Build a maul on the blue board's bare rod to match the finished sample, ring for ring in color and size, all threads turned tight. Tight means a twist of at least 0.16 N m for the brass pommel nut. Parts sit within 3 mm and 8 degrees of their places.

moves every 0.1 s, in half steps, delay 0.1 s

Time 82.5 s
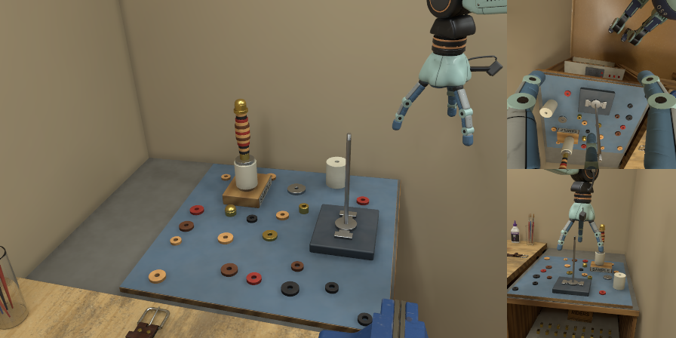C528 R589601477500600500438500422142t500418647i571541647m429541647e629532400

hold
R500494500
R499478501e500480500
R499460501e500458500
R497450503501500501500e501446499
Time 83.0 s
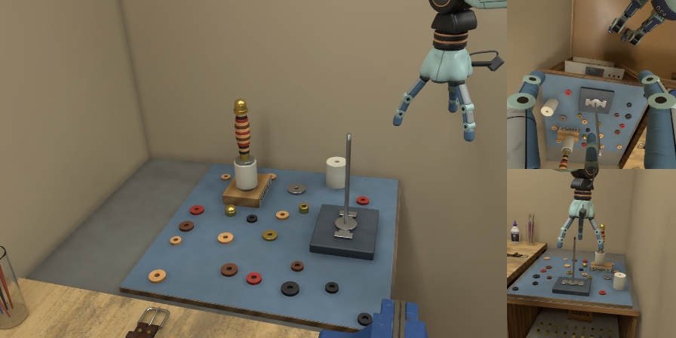C528 R589597477500600500438500422142t500418647i571541647m429541647e629530400

R497452503e501448499
R500456500e501450501
R501472499499500499500e500452503
R501490499e499464504
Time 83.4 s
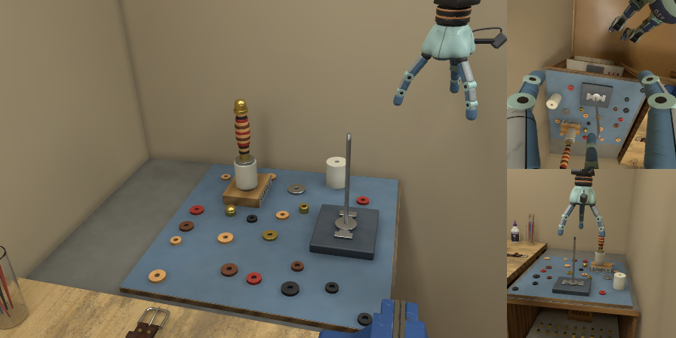C528 R588587477499600501438500422142t500418647i571541647m429541647e629519400

R501502499
R503504497
hold
hold
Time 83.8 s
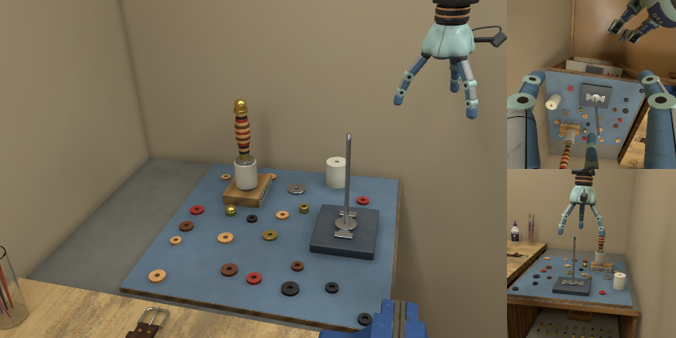C528 R589587477500600500438500422142t500418647i571541647m429541647e629514400

hold
B502498503
B507493510
B512486518
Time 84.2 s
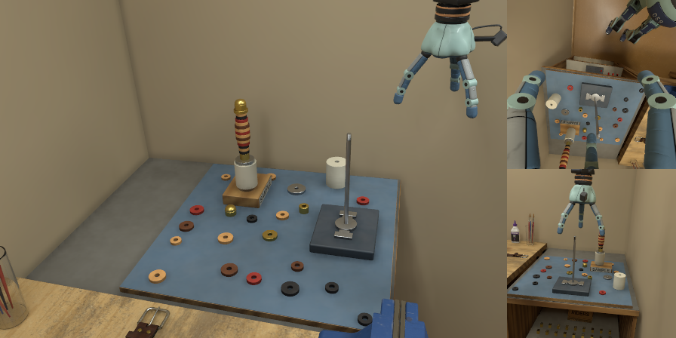C528 R588587477500600500438500421142t500418647i571541647m429541647e629514401

B518481526
B523476532
B527472538
B529469541
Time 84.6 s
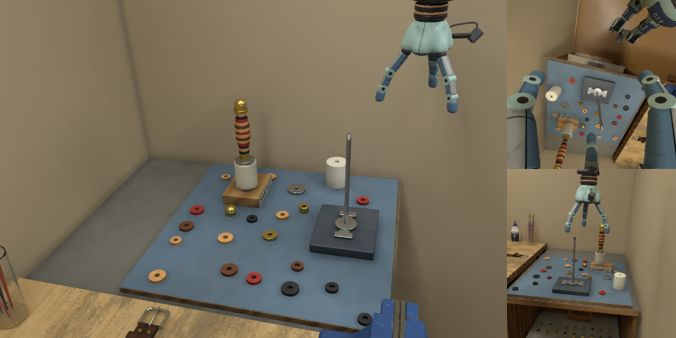C528 R578587485500600500445500416142t500418647i571541647m429541647e626514410

B531468545
B531467546
B531467545
B531468543
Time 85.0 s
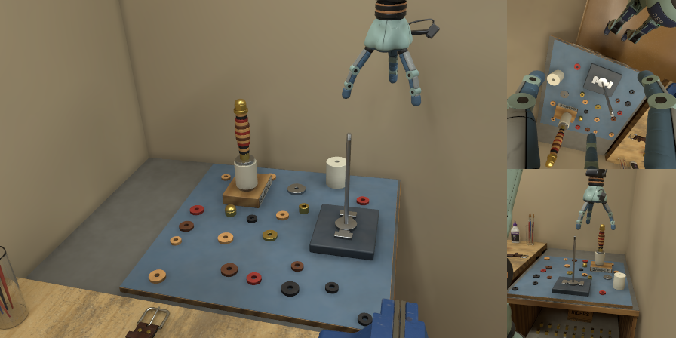C528 R562587495500600500457500410142t500418647i571541647m429541647e620514427

B528471540
B525474537
B521478531
B516483524
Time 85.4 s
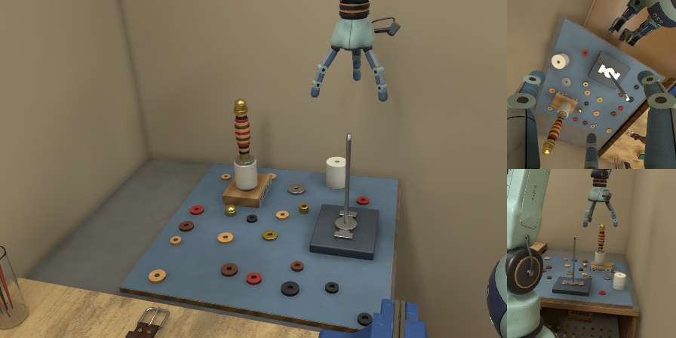C528 R547587502500600500468500405142t500418647i571541647m429541647e612514442

B511488516
B505494508
hold
hold
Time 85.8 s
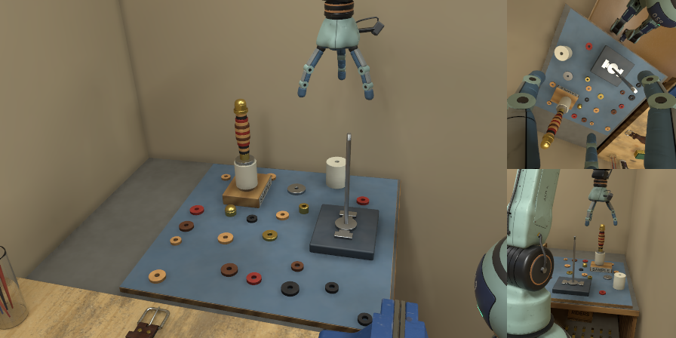C528 R541587504500600500473500404142t500418647i571541647m429541647e608514448

hold
hold
R499498504t500501500i499500500m501500500
R505488510500506503500t500512500i490494500m510494500
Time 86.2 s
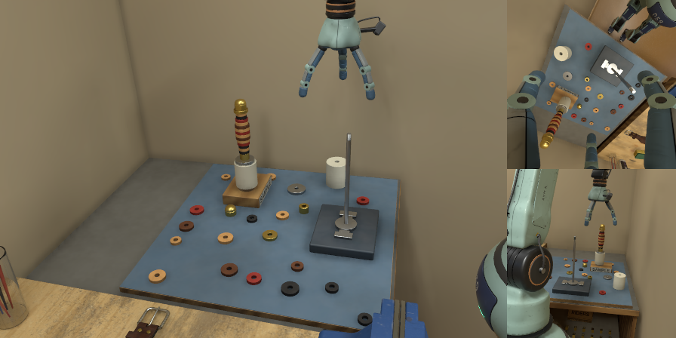C528 R541587503500600500472500404142t500418647i571541647m429541647e608514447

R511480521500514506500
R519488539502524510500t500511499i491495499m509495499
R521502551501528511500t500507499i491495499m509495499
R521516551499532513500t500506500i490495500m510495500
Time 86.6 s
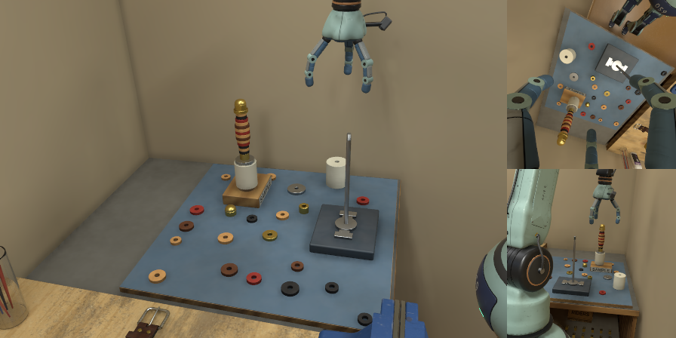C528 R544584509494600501460498408122t500431647i560535647m440535647e609514448

R518530546499532516500t500505500i490494500m510494500
R515538537499532516500t500506500i490494500m510494500
R513540530498532514500t500507500i496497500m504497500
R509542526496532513500t500508500i496497500m504497500
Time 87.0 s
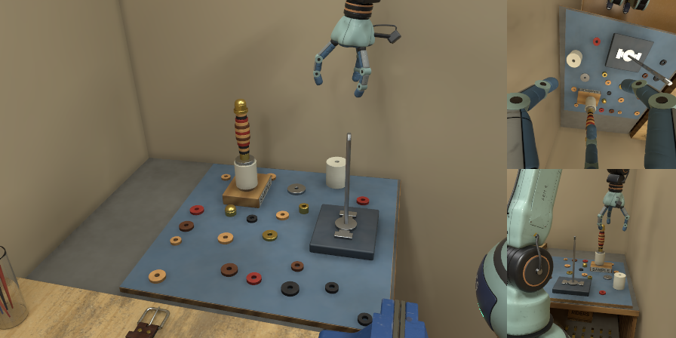C528 R547591519484599502440492421099t500438646i548528647m452528647e611514450

R507544525496532513500t500508500
R507544522498530514500t500503500i489494499m511494499
R507544519495532514500i499500500m501500500
R505544518494532516500t500502500
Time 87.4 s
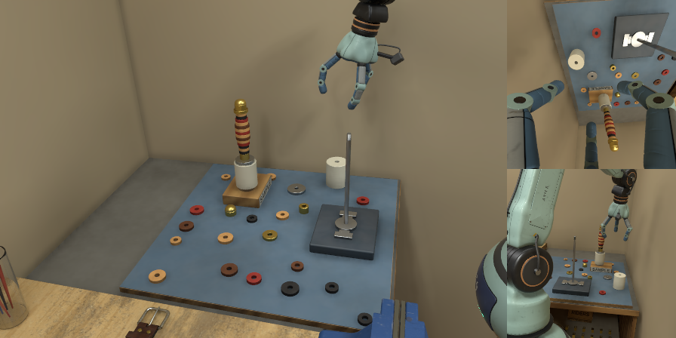C528 R549601524474597504424482438085t500446647i542524646m458524646e611514452

R504546517494530516500
R502544515492528515500i502501500m498501500
R502546515491530516500
R504548517491530516500
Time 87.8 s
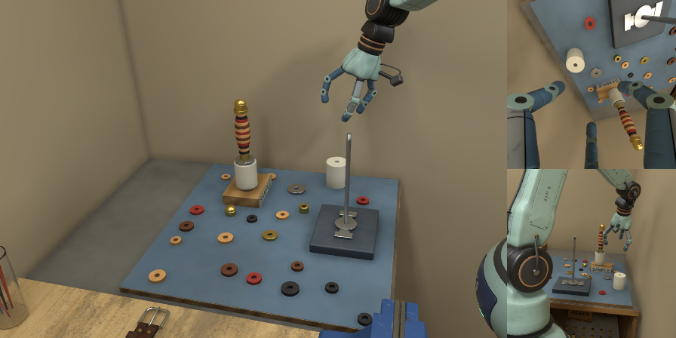C528 R549611528464593505414469459088t500448646i545526647m455526647e611515456

R504548517490530515500
R502548515490530515500
R504552514488528516500
R504554514488528516500
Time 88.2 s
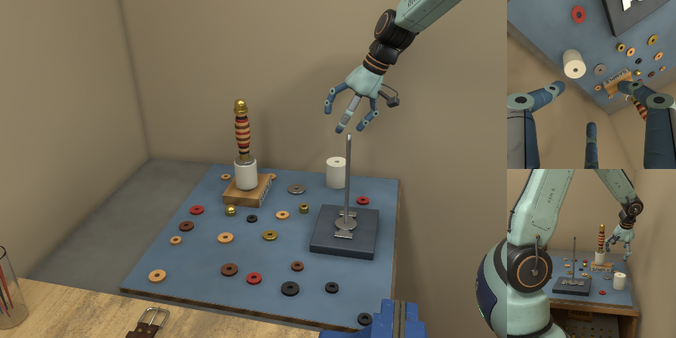C528 R550622532455589507412457482088t500448646i545526647m455526647e610517461

R505556515487528515500
R502558513487526515500
R502556510490522515500
R502546507491518510500
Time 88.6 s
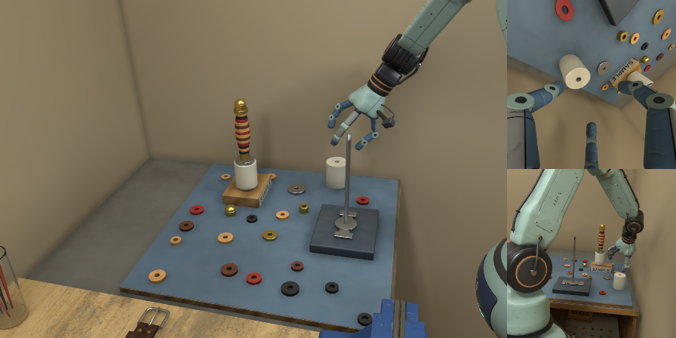C528 R550634535446584508416446505088t500448646i545526647m455526647e608521469

R500530503493512507500
R500518500
R501510499
hold
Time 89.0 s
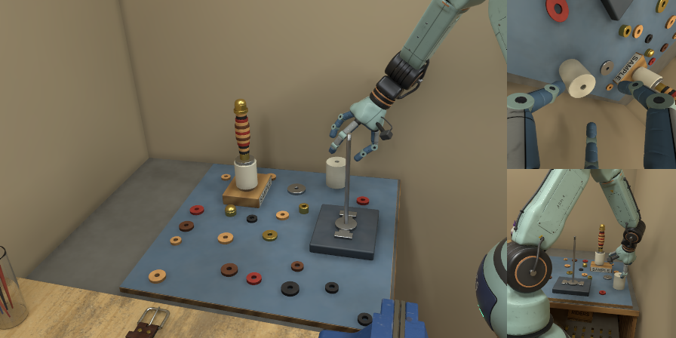C528 R550640535443582509419443513088t500448646i545526647m455526647e606524475

hold
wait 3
R500520503
R500540506t500505500i496498500m504498500
R499554504
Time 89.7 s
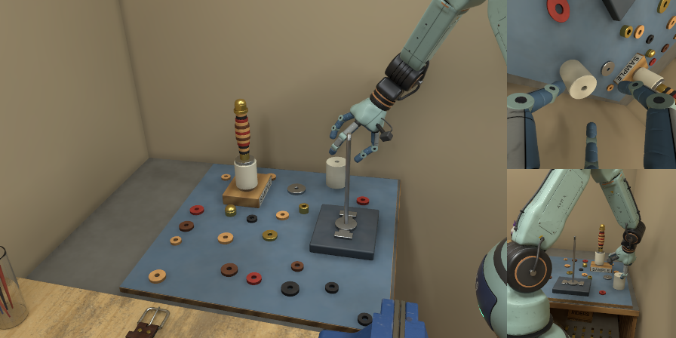C528 R550642535443582509419443513088t500448646i545526647m455526647e606525476

R499560501t500505500i496497500m504497500
R500552500t500505500i496497500m504497500
R500534500t500505500i496497500m504497500
R501516499t500505500i496498500m504498500
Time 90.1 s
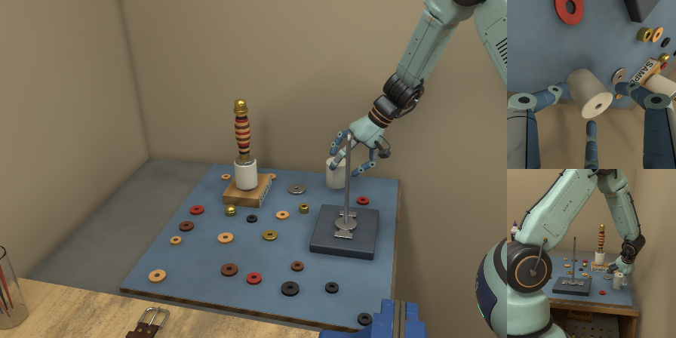C528 R550654536443582509419443513078t500454647i541523647m459523647e602531483

Rt500505500i496498500m505498500
Rt500505500i495498500m505498500
Rt500505500i496498500m504498500
Rt500505500i496498500m504497500
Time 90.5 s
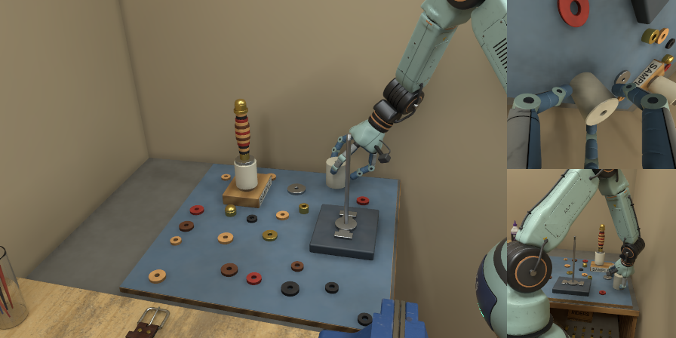C528 R550656536443582509419443513067t500460647i536521647m464521647e602532485

Rt500505500i499500500m500499500
Rt500505500i500501500m499500500
Rt500505500i500501500m500501500
Rt500505500
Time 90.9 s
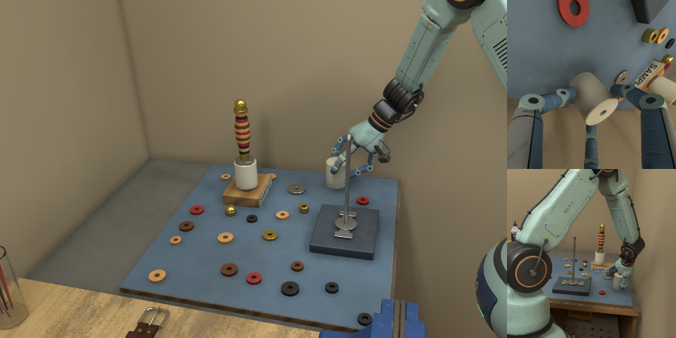C528 R550656536443582509419443513061t500466647i535520647m465520647e602532485

Rt500502500
Rt500510497i485491496m514492496
Rt500520492i472483489m528483489
Rt500528486i463478481m537478481
Rm536480482
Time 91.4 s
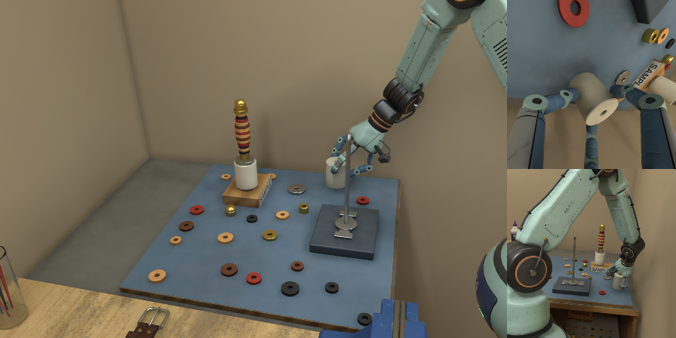C528 R550656536443582509419443513055t500470646i534519646m466519646e602532485

Ri464481482
R499500501t500524489m536481481
R497496500i464483482m537481481
R497480495500498500500
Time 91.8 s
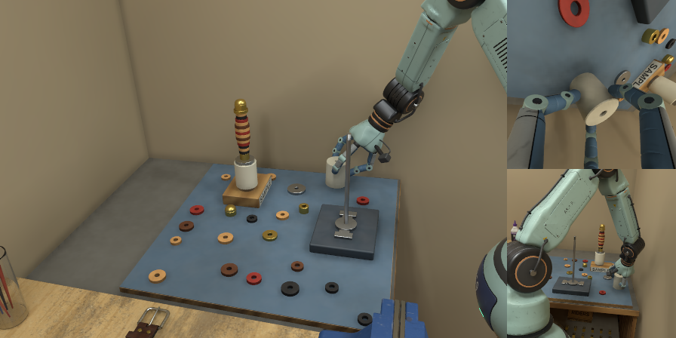C528 R550656536444582509419443513052t500473644i533517646m467518646e602532484

R495462488501494499500
R491438474501486496500t500520491i463484482
R489420461502482494500
R488412457504478493500
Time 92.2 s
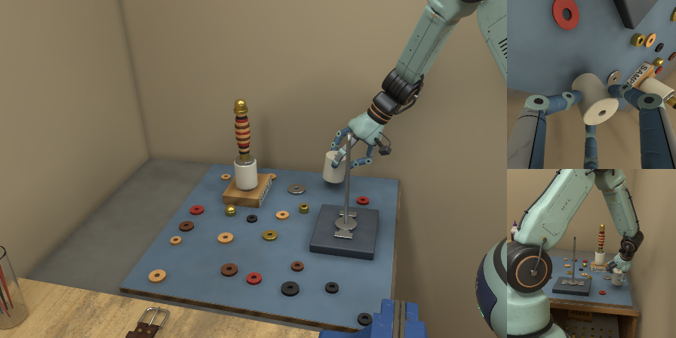C528 R549648533445583506417444508051t500475644i533517646m467518646e603527478

R487412454502474491500m538483481
R486412455500472492500
R486410455501472493500i462485482
R489412455501470493500
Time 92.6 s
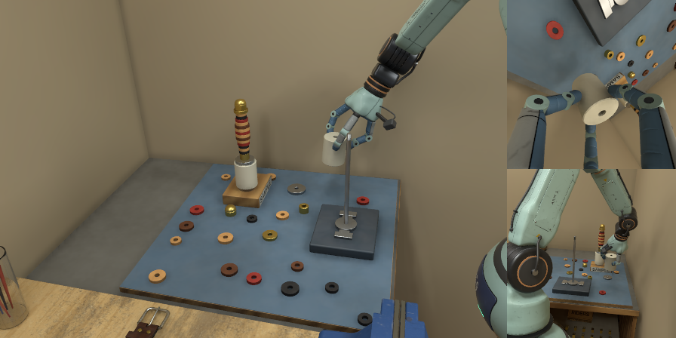C528 R546629523449586498414449491051t500475644i533517646m467518646e608519464

R489412455500470494500
R489412455500470494500i462485481m539484480
R490412454498468496500
R491414450497470497500
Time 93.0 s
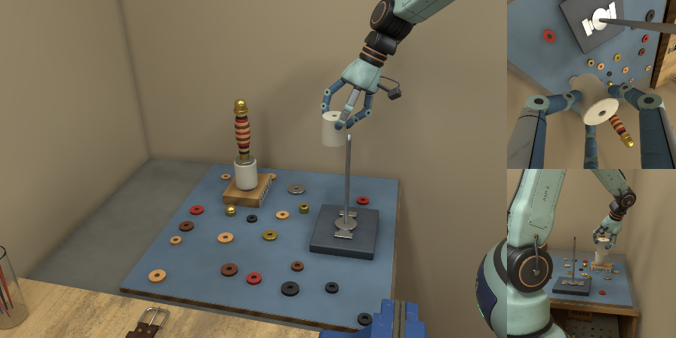C528 R544610513455589489416454472051t500475644i533518646m466518646e612514453

R493416445499470499500
R492422437499472499500t500518492i461486481
R493430430499474499500
R494444422497476500500
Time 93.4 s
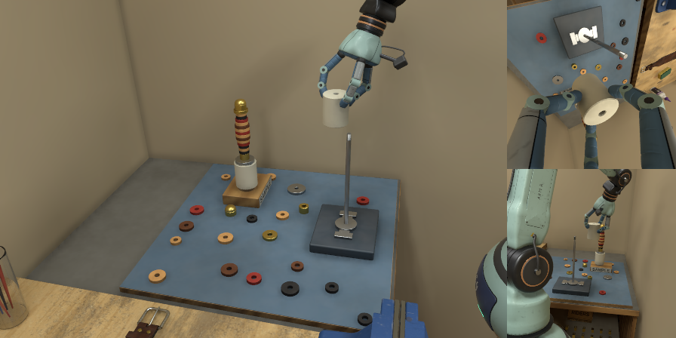C528 R543592500461589479423455454051t500475644i533518646m467518646e616512445

R497462422497480500500i461486480m539485481
R499482435497486500500
R499496453
R499500475497498500500
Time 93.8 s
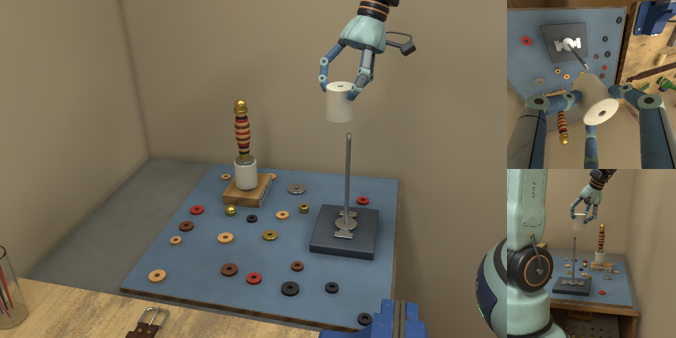C528 R542584484465589473430455444051t500476644i532518646m467518646e621510437

R501500490t500517493i460486480
R500500497
hold
hold
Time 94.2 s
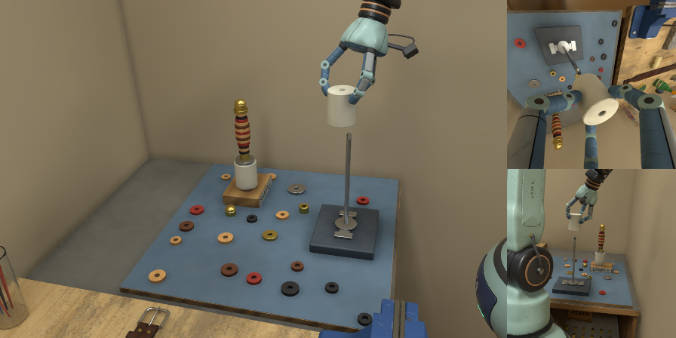C528 R542584480465589472430455444051t500475644i532518646m466518646e622510436

hold
hold
R513512501t500516493i460487480m539486481
R521522500501500501500
R520524499
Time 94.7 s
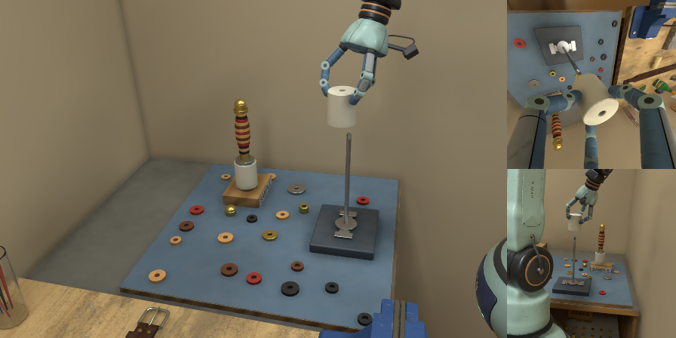C528 R543585480465589471431455444051t500475644i532518646m466518646e622510436

R514520499
R506512500t500515494m540486481
hold
hold
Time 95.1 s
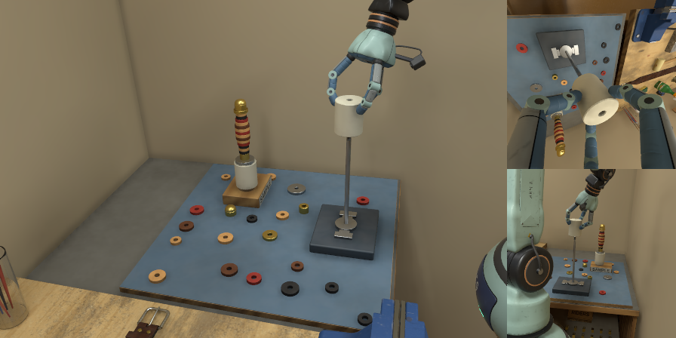C528 R546590480464589472431455444051t500475644i532518646m466518646e623510435

hold
R501500501
R501506501
R500510500t500514494i460488480m540487480
R500510500
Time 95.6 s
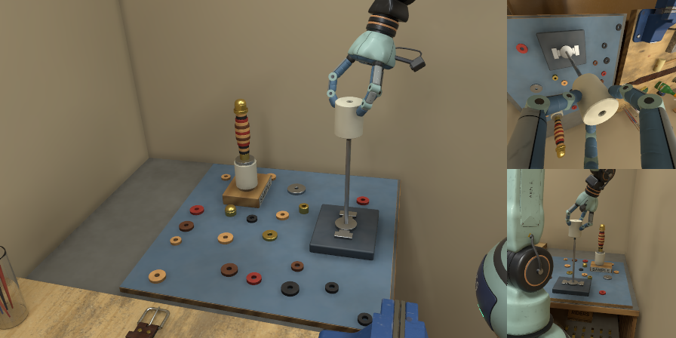C528 R546591480464589472431455444051t500475645i532518646m466518646e623510435

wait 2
Rt500513495i460489481m541488480
hold
R500500500
R500512500
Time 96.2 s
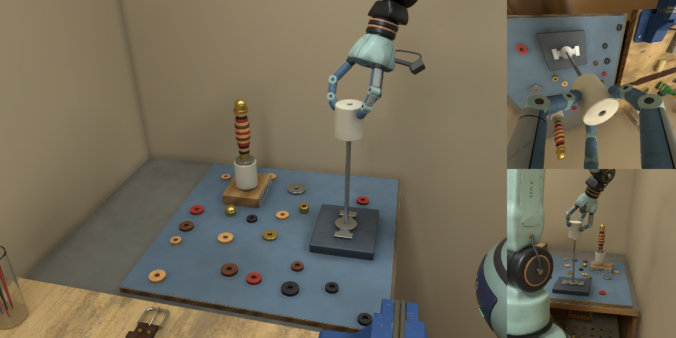C528 R546592480465589472431455444051t500475645i532518646m467518646e623510435

R500530500t500512495
R499554501
R500574500
R499588499i460490481m541488480
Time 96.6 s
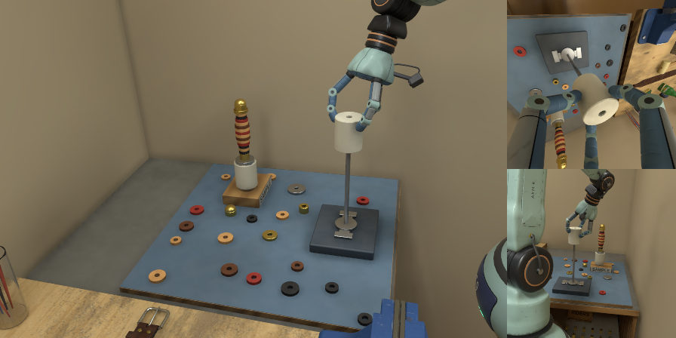C528 R546601480465589472431455444051t500475645i532518646m467518646e621510437

R497594500t500512496
R499596501t500511496
R499596501i459490480
R497596500
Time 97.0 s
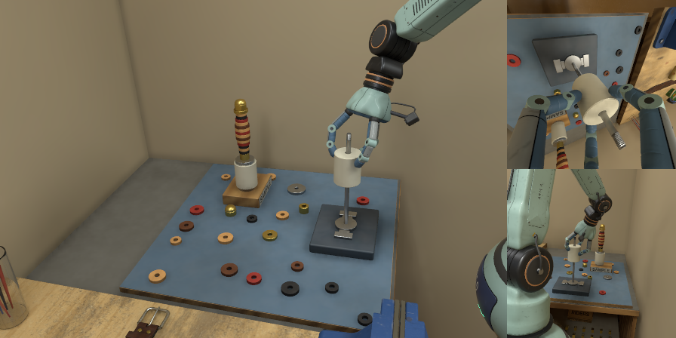C528 R546622480465589472431455444051t500475645i533518646m467519646e614512445

R497594500m541489480
R499582501
R497570500i459491480
R497548500t500510496
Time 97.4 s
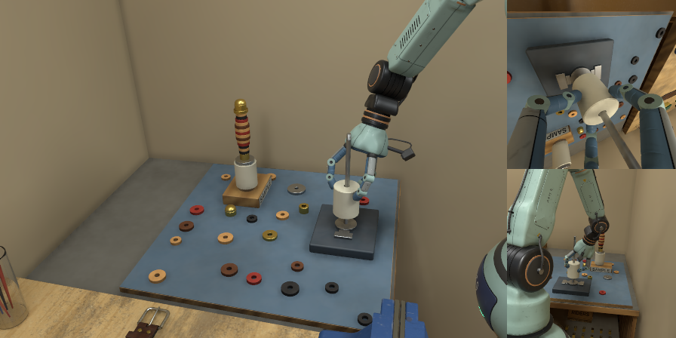C528 R546643480465589472431455444051t500475645i533518646m467519646e602518457

R499530501
R499514499
hold
hold
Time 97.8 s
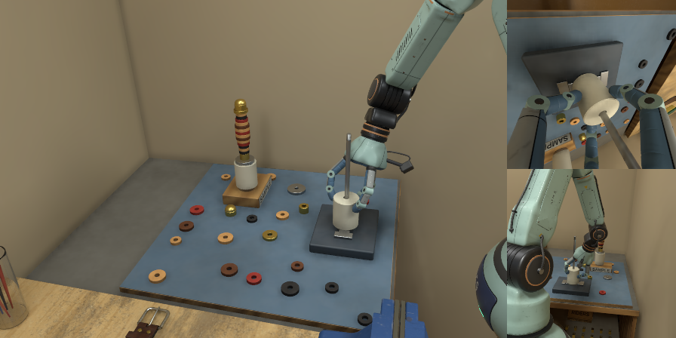C528 R546648480465589472431455444051t500475645i533519646m467519646e600520460

R497500500500500500500t500507498i466491486m534490486
Rt500495503i477496495m523497495
Rt500470507i505507505m495507505
Rt500455506i525517504m475516504
Rt500454499i533520500m467519500
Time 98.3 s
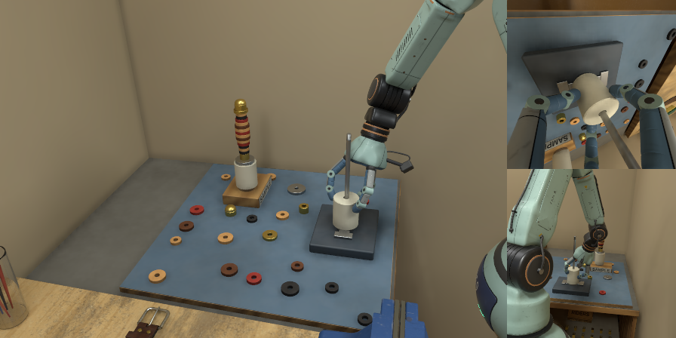C528 R546647480465589472431455444058t500468648i534519647m466520647e600520460

R500500500t500469495m471514497
Rt500484495i519509495m481509495
Rt500495498i510504497m490505497
Rt500498500
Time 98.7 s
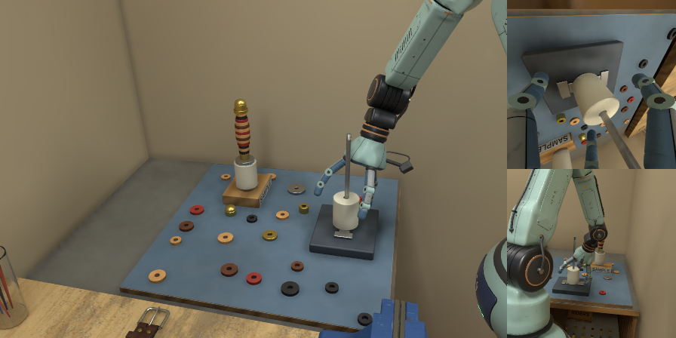C528 R546648480465589472431455444139t500421648i566539648m434538648e600520460

Rt500498500i502501500
hold
R500492503t500511499i490494500m510494500
R505476510m511494500
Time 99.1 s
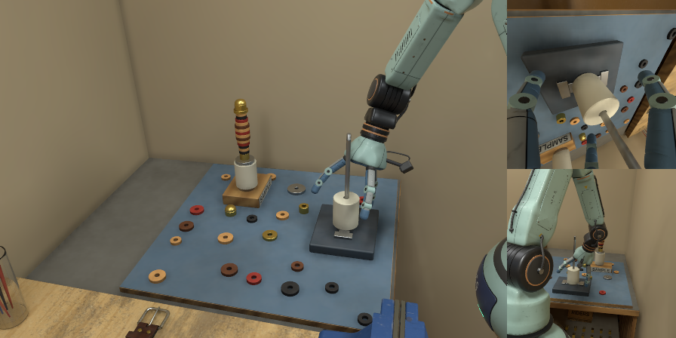C528 R546648480465589472431455444142t500417647i571541646m429541646e600520460

R511464521t500511499i490495500m510494500
R516464533t500507500i491495500m509494500
R517470547501500499500t500507500i490494500m510494500
R515478556502504494500t500506500i490494500m510494500
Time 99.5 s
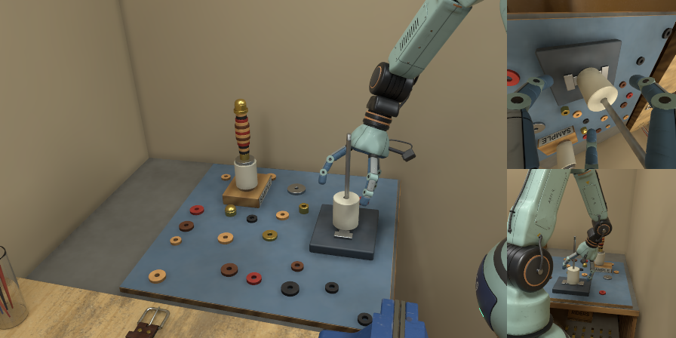C528 R548641485464589472431455444121t500431647i559534647m441534647e604518458

R506488559504508490500t500506500i491495500m510495500
R499496561504510487500t500506500i490495500m510494500
R488502559505510486500t500507500i490494500m510494500
R478510555508510485500t500508500i490494499m510494498
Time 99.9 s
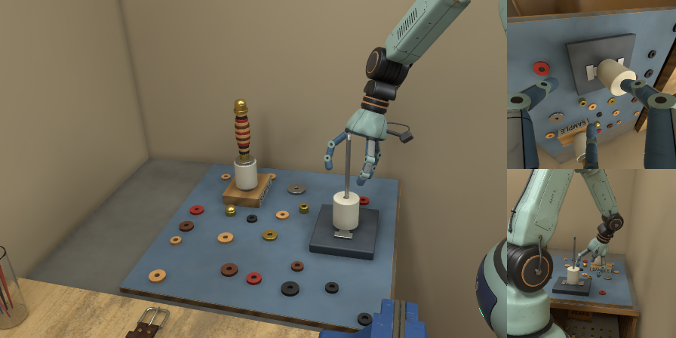C528 R550638498469592476425461446098t500439647i547527647m453527647e604519461

R469516550508512485500t500509500i490494495m510494494
R461520543508512485500t500509500i490494491m509495491
R457522539508512485500t500509500i495497494m505497494
R454522537509514484500t500511494i497498495m502499496
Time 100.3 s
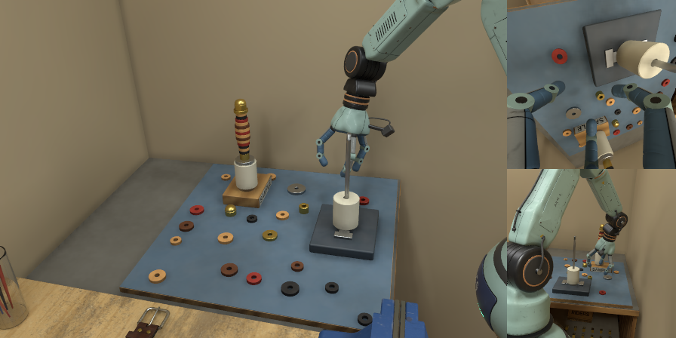C528 R544641509478596482417472451071t500449647i534520643m466519642e597524468

R452524535510514485500t500512491
R452524533509512487500t500506499i493496496m507496497
R452526533509512487500t500499502i500500499m501500500
R454526534511512488500t500503498i499500500m501499500
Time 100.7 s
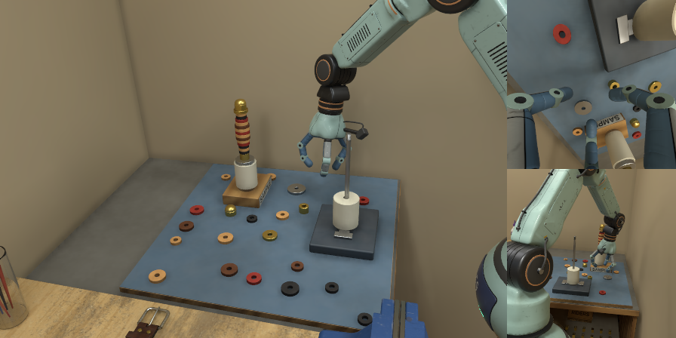C528 R534647517489599490410486459057t500462640i531517637m469518637e588532473

R454528534509512490500t500510495i493496498m508496498
R457528534508512491500t500502496i502501501m498501501
R461528532507508493500t500499498m497502501
R469526529505506494500
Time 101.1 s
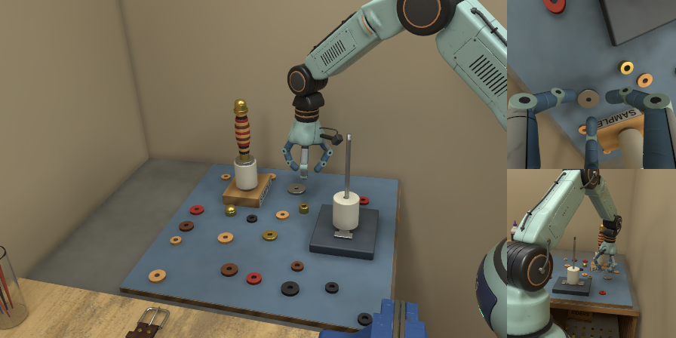C528 R524653525497600497406496467046t500468639i526515636m474515636e578542477

R479522521
R491514510503502500500
R497506503
R500502500
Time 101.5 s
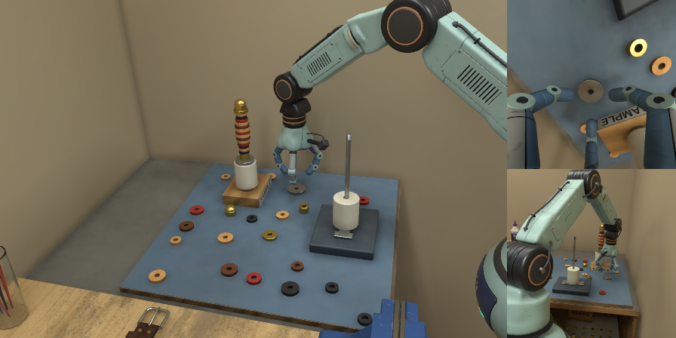C528 R519657530500600499405500469056t500464638i531518638m469518638e573549480

hold
hold
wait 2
R500514500
R500530500
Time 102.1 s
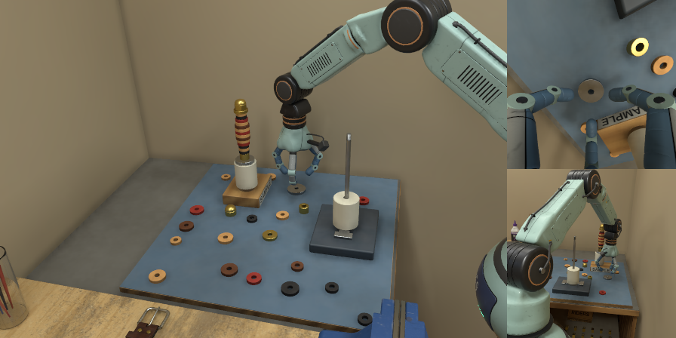C528 R519658530500600500405500469056t500464638i531518638m469518638e573549480

R500542500
R499544501
R500536500
R500524500
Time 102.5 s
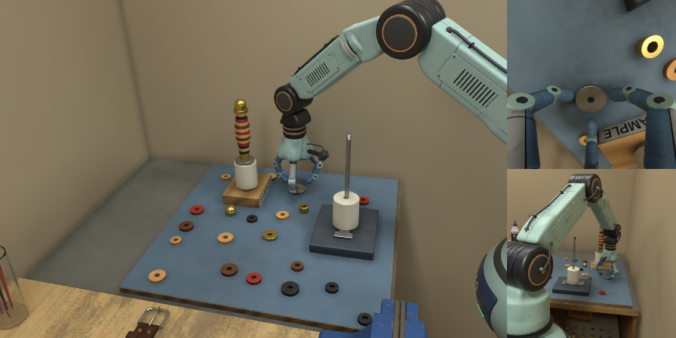C528 R519666530500600500405500469056t500464638i531518638m469518638e571553482

R500510500
R500508500
Rt500505496i496498495m504498495
Rt500506495
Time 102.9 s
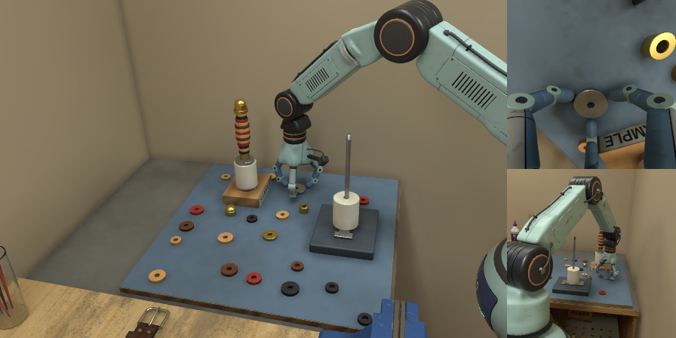C528 R519668530500600500405500469056t500464637i531518637m469518638e571554483

Ri496498496m504497496
R500502500t500501499i496498498m504498498
Rt500496504i501500500m501499500
Rt500502502i494496497m506496497
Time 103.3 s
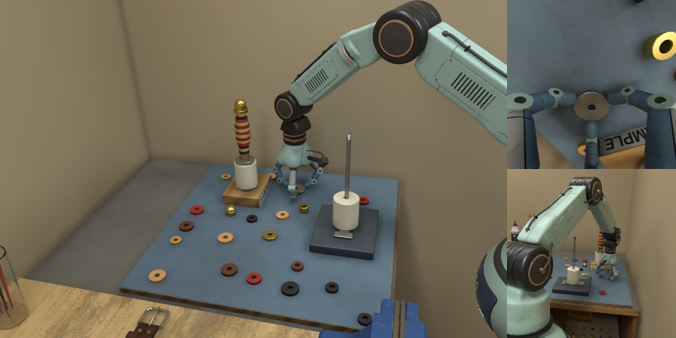C528 R519669530500600500405500469047t500469633i527516633m473516633e571555483

Rt500509498i487492493m513493493
Rt500512496i484491491m516491491
Rt500509497i488494495m511494495
Ri488493494m512493494
Rt500509497i487493494
Rt500510496i486492493m513493493
Rm514492493
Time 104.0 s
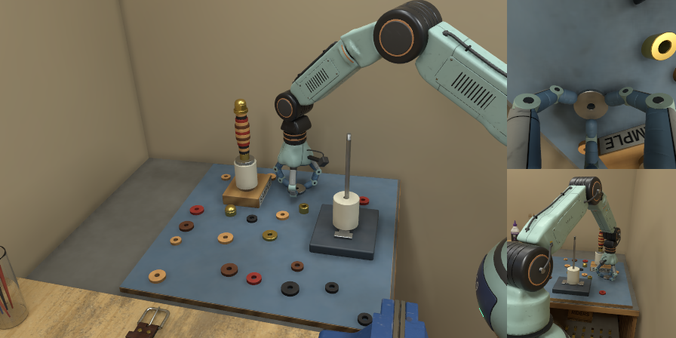C528 R519669530500600500405500470043t500469635i525514632m475514632e571554483

R501492499t500511495i485492492m515492492
R501472496
R506444484t500512495i483491491m516491491
R512422468
R517408457
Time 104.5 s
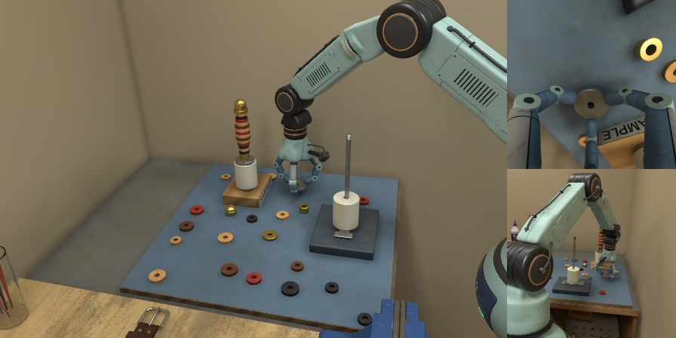C528 R519663528500600500405500469043t500469635i525513632m476514632e573550480

R517404454
R517406454
R516404455
R517404454
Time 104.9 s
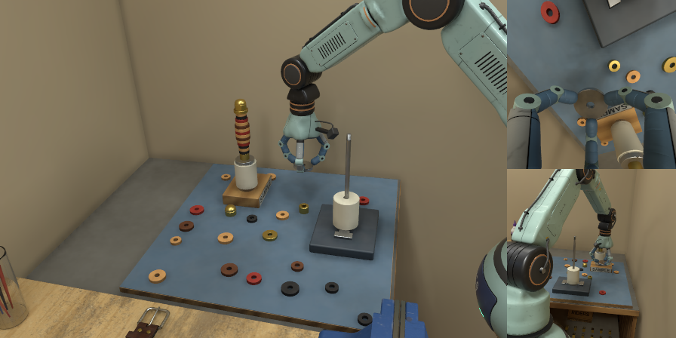C528 R523642519499600500405500469042t500469636i525513632m476514632e581535470

R520404451
R520408448i483493490m515491491
R522410445
R526414440
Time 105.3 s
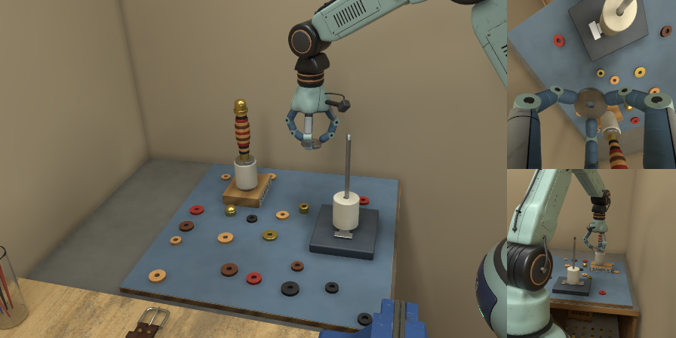C528 R527621508499600501405500469042t500469636i525513632m476514632e591524459

R530418433
R534428429
R535440427
R533456433
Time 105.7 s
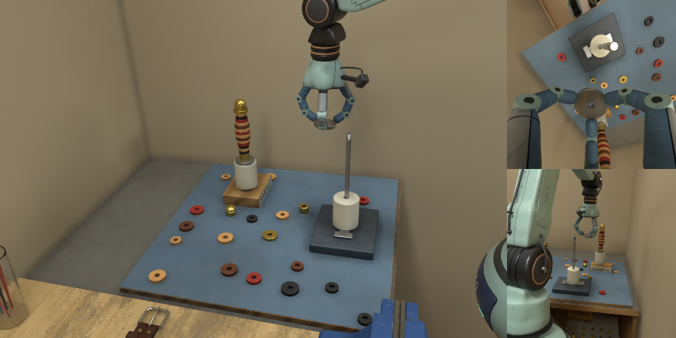C528 R534604494499600501405500469042t500470636i525513632m475514632e604516448

R527474446
R516488464
R507496483
R502498494
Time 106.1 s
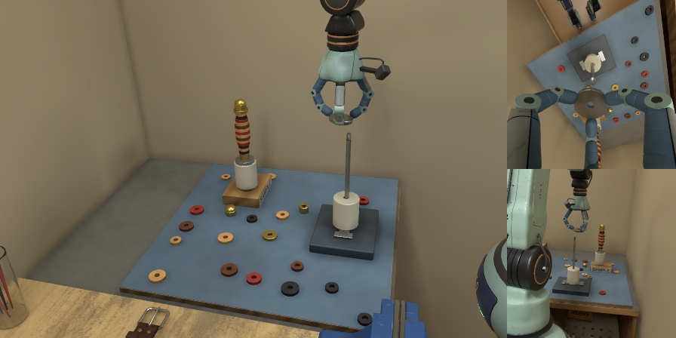C528 R540598482500600501405500469042t500470636i525513632m475514632e613512440

hold
R500500500
hold
Rt500513494i482494490m515491492
hold
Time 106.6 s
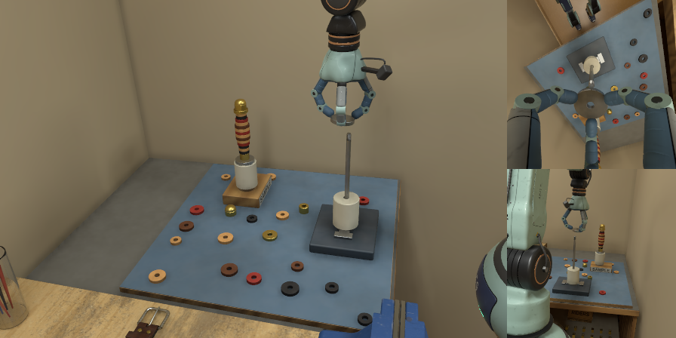C528 R540598481500600500405500469042t500470636i525513632m475514632e613512440

hold
R504504496501500496500
R509510490501500493500
R512512487501500490500
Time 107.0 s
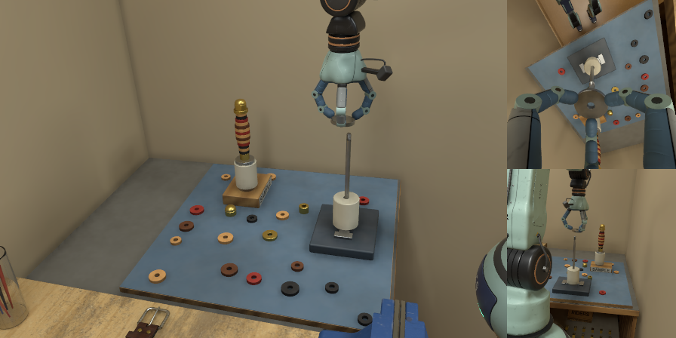C528 R541598481502600500405502469042t500470636i524515632m475514633e613512440

R513510485502500489500
R509512490502500491500
R504512496
R501508499499500499500
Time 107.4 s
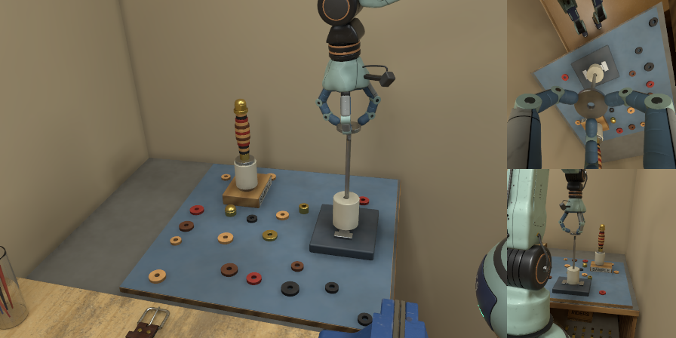C528 R543601478509600502405509469042t500470636i524515632m475514633e612512440

hold
hold
hold
R500502500m516490490
R500506500
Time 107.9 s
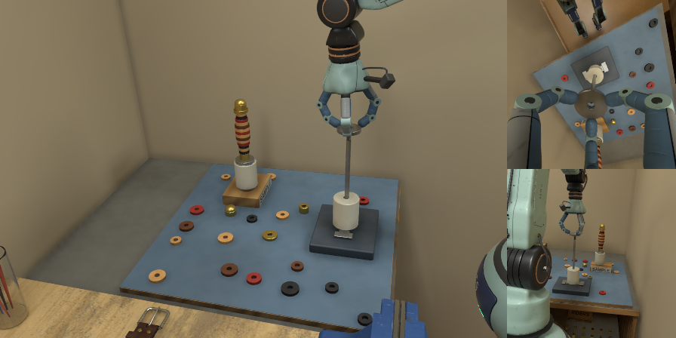C528 R543602478509600501405509469042t500470636i524515632m475514633e612512440

R500510500
R500510500
R500506500
hold
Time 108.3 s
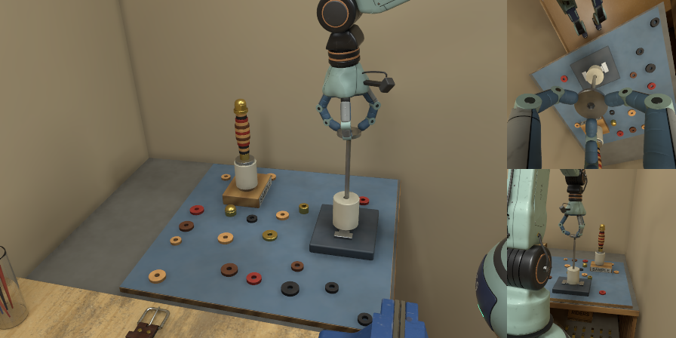C528 R543604478509600501405509469042t500470636i524515632m475514633e611512440

hold
R500514500
R500530500
R500552500
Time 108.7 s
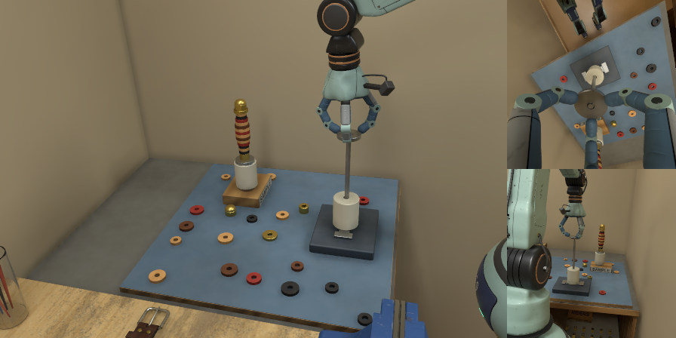C528 R543606478509600501405509469042t500470636i524515632m475514633e611513441

R499568501
R499568501
R500558500i484492491m517491490
R500540500
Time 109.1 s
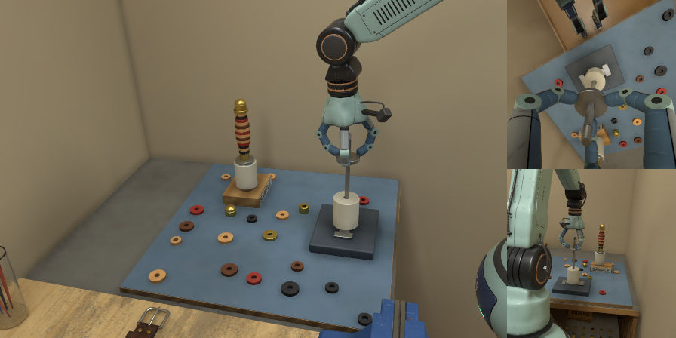C528 R543620478509600501405509469042t500470636i524515632m475514633e606514443

R500524500t500508497i487494493m513494493
R500512500t500503499i495498498m504497498
Rt500499500i501501500m499500500
Rt500497500i503502500m497502500
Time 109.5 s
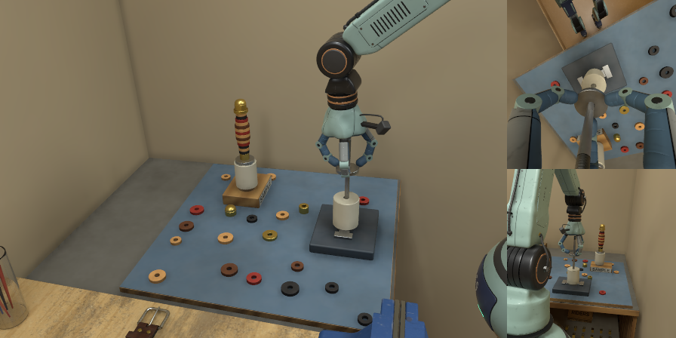C528 R543625478509600501405509469042t500470636i524515633m475514633e603515445

Rt500494500i505503503m495503502
R500500500t500492503i506503505m493504505
Rt500496502i505502505m495503505
Rt500499501
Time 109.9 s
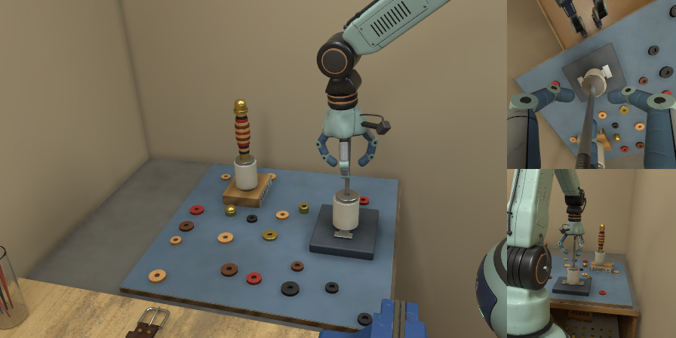C528 R543625478509600501405509469055t500463637i530518636m470517636e603515444

hold
Rt500501499
hold
Rt500500501
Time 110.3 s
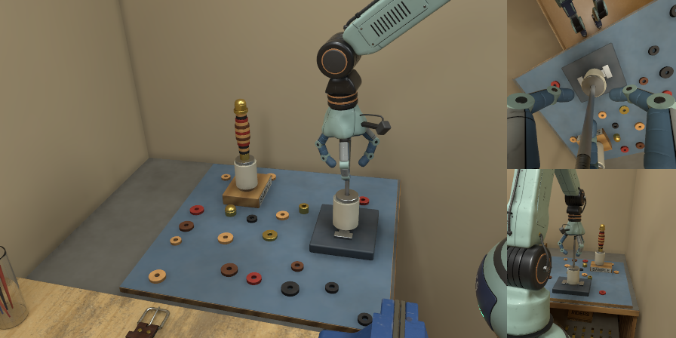C528 R543625478509600501405509469057t500464637i532518638m468518638e603515445

Rt500499501
R499498501
R491490510
R482484524
R472490547500494500500
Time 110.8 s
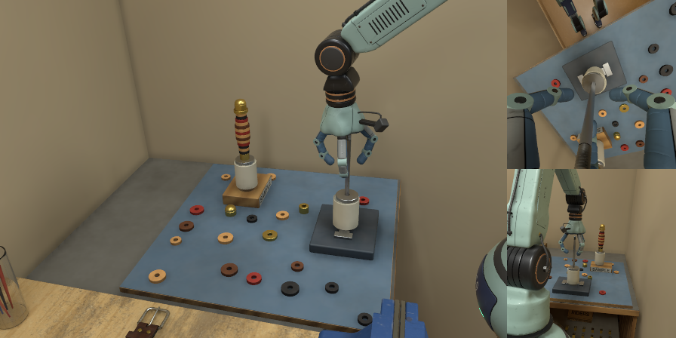C528 R542624480509600501405509469058t500464638i532518638m468518638e603515445

R466500569500490503500t500502498i495497495m505497495
R472516580499486504500t500508496i498499499m502499499
R482532578498484506500t500507497i492495497m509495497
R482554562499482507500t500507496i497498497m504498497
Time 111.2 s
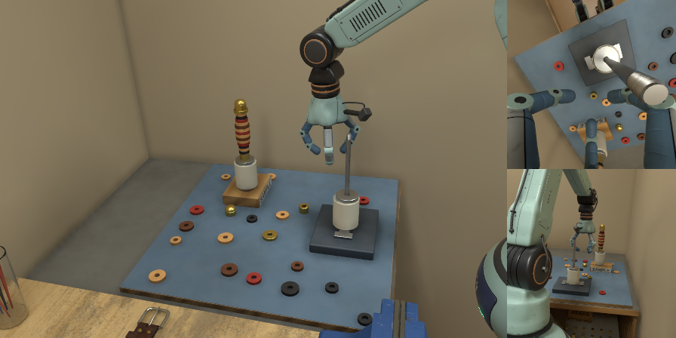C528 R535625495507600500408506461050t500468636i529517636m471517636e596519451

R477570544500482506500t500505498m503499497
R466578523500482506500t500498498i499499498m500500498
R457580512500484508500t500498499i497499499m502499499
R458576505500486506500t500499500
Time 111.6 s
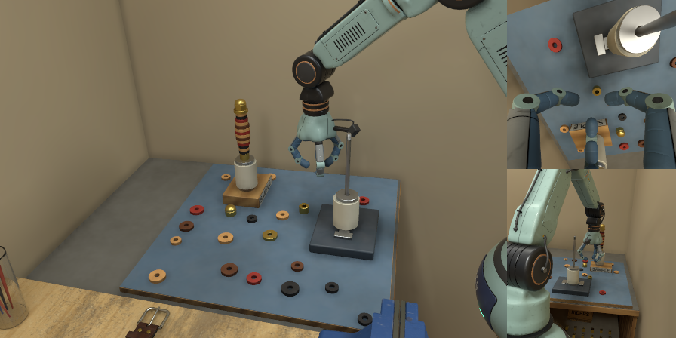C528 R529641503503600500414502449042t500472633i525514633m475515633e587527461

R463566502502490504500i498499500
R473554500t500503499i499499499m502499499
R484538499500498503500t500507497i493495496m508495496
R496522499t500501500i500499500m501500500
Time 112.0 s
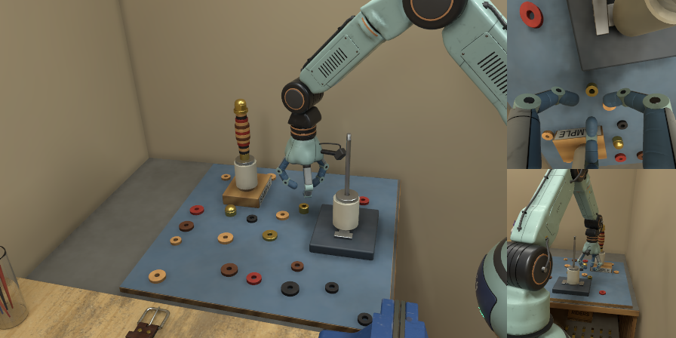C528 R522654504500600500417500444037t500473632i523513632m477513632e578535465

R500510500t500503499i495497498m505497498
Rt500498501i503502502m497502502
Rt500499501
hold
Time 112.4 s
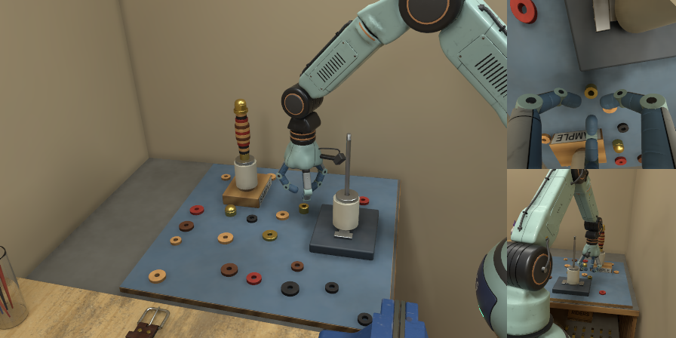C528 R522656504500600500417500444031t500475632i520511631m480512631e576537466

Ri502501501m498501501
hold
hold
R500516500
R500532500
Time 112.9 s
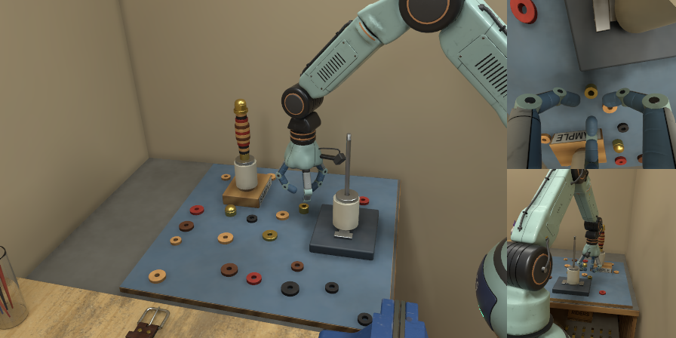C528 R522656504500600500417500444036t500474633i522513632m478513633e576537466

R497544500
R497546500t500506500i496498500m504497500
R500538500
R500524500i496498500m504497500
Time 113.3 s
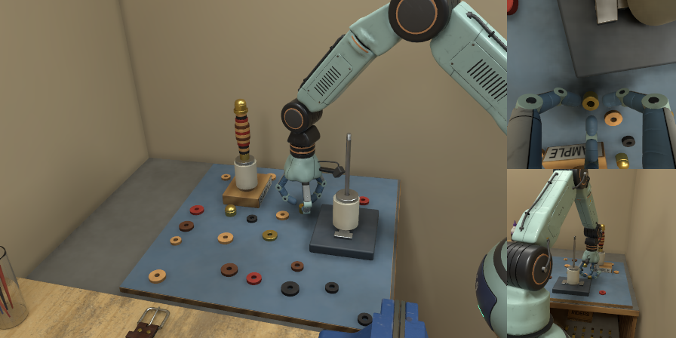C528 R521666504500600500417500444032t500476633i521512632m479512633e573541469

R500510500t500503500i496498500m505498500
Rt500498500i496498500m505498500
Ri496498500m505498500
Ri498499500m500500499
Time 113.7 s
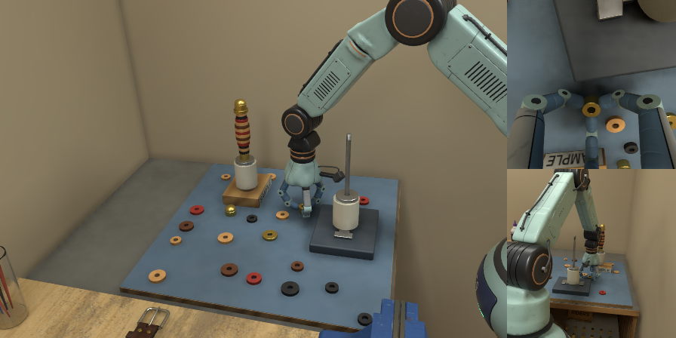C528 R521668504500600500417500444024t500479633i517510633m484510633e572543469

Rt500503499i498499498m502498498
Rt500506498i496498497m505497496
Rt500507497i494496496m507496496
hold
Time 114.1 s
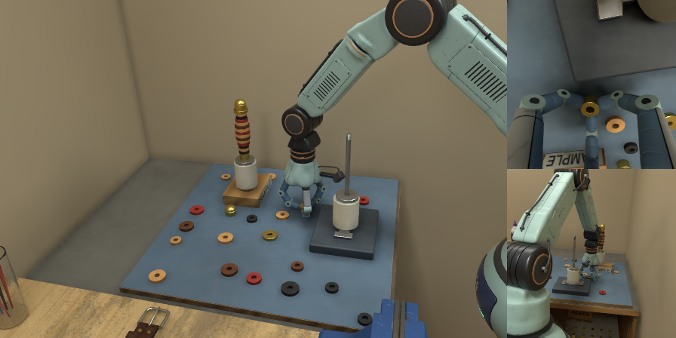C528 R521668504500600500417500444021t500479632i515509632m485509632e572543469

hold
R500484500
R500466500
R503440500
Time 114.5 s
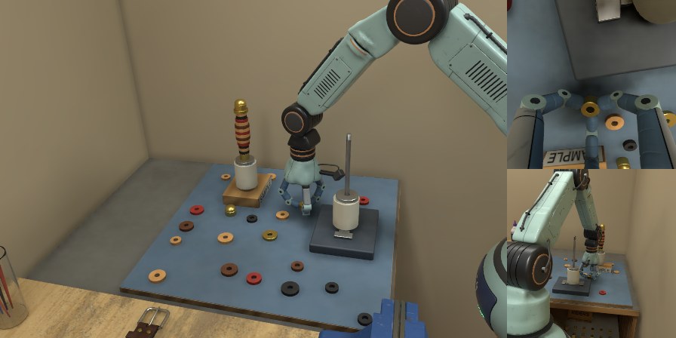C528 R521666504500600500417500444020t500480632i515509632m486509632e572542469

R506418500
R507404498
R511402494
R515402489
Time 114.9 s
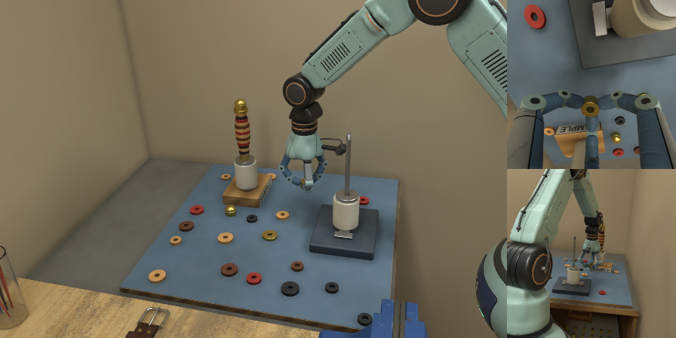C528 R523647503499600500417500444020t500480632i515509632m486509632e579533465

R517400483
R518404476
R521406470
R523408465
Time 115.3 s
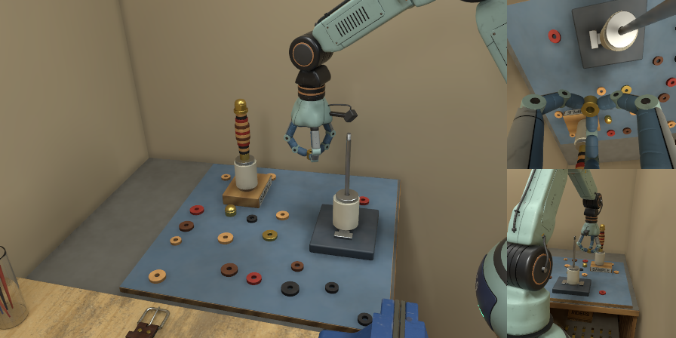C528 R527626499499600500417500444020t500480632i515509632m486509632e590524457

R525410460
R528414453
R534422450
R539434447
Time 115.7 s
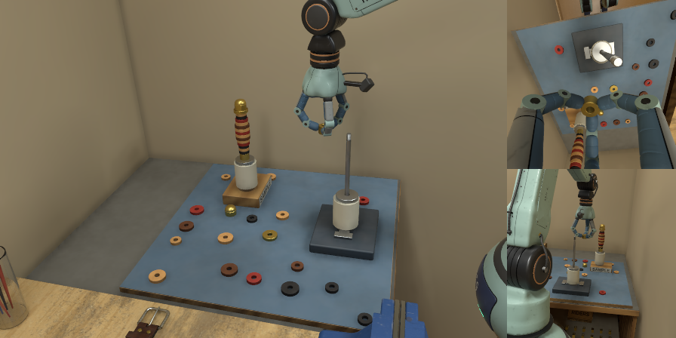C528 R533606490499600501417500444020t500480632i515509632m486509632e602516448

R544450445
R540476455i495498497
R531496468
R517506483
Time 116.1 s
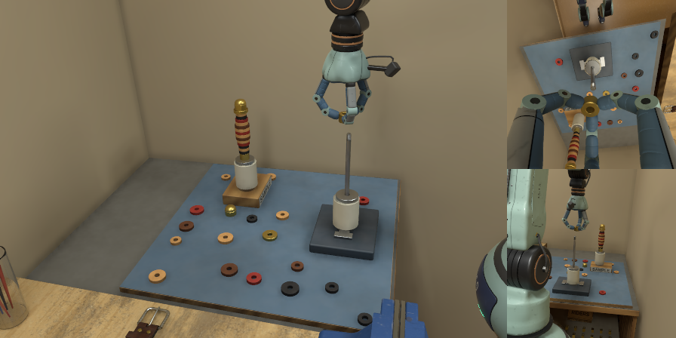C528 R542597479499600501417500444020t500480632i515509632m486509632e615512439

R507506495
hold
R500500500
hold
hold
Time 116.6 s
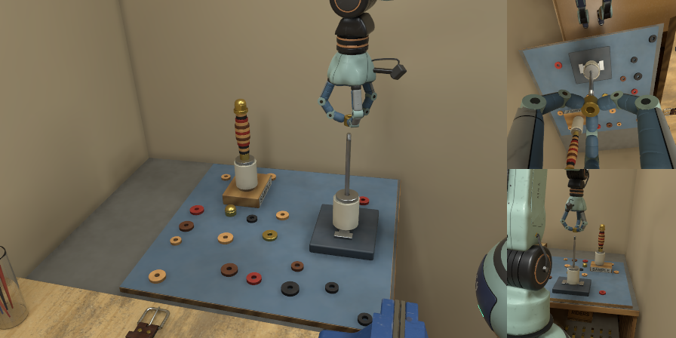C528 R543598478500600500417500444020t500480632i515509632m486509632e617511438

hold
R500504500
R499508499501502499500
R499510499
R500510500501500499500
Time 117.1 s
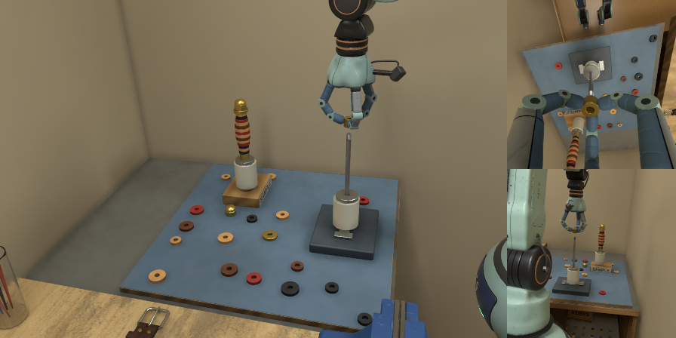C528 R543599478500600501417501444020t500480632i515509632m486509632e617511438

R500510500
R500510500500500497500
R500510500
R497510500501500499500
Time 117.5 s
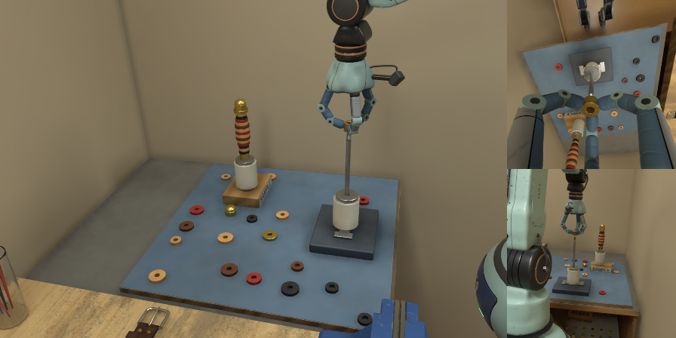C528 R543602478502600501417502444020t500480632i515509632m486509632e615511439

R499512499
R500512500
hold
hold
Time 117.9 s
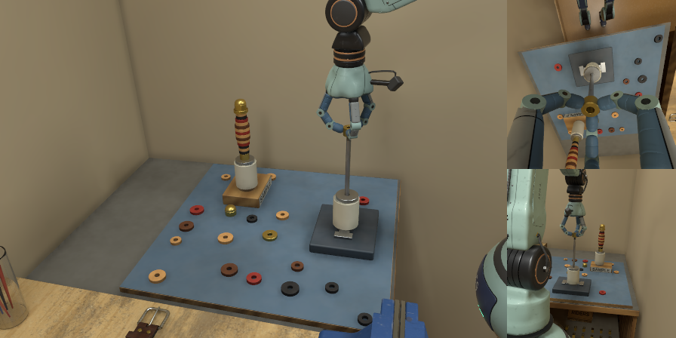C528 R543604478502600501417503444020t500480632i515509632m486509632e614512439

hold
R500514500
R500530500
R500552500
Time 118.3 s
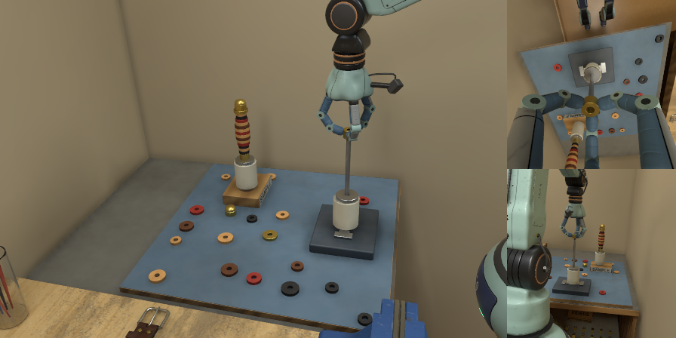C528 R543606478502600501417503444020t500480632i515509632m486509632e614512439

R500566500
R500568500
R500560500
R500540500
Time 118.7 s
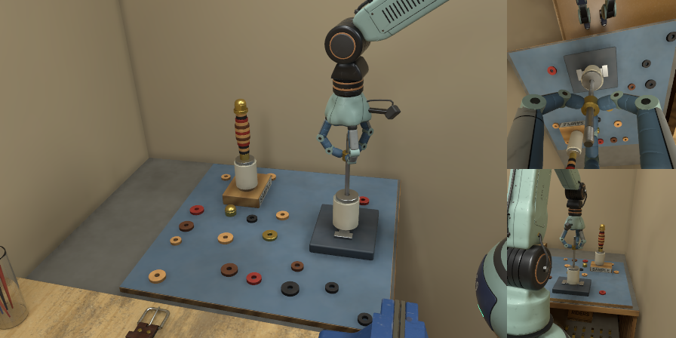C528 R543620478503600501417503444020t500480632i515509632m486509632e609513442

R500522500t500504497i497498498m505498497
R501510499t500501499i499499499m502499499
R501504499t500499500i501500500m499500500
R500502500t500497500i502502500m497501500
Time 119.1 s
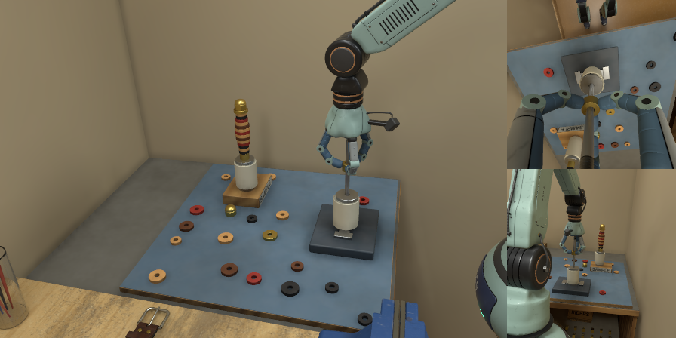C528 R543625478502600501417503444021t500480632i516509632m486510632e606514443

Rt500495500i504502500m496502500
hold
Rt500498500m496502500
Ri502501500
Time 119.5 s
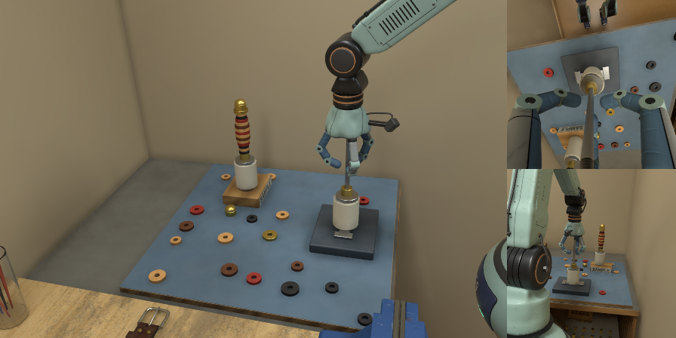C528 R543625478502600501417503444030t500475632i519511632m482511632e606514443

Rm497501500
Ri502501501
Rm499500501
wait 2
R502488483t500498501i502501500m498501500
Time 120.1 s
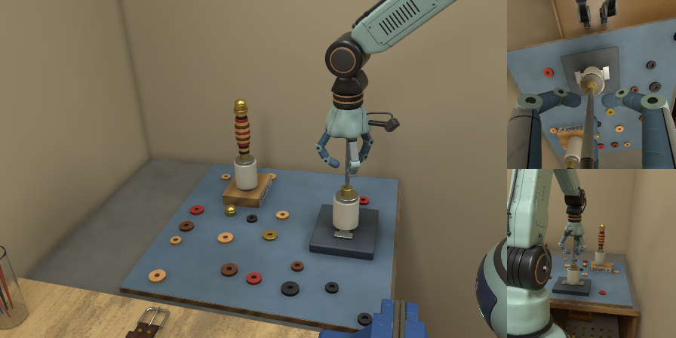C528 R543625478502600501417503444034t500475632i521513633m479512633e606514443

R503480460
R503488433
R498506412499498501500
R487528406
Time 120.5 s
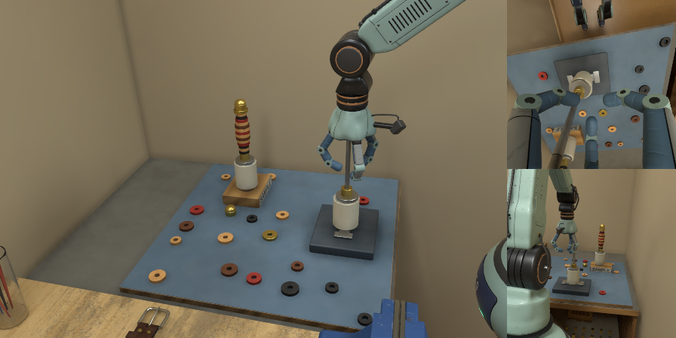C528 R544623467502600502417503444037t500473633i523513633m477513633e610513440

R479544412
R471558421496498502500
R466568430
R461576439
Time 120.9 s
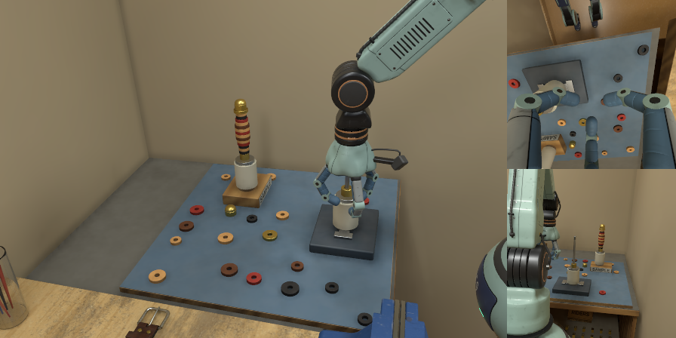C528 R539633448501600501418502443038t500473633i523513633m477513633e605514438

R460580446497500503500
R465580452
R471576458
R483562468
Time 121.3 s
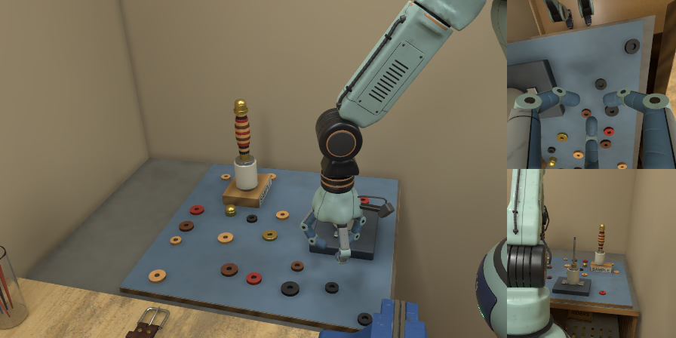C528 R531650437501600500418501443038t500473633i523513633m477513633e589520436

R492546479
R498526490
R500512497
R501504501
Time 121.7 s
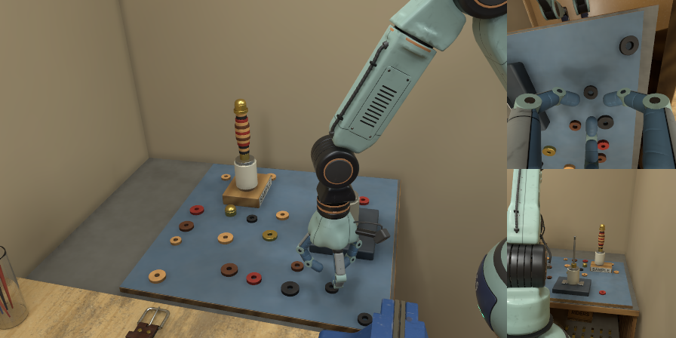C528 R529659433500600500418500443038t500473633i523513633m477513633e580525434

hold
hold
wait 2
R499514501
R497528500
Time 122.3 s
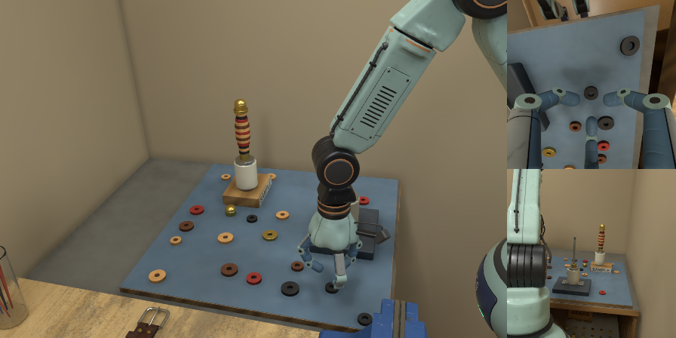C528 R529659433500600500418500443038t500473633i523513633m477513633e580525434

R497538500
R499542501t500506500i496497500m504497500
R499532501
R500522500t500506500i496497500m504497500
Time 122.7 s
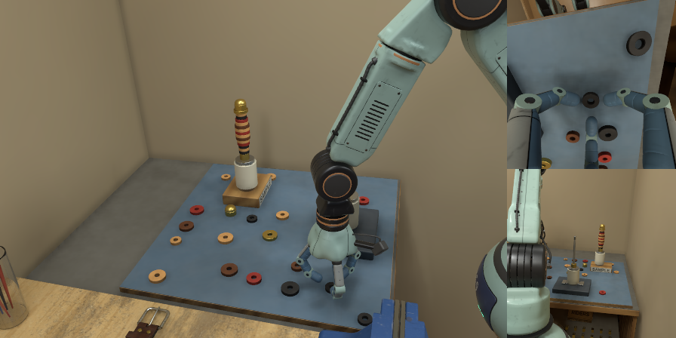C528 R529667433500600500418500443036t500474633i523513633m477513633e574530435

Rt500504500i495498500m505498500
Ri495498500m505498500
R500502500t500503500i495498500m505498500
R500502500500498500500t500499499i499499499m501499499
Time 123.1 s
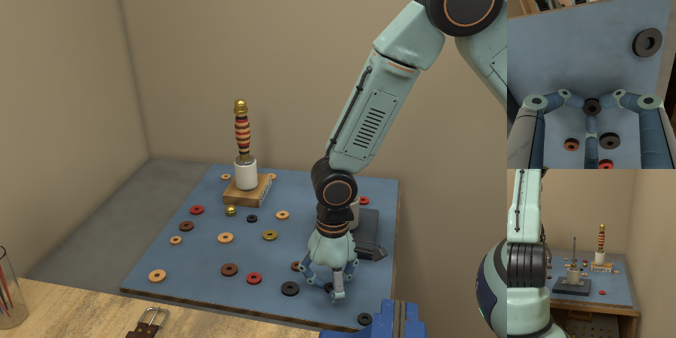C528 R529669433500600500418500443024t500480633i518510633m482510633e573531435

R500504500t500501498i496498497m504498497
Rt500503497i493496495m507496495
R500502500t500505497
hold
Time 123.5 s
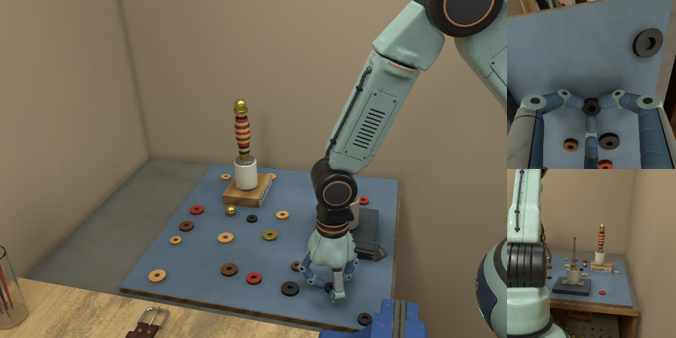C528 R529670433500600500418500442023t500480632i517509632m483509632e572531435

Rt500504498
hold
R500498500
R500480506
R502458513
R506436527
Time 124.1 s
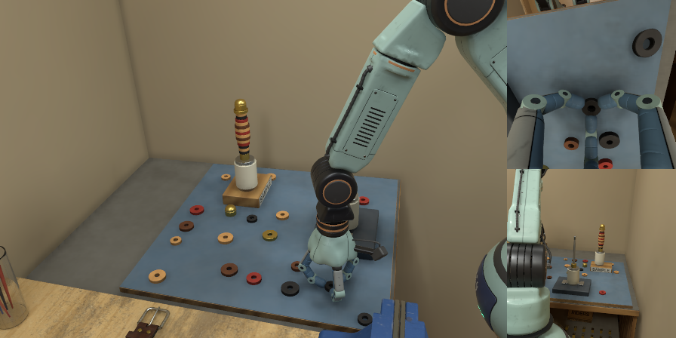C528 R529668434500600500418500442022t500481632i517509632m483509632e574530435

R508420539
R511412545
R513410549
R513408549
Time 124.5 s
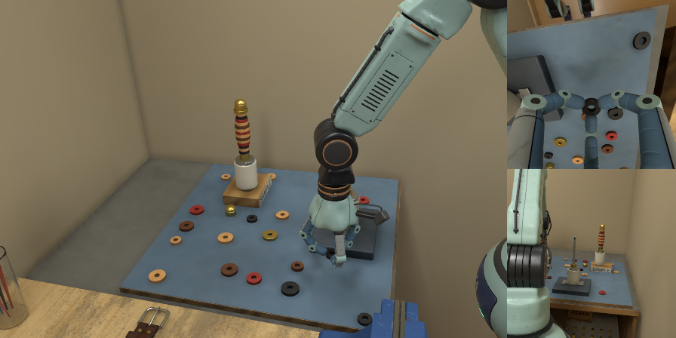C528 R531651441500600500418500442022t500481632i517509632m483509632e587522437

R515410546
R515406546
R515406543
R517408542
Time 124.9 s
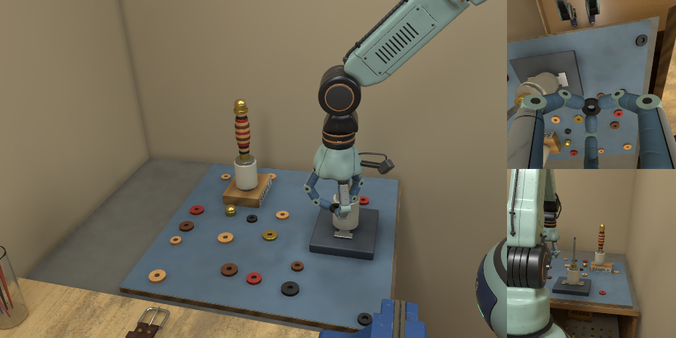C528 R534631452500600499419499442022t500481632i517509632m483509632e602515439

R519408541
R521410543
R523414550
R523430561
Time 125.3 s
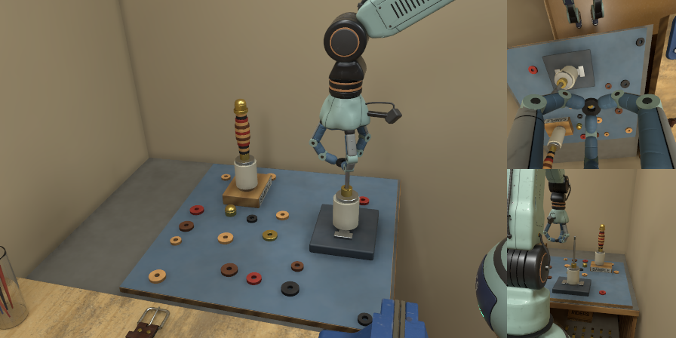C528 R539608462499600499419499442022t500481632i517509632m483509632e616511437

R521448567
R516476560
R510500546
R503508527
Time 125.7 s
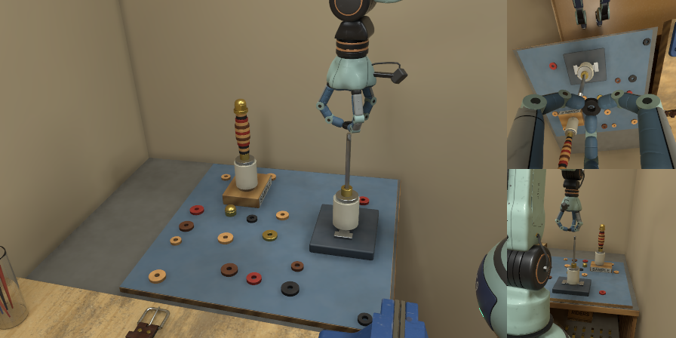C528 R543599474500600499419499442022t500481632i517509632m483509632e617511437

R501506511
hold
hold
hold
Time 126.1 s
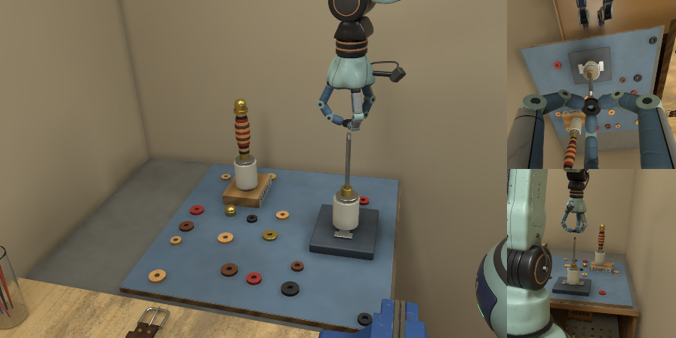C528 R543600478500600500419500442022t500481632i517509632m483509632e616511438

hold
hold
R501512501
R503524500
R501524501
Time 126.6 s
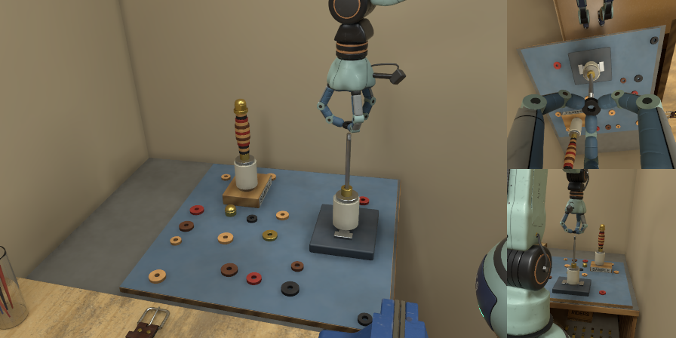C528 R543602478500600500419500442022t500481632i517509632m483509632e616511438

R500518500
R500518500
R500524500i494496496
R500544500
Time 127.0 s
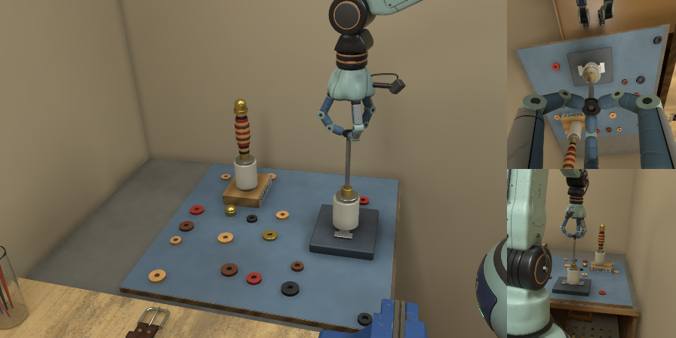C528 R543606478500600500419500442022t500481632i517509632m483509632e615512439

R500566500
R500570500
R500562500
R500542500
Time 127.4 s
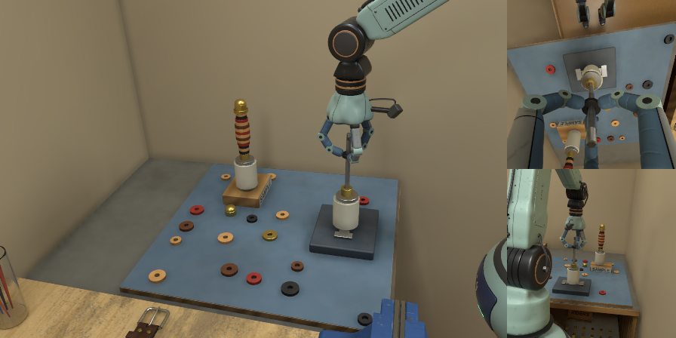C528 R544620478500600500419500442022t500481632i517509632m483509632e610513442

R500526500t500503499i496497498m505498498
R500512500t500501499i498499499m502499499
R500506500t500499500i501501500m499500500
Rt500497500i503502500m497502500
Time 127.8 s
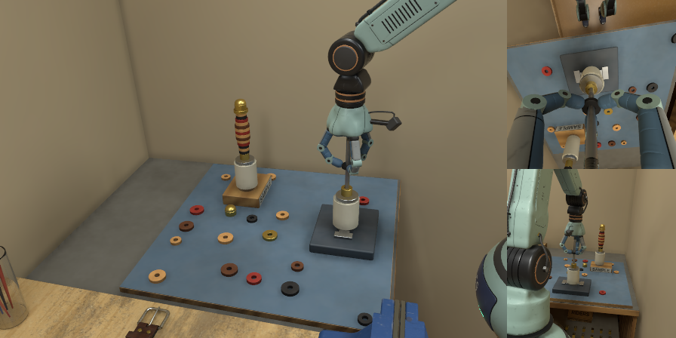C528 R543625478500600500419500442023t500480632i517509632m483509632e607514443

Rt500495500i504502500m496502500
Rt500496500
Ri502502500m498502500
hold
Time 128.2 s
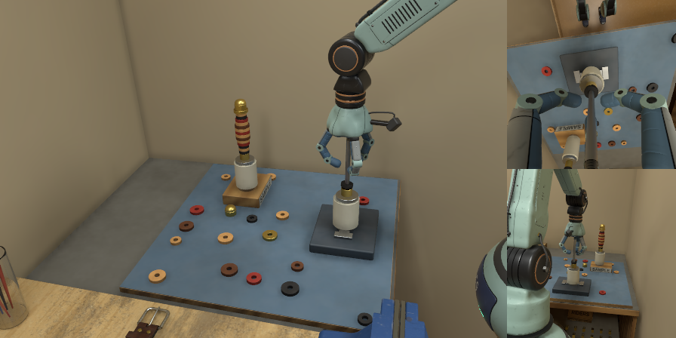C528 R544625478500600500419500442032t500475632i521511632m479511632e607514443

Ri501501500m499501500
Rm499501500
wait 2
R483488507t500494500i505503500m495503500
R463478515t500490506i515509513m485509513
R435480519t500484513i513508513m487508513
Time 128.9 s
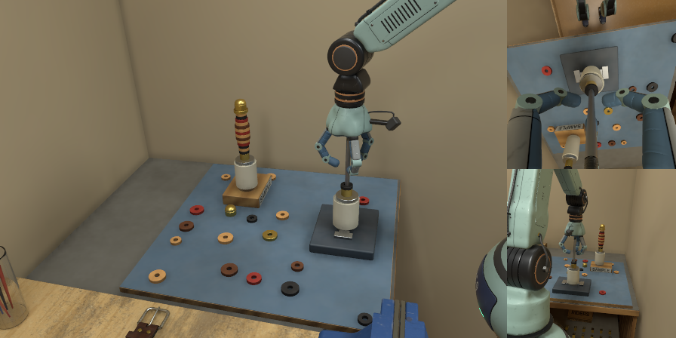C528 R541623479500600500418500442039t500472632i524513632m476514633e605515444

R412486521t500486513m490506511
R400496513500498503500i505503504m495503504
R395504503499492504500
R398512492498486509500
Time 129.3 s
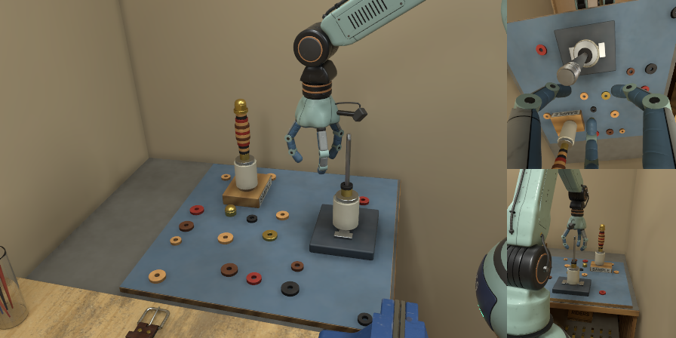C528 R524621482500600500419500442069t500457646i536521645m463521646e595519448

R397520483498480511500
R401524476498478514500
R404528473497476516500
R404532473498472517500
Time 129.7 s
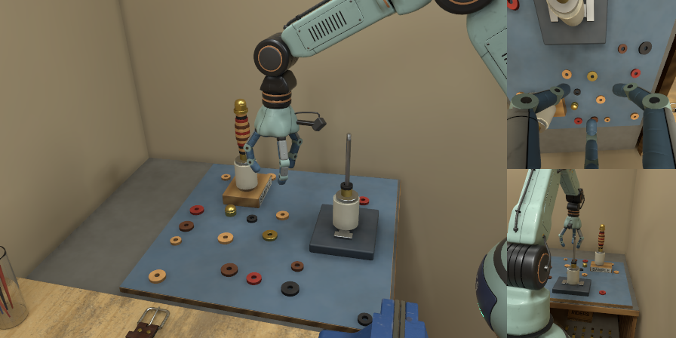C528 R502625479494600498427494431072t500456646i538522646m462522646e581528451

R408536474498472517500
R406540473498472517500
R407542476500474518500
R407544481500474518500
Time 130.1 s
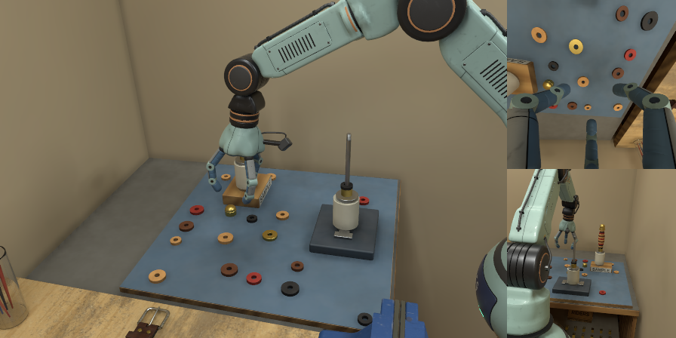C528 R481632473484599493444486418072t500456646i538522646m462522646e568538452

R408544485501476517500
R409546488502478515500
R407548490502480515500
R410548495501486511500
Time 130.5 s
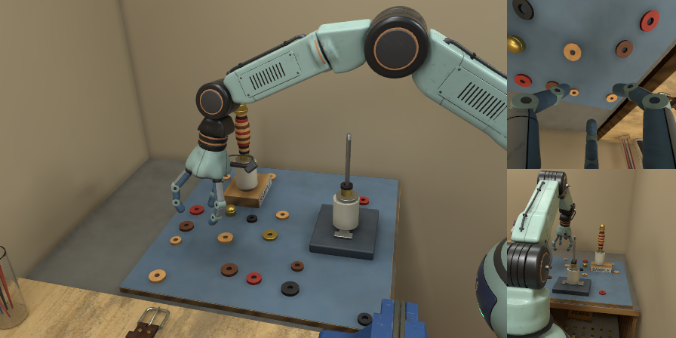C528 R461642469475596490462481409072t500456646i538522646m462522646e556554453

R416546501
R436538502
R455530503
R476518503
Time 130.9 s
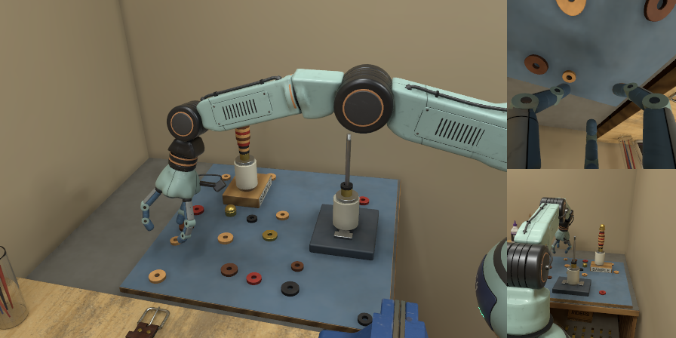C528 R443652469472595489469480407072t500456646i538522646m462522646e545579454

R490510502500500503500
hold
hold
hold
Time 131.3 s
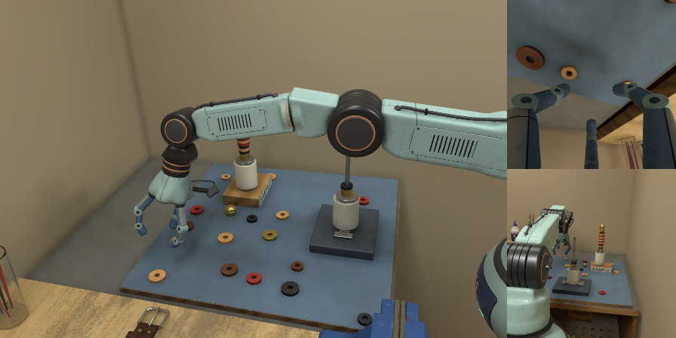C528 R440654469471595489469479407072t500456646i538522646m462522646e543588455

hold
hold
R500522500
R500542500
R500544500
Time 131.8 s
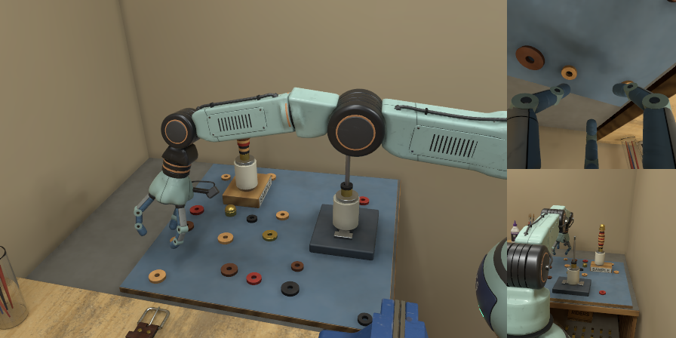C528 R440656469471595489469479407072t500456646i538522646m462522646e543588455

R503532500
R515518498
R532508494500498500500
R548502492
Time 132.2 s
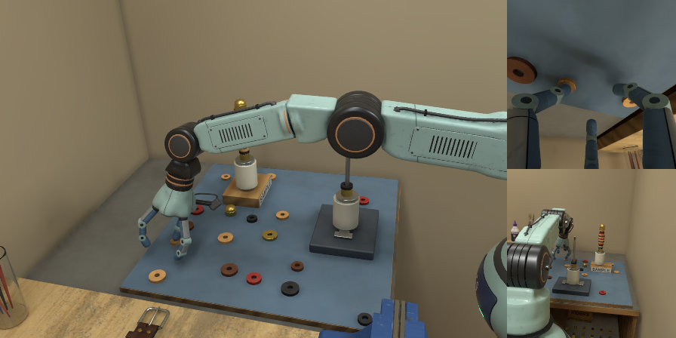C528 R442663469470595489469480407071t500457646i538522646m462522646e543587455

R557502490
R559502491t500498501
R557502490
R545502492
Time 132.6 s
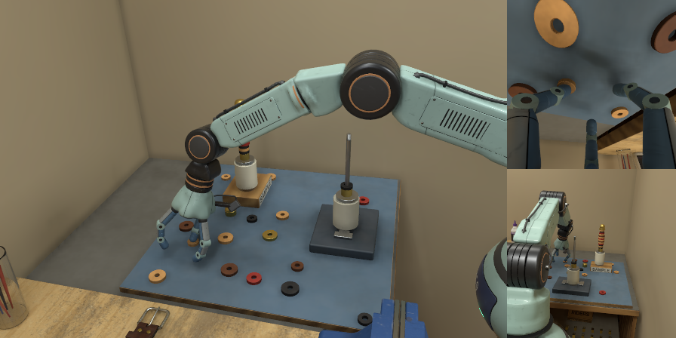C528 R453663467470595489470480407071t500457646i538522646m462522646e548567454

R531504495t500497501
R515504498
hold
R500504500
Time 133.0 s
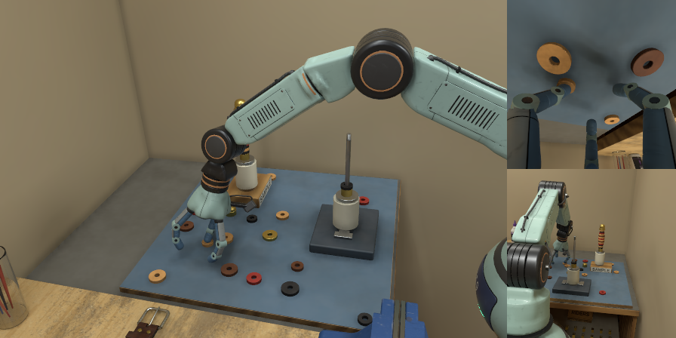C528 R460663466470595489470480407072t500457647i538522646m462522646e552560453

hold
R499502501t500498500i494497493m506497493
R497492503502498494500t500499500i489494487m511494487
R496478507505496488500i490494488m510494488
R498472514507496483500i491495492m509495492
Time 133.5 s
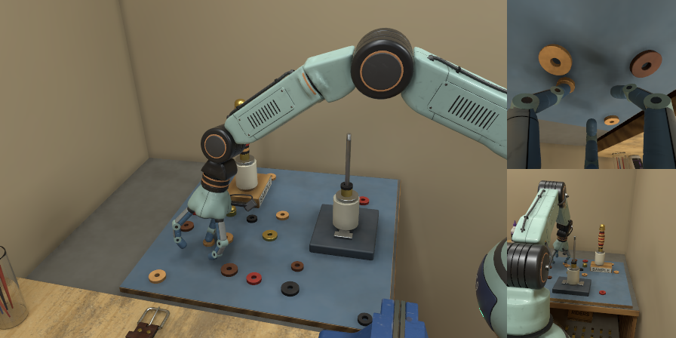C528 R460662466472596490470482406063t500455647i532519640m468519640e552560453

R501472523510494477500t500505497i500500501m500500501
R504484528510494474500t500505495i498499499m502499499
R507498531510494477500t500509492i498499499m502498499
R509508529509494481500t500509489i499499498m501499498
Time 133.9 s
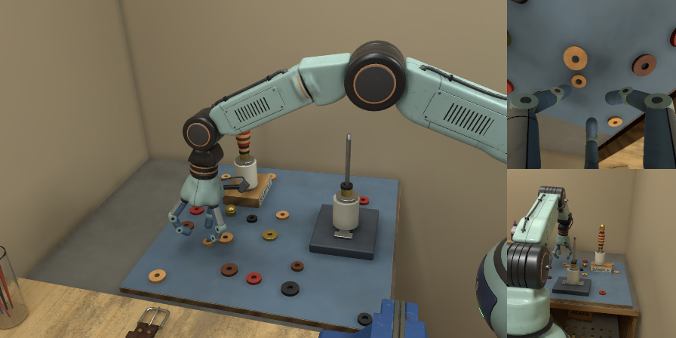C528 R461657471488599495472492404052t500459644i526515635m473516635e549567453

R507512522506496484500t500511492i498499499m502499499
R503512511t500502499i496497498m505498498
R502508504503500497500t500497502i499499500m501499500
Rt500501497
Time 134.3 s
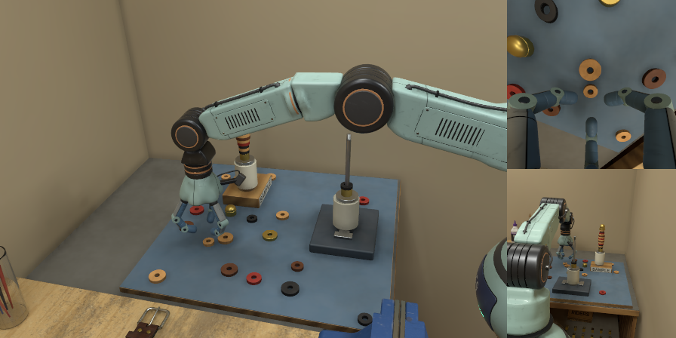C528 R463659476499600500475500403041t500470635i524514632m476514633e545576455

Rt500504496
hold
hold
Rt500502500
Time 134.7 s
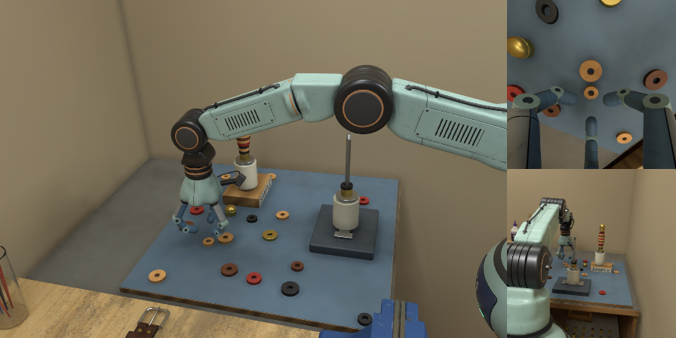C528 R463659476500600501475500403039t500471633i523513633m477513633e545576454

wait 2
R500514500
R499528501
R499538501499498499500
R501540501t500505500i496498500m505498500
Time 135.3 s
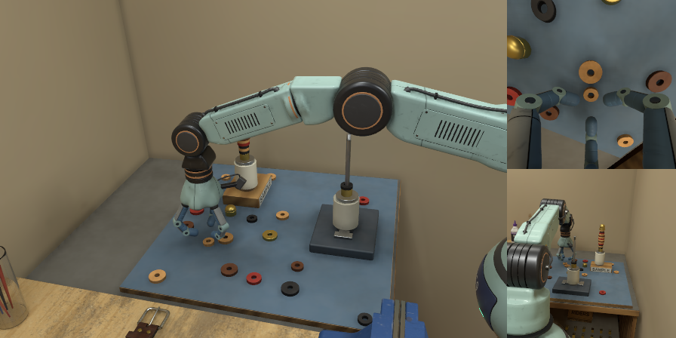C528 R463662476500600501475500403038t500473633i523513633m477513633e545578455

R501534501
R500522500i496498500m505498500
R500512500t500503500i496498500m505497500
Rt500503500i496498500m504497500
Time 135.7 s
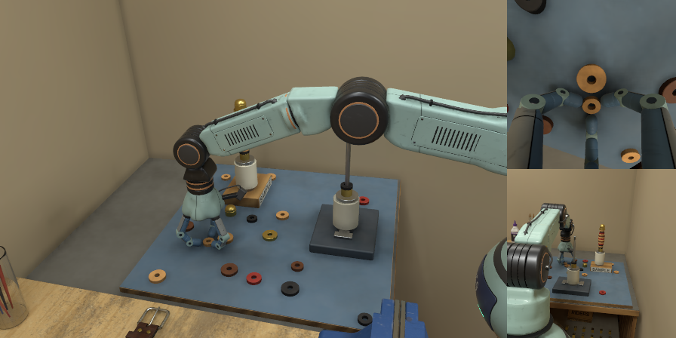C528 R463669476500600500475500403029t500478633i520511633m481511633e544582455

Rt500503500i496498500m504497500
Rt500499500i499500500m500499500
Rt500501498i497498498m503498498
Rt500503497i494497496m506497496
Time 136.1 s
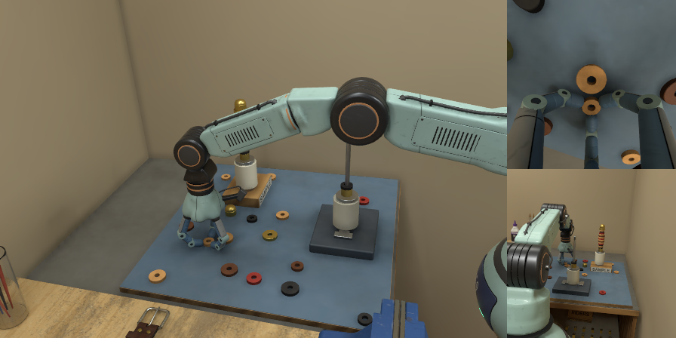C528 R463669476500600500475500403024t500479633i518510633m483510633e544582455

Rt500505497i493496495m508496495
hold
hold
R500484500i494497497m506497497
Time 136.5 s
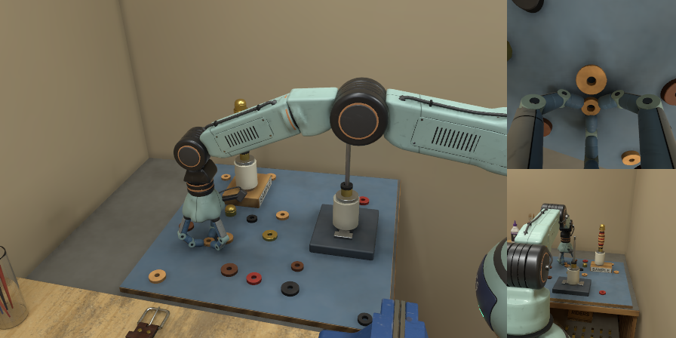C528 R463670476500600500475500403022t500479632i517509632m485509632e544582455

R503464500
R516438501
R531422501
R551418503
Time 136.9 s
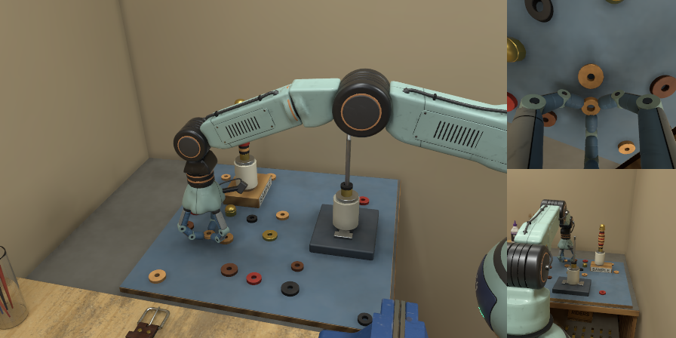C528 R465660476500600500475500403022t500480632i517509632m485509632e547570455

R567422503
R578428503
R584434502
R584436502
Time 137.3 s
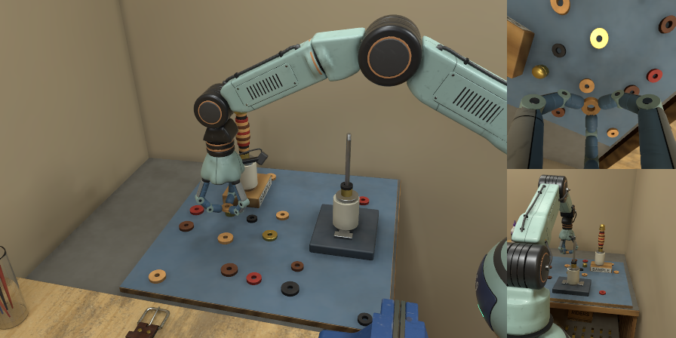C528 R478645477499600500475500403022t500480632i517509632m485509632e557552454

R581434502
R581432502
R579432501
R578428500
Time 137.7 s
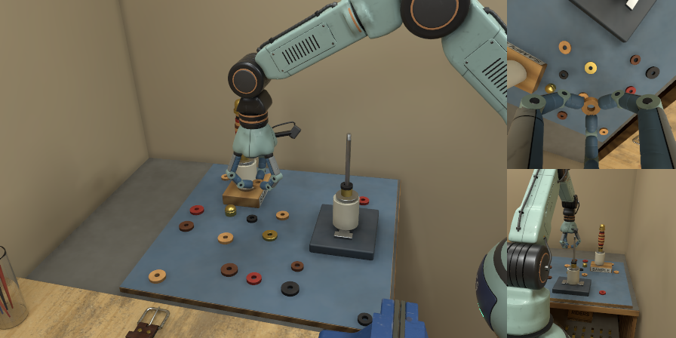C528 R496631477499600500475500403022t500480632i517509632m485509632e573534452

R575428500
R575426500
R577426501
R579428501i495496497
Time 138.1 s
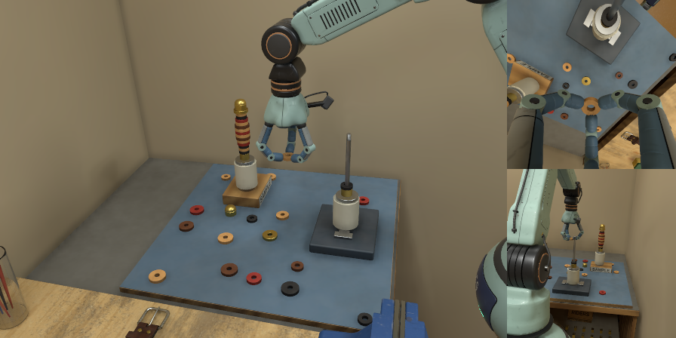C528 R513615477499600500475500403022t500480632i517509632m485509632e590521447

R582436501
R585448504
R584464505
R570484506
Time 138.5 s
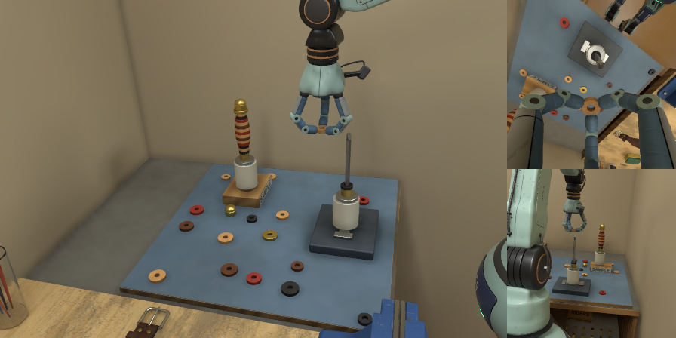C528 R531601477499600500475500403022t500479632i517509632m485509632e607514442

R550500504
R527506503
R509504502
hold
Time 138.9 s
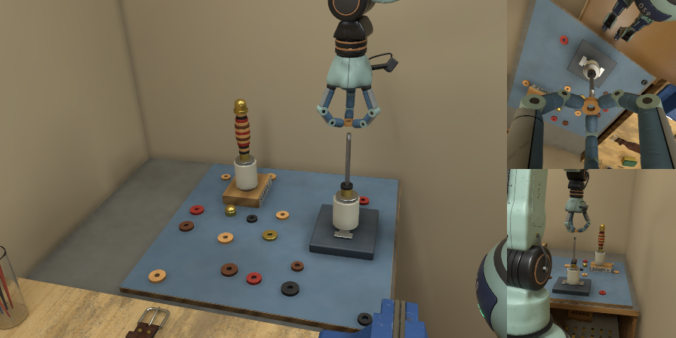C528 R543600478500600500475500403022t500479632i517509632m485509632e616511438

R500502500
hold
R500500500
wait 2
R499512499m505496496
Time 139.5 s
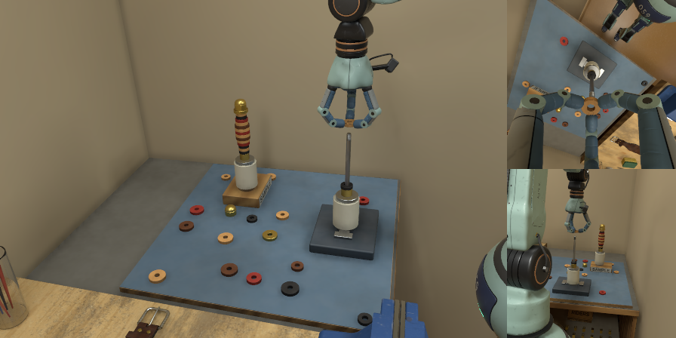C528 R543600478500600500475500403022t500479632i517509632m485509632e616511438

R499524499501500499500
R499522499
R500518500
R500518500
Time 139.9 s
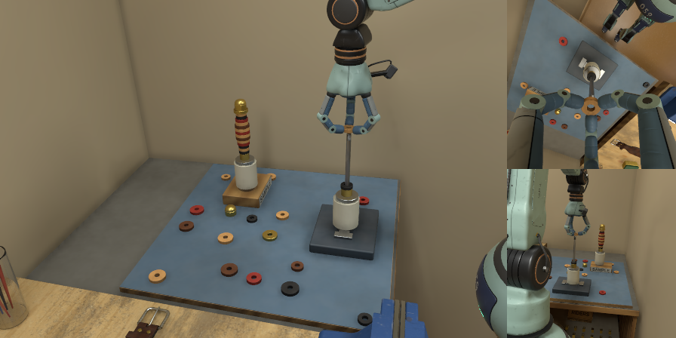C528 R543604478501600500475501403022t500479632i517509632m485508631e615512439

R500526500
R500546500
R500564500
R500568500
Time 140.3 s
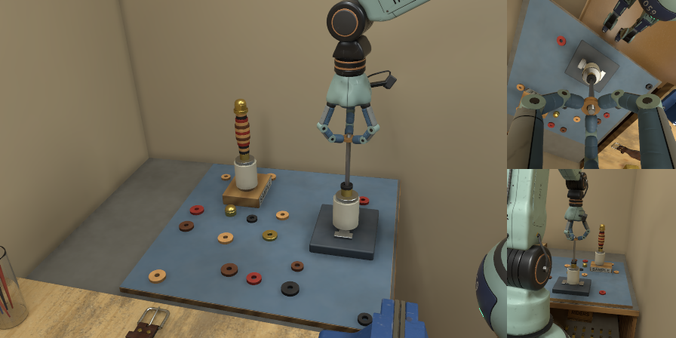C528 R543610478501600500475501403022t500479632i517509632m485508631e612512440

R500564500
R500544500
R500526500t500503499i495497498m504497498
R500512500t500501499i498499499m501499499
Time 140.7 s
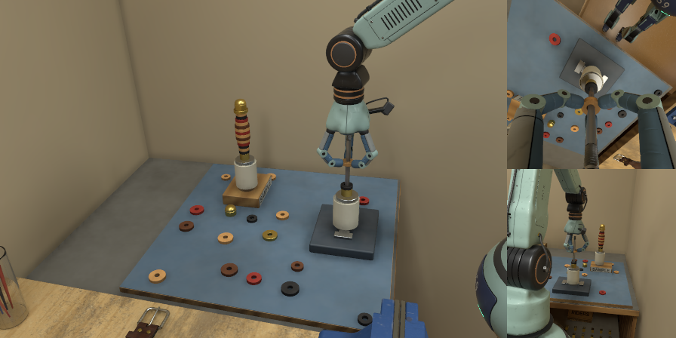C528 R543624478501600500475501403022t500479632i517509632m485508631e607514443

Rt500499500i501501500m499501500
Rt500497500i503502500m497502500
Rt500496500i504502500m496502500
hold
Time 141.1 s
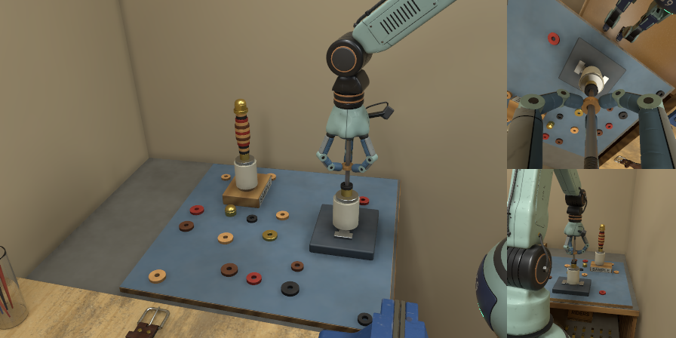C528 R543625478501600500475501403026t500478632i518510632m483509632e606514443

Ri502501500m497502500
Ri501501500m497502500
Ri501501500
Rm499501501
hold
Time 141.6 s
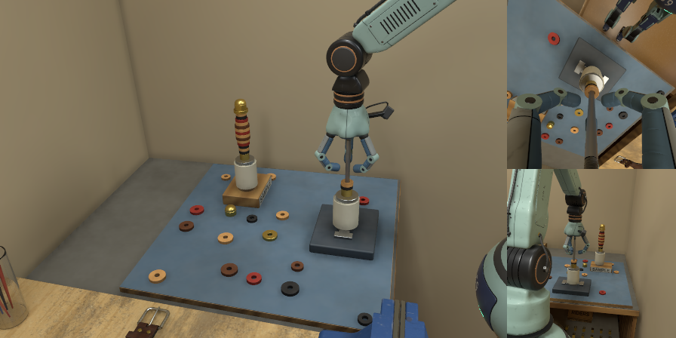C528 R543625478501600501475501403034t500474632i522512632m478512632e606514443

Ri500501500
R500502500
R501500499t500499500i501501500m498501500
R511488491
R523480477
R536486454
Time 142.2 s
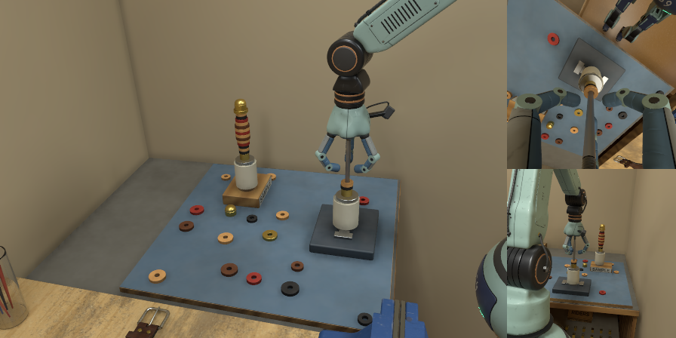C528 R544624477501600501475501403037t500474632i523513632m477513633e610513441

R540502431
R528520418
R511534413
R494544414
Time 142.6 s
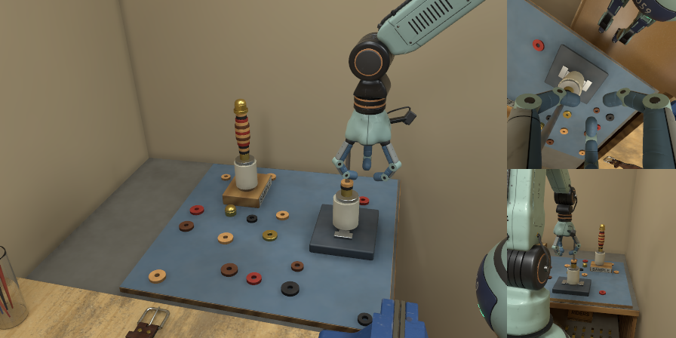C528 R551624464501600501475501403037t500474632i523513632m476513633e617511437

R483548420
R477550421497502500500
R474552421
R474552424
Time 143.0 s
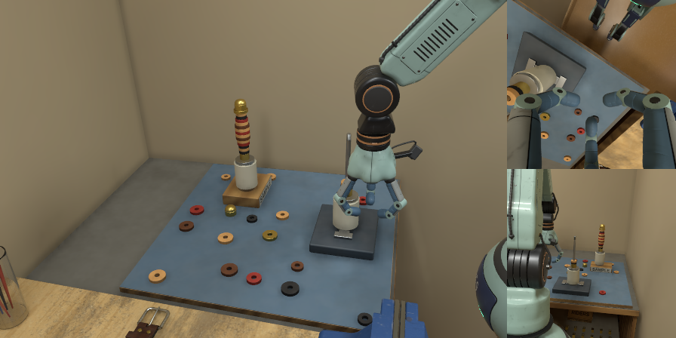C528 R548635445501600501475501403037t500474632i523513632m476513633e611512436

R476554422497500503500
R477554421
R480554420
R484552424
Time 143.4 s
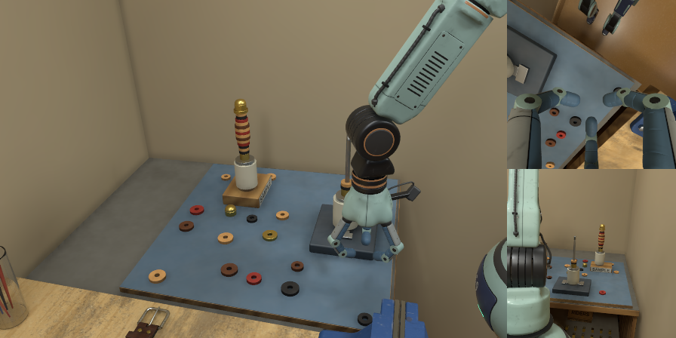C528 R543648426500600501474501403037t500474632i523513632m476513633e595517431

R490550433
R494540449
R497530465
R499518480
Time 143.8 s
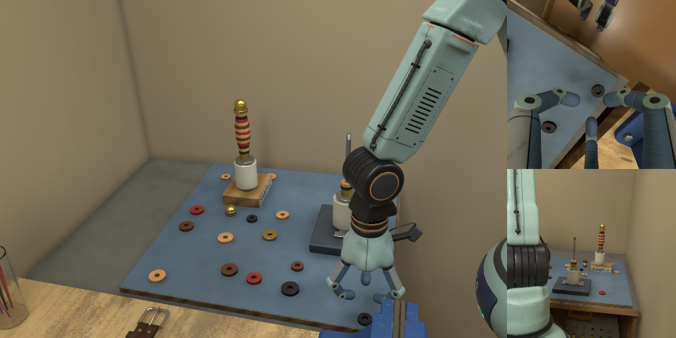C528 R541657414500600501474501403037t500474632i523513632m476513633e587521426

R501508493
hold
hold
hold
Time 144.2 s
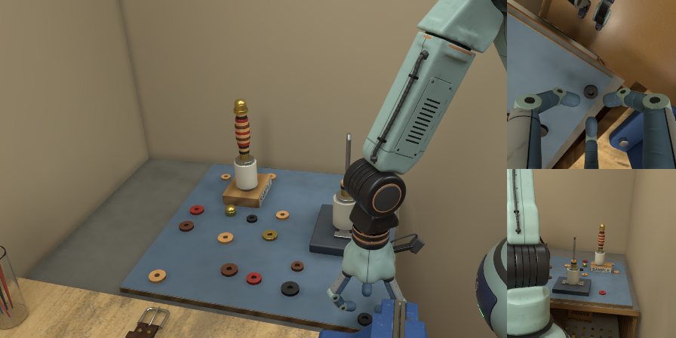C528 R541659411500600500474500403037t500474632i523513632m476513633e585522425

hold
hold
R500514500
R499530501
R499538501
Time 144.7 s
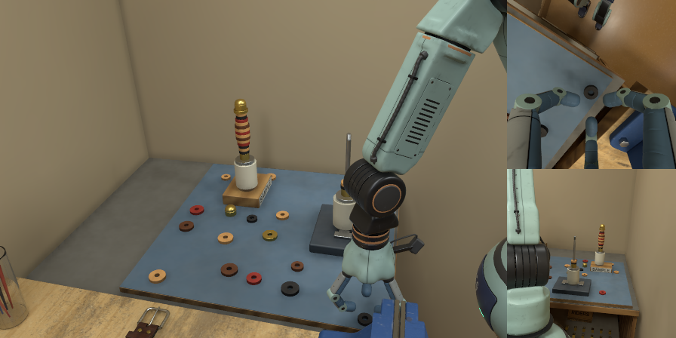C528 R541660411500600500474500403037t500474632i523513632m476513633e584523425

R500540500t500505500i496498500m505498500
R501534501
R500522500t500505500m504498500
Rt500503500i496498500m504497500
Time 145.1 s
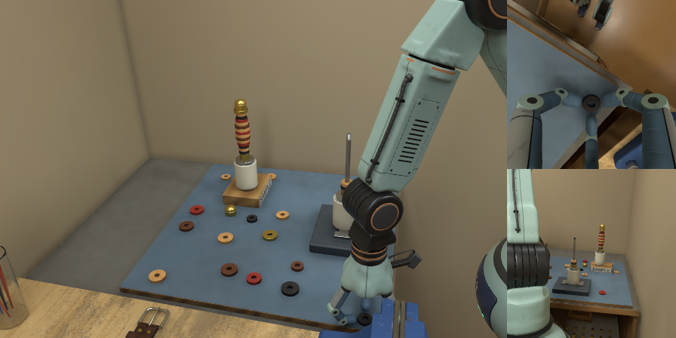C528 R541668412500600500474500403031t500477632i521512632m479512633e578528423

R500502500t500502500i496498500m504497500
Rt500503500i496498500
Rt500503500i500500501m501500500
Rt500500499i498499498m502499498
Rt500501498i495497497m505497497
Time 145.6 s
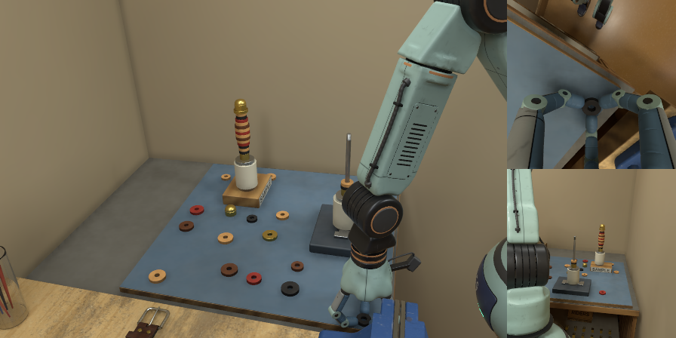C528 R541669411500600500474500403024t500481633i517510633m482510633e577528423

Rt500503497i493495495m508495495
Ri493496496m507496496
hold
hold
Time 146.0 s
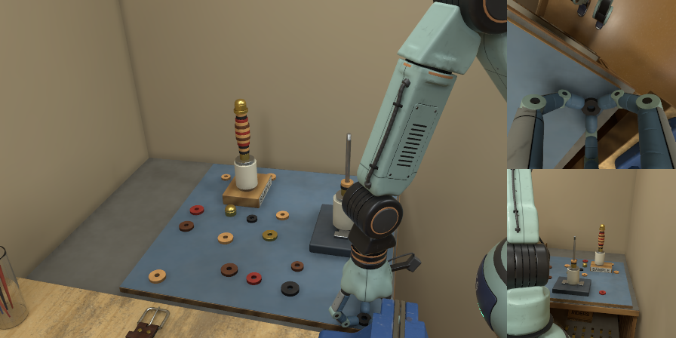C528 R541670412500600500474500403022t500480632i517509632m484509632e577528423

R500480506
R501458517
R501436535
R500422551
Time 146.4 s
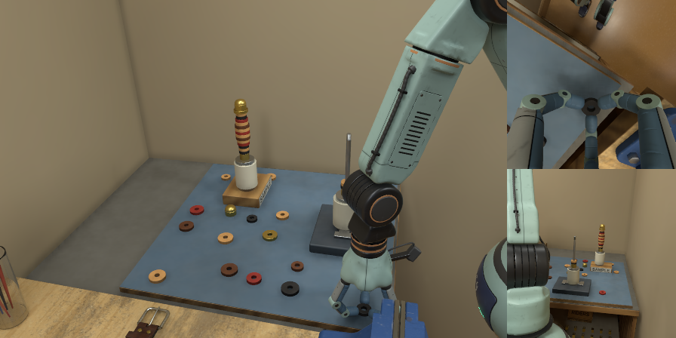C528 R541663414500600500475500403022t500480632i516509632m484509632e581525425

R501416559
R502418561
R504416562
R506414562
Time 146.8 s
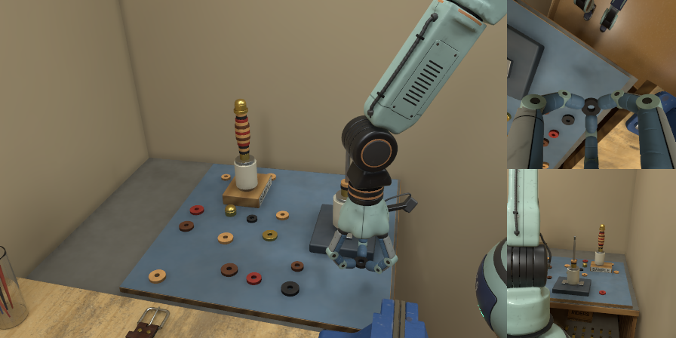C528 R541645427499600499474499403022t500480632i516509632m484509632e596517432

R508416563
R506416562
R506416562
R508418563
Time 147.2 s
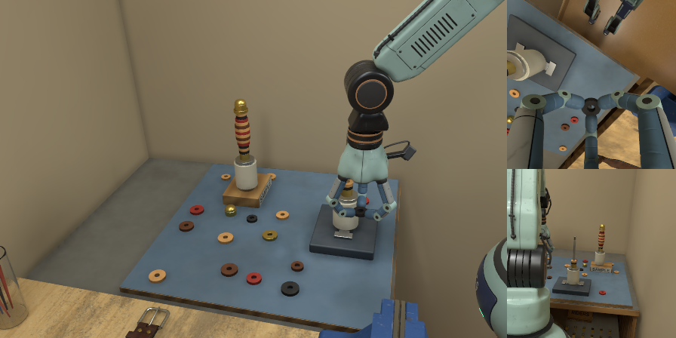C528 R543626441499600499475499403022t500480632i516509632m484509632e612512435

R508420566
R507422568
R506428572
R502434579
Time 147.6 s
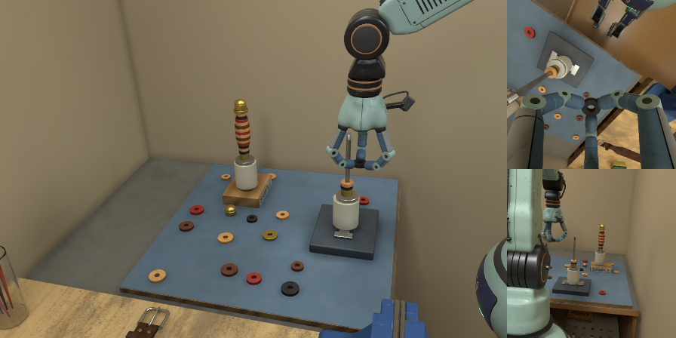C528 R545609455499600499475499403022t500480632i516509632m484509632e621510435

R496448585
R494466585
R493490568
R491504549
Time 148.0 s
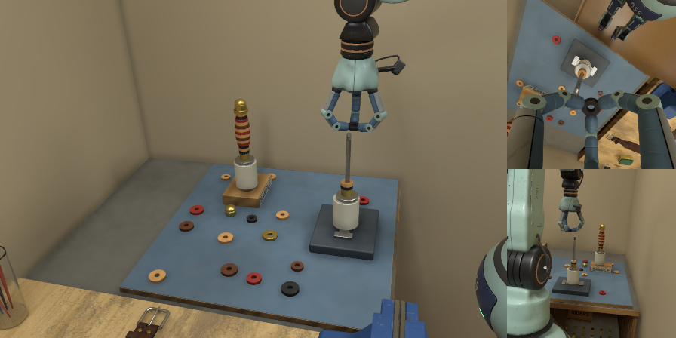C528 R544599473500600499475499403022t500480632i516509632m484509632e620511436

R494508527
R496506510
hold
hold
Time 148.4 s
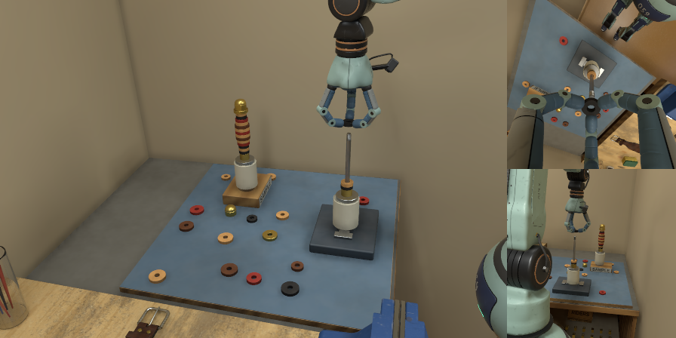C528 R543600478500600500475500403022t500480632i516509632m484509632e616511438

hold
hold
hold
R503512500501500499500
R504524501
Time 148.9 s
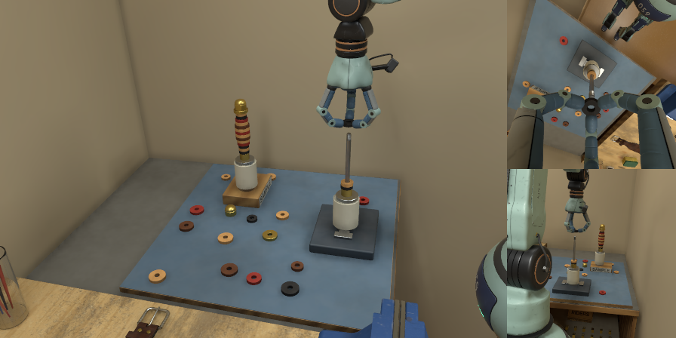C528 R543600478500600500475500403022t500480632i516509632m484509632e616511438

R503522500
R500516500
R500518500
R500526500
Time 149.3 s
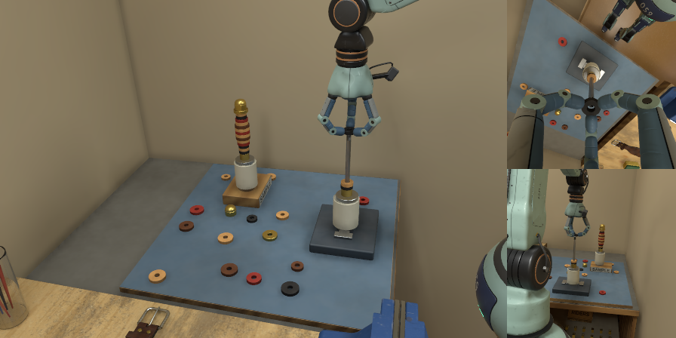C528 R544605478501600500475500403022t500480632i516509632m484509632e615512439

R500546500
R500564500
R499570501
R500562500
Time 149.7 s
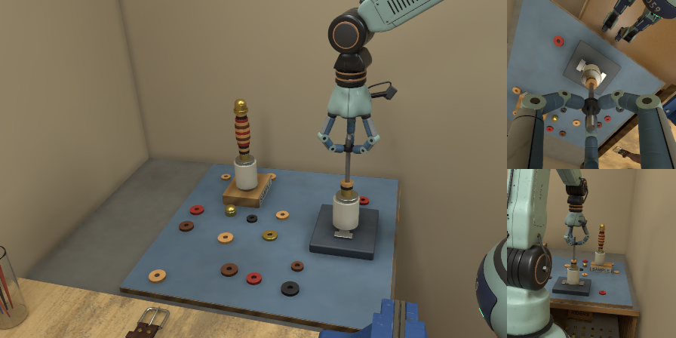C528 R544616478501600500475500403022t500480632i516509632m484509632e611512441

R501544499
R500526500t500503499i496498498m504497498
R501512501t500501499i498499499m501499499
R500506500t500499500i501501500m499501500
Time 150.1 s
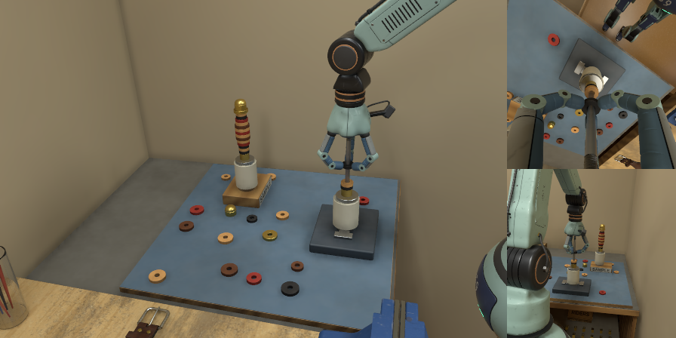C528 R544625478501600500475500403023t500480632i516509632m483509632e607514443

R500502500t500497500i503502500m498502500
Rt500495500i504502500m497502500
Rt500496500
Rt500498500m497502500
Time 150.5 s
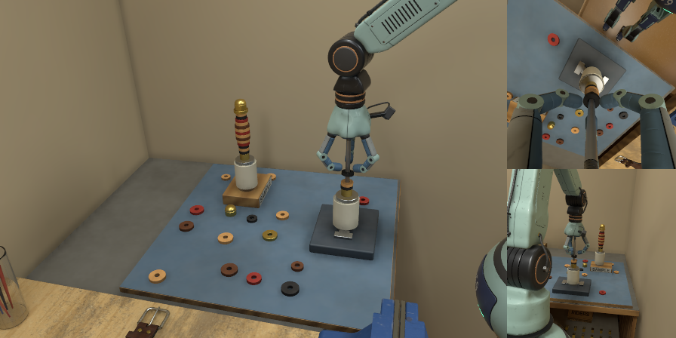C528 R544625478500600500474501403030t500476632i520511632m481511632e607514443

Ri502501500
Rt500500501i501501501
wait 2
R504490514t500496500i504503500m496502500
R507480531
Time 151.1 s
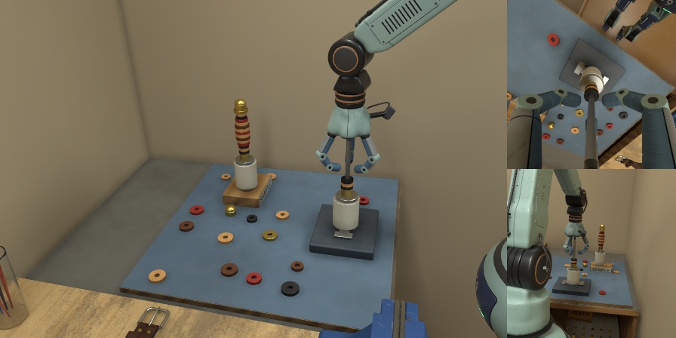C528 R544624479501600500474501403035t500474633i522513633m478513632e607514443

R515486556t500496500
R523502574500498500500
R527526575
R531548568501498499500
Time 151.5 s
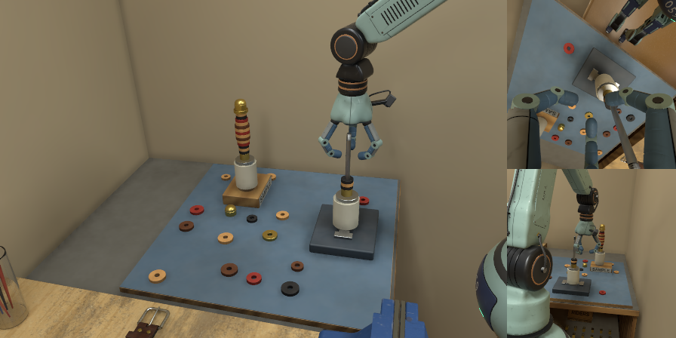C528 R547624492500600500475500403043t500471633i525515633m475514632e607514446

R533566553501496499500
R532576539
R530582532501498501500
R527582532501498501500
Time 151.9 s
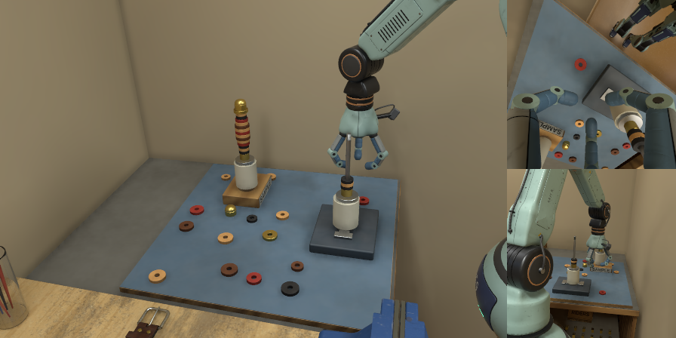C528 R554639503501600500477500403043t500470633i526515633m475514632e601518455

R525578533501498501500
R520568531
R514554526
R508538518
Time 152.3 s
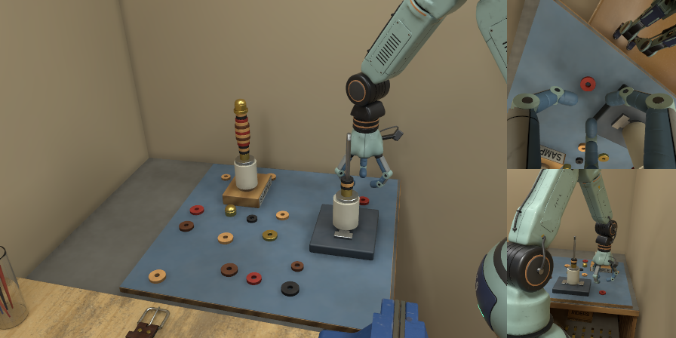C528 R559655510500600500479500402043t500470633i526515633m475514632e595524466

R505520507500498500500
R501508501
R500502500
hold
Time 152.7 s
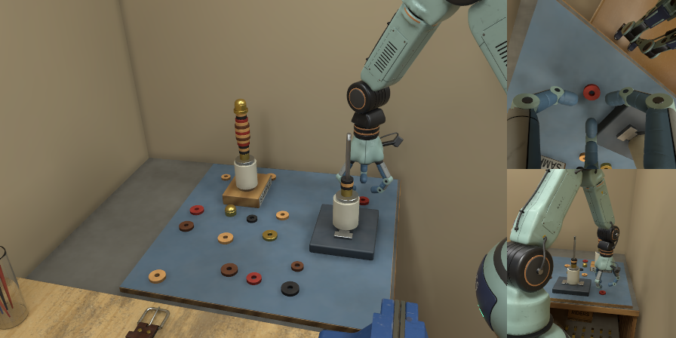C528 R560659511500600499479499402043t500470633i526515633m475514632e593527470

R500500500
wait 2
R500514500
R501528499
R501538499
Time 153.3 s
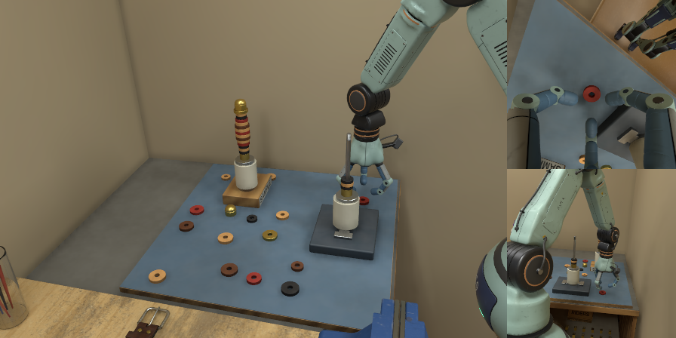C528 R560661511500600500479500402043t500470633i526515633m475514632e593528471

R500540500t500506500i496497500m504498500
R500532500
R500520500t500506500i496497500
R501510499t500503500i496498500m504498500
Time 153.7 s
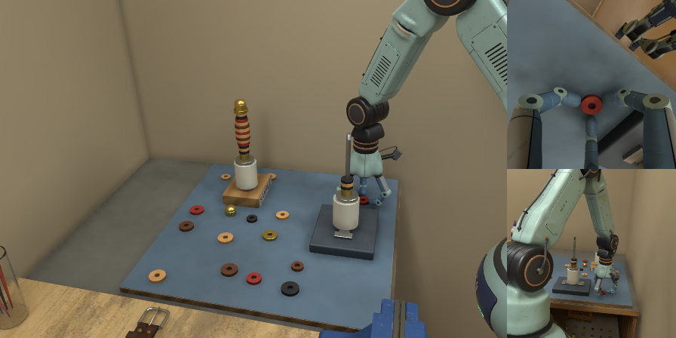C528 R560669511500600499479500402035t500475633i523513633m478513632e589532474

Rt500503500i496498500m504498500
Ri496498500
Rt500503500i498499500m500500501
Rt500500499i498499499m502499499
Rt500502498i495497497m505497497
Rt500503497i492496495m508496495
Ri493496496m507496496
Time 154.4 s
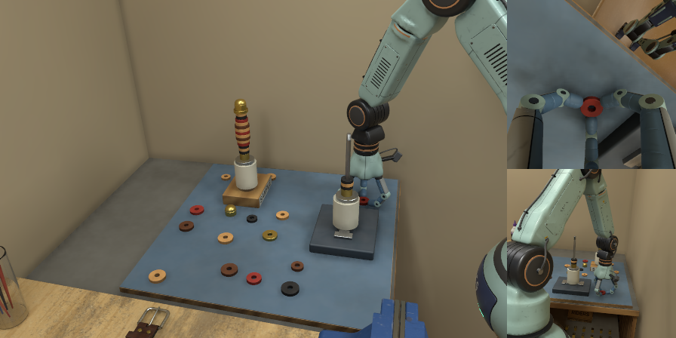C528 R560669511500600500479500402028t500478632i519511632m481511632e589533475

hold
hold
R497482497
R495460493
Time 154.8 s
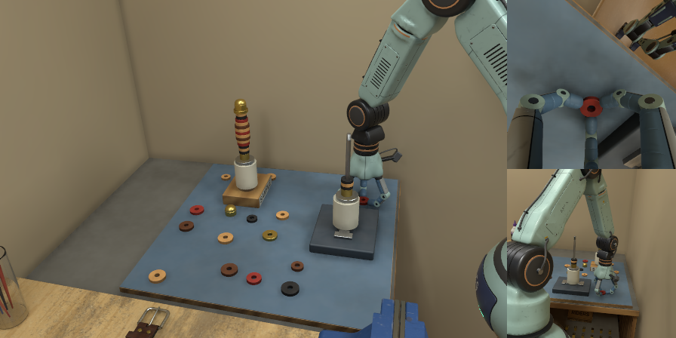C528 R560669511500600500479500402027t500478632i519510632m481510632e589533475

R491436484501502499500
R484420475
R481410470500504500500
R481408467
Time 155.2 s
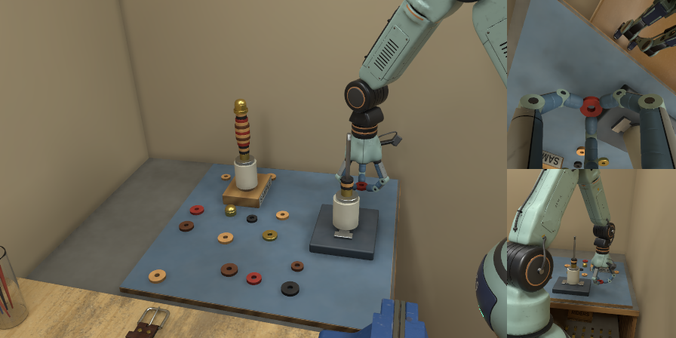C528 R558654507500600501478501402027t500478632i519510632m481510632e594525466

R481408467500504500500
R483408468500506500500
R487408470497506500500
R488406471497506500500
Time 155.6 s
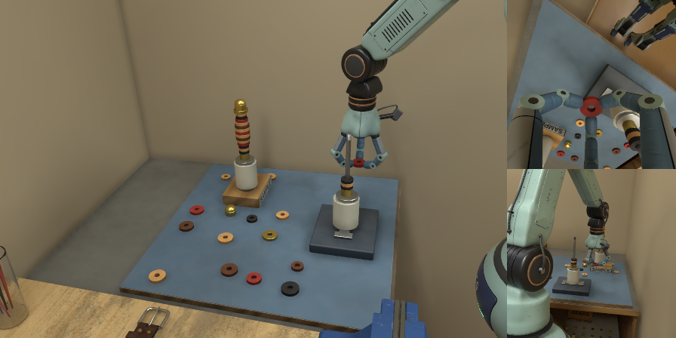C528 R554633500500600501474501403027t500478632i519510632m481510632e603517454

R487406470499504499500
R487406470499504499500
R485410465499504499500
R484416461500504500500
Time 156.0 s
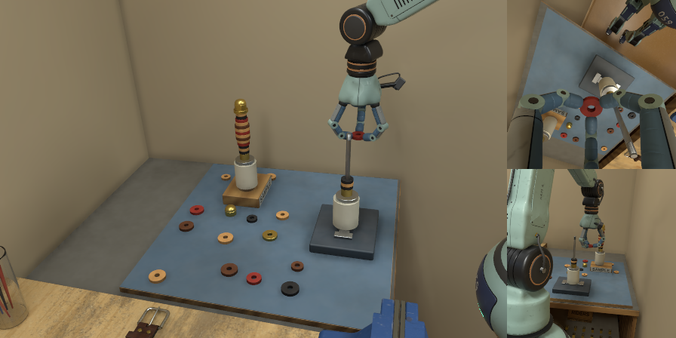C528 R551612493500600501471501404027t500478632i519510632m481510632e612513444

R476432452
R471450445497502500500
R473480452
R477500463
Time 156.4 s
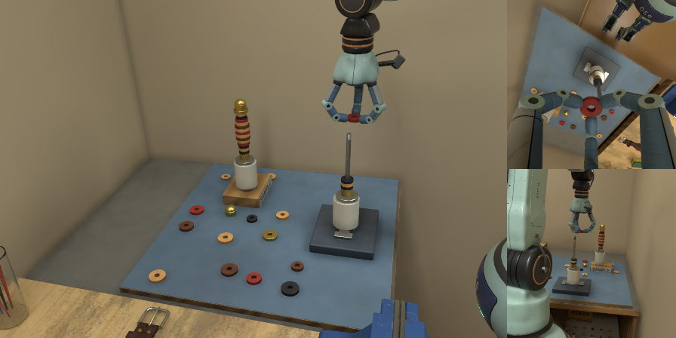C528 R546599482500600501469501405027t500478632i519510632m481510632e617511438

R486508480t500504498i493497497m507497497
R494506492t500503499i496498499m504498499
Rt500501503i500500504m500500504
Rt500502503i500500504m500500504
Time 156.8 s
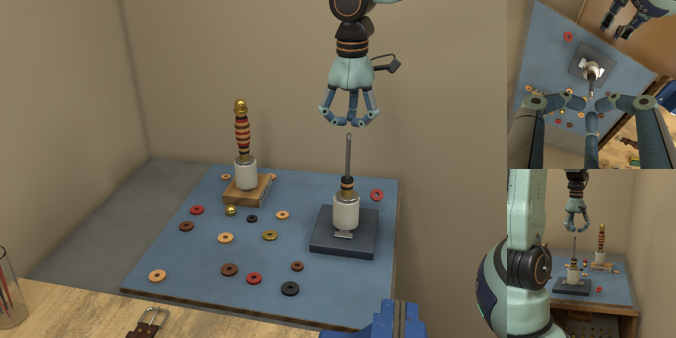C528 R543600478500600500469500405013t500483630i511507629m489507628e617511438

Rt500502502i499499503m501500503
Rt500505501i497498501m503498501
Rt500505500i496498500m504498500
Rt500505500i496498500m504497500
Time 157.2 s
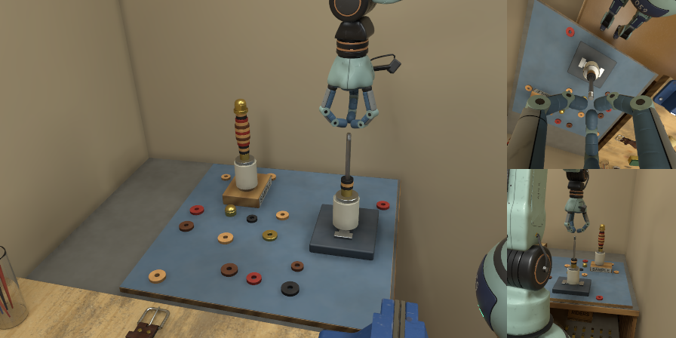C528 R543600478500600500469500405010t500486633i510506633m489506632e616511438

Rt500505500i496497500m504497500
Rt500505500i496497500m504497500
Rt500499500i501500500m499500500
R505496510t500485500i514508500m486508500
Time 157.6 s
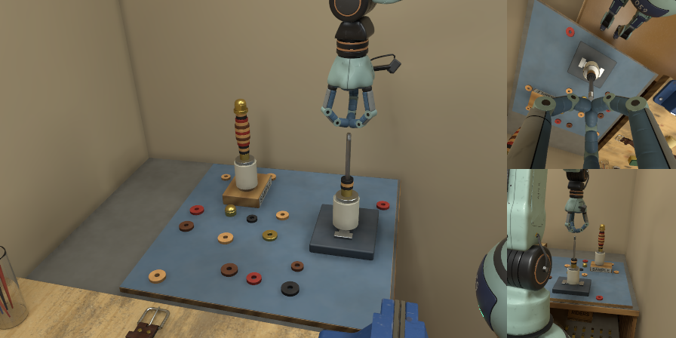C528 R543600478500600500469500405001t500491633i507504633m493504633e616511438

R513490522t500481499i519511499m482511499
R524504543t500483500m484510500
R535532560i509506500
R540560560500502500500
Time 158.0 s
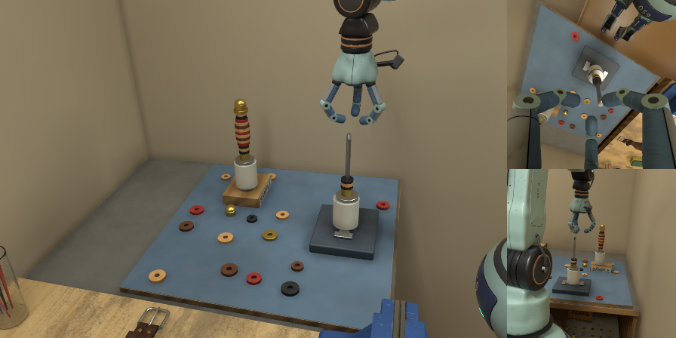C528 R547601485500600500469500405038t500473633i524513632m477513633e617511439

R539578546
R537588533501502499500
R536592526
R535594523503502500500
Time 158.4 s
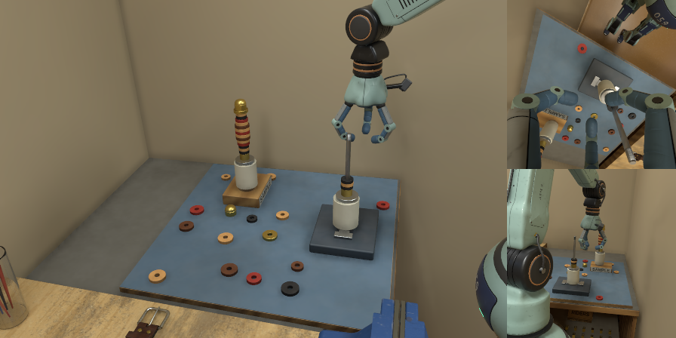C528 R556618495500600499467499405043t500470633i525515633m475515633e613512443

R537596522
R538594520500502500500
R535592521500502500500
R535590523
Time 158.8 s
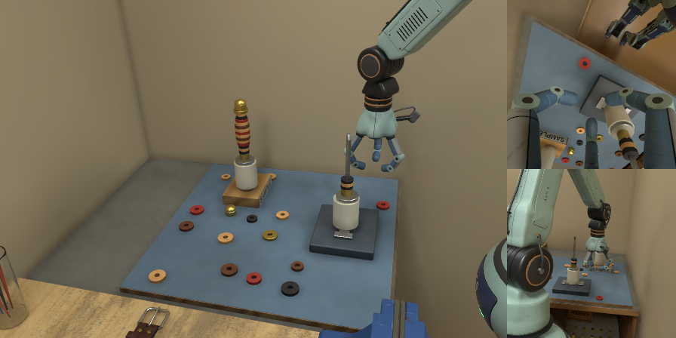C528 R565642500500600499466499406043t500470633i525515633m475515633e605517455

R534584522
R528568517
R521552513
R513532506
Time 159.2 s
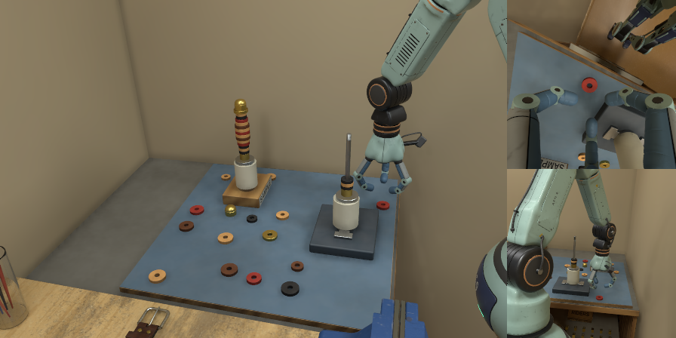C528 R570656504500600499466499406043t500470633i525515633m475515633e600521463

R506514502
R501504501
hold
R499500499500502500500
hold
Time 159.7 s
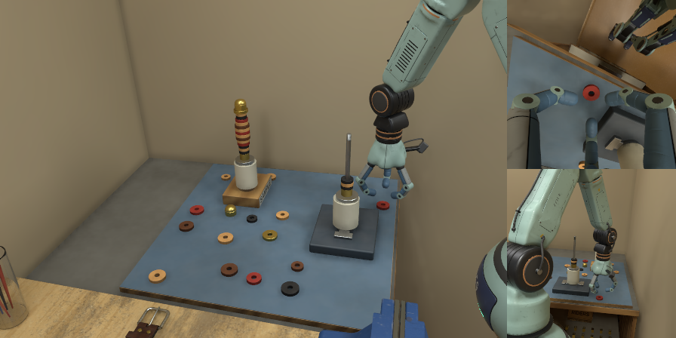C528 R572659505500600500466500406043t500470633i525515633m475515633e599523466

R500500500
hold
hold
R500514500
R500528500
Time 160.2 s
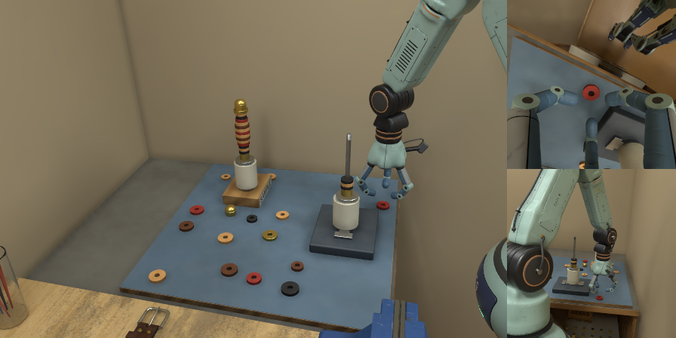C528 R572659505500600500465500406043t500470633i525515633m475515633e598523466

R500538500
R500540500t500506500i496497500m505497500
R500532500
R500520500i496497500
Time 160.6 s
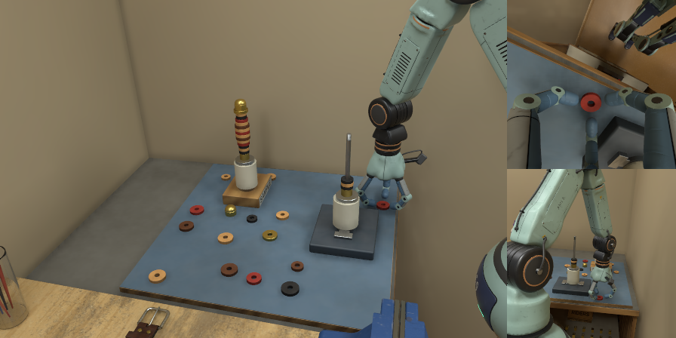C528 R572668505500600499465500406039t500473633i524514633m476514633e595527471

R500510500t500504500i495497500m505497500
Ri495498500m505497500
Rt500503500i495498500
Rt500499499i498499499m501499499
Rt500501498i496498497m504498497
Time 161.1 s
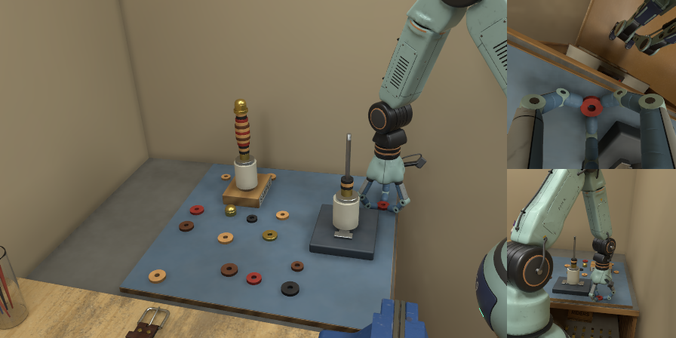C528 R572669505500600500465500406029t500478633i519511633m481511633e593529472

Rt500503497i493496495m507496495
hold
R500500500t500504498
Ri494497497
Rm506497497
R500496500
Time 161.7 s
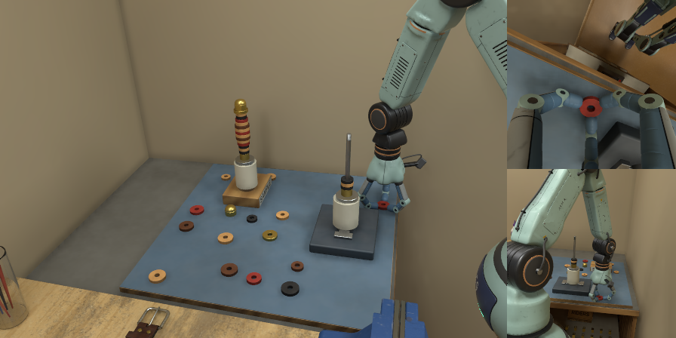C528 R572670505500600500465500406027t500477632i519510632m482510632e593529473

R500484500
R499466499
R494440495
R487418491
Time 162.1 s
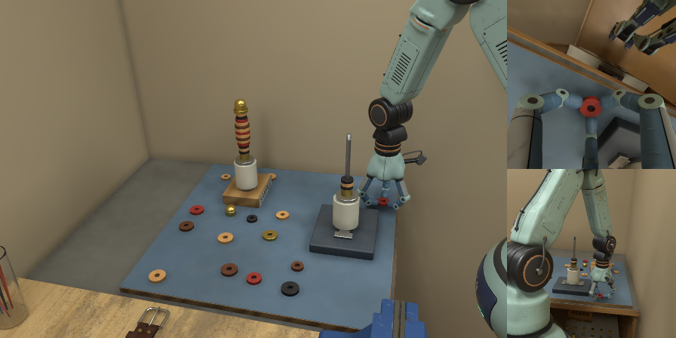C528 R571664504500600500465500406027t500477632i519510632m481510632e597524467

R479408484
R473404482
R468406479
R465410477
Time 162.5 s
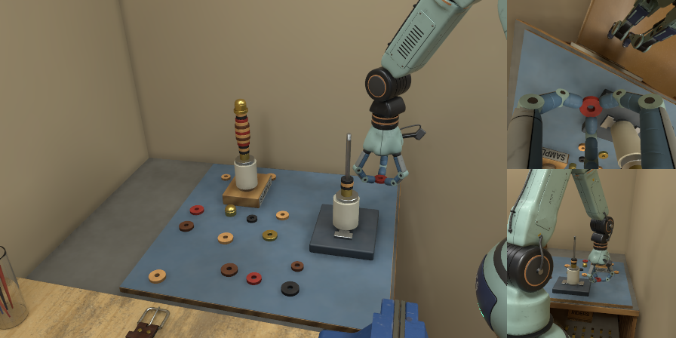C528 R567646501500600500465500406027t500477632i519510632m481510632e604518457

R463410475
R462408477
R463408478
R463406475
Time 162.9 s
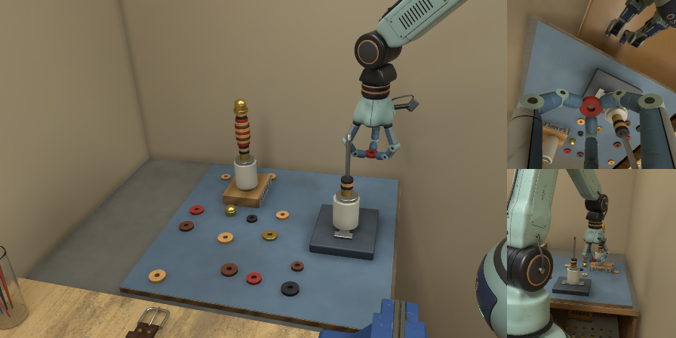C528 R559626496500600500465500406027t500477632i519510632m481510632e611513446

R464410471
R464414465
R461430454
R460452446
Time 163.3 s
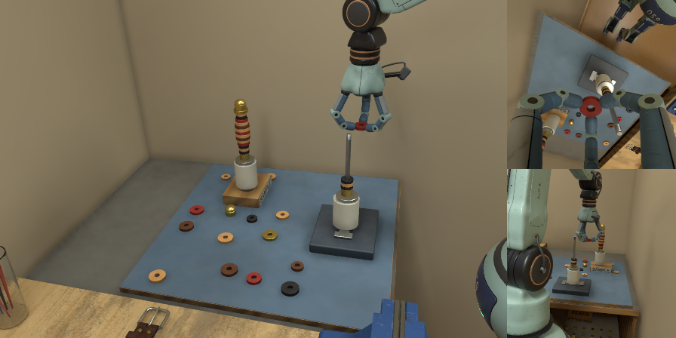C528 R551605490500600500465500406027t500477632i519510632m481510632e616511440

R466478448
R475498459
R487508478
R494506492
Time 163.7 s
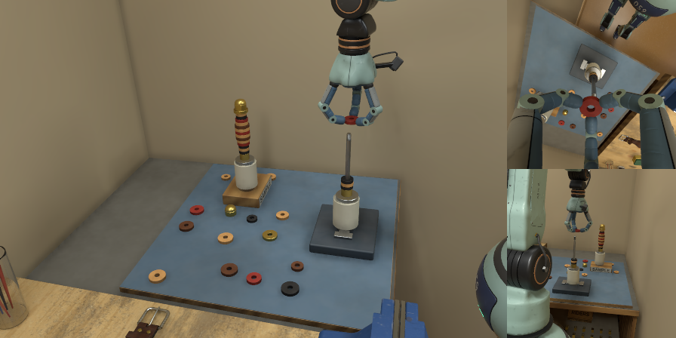C528 R544599479500600500465500406027t500477632i519510632m481510632e617511438

hold
hold
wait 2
Ri495496497
hold
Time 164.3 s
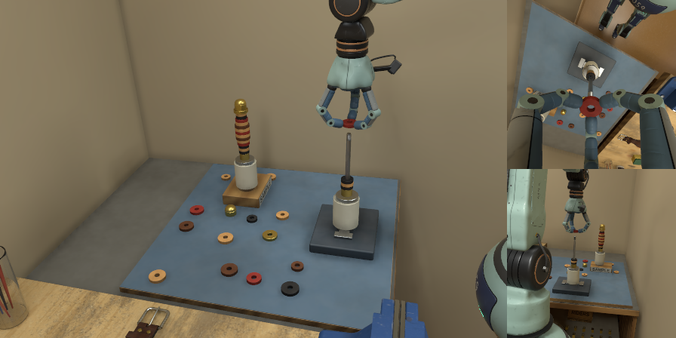C528 R543600478500600500465500406027t500477632i519510632m481510632e616511438

hold
R501512501501500499500
R501524501
R500522500501500499500
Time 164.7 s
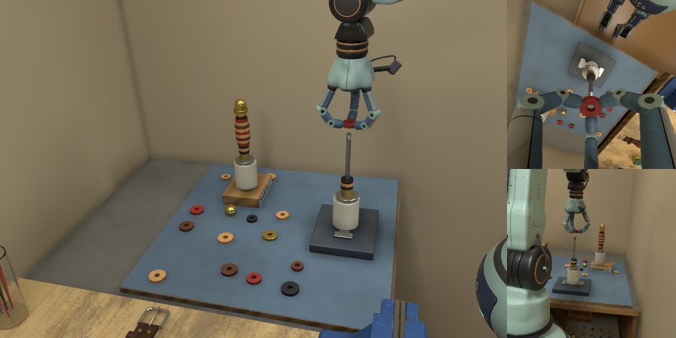C528 R544601478501600500465500406027t500477632i519509632m482510632e616511438

R500516500
R500520500
R500528500
R500548500
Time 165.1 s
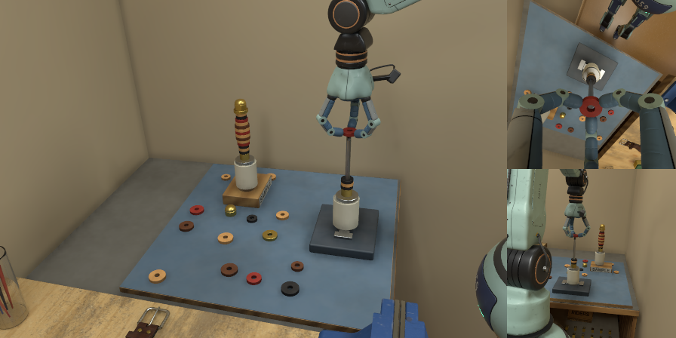C528 R544606478501600501465501406027t500477632i519509632m482510632e614512439

R501564501
R499566501
R500564500
R500546500
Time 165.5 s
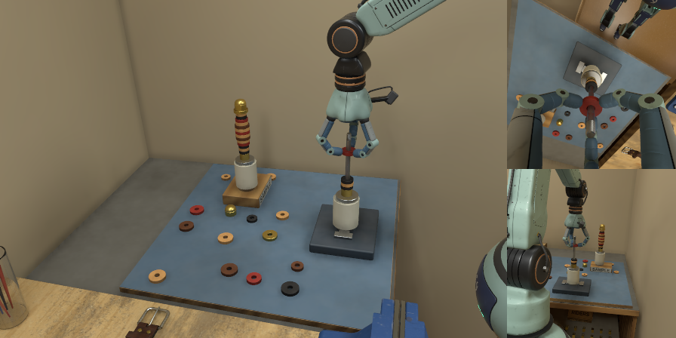C528 R543618478501600500465501406027t500477632i519509632m482510632e610513442

R500524500t500503499i495498498m504497498
R503512500t500501499i498499499m501499499
Rt500499500i501500500m499501500
R500502500t500497500i503501500m498502500
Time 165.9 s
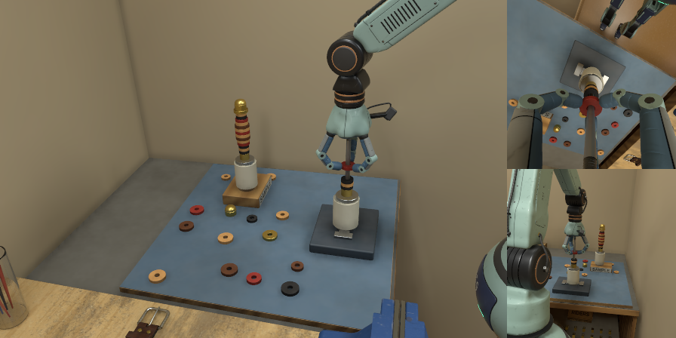C528 R544625478501600501465501406028t500477632i519510632m481510632e607514443

Rt500495500i504502500m497502500
hold
Rt500498500i503502500m497502500
Ri502502500
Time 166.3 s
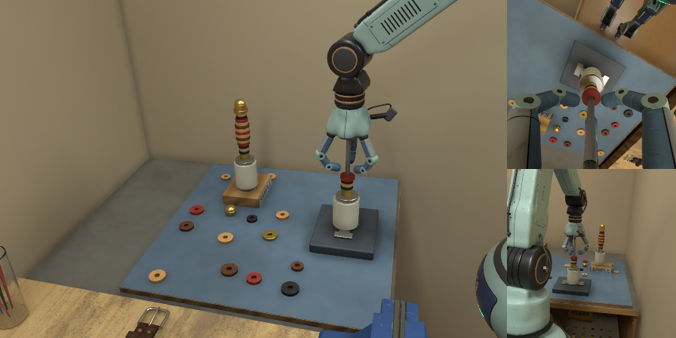C528 R544625478501600501465501406036t500473632i522511632m478512632e606514443

hold
Rm499501501
Ri500501501
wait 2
R484486499t500498501i501501500m498501500
R466476499500498500500
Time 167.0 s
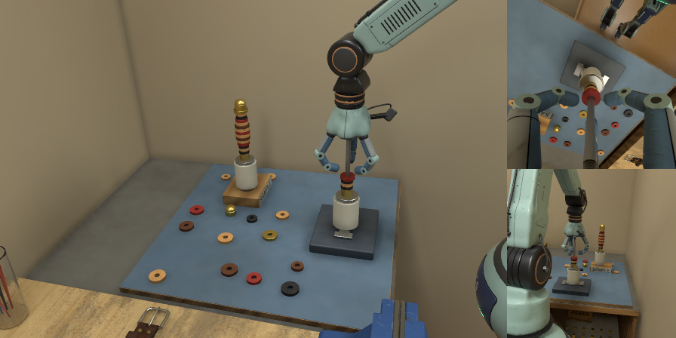C528 R543625478501600501465501406040t500472632i524514633m476514633e607514443

R441486506500496500500
R420504517500494500500
R418528534500492500500
R426548547500490503500
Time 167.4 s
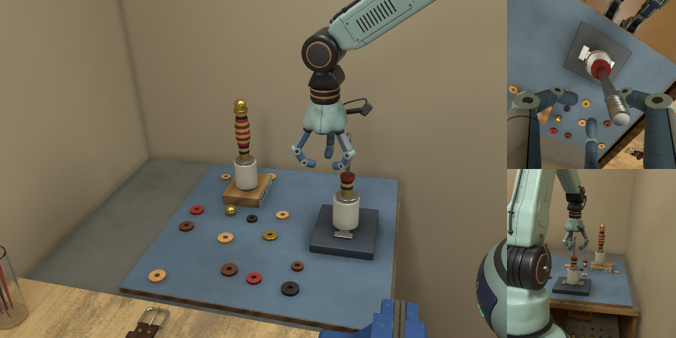C528 R529623481502600501468501405043t500470633i525515633m474515633e599517446

R441562552500488503500
R451570552500488503500
R455576551500490503500
R459580543500490503500
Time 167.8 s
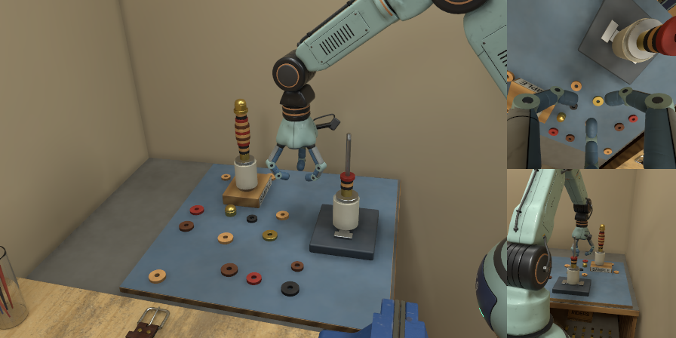C528 R516637492501600500476500403043t500470633i525515633m474515633e583527455

R462582536500492503500
R469576529501494501500
R480560517
R488544508
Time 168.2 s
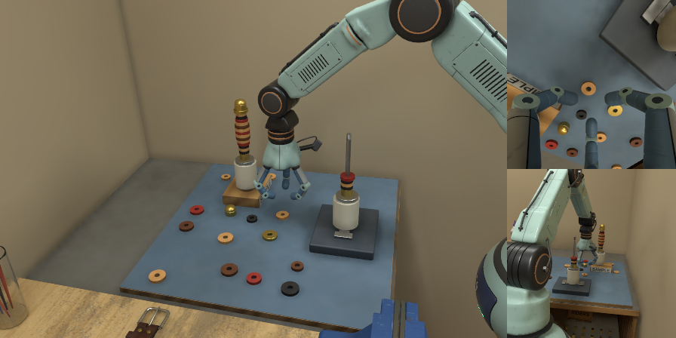C528 R509654499501600500482500402043t500470633i525515633m474515633e571540463

R495526503
R499512501
hold
hold
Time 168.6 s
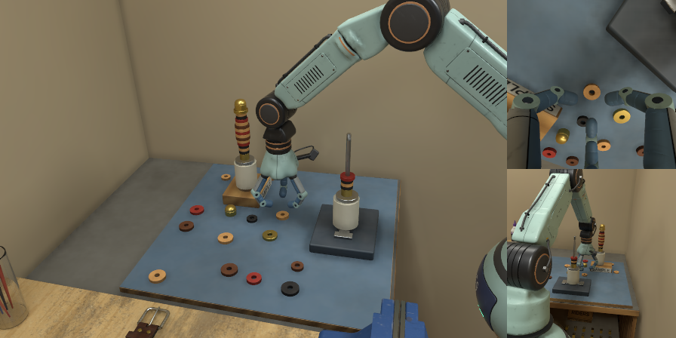C528 R507659499500600500482500402043t500470633i525515633m474515633e568544465

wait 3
R501514499
R501528499
R501538499
R501542499t500506500i496497500m505497500
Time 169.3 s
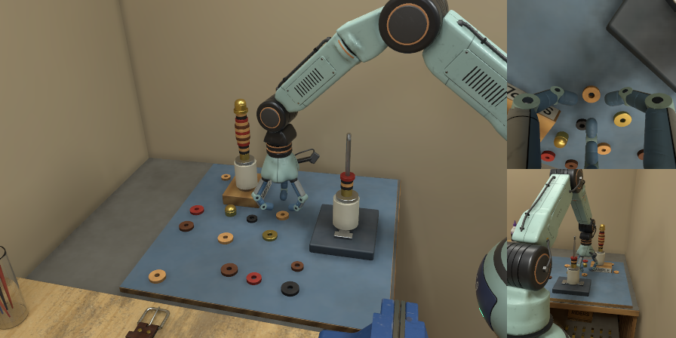C528 R508662499500600500482500402043t500470633i525515633m474515633e567545466

R500534500
R500522500t500506500i496498500
R501510501t500504500i495498500m505497500
Ri495498500m505497500
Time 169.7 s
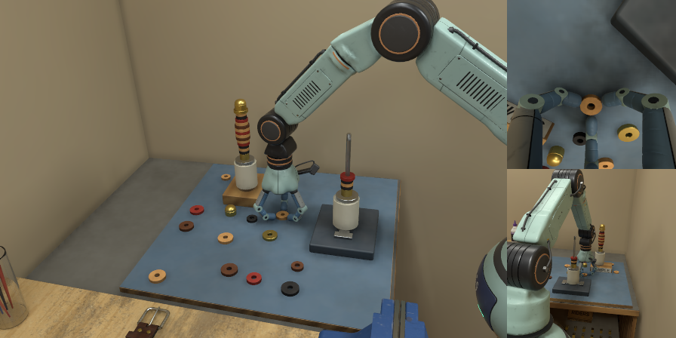C528 R508669499500600500482500402033t500476633i522512633m478512633e565549467

Rt500503500
Rt500499499i499499499m502499499
R500502500t500501498i496498497m504498497
Rt500503496i493496495m507496495
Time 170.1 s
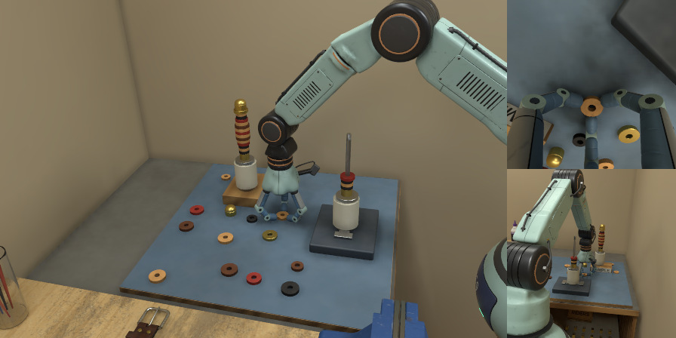C528 R508669499500600500482500402029t500477633i520511633m481511633e565549467

Rt500504497
hold
hold
R501480499
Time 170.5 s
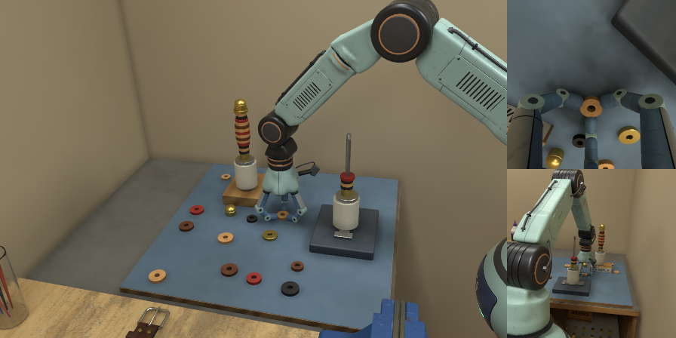C528 R508670499500600500482500402027t500478631i519511632m481510632e565549467

R504458496t500503499
R512432489
R519414482
R524406476
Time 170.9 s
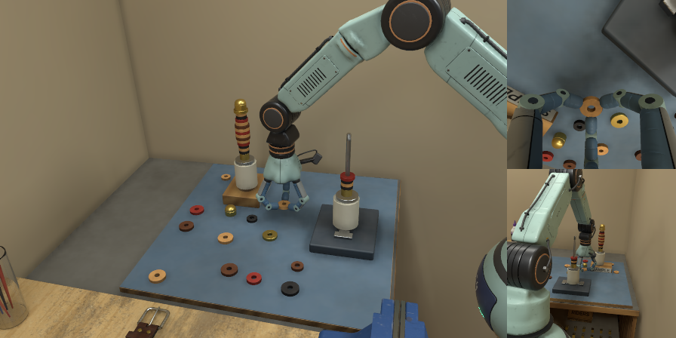C528 R510658498500600501482501402028t500478632i519511632m481510632e568543465

R527406473
R528404471499502499500
R528404471499504499500
R529406470499504499500
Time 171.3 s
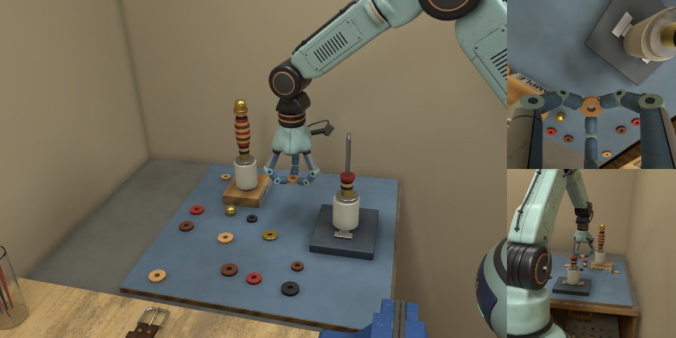C528 R515637492500600501481500402027t500478632i519511632m481510632e580530457

R528404469499504499500
R531406468499506499500
R534406471499506499500
R542410473499506499500
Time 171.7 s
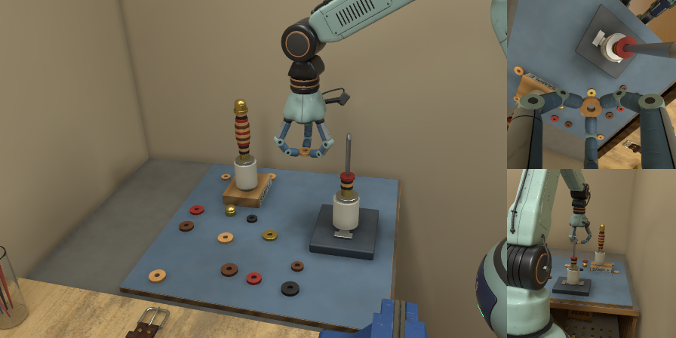C528 R522616485499600500477500403027t500478632i519511632m481510632e593520450

R552418474499506499500
R567436476499506499500
R574456480
R563484486500502497500
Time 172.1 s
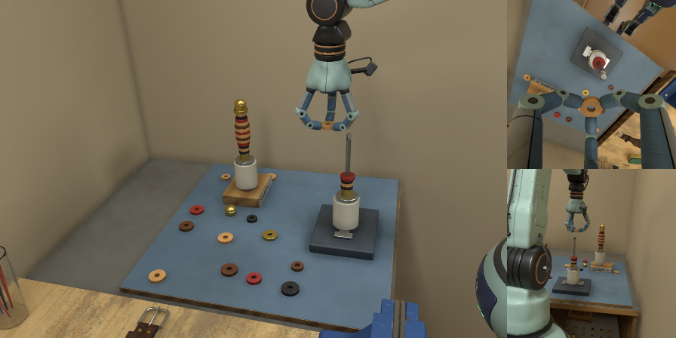C528 R535600480499600500473500404027t500478632i519511632m481510632e608514442

R546502493501502499500
R525508499
R508506500
R500504500499500499500i495496497
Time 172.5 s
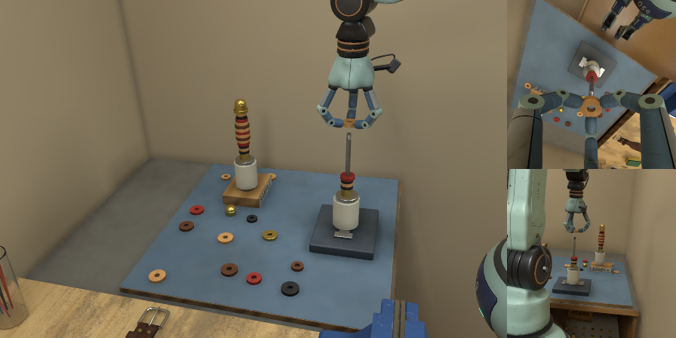C528 R544600478499600501472500404027t500478632i519511632m481510632e617511438

hold
R500500500
hold
hold
R500512500501500499500
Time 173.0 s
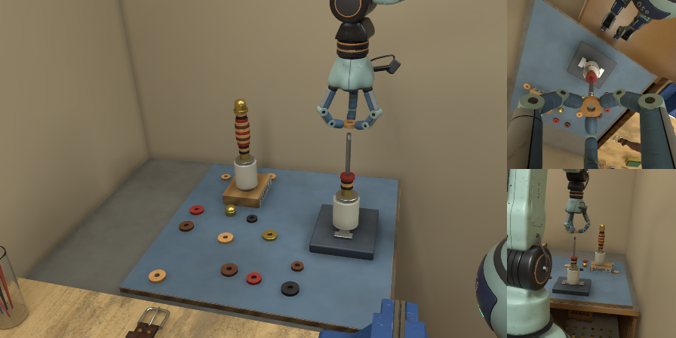C528 R544600478500600500472500404027t500478632i519510632m481510632e617511438

R500522500
R499522501
R500518500
R501518501
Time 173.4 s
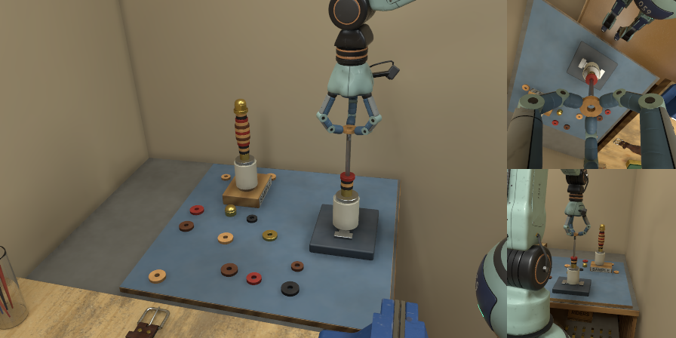C528 R543604478501600501472501404027t500478632i519510632m481510632e615511439

R500526500
R500546500
R500566500
R500568500
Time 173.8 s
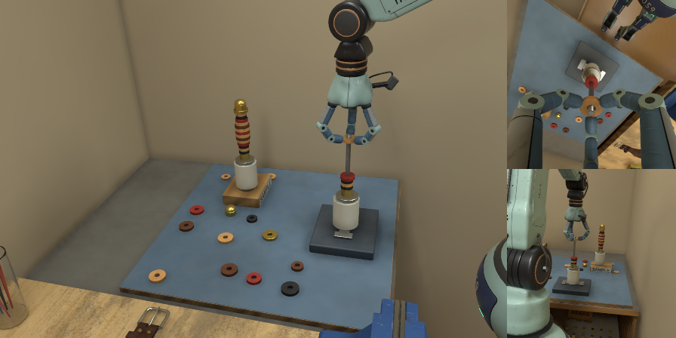C528 R544611478501600501472501404027t500478632i519510632m481510632e613512440

R500562500
R500542500
R500524500t500503499i495498498m504497498
R500512500t500501499i498499499m502499499
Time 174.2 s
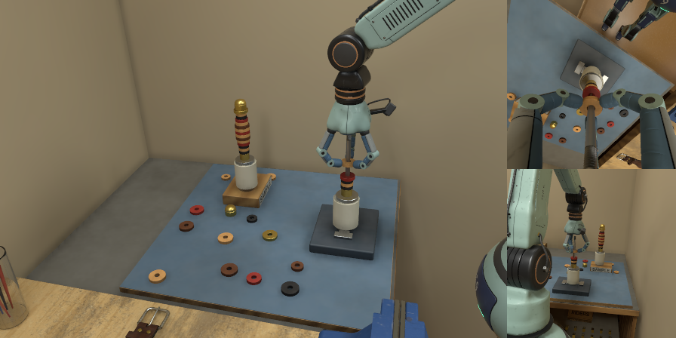C528 R544624478501600500472501404027t500478632i519510632m481510632e607514443

Rt500499500i501500500m499501500
Rt500497500i503501500m497502500
Rt500495500i504502500m496503500
Rt500496500m497502500
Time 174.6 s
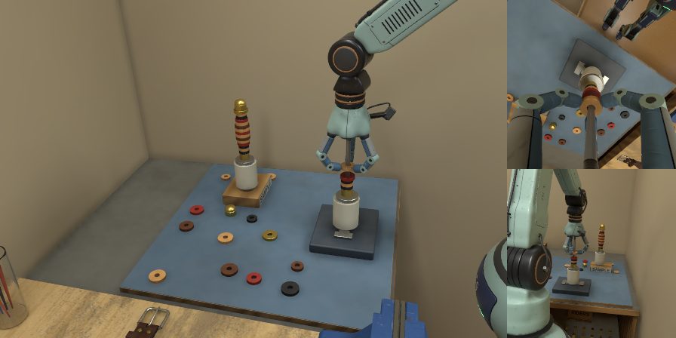C528 R543625478500600501472501404031t500476632i521510632m480511632e607514443

Ri502502500m497502500
Ri501502500
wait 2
Ri501501501m500501501
hold
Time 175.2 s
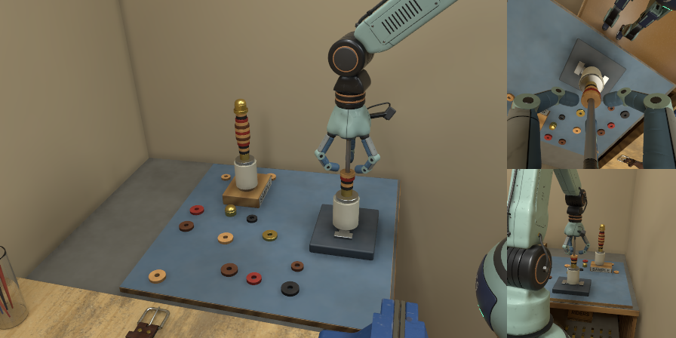C528 R543625478500600501472501404040t500472632i524514632m476514632e607514443

hold
R486488495t500497500i503502500m497502500
R467474489
R441472479500504500500
R419480471500506500500
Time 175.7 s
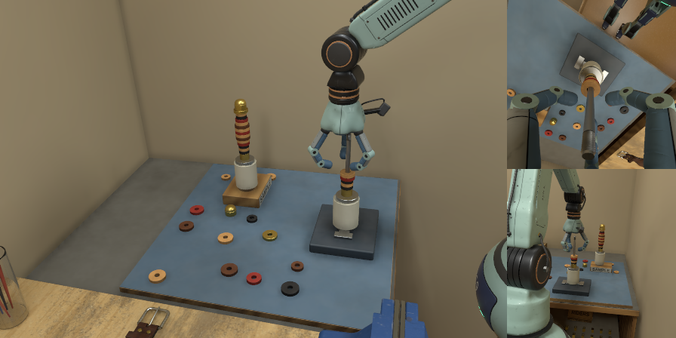C528 R538621476500600501471501404045t500470632i526515633m474515633e606514443

R407494466500508500500
R404508463499510501500
R409524464499512501500
R412538464499514501500
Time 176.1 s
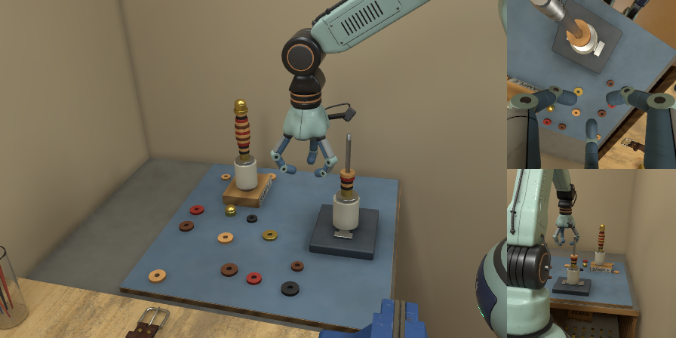C528 R516622468501600501464501407046t500469632i527516633m473516633e590521444

R417550464500514503500
R423558466500516503500
R427566467499516501500
R432572469499514501500
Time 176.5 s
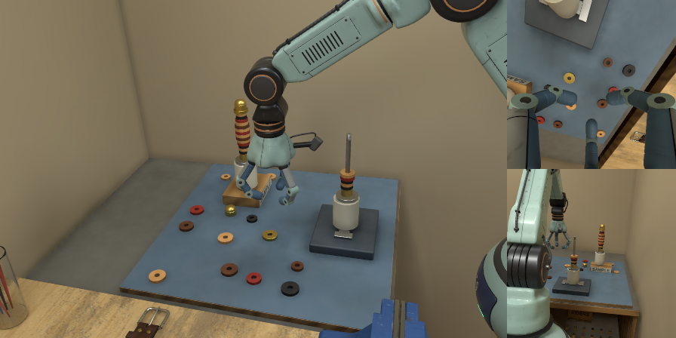C528 R501632461501600501454501411046t500469632i527516633m473516633e578528444

R435574471500512503500
R436574473500512503500
R438570474499512504500
R442566475497508503500
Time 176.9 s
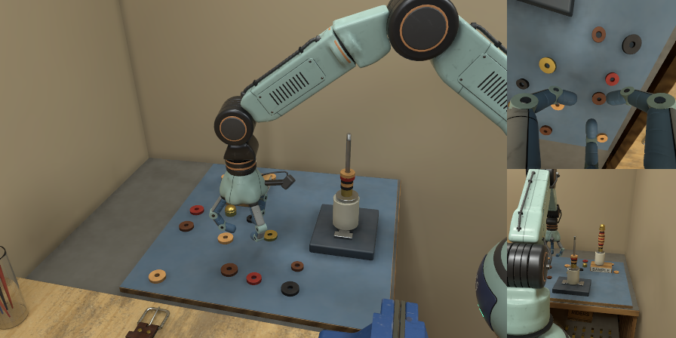C528 R486648454501600500446501416046t500469632i527516633m473516633e563542443

R452552482499504501500
R467536489
R483520495
R494510498
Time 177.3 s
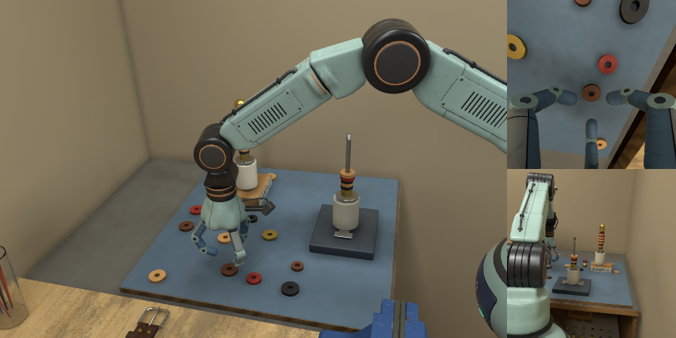C528 R477658450501600500444500417046t500469632i527516633m473516633e553554442

hold
hold
hold
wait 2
R499514501
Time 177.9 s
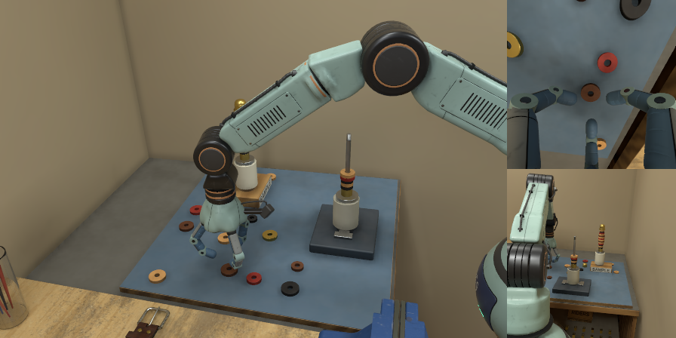C528 R477659450500600500444500417046t500469632i527516633m473516633e553555442

R499528501
R499540501
R499540501t500503500i496497500m504497500
R500534500
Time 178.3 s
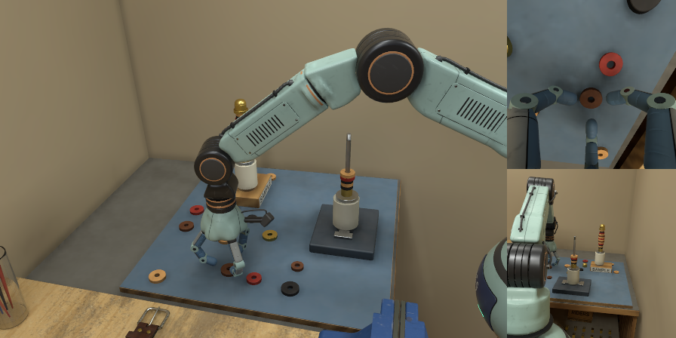C528 R477666451500600500444500417046t500469632i527516633m473516633e551557442

R500522500i496498500m504497500
R500510500t500506500i495498500m504498500
Ri495498500m505498500
R500502500i496498500m504498500
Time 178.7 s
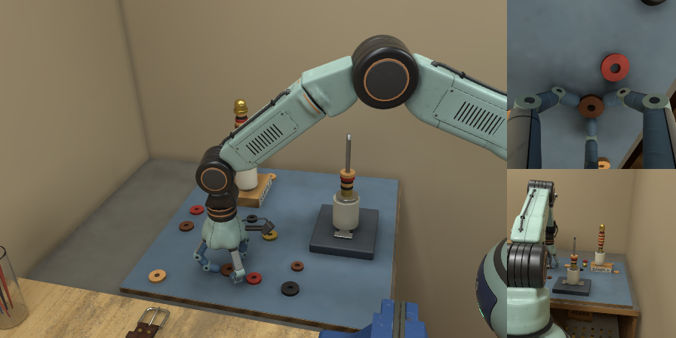C528 R476670451500600500444500417035t500474632i522513633m478513633e550560443

Rt500499500i499499499m501499499
Rt500501499i496498498m504498498
Rt500503498i493496496m506496496
Rt500505497i493496496m507496496
Rt500504498
hold
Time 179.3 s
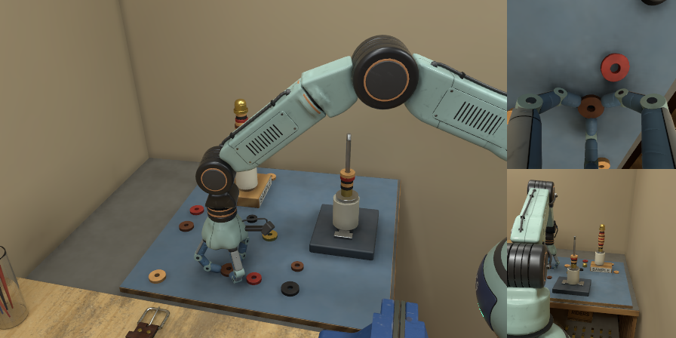C528 R477670451500600500444500417032t500475632i520512632m479512632e550560443

hold
R507482504
R516464509
R534446516
R548434524
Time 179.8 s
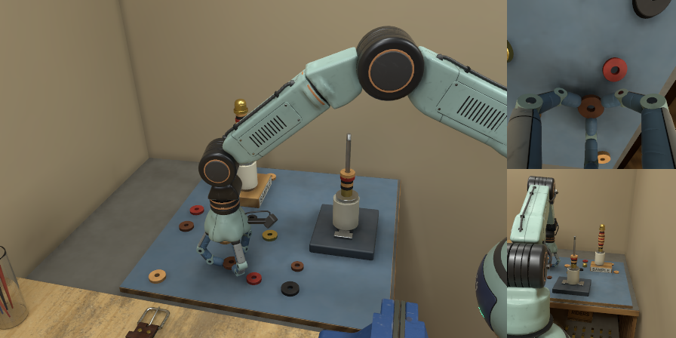C528 R479665452500600500444500417032t500475632i520512632m479511632e552557443

R557428526
R560426529
R560426526501500499500
R560426526
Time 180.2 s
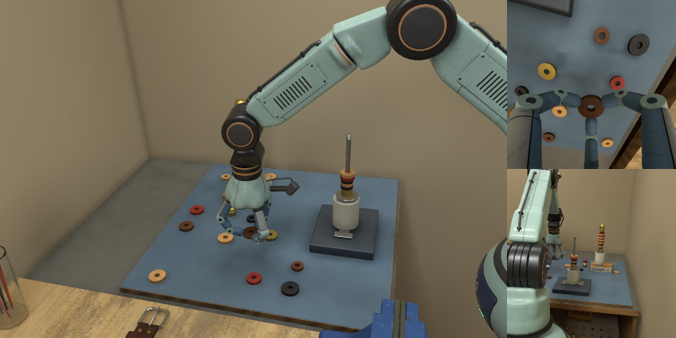C528 R491649458499600500444499417032t500475632i520512632m479511632e563542445

R558426525
R558424525
R557424524
R558424522
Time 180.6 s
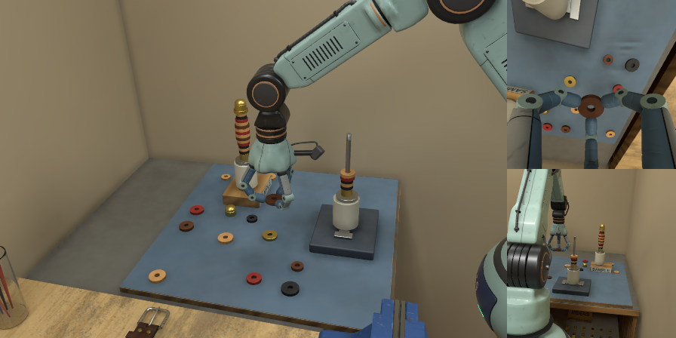C528 R504632463499600500444500417032t500475632i520512632m479511632e577529445

R558426522
R558426522
R561426522
R564428522
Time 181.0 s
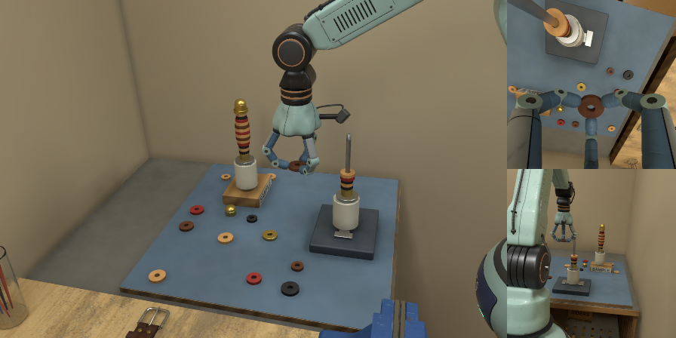C528 R517616468499600500444500417032t500475632i520512632m479511632e592520444

R565432523
R569438524
R571450526
R571466526
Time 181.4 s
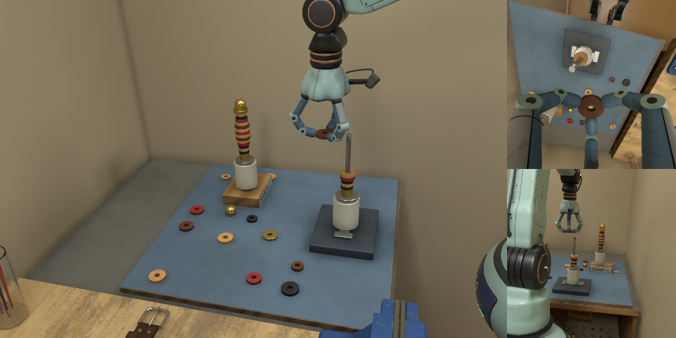C528 R534600474499600500444500417032t500475632i520512632m479511632e611513440

R556488521
R539504516
R520508510
R507506504
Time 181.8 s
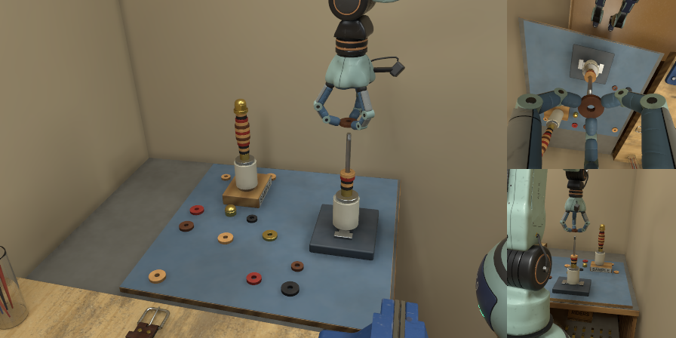C528 R543599478499600500444500417032t500475632i520512632m479511632e616511438

hold
hold
hold
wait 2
R500512500
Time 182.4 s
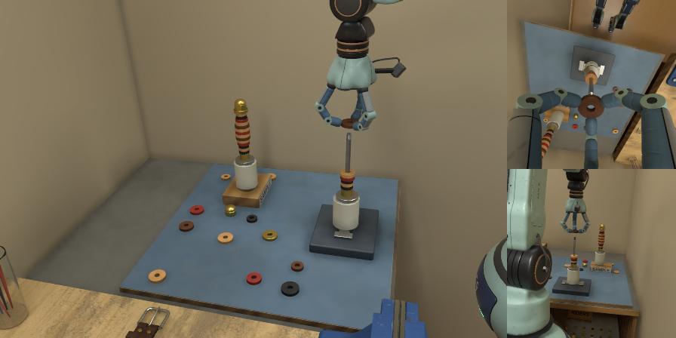C528 R544600478500600500444500417032t500475632i520512632m479511632e617511438

R500524500t500504498i495496497
R500522500
R500516500
R500518500
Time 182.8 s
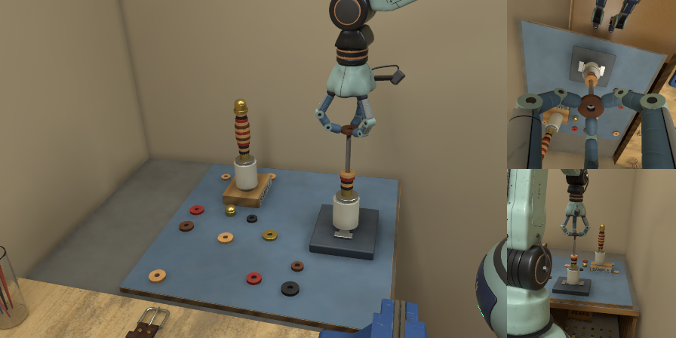C528 R544604478500600500444500417032t500475632i521511632m479511632e616511439

R500526500
R500548500
R501566501
R501570501
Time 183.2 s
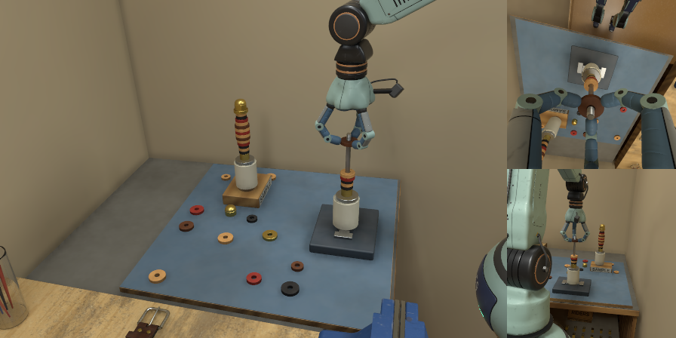C528 R543612478500600500444500417032t500475632i521511632m479511632e613512440

R500564500
R500544500m505496498
R500524500t500503498i495497498m504497498
R500510500t500501499i498499499m501499499
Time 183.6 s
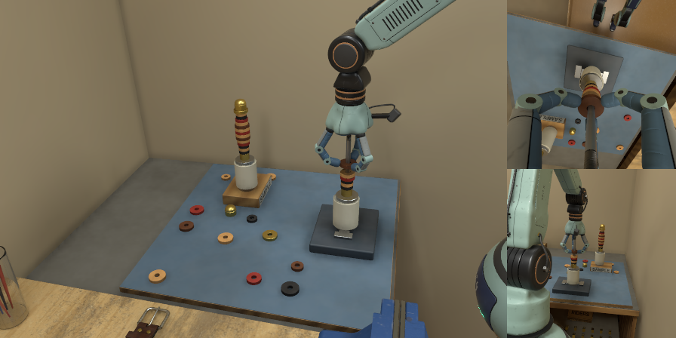C528 R544624478500600500444500417032t500475632i521511632m479511632e608514443

R500506500t500499500i501501500m499501500
Rt500497500i503502500m498502500
Rt500495501i504502500m496503500
hold
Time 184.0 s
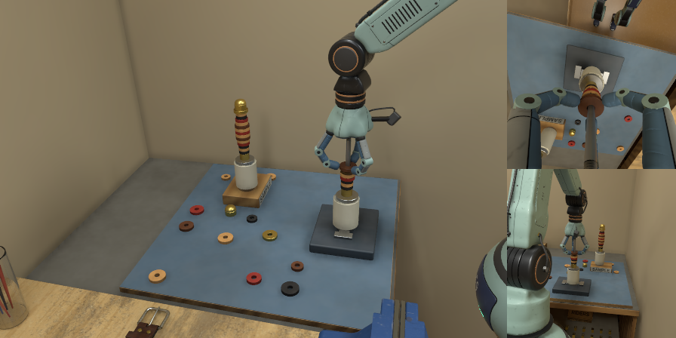C528 R543625478500600500444500417036t500473632i523512632m478513632e607514443

Rt500498500i503502500
Rt500499500m498501500
hold
hold
R487486499t500499500i501501500m499501500
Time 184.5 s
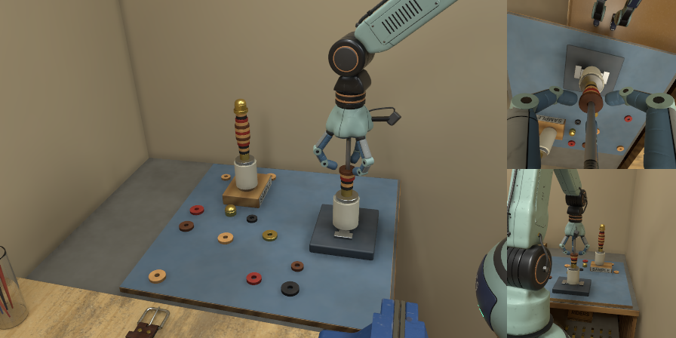C528 R543625478500600500444500417044t500469632i526515632m474515632e607514443

R467472498
R439472496
R415480496
R402494496
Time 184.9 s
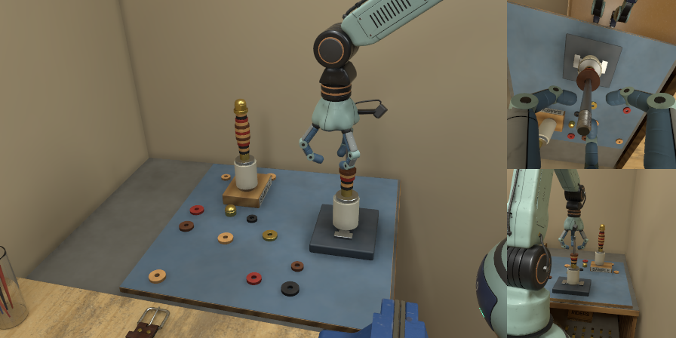C528 R534620478500600500444500417046t500469632i527515632m473516632e604515444

R399508496
R404524497
R408540498
R415554499
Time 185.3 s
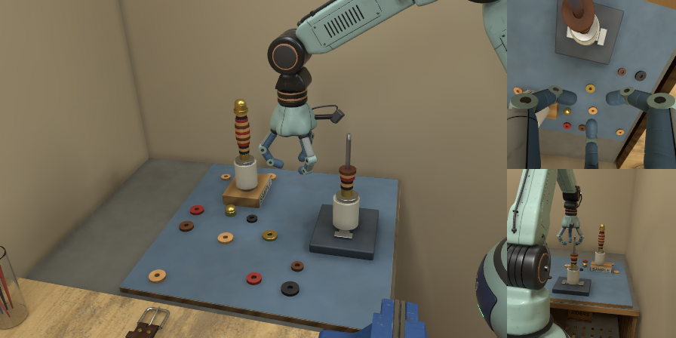C528 R512623477501600500444501417046t500469632i527515632m473516632e588522448

R421562502
R425568503
R428570506
R428572506
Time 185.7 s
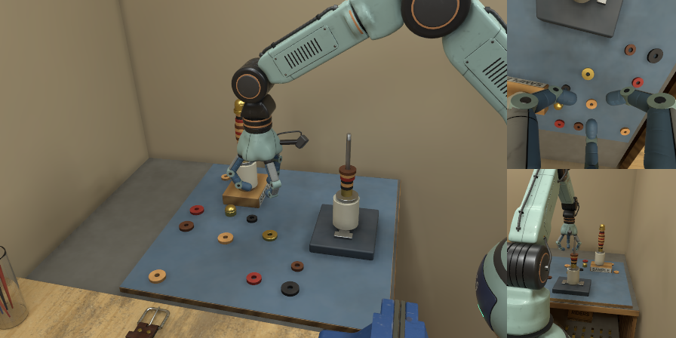C528 R495637477501600500444501417046t500469632i527515632m473516632e571535452

R428574506
R431570505
R438562506
R452548506
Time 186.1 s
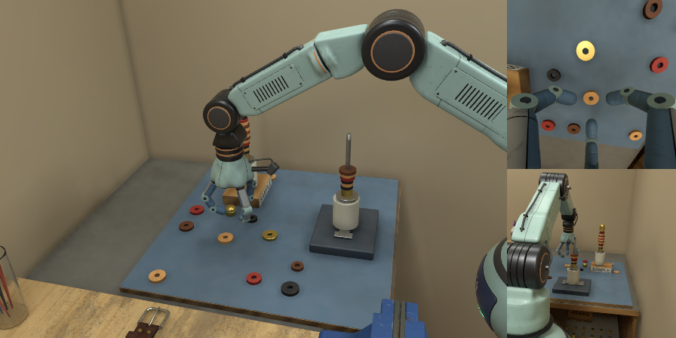C528 R480652478501600500444501417046t500469632i527515632m473516632e557553455

R465536503
R482520502
R493508502
hold
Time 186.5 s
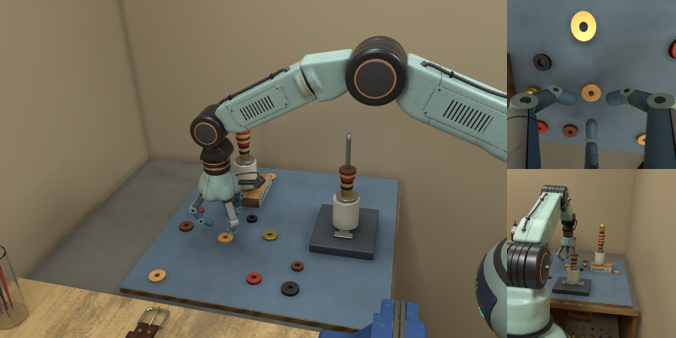C528 R473659479501600500444501417046t500469632i527515632m473516632e551564456

hold
hold
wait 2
R500514500
R500530500
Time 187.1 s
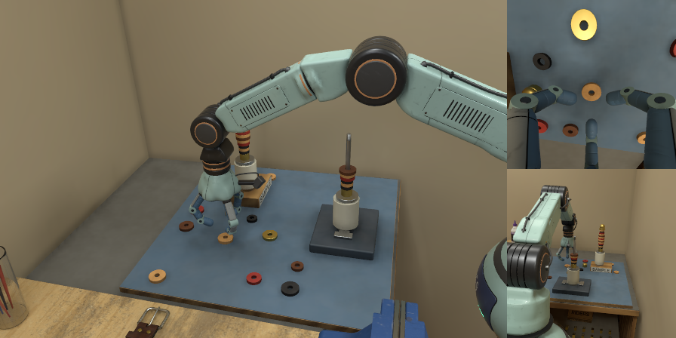C528 R473659479500600500444500417046t500469632i527515632m473516632e551564456

R500540500
R500542500t500504500i496498500m504498500
R500534500
R500524500
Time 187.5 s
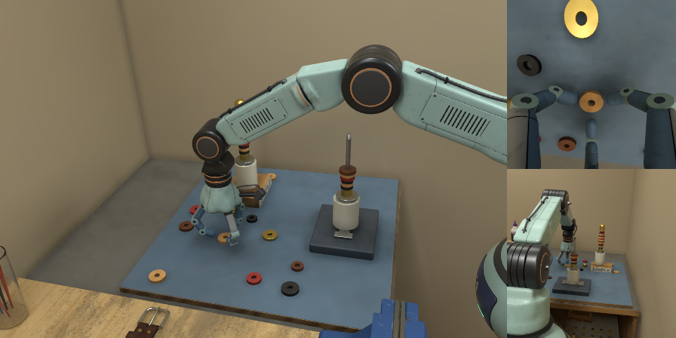C528 R473668479500600500444500417043t500470632i525515632m475515632e549568456

Rt500505500i496498500m504498500
Rt500505500i496498500m504498500
hold
Rt500499500i500499500m500499500
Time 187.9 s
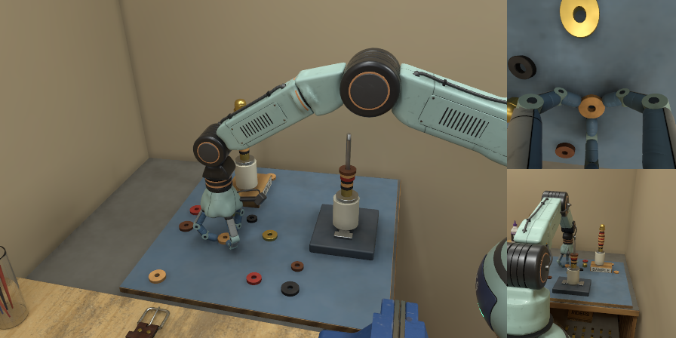C528 R473670479500600500444500417034t500475633i522513633m478513633e548569457

Rt500500498i497498498m503498498
R500502500t500503497i494496496m506496496
Rt500505497i493496496m507496496
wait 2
R506478500t500504499
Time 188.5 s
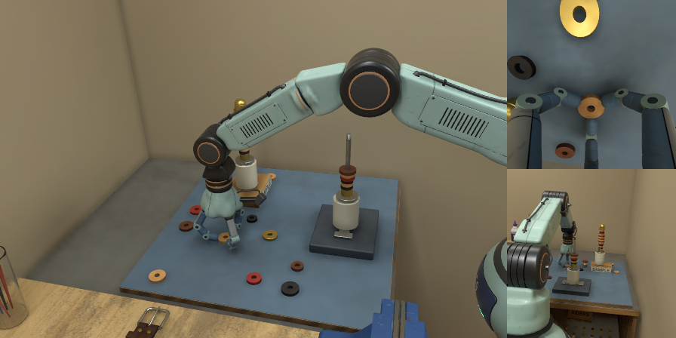C528 R473670479500600500444500417032t500475631i521512631m479512631e548569457

R517456502
R538436502
R554424503
R564416503
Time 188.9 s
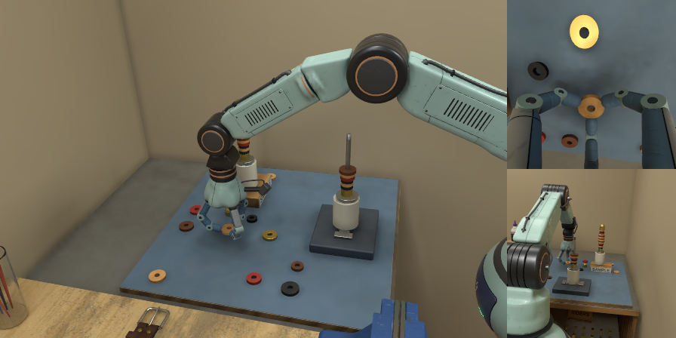C528 R477661479500600500444500417032t500475632i521512631m479512631e552560456

R570414503
R568418502499500499500
R568418502
R568418502
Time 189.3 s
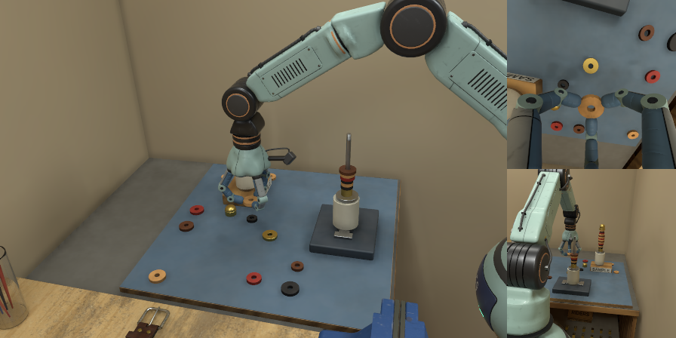C528 R492643480499600500444500417032t500475632i521512631m479512631e566541454

R569418500
R568418499
R569416500
R572418500
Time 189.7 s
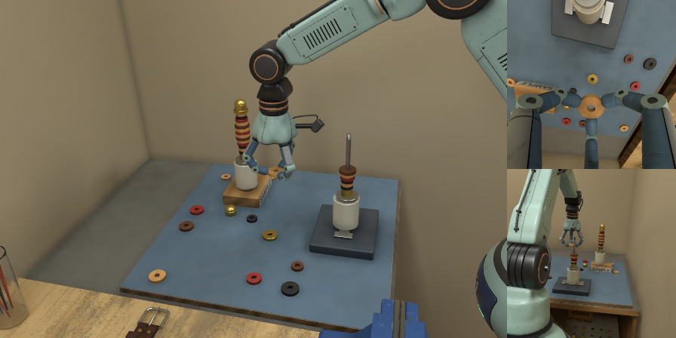C528 R508623480499600500443499418032t500475632i521512631m479512631e586524450

R574420499
R578426497
R579432495
R585442495
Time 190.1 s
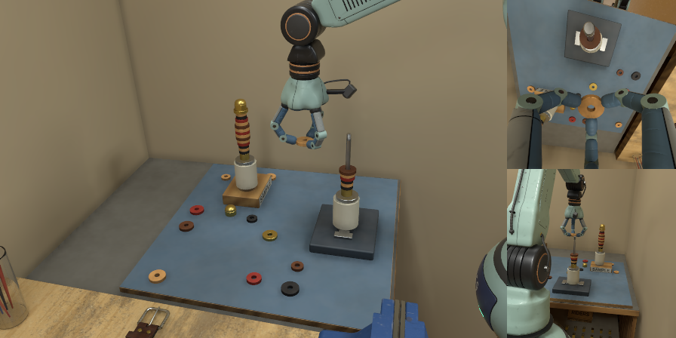C528 R523608479499600500444499417032t500475632i521512631m479512631e599517445

R585460495
R572484494
R551502497
R525508499
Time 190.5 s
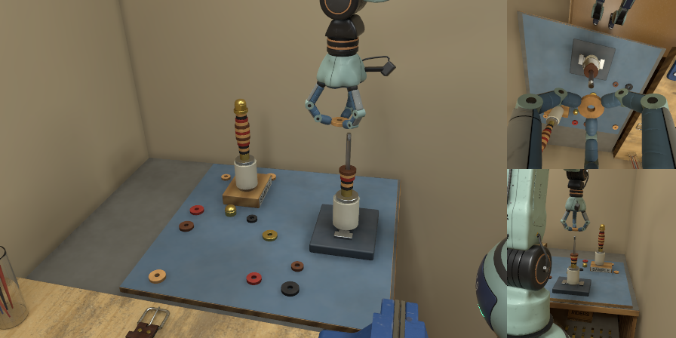C528 R540599478499600500444499417032t500475632i521512631m479512631e614512439

R508506500
hold
hold
hold
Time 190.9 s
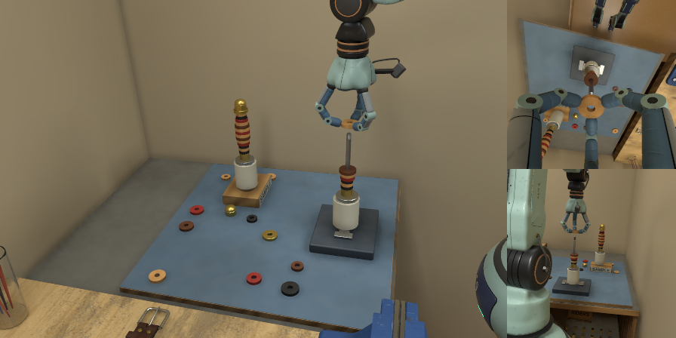C528 R544600478500600500443500417032t500475632i521512631m479512631e617511438

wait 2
R500512500503500497500
R500522500
R499522501503500497500
R500518500
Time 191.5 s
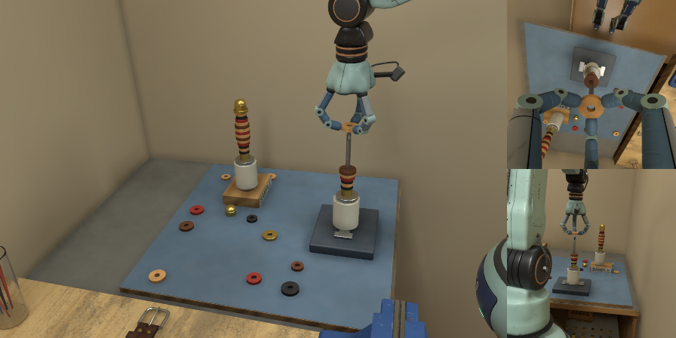C528 R543603478501600501444502417032t500475632i521512631m479512631e615512439

R501520499
R500526500
R499546501
R500564500
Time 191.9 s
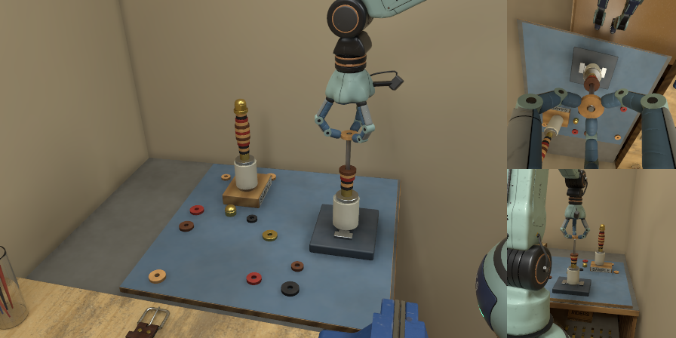C528 R544608478502600502443503418032t500475632i521512631m479512631e614512439

R500568500
R500560500
R500542500t500504497i495496498m505497498
R500524500t500503498i496497498m504497498
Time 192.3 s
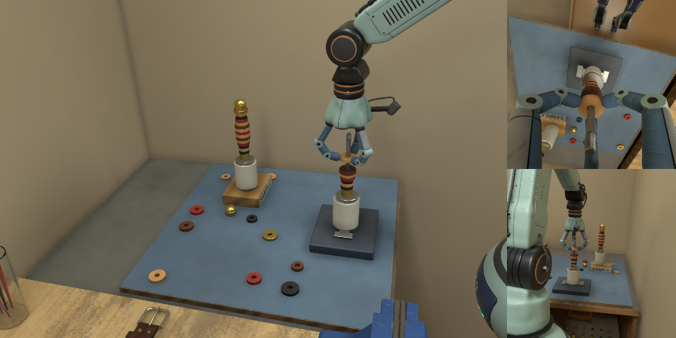C528 R543622478502600502443503418032t500475632i521512631m479512631e608514442

R501512499t500501499i499499499m501499499
R500506500t500499501i501501500m499500500
R500502500t500497501i503502500m497502500
Rt500495501i504502500m496502500
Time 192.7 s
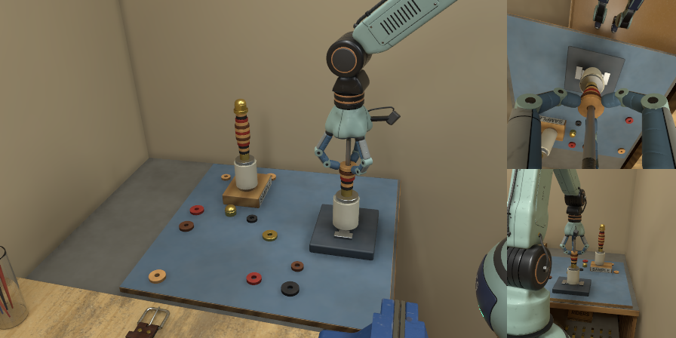C528 R544625478502600502443503418034t500475632i521512632m479512632e606514443

Rt500496500m497502500
Ri502502500
Ri502501501m498501501
R497498500t500497502i507504506m493504506
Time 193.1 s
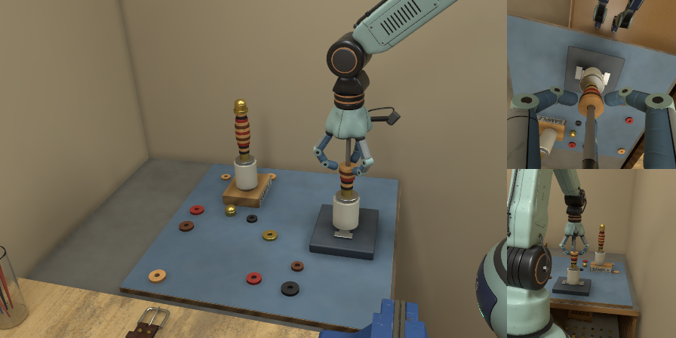C528 R544625478502600502443503418042t500470633i525514632m475514632e606514443

R486484501t500492510i513507515m487508515
R469472502t500488513i511507513
R441470506
R414478512
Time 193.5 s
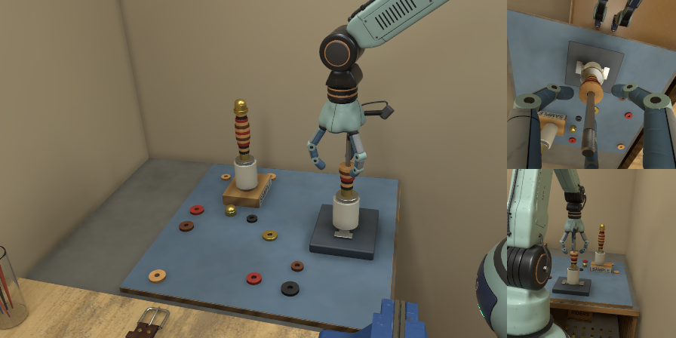C528 R539621478502600502444503417068t500460643i537521645m462522646e605514443

R399492517499502501500t500498502
R398504519500504503500t500499500
R399514523500510508500t500498500
R401520524501516514500t500499500
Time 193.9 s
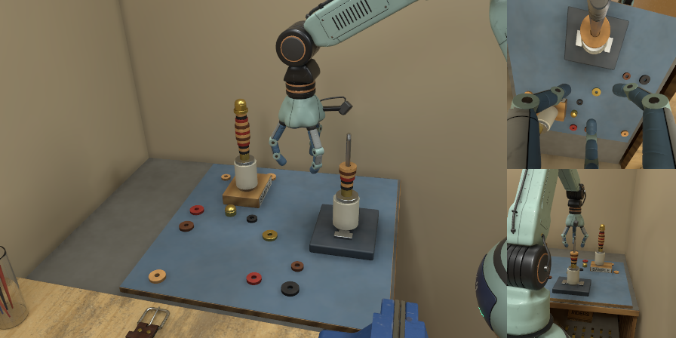C528 R514620483500600502440501420072t500457646i538522646m462522647e587523450

R404526527501522520500
R405532528501524523500
R408536531500526521500
R410540532498528523500
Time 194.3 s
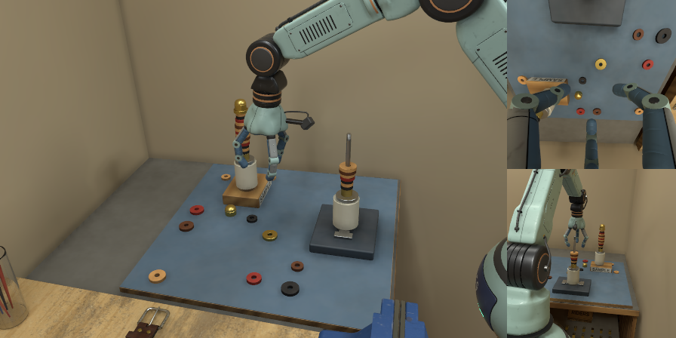C528 R495626488489599503429494430072t500456647i538522646m462522647e578530454

R411542533497528524500
R411542533497528524500
R414542533497528524500
R414544533494526524500
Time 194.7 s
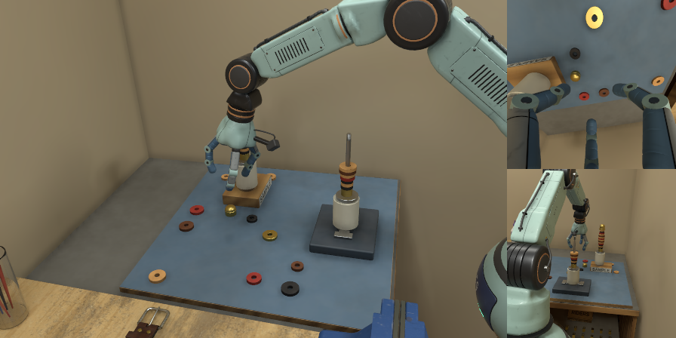C528 R475635495474597504418480446072t500456647i538522646m462522647e567542459

R414546536494524522500
R414546536495522520500
R417544533495518517500
R424542531496512513500
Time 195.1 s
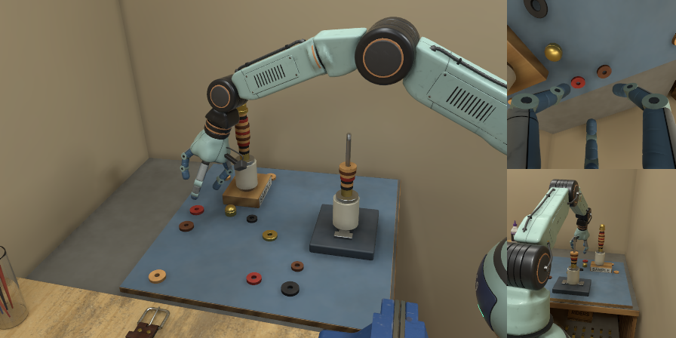C528 R456645502462592506414467462072t500456647i538522646m462522647e557558464

R439536526498506509500
R457526518
R478514510
R492508503
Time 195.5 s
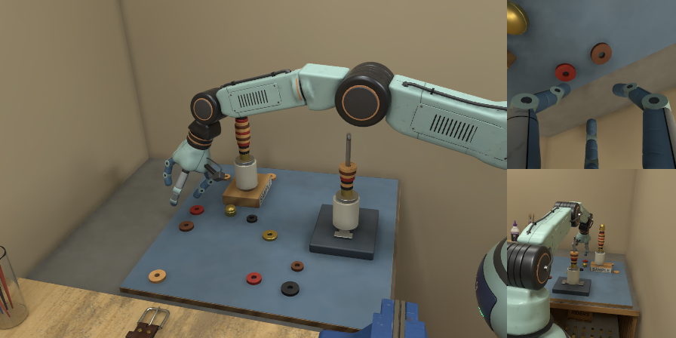C528 R444652507458591505414462466072t500456647i538522646m462522647e549579468

R496502502
hold
hold
hold
hold
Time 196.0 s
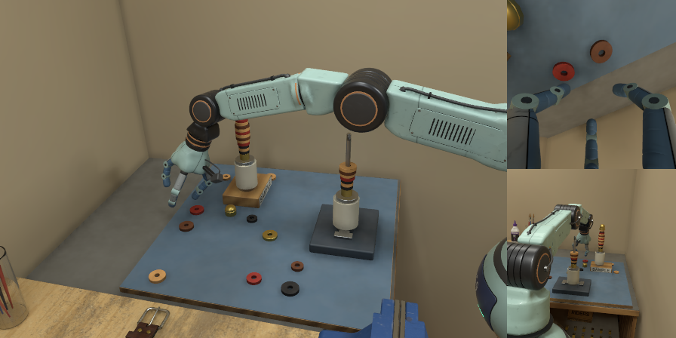C528 R443652507458590506414462466072t500456647i538522646m462522647e549582469

R501522501
R501542501501502501500
R500544500
R500530497500500500500
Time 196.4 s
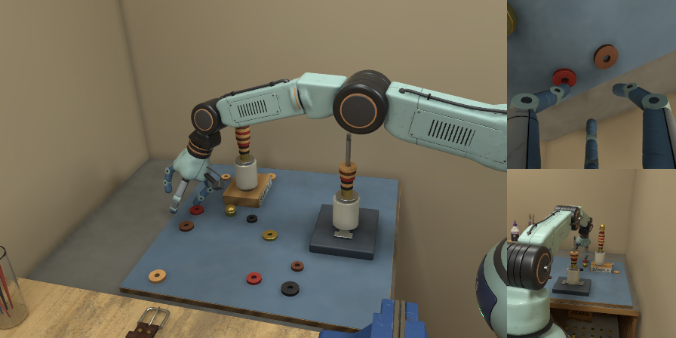C528 R444658507457590506414462467072t500456647i538522646m462522647e548583469

R508516488
R517508475
R525502460
R533502451t500498500
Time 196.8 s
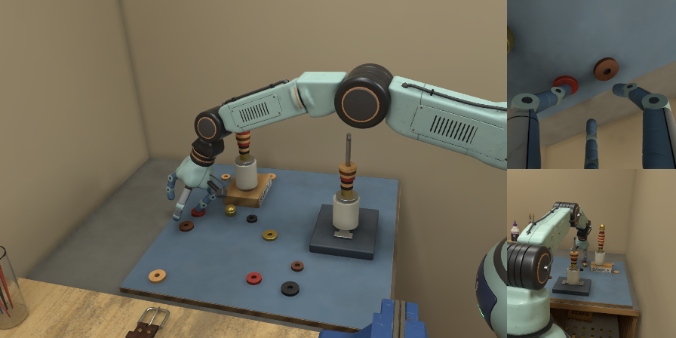C528 R446661504457590506414462466071t500458646i538522646m462522647e549580468

R534502450t500497500
R533502451
R532502449t500496501
R531502453
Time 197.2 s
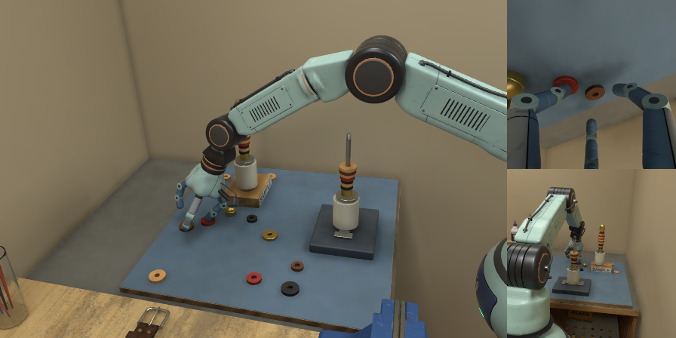C528 R454661493457590507414462466071t500458646i538522646m462522647e552565462

R523502465t500496501
R516504476
R506504490t500496501
hold
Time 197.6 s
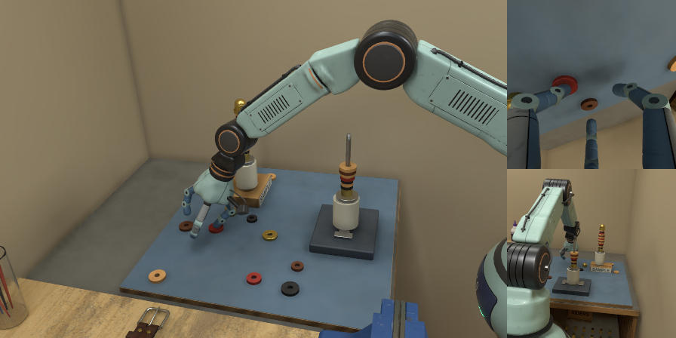C528 R458661486457590507414462466071t500457646i538522646m462522647e555558458

hold
R500494500497500495500t500502496i495497493m505497493
R501484501498502487500t500508492i490494486m510494486
R503478505496502480500t500512487m510494487
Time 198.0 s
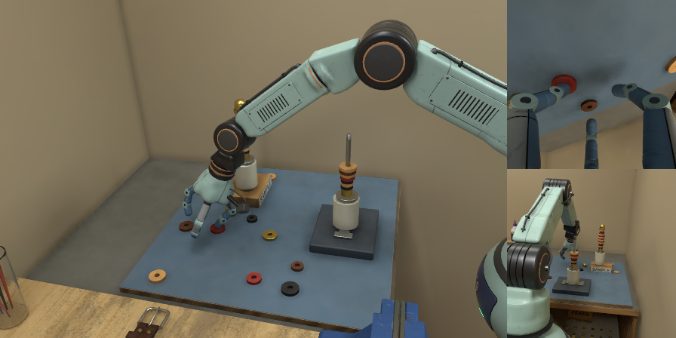C528 R459660485460592506413464467066t500457645i535520643m465520644e555558458

R510478509496502475500t500510494i499499500m501499500
R516484512494502471500t500504498i497498501m503498501
R521494513495504469500t500498500i499499498m501500498
R522504511495504469500t500498498
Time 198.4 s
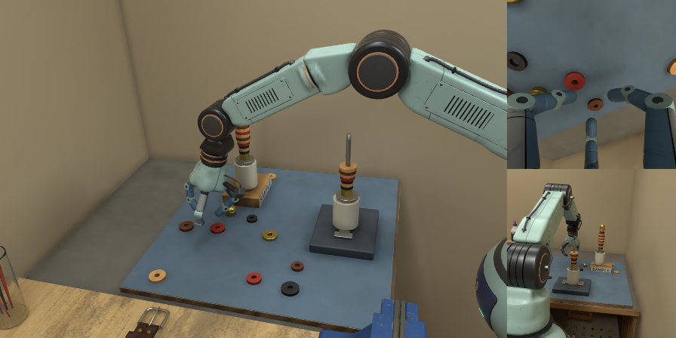C528 R462656487479598503407481469049t500468637i529516637m471516638e553562459

R520508510496502472500t500501496i502502500m497502500
R515512508497502479500t500503498i498499500m501499500
R509512505498502487500t500502498i500500499m500500499
R506510502498500493500t500500501i498499498m502499498
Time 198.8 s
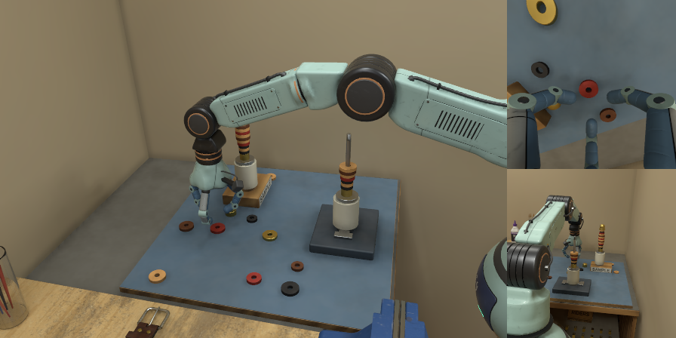C528 R467658489497600501404498472048t500468634i527516635m472516635e548573461

Rt500502500i496498497m504497497
Rt500500499i501500500m500500499
Rt500500499
Rt500499499
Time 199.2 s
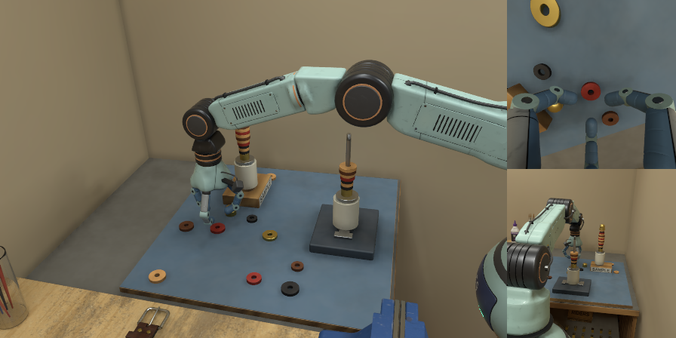C528 R467659489499600500404499471044t500469633i525515632m474515632e548576461

Ri501501500
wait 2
R500514500
R501530499
R501540499500500497500
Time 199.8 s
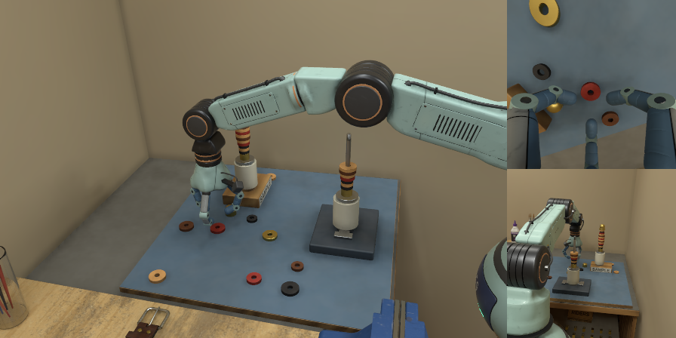C528 R467660489499600500404499471047t500469633i527516633m473516633e547577461

R500540500t500504500i496497500m504498500
R500534500
R500522500i496498500m504498500
R500510500t500506500i495498500m504497500
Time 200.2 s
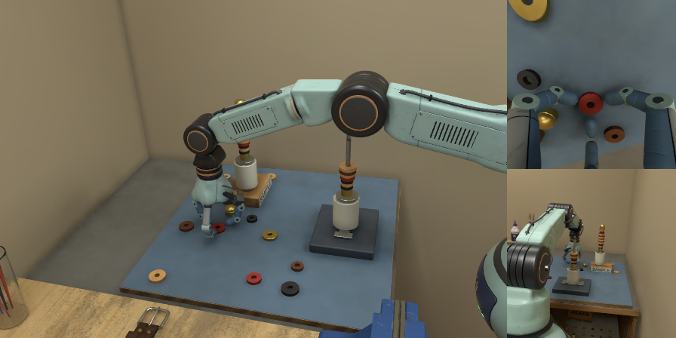C528 R467669489501600500404501471041t500471633i525514633m475514633e546582462

Ri495498500m504497500
Ri496498500m504497500
Rt500499499i499499499m501499499
Rt500501498i496497497m504498497
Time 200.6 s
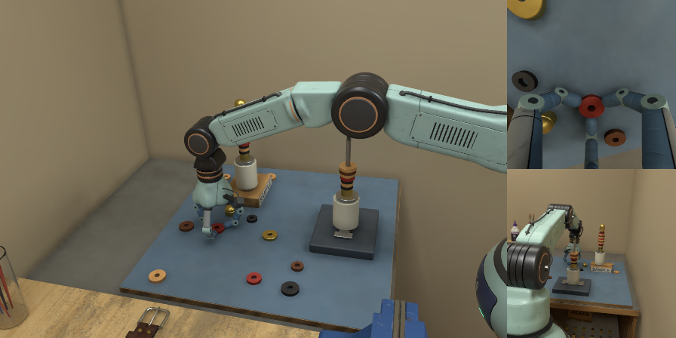C528 R467669489500600500404500471034t500476633i521513633m478512633e546582462

Rt500504497i493496496m507496496
Ri493496496m507496496
hold
hold
R507482501i494497497
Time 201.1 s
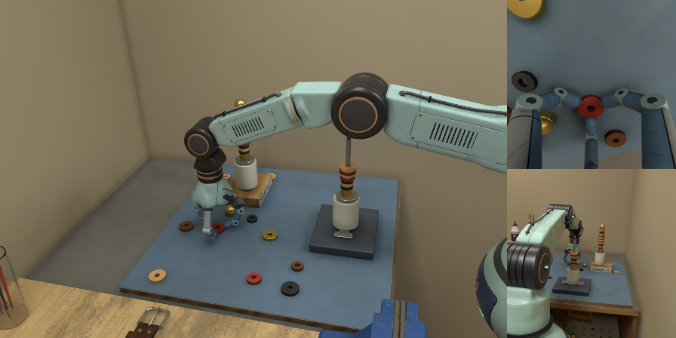C528 R467670489501600500404501471032t500475632i521512632m479512632e546582462

R518462500
R535440499
R554430497
R565424496
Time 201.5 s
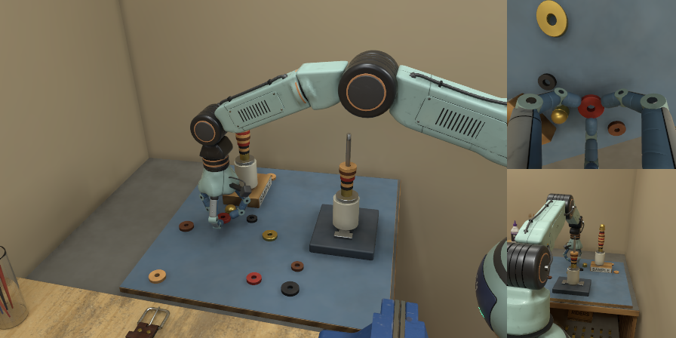C528 R473660489500600500404500471032t500475632i521512632m479512632e549572461

R568426496
R568426496
R568426496
R569424495
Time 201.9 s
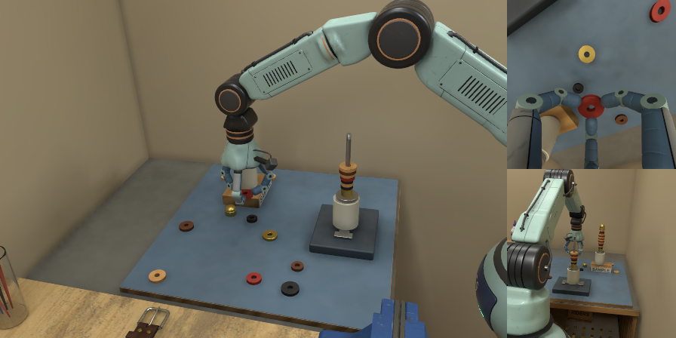C528 R488644488500600500404500471032t500475632i521512632m479512632e561549459

R568424493
R565424493
R566422492
R566424489
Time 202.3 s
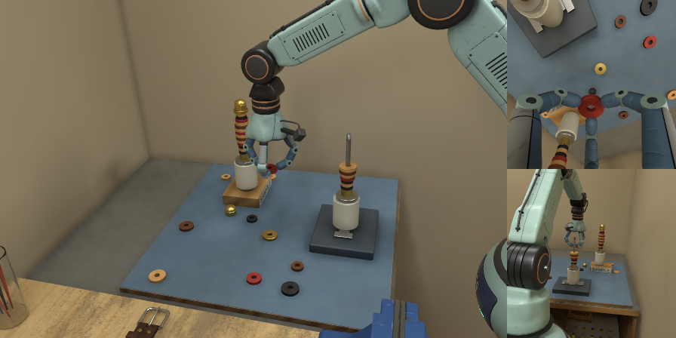C528 R503627487500600500404500471032t500475632i521512632m479512632e575533455

R567424488
R570426487
R570430487
R573434484
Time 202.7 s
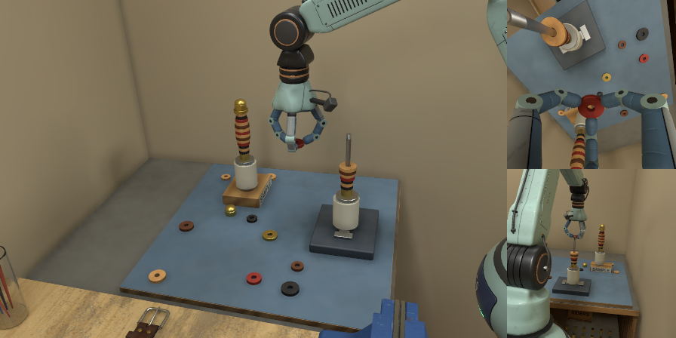C528 R518611484500600500404500471032t500475632i521512632m479512632e591521450

R578438481
R580452480
R578468478
R561490482
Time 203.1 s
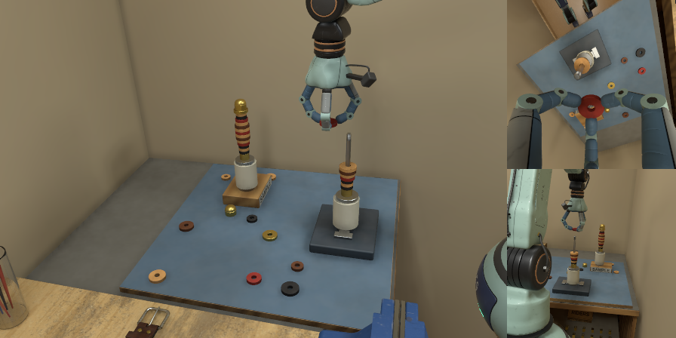C528 R535599480499600500404500471032t500475632i521512632m479512632e608514442

R543506488
R524508494
R508504500
hold
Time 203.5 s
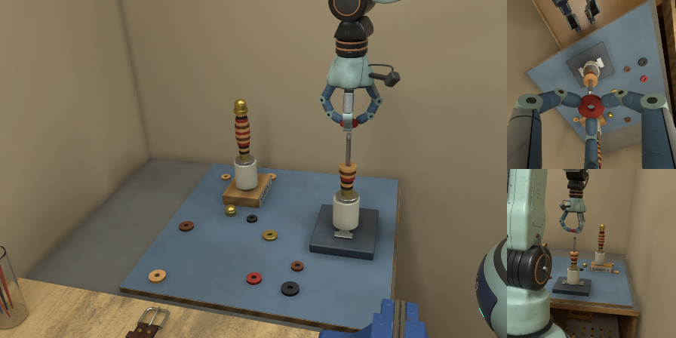C528 R543600478500600500404500471032t500475632i521512632m479512632e616511438

hold
hold
hold
hold
R500512500
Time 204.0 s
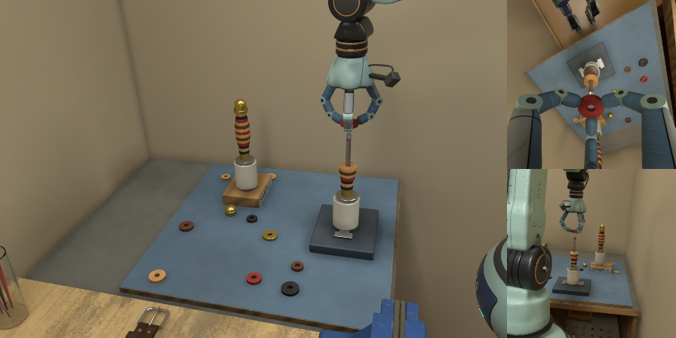C528 R543600478500600500404500471032t500475632i521512632m479512632e616511438

R501524499
R500522500
R500516500
R500518500
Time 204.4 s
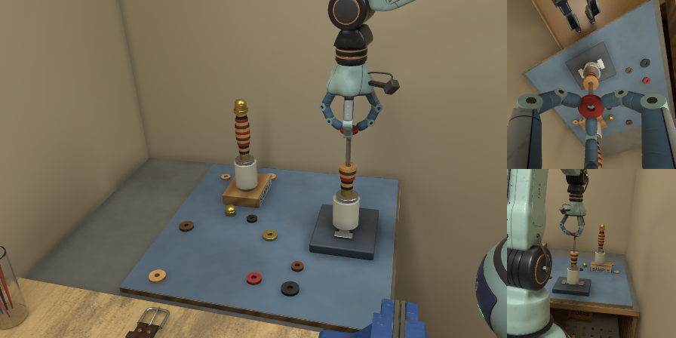C528 R543604478501600500404500471032t500475632i521512632m479512632e615512439

R500524500
R500542500
R500558500
R500564500
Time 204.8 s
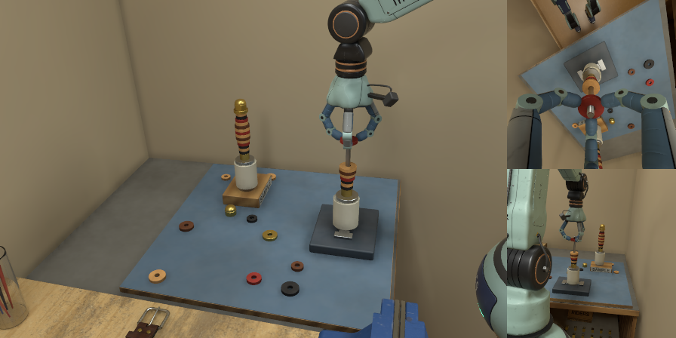C528 R543611478501600500404501471032t500475632i521512632m479512631e613512440

R501558499i494496497m505496498
R501540499500500500500
R500522500t500503498i496497498m504497498
R500510500t500501499i499499499m502499499
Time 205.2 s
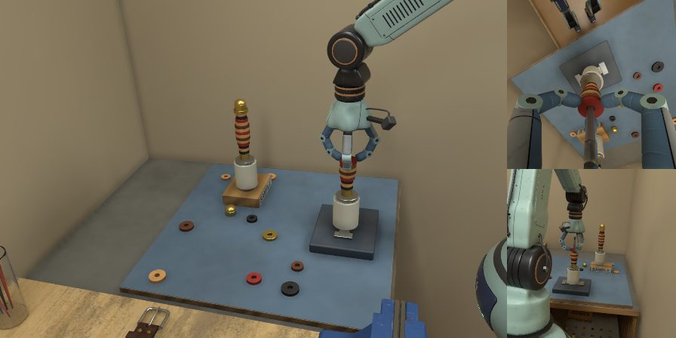C528 R543622478501600500404501471032t500475632i520511632m479511632e608513442

R500506500t500499500i501501500m500501500
Rt500497500i503502500m498502500
Rt500495500i504503500m496503499
hold
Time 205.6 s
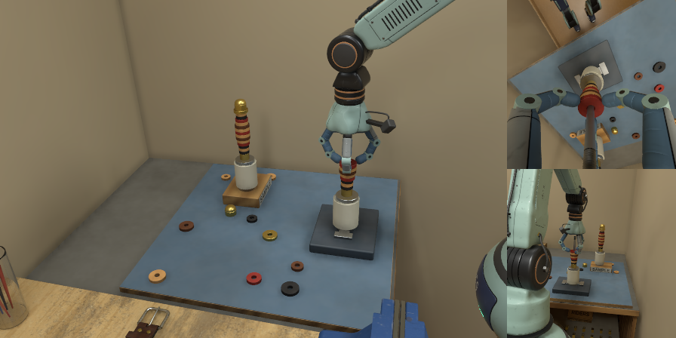C528 R543623478501600500404501471036t500473632i522513632m477512632e607514443

Ri503502500m497502500
R499498501t500497502i507504506m493504506
R491486510t500493510i512507514m488507515
R479474521t500487514
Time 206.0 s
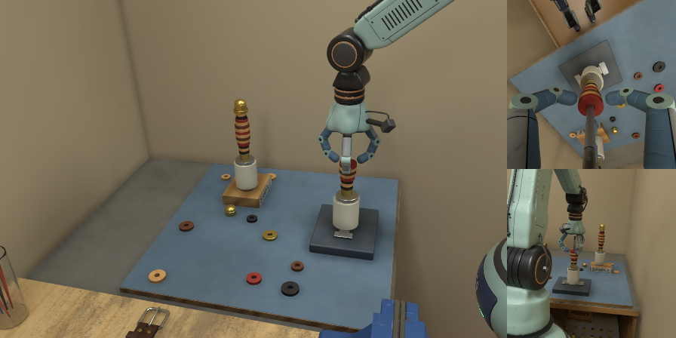C528 R543623478501600500404501471048t500468633i528516635m472516635e607514443

R452478530i507504509m493505509
R426488535
R409502526t500497502i501501501
R404512511t500499500
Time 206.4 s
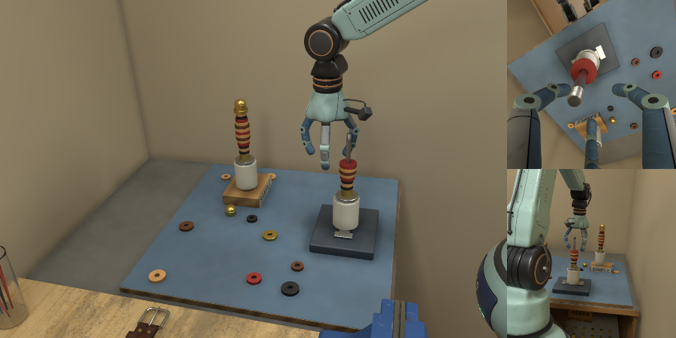C528 R531619485501600500404501471071t500457647i538522647m462522647e601517447

R402520496503500503500
R404524484507502504500
R407526476510504506500
R409528470512504508500
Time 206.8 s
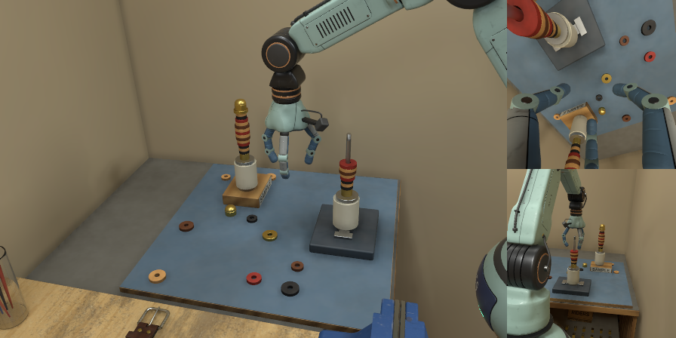C528 R510623483501600503404501472072t500456647i538522647m462522647e585525451

R410530466513504509500
R412530464515502510500
R413530463516502512500
R413532460516504512500
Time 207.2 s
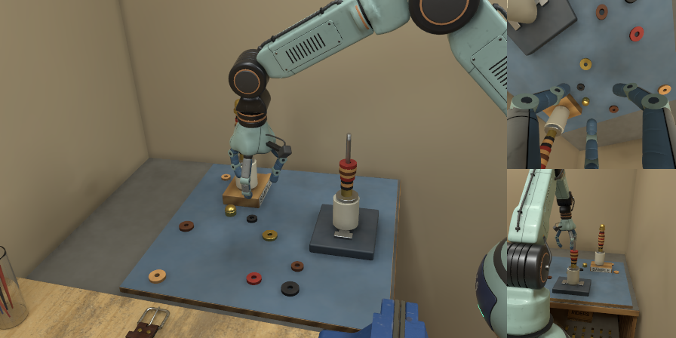C528 R490630476495599513403499475072t500456647i538522647m462522647e572533449

R414532458515504510500
R413534457515504510500
R413536460516504512500
R414536461513504512500
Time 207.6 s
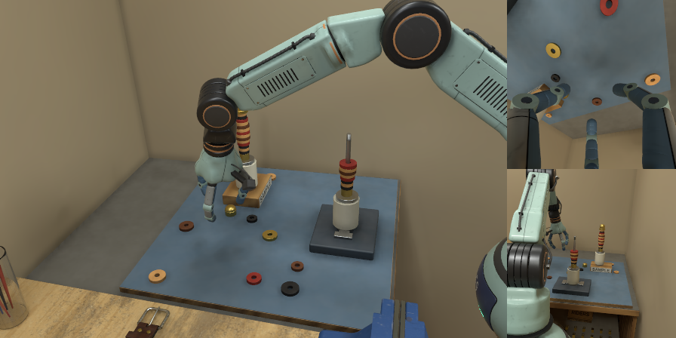C528 R471637468489596524403495478072t500456647i538522647m462522647e560544443

R413536463512504511500
R413538465512502511500
R419540471509500508500
R428540476504500504500
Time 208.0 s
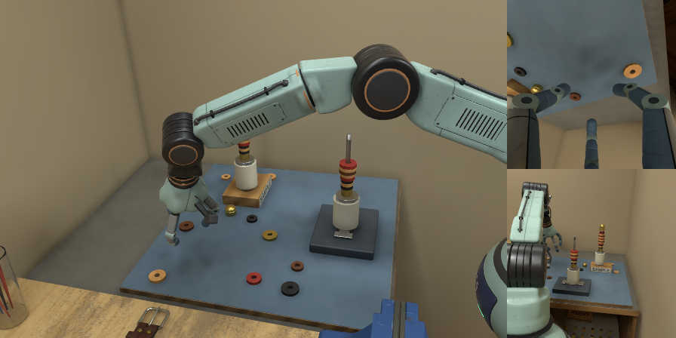C528 R452645460484593533403490479072t500456647i538522647m462522647e548562437

R447538485
R467534492
R483520498
R494510500
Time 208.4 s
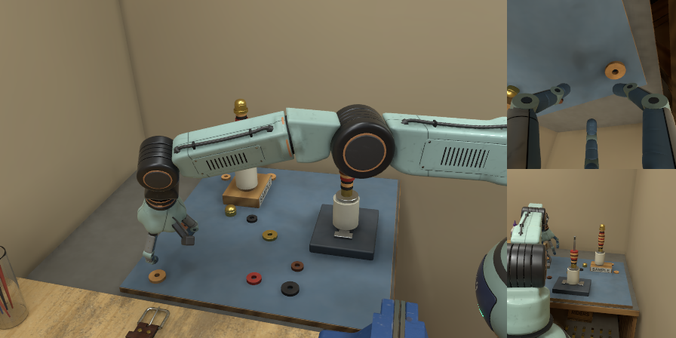C528 R442653457483593534403490479072t500456647i538522647m462522647e540587434

R499504501501500501500
hold
hold
hold
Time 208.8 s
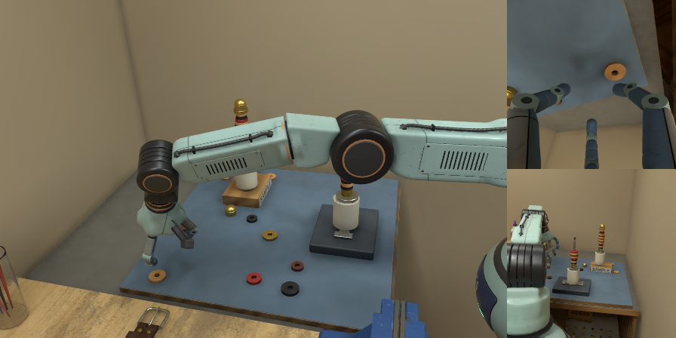C528 R442654457483592535403490479072t500456647i538522647m462522647e539590434

hold
R500520500
R500542500
R500544500
R501532499
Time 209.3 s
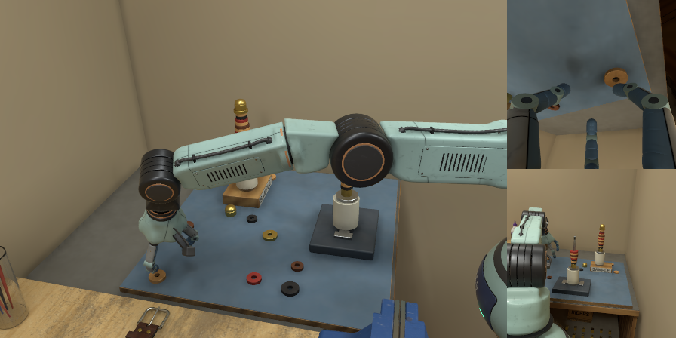C528 R442659457483592535403490479072t500456647i538522647m462522647e539591434

R515516498
R532506494
R546502493500500500500
R556502491i503498501
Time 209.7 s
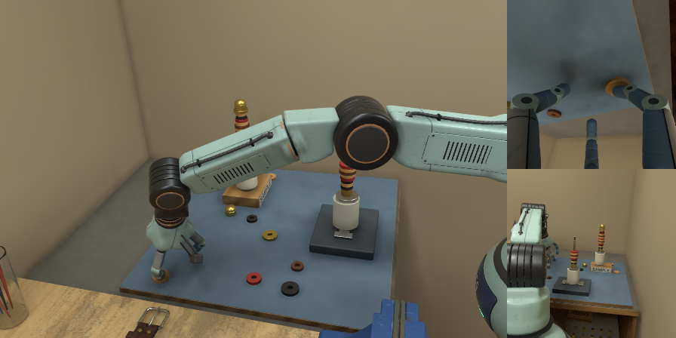C528 R446662457482592535403489479071t500456647i535524646m462522647e541583434

R560502489i504498501
R557502490i504498501
R546502493i505498501
R531504495
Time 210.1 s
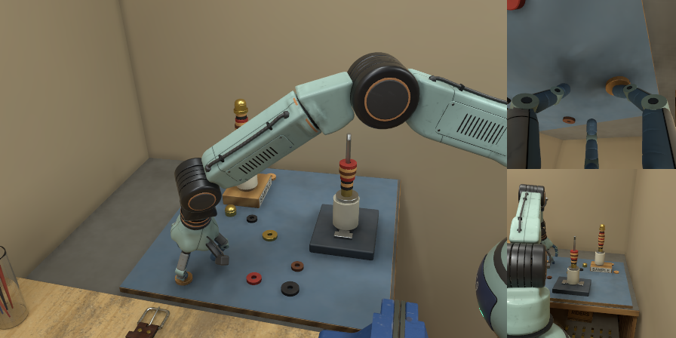C528 R459662455482592535403488479071t500456647i536523646m462522647e547565434

R515504498i505498501
Ri505497500
hold
Ri505498500
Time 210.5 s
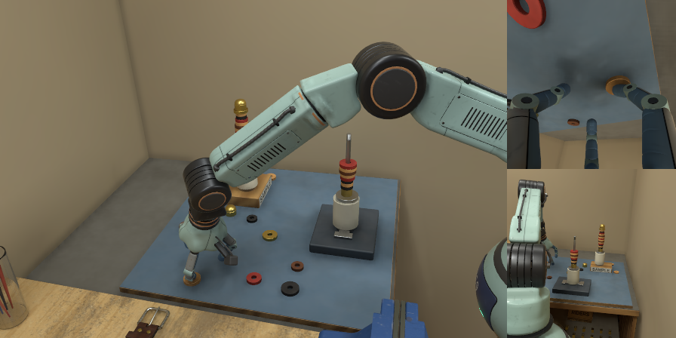C528 R462662454482592534403489480072t500456647i537522647m462522647e549561433

R500502500t500504495i498496493m505497493
R497494500496500496500t500509492i490494487m510494486
R496482499490500494500t500512487m509494487
R496476496484502494500t500509495i496500499m502499499
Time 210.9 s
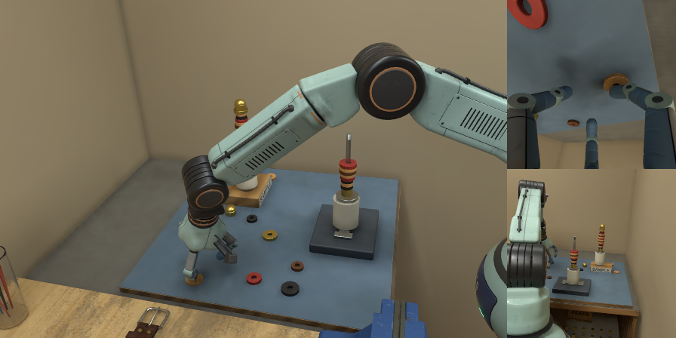C528 R462661454484593532403490480056t500462641i531516638m470518638e549561434

R494476492481502491500t500499500i498500497m501499497
R489484482477502487500t500498500
R486494477474502487500t500499497
R484502475475502489500t500503495i501501500m499500500
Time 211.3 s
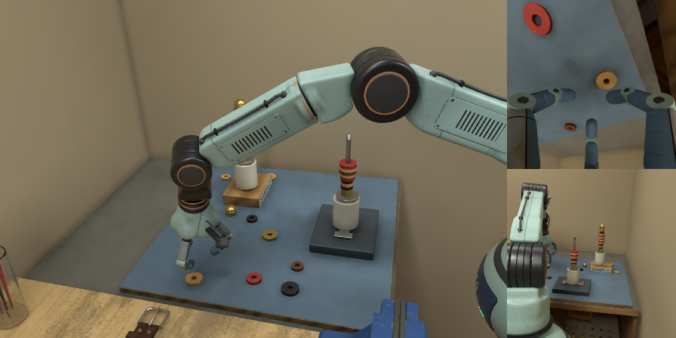C528 R460657450492598517402495483049t500465637i527516634m472516633e547563436

R486504477477502490500t500503498i497498498m504498498
R490508481483502493500t500501499i500500499m501500500
R494510486488502495500i498499499m502499499
R497508492493500496500t500500499i501501501m498501501
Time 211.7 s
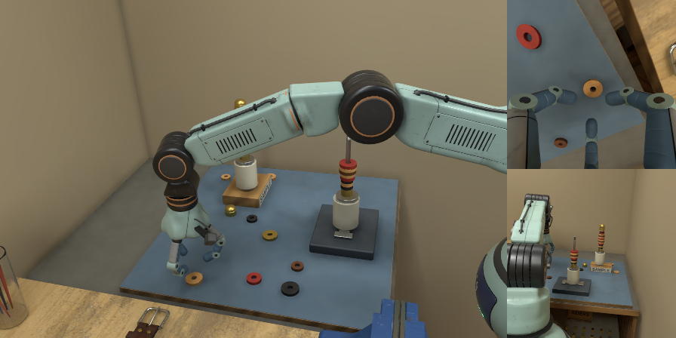C528 R458658445499600503401499485045t500468634i526515632m474515632e544574438

hold
R500502500m499501500
R500502500i501500500
hold
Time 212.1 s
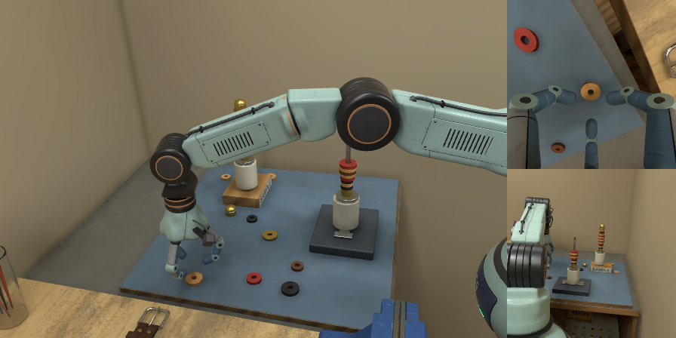C528 R458659445500600501401500485047t500468633i527516633m473516633e542577439

hold
hold
R500514500
R501528499
R501540499499500499500
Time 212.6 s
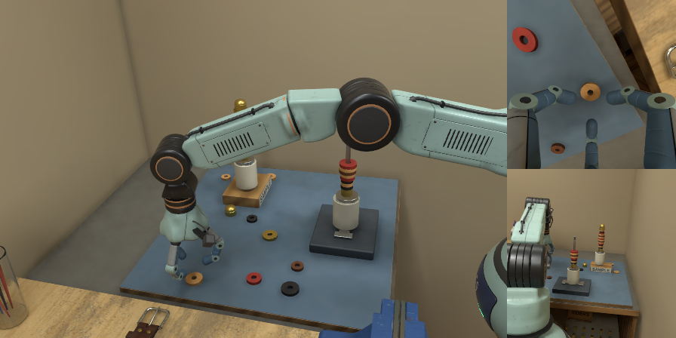C528 R458660445500600501401500485047t500468633i528516633m473516632e542577439

R501542499t500504500i496498500m504497500
R501534501
R500520500i495498500
R500512500t500506500i495497500m504498500
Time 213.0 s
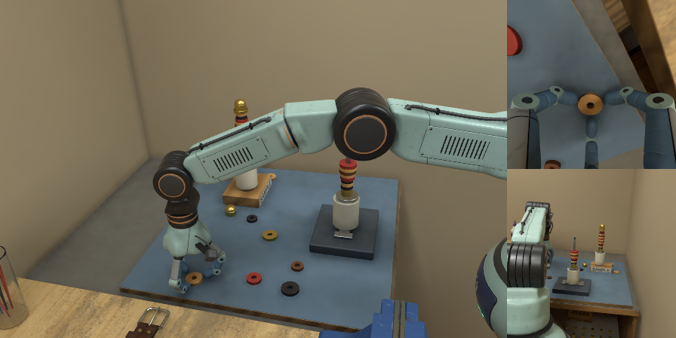C528 R458668444500600500401500485042t500471633i525514633m475514632e541581439

Rt500506500i495497500m504498500
Rm504498500
Rt500499499i499499499m501499499
Rt500501498i496498497m503498497
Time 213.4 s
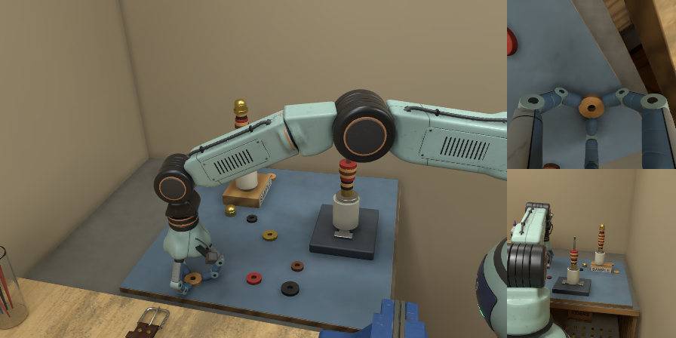C528 R458669444500600500401500485034t500476633i522513633m479513633e541582439

Rt500503497i493496496m506496496
Rt500505497i493496496m507496496
hold
Rt500504498m506497497
hold
R501496501
R510482504
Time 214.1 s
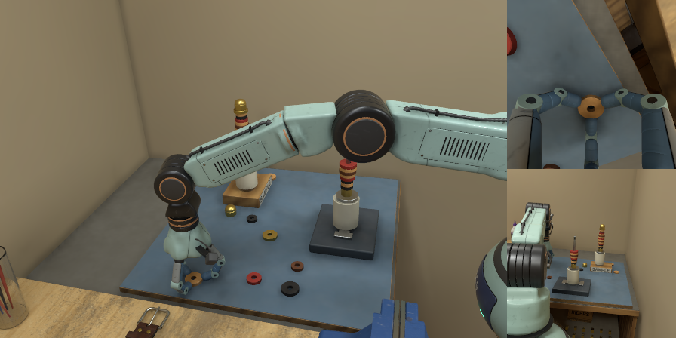C528 R458670444500600500401500485032t500475632i521512632m479512631e541582439

R520464507
R539446513
R556434521
R567430524
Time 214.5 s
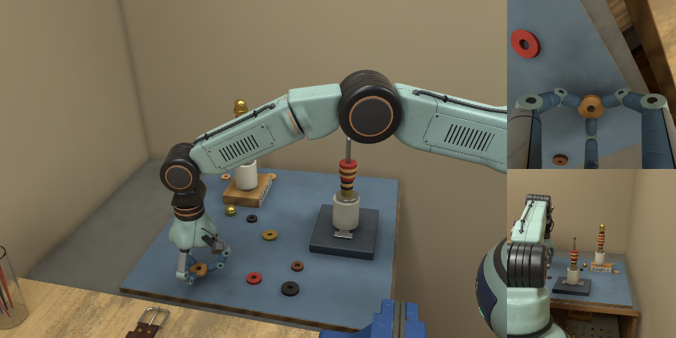C528 R463663446500600500401500485032t500475632i521512632m479512631e545571440

R571430523
R571430523
R569430524
R568430523
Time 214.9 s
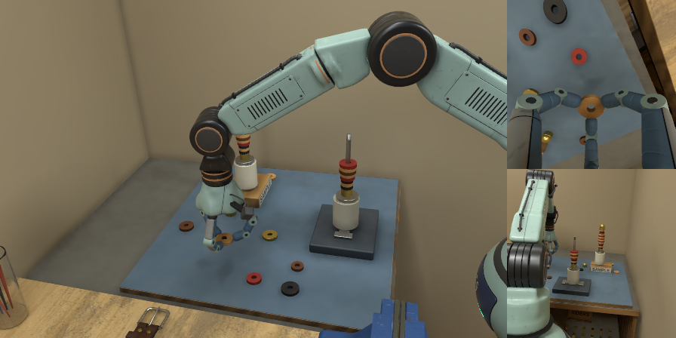C528 R478647452499600500401499485032t500475632i520512632m479512631e557549442

R567430524
R568428526
R568430523
R569428524
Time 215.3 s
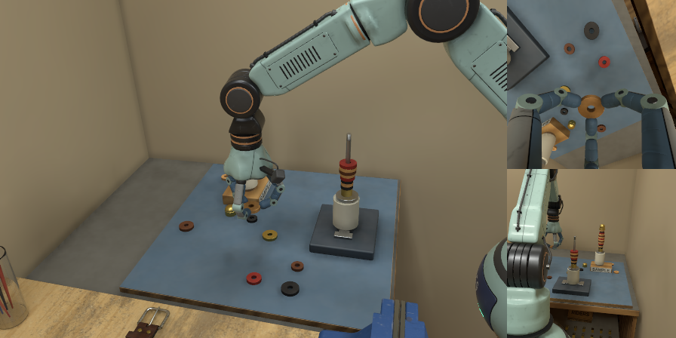C528 R493632457499600500401499485032t500475632i521512632m479512631e571533443

R569430524
R568432526
R571432526
R571436528
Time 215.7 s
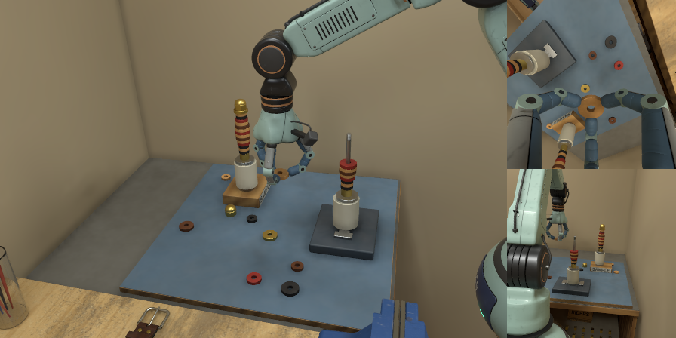C528 R508617462499600500401499485032t500475632i521512632m479512631e587522443

R575438530
R577444531
R578452532
R580464536
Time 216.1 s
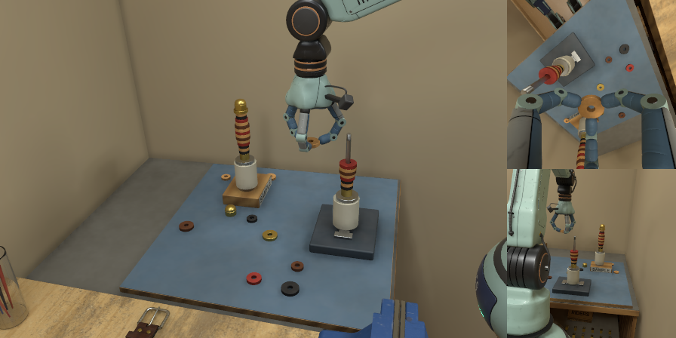C528 R524604469499600500401499485032t500475632i521512632m479512631e603515441

R577478537
R558496531
R540508522
R519510512
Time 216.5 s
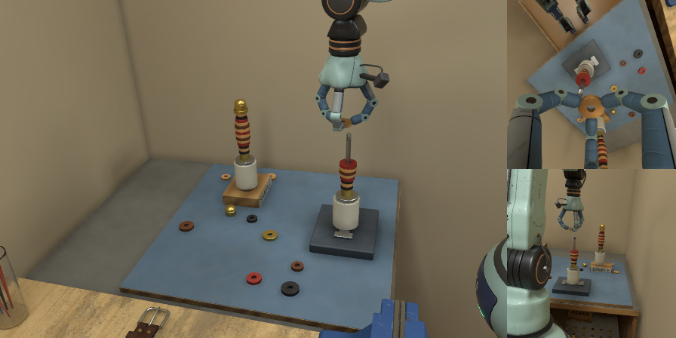C528 R540599476499600500401499485032t500475632i521512632m479512631e615511438

R509504505
hold
R500500500
hold
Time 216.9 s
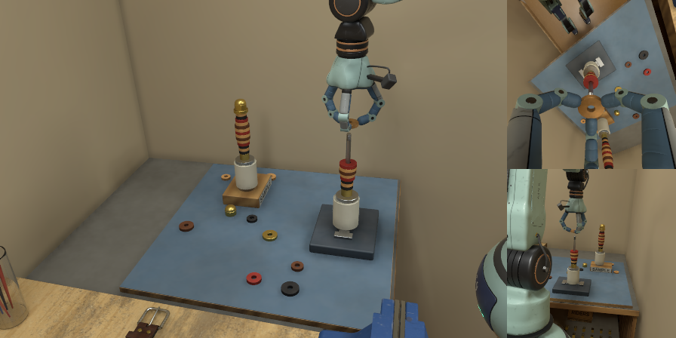C528 R543600478500600500401500485032t500475632i521512632m479512631e616511438

hold
hold
R500514500
R501526501
R501524501
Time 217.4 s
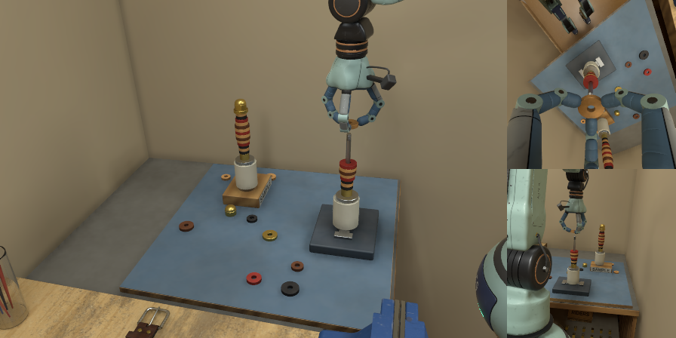C528 R543601478500600500401500485032t500475632i521512632m479512631e616511438

R500520500
R500528500
R500540500
R500556500
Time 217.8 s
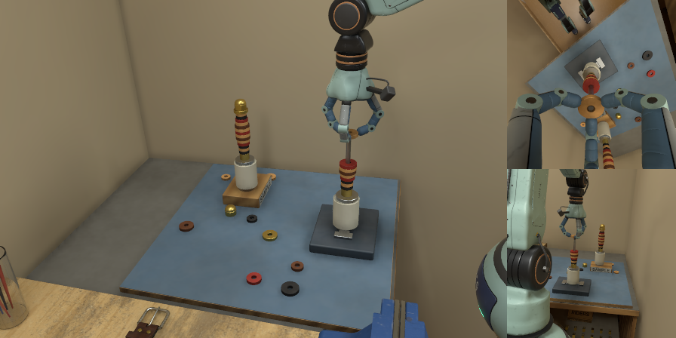C528 R543607478500600500401500485032t500475632i520512632m479512631e614512439

R499566499
R499552499
R500532500t500503499i496497498m505497498
R501516499t500501500i499499500m502499500
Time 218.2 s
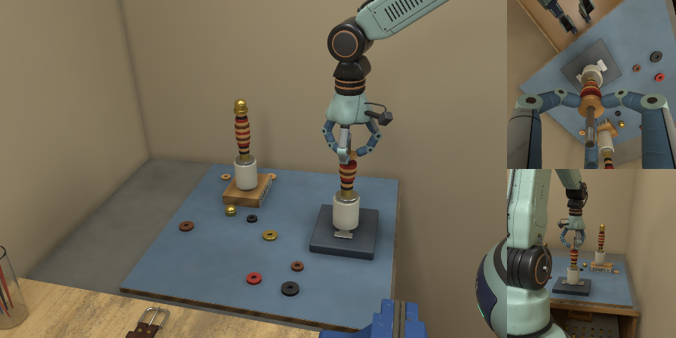C528 R543619478501600500401500485032t500475632i520512632m479512631e609513442

R501506499t500499500i501501500m499501500
R500502500t500497500i503502500m497502500
Rt500495500i504502499m496502499
Rt500496500i503502500
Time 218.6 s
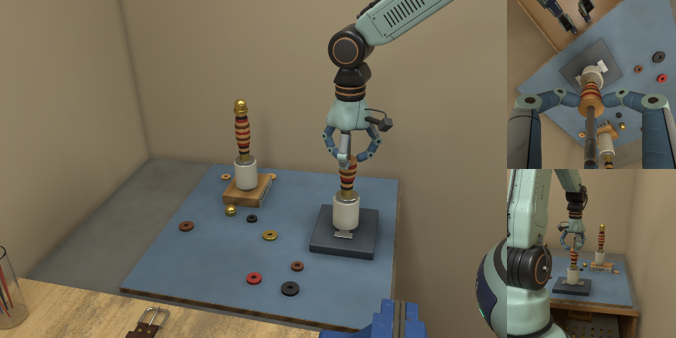C528 R543622478500600500401500485035t500474632i522513632m478512632e609513442

Ri503502500m498501500
R499498501t500497502i507504506m493504506
R492486509t500493510i513508515m488508515
R483474519t500487514
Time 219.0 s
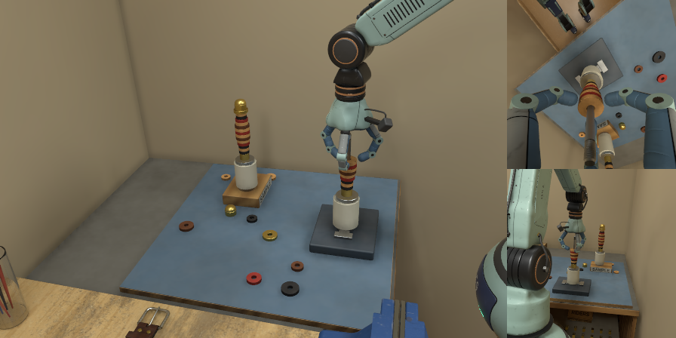C528 R543621478500600500401500485044t500469632i526515633m474514633e608513442

R461478538m493505509
R438490555
R421506556502500504500t500496502m499500501
R413516546503500508500t500499500
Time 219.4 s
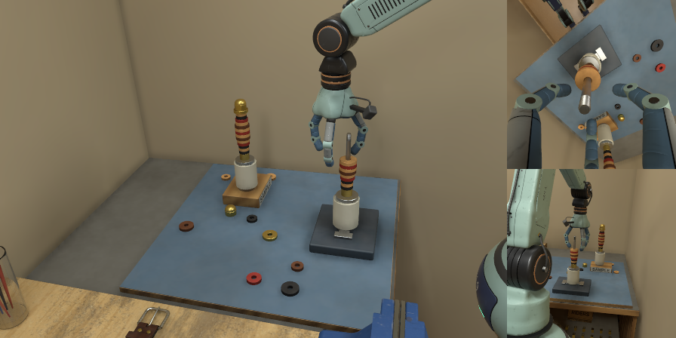C528 R535617486500600500401500485071t500457647i538522646m462522646e602516447

R411520536505500510500
R409524526506498511500
R405528520506498514500
R404530511508498515500
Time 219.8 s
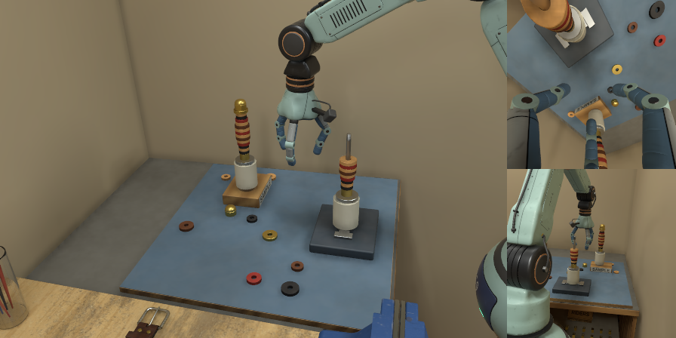C528 R515621494495600502401495484072t500456647i538522647m462522647e588524454

R405532504508498515500
R404532500507498517500
R405532496507498517500
R406534491507496517500
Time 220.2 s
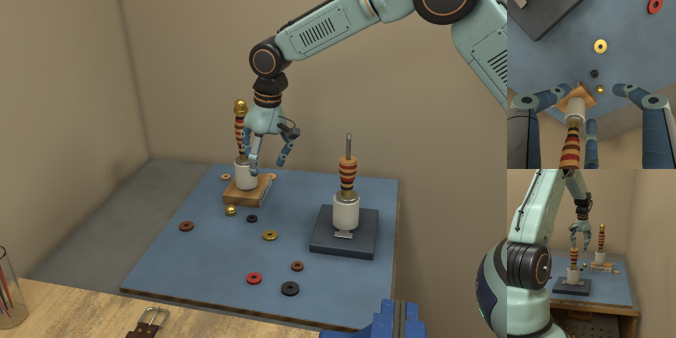C528 R491629496483598507403485482072t500456647i538522647m462522647e573535457

R406536488508496515500
R404536487508498515500
R404536487507498517500
R406538486506498514500
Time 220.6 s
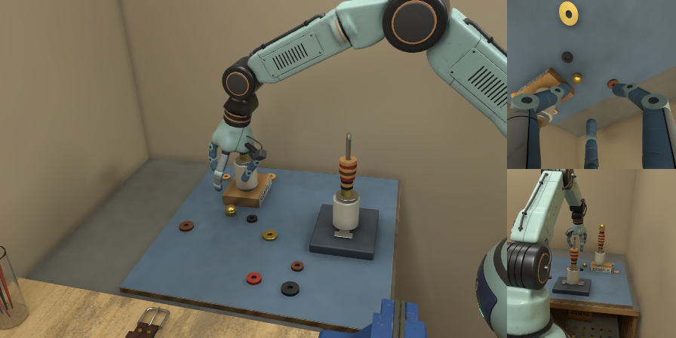C528 R473636494475596511405477479072t500456647i538522647m462522647e565544458

R406538486505498512500
R406540486505498512500
R412542491
R419540492
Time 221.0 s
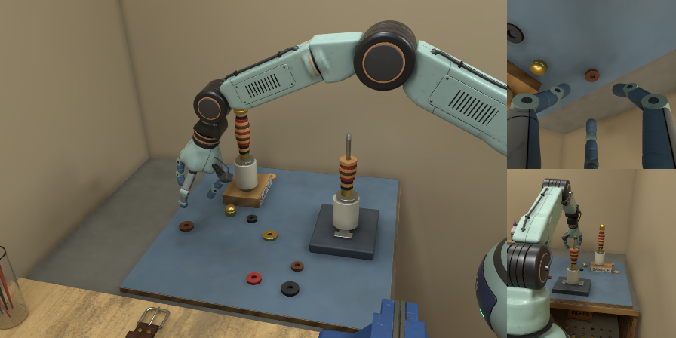C528 R453644492467593514407470477072t500456647i538522647m462522647e553560457

R436536497
R459528498
R479516500
R490508499
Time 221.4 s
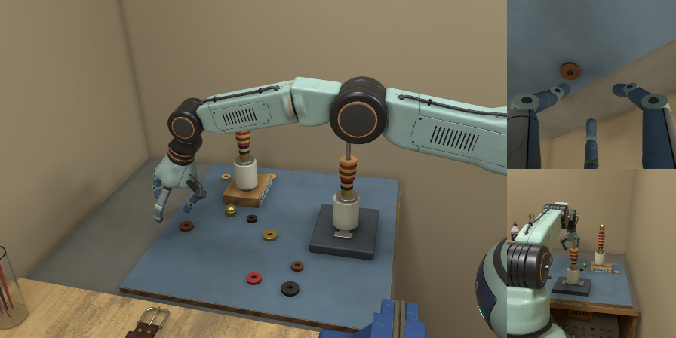C528 R439652491466593515408470477072t500456647i538522647m462522647e544585457

hold
hold
R500500500
hold
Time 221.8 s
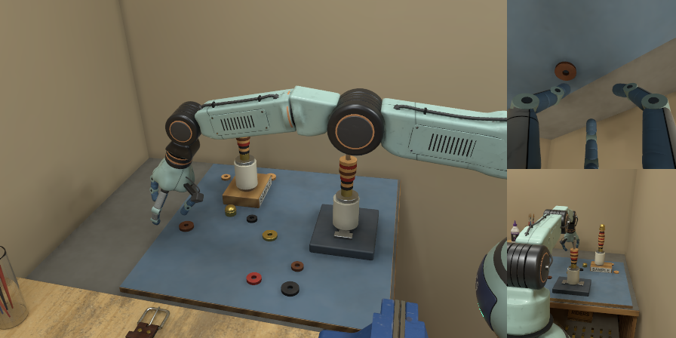C528 R438653491465593515408469477072t500456647i538522647m462522647e543588457

hold
R500522500
R500542500
R499544501
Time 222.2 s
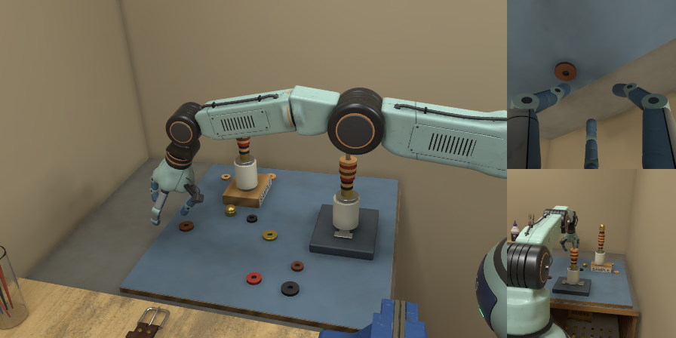C528 R438655491465593515408469477072t500456647i538522647m462522647e543588457

R501530501
R515518498
R532508494
R546502493
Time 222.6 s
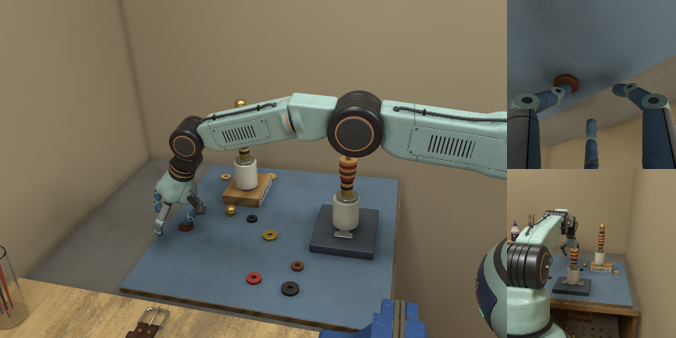C528 R440662490465592515408469477071t500458646i538522647m462522647e544582457

R556502491t500497500
R560502489500500500500
R557502490
R545502492t500497501
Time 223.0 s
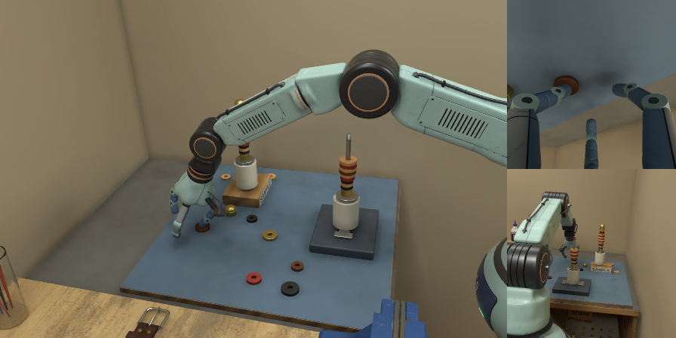C528 R451662489465592515408469476071t500458646i538522647m462522647e549568457

R531502495t500497501
R515502498t500497501
Rt500496501
hold
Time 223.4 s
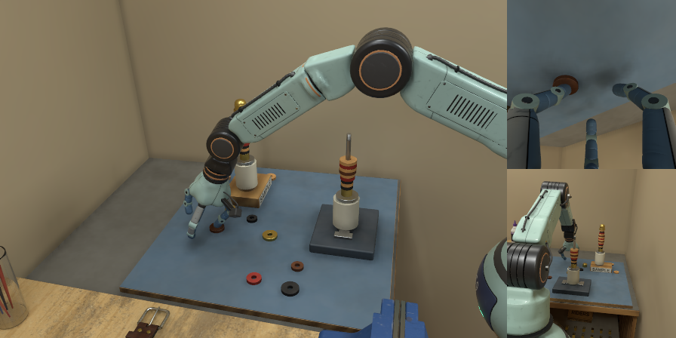C528 R458662487465592515408469476071t500457647i538522647m462522647e552560456

Rt500496500
Rt500502495i495497493m505497493
R500492503495502493500t500509491i490494486m511494486
R504480504492502485500t500512487
R512476508490502478500t500510495i498499499m502499499
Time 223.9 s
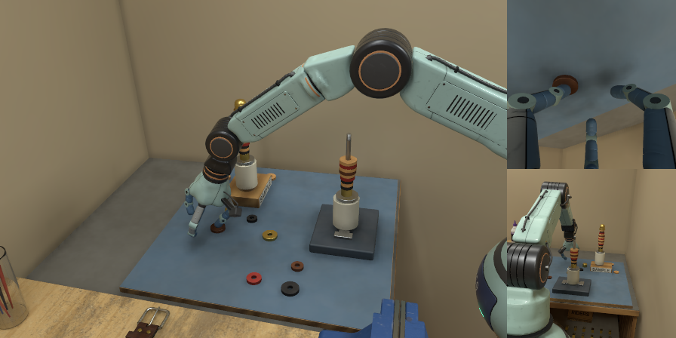C528 R458661487467593514407471477061t500459643i532519641m467519641e552561456

R520480510487502472500i497498501m503498501
R525490511487502470500t500498500i499499498m501500498
R528498511487502470500t500498497m502499495
R525508508487502475500t500500497i502501500m498502500
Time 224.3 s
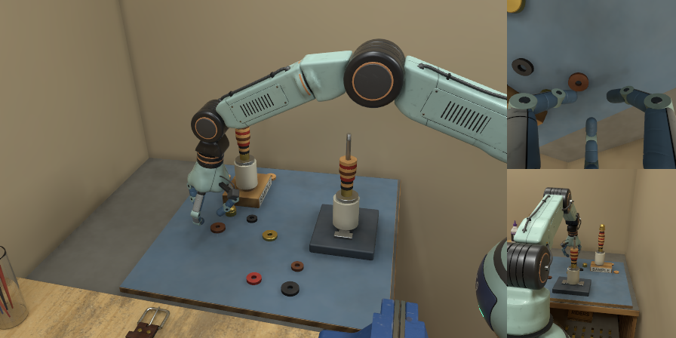C528 R463657489486599506403487481047t500468637i527516636m473516636e550567459

R519512506492502482500t500503498i498499499m502499499
R511508502t500501499i500500499m500500499
R504504498
R501502499499500499500
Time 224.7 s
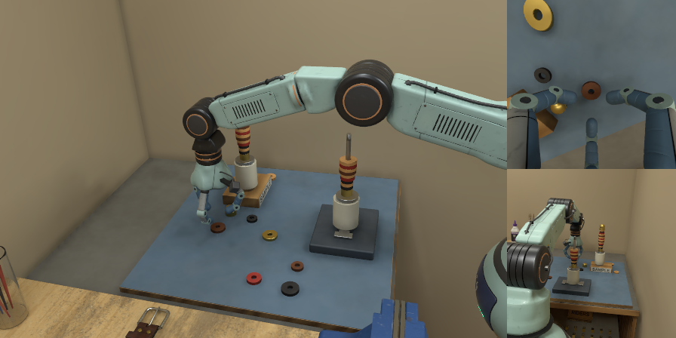C528 R467659490499600501402500482046t500469634i526515634m474516634e548576462

Rt500500499
hold
hold
hold
R500514500
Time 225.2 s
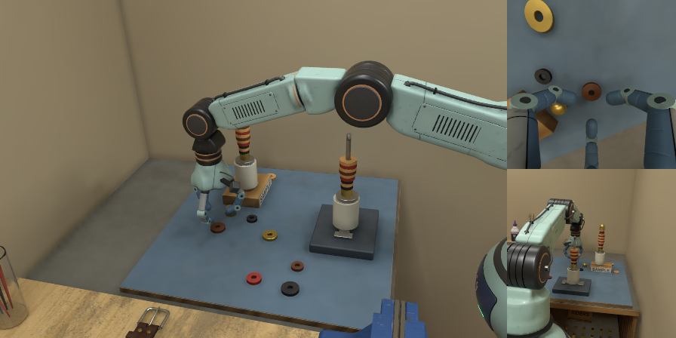C528 R468659490500600500402500482047t500468633i527516633m473516633e547577462

R500530500
R500540500
R499542499t500504500i496498500m504497500
R499534499
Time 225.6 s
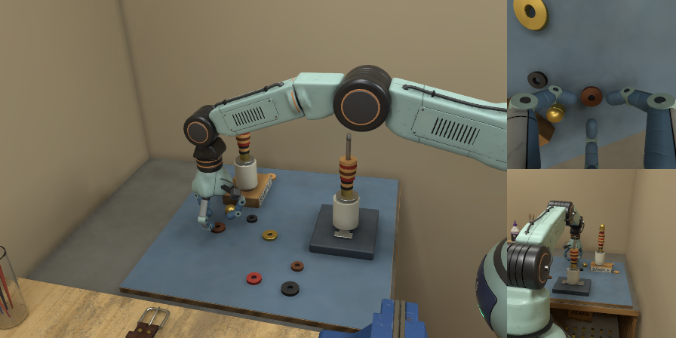C528 R468666490500600500402500482047t500469633i527516633m473516633e546581462

R500522500i496498500m504497500
Rt500506500i496497500m504498500
R500504500i496497500m504498500
Ri496498500m504498500
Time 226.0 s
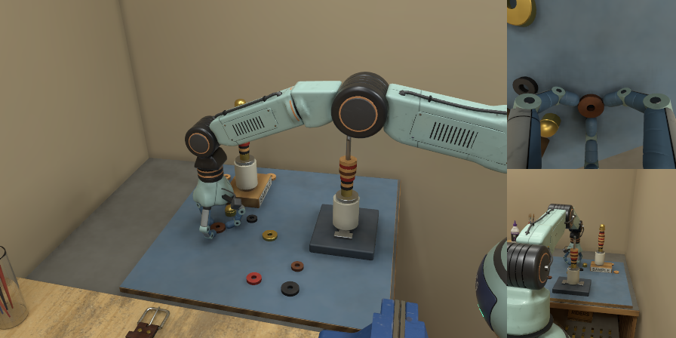C528 R468670490500600500402500482037t500473633i523513632m477513632e546582462

R500502500t500499499i499500499m501499499
Rt500501499i496498498m504498498
Rt500503497i494496496m506496496
Rt500505497i493496496m507496496
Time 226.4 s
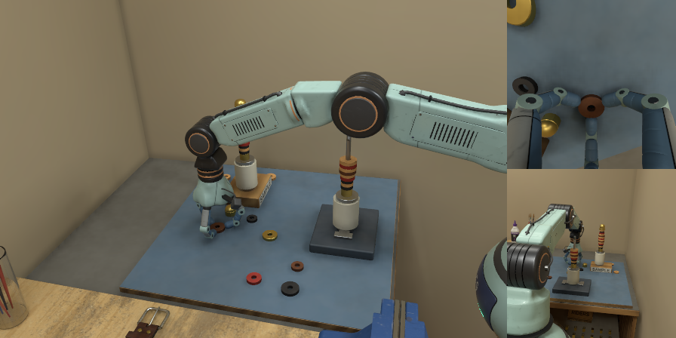C528 R468670490500600500402500482033t500475632i521512632m479512632e546582462

hold
Rt500504498
Ri494497497m506497497
R500496500
R506482500
R516464501
R535444499
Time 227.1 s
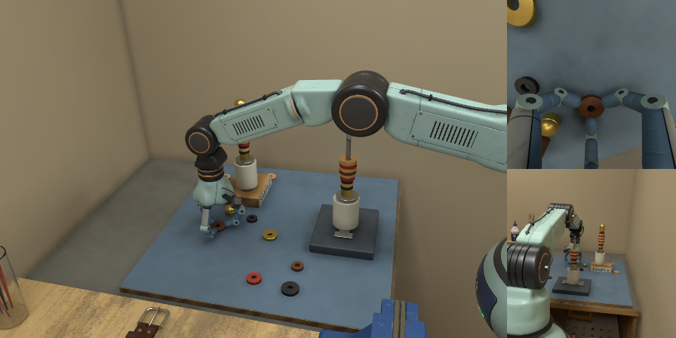C528 R468668490500600500402500482032t500475632i521512632m479511632e547580462

R555432495
R566426495
R571428496
R573426496
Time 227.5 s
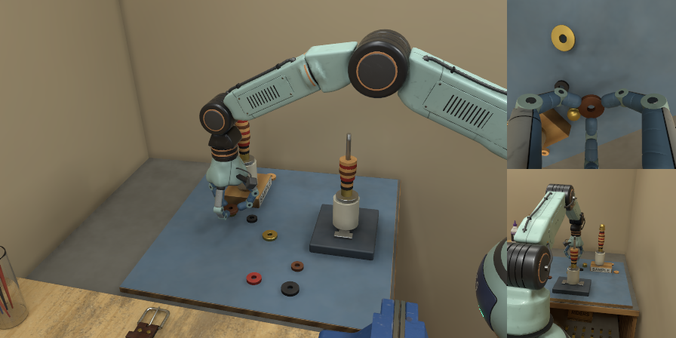C528 R479655489499600500402499482032t500475632i521512632m479511632e555560461

R573426493
R569428492
R569424492
R569424492
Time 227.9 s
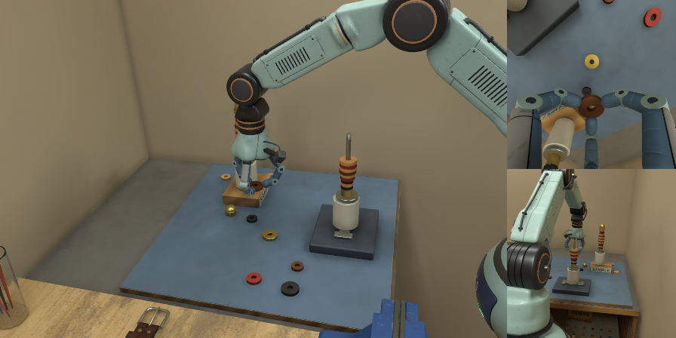C528 R494639488499600500402499482032t500475632i521512632m479511632e568540457

R567424490
R566424489
R567422488
R566424486
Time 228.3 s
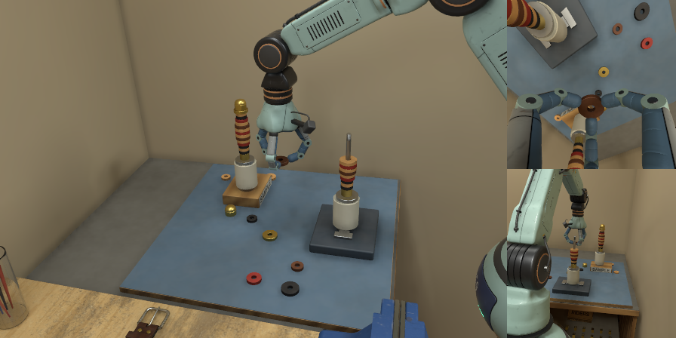C528 R509622486499600500402499482032t500475632i521512632m479511632e583526453

R566426486
R571428483
R575434481
R580450480
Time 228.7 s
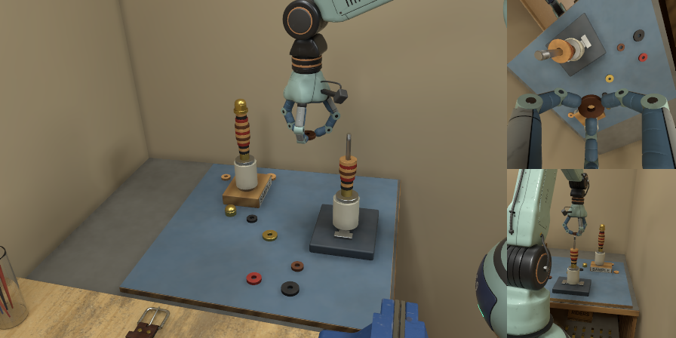C528 R526604482499600500402499482032t500475632i521512632m479511632e604515444

R578470481
R561492485
R545506489
R524510494
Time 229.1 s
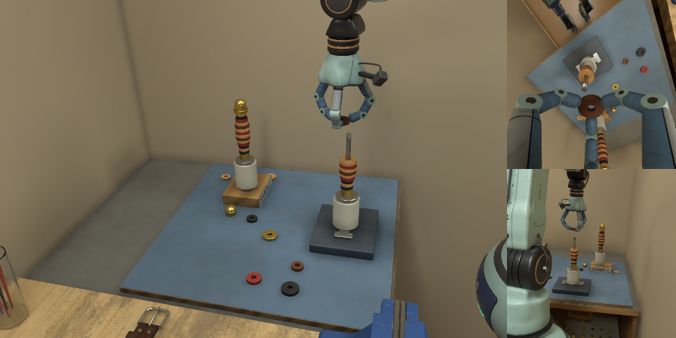C528 R540599479499600500402499482032t500475632i521512632m479511632e614512439

hold
R500502500
hold
hold
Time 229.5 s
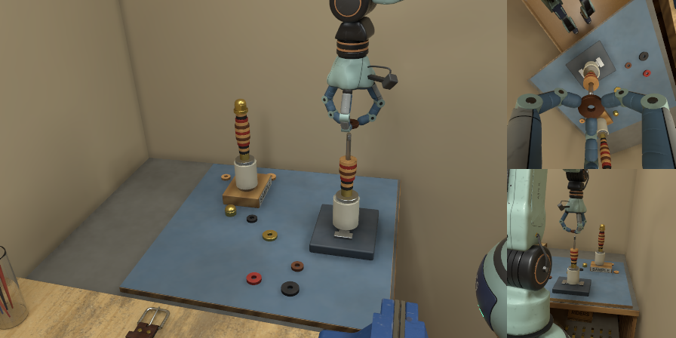C528 R543600478500600500402500482032t500475632i521512632m479511632e617511438

hold
hold
R501512501t500504499i494496497m506496497
R501524501
R499524501
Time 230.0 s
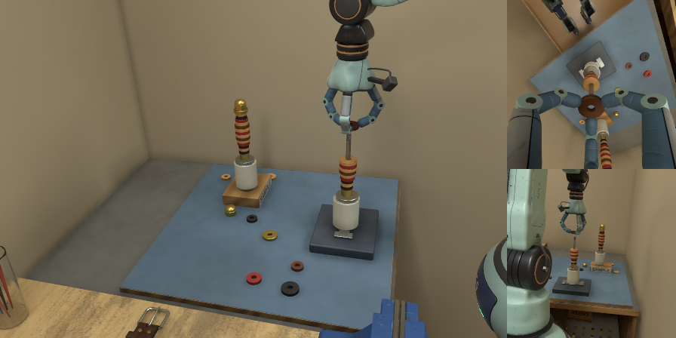C528 R544602478500600500402500482032t500475632i521512632m479511632e616511438

R500520500
R500524500
R500534500
R500550500
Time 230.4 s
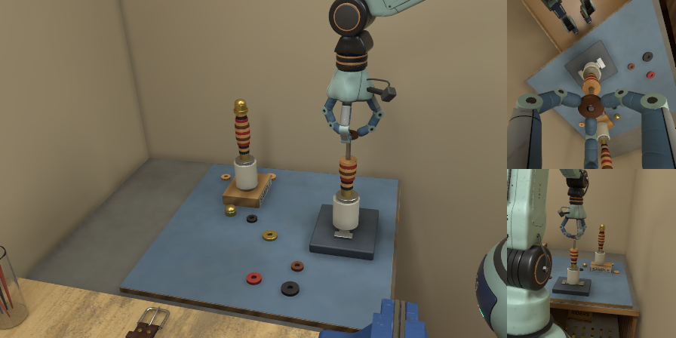C528 R543607478500600500402500482032t500475632i521511632m479511632e614512439

R500560500
R501548499
R501530499t500503498i496497498m505498498
R501514499t500501499i499499499m502499499
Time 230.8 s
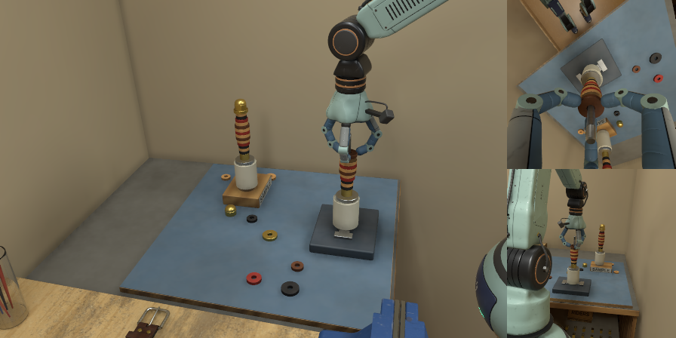C528 R543618478500600500402500482032t500475632i521511632m479511632e610513441

R500506500t500499500i501500500m499500500
Rt500497500i503502500m497501500
Rt500495501i504502500m496502500
Rt500496500
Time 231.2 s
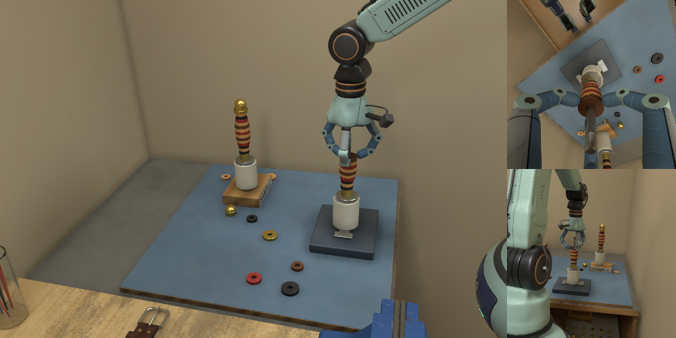C528 R543620478500600500402500482036t500473632i523512632m477512632e609513442

Rt500497500i503502500m497502500
R499498501
R492488509i501501501m499502501
R481480521
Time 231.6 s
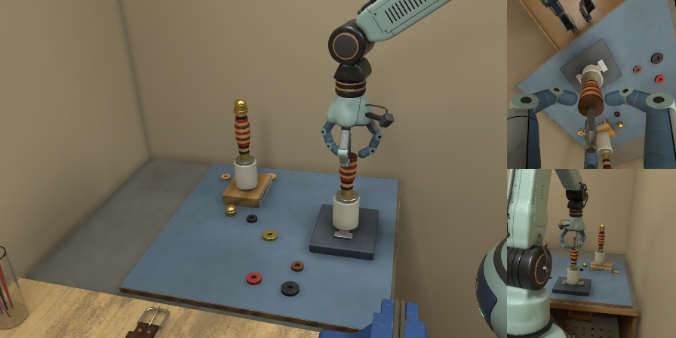C528 R543619478500600500402500482044t500469632i526514632m474514632e609513442

R461490543500494500500
R447504563500490500500t500499501
R442520574501484501500t500501500i497499499m504498499
R443532576501478501500i499500500m501500500
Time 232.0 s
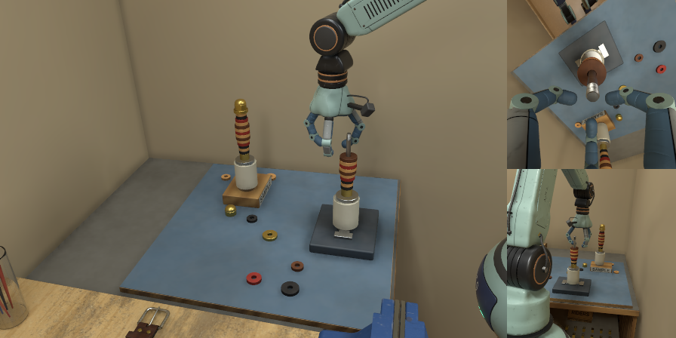C528 R534618489500600500403500477045t500469633i526515633m474515633e602516447

R449540575501474501500i497499498m503498498
R452546575501470501500t500501500i501500500m499501500
R458550575501470501500
R462554576501468501500
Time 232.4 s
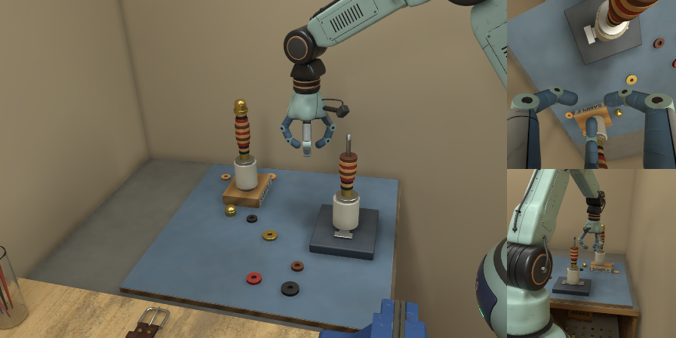C528 R523627506500600499410500457041t500470633i524514632m476514632e588525459

R463556577501466501500i501501501
R465556576501468501500
R466556577501468501500
R466552577503468503500
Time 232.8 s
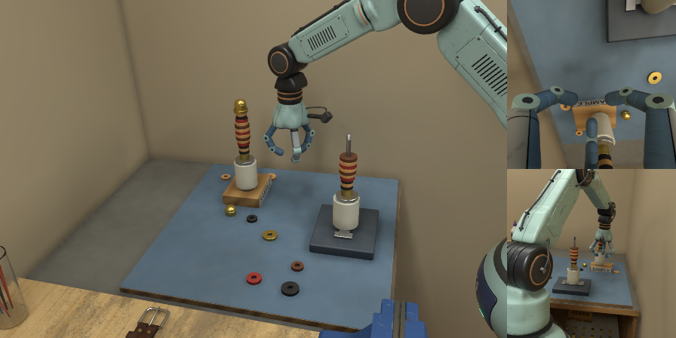C528 R515639522500600499423500436043t500470633i526515633m475515632e577539471

R465550579504470501500
R462550579503472500500
R462550573501474501500
R464546564501478501500
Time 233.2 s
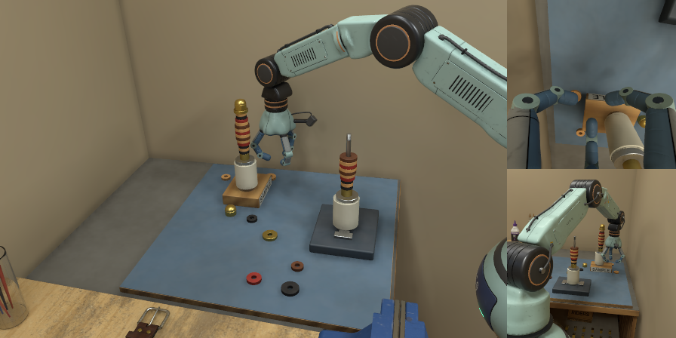C528 R507650539501600500439500421043t500470633i526515633m475515632e569557483

R473538548501486501500
R481530531501492501500
R488518516
R496510507
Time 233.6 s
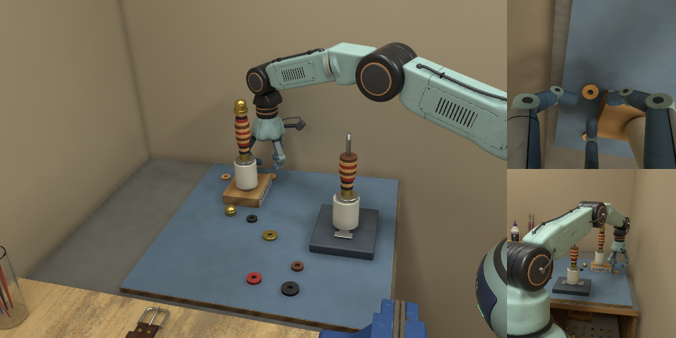C528 R502658549500600500447500415043t500470633i526515633m475515632e565576491

hold
R500502500
hold
hold
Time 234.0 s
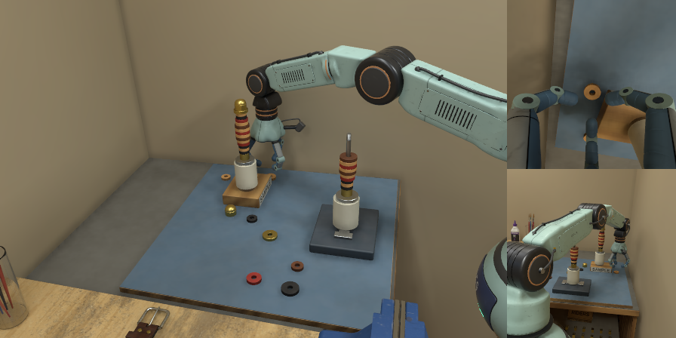C528 R501659549500600500447500415043t500470633i526515633m475515632e564578492

hold
R500514500
R501528499
R501540499
R500542497t500506500i496497500m504497500
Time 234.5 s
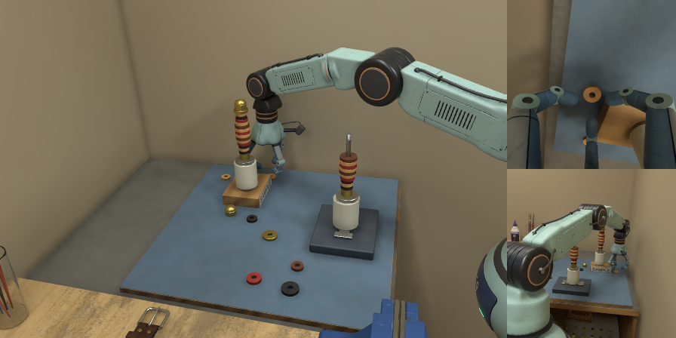C528 R502663549500600500447500415043t500470633i526515633m475515632e564580492

R500534497
R500520500i495497500
R500510500t500503500i495498500m504498500
Rt500503500i495498500m504498500
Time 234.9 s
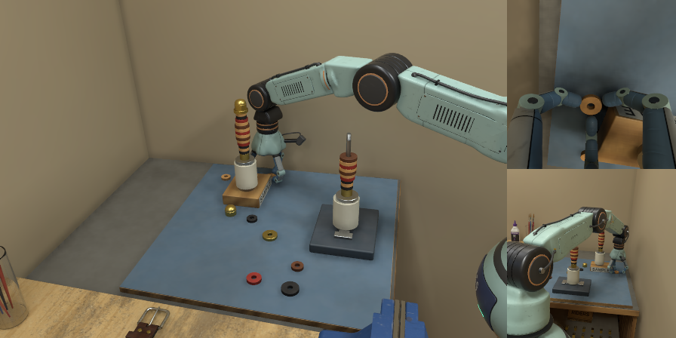C528 R502669549500600500447500415034t500476633i522512633m478512632e564582492

R500500500i495498500m504498500
Rt500498500i499500500m501500500
Rt500500499i497498498m503498498
Rt500503497i494496496m506497496
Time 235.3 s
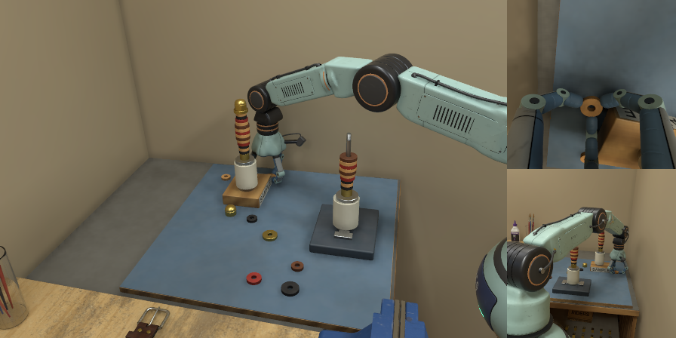C528 R502669548500600500447500415029t500477633i519511633m480511633e564582492

Rt500505497i492496495m507496495
hold
Ri494497496m506497497
hold
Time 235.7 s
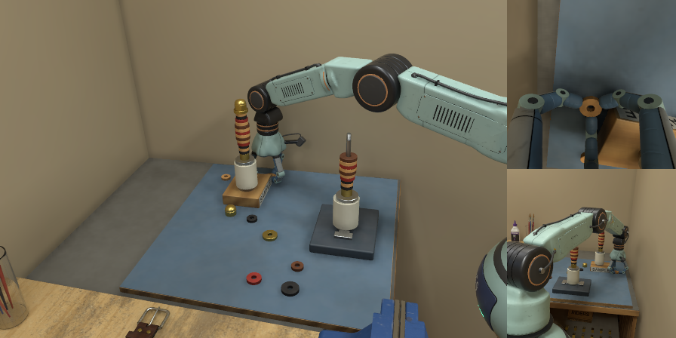C528 R502670549500600500447500415027t500477632i518510632m481510631e564582492

R500496500i494497497
R506478500
R515458498
R531434490
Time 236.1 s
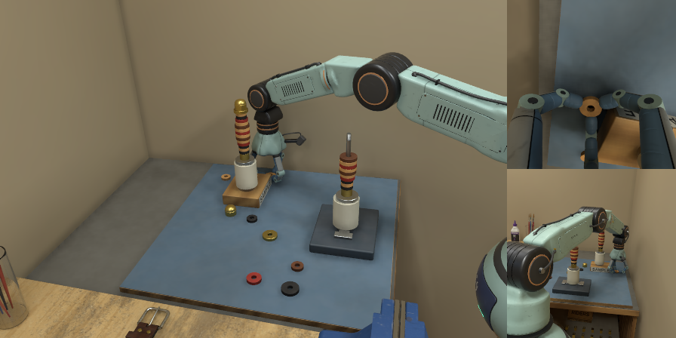C528 R502668549500600501447500415027t500478632i518510632m481510632e564581492

R543416479
R546408469
R545410462
R543412455
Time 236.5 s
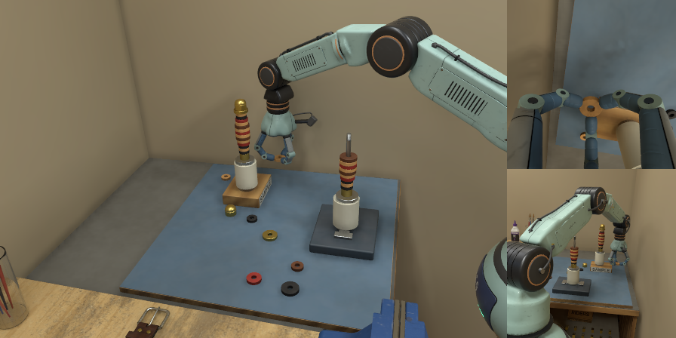C528 R510651545499600501447500415027t500478632i518510632m481510632e570560487

R541414448
R536416441
R535418437
R533422433
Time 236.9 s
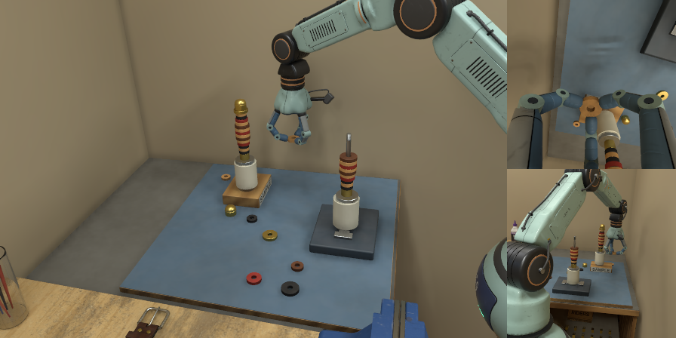C528 R520630532499600501447501415027t500478632i518510632m481510632e582536473

R533426430
R531430426
R531432423
R531438417
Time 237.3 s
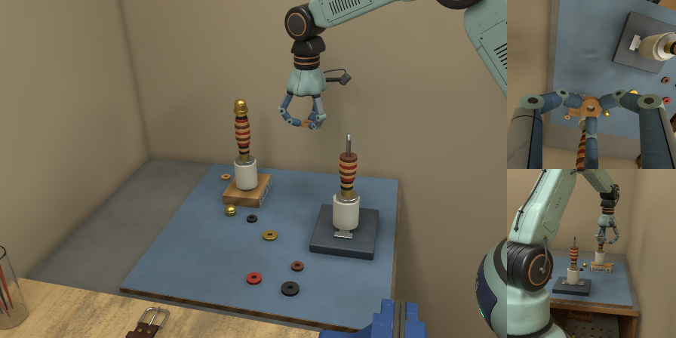C528 R526615518499600501447501415027t500478632i518510632m481510632e590526464

R532444413
R534452410
R537460407
R537472407
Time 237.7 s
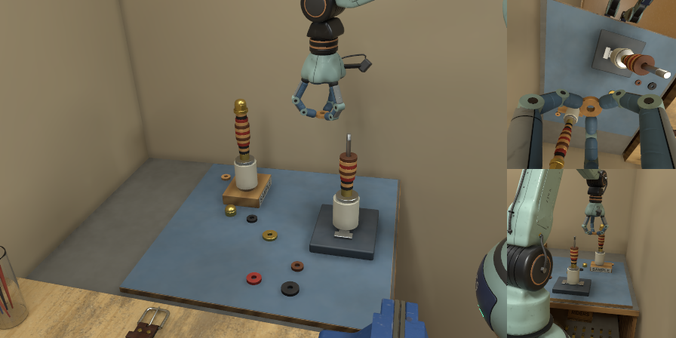C528 R534603500499600501447501415027t500478632i518510632m481510632e602517450

R536484412
R530496430
R521504455
R511506475
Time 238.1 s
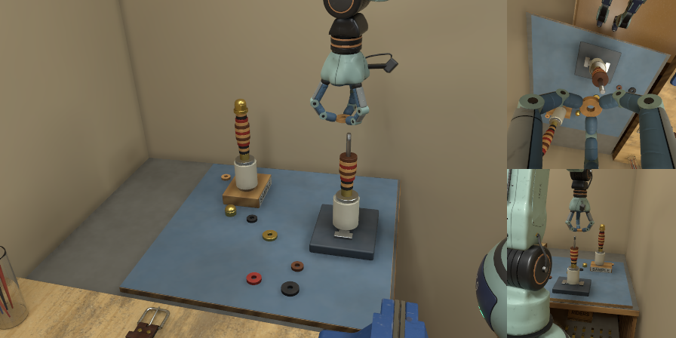C528 R542599482499600501447501415027t500478632i518510632m481510632e614512439

R505502488
hold
hold
hold
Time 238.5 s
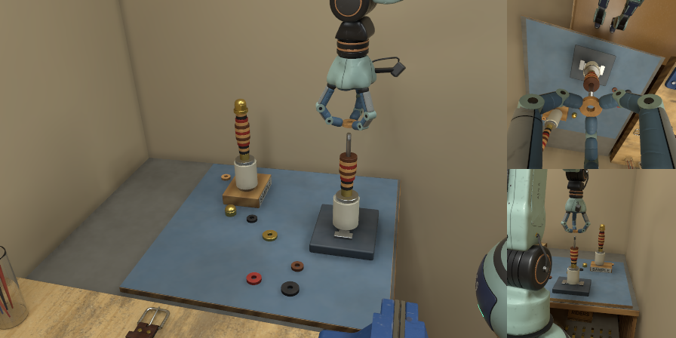C528 R544600478500600501447500415027t500478632i518510632m481510632e617511438

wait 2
R500514500
R500526500
R500524500501500501500
R500518500
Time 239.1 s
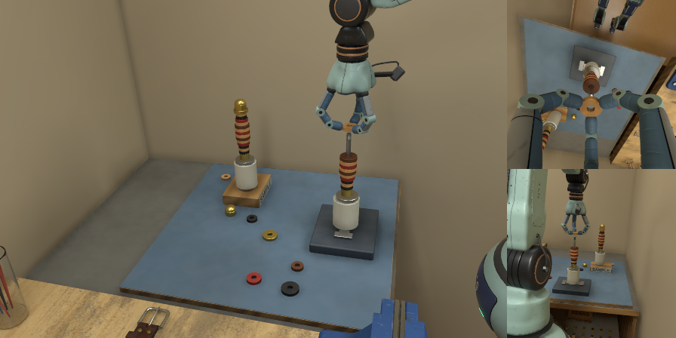C528 R544603478500600500447500415027t500478632i518510632m481510632e616511438

R500518500
R500526500
R500542500
R500554500
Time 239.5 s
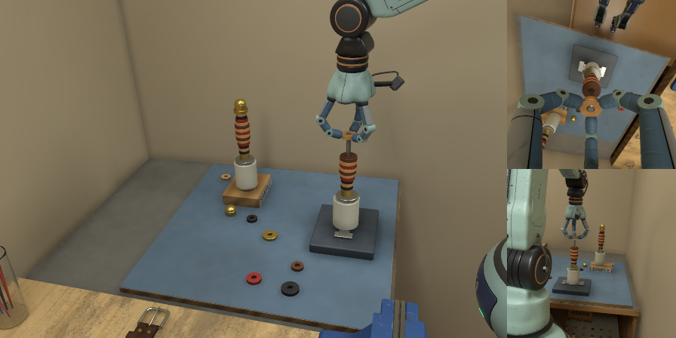C528 R544608478500600501447501415027t500478632i518510632m481510632e615512439

R500544500
R500526500t500503499i496498498m505498498
R500512500t500501499i498499499m502499499
R500506500t500499500i501500500m499500500
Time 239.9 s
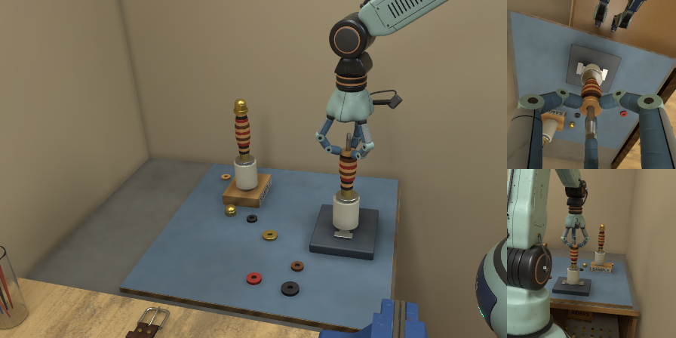C528 R544617478500600501447501415027t500478632i518510632m481510632e611513441

Rt500497500i503502500m497502500
Rt500495500i504502500m496502500
Ri503502500m497502500
Ri503502500
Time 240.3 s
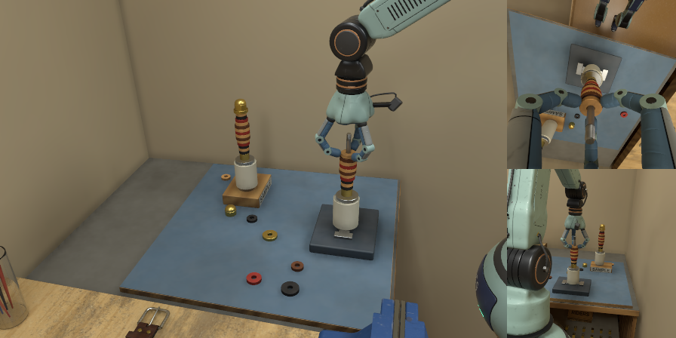C528 R544618478500600501447501415033t500475632i520512632m479512632e611513441

R500498500t500498500i504502500m497502500
R500486500
R499468499t500499501
R497442500
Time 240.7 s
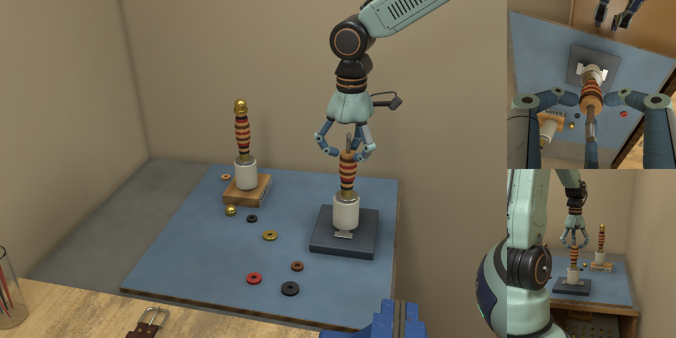C528 R543616478500600501447501415041t500471632i524514632m475514632e611512441

R494424500
R486420498
R476432494
R460464488
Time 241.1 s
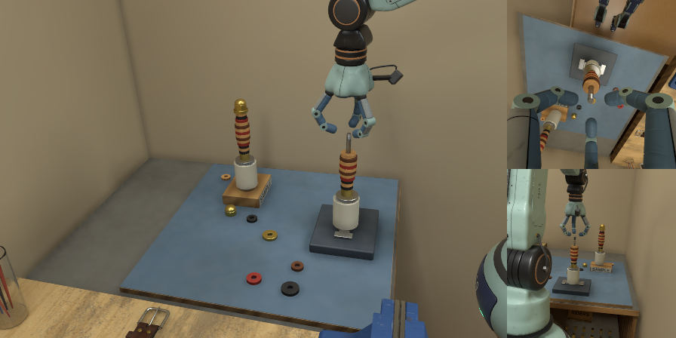C528 R542601478499600501447501415042t500471633i525514632m475514632e615511438

R449502482
R440538474
R439560467
R440572462
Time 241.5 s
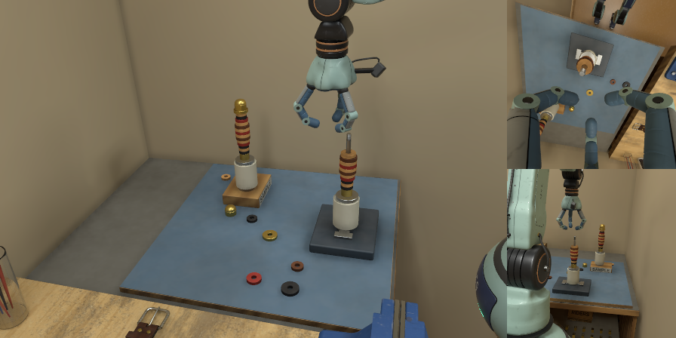C528 R531600474500600501447501415042t500471633i525514632m475514632e609513440

R443576462
R444576461499500501500
R445578459
R445578459
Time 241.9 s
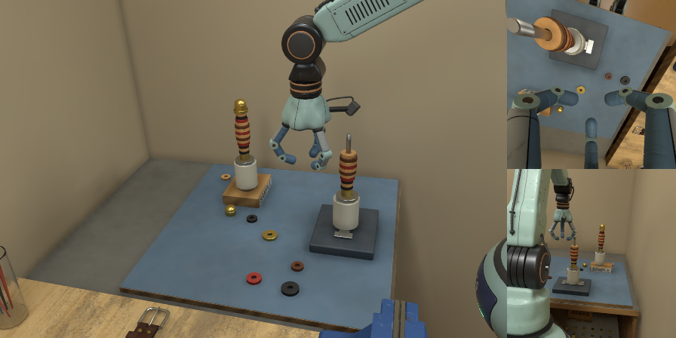C528 R519616465500600501447501415042t500471633i525514632m475514632e595518443

R445576459
R445576456
R445576456
R447574458
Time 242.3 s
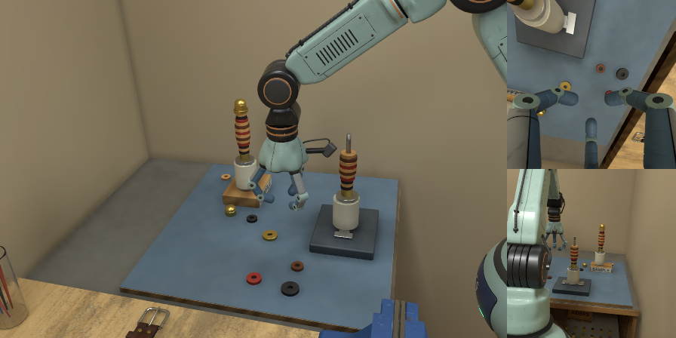C528 R507633456501600501447501415042t500471633i525514632m475514632e580526442

R447576458499500501500
R448574459
R454568462
R467554474
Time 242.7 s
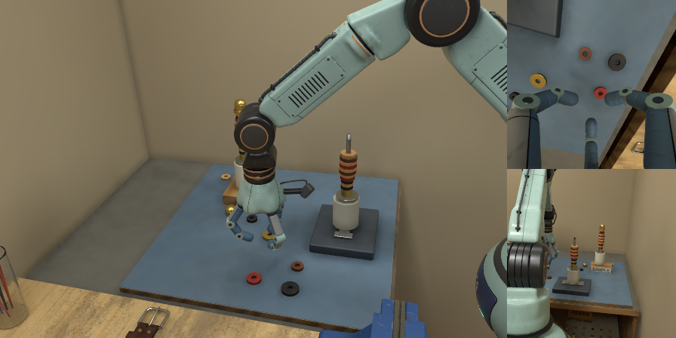C528 R495649447501600501447501415042t500471633i525514632m475514632e566537440

R479540484
R490524494
R497512497
hold
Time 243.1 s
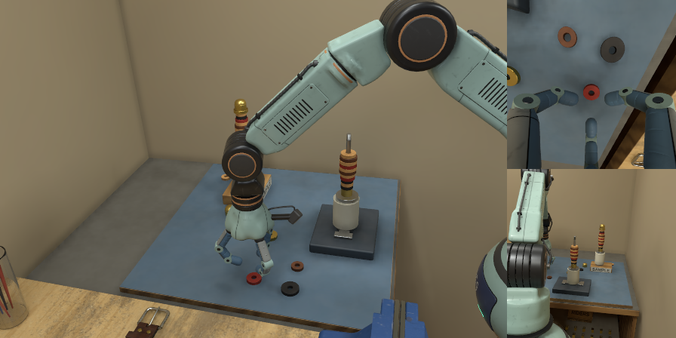C528 R490659443500600501447501415042t500471633i525514632m475514632e560544438

R500500500
hold
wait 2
R500514500
R500528500
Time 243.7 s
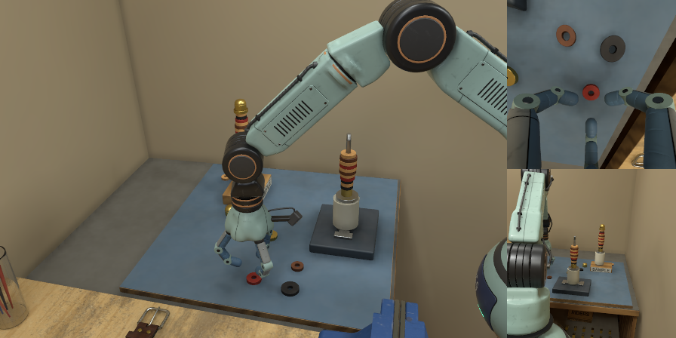C528 R490659443500600500447500415042t500471633i525514632m475514632e560544438

R499538501
R499542501499498501500t500506500i496498501m504498501
R499534499
R500522500500500500500i496498500m504498500
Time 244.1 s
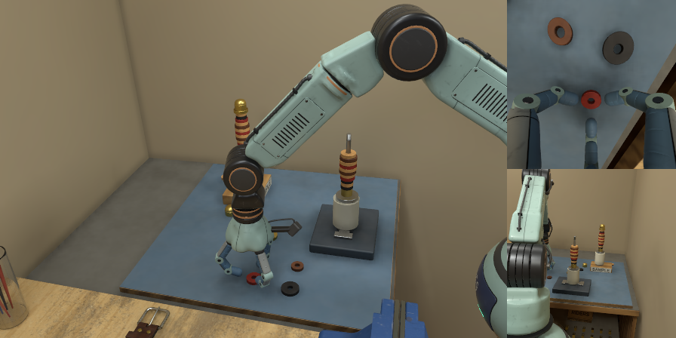C528 R490667443500600500447500415041t500472633i525514632m475514632e557548439

R500510500t500503500i495498500m505498500
Rt500502500i495497500m505498500
Rt500503500m504498500
Rt500498500i499500500m501500500
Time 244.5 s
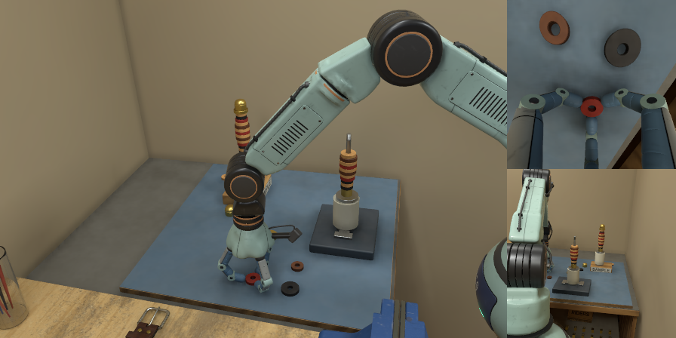C528 R490669443500600500447500415030t500477633i520512633m480512633e556550439

Rt500500499i497499498m503498498
Rt500502497i494497496m506497496
Rt500505497i492496495m508496495
Ri493496496
Rm507497497
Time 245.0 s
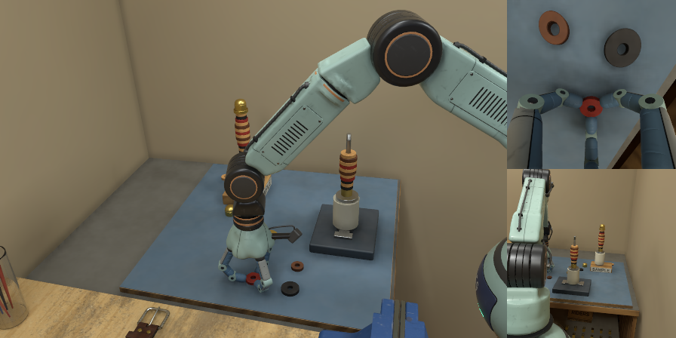C528 R490670443500600500447500415027t500478631i519510631m481510632e556550439

hold
R501498501
R509482505
R518460513
R534440522
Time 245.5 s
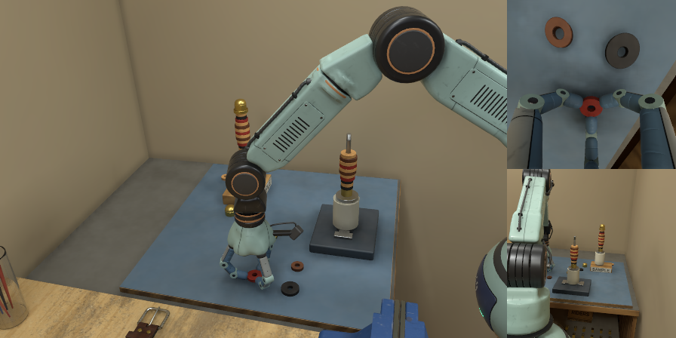C528 R491667443500600500447500415027t500478632i519510631m482510632e557549439

R547426531
R550420534
R550418537
R550416534
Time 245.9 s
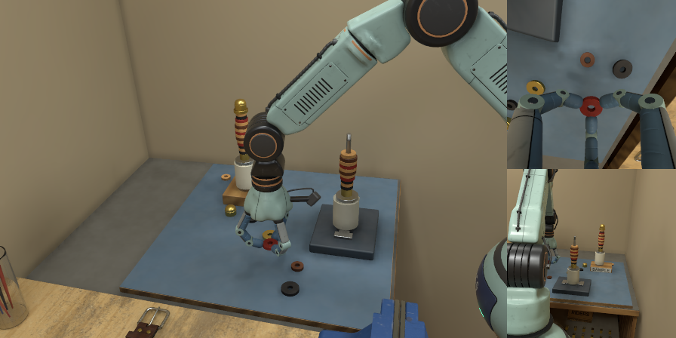C528 R501651450499600500447499415027t500478632i519510631m482510632e568536441

R549416533
R546414533
R544414531
R544412531
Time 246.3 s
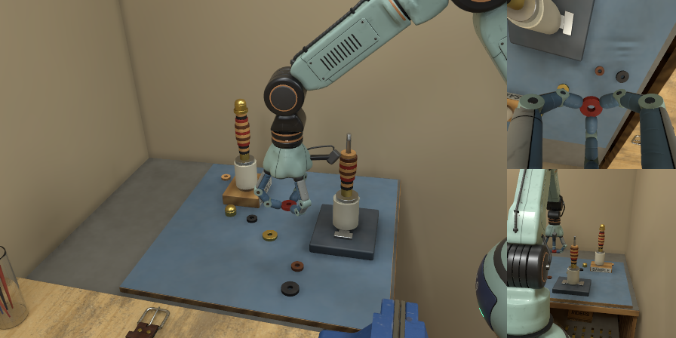C528 R511632458499600500447499415027t500478632i519510631m482510632e583525443

R546414530
R547414531
R549416533
R556422536
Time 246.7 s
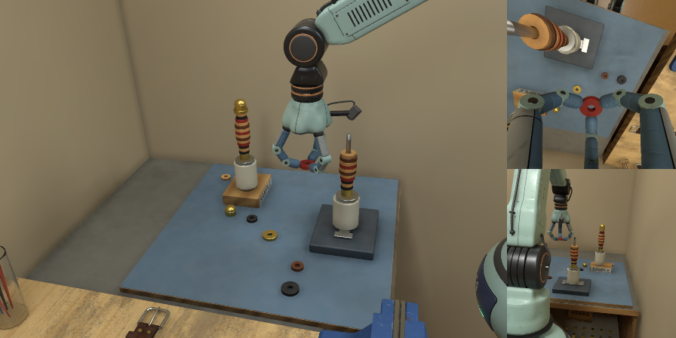C528 R521613465499600500447499415027t500478632i519510631m482510632e597517442

R563430540
R568450541
R569470543
R557492535
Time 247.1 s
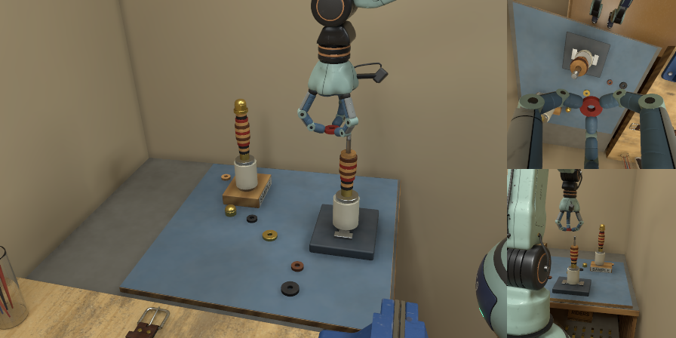C528 R535600473499600500447499415027t500478632i519510631m482510632e611512440

R541504526
R521508513
R509506505
hold
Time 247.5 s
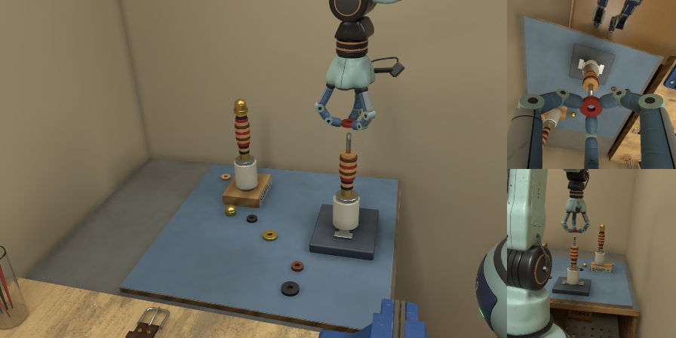C528 R543600478499600500447499415027t500478632i519510631m482510632e616511438

hold
hold
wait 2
R500512500i493498497
R500522500
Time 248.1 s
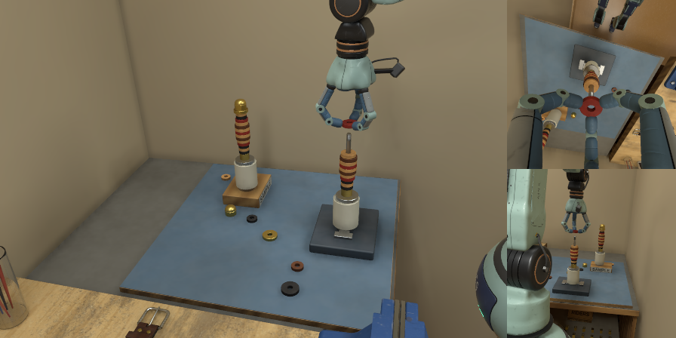C528 R543601478500600500447500415027t500478632i519510631m482510632e616511438

R499520501
R500516500
R500518500
R500524500
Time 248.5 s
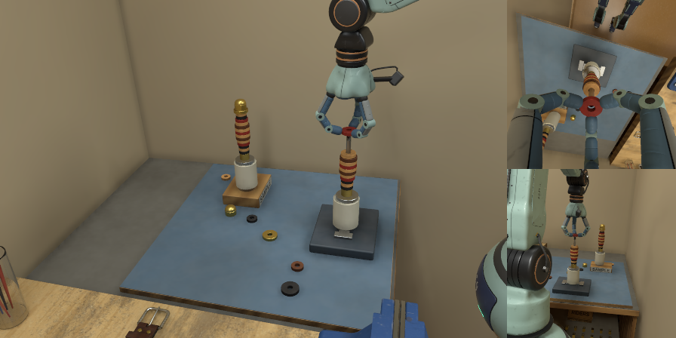C528 R543605478500600500447500415027t500478632i518511632m482510632e615512439

R500536500
R500546500
R500536500
R500522500t500502499i495497498m505497497
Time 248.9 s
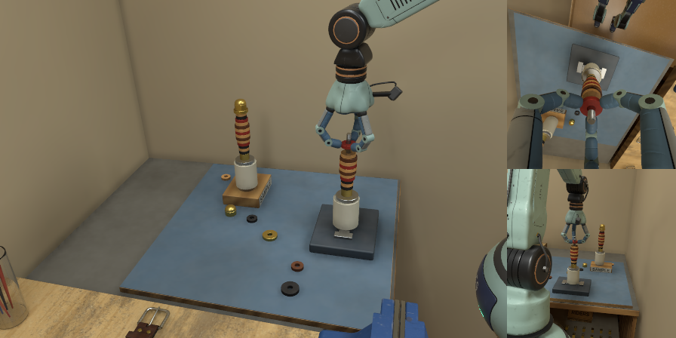C528 R543613478500600500447500415027t500478632i518511632m482510632e612512440

R500512500t500501500i498499500m502499499
Rt500499500i501501500m499501500
Rt500497500i503502500m497502500
R500500500t500495500i504503499m496502500
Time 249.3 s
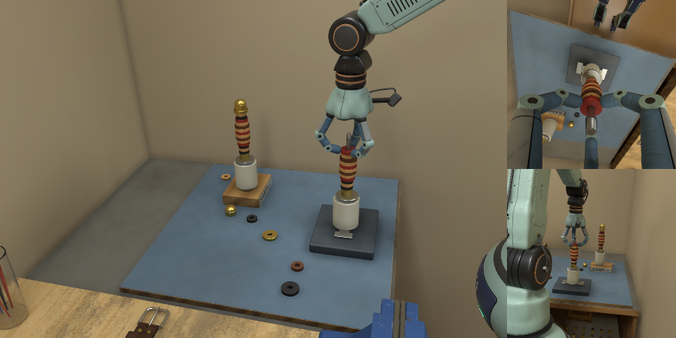C528 R543615478500600500447500415030t500477632i520511632m480511632e611513441

Rm497502500
Ri502501500m497502500
R500498500t500500501m499501500
R500484500
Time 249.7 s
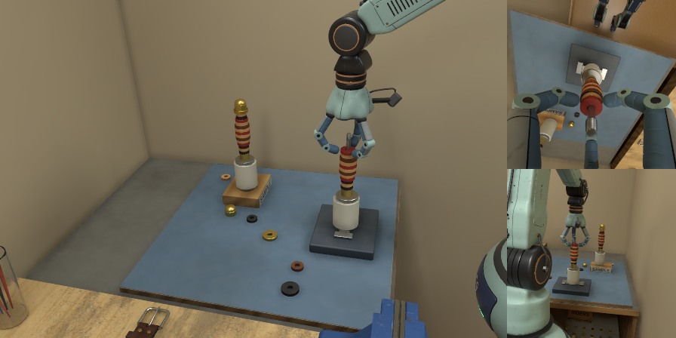C528 R543615478500600500447500415038t500472632i523513632m477513632e611513441

R500466500i500500501
R499442499500506500500
R493424499500512500500
R482436500500514500500
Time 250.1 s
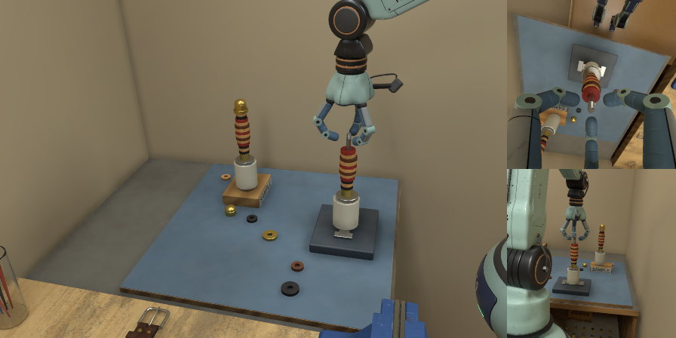C528 R543606478499600500445500417038t500473633i523513633m477513632e614512439

R468460503499516499500
R447500512499520499500
R430534521500526500500
R425554527500530500500
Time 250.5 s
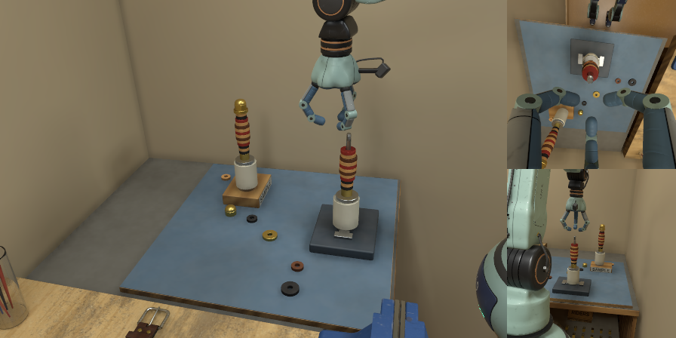C528 R532602480500600500431500427038t500473633i523513633m477513632e606514443

R427562531500534500500
R428568532501536501500
R431568532500536503500
R435570531500536503500
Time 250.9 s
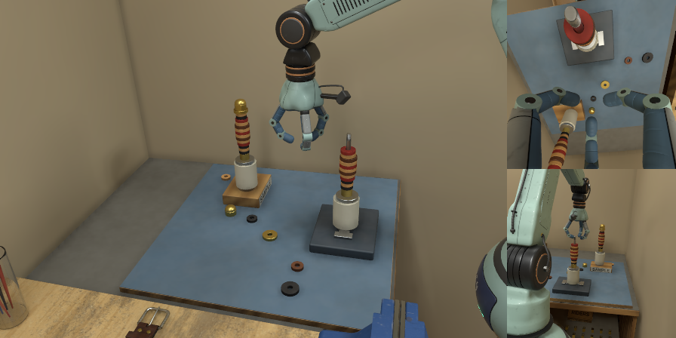C528 R518614486501600500417500445038t500473633i523513633m477513632e593520449

R435574531501536501500
R435578528501536501500
R436582526500536503500
R441586525500534503500
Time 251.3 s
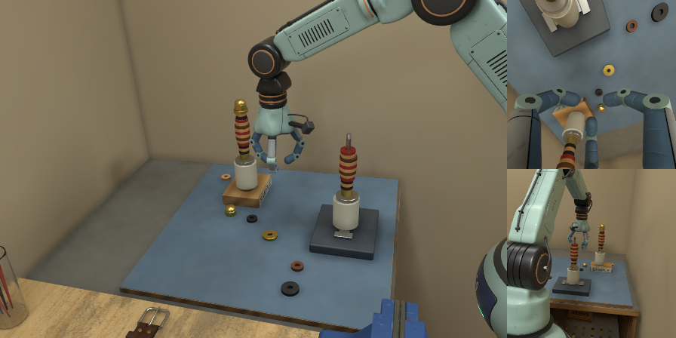C528 R504631492501600500405501470038t500473633i523513633m477513632e577532457

R445588523501530501500
R450588517501526501500
R457584512501520501500
R469568507500510503500
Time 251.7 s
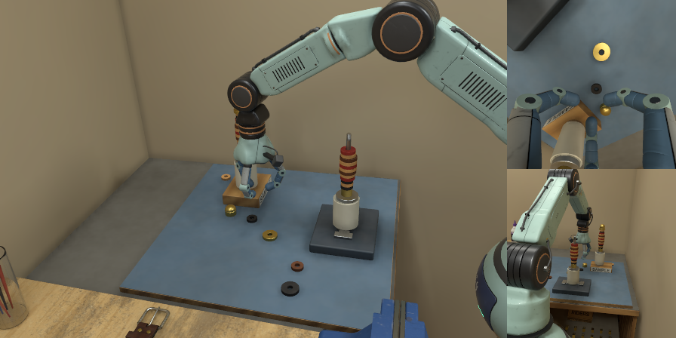C528 R492650497501600499400501491038t500473633i523513633m477513632e564547463

R482548505
R492528503
R497512500501500501500
R500502500
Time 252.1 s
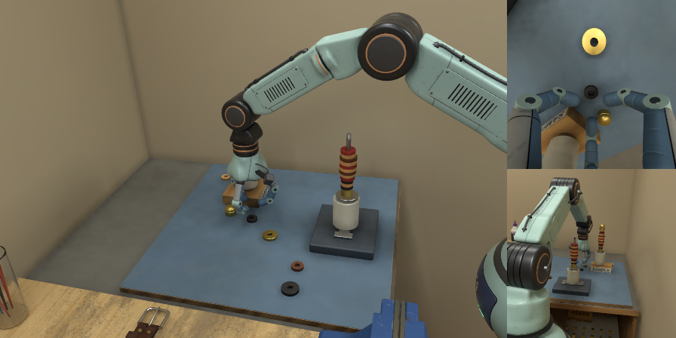C528 R488659498500600499400500494038t500473633i523513633m477513632e558556465

hold
hold
hold
hold
R500514500
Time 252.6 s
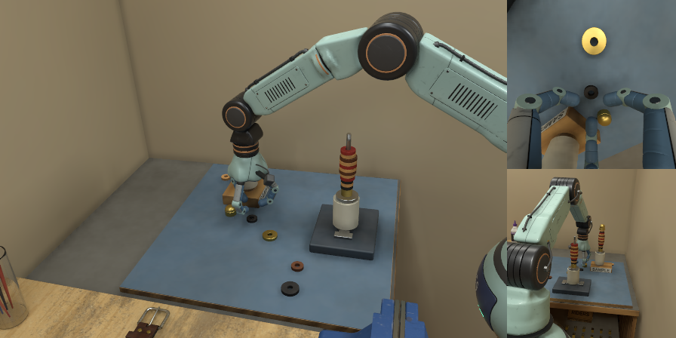C528 R488659498500600500400500494038t500473633i523513633m477513632e559556465

R500528500
R499538501
R500542500t500505500i496497500m504498500
R500534500
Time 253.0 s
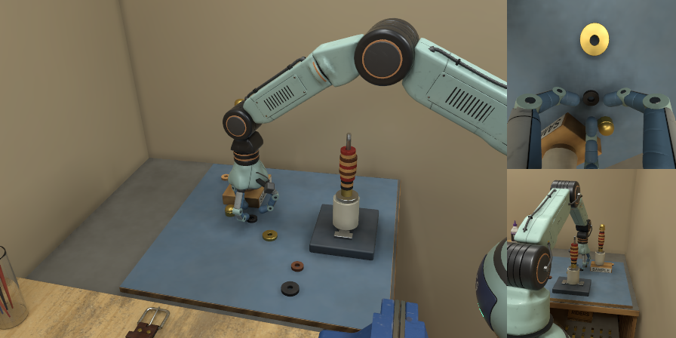C528 R488666498500600500400500494038t500473633i523513633m477513632e557559466

R500524500t500505500i496497500m504498500
Rt500503500i495498500m504498500
Rt500503500i495498500m504498500
R500502500t500503500i495498500m504498500
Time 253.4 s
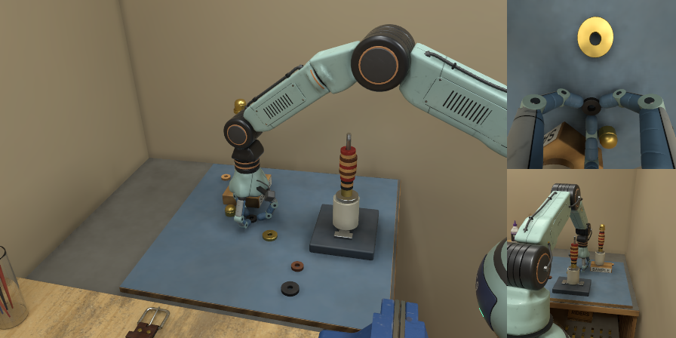C528 R488670498500600500400500494026t500479633i518510633m482511632e556562466

Rt500501500i499500500m500499500
Rt500500498i497498498m502498498
Rt500502497i495497496m505497496
Rt500504497i492496495m508496495
Ri493496496m507497496
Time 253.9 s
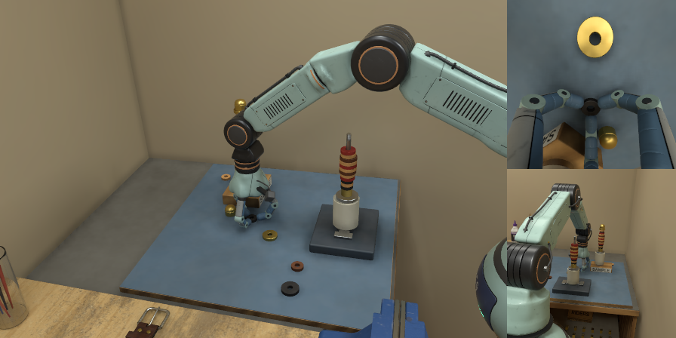C528 R488670498500600500400500494023t500479632i516509632m483509632e556561466

hold
Ri494497497m506497497
R500496500
R504480498
R510462495
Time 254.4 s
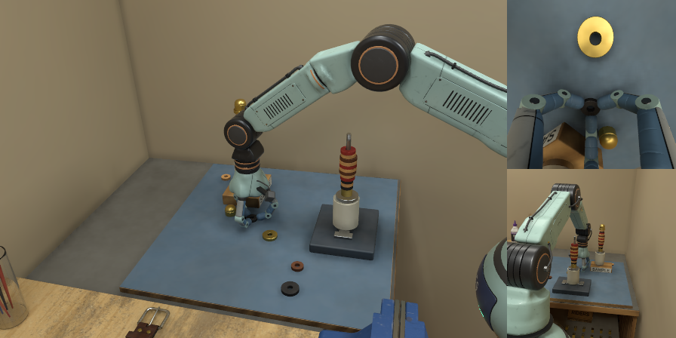C528 R488670498500600500400500494022t500480632i516509632m483509631e556561466

R525442490
R539426484
R549418482
R551414481
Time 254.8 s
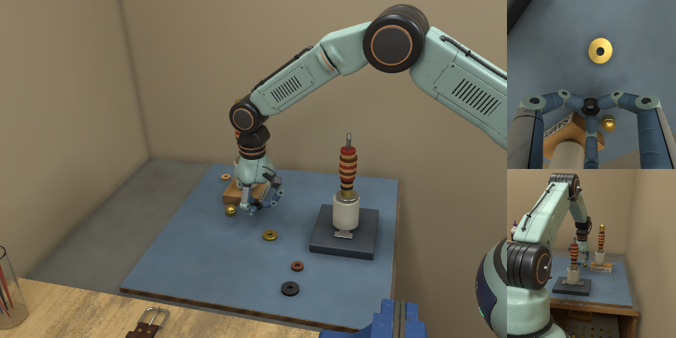C528 R493658496499600500400499494022t500480632i516509632m483509632e562550464

R553416483
R553416483
R552416484
R552414484
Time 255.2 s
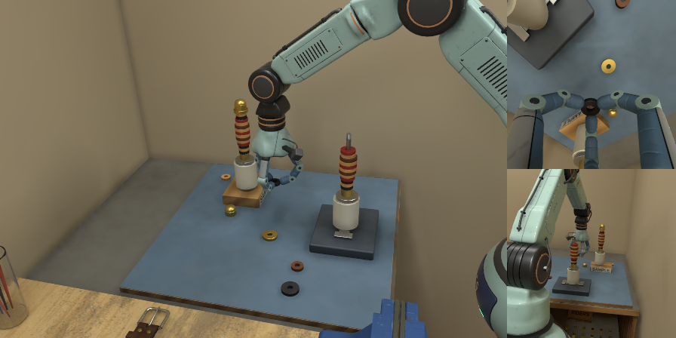C528 R505639492499600500400499494022t500480632i516509632m483509632e574535458

R552416484
R553416486
R553418486
R556420485
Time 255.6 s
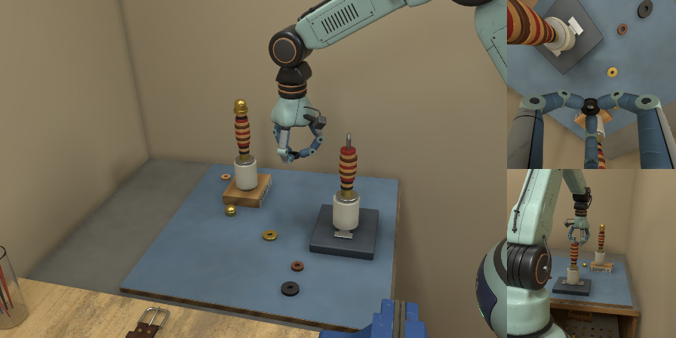C528 R516620489499600500400499494022t500480632i516509632m483509632e589523452

R561422482
R567428476
R569446473
R570464469
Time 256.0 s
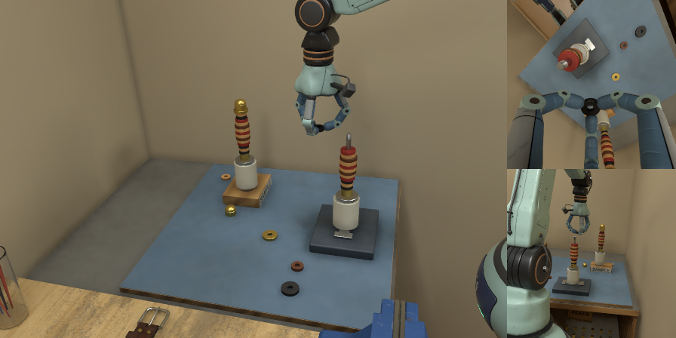C528 R530603485499600500400499494022t500480632i516509632m483509632e604515445

R556488473
R538504478
R519508488
R507506495
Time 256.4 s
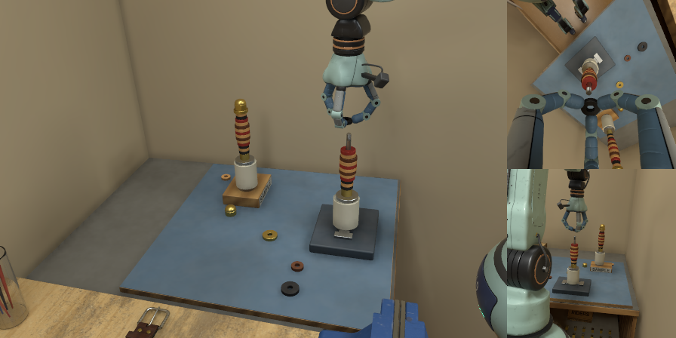C528 R542599479499600500400499494022t500480632i516509632m483509632e616511438

hold
hold
hold
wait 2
R500510500
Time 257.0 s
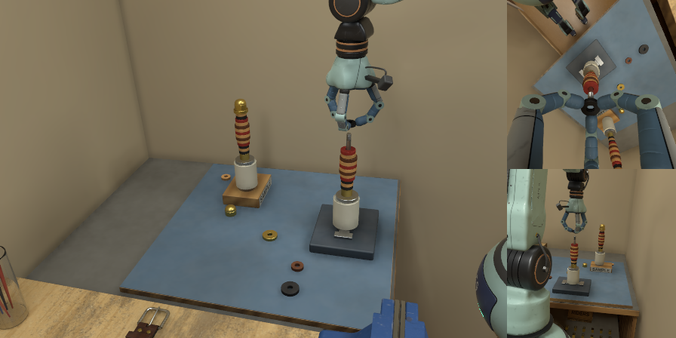C528 R543600478500600500400500494022t500480632i516509632m483509632e616511438

R501520499
R500522500
R500518500
R500516500
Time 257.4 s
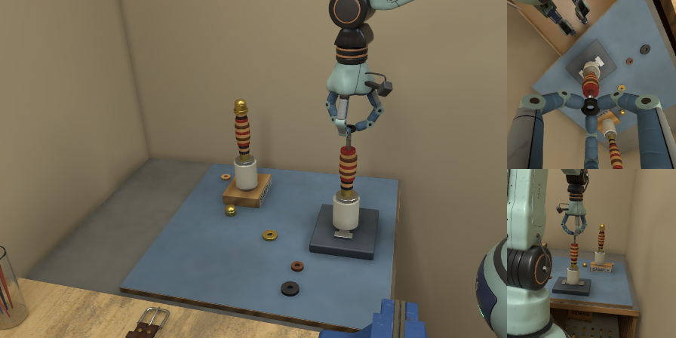C528 R543604478500600500400500494022t500480632i516509632m483509632e615512439

R500518500
R500528500
R500538500
R500532500
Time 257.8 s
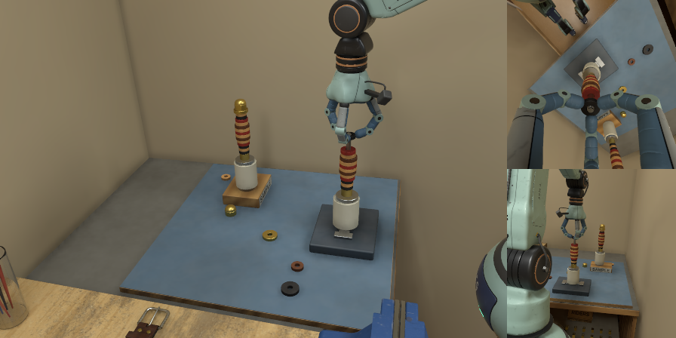C528 R543608478500600500400500494022t500480632i516509632m483509632e614512439

R500518500t500503499i496497498m504497498
R500510500t500501499i498499499m502499499
Rt500499500i501501500m499501500
R500502500t500497500i503502500m497502500
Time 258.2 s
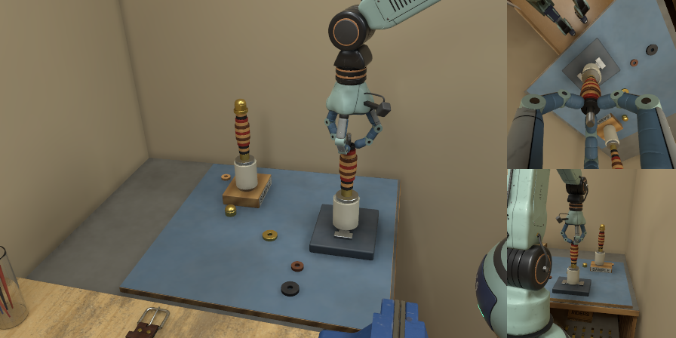C528 R543613478500600500400500494023t500479632i516509632m483509632e612512440

Rt500496500i504502500m496502500
Rt500496500
Rt500498500i503502500m498501500
R500498500t500496500i505504500m496503500
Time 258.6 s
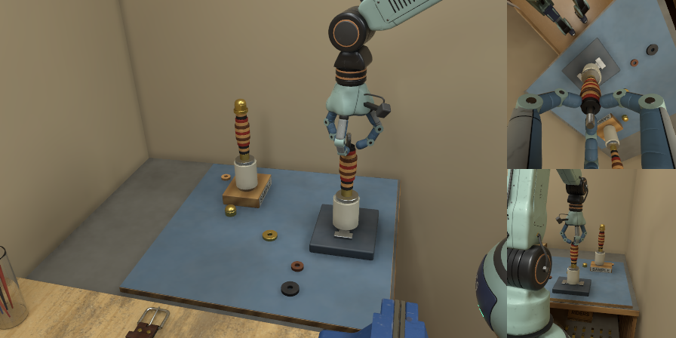C528 R543614478500600500400500494032t500475632i520511632m479511632e612512440

R500486500t500491505i515509511m486509511
R500470500t500485513i514508513m486508513
R499446504t500484514i511506511
R498424511i507504506m493504506
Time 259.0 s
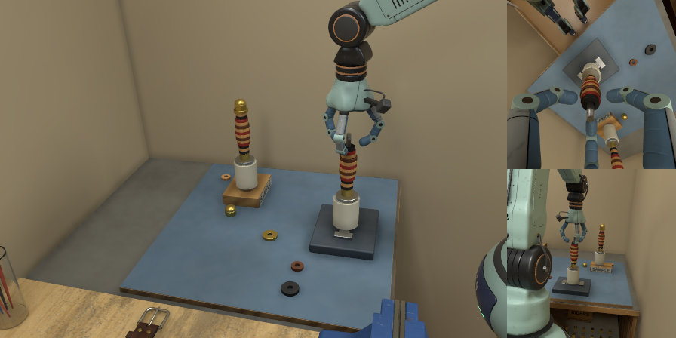C528 R543610478500600500400500494055t500467637i531518641m469518641e613512440

R493414523500498503500
R485414538499494507500t500498501
R468430554499490510500t500500499
R453446565499488513500t500500499
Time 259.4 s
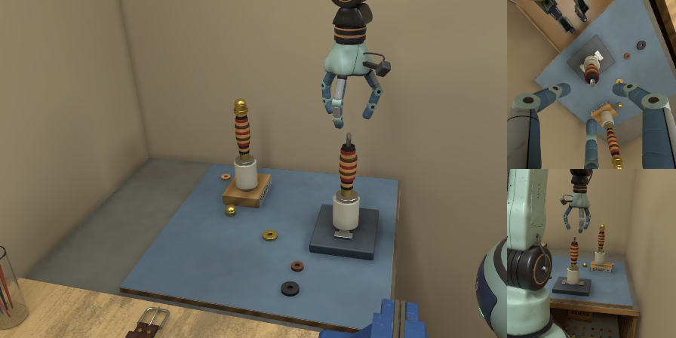C528 R541592483497600500400497492072t500456647i538522647m462522646e616511439

R439464569499488516500
R432478571500486518500
R425488570500484521500
R423494565501484523500
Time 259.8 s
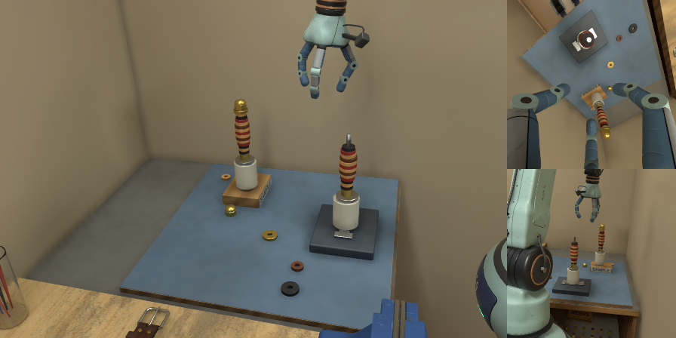C528 R529583497486599498403486482073t500456646i539522647m462522647e607514447

R422500564504484522500
R421506561504484522500
R419510561504484525500
R417514560504486525500
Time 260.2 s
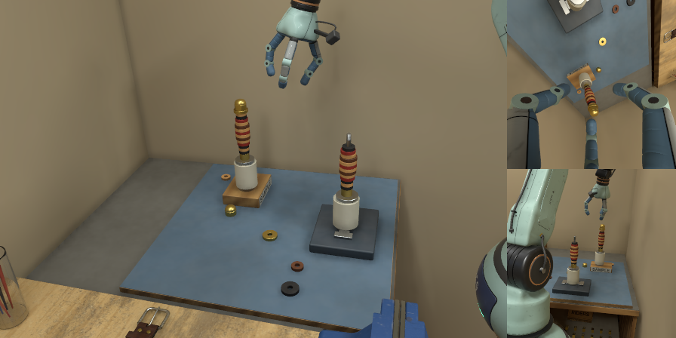C528 R511582511471596496409471470073t500456646i539522647m462522647e596521458

R418520559506486524500
R418526556506486524500
R418534556506486524500
R421540553507488522500
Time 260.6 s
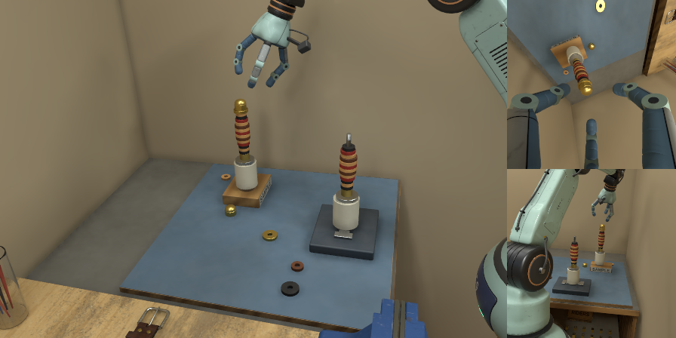C528 R493586524456589495419458460073t500456646i539522647m462522647e586531469

R424548550508488521500
R428556548507490519500
R435566546505492518500
R443576540505492515500
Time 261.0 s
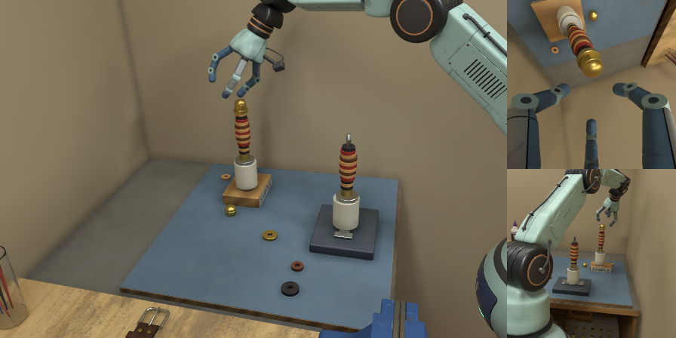C528 R476596535444583494430449450073t500456646i539522647m462522647e576546480

R451586537
R459590531502500504500
R470596524
R480600520
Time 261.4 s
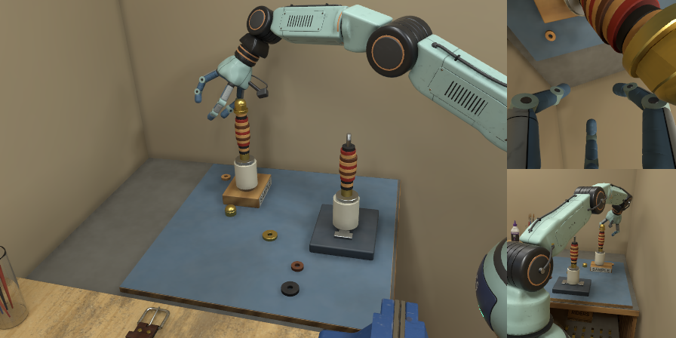C528 R465613542439579493435446447073t500456646i539522647m462522647e568565488

R490598515
R495598512
R500594508
R502580504
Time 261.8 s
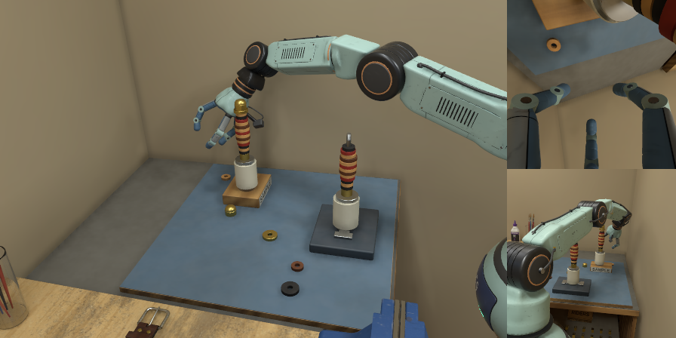C528 R462635546439579494435445447073t500456646i539522647m462522647e565577492

R503562503
R501538501
R501524499
R500512500
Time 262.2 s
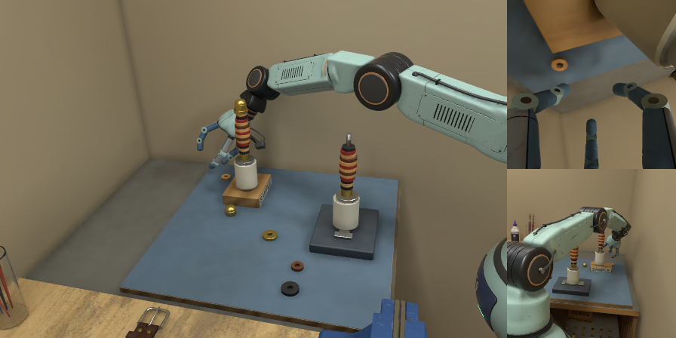C528 R463649546439579494435445447073t500456646i539522647m462522647e564582493

R500504500
hold
hold
hold
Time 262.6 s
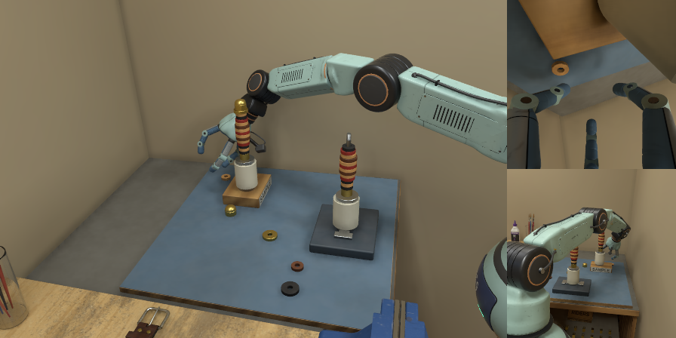C528 R463651546439579494435445447073t500456646i539522647m462522647e564583493

hold
R501522499
R503540500
R501542499499500501500
R501532501
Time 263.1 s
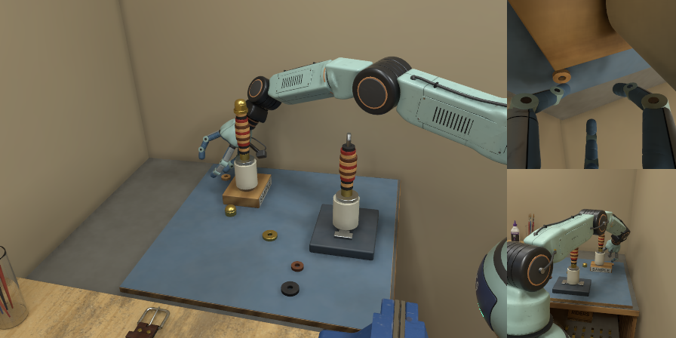C528 R463656546438579494435445447073t500456646i539522647m462522647e564584493

R501518501
R504504501499502499500
R507502504493508496500
R510502506490512496500
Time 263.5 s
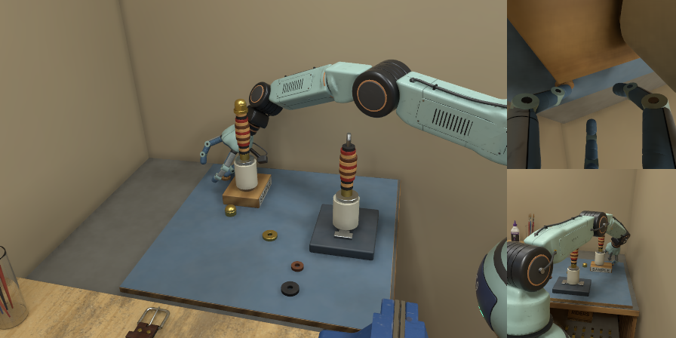C528 R464659546439579494434445448071t500458646i539522647m462522647e564586493

R513502509490514496500t500497501
R515500510490514494500
R518500510488514492500t500495501
R519502512488516495500
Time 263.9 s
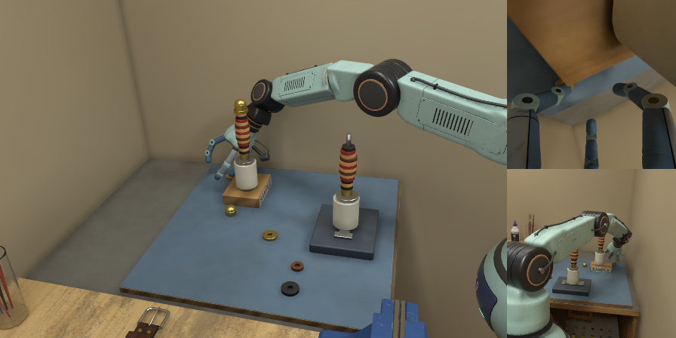C528 R467659549441581494427444460072t500457647i539522647m462522647e565586494

R522502511490516496500
R528502511490516496500
R535502512491516495500t500495501
R540502512493516496500
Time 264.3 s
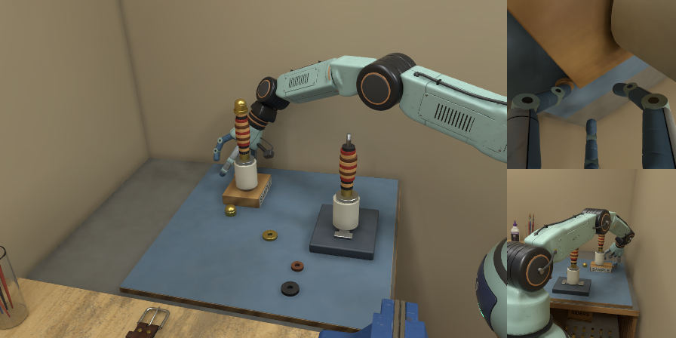C528 R472659551443582495421444474072t500458647i539522647m462522647e566583495

R546502509496512499500t500495500
R554502505499506501500
R555500501504502504500
R551500497509498505500
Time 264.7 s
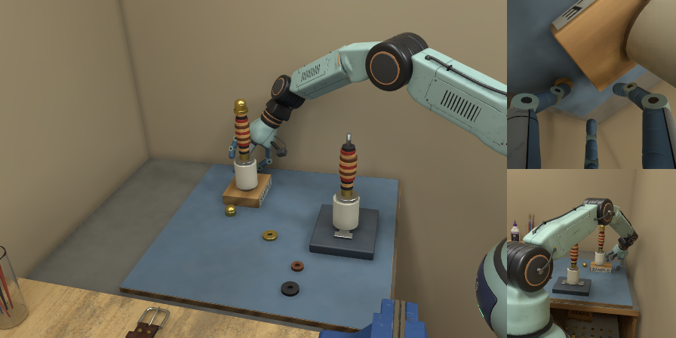C528 R483659553443582497420443481072t500456646i539522647m462522647e571573496

R535502497507496504500
R520502496506496502500
hold
hold
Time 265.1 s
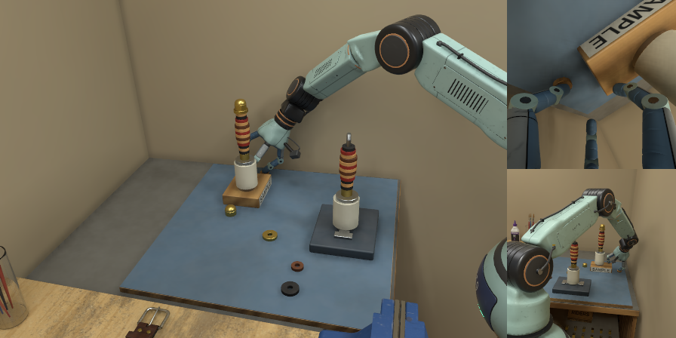C528 R490659552440580501422442476073t500456646i539522647m462522647e575564494

Rt500497501
hold
R499500501t500503496i495497493m505497493
R499494501503496497500t500509492i489494486m510494486
R499486501508490491500t500512487m510494487
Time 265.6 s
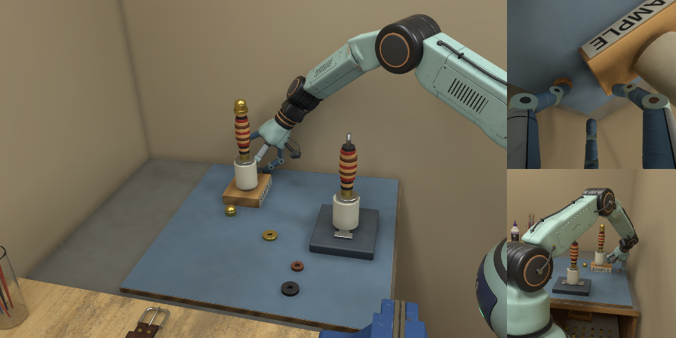C528 R490659552441581500422443476067t500457645i535520644m465520643e575564494

R499480501513482485500t500512490i491495492m509495492
R501480501517478481500t500509493i497498497m504498497
R503484503517476481500t500505498i497498499m503498499
R504486504516476479500t500502501i498499499m502499499
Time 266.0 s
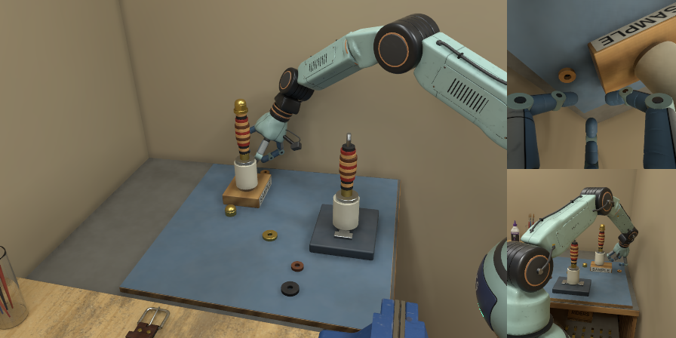C528 R491655553450587502420455459042t500472633i526515633m475515633e574563493

R507490507516474476500t500494505i494497498m505497498
R509492505516474476500t500497502i499499500m501499500
R510496504514474478500t500502498
R510498504513474477500m499501501
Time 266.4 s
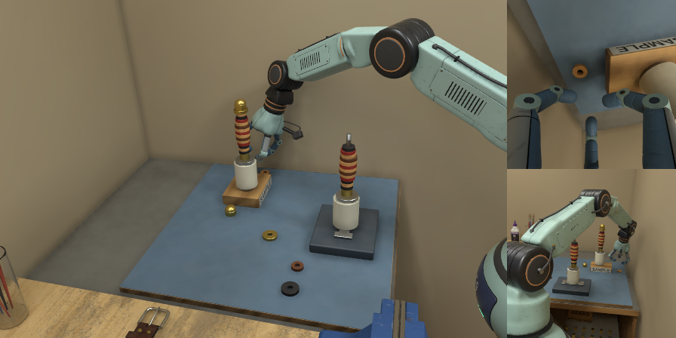C528 R493653554467594504426477437039t500470635i523513632m477513632e571566492

R510502504511472478500
R509506502510472477500
R510510501510472477500
R507512501509472478500
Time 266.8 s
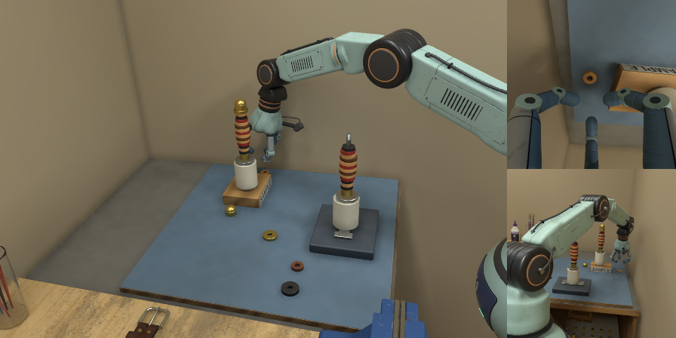C528 R495654555480598506437492423038t500473633i524513633m477513632e568570492

R506514502507474477500
R504516501504474477500
R503516500503480481500
R503514500502486489500
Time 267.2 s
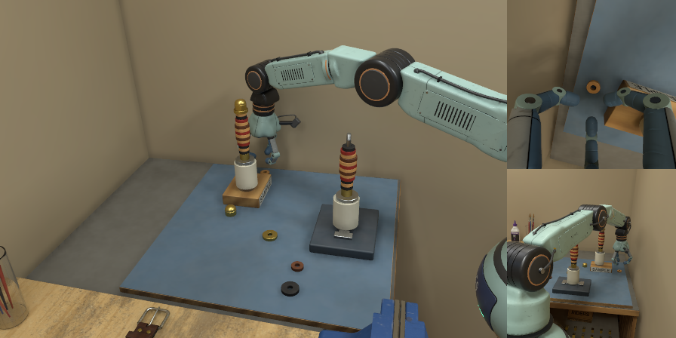C528 R497657555495600508454505412038t500473633i524513633m477513632e564580492

R500510500502492494500
R500506500
hold
hold
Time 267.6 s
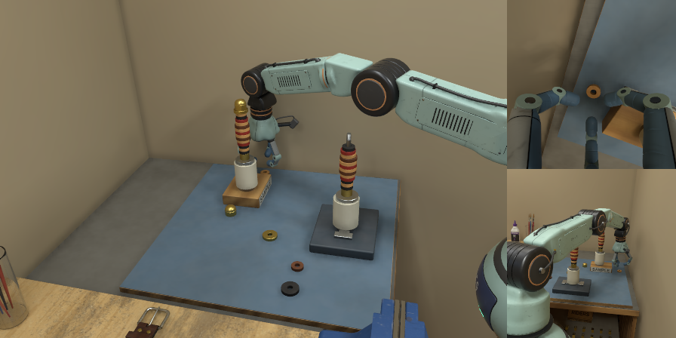C528 R498659555499600510458508409038t500473633i524513633m477513632e563585492

hold
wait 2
R500514500
R503528500
R503538500
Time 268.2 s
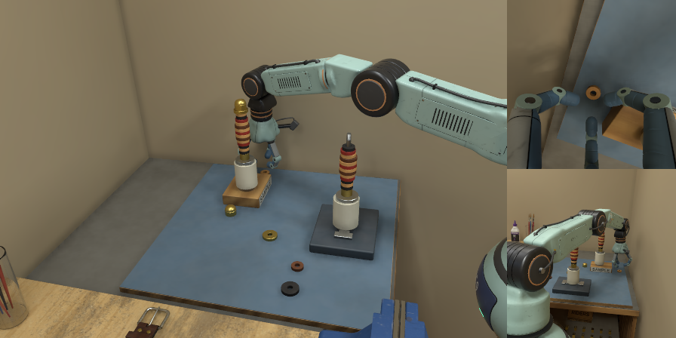C528 R498661555499600510458508410038t500473633i524513633m477513632e563585492

R500540500
R500536500
R500522500
R500510500
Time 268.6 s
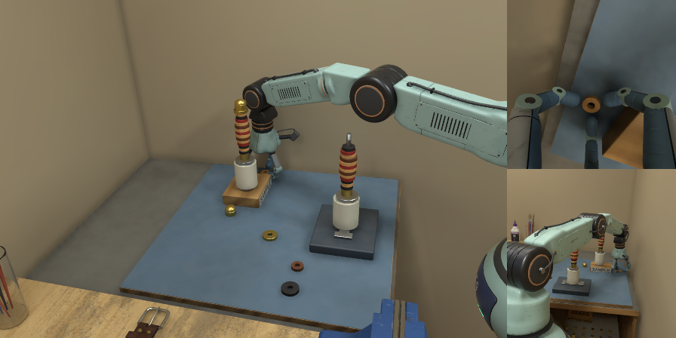C528 R498669555499600509458508410038t500473633i524513633m477513632e562588492

hold
Rt500505499i496498500m504498500
hold
Rt500504500m504498500
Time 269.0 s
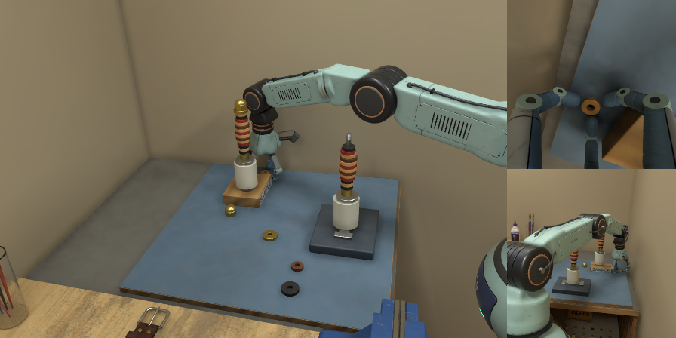C528 R498669555499600509458508410034t500475632i522512632m478513632e562589493

Rt500503500i496498500m504497500
Ri496498500m504497500
Rt500503500m504497500
Rt500503500i496498500m504498500
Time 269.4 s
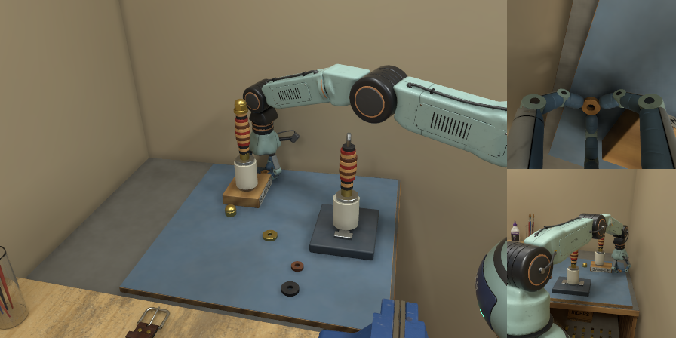C528 R498669555499600510458508410025t500479632i518510632m483510633e562589493

Rt500499500i499500500m501500500
Rt500501498i497499498m503498497
Rt500503497i494497496m506496495
Rt500505497i493496496m507496495
Rt500504498
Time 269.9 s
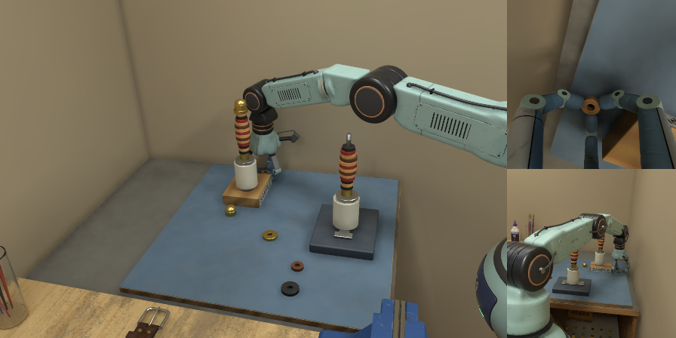C528 R498669555499600510458508410022t500480631i516509631m484509631e562589493

Rt500502499i497498498m504499498
hold
Rm503498499
hold
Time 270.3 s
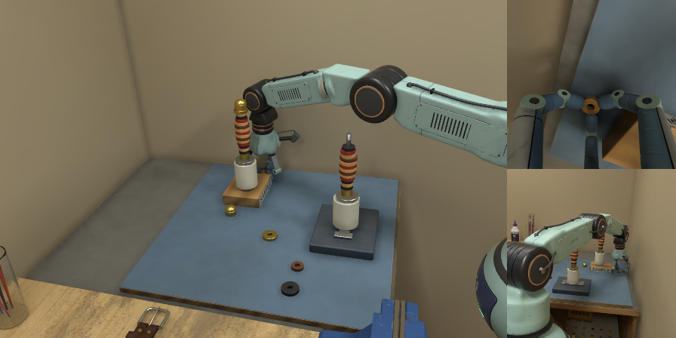C528 R498669555499600510458508410022t500480631i517509632m485509631e562589493

hold
hold
R507482495
R515462486
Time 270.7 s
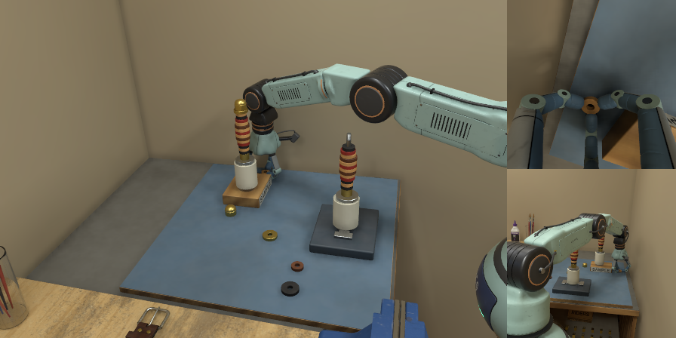C528 R498669555499600509458508410022t500480632i516509631m485508632e562589492

R527442473
R536430460
R540424452t500503499i496498498m504498498
R540424450i495497497m505498497
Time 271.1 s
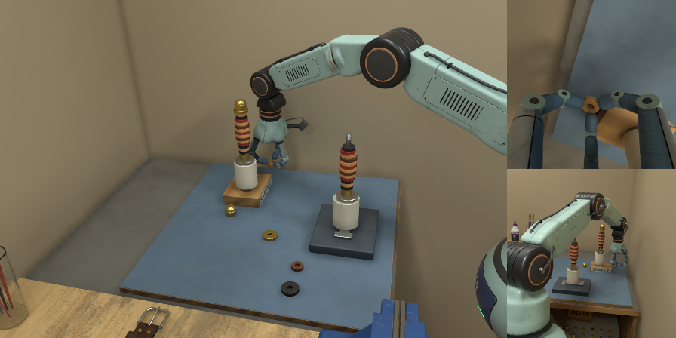C528 R504656548498599510458508410022t500480632i516509631m484508632e566568488

R538424445t500504498m506497497
R538424443
R536428444
R535428443
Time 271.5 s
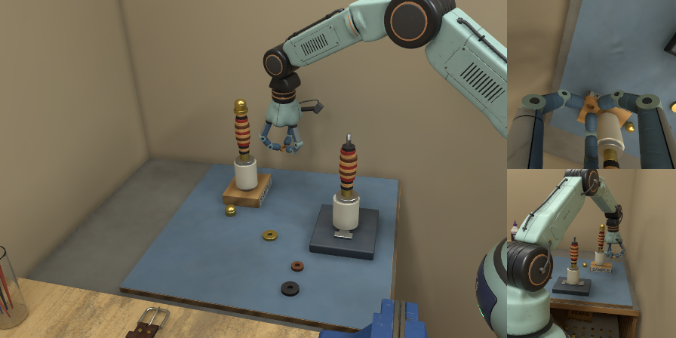C528 R513639536498599510458509410022t500480632i516509631m485508632e574546478

R532428440
R532428437i495496497
R533430436
R532430434
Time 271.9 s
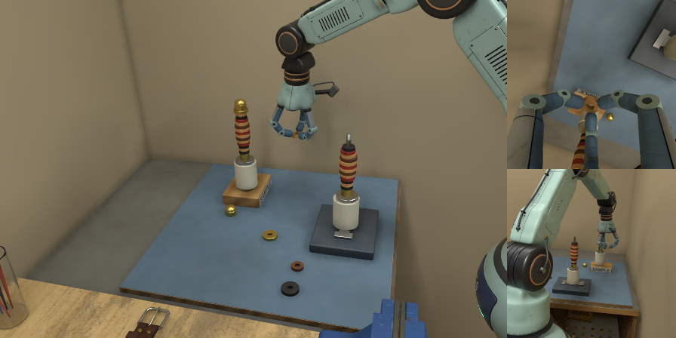C528 R520624523498599510458509410022t500480632i516509631m485508632e584532467

R531434432
R533438430
R534442429
R535444424
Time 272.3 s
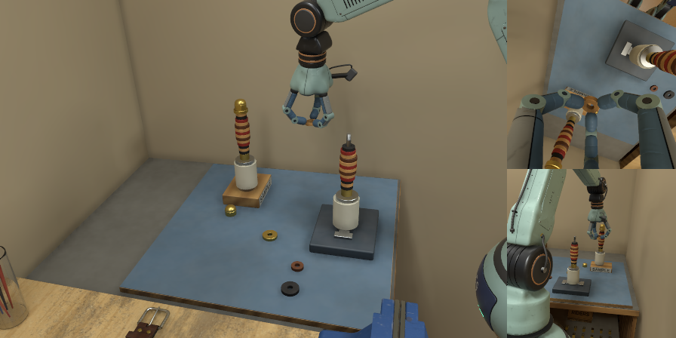C528 R528610508498599510458509410022t500480632i516509631m485508632e595521455

R538452421
R539460420
R539472420
R538484427
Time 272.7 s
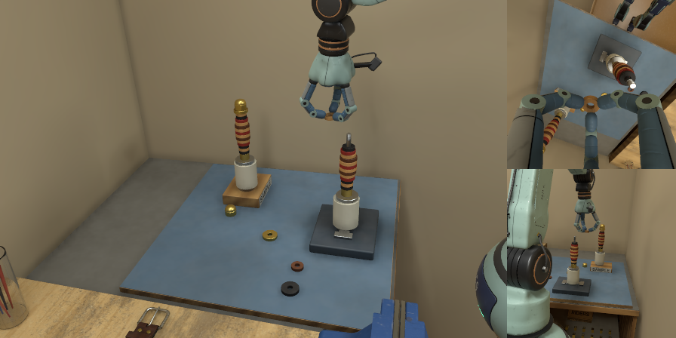C528 R536600490498599510458509410021t500480632i516508631m485508632e608513443

R532494443
R525502460
R513506479
R504504493497500500500t500502499i497498499m503498498
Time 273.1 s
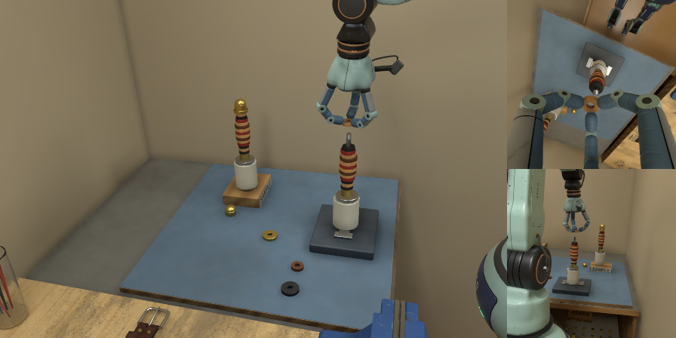C528 R543599479499599510458509410021t500480632i516508631m485508632e619511437

hold
hold
hold
hold
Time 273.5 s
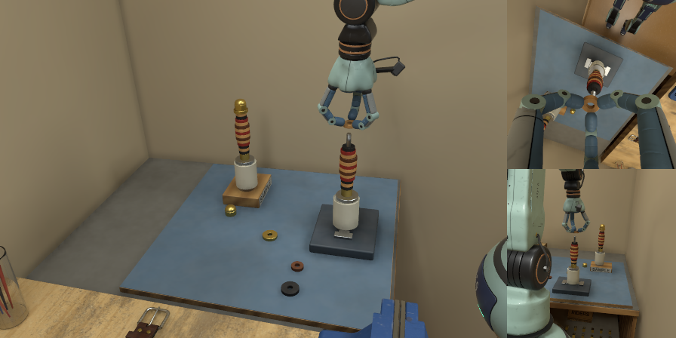C528 R543599478498600509458508409021t500480632i516508632m485508632e619511436

hold
R500502500
R499508499
R499510499
R499510499500500503500
R501512499
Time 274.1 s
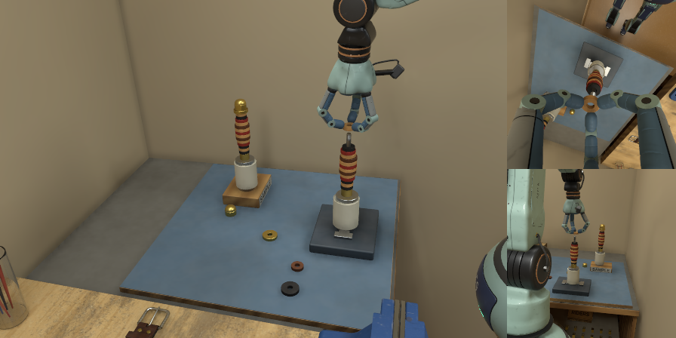C528 R543601478498600509458507409021t500480632i516508632m485508632e619511437

R501512499
R500512500
R497510500
R500508500
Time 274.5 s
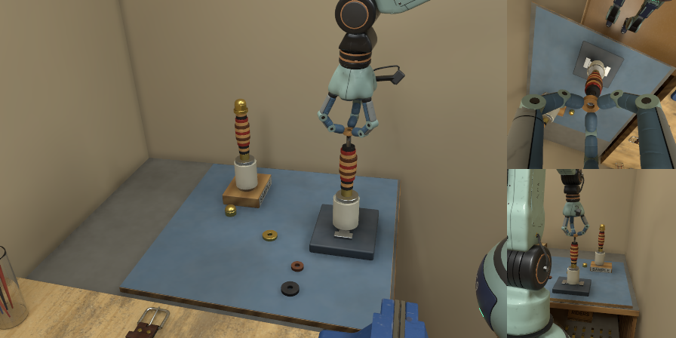C528 R543604478497600509458507409021t500480632i516508632m485508632e618511437

hold
hold
R500500500
hold
R500506500
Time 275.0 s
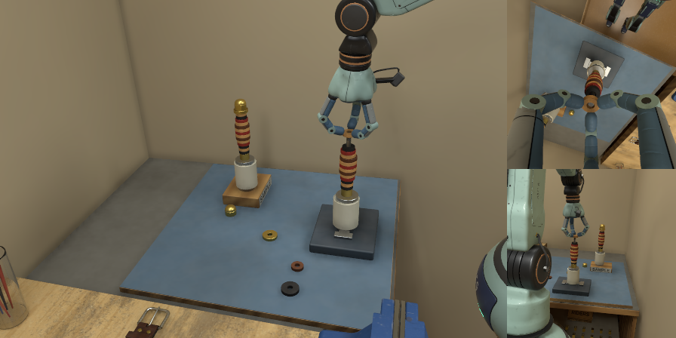C528 R543604478497600509458507409021t500480632i516508632m485508632e618511437

R500520500
R500526500
R499522501
R500516500t500501499i499499499m502499499
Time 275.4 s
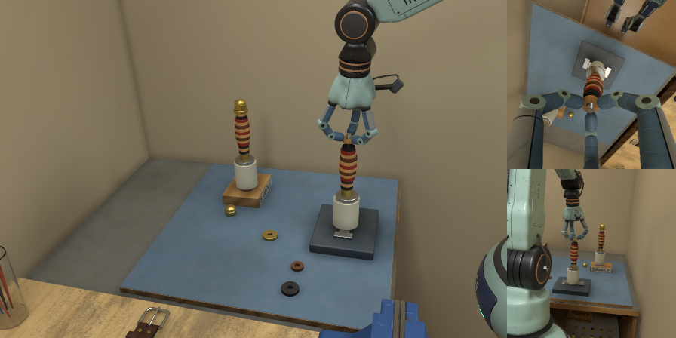C528 R543608478497600509458507409021t500480632i516508632m485508632e617511437

R500510500t500501500i499500500m500499500
R500506500t500498500i502501500m498501500
Rt500496500i504502500m496502500
Rt500494500i506503500m493504500
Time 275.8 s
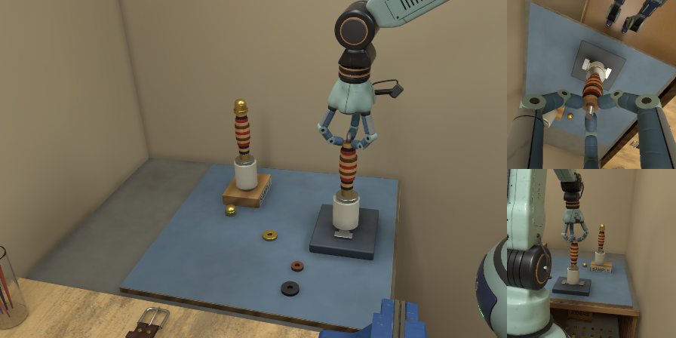C528 R543610478497600509458507410023t500479632i517509632m484508632e616511438

Rt500496500i505503500
Rm496503500
hold
R500492500t500494501i505504501m494504501
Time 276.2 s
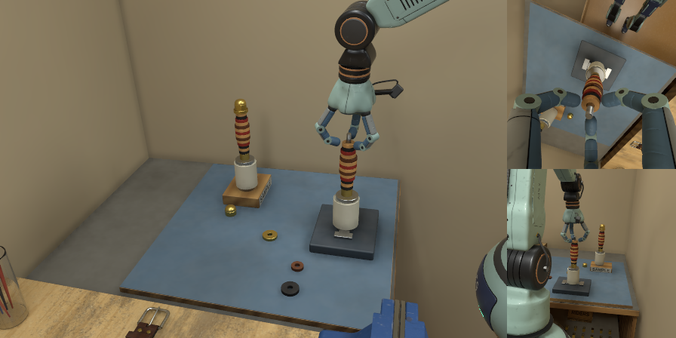C528 R543610478497600509458507409035t500474632i522512632m478512632e616511438

R499478501m495504500
R494464500
R484454499
R470462503i501501500
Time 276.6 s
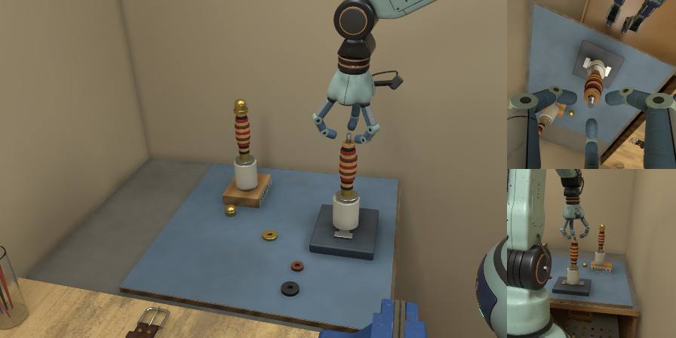C528 R542605478497600509458507410046t500469633i526515633m473516632e617511437

R451490507
R437522511497500500500
R430546513496500499500
R427560513496500499500
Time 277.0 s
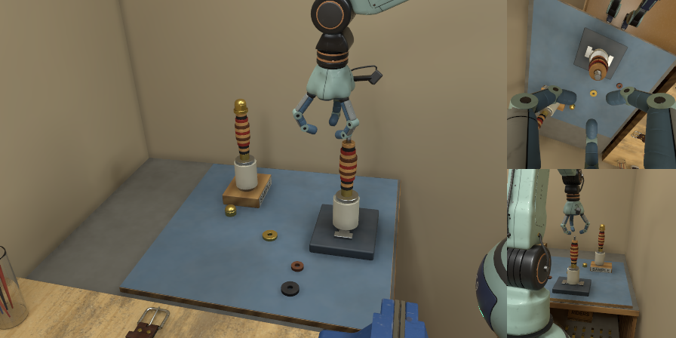C528 R531605480498600508458506409047t500468633i527516633m473516632e610513440

R428566511497502500500
R433570510497502500500
R437574508496500502500
R444578506496500502500
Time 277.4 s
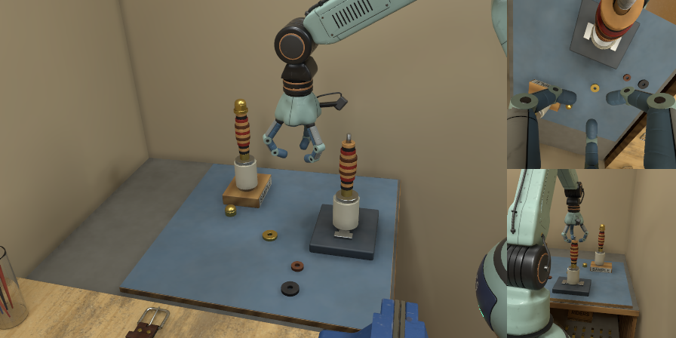C528 R515620482499600505457504410047t500468633i527516633m473516632e592520448

R451582501496500502500
R456586495496500499500
R463590491497500500500
R468592491497502500500
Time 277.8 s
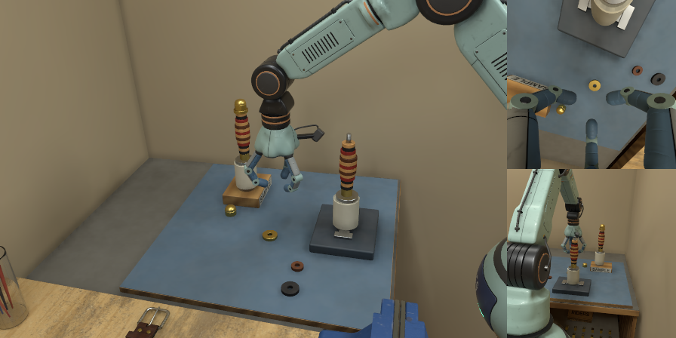C528 R505638481501600501457501410047t500468633i527516633m473516632e577531453

R475584492
R483572493499500501500
R490554494
R496534496
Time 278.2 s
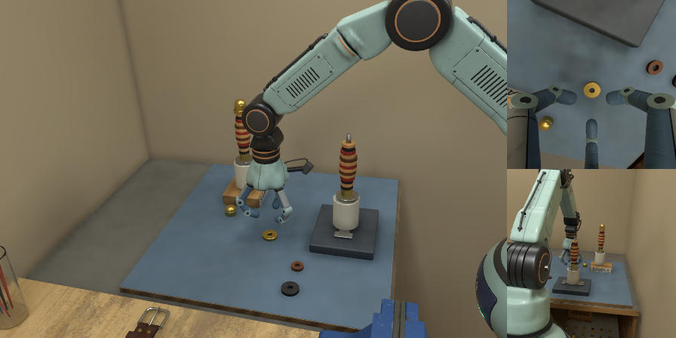C528 R500656480501600500457500410047t500468633i527516633m473516632e566541455

R499516499
R499506499
R500502500
hold
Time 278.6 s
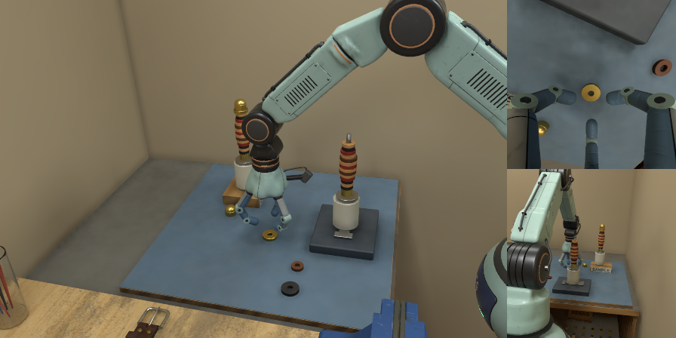C528 R499659479500600500457500410047t500468633i527516633m473516632e564543456

hold
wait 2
R500514500
R500528500
R499538499
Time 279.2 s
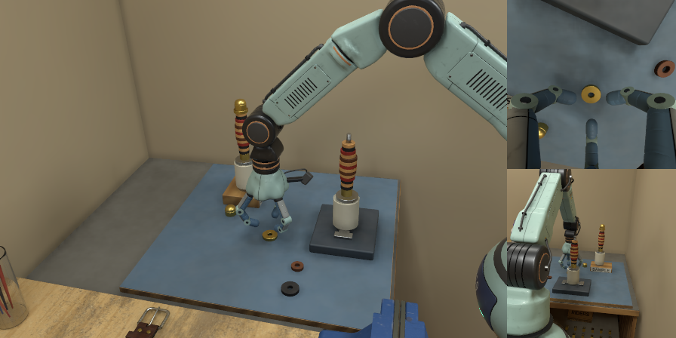C528 R500661479500600500457500410047t500468633i527516633m473516632e564544456

R497540500t500504499i496497500m504497500
R500534500
R500522500i496497500
R500512500t500506500i495498500m504498500
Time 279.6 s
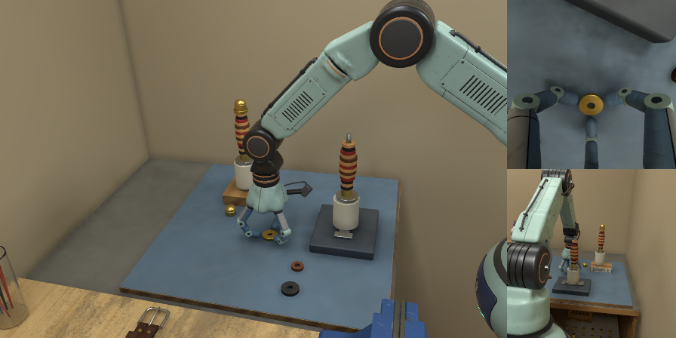C528 R499669479500600500457500410040t500471632i524513633m476514632e561548457

Ri495498500m504498500
Rt500505500m504498500
Rt500498500i500500501m501499500
R500502500t500500499i497498499m502499499
Rt500502498i495497497m505497497
Rt500505498i492496496m507496496
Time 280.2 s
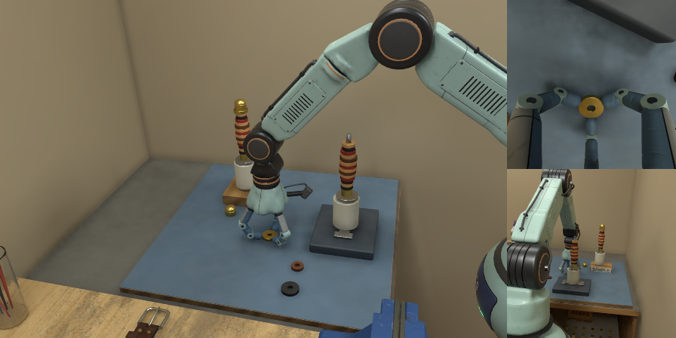C528 R499669479500600500457500410034t500474632i521512633m479512633e560549457

Ri493496496
hold
hold
R500486500
R501470501i494497497
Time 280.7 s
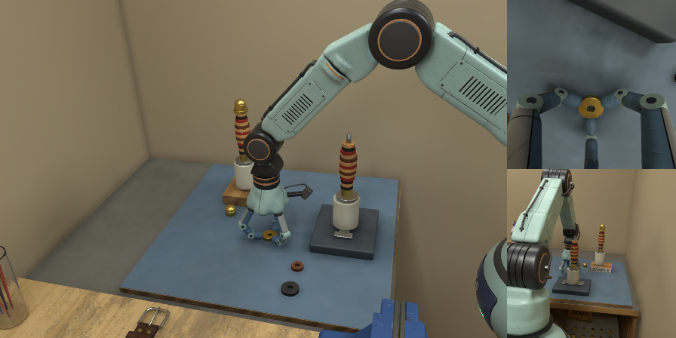C528 R499669479500600500457500410031t500476632i520511632m479512632e560549457

R503444503
R506424502
R509410502
R516408503
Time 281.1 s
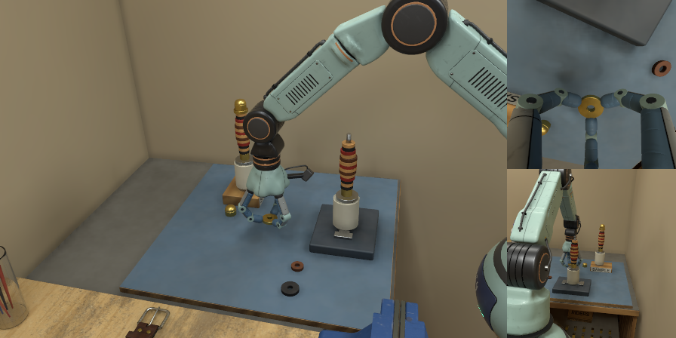C528 R500656480500600500457500410031t500476632i520511632m480511632e565542456

R523406504
R530408505
R537408504
R540412501
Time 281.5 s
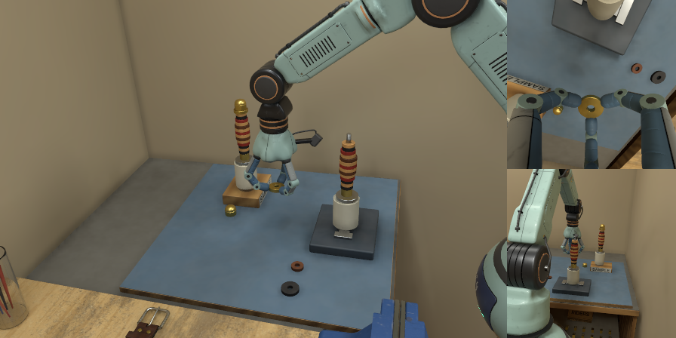C528 R506635481500600500457500410031t500476632i520511632m480511632e576532453

R545412497
R549416496
R553418494
R558422492
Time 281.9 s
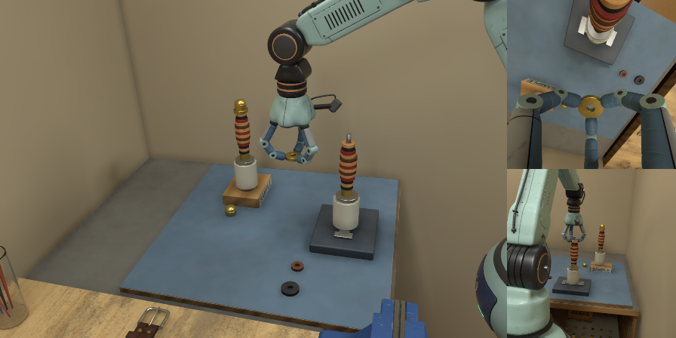C528 R516616480499600500457500410031t500476632i520511632m480511632e589522449

R565428491
R572436492
R578452494
R576472496
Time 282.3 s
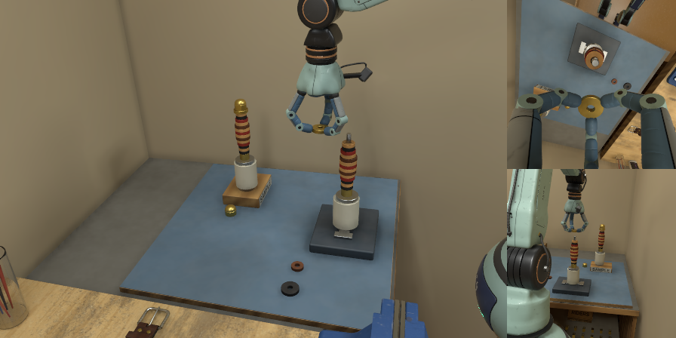C528 R531601478499600500457500410031t500476632i520511632m480511632e605515443

R564490498
R544504499
R521508500
R507506501
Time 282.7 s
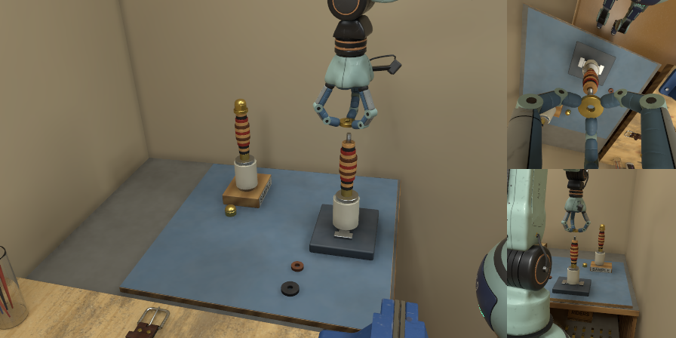C528 R543599478500600500457500410031t500476632i520511632m480511632e616511438

hold
hold
Rt500504497m506498497
hold
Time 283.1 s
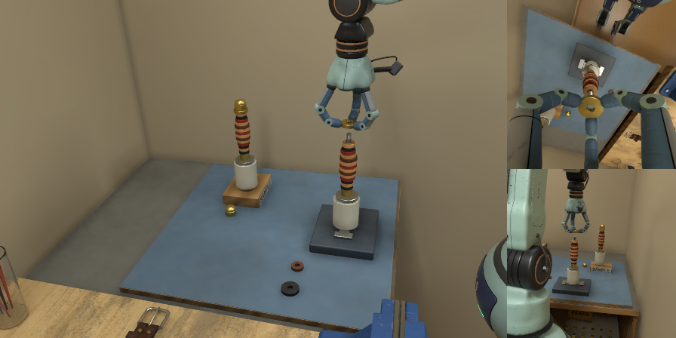C528 R543600478500600500457500410031t500476632i520511632m480511632e616511438

hold
R501512501501500499500
R501522501504500496500
R501522501
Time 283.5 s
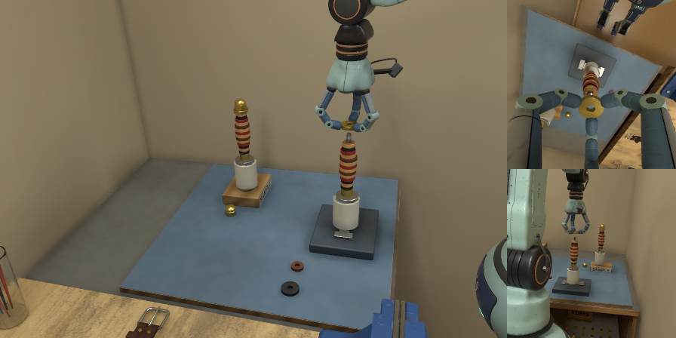C528 R544602478501600501457501410031t500476631i520511632m480512632e616511438

R500518500
R500518500
R500520500
R500520500
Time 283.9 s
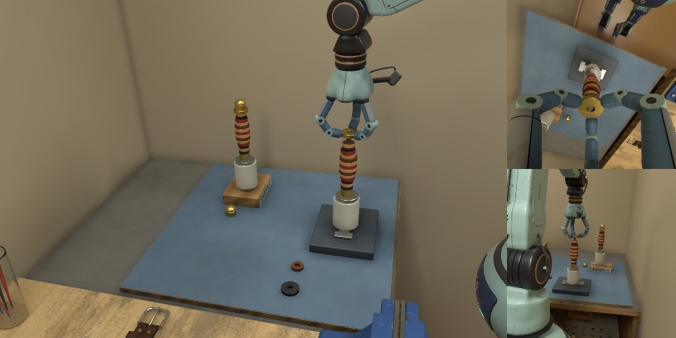C528 R544606478502600502457502410031t500476631i520511632m480512632e614512439

R500516500t500503499i495498498m504497498
R500510500t500501499i498499499m502499499
R500506500t500499500i501500500m499501500
Rt500497500i503501500m497502500
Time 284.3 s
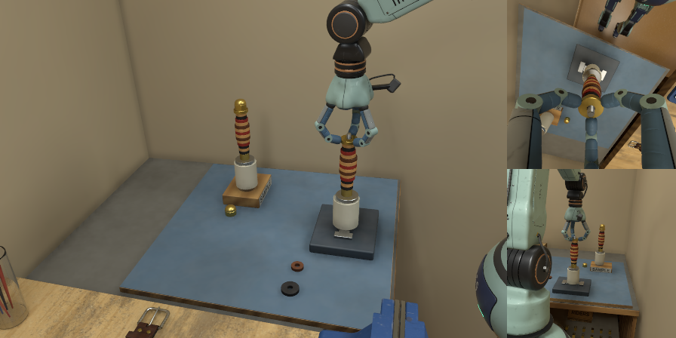C528 R544609478502600502457502410032t500475632i520512632m479512632e613512440

Rt500495500i504502500m496503500
Rm497502500
Ri503502500
R500496500m499501500
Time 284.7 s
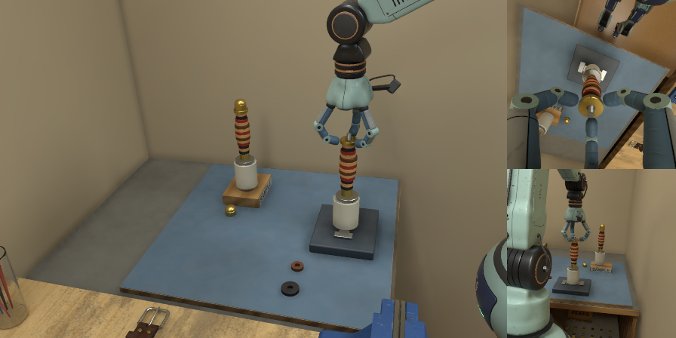C528 R544610478502600502457502410041t500471631i524513632m476514632e613512440

R497478500t500500501m499500500
R490464499500502500500t500500501i501501500
R472466502501506501500
R451482507501512501500
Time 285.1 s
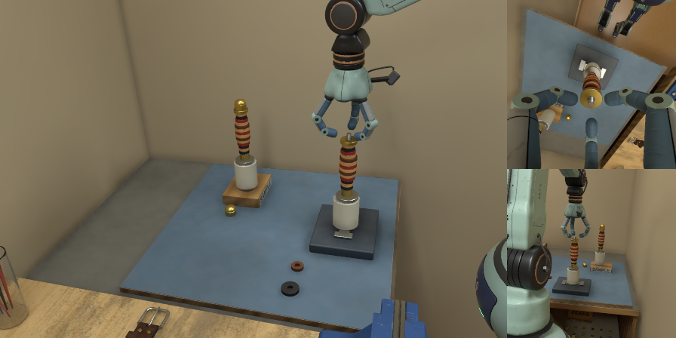C528 R542604478502600502456502410043t500470632i525514632m475515632e614512439

R432512517503520500500
R418540526503526500500t500501500
R417556530504530501500i499500500m501500500
R418562534506534502500t500501500
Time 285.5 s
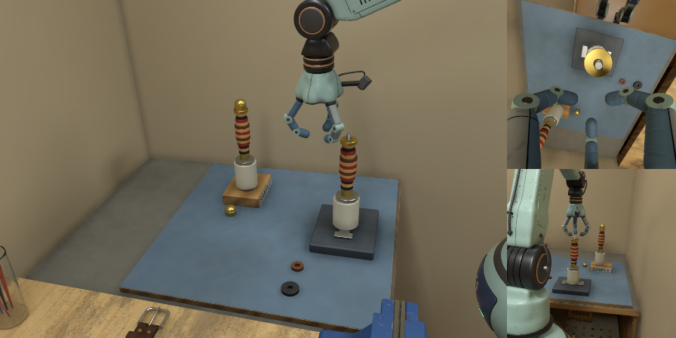C528 R526608482503600504442504419043t500471632i526515632m475514632e602516444

R423562536506534502500
R424566537506536502500
R427566537507536504500
R427568537507536504500
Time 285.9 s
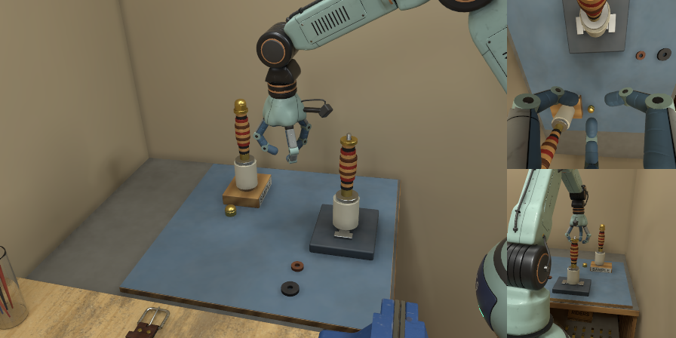C528 R509622490504600507422507438042t500471632i525515632m475514632e583526452

R426568535506536505500
R426568535506534505500
R426570535506532505500
R427568534506530505500
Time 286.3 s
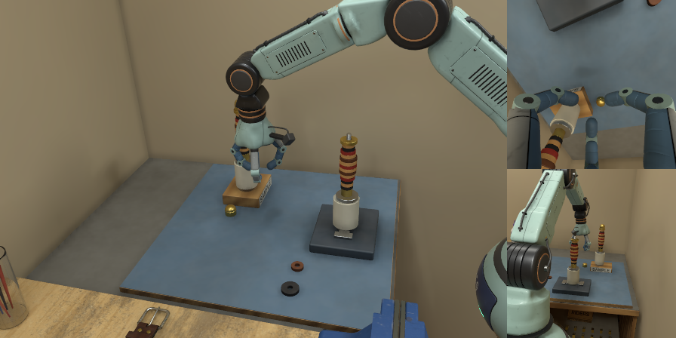C528 R493637498504599510408508461041t500471632i525515632m476514632e567541459

R430568534506528505500
R435566531504524504500
R450552523504514504500
R467538516
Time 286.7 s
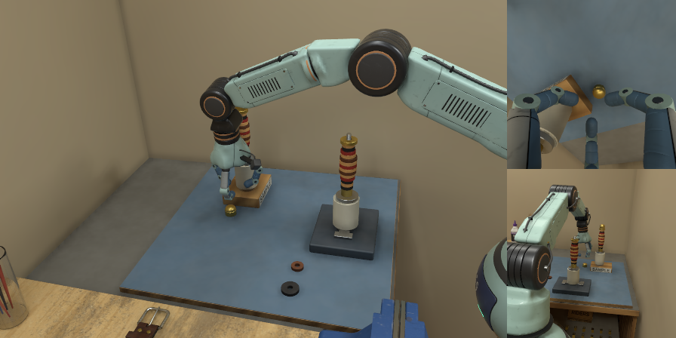C528 R479652505505599512402507479041t500471632i525515632m476514632e554563464

R482522508
R493512505
hold
hold
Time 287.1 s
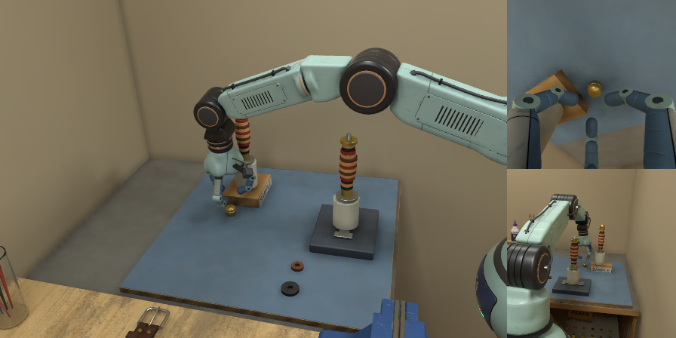C528 R475656506504599513402506480041t500471632i525515632m476514632e551572465

hold
hold
hold
R499516499
R499534499500502500500
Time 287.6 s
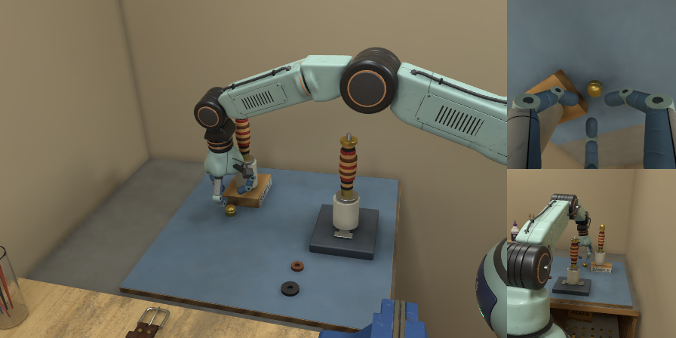C528 R475656506503599514402506480041t500471632i525515632m476514632e551571465

R497546500
R499550501
R500540500
R500526500
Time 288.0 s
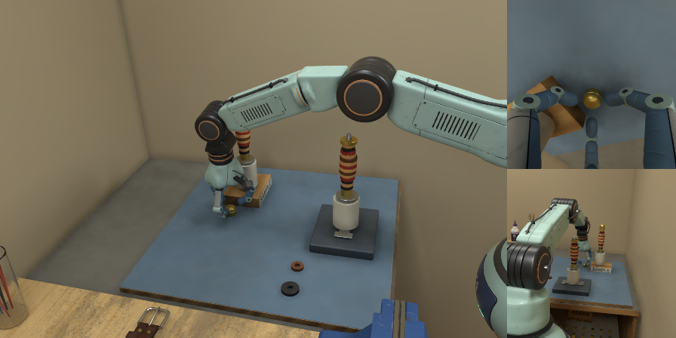C528 R475665506504599513402506481041t500471632i525515632m476514632e549576466

hold
R500502500
R500500500t500505500i496497500m504498500
hold
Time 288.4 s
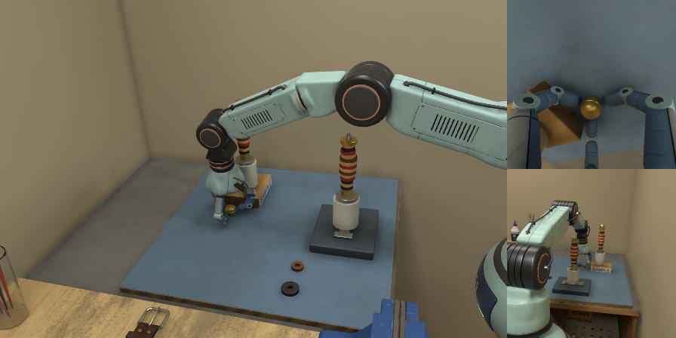C528 R475669506503599514402506481041t500471632i525515632m476514632e549578466

hold
Rt500503500i496498500m504498500
Rt500503500i496498500m503498500
Ri496498500m503497500
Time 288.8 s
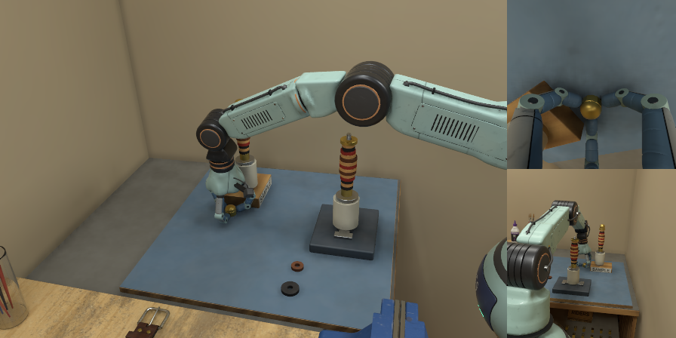C528 R475669506503599514402506481032t500476632i521512632m480512632e549578466

Rt500503500i496498500m504497500
Rt500498500i501500500
Rt500500499i499499499m501500499
Rt500503498i495497497m503498497
Rm504498497
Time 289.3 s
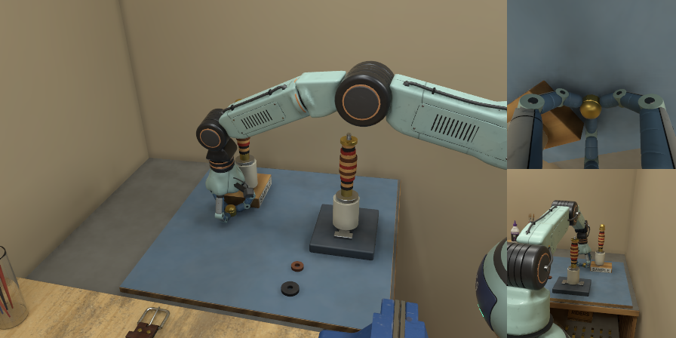C528 R475669506503599514402506481027t500477632i519511633m483510632e549578466

hold
Ri495497497
Rt500504498i494496496m505497497
hold
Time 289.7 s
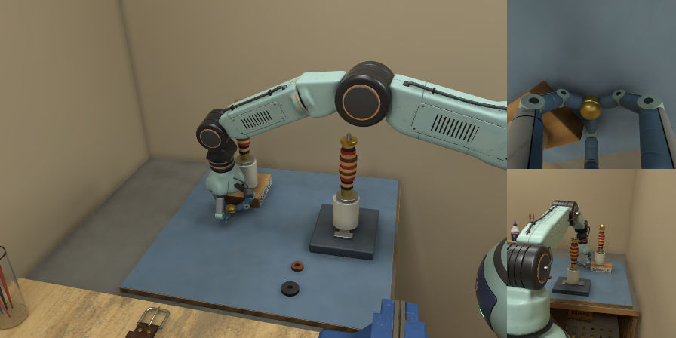C528 R475669506503599514402506481025t500478632i518510632m483510631e549578466

Ri494497497
Rm505497498
hold
hold
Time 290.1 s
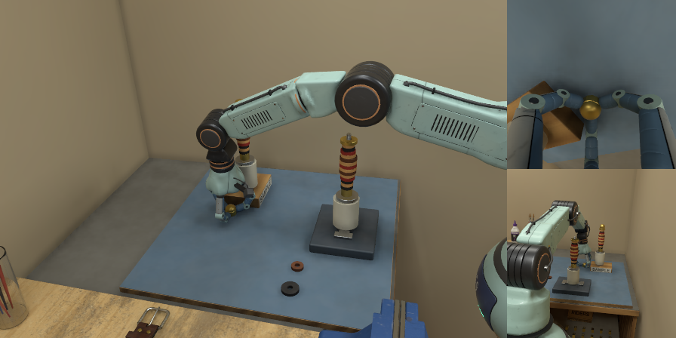C528 R475669506503599514402506481025t500479632i518510632m483510631e549578466

R500484500500498500500
R501466499499494499500
R510442495499488499500
R521424492499482499500i494496496
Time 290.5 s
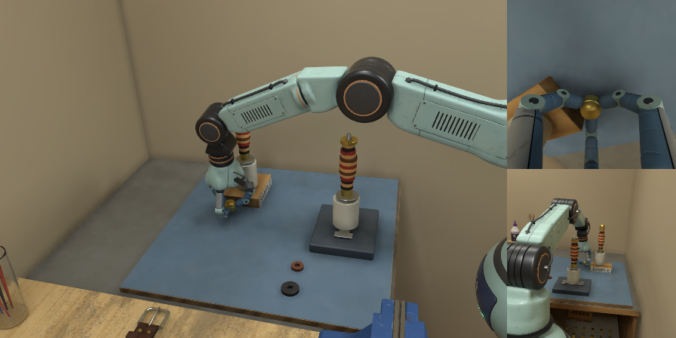C528 R475664506504599513403506477025t500479632i518510632m483510632e549576466

R536414484497478500500t500505497i493496495m506497496
R550418477497474500500i492495495m507496496
R561424474497472497500i491495494
R566428471497470497500
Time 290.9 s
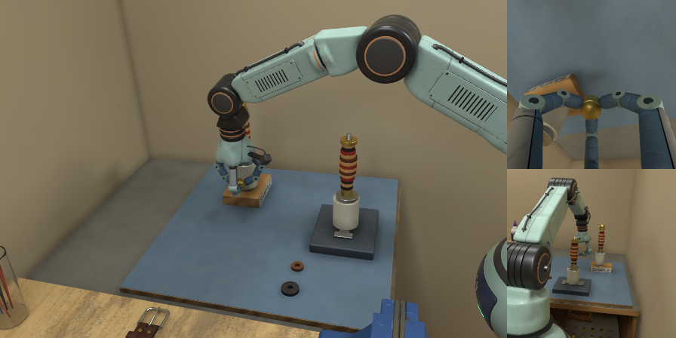C528 R484646502501599512408505460024t500479632i518510632m484510631e557557463

R569432471497468497500
R569430471497466497500
R568432472497466497500
R566430473497466497500
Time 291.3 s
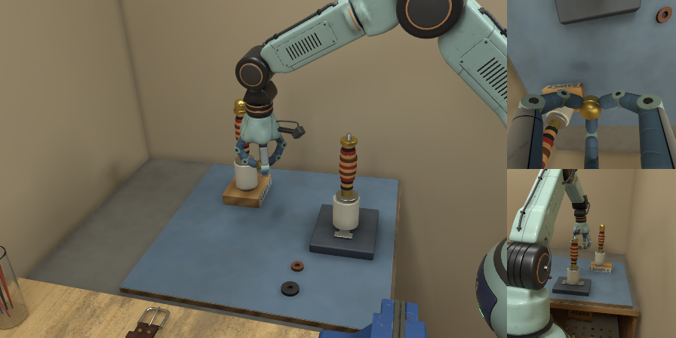C528 R499631496498599511421505439024t500479632i517510632m484509631e572537457

R565426472499466499500
R564426474499468499500
R565426475499468499500
R566428473499468499500
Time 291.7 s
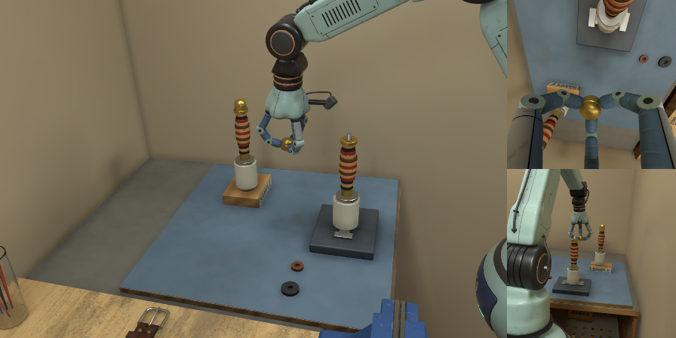C528 R513615490496599509439505421024t500479632i517510632m484509631e588523451

R569434471499470499500
R573440469499472499500
R577454467499474499500
R575468467499478499500
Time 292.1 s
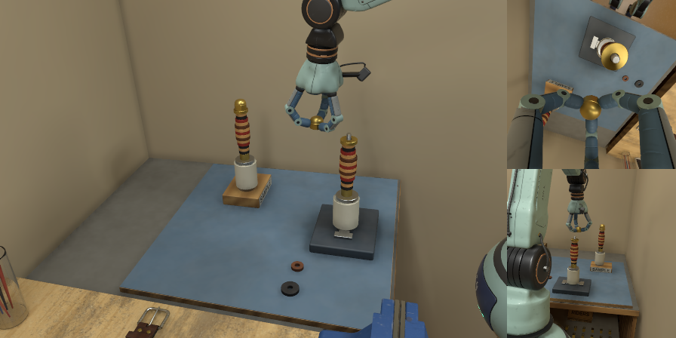C528 R529601484493599508458504409024t500479632i517510632m484509631e606514443

R561484474500484497500
R541496481500492497500
R521502489499496499500
R508502497
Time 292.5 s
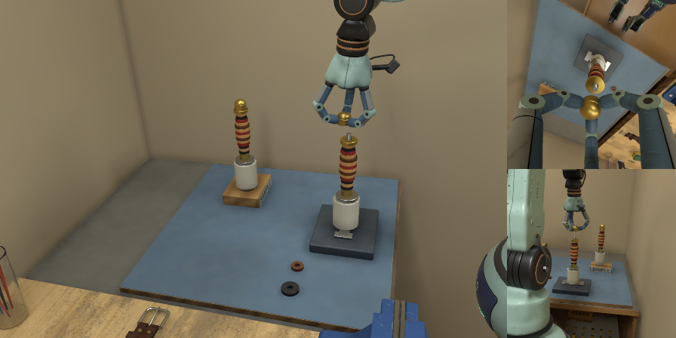C528 R541598478493600507468504405024t500479632i517510632m484509631e619511436

R503502500
hold
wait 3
R500502500
R503506500
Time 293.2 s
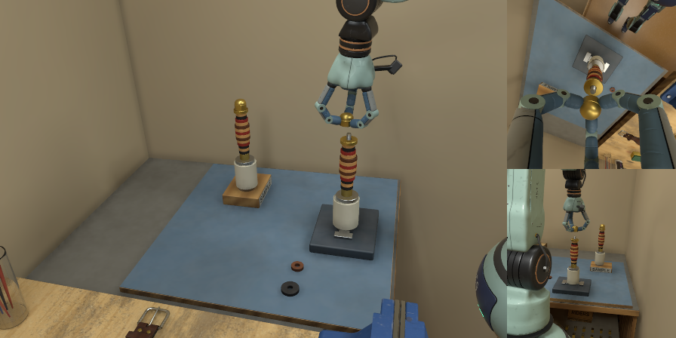C528 R542599478493600506468504405024t500479632i517510632m484509631e620511436

R504508498
R506510500
R506510500
R506510500501500499500
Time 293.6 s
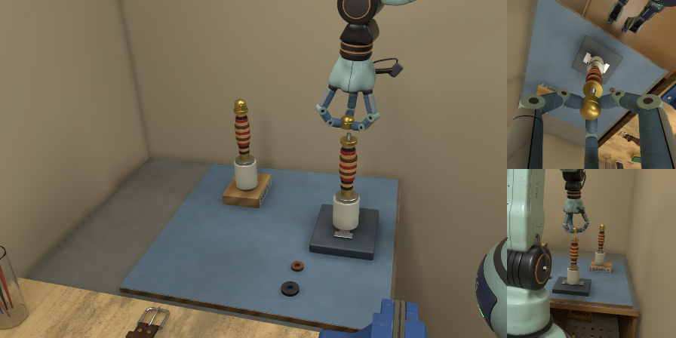C528 R542600478493600506468504405024t500479632i517510632m484509631e620511436

R504508501
R503510500
R501510499
R500510500
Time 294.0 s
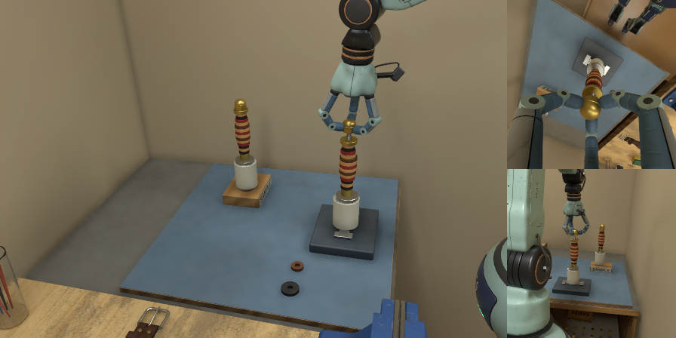C528 R543603478494600507468505405024t500479632i517510632m484509631e620511436

R500512500
R500512500
R500508500
hold
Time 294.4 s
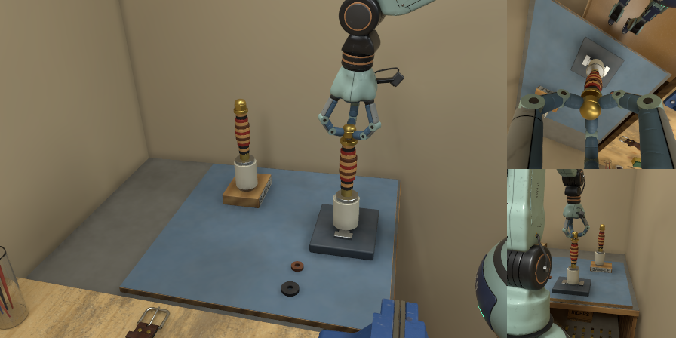C528 R543605478494600507468505405024t500479632i517510632m484509631e619511436

hold
R501504501499500499500
R501504501496500496500
R500504500494500495500
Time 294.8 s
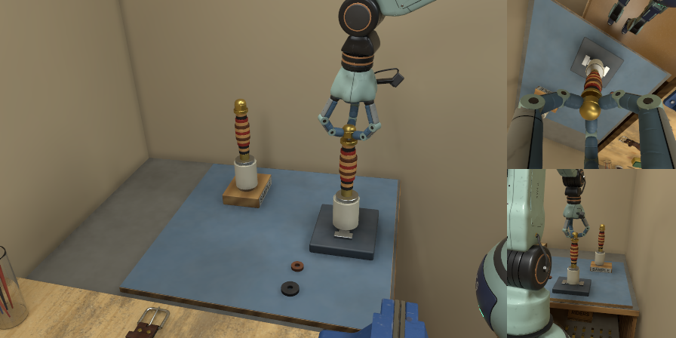C528 R543605478494600506468504405024t500479631i517510631m483509631e619511437

R500504500494500495500
R501504501496500496500
R501504501496500496500
R500504500496502496500
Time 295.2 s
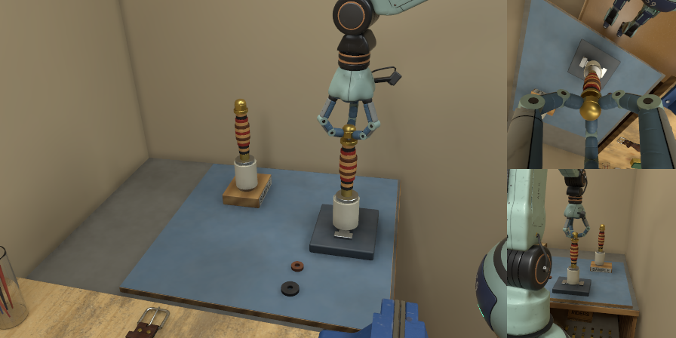C528 R543605478498600502469501405024t500479631i517510632m484509631e616511438

R500504500496502496500
hold
hold
R501504501499542499500t500506498i490494493
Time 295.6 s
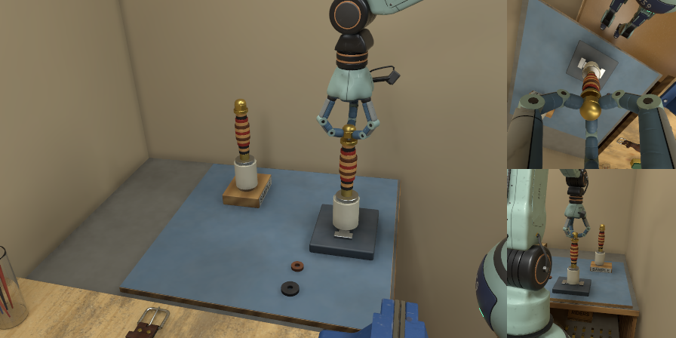C528 R543605478499600500468500405024t500479631i517510632m484509631e615512439

R501504501499584499500m508496496
R501504501500598500500i489494493m508495496
R503504500500602500500
R501504499499604499500
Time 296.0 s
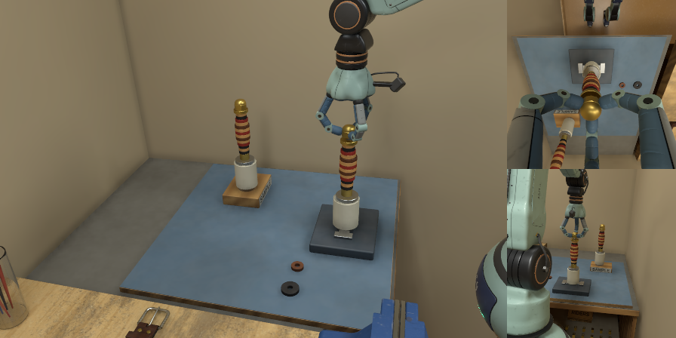C528 R543606478499600501420500440024t500479631i517510632m484510631e615512439

R501504499499602499500
R501504499499604499500
R501504499499604501500
R501504499499602501500
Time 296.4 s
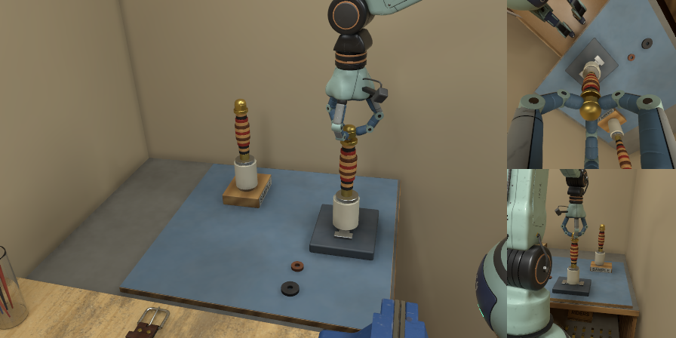C528 R543606478500600500401500513024t500479631i517510632m483510631e615512439

R503504497500602500500
R503504497499604499500
R503504497499602501500
R503504497499602501500
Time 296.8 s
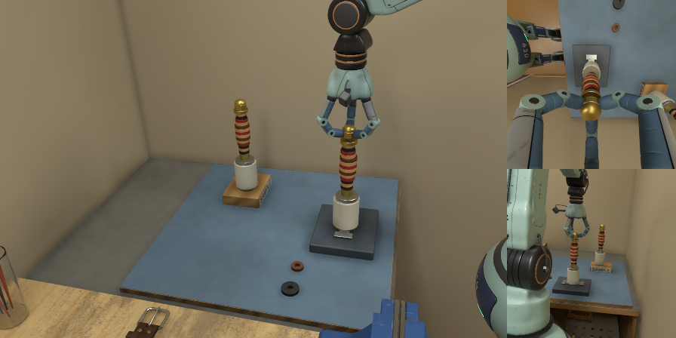C528 R543606478500600500438500578024t500479631i516510632m483510631e615512439

R501504496499602501500
R500504497500602500500
R500504497500602500500
R500504497500602500500
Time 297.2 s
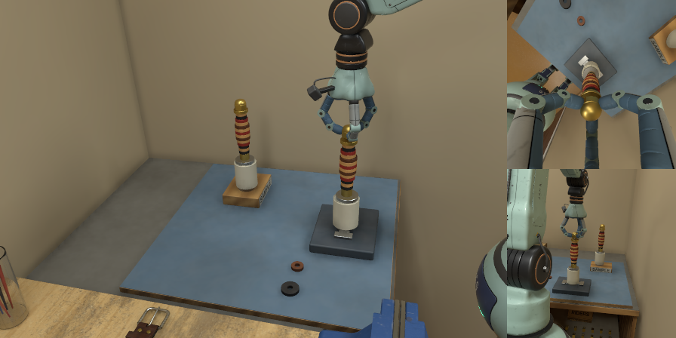C528 R543606478500600500509500600024t500480631i517510632m483510631e615512439

R500504497500604500500
R498504496500604500500
R498504496501602501500
R498504496501602501500
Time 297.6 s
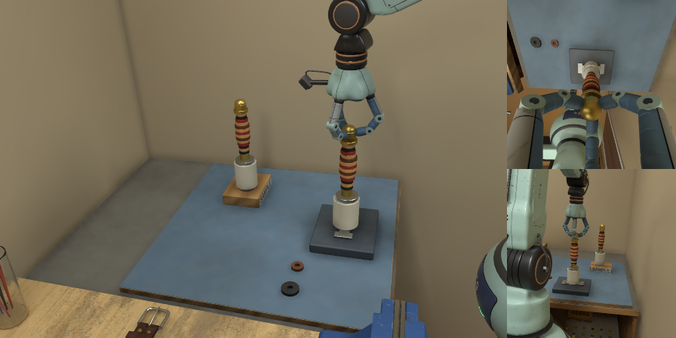C528 R544606478501600500576500565024t500480631i517510632m484511631e614512439

R498504496500602500500t500504499i491495494m506495497
R499504499500602500500t500501499i497498498m502498499
R499504499500596500500t500499500i500501500m499500500
R499504499500558500500t500497500i503502500m497502500
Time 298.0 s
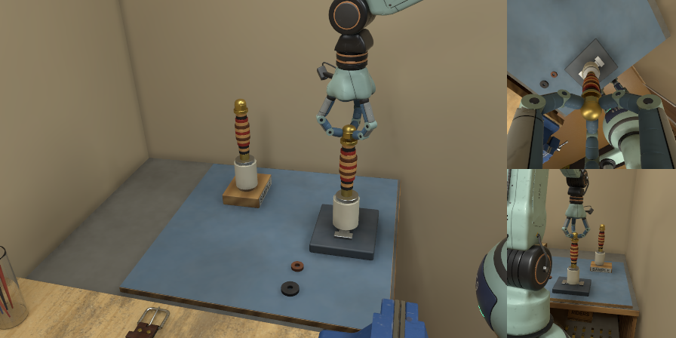C528 R544606478500600500600500494024t500479631i517510632m484511631e615512439

R499504499500522500500t500496500m496502500
Rm497501500
Rt500499500
R500500500500494500500
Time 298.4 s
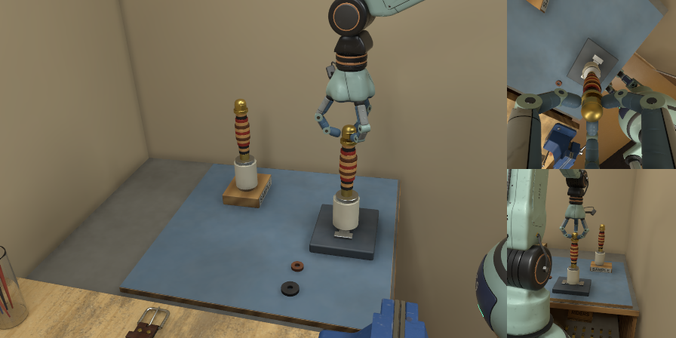C528 R543606478500600500597500477032t500475631i520512632m480513631e614512439

R500498500500458500500t500500501i502501501m499500501
R500498500500420500500t500499501i502501500m498500501
R500500500500402500500
R500500500500400500500i501500500
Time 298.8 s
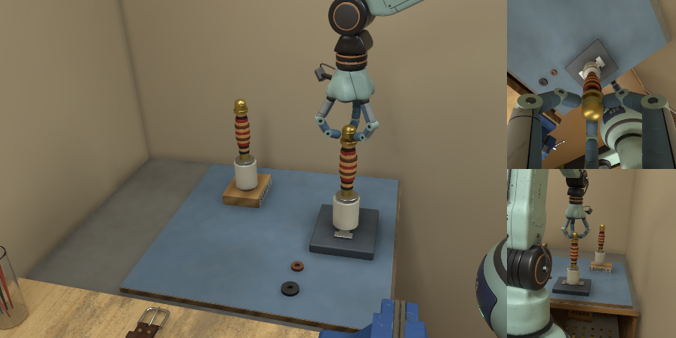C528 R543606478500600500598500518033t500475632i521513632m479512632e615512439

R500500500500400500500
R501500501500398500500
R501500501500398500500
R500500500500400500500
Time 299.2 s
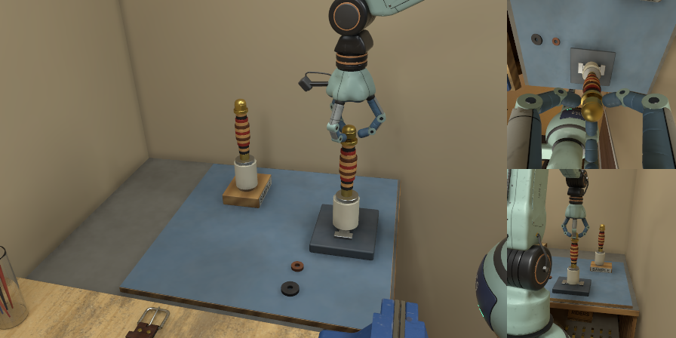C528 R543606478500600500558500581035t500475632i522513632m478512632e615512439

R500500500500400500500
R500500500500402500500
R500500500500400500500
R500500500500400500500
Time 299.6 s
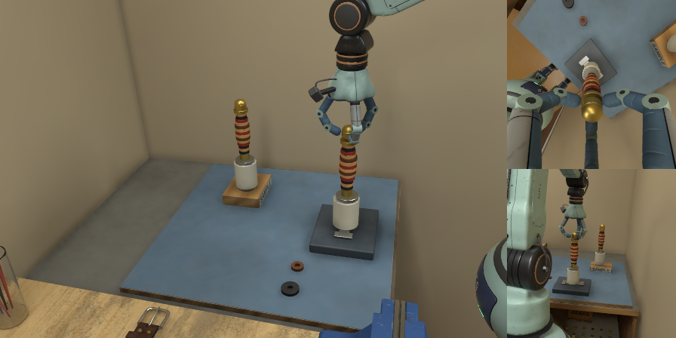C528 R543606478500600500476500597035t500475632i522513632m478512632e615512439

R500498500500400500500
R500498500500400500500
R500500500501400499500
R500500500501400499500
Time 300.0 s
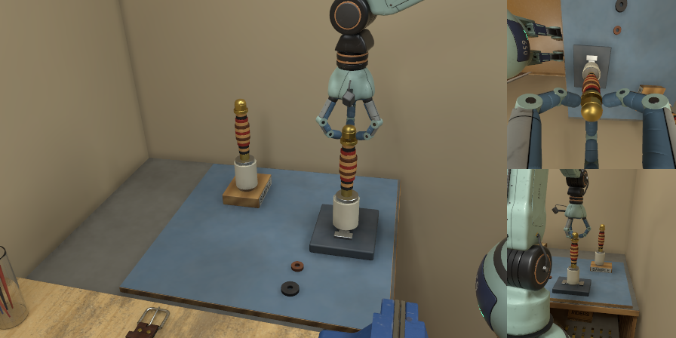C528 R543606478500600500416500554035t500475632i522513632m478512632e615512439

R500500500499400499500
R500500500499402499500
R500500500500400500500
R500500500500400500500
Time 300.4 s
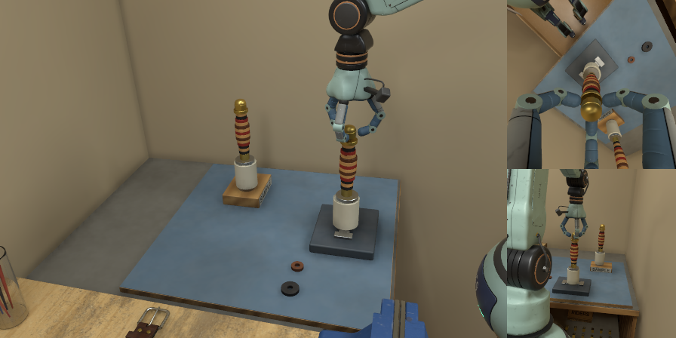C528 R543606478500600500401500490035t500475632i522513632m478512632e615512439

R500500500500400500500
R500500500500398500500
R500498500500400500500
R500498500500400500500
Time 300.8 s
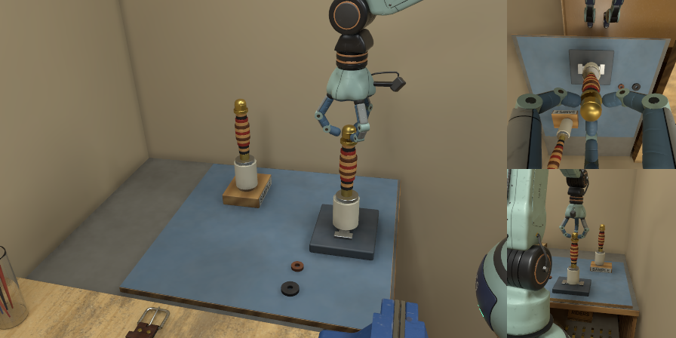C528 R544606478500600500436500424035t500475632i522513632m478512632e615512439

R500500500500400500500
R500500500500402500500
R500500500501400501500
R500500500501400501500t500505500i496498500m504498500
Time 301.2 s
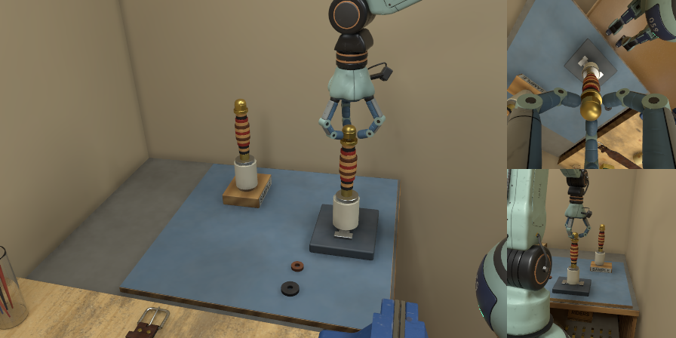C528 R543606478500600500507500400035t500475632i522513632m478512632e615512439

R500500500501400499500
R500500500501406499500i496498500
R500500500500444500500t500499500i496497500m504498500
R500500500500480500500t500498500i500499500m504498500
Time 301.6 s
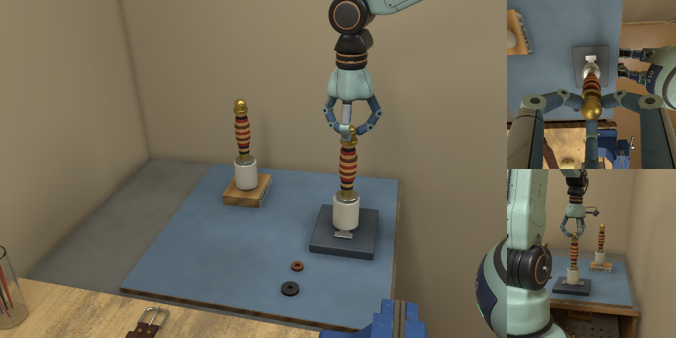C528 R543606478500600500569500428027t500479633i519512633m482511632e615512439

Rt500499500m499500500
Rt500503498i496497497m503498497
R499500501500508500500t500505498i493496496m505497496
R500500500500544500500i494496496m505497497
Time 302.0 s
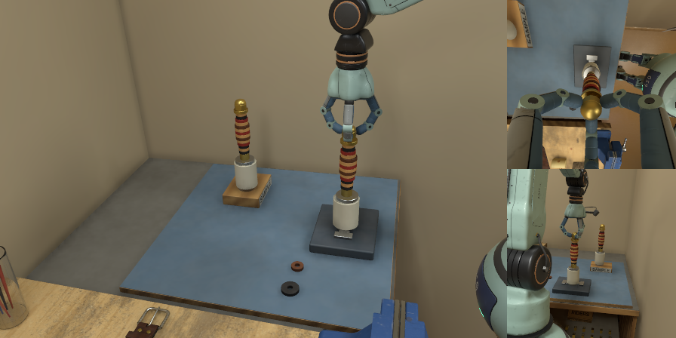C528 R543606478500600500572500430026t500478632i518511632m483510632e615512439

R500498500499580501500i494496496m505497497
R500498500499596501500t500504498i493496496m506496497
R500500500500602500500t500505497i491496495m507495496
R500500500500602500500t500506497i490495495m508494495
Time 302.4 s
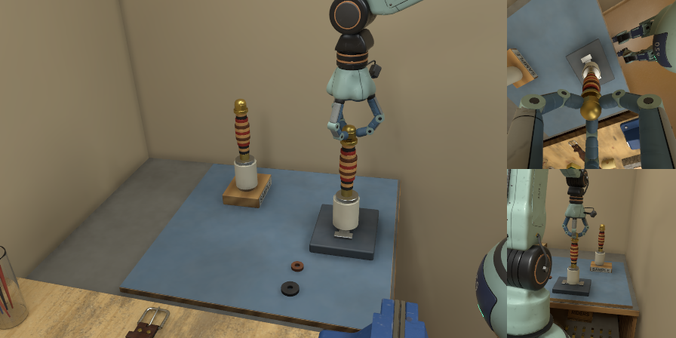C528 R543606478500600500521500402024t500479632i518510632m484510632e615512439

R500500500500602500500i490495494m509494494
R500498500500600500500
R500500500500602500500
R501500501500602500500t500507496m509494494
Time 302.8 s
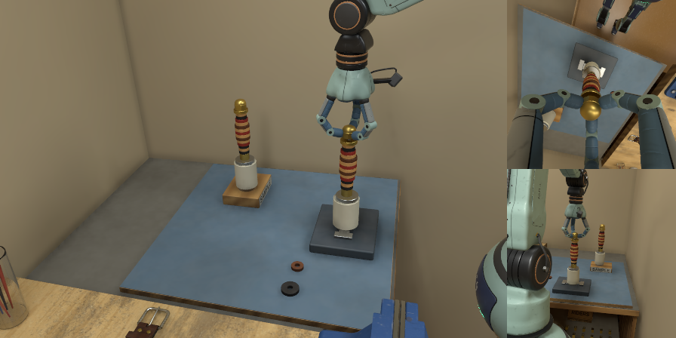C528 R543606478500600500446500416024t500479632i517510632m484510632e615512439

R501500501500602500500
R501500501499602501500
R503498500499600501500
R501498499500600500500
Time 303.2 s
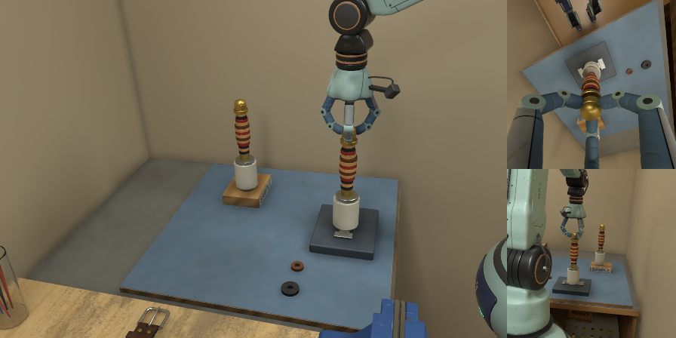C528 R543606478500600500403500477024t500479632i517510632m484510632e615512439

R501500499499600499500
R501500499499600501500
R501500499500600500500
R501500499500602500500
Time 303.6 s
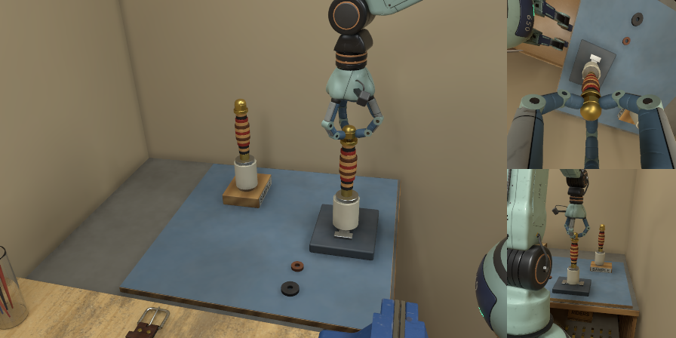C528 R543606478500600500419500559024t500480632i517510632m484510632e615512439

R501500499500600500500
R501500499500600500500
R500500497499600501500
R500500497500600503500
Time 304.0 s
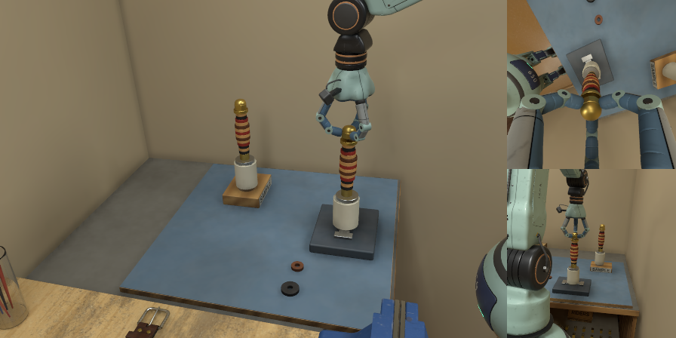C528 R543606478501600500474500597024t500480632i517510632m484510632e614512439

R500500497500600500500
R500500497500602500500
R500500497500600500500t500506497i490495494m509492494
R500500497500600500500
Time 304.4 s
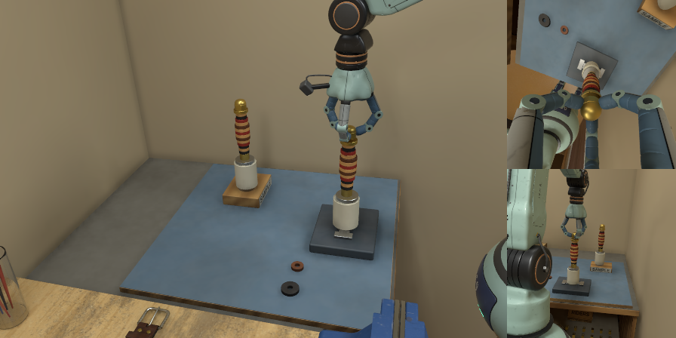C528 R544606478500600500548500588024t500480632i517510632m484510632e615512439

R500500497500600500500
R500500497501600501500
R499500499501600501500t500505497i492496495m507494495
R499500499500600500500t500502499i497499499m502498499
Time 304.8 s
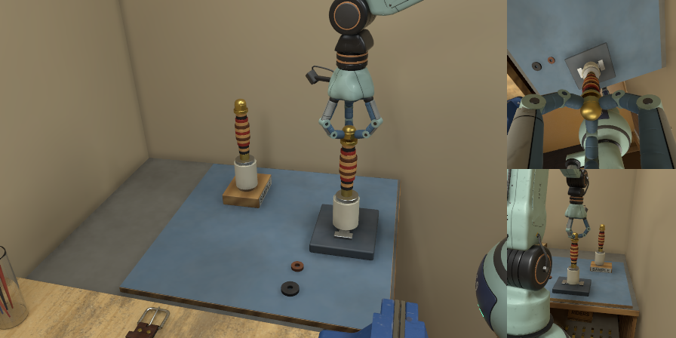C528 R544606478500600500595500530024t500479632i517510632m484510632e615512439

R499500499500594500500t500499500i501500500m499501500
R499500499500558500500t500497500i503502500m497502500
Rt500496500i503502500m496502500
hold
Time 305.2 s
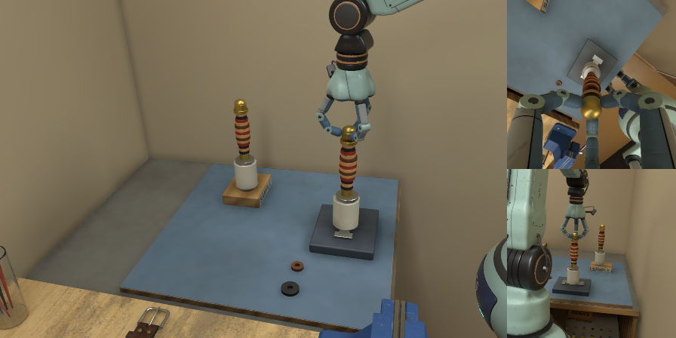C528 R544606478500600500597500476028t500478632i519511633m482512632e615512439

Ri502501500
R500500500500492500500m498500500
R500500500500458500500
R500500500500420500500i501500500
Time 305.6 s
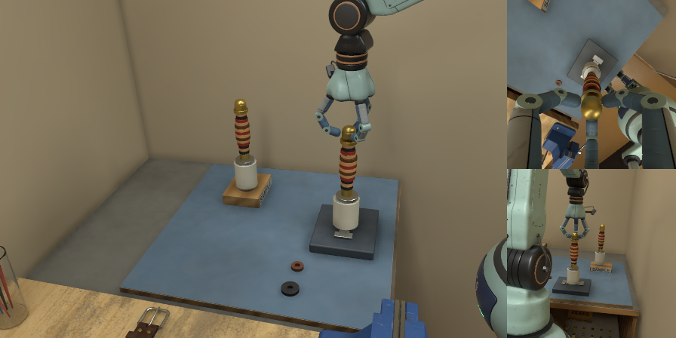C528 R543606478500600500599500489034t500475632i521513633m479512632e615512439

R500500500500402500500
R500500500500400500500
R500500500500398500500t500500501
R500500500500398500500
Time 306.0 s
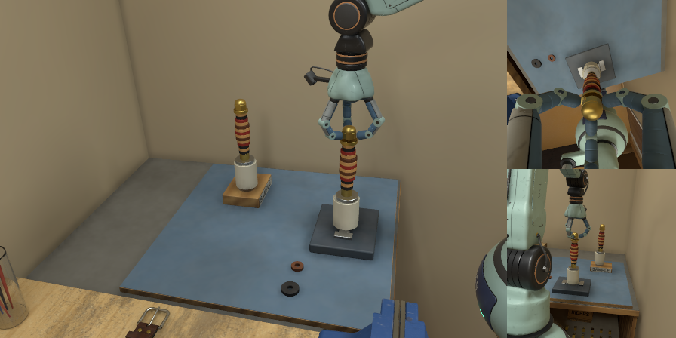C528 R543606478500600500585500552034t500475632i522513633m478512632e615512439

R500500500500400500500
R500500500500400500500
R500500500500398500500
R500500500500400500500
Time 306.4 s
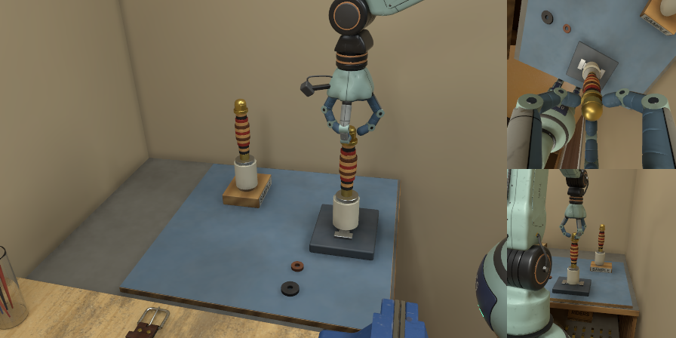C528 R543606478500600500525500597034t500475633i522513633m478512632e615512439

R500500500500400500500
R500500500500398500500
R500500500500398500500
R500500500500400500500
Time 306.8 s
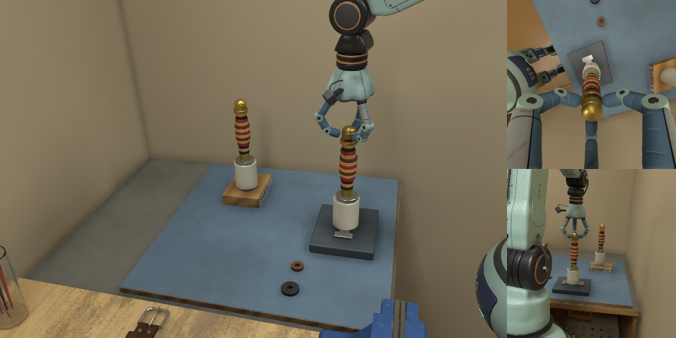C528 R543606478500600500450500587034t500475633i522513633m478512632e615512439

R500500500501400499500
R500500500501400499500
R500500500500398500500
R500500500499400499500
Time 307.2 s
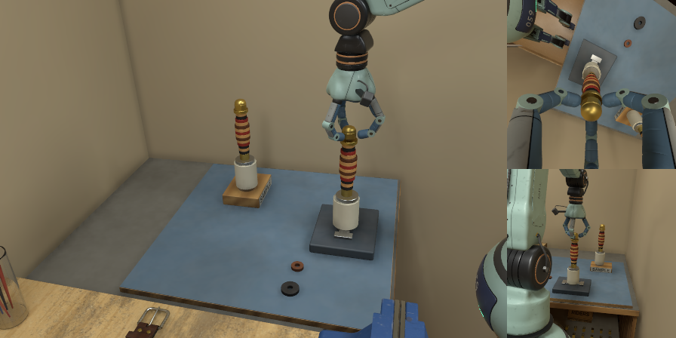C528 R543606478500600500404500527034t500475633i522513633m478512632e615512439

R500500500500402500500
R500500500500402500500
R500500500500398500500
R500500500500400500500
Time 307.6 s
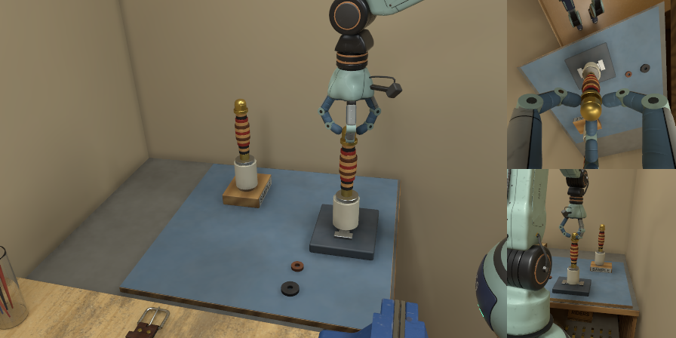C528 R543606478500600500411500454034t500475633i522513633m478512632e615512439

R500500500501398499500
R500500500501400499500
R500500500500400500500
R500500500500398500500
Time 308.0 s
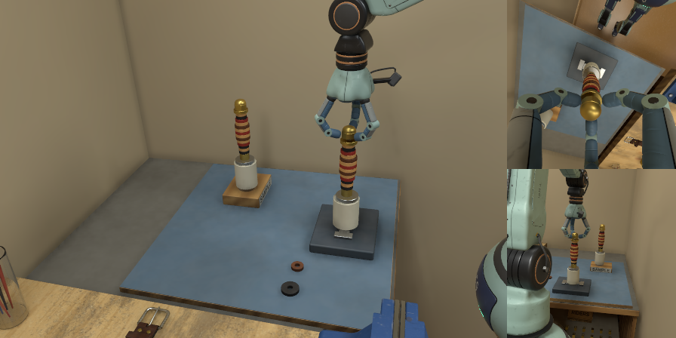C528 R543606478500600500469500405034t500475633i522513633m478512632e615512439

R500500500500400500500
R500500500500400500500t500505500i496497500m504498501
R500500500500400500500
R500500500500406500500t500505500i496497500m504498500
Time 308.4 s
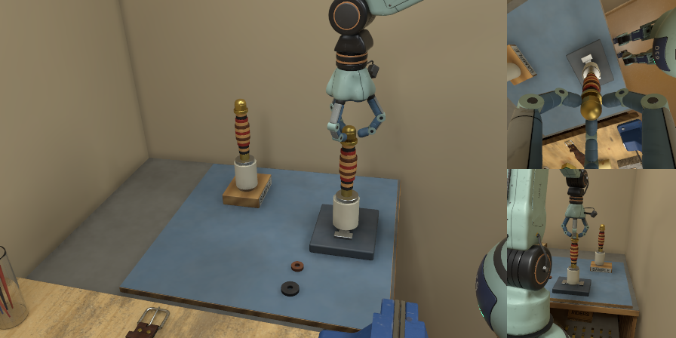C528 R543606478500600500543500410031t500477633i520512633m480512633e615512439

R500500500500442500500t500499500i495498500m505497500
R500500500500480500500i500500499m505497500
Rt500501498i498499498m502499498
Rt500505497i494496496m505497496
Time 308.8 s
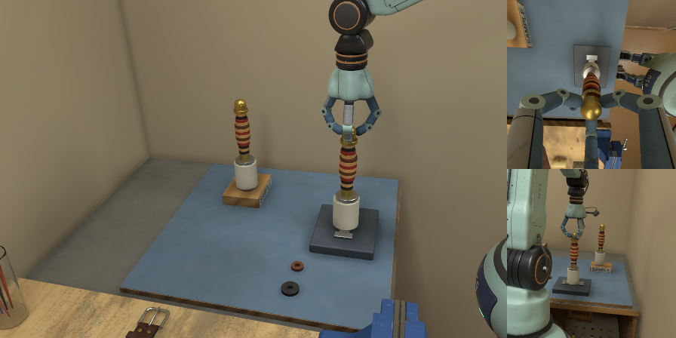C528 R544606478500600500572500431027t500477633i519511633m483509634e615512439

R500500500500508500500t500507496i491495495m507497494
R500500500500542500500t500506497
R500498500500580500500m507496496
R500498500500598500500
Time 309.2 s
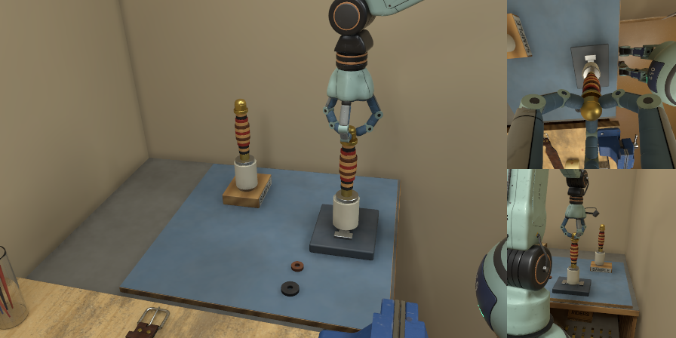C528 R543606478500600500555500416024t500479632i518509632m484510632e615512439

R500498500500600500500t500506497i491495495m508495495
R500498500500600500500t500507497i490495494m509494494
R500500500500600500500t500507496i489495493m510494493
R500500500500600500500
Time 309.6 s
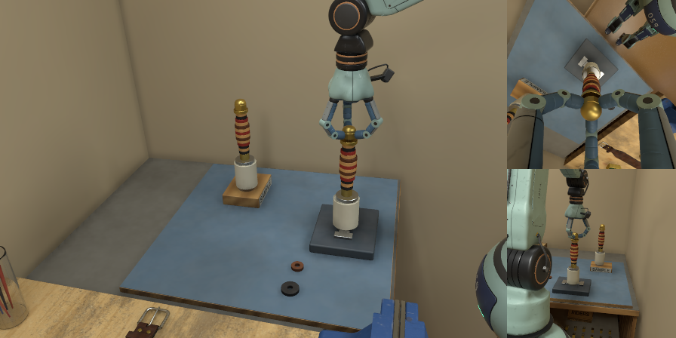C528 R543606478500600500482500402024t500480632i518509632m484510632e615512439

R500498500500600500500
R500498500500602500500
R500498500500600500500
R500498500500602500500
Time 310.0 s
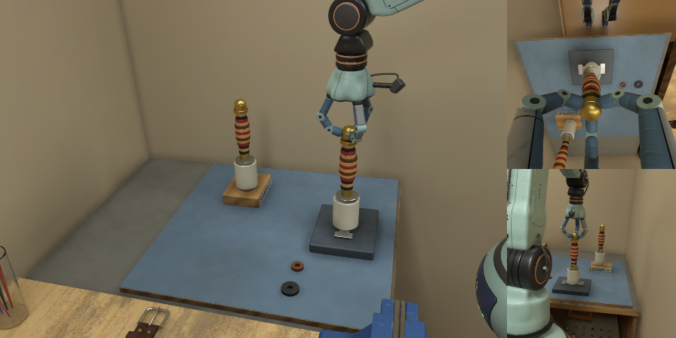C528 R543606478500600500418500442024t500480632i517509632m483510632e615512439

R501498499500600500500
R501498499500600500500
R501498499500600500500
R501498499501600501500
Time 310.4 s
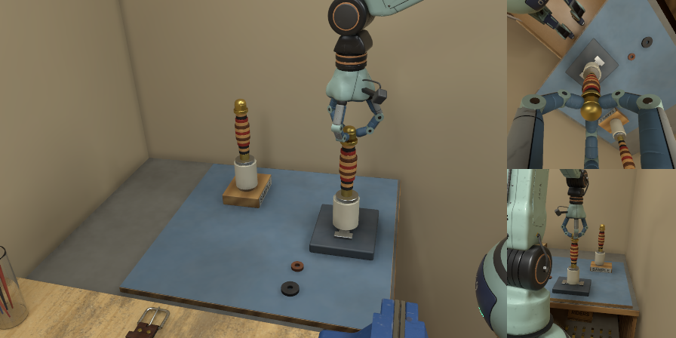C528 R543606478501600500401501515024t500480632i517510632m483510632e614512439

R501498499501600501500
R501498499499600501500
R501498499499602501500
R501498499500602500500
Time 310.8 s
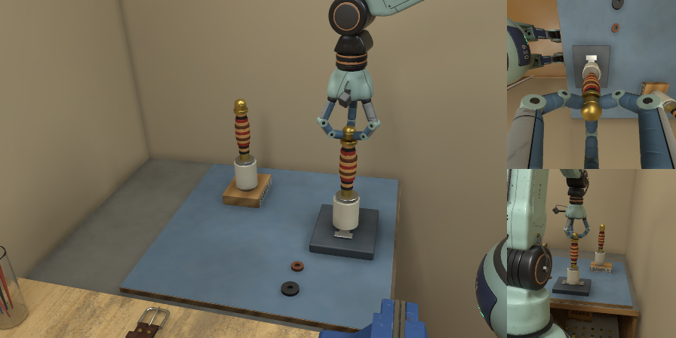C528 R543606478500600500439500580024t500480632i517510632m483510632e615512439

R501498499500600500500
R501498499500600500500
R500498497500602500500
R500498497500600500500
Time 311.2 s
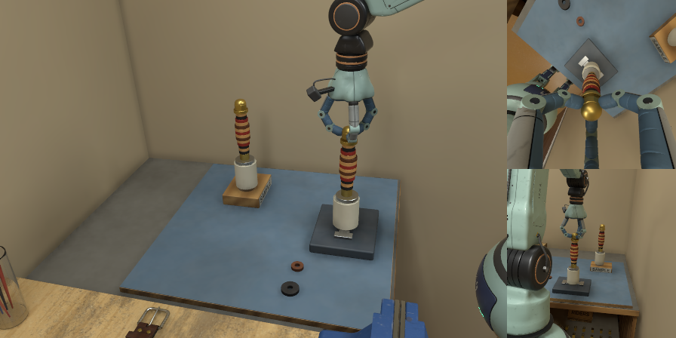C528 R543606478500600500512500599024t500480632i517510632m483510632e615512439

R501498499500600500500
R501500499500600500500
R500500497500602500500t500506497m510493493
R500498497500600500500
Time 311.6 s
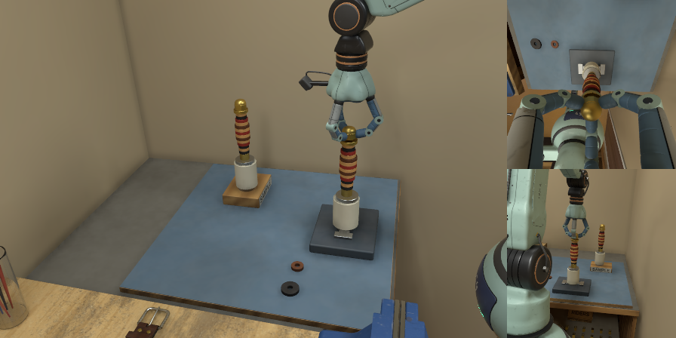C528 R543606478500600500583500556024t500480632i518510632m484510632e614512439

R499498499500602500500t500504498i492495495m507494495
R499500499500600500500t500502499i497498498m503498498
R499500499500594500500t500499500i501501500m499501500
R499498499501558499500t500497500i503502500m497502500
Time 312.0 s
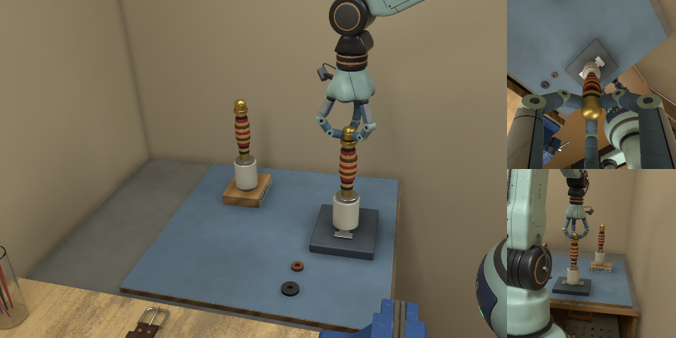C528 R543606478500600500600500493025t500479632i518509632m483510632e614512439

R500500500501520499500t500496500i503502500m496502500
hold
hold
R500500500500458500500i501501500m498501500
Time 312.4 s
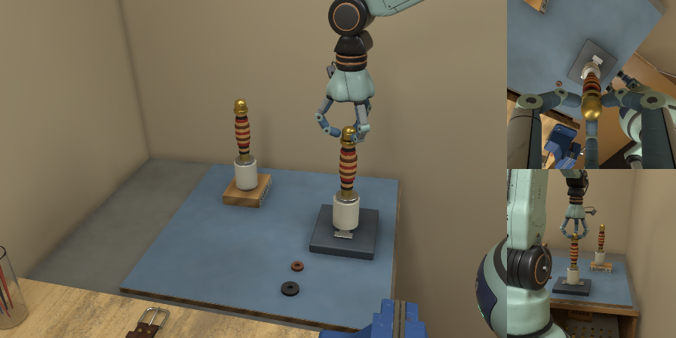C528 R543606478500600500597500476032t500475632i521511632m480512632e614512439

R500500500500414500500
R500500500500400500500
R500500500500400500500i500501500
R500500500500400500500
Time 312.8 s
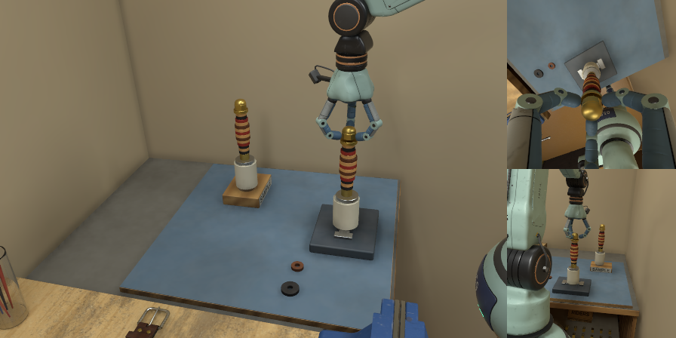C528 R543606478500600500594500535034t500475632i522512632m478513632e614512439

R500500500500400500500
R500500500500398500500
R500500500500398500500
R500500500500400500500
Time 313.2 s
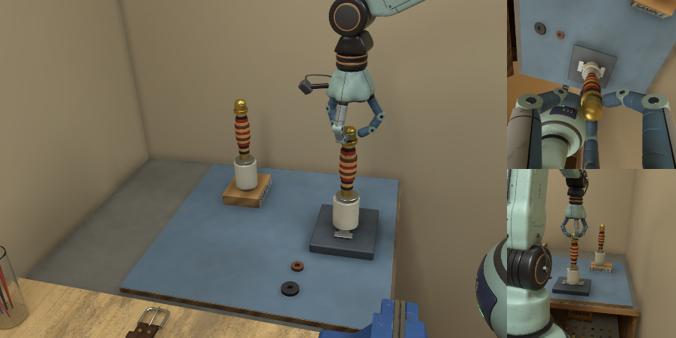C528 R543606478500600500543500590035t500475632i522513632m478513632e615512439

R500500500499400499500
R500500500499400499500
R500500500500400500500
R500500500500400500500
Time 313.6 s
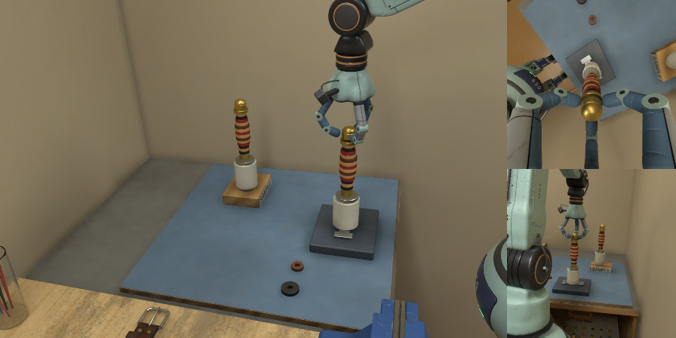C528 R543606478500600500468500595035t500475632i522513632m478513632e614512439

R500500500500400500500
R500500500500400500500
R500500500500400500500
R500500500500400500500
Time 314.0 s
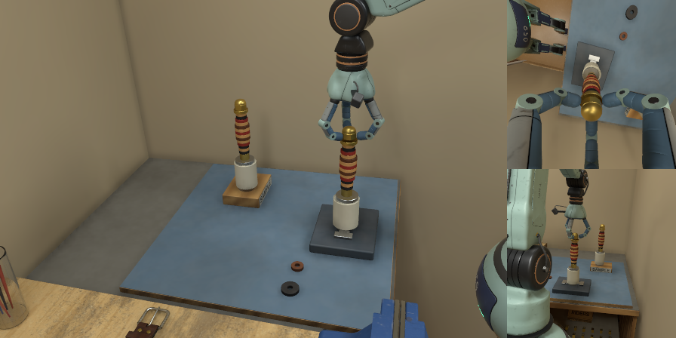C528 R543606478500600500411500546035t500475632i522513632m478513632e615512439

R500500500500402500500
R500500500500400500500
R500500500501400499500
R500500500501400499500
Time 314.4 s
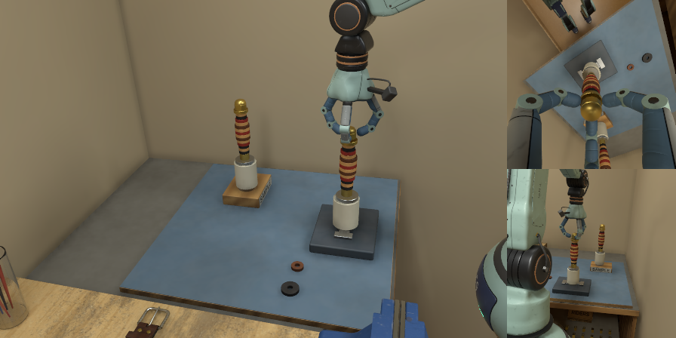C528 R543606478500600500404500471035t500475632i522513632m478513632e615512439

R500500500500400500500
R500500500500398500500
R500500500500400500500
R500500500500400500500
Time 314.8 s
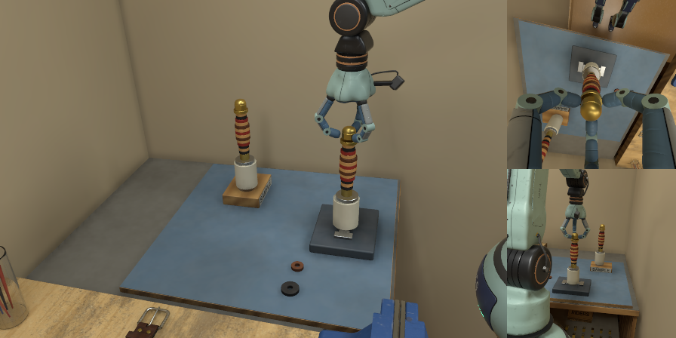C528 R543606478500600500451500413035t500475632i522513632m478513632e615512439

R500500500500398500500
R500500500500400500500
R500500500500400500500t500505500i496497500m504497500
R500500500500400500500
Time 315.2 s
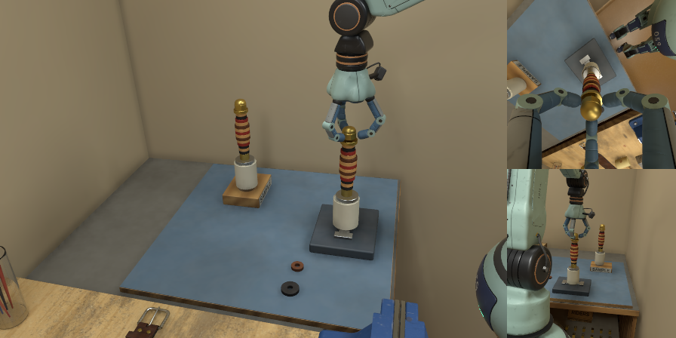C528 R543606478500600500526500403034t500475632i522513632m478513632e615512439

R500500500500408500500
R500500500500442500500t500498500i496498500m504498500
Ri500501500m504498500
Rt500502499i497498498m504498498
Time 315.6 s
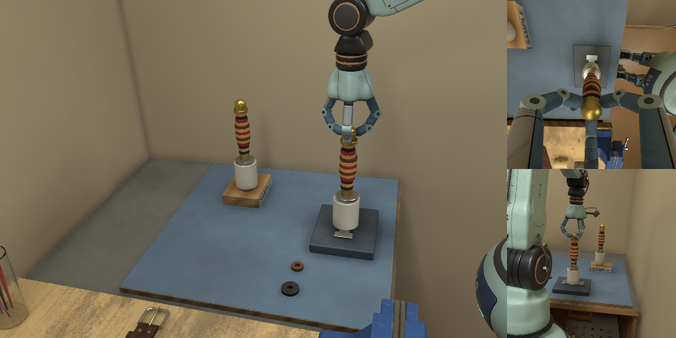C528 R543606478500600499572500430027t500478633i518510633m482510633e614512439

Rt500506497i492496495m507496495
R500500500500506500500t500505498i493496496m506497496
R500500500500542500500t500504498i493496496m506497496
R500498500500582500500t500504498i493496496
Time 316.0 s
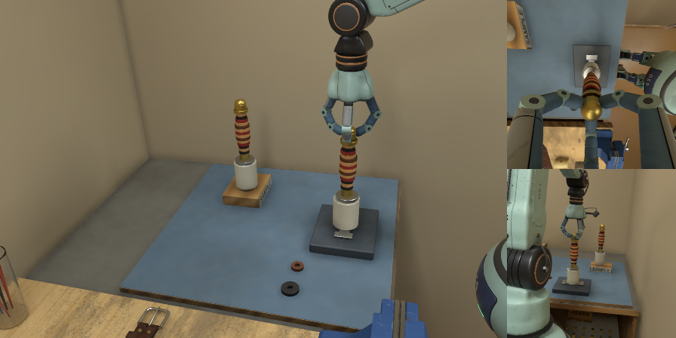C528 R543606478500600500568500426024t500479632i518510632m483509632e614512439

R500498500500600500500i492496495m507497495
R500500500500600500500t500506497i491496495m508496495
R500498500500600500500i490495494m509495494
R500498500500600500500t500507496
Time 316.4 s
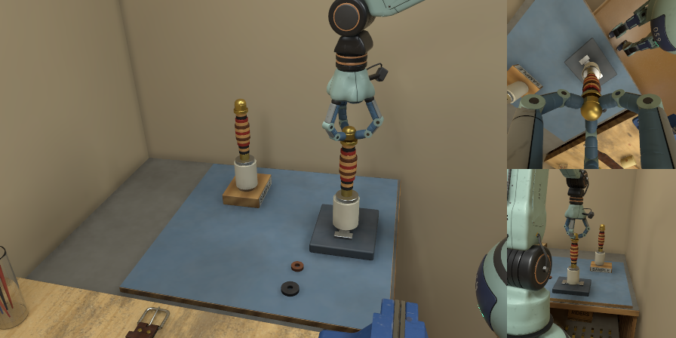C528 R543606478500600500500500400024t500479632i518509632m483509632e614512439

R501498499500600500500
R501498499500602500500i489495493
R501498499500600500500
R501498499500602500500
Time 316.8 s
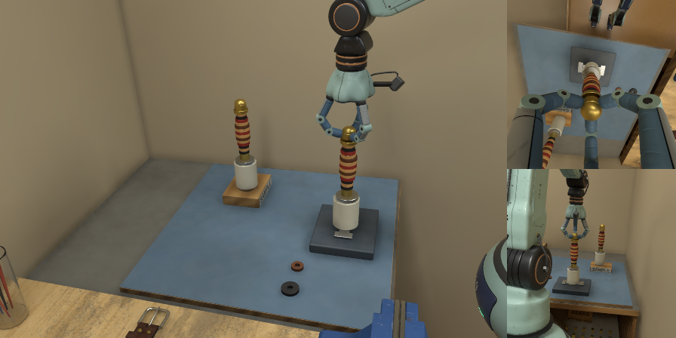C528 R543606478500600500431500428024t500479632i517509632m483509632e615512439

R501498499500600500500
R501498499500600500500
R501498499500600500500
R501498499500602500500
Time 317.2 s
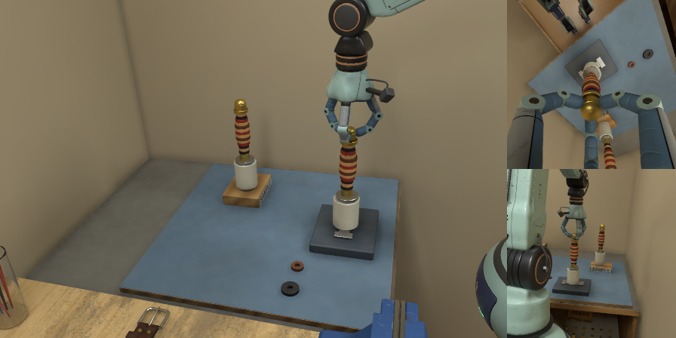C528 R543607478500600500400500496024t500479632i517510632m483509632e615512439

R501498499500602500500
R500498497500600500500
R500498497500602500500
R501498499500602500500
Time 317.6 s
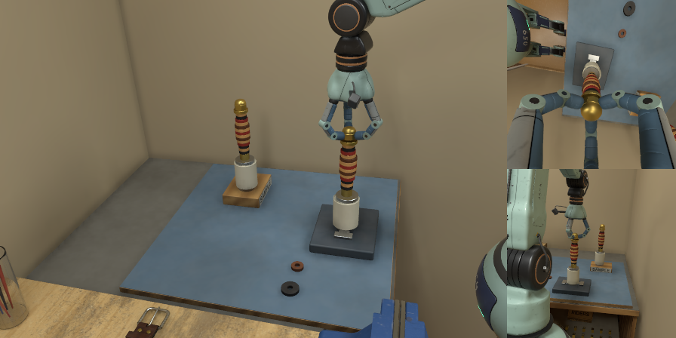C528 R543607478500600500426500567024t500479632i517510632m483509632e614512439

R501498499500598500500
R499498499500600500500
R499498499501600501500
R499498499501600501500
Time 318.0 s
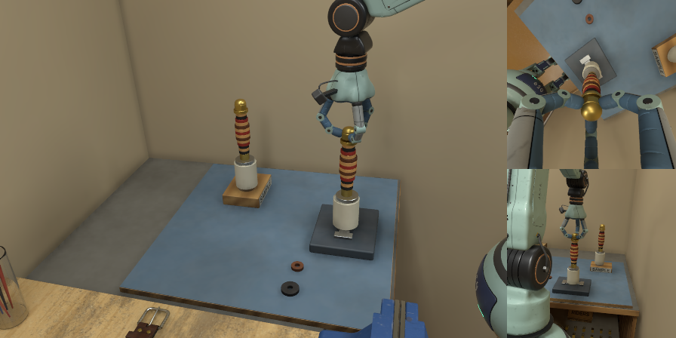C528 R543607478501600500493500600024t500480632i517510632m483509632e614512439

R499498499499602501500
R500498500499602501500
R500500500500600500500
R499500499500602500500
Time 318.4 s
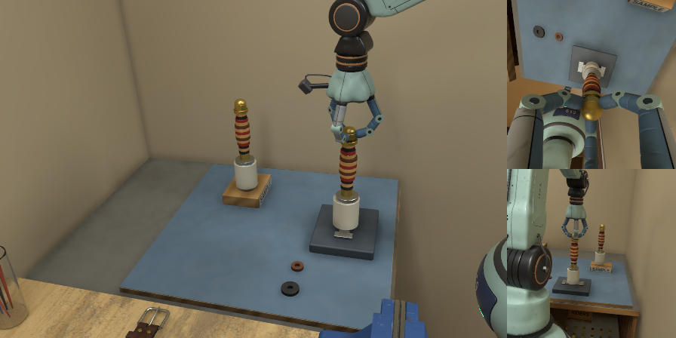C528 R543607478500600500564500577024t500480632i517510632m483509632e614512439

R499498499500600500500
R500498500500600500500t500504497i492496495m508496495
R500500500501600501500t500502499i497499498m503499498
R500498500501594501500t500499500i501501500m499500500
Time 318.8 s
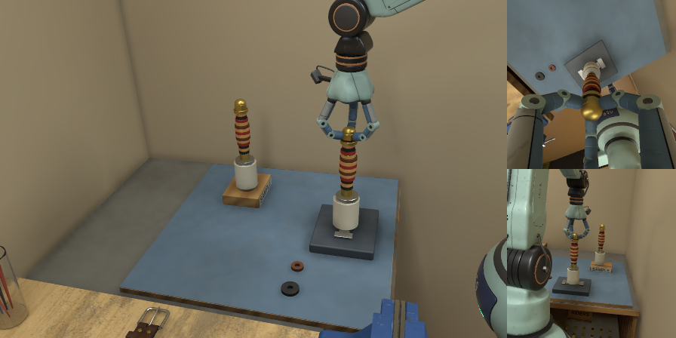C528 R543607478500600500599500511024t500479632i517510632m483509632e614512439

R500498500500558500500t500497500i503502500m497502500
R500500500500520500500t500496500i503502500m496502500
hold
Ri502501500
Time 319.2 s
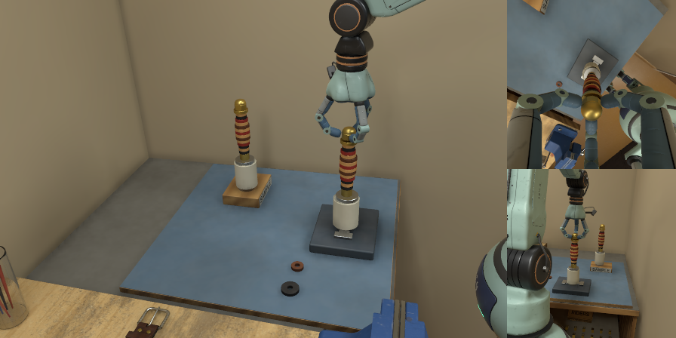C528 R543607478500600500597500475031t500476632i520512632m480511632e615512439

R500500500500492500500m499501500
R500500500500456500500m499501500
R500500500500418500500i501500500
R500500500500400500500
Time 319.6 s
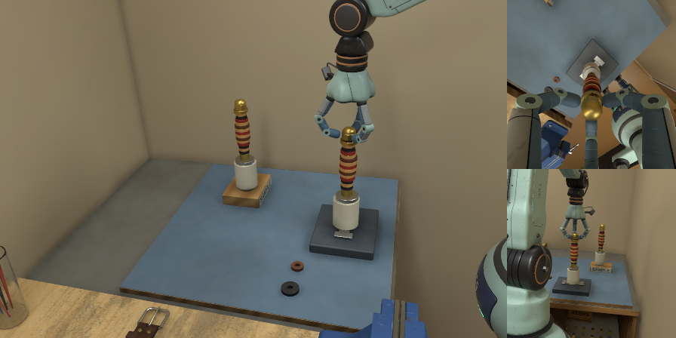C528 R543607478500600500600500498034t500475632i521513632m478512632e615512439

R500500500501396499500
R500500500501396499500
R500500500499396499500
R500500500499396499500
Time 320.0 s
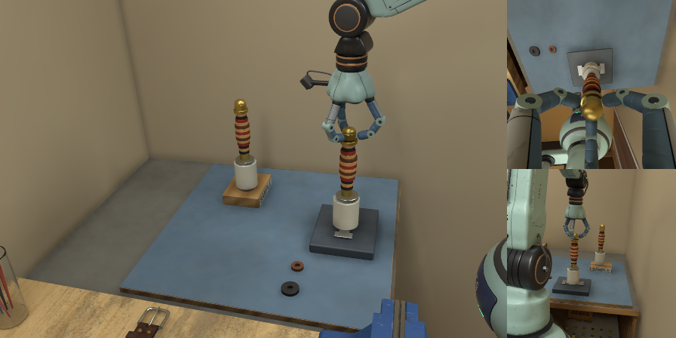C528 R543607478500600500572500570035t500475632i522513632m478513632e615512439

R500500500500398500500t500500501
R500500500500398500500
R500500500500396500500
R500500500500396500500
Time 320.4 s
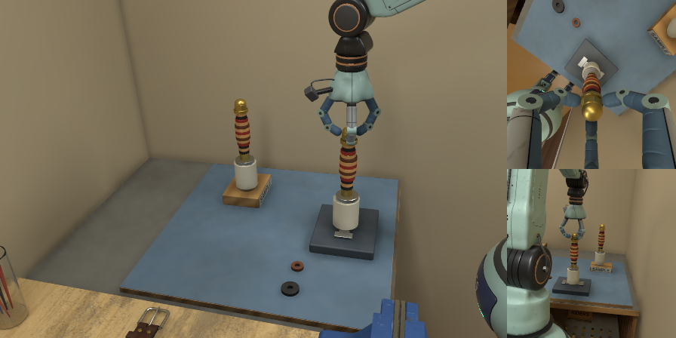C528 R543607478500600500502500600035t500475633i522513632m478513632e614512439

R500500500500396500500
R500500500500396500500
R500500500500398500500
R500500500500396500500
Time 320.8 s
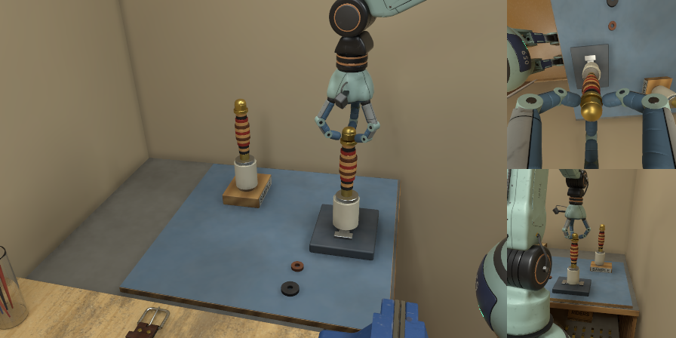C528 R543607478500600500430500571035t500475633i522513632m478513632e615512439

R500500500499396499500
R500500500501396499500
R500500500500398500500
R500500500500398500500
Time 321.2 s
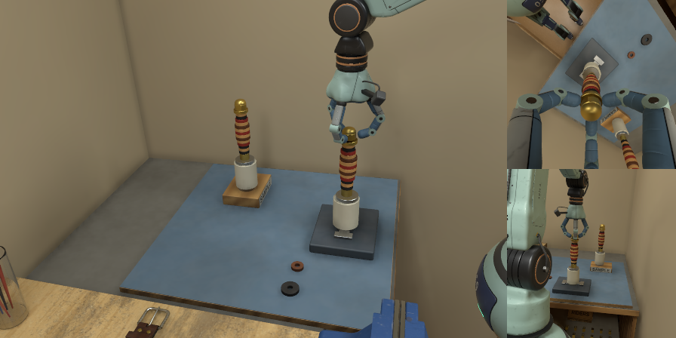C528 R543607478500600500400500490035t500475633i522513632m478513632e615512439

R500500500500398500500
R500500500501396499500
R500500500501396499500t500505500i496498500m504498500
R500500500500398500500
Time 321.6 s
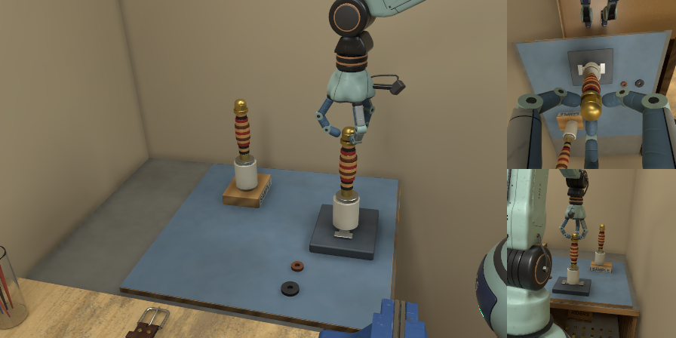C528 R543607478500600500430500429035t500475633i522513632m478513632e614512439

R500500500500406500500t500505500i496498500
R500500500500442500500t500499500i496498500m504498500
R500500500500480500500i496498500m504498500
Rt500499499i500499500m500499500
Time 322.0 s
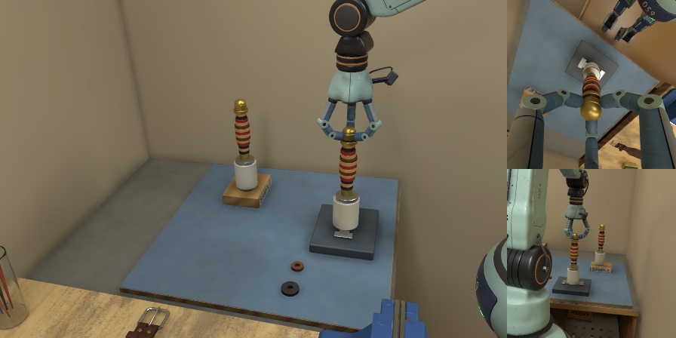C528 R544607478500600500477500403027t500478633i518510633m482510633e615512439

Rt500506497i494496496m506497496
R500500500500508500500t500511494i487493491m513493491
R500500500500544500500t500514492i482490487m517491487
R500500500500582500500
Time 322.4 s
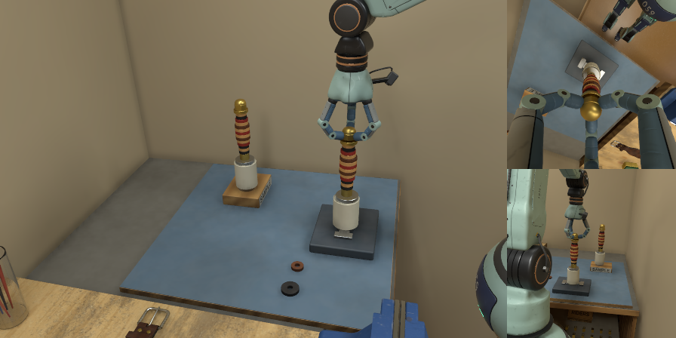C528 R544607478500600500471500404024t500479632i517509632m483510632e615512439

R500500500500602500500t500510494i485492489m514491490
R500500500500606500500t500512493i483491488m516490488
R500500500500604500500
R500500500500602500500
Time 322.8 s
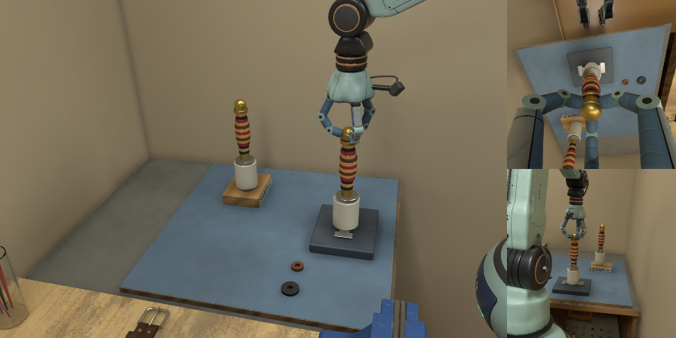C528 R543607478500600500413500450023t500480632i517509632m483510632e614512439

R500500500500604500500i483492488
R500500500500604500500
R500500500501602501500
R501500499501604501500
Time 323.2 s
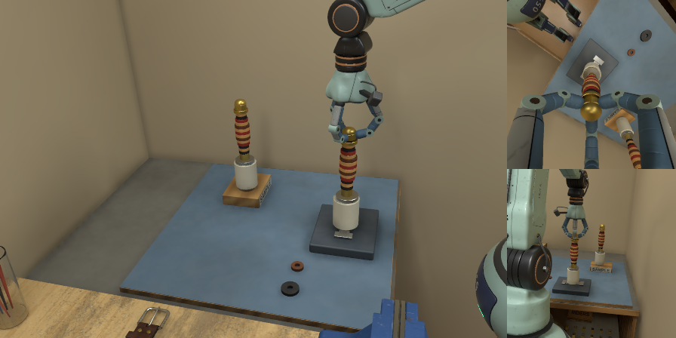C528 R543607478501600500403501526023t500480632i517509632m483510632e614512439

R501500499499604501500
R500500500499604501500
R500500500500604500500
R501500499500602500500
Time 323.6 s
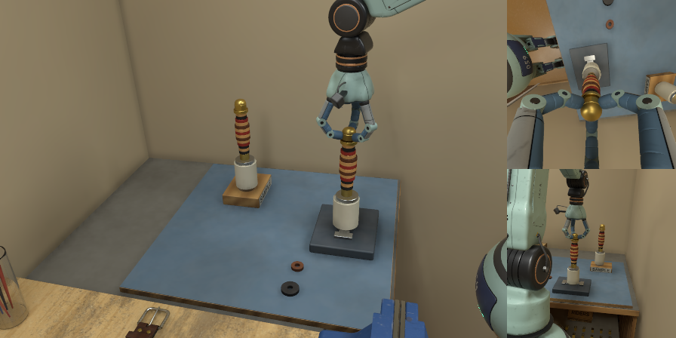C528 R543607478500600500451500587023t500480632i517510632m483510632e614512439

R501500499500604500500
R501500499500600500500
R501500499500582500500
R501500499500562500500i482492487m516490488
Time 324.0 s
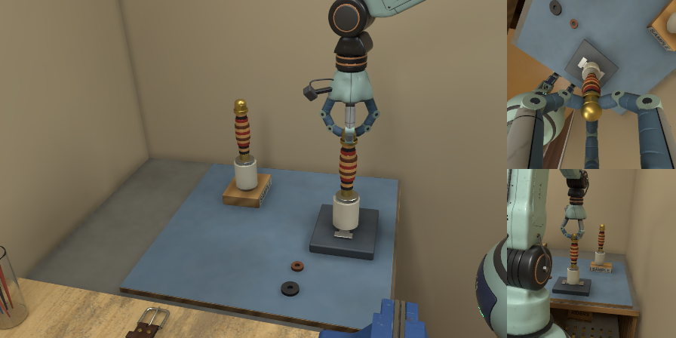C528 R543607478500600500524500597023t500480632i517510632m483510632e614512439

R501500499500554500500
R501498499500552500500
R501498499500550500500
R500500497500552500500
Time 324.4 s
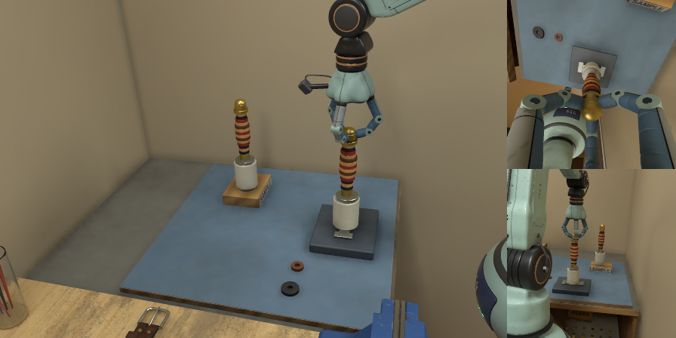C528 R543607478500600500561500579023t500480632i518509632m484511632e614512439

R500500497500552500500i481494487
R500498497500548500500
R499500499500538500500i479497487m514487488
R500500500500524500500
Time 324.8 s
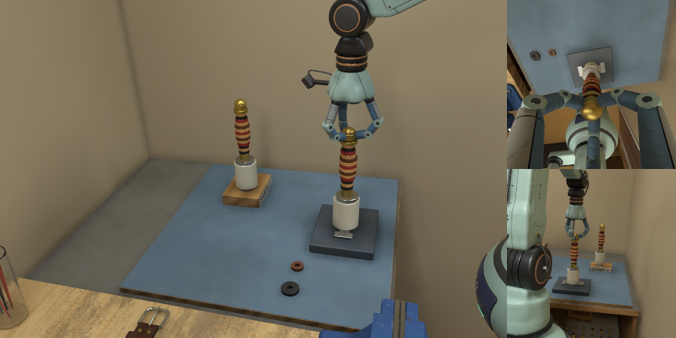C528 R543607478500600500585500552024t500481632i519506632m485514632e614512439

R501500499500518500500i478498487m513485488
R500500500500496500500
Rt500510493i477499486m513484488
hold
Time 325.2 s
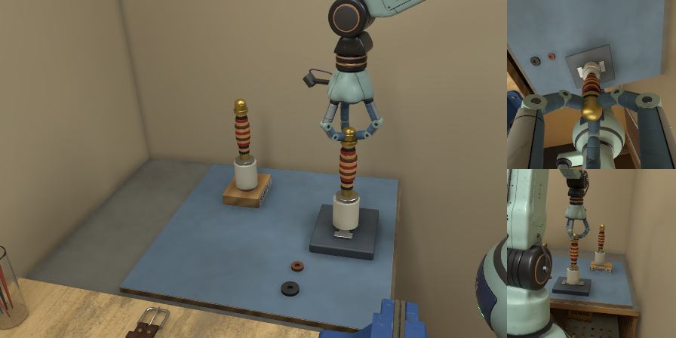C528 R543607478500600500587500549023t500481632i518507632m485513632e614512439

hold
Ri478499486m513485488
R500500497500504500500
R500500497500510500500
R501500499501514501500i478500487m513484488
hold
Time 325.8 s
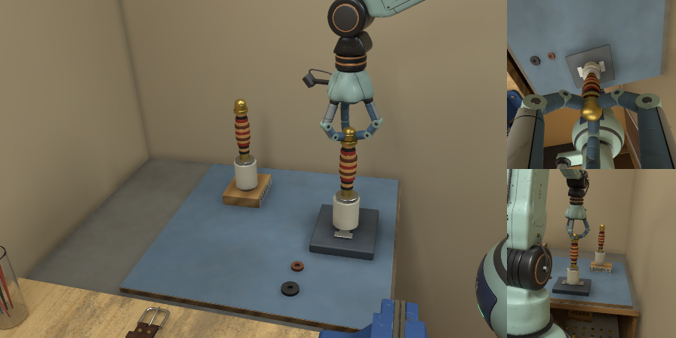C528 R543607478501600499588500547023t500481632i518508632m485513632e614512439

Rm513483487
hold
Ri486491489
R499500499500504500500
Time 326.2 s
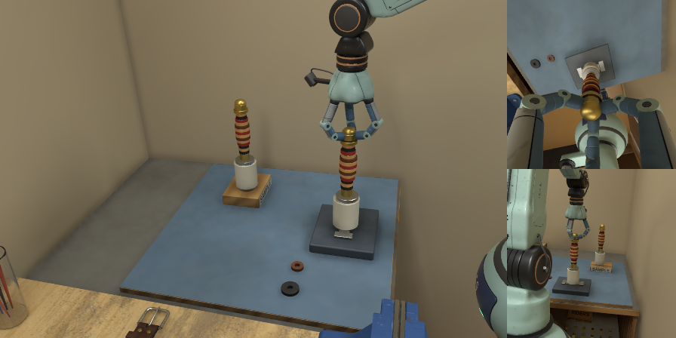C528 R544607478500600500590500544023t500480632i511515631m485512632e614512439

R499500499500508500500
R499500499500512500500i487490489
R497500497500510500500
hold
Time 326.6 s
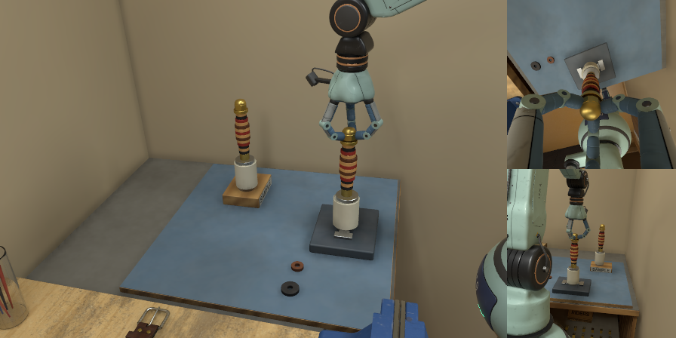C528 R544607478500600500592500539023t500479632i512514631m486512632e614512439

Rt500512493i487490490m511483488
hold
R499500499500500500500
Ri487489489
hold
Ri488488489
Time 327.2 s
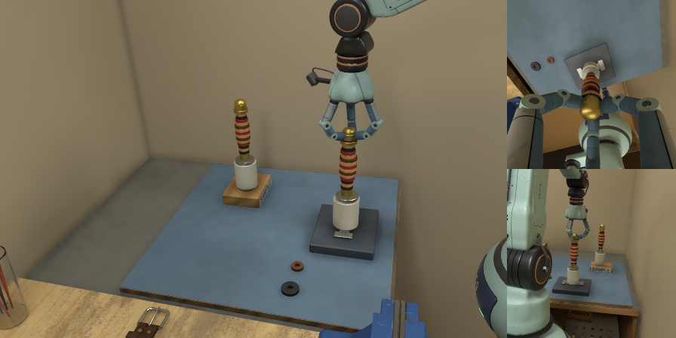C528 R544607478500600500592500538023t500479632i512514631m486512632e615512439

Rt500510494i490491492m510487490
Rt500504498i496496497m504495497
Rt500499500i500501500m499500500
Rt500497500i502502500m497502500
Rt500495500i504503500m495502500
Rt500488502i517506504m484507504
Rt500487507i522507510m482508509
Rt500489508i516504509m486506508
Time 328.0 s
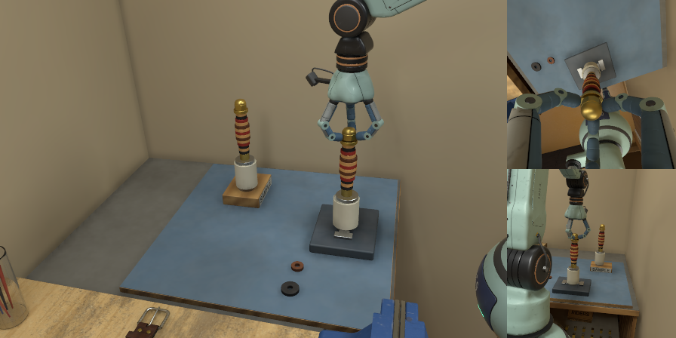C528 R544607478500600500592500538035t500473633i518517632m480514633e614512439

Ri508501505m493502505
Ri501498501
hold
Rt500498501
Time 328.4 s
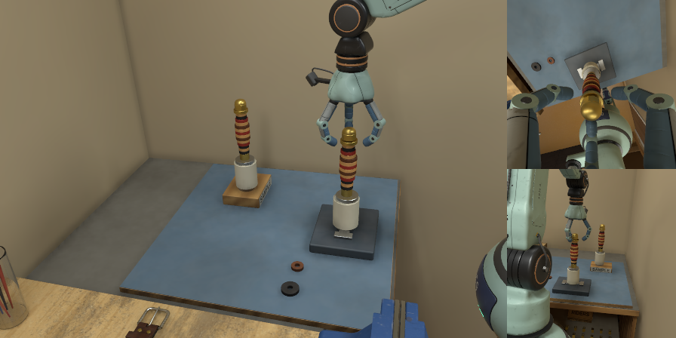C528 R544607478500600500592500538062t500462641i534520641m466520641e614512439

Rt500500499
hold
Rt500499500
R500498500t500499501
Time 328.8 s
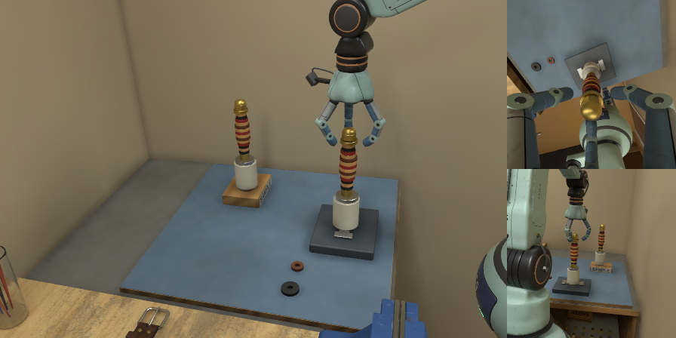C528 R544607478500600500592500538061t500462640i534520641m466520641e614512439

R497494500500502500500
R497480500
R500464500
R501442499
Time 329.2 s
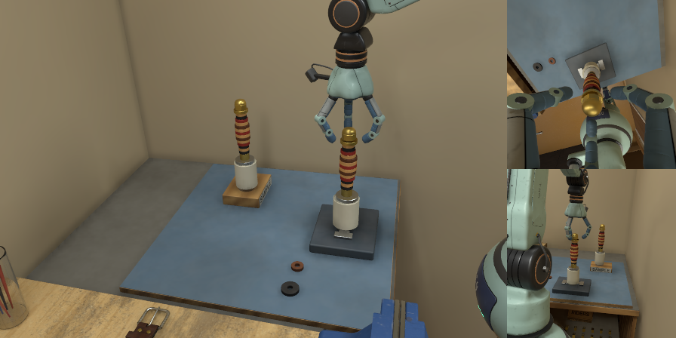C528 R543604478500600500593500537062t500461641i534520641m466520641e615512439

R501424499
R500420500
R500428500
R500444500
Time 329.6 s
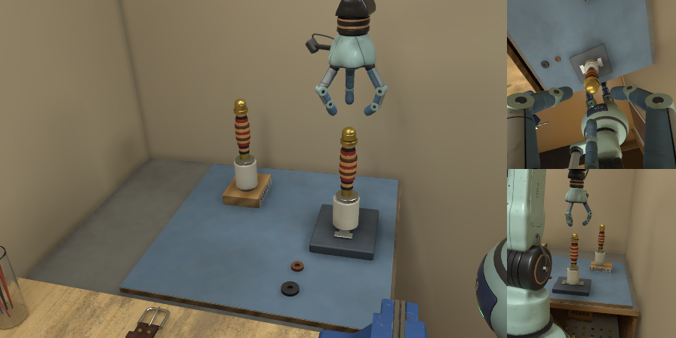C528 R543588478500600500593500537062t500461641i534520641m466520641e619511437

R500462500
R500482500
hold
hold
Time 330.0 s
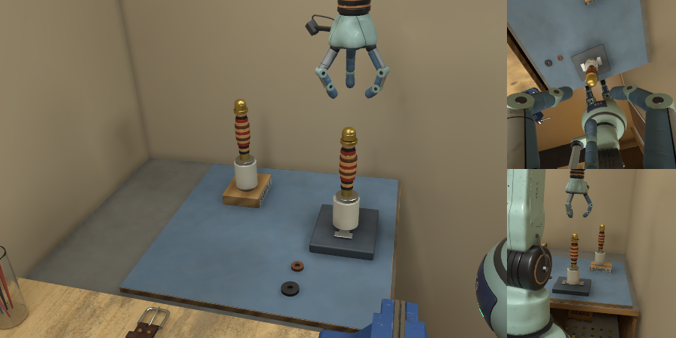C528 R543581478500600500593500537062t500461641i534520641m466520641e620511436

hold
hold
hold
hold
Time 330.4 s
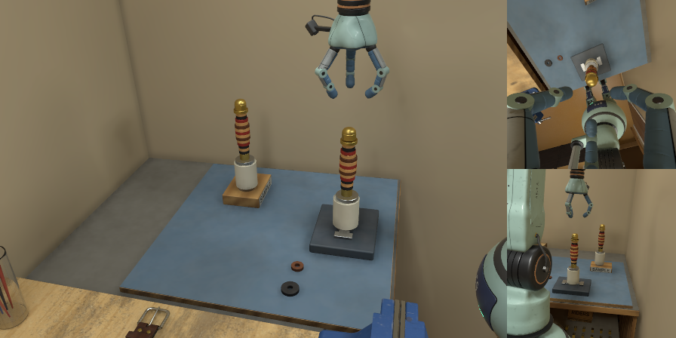C528 R543581478500600500593500537062t500461641i534520641m466520641e620511436

hold
hold
hold
hold
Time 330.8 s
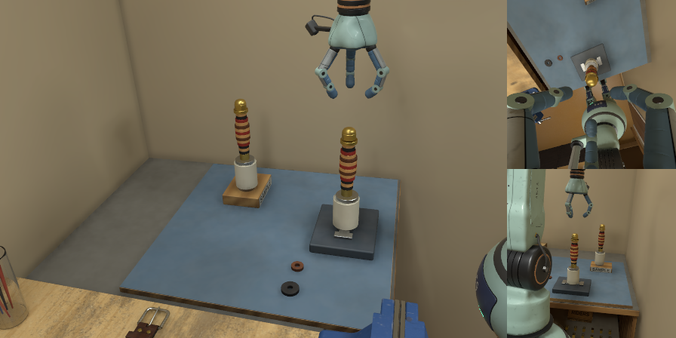C528 R543581478500600500593500537062t500461641i534520641m466520641e620511436

done
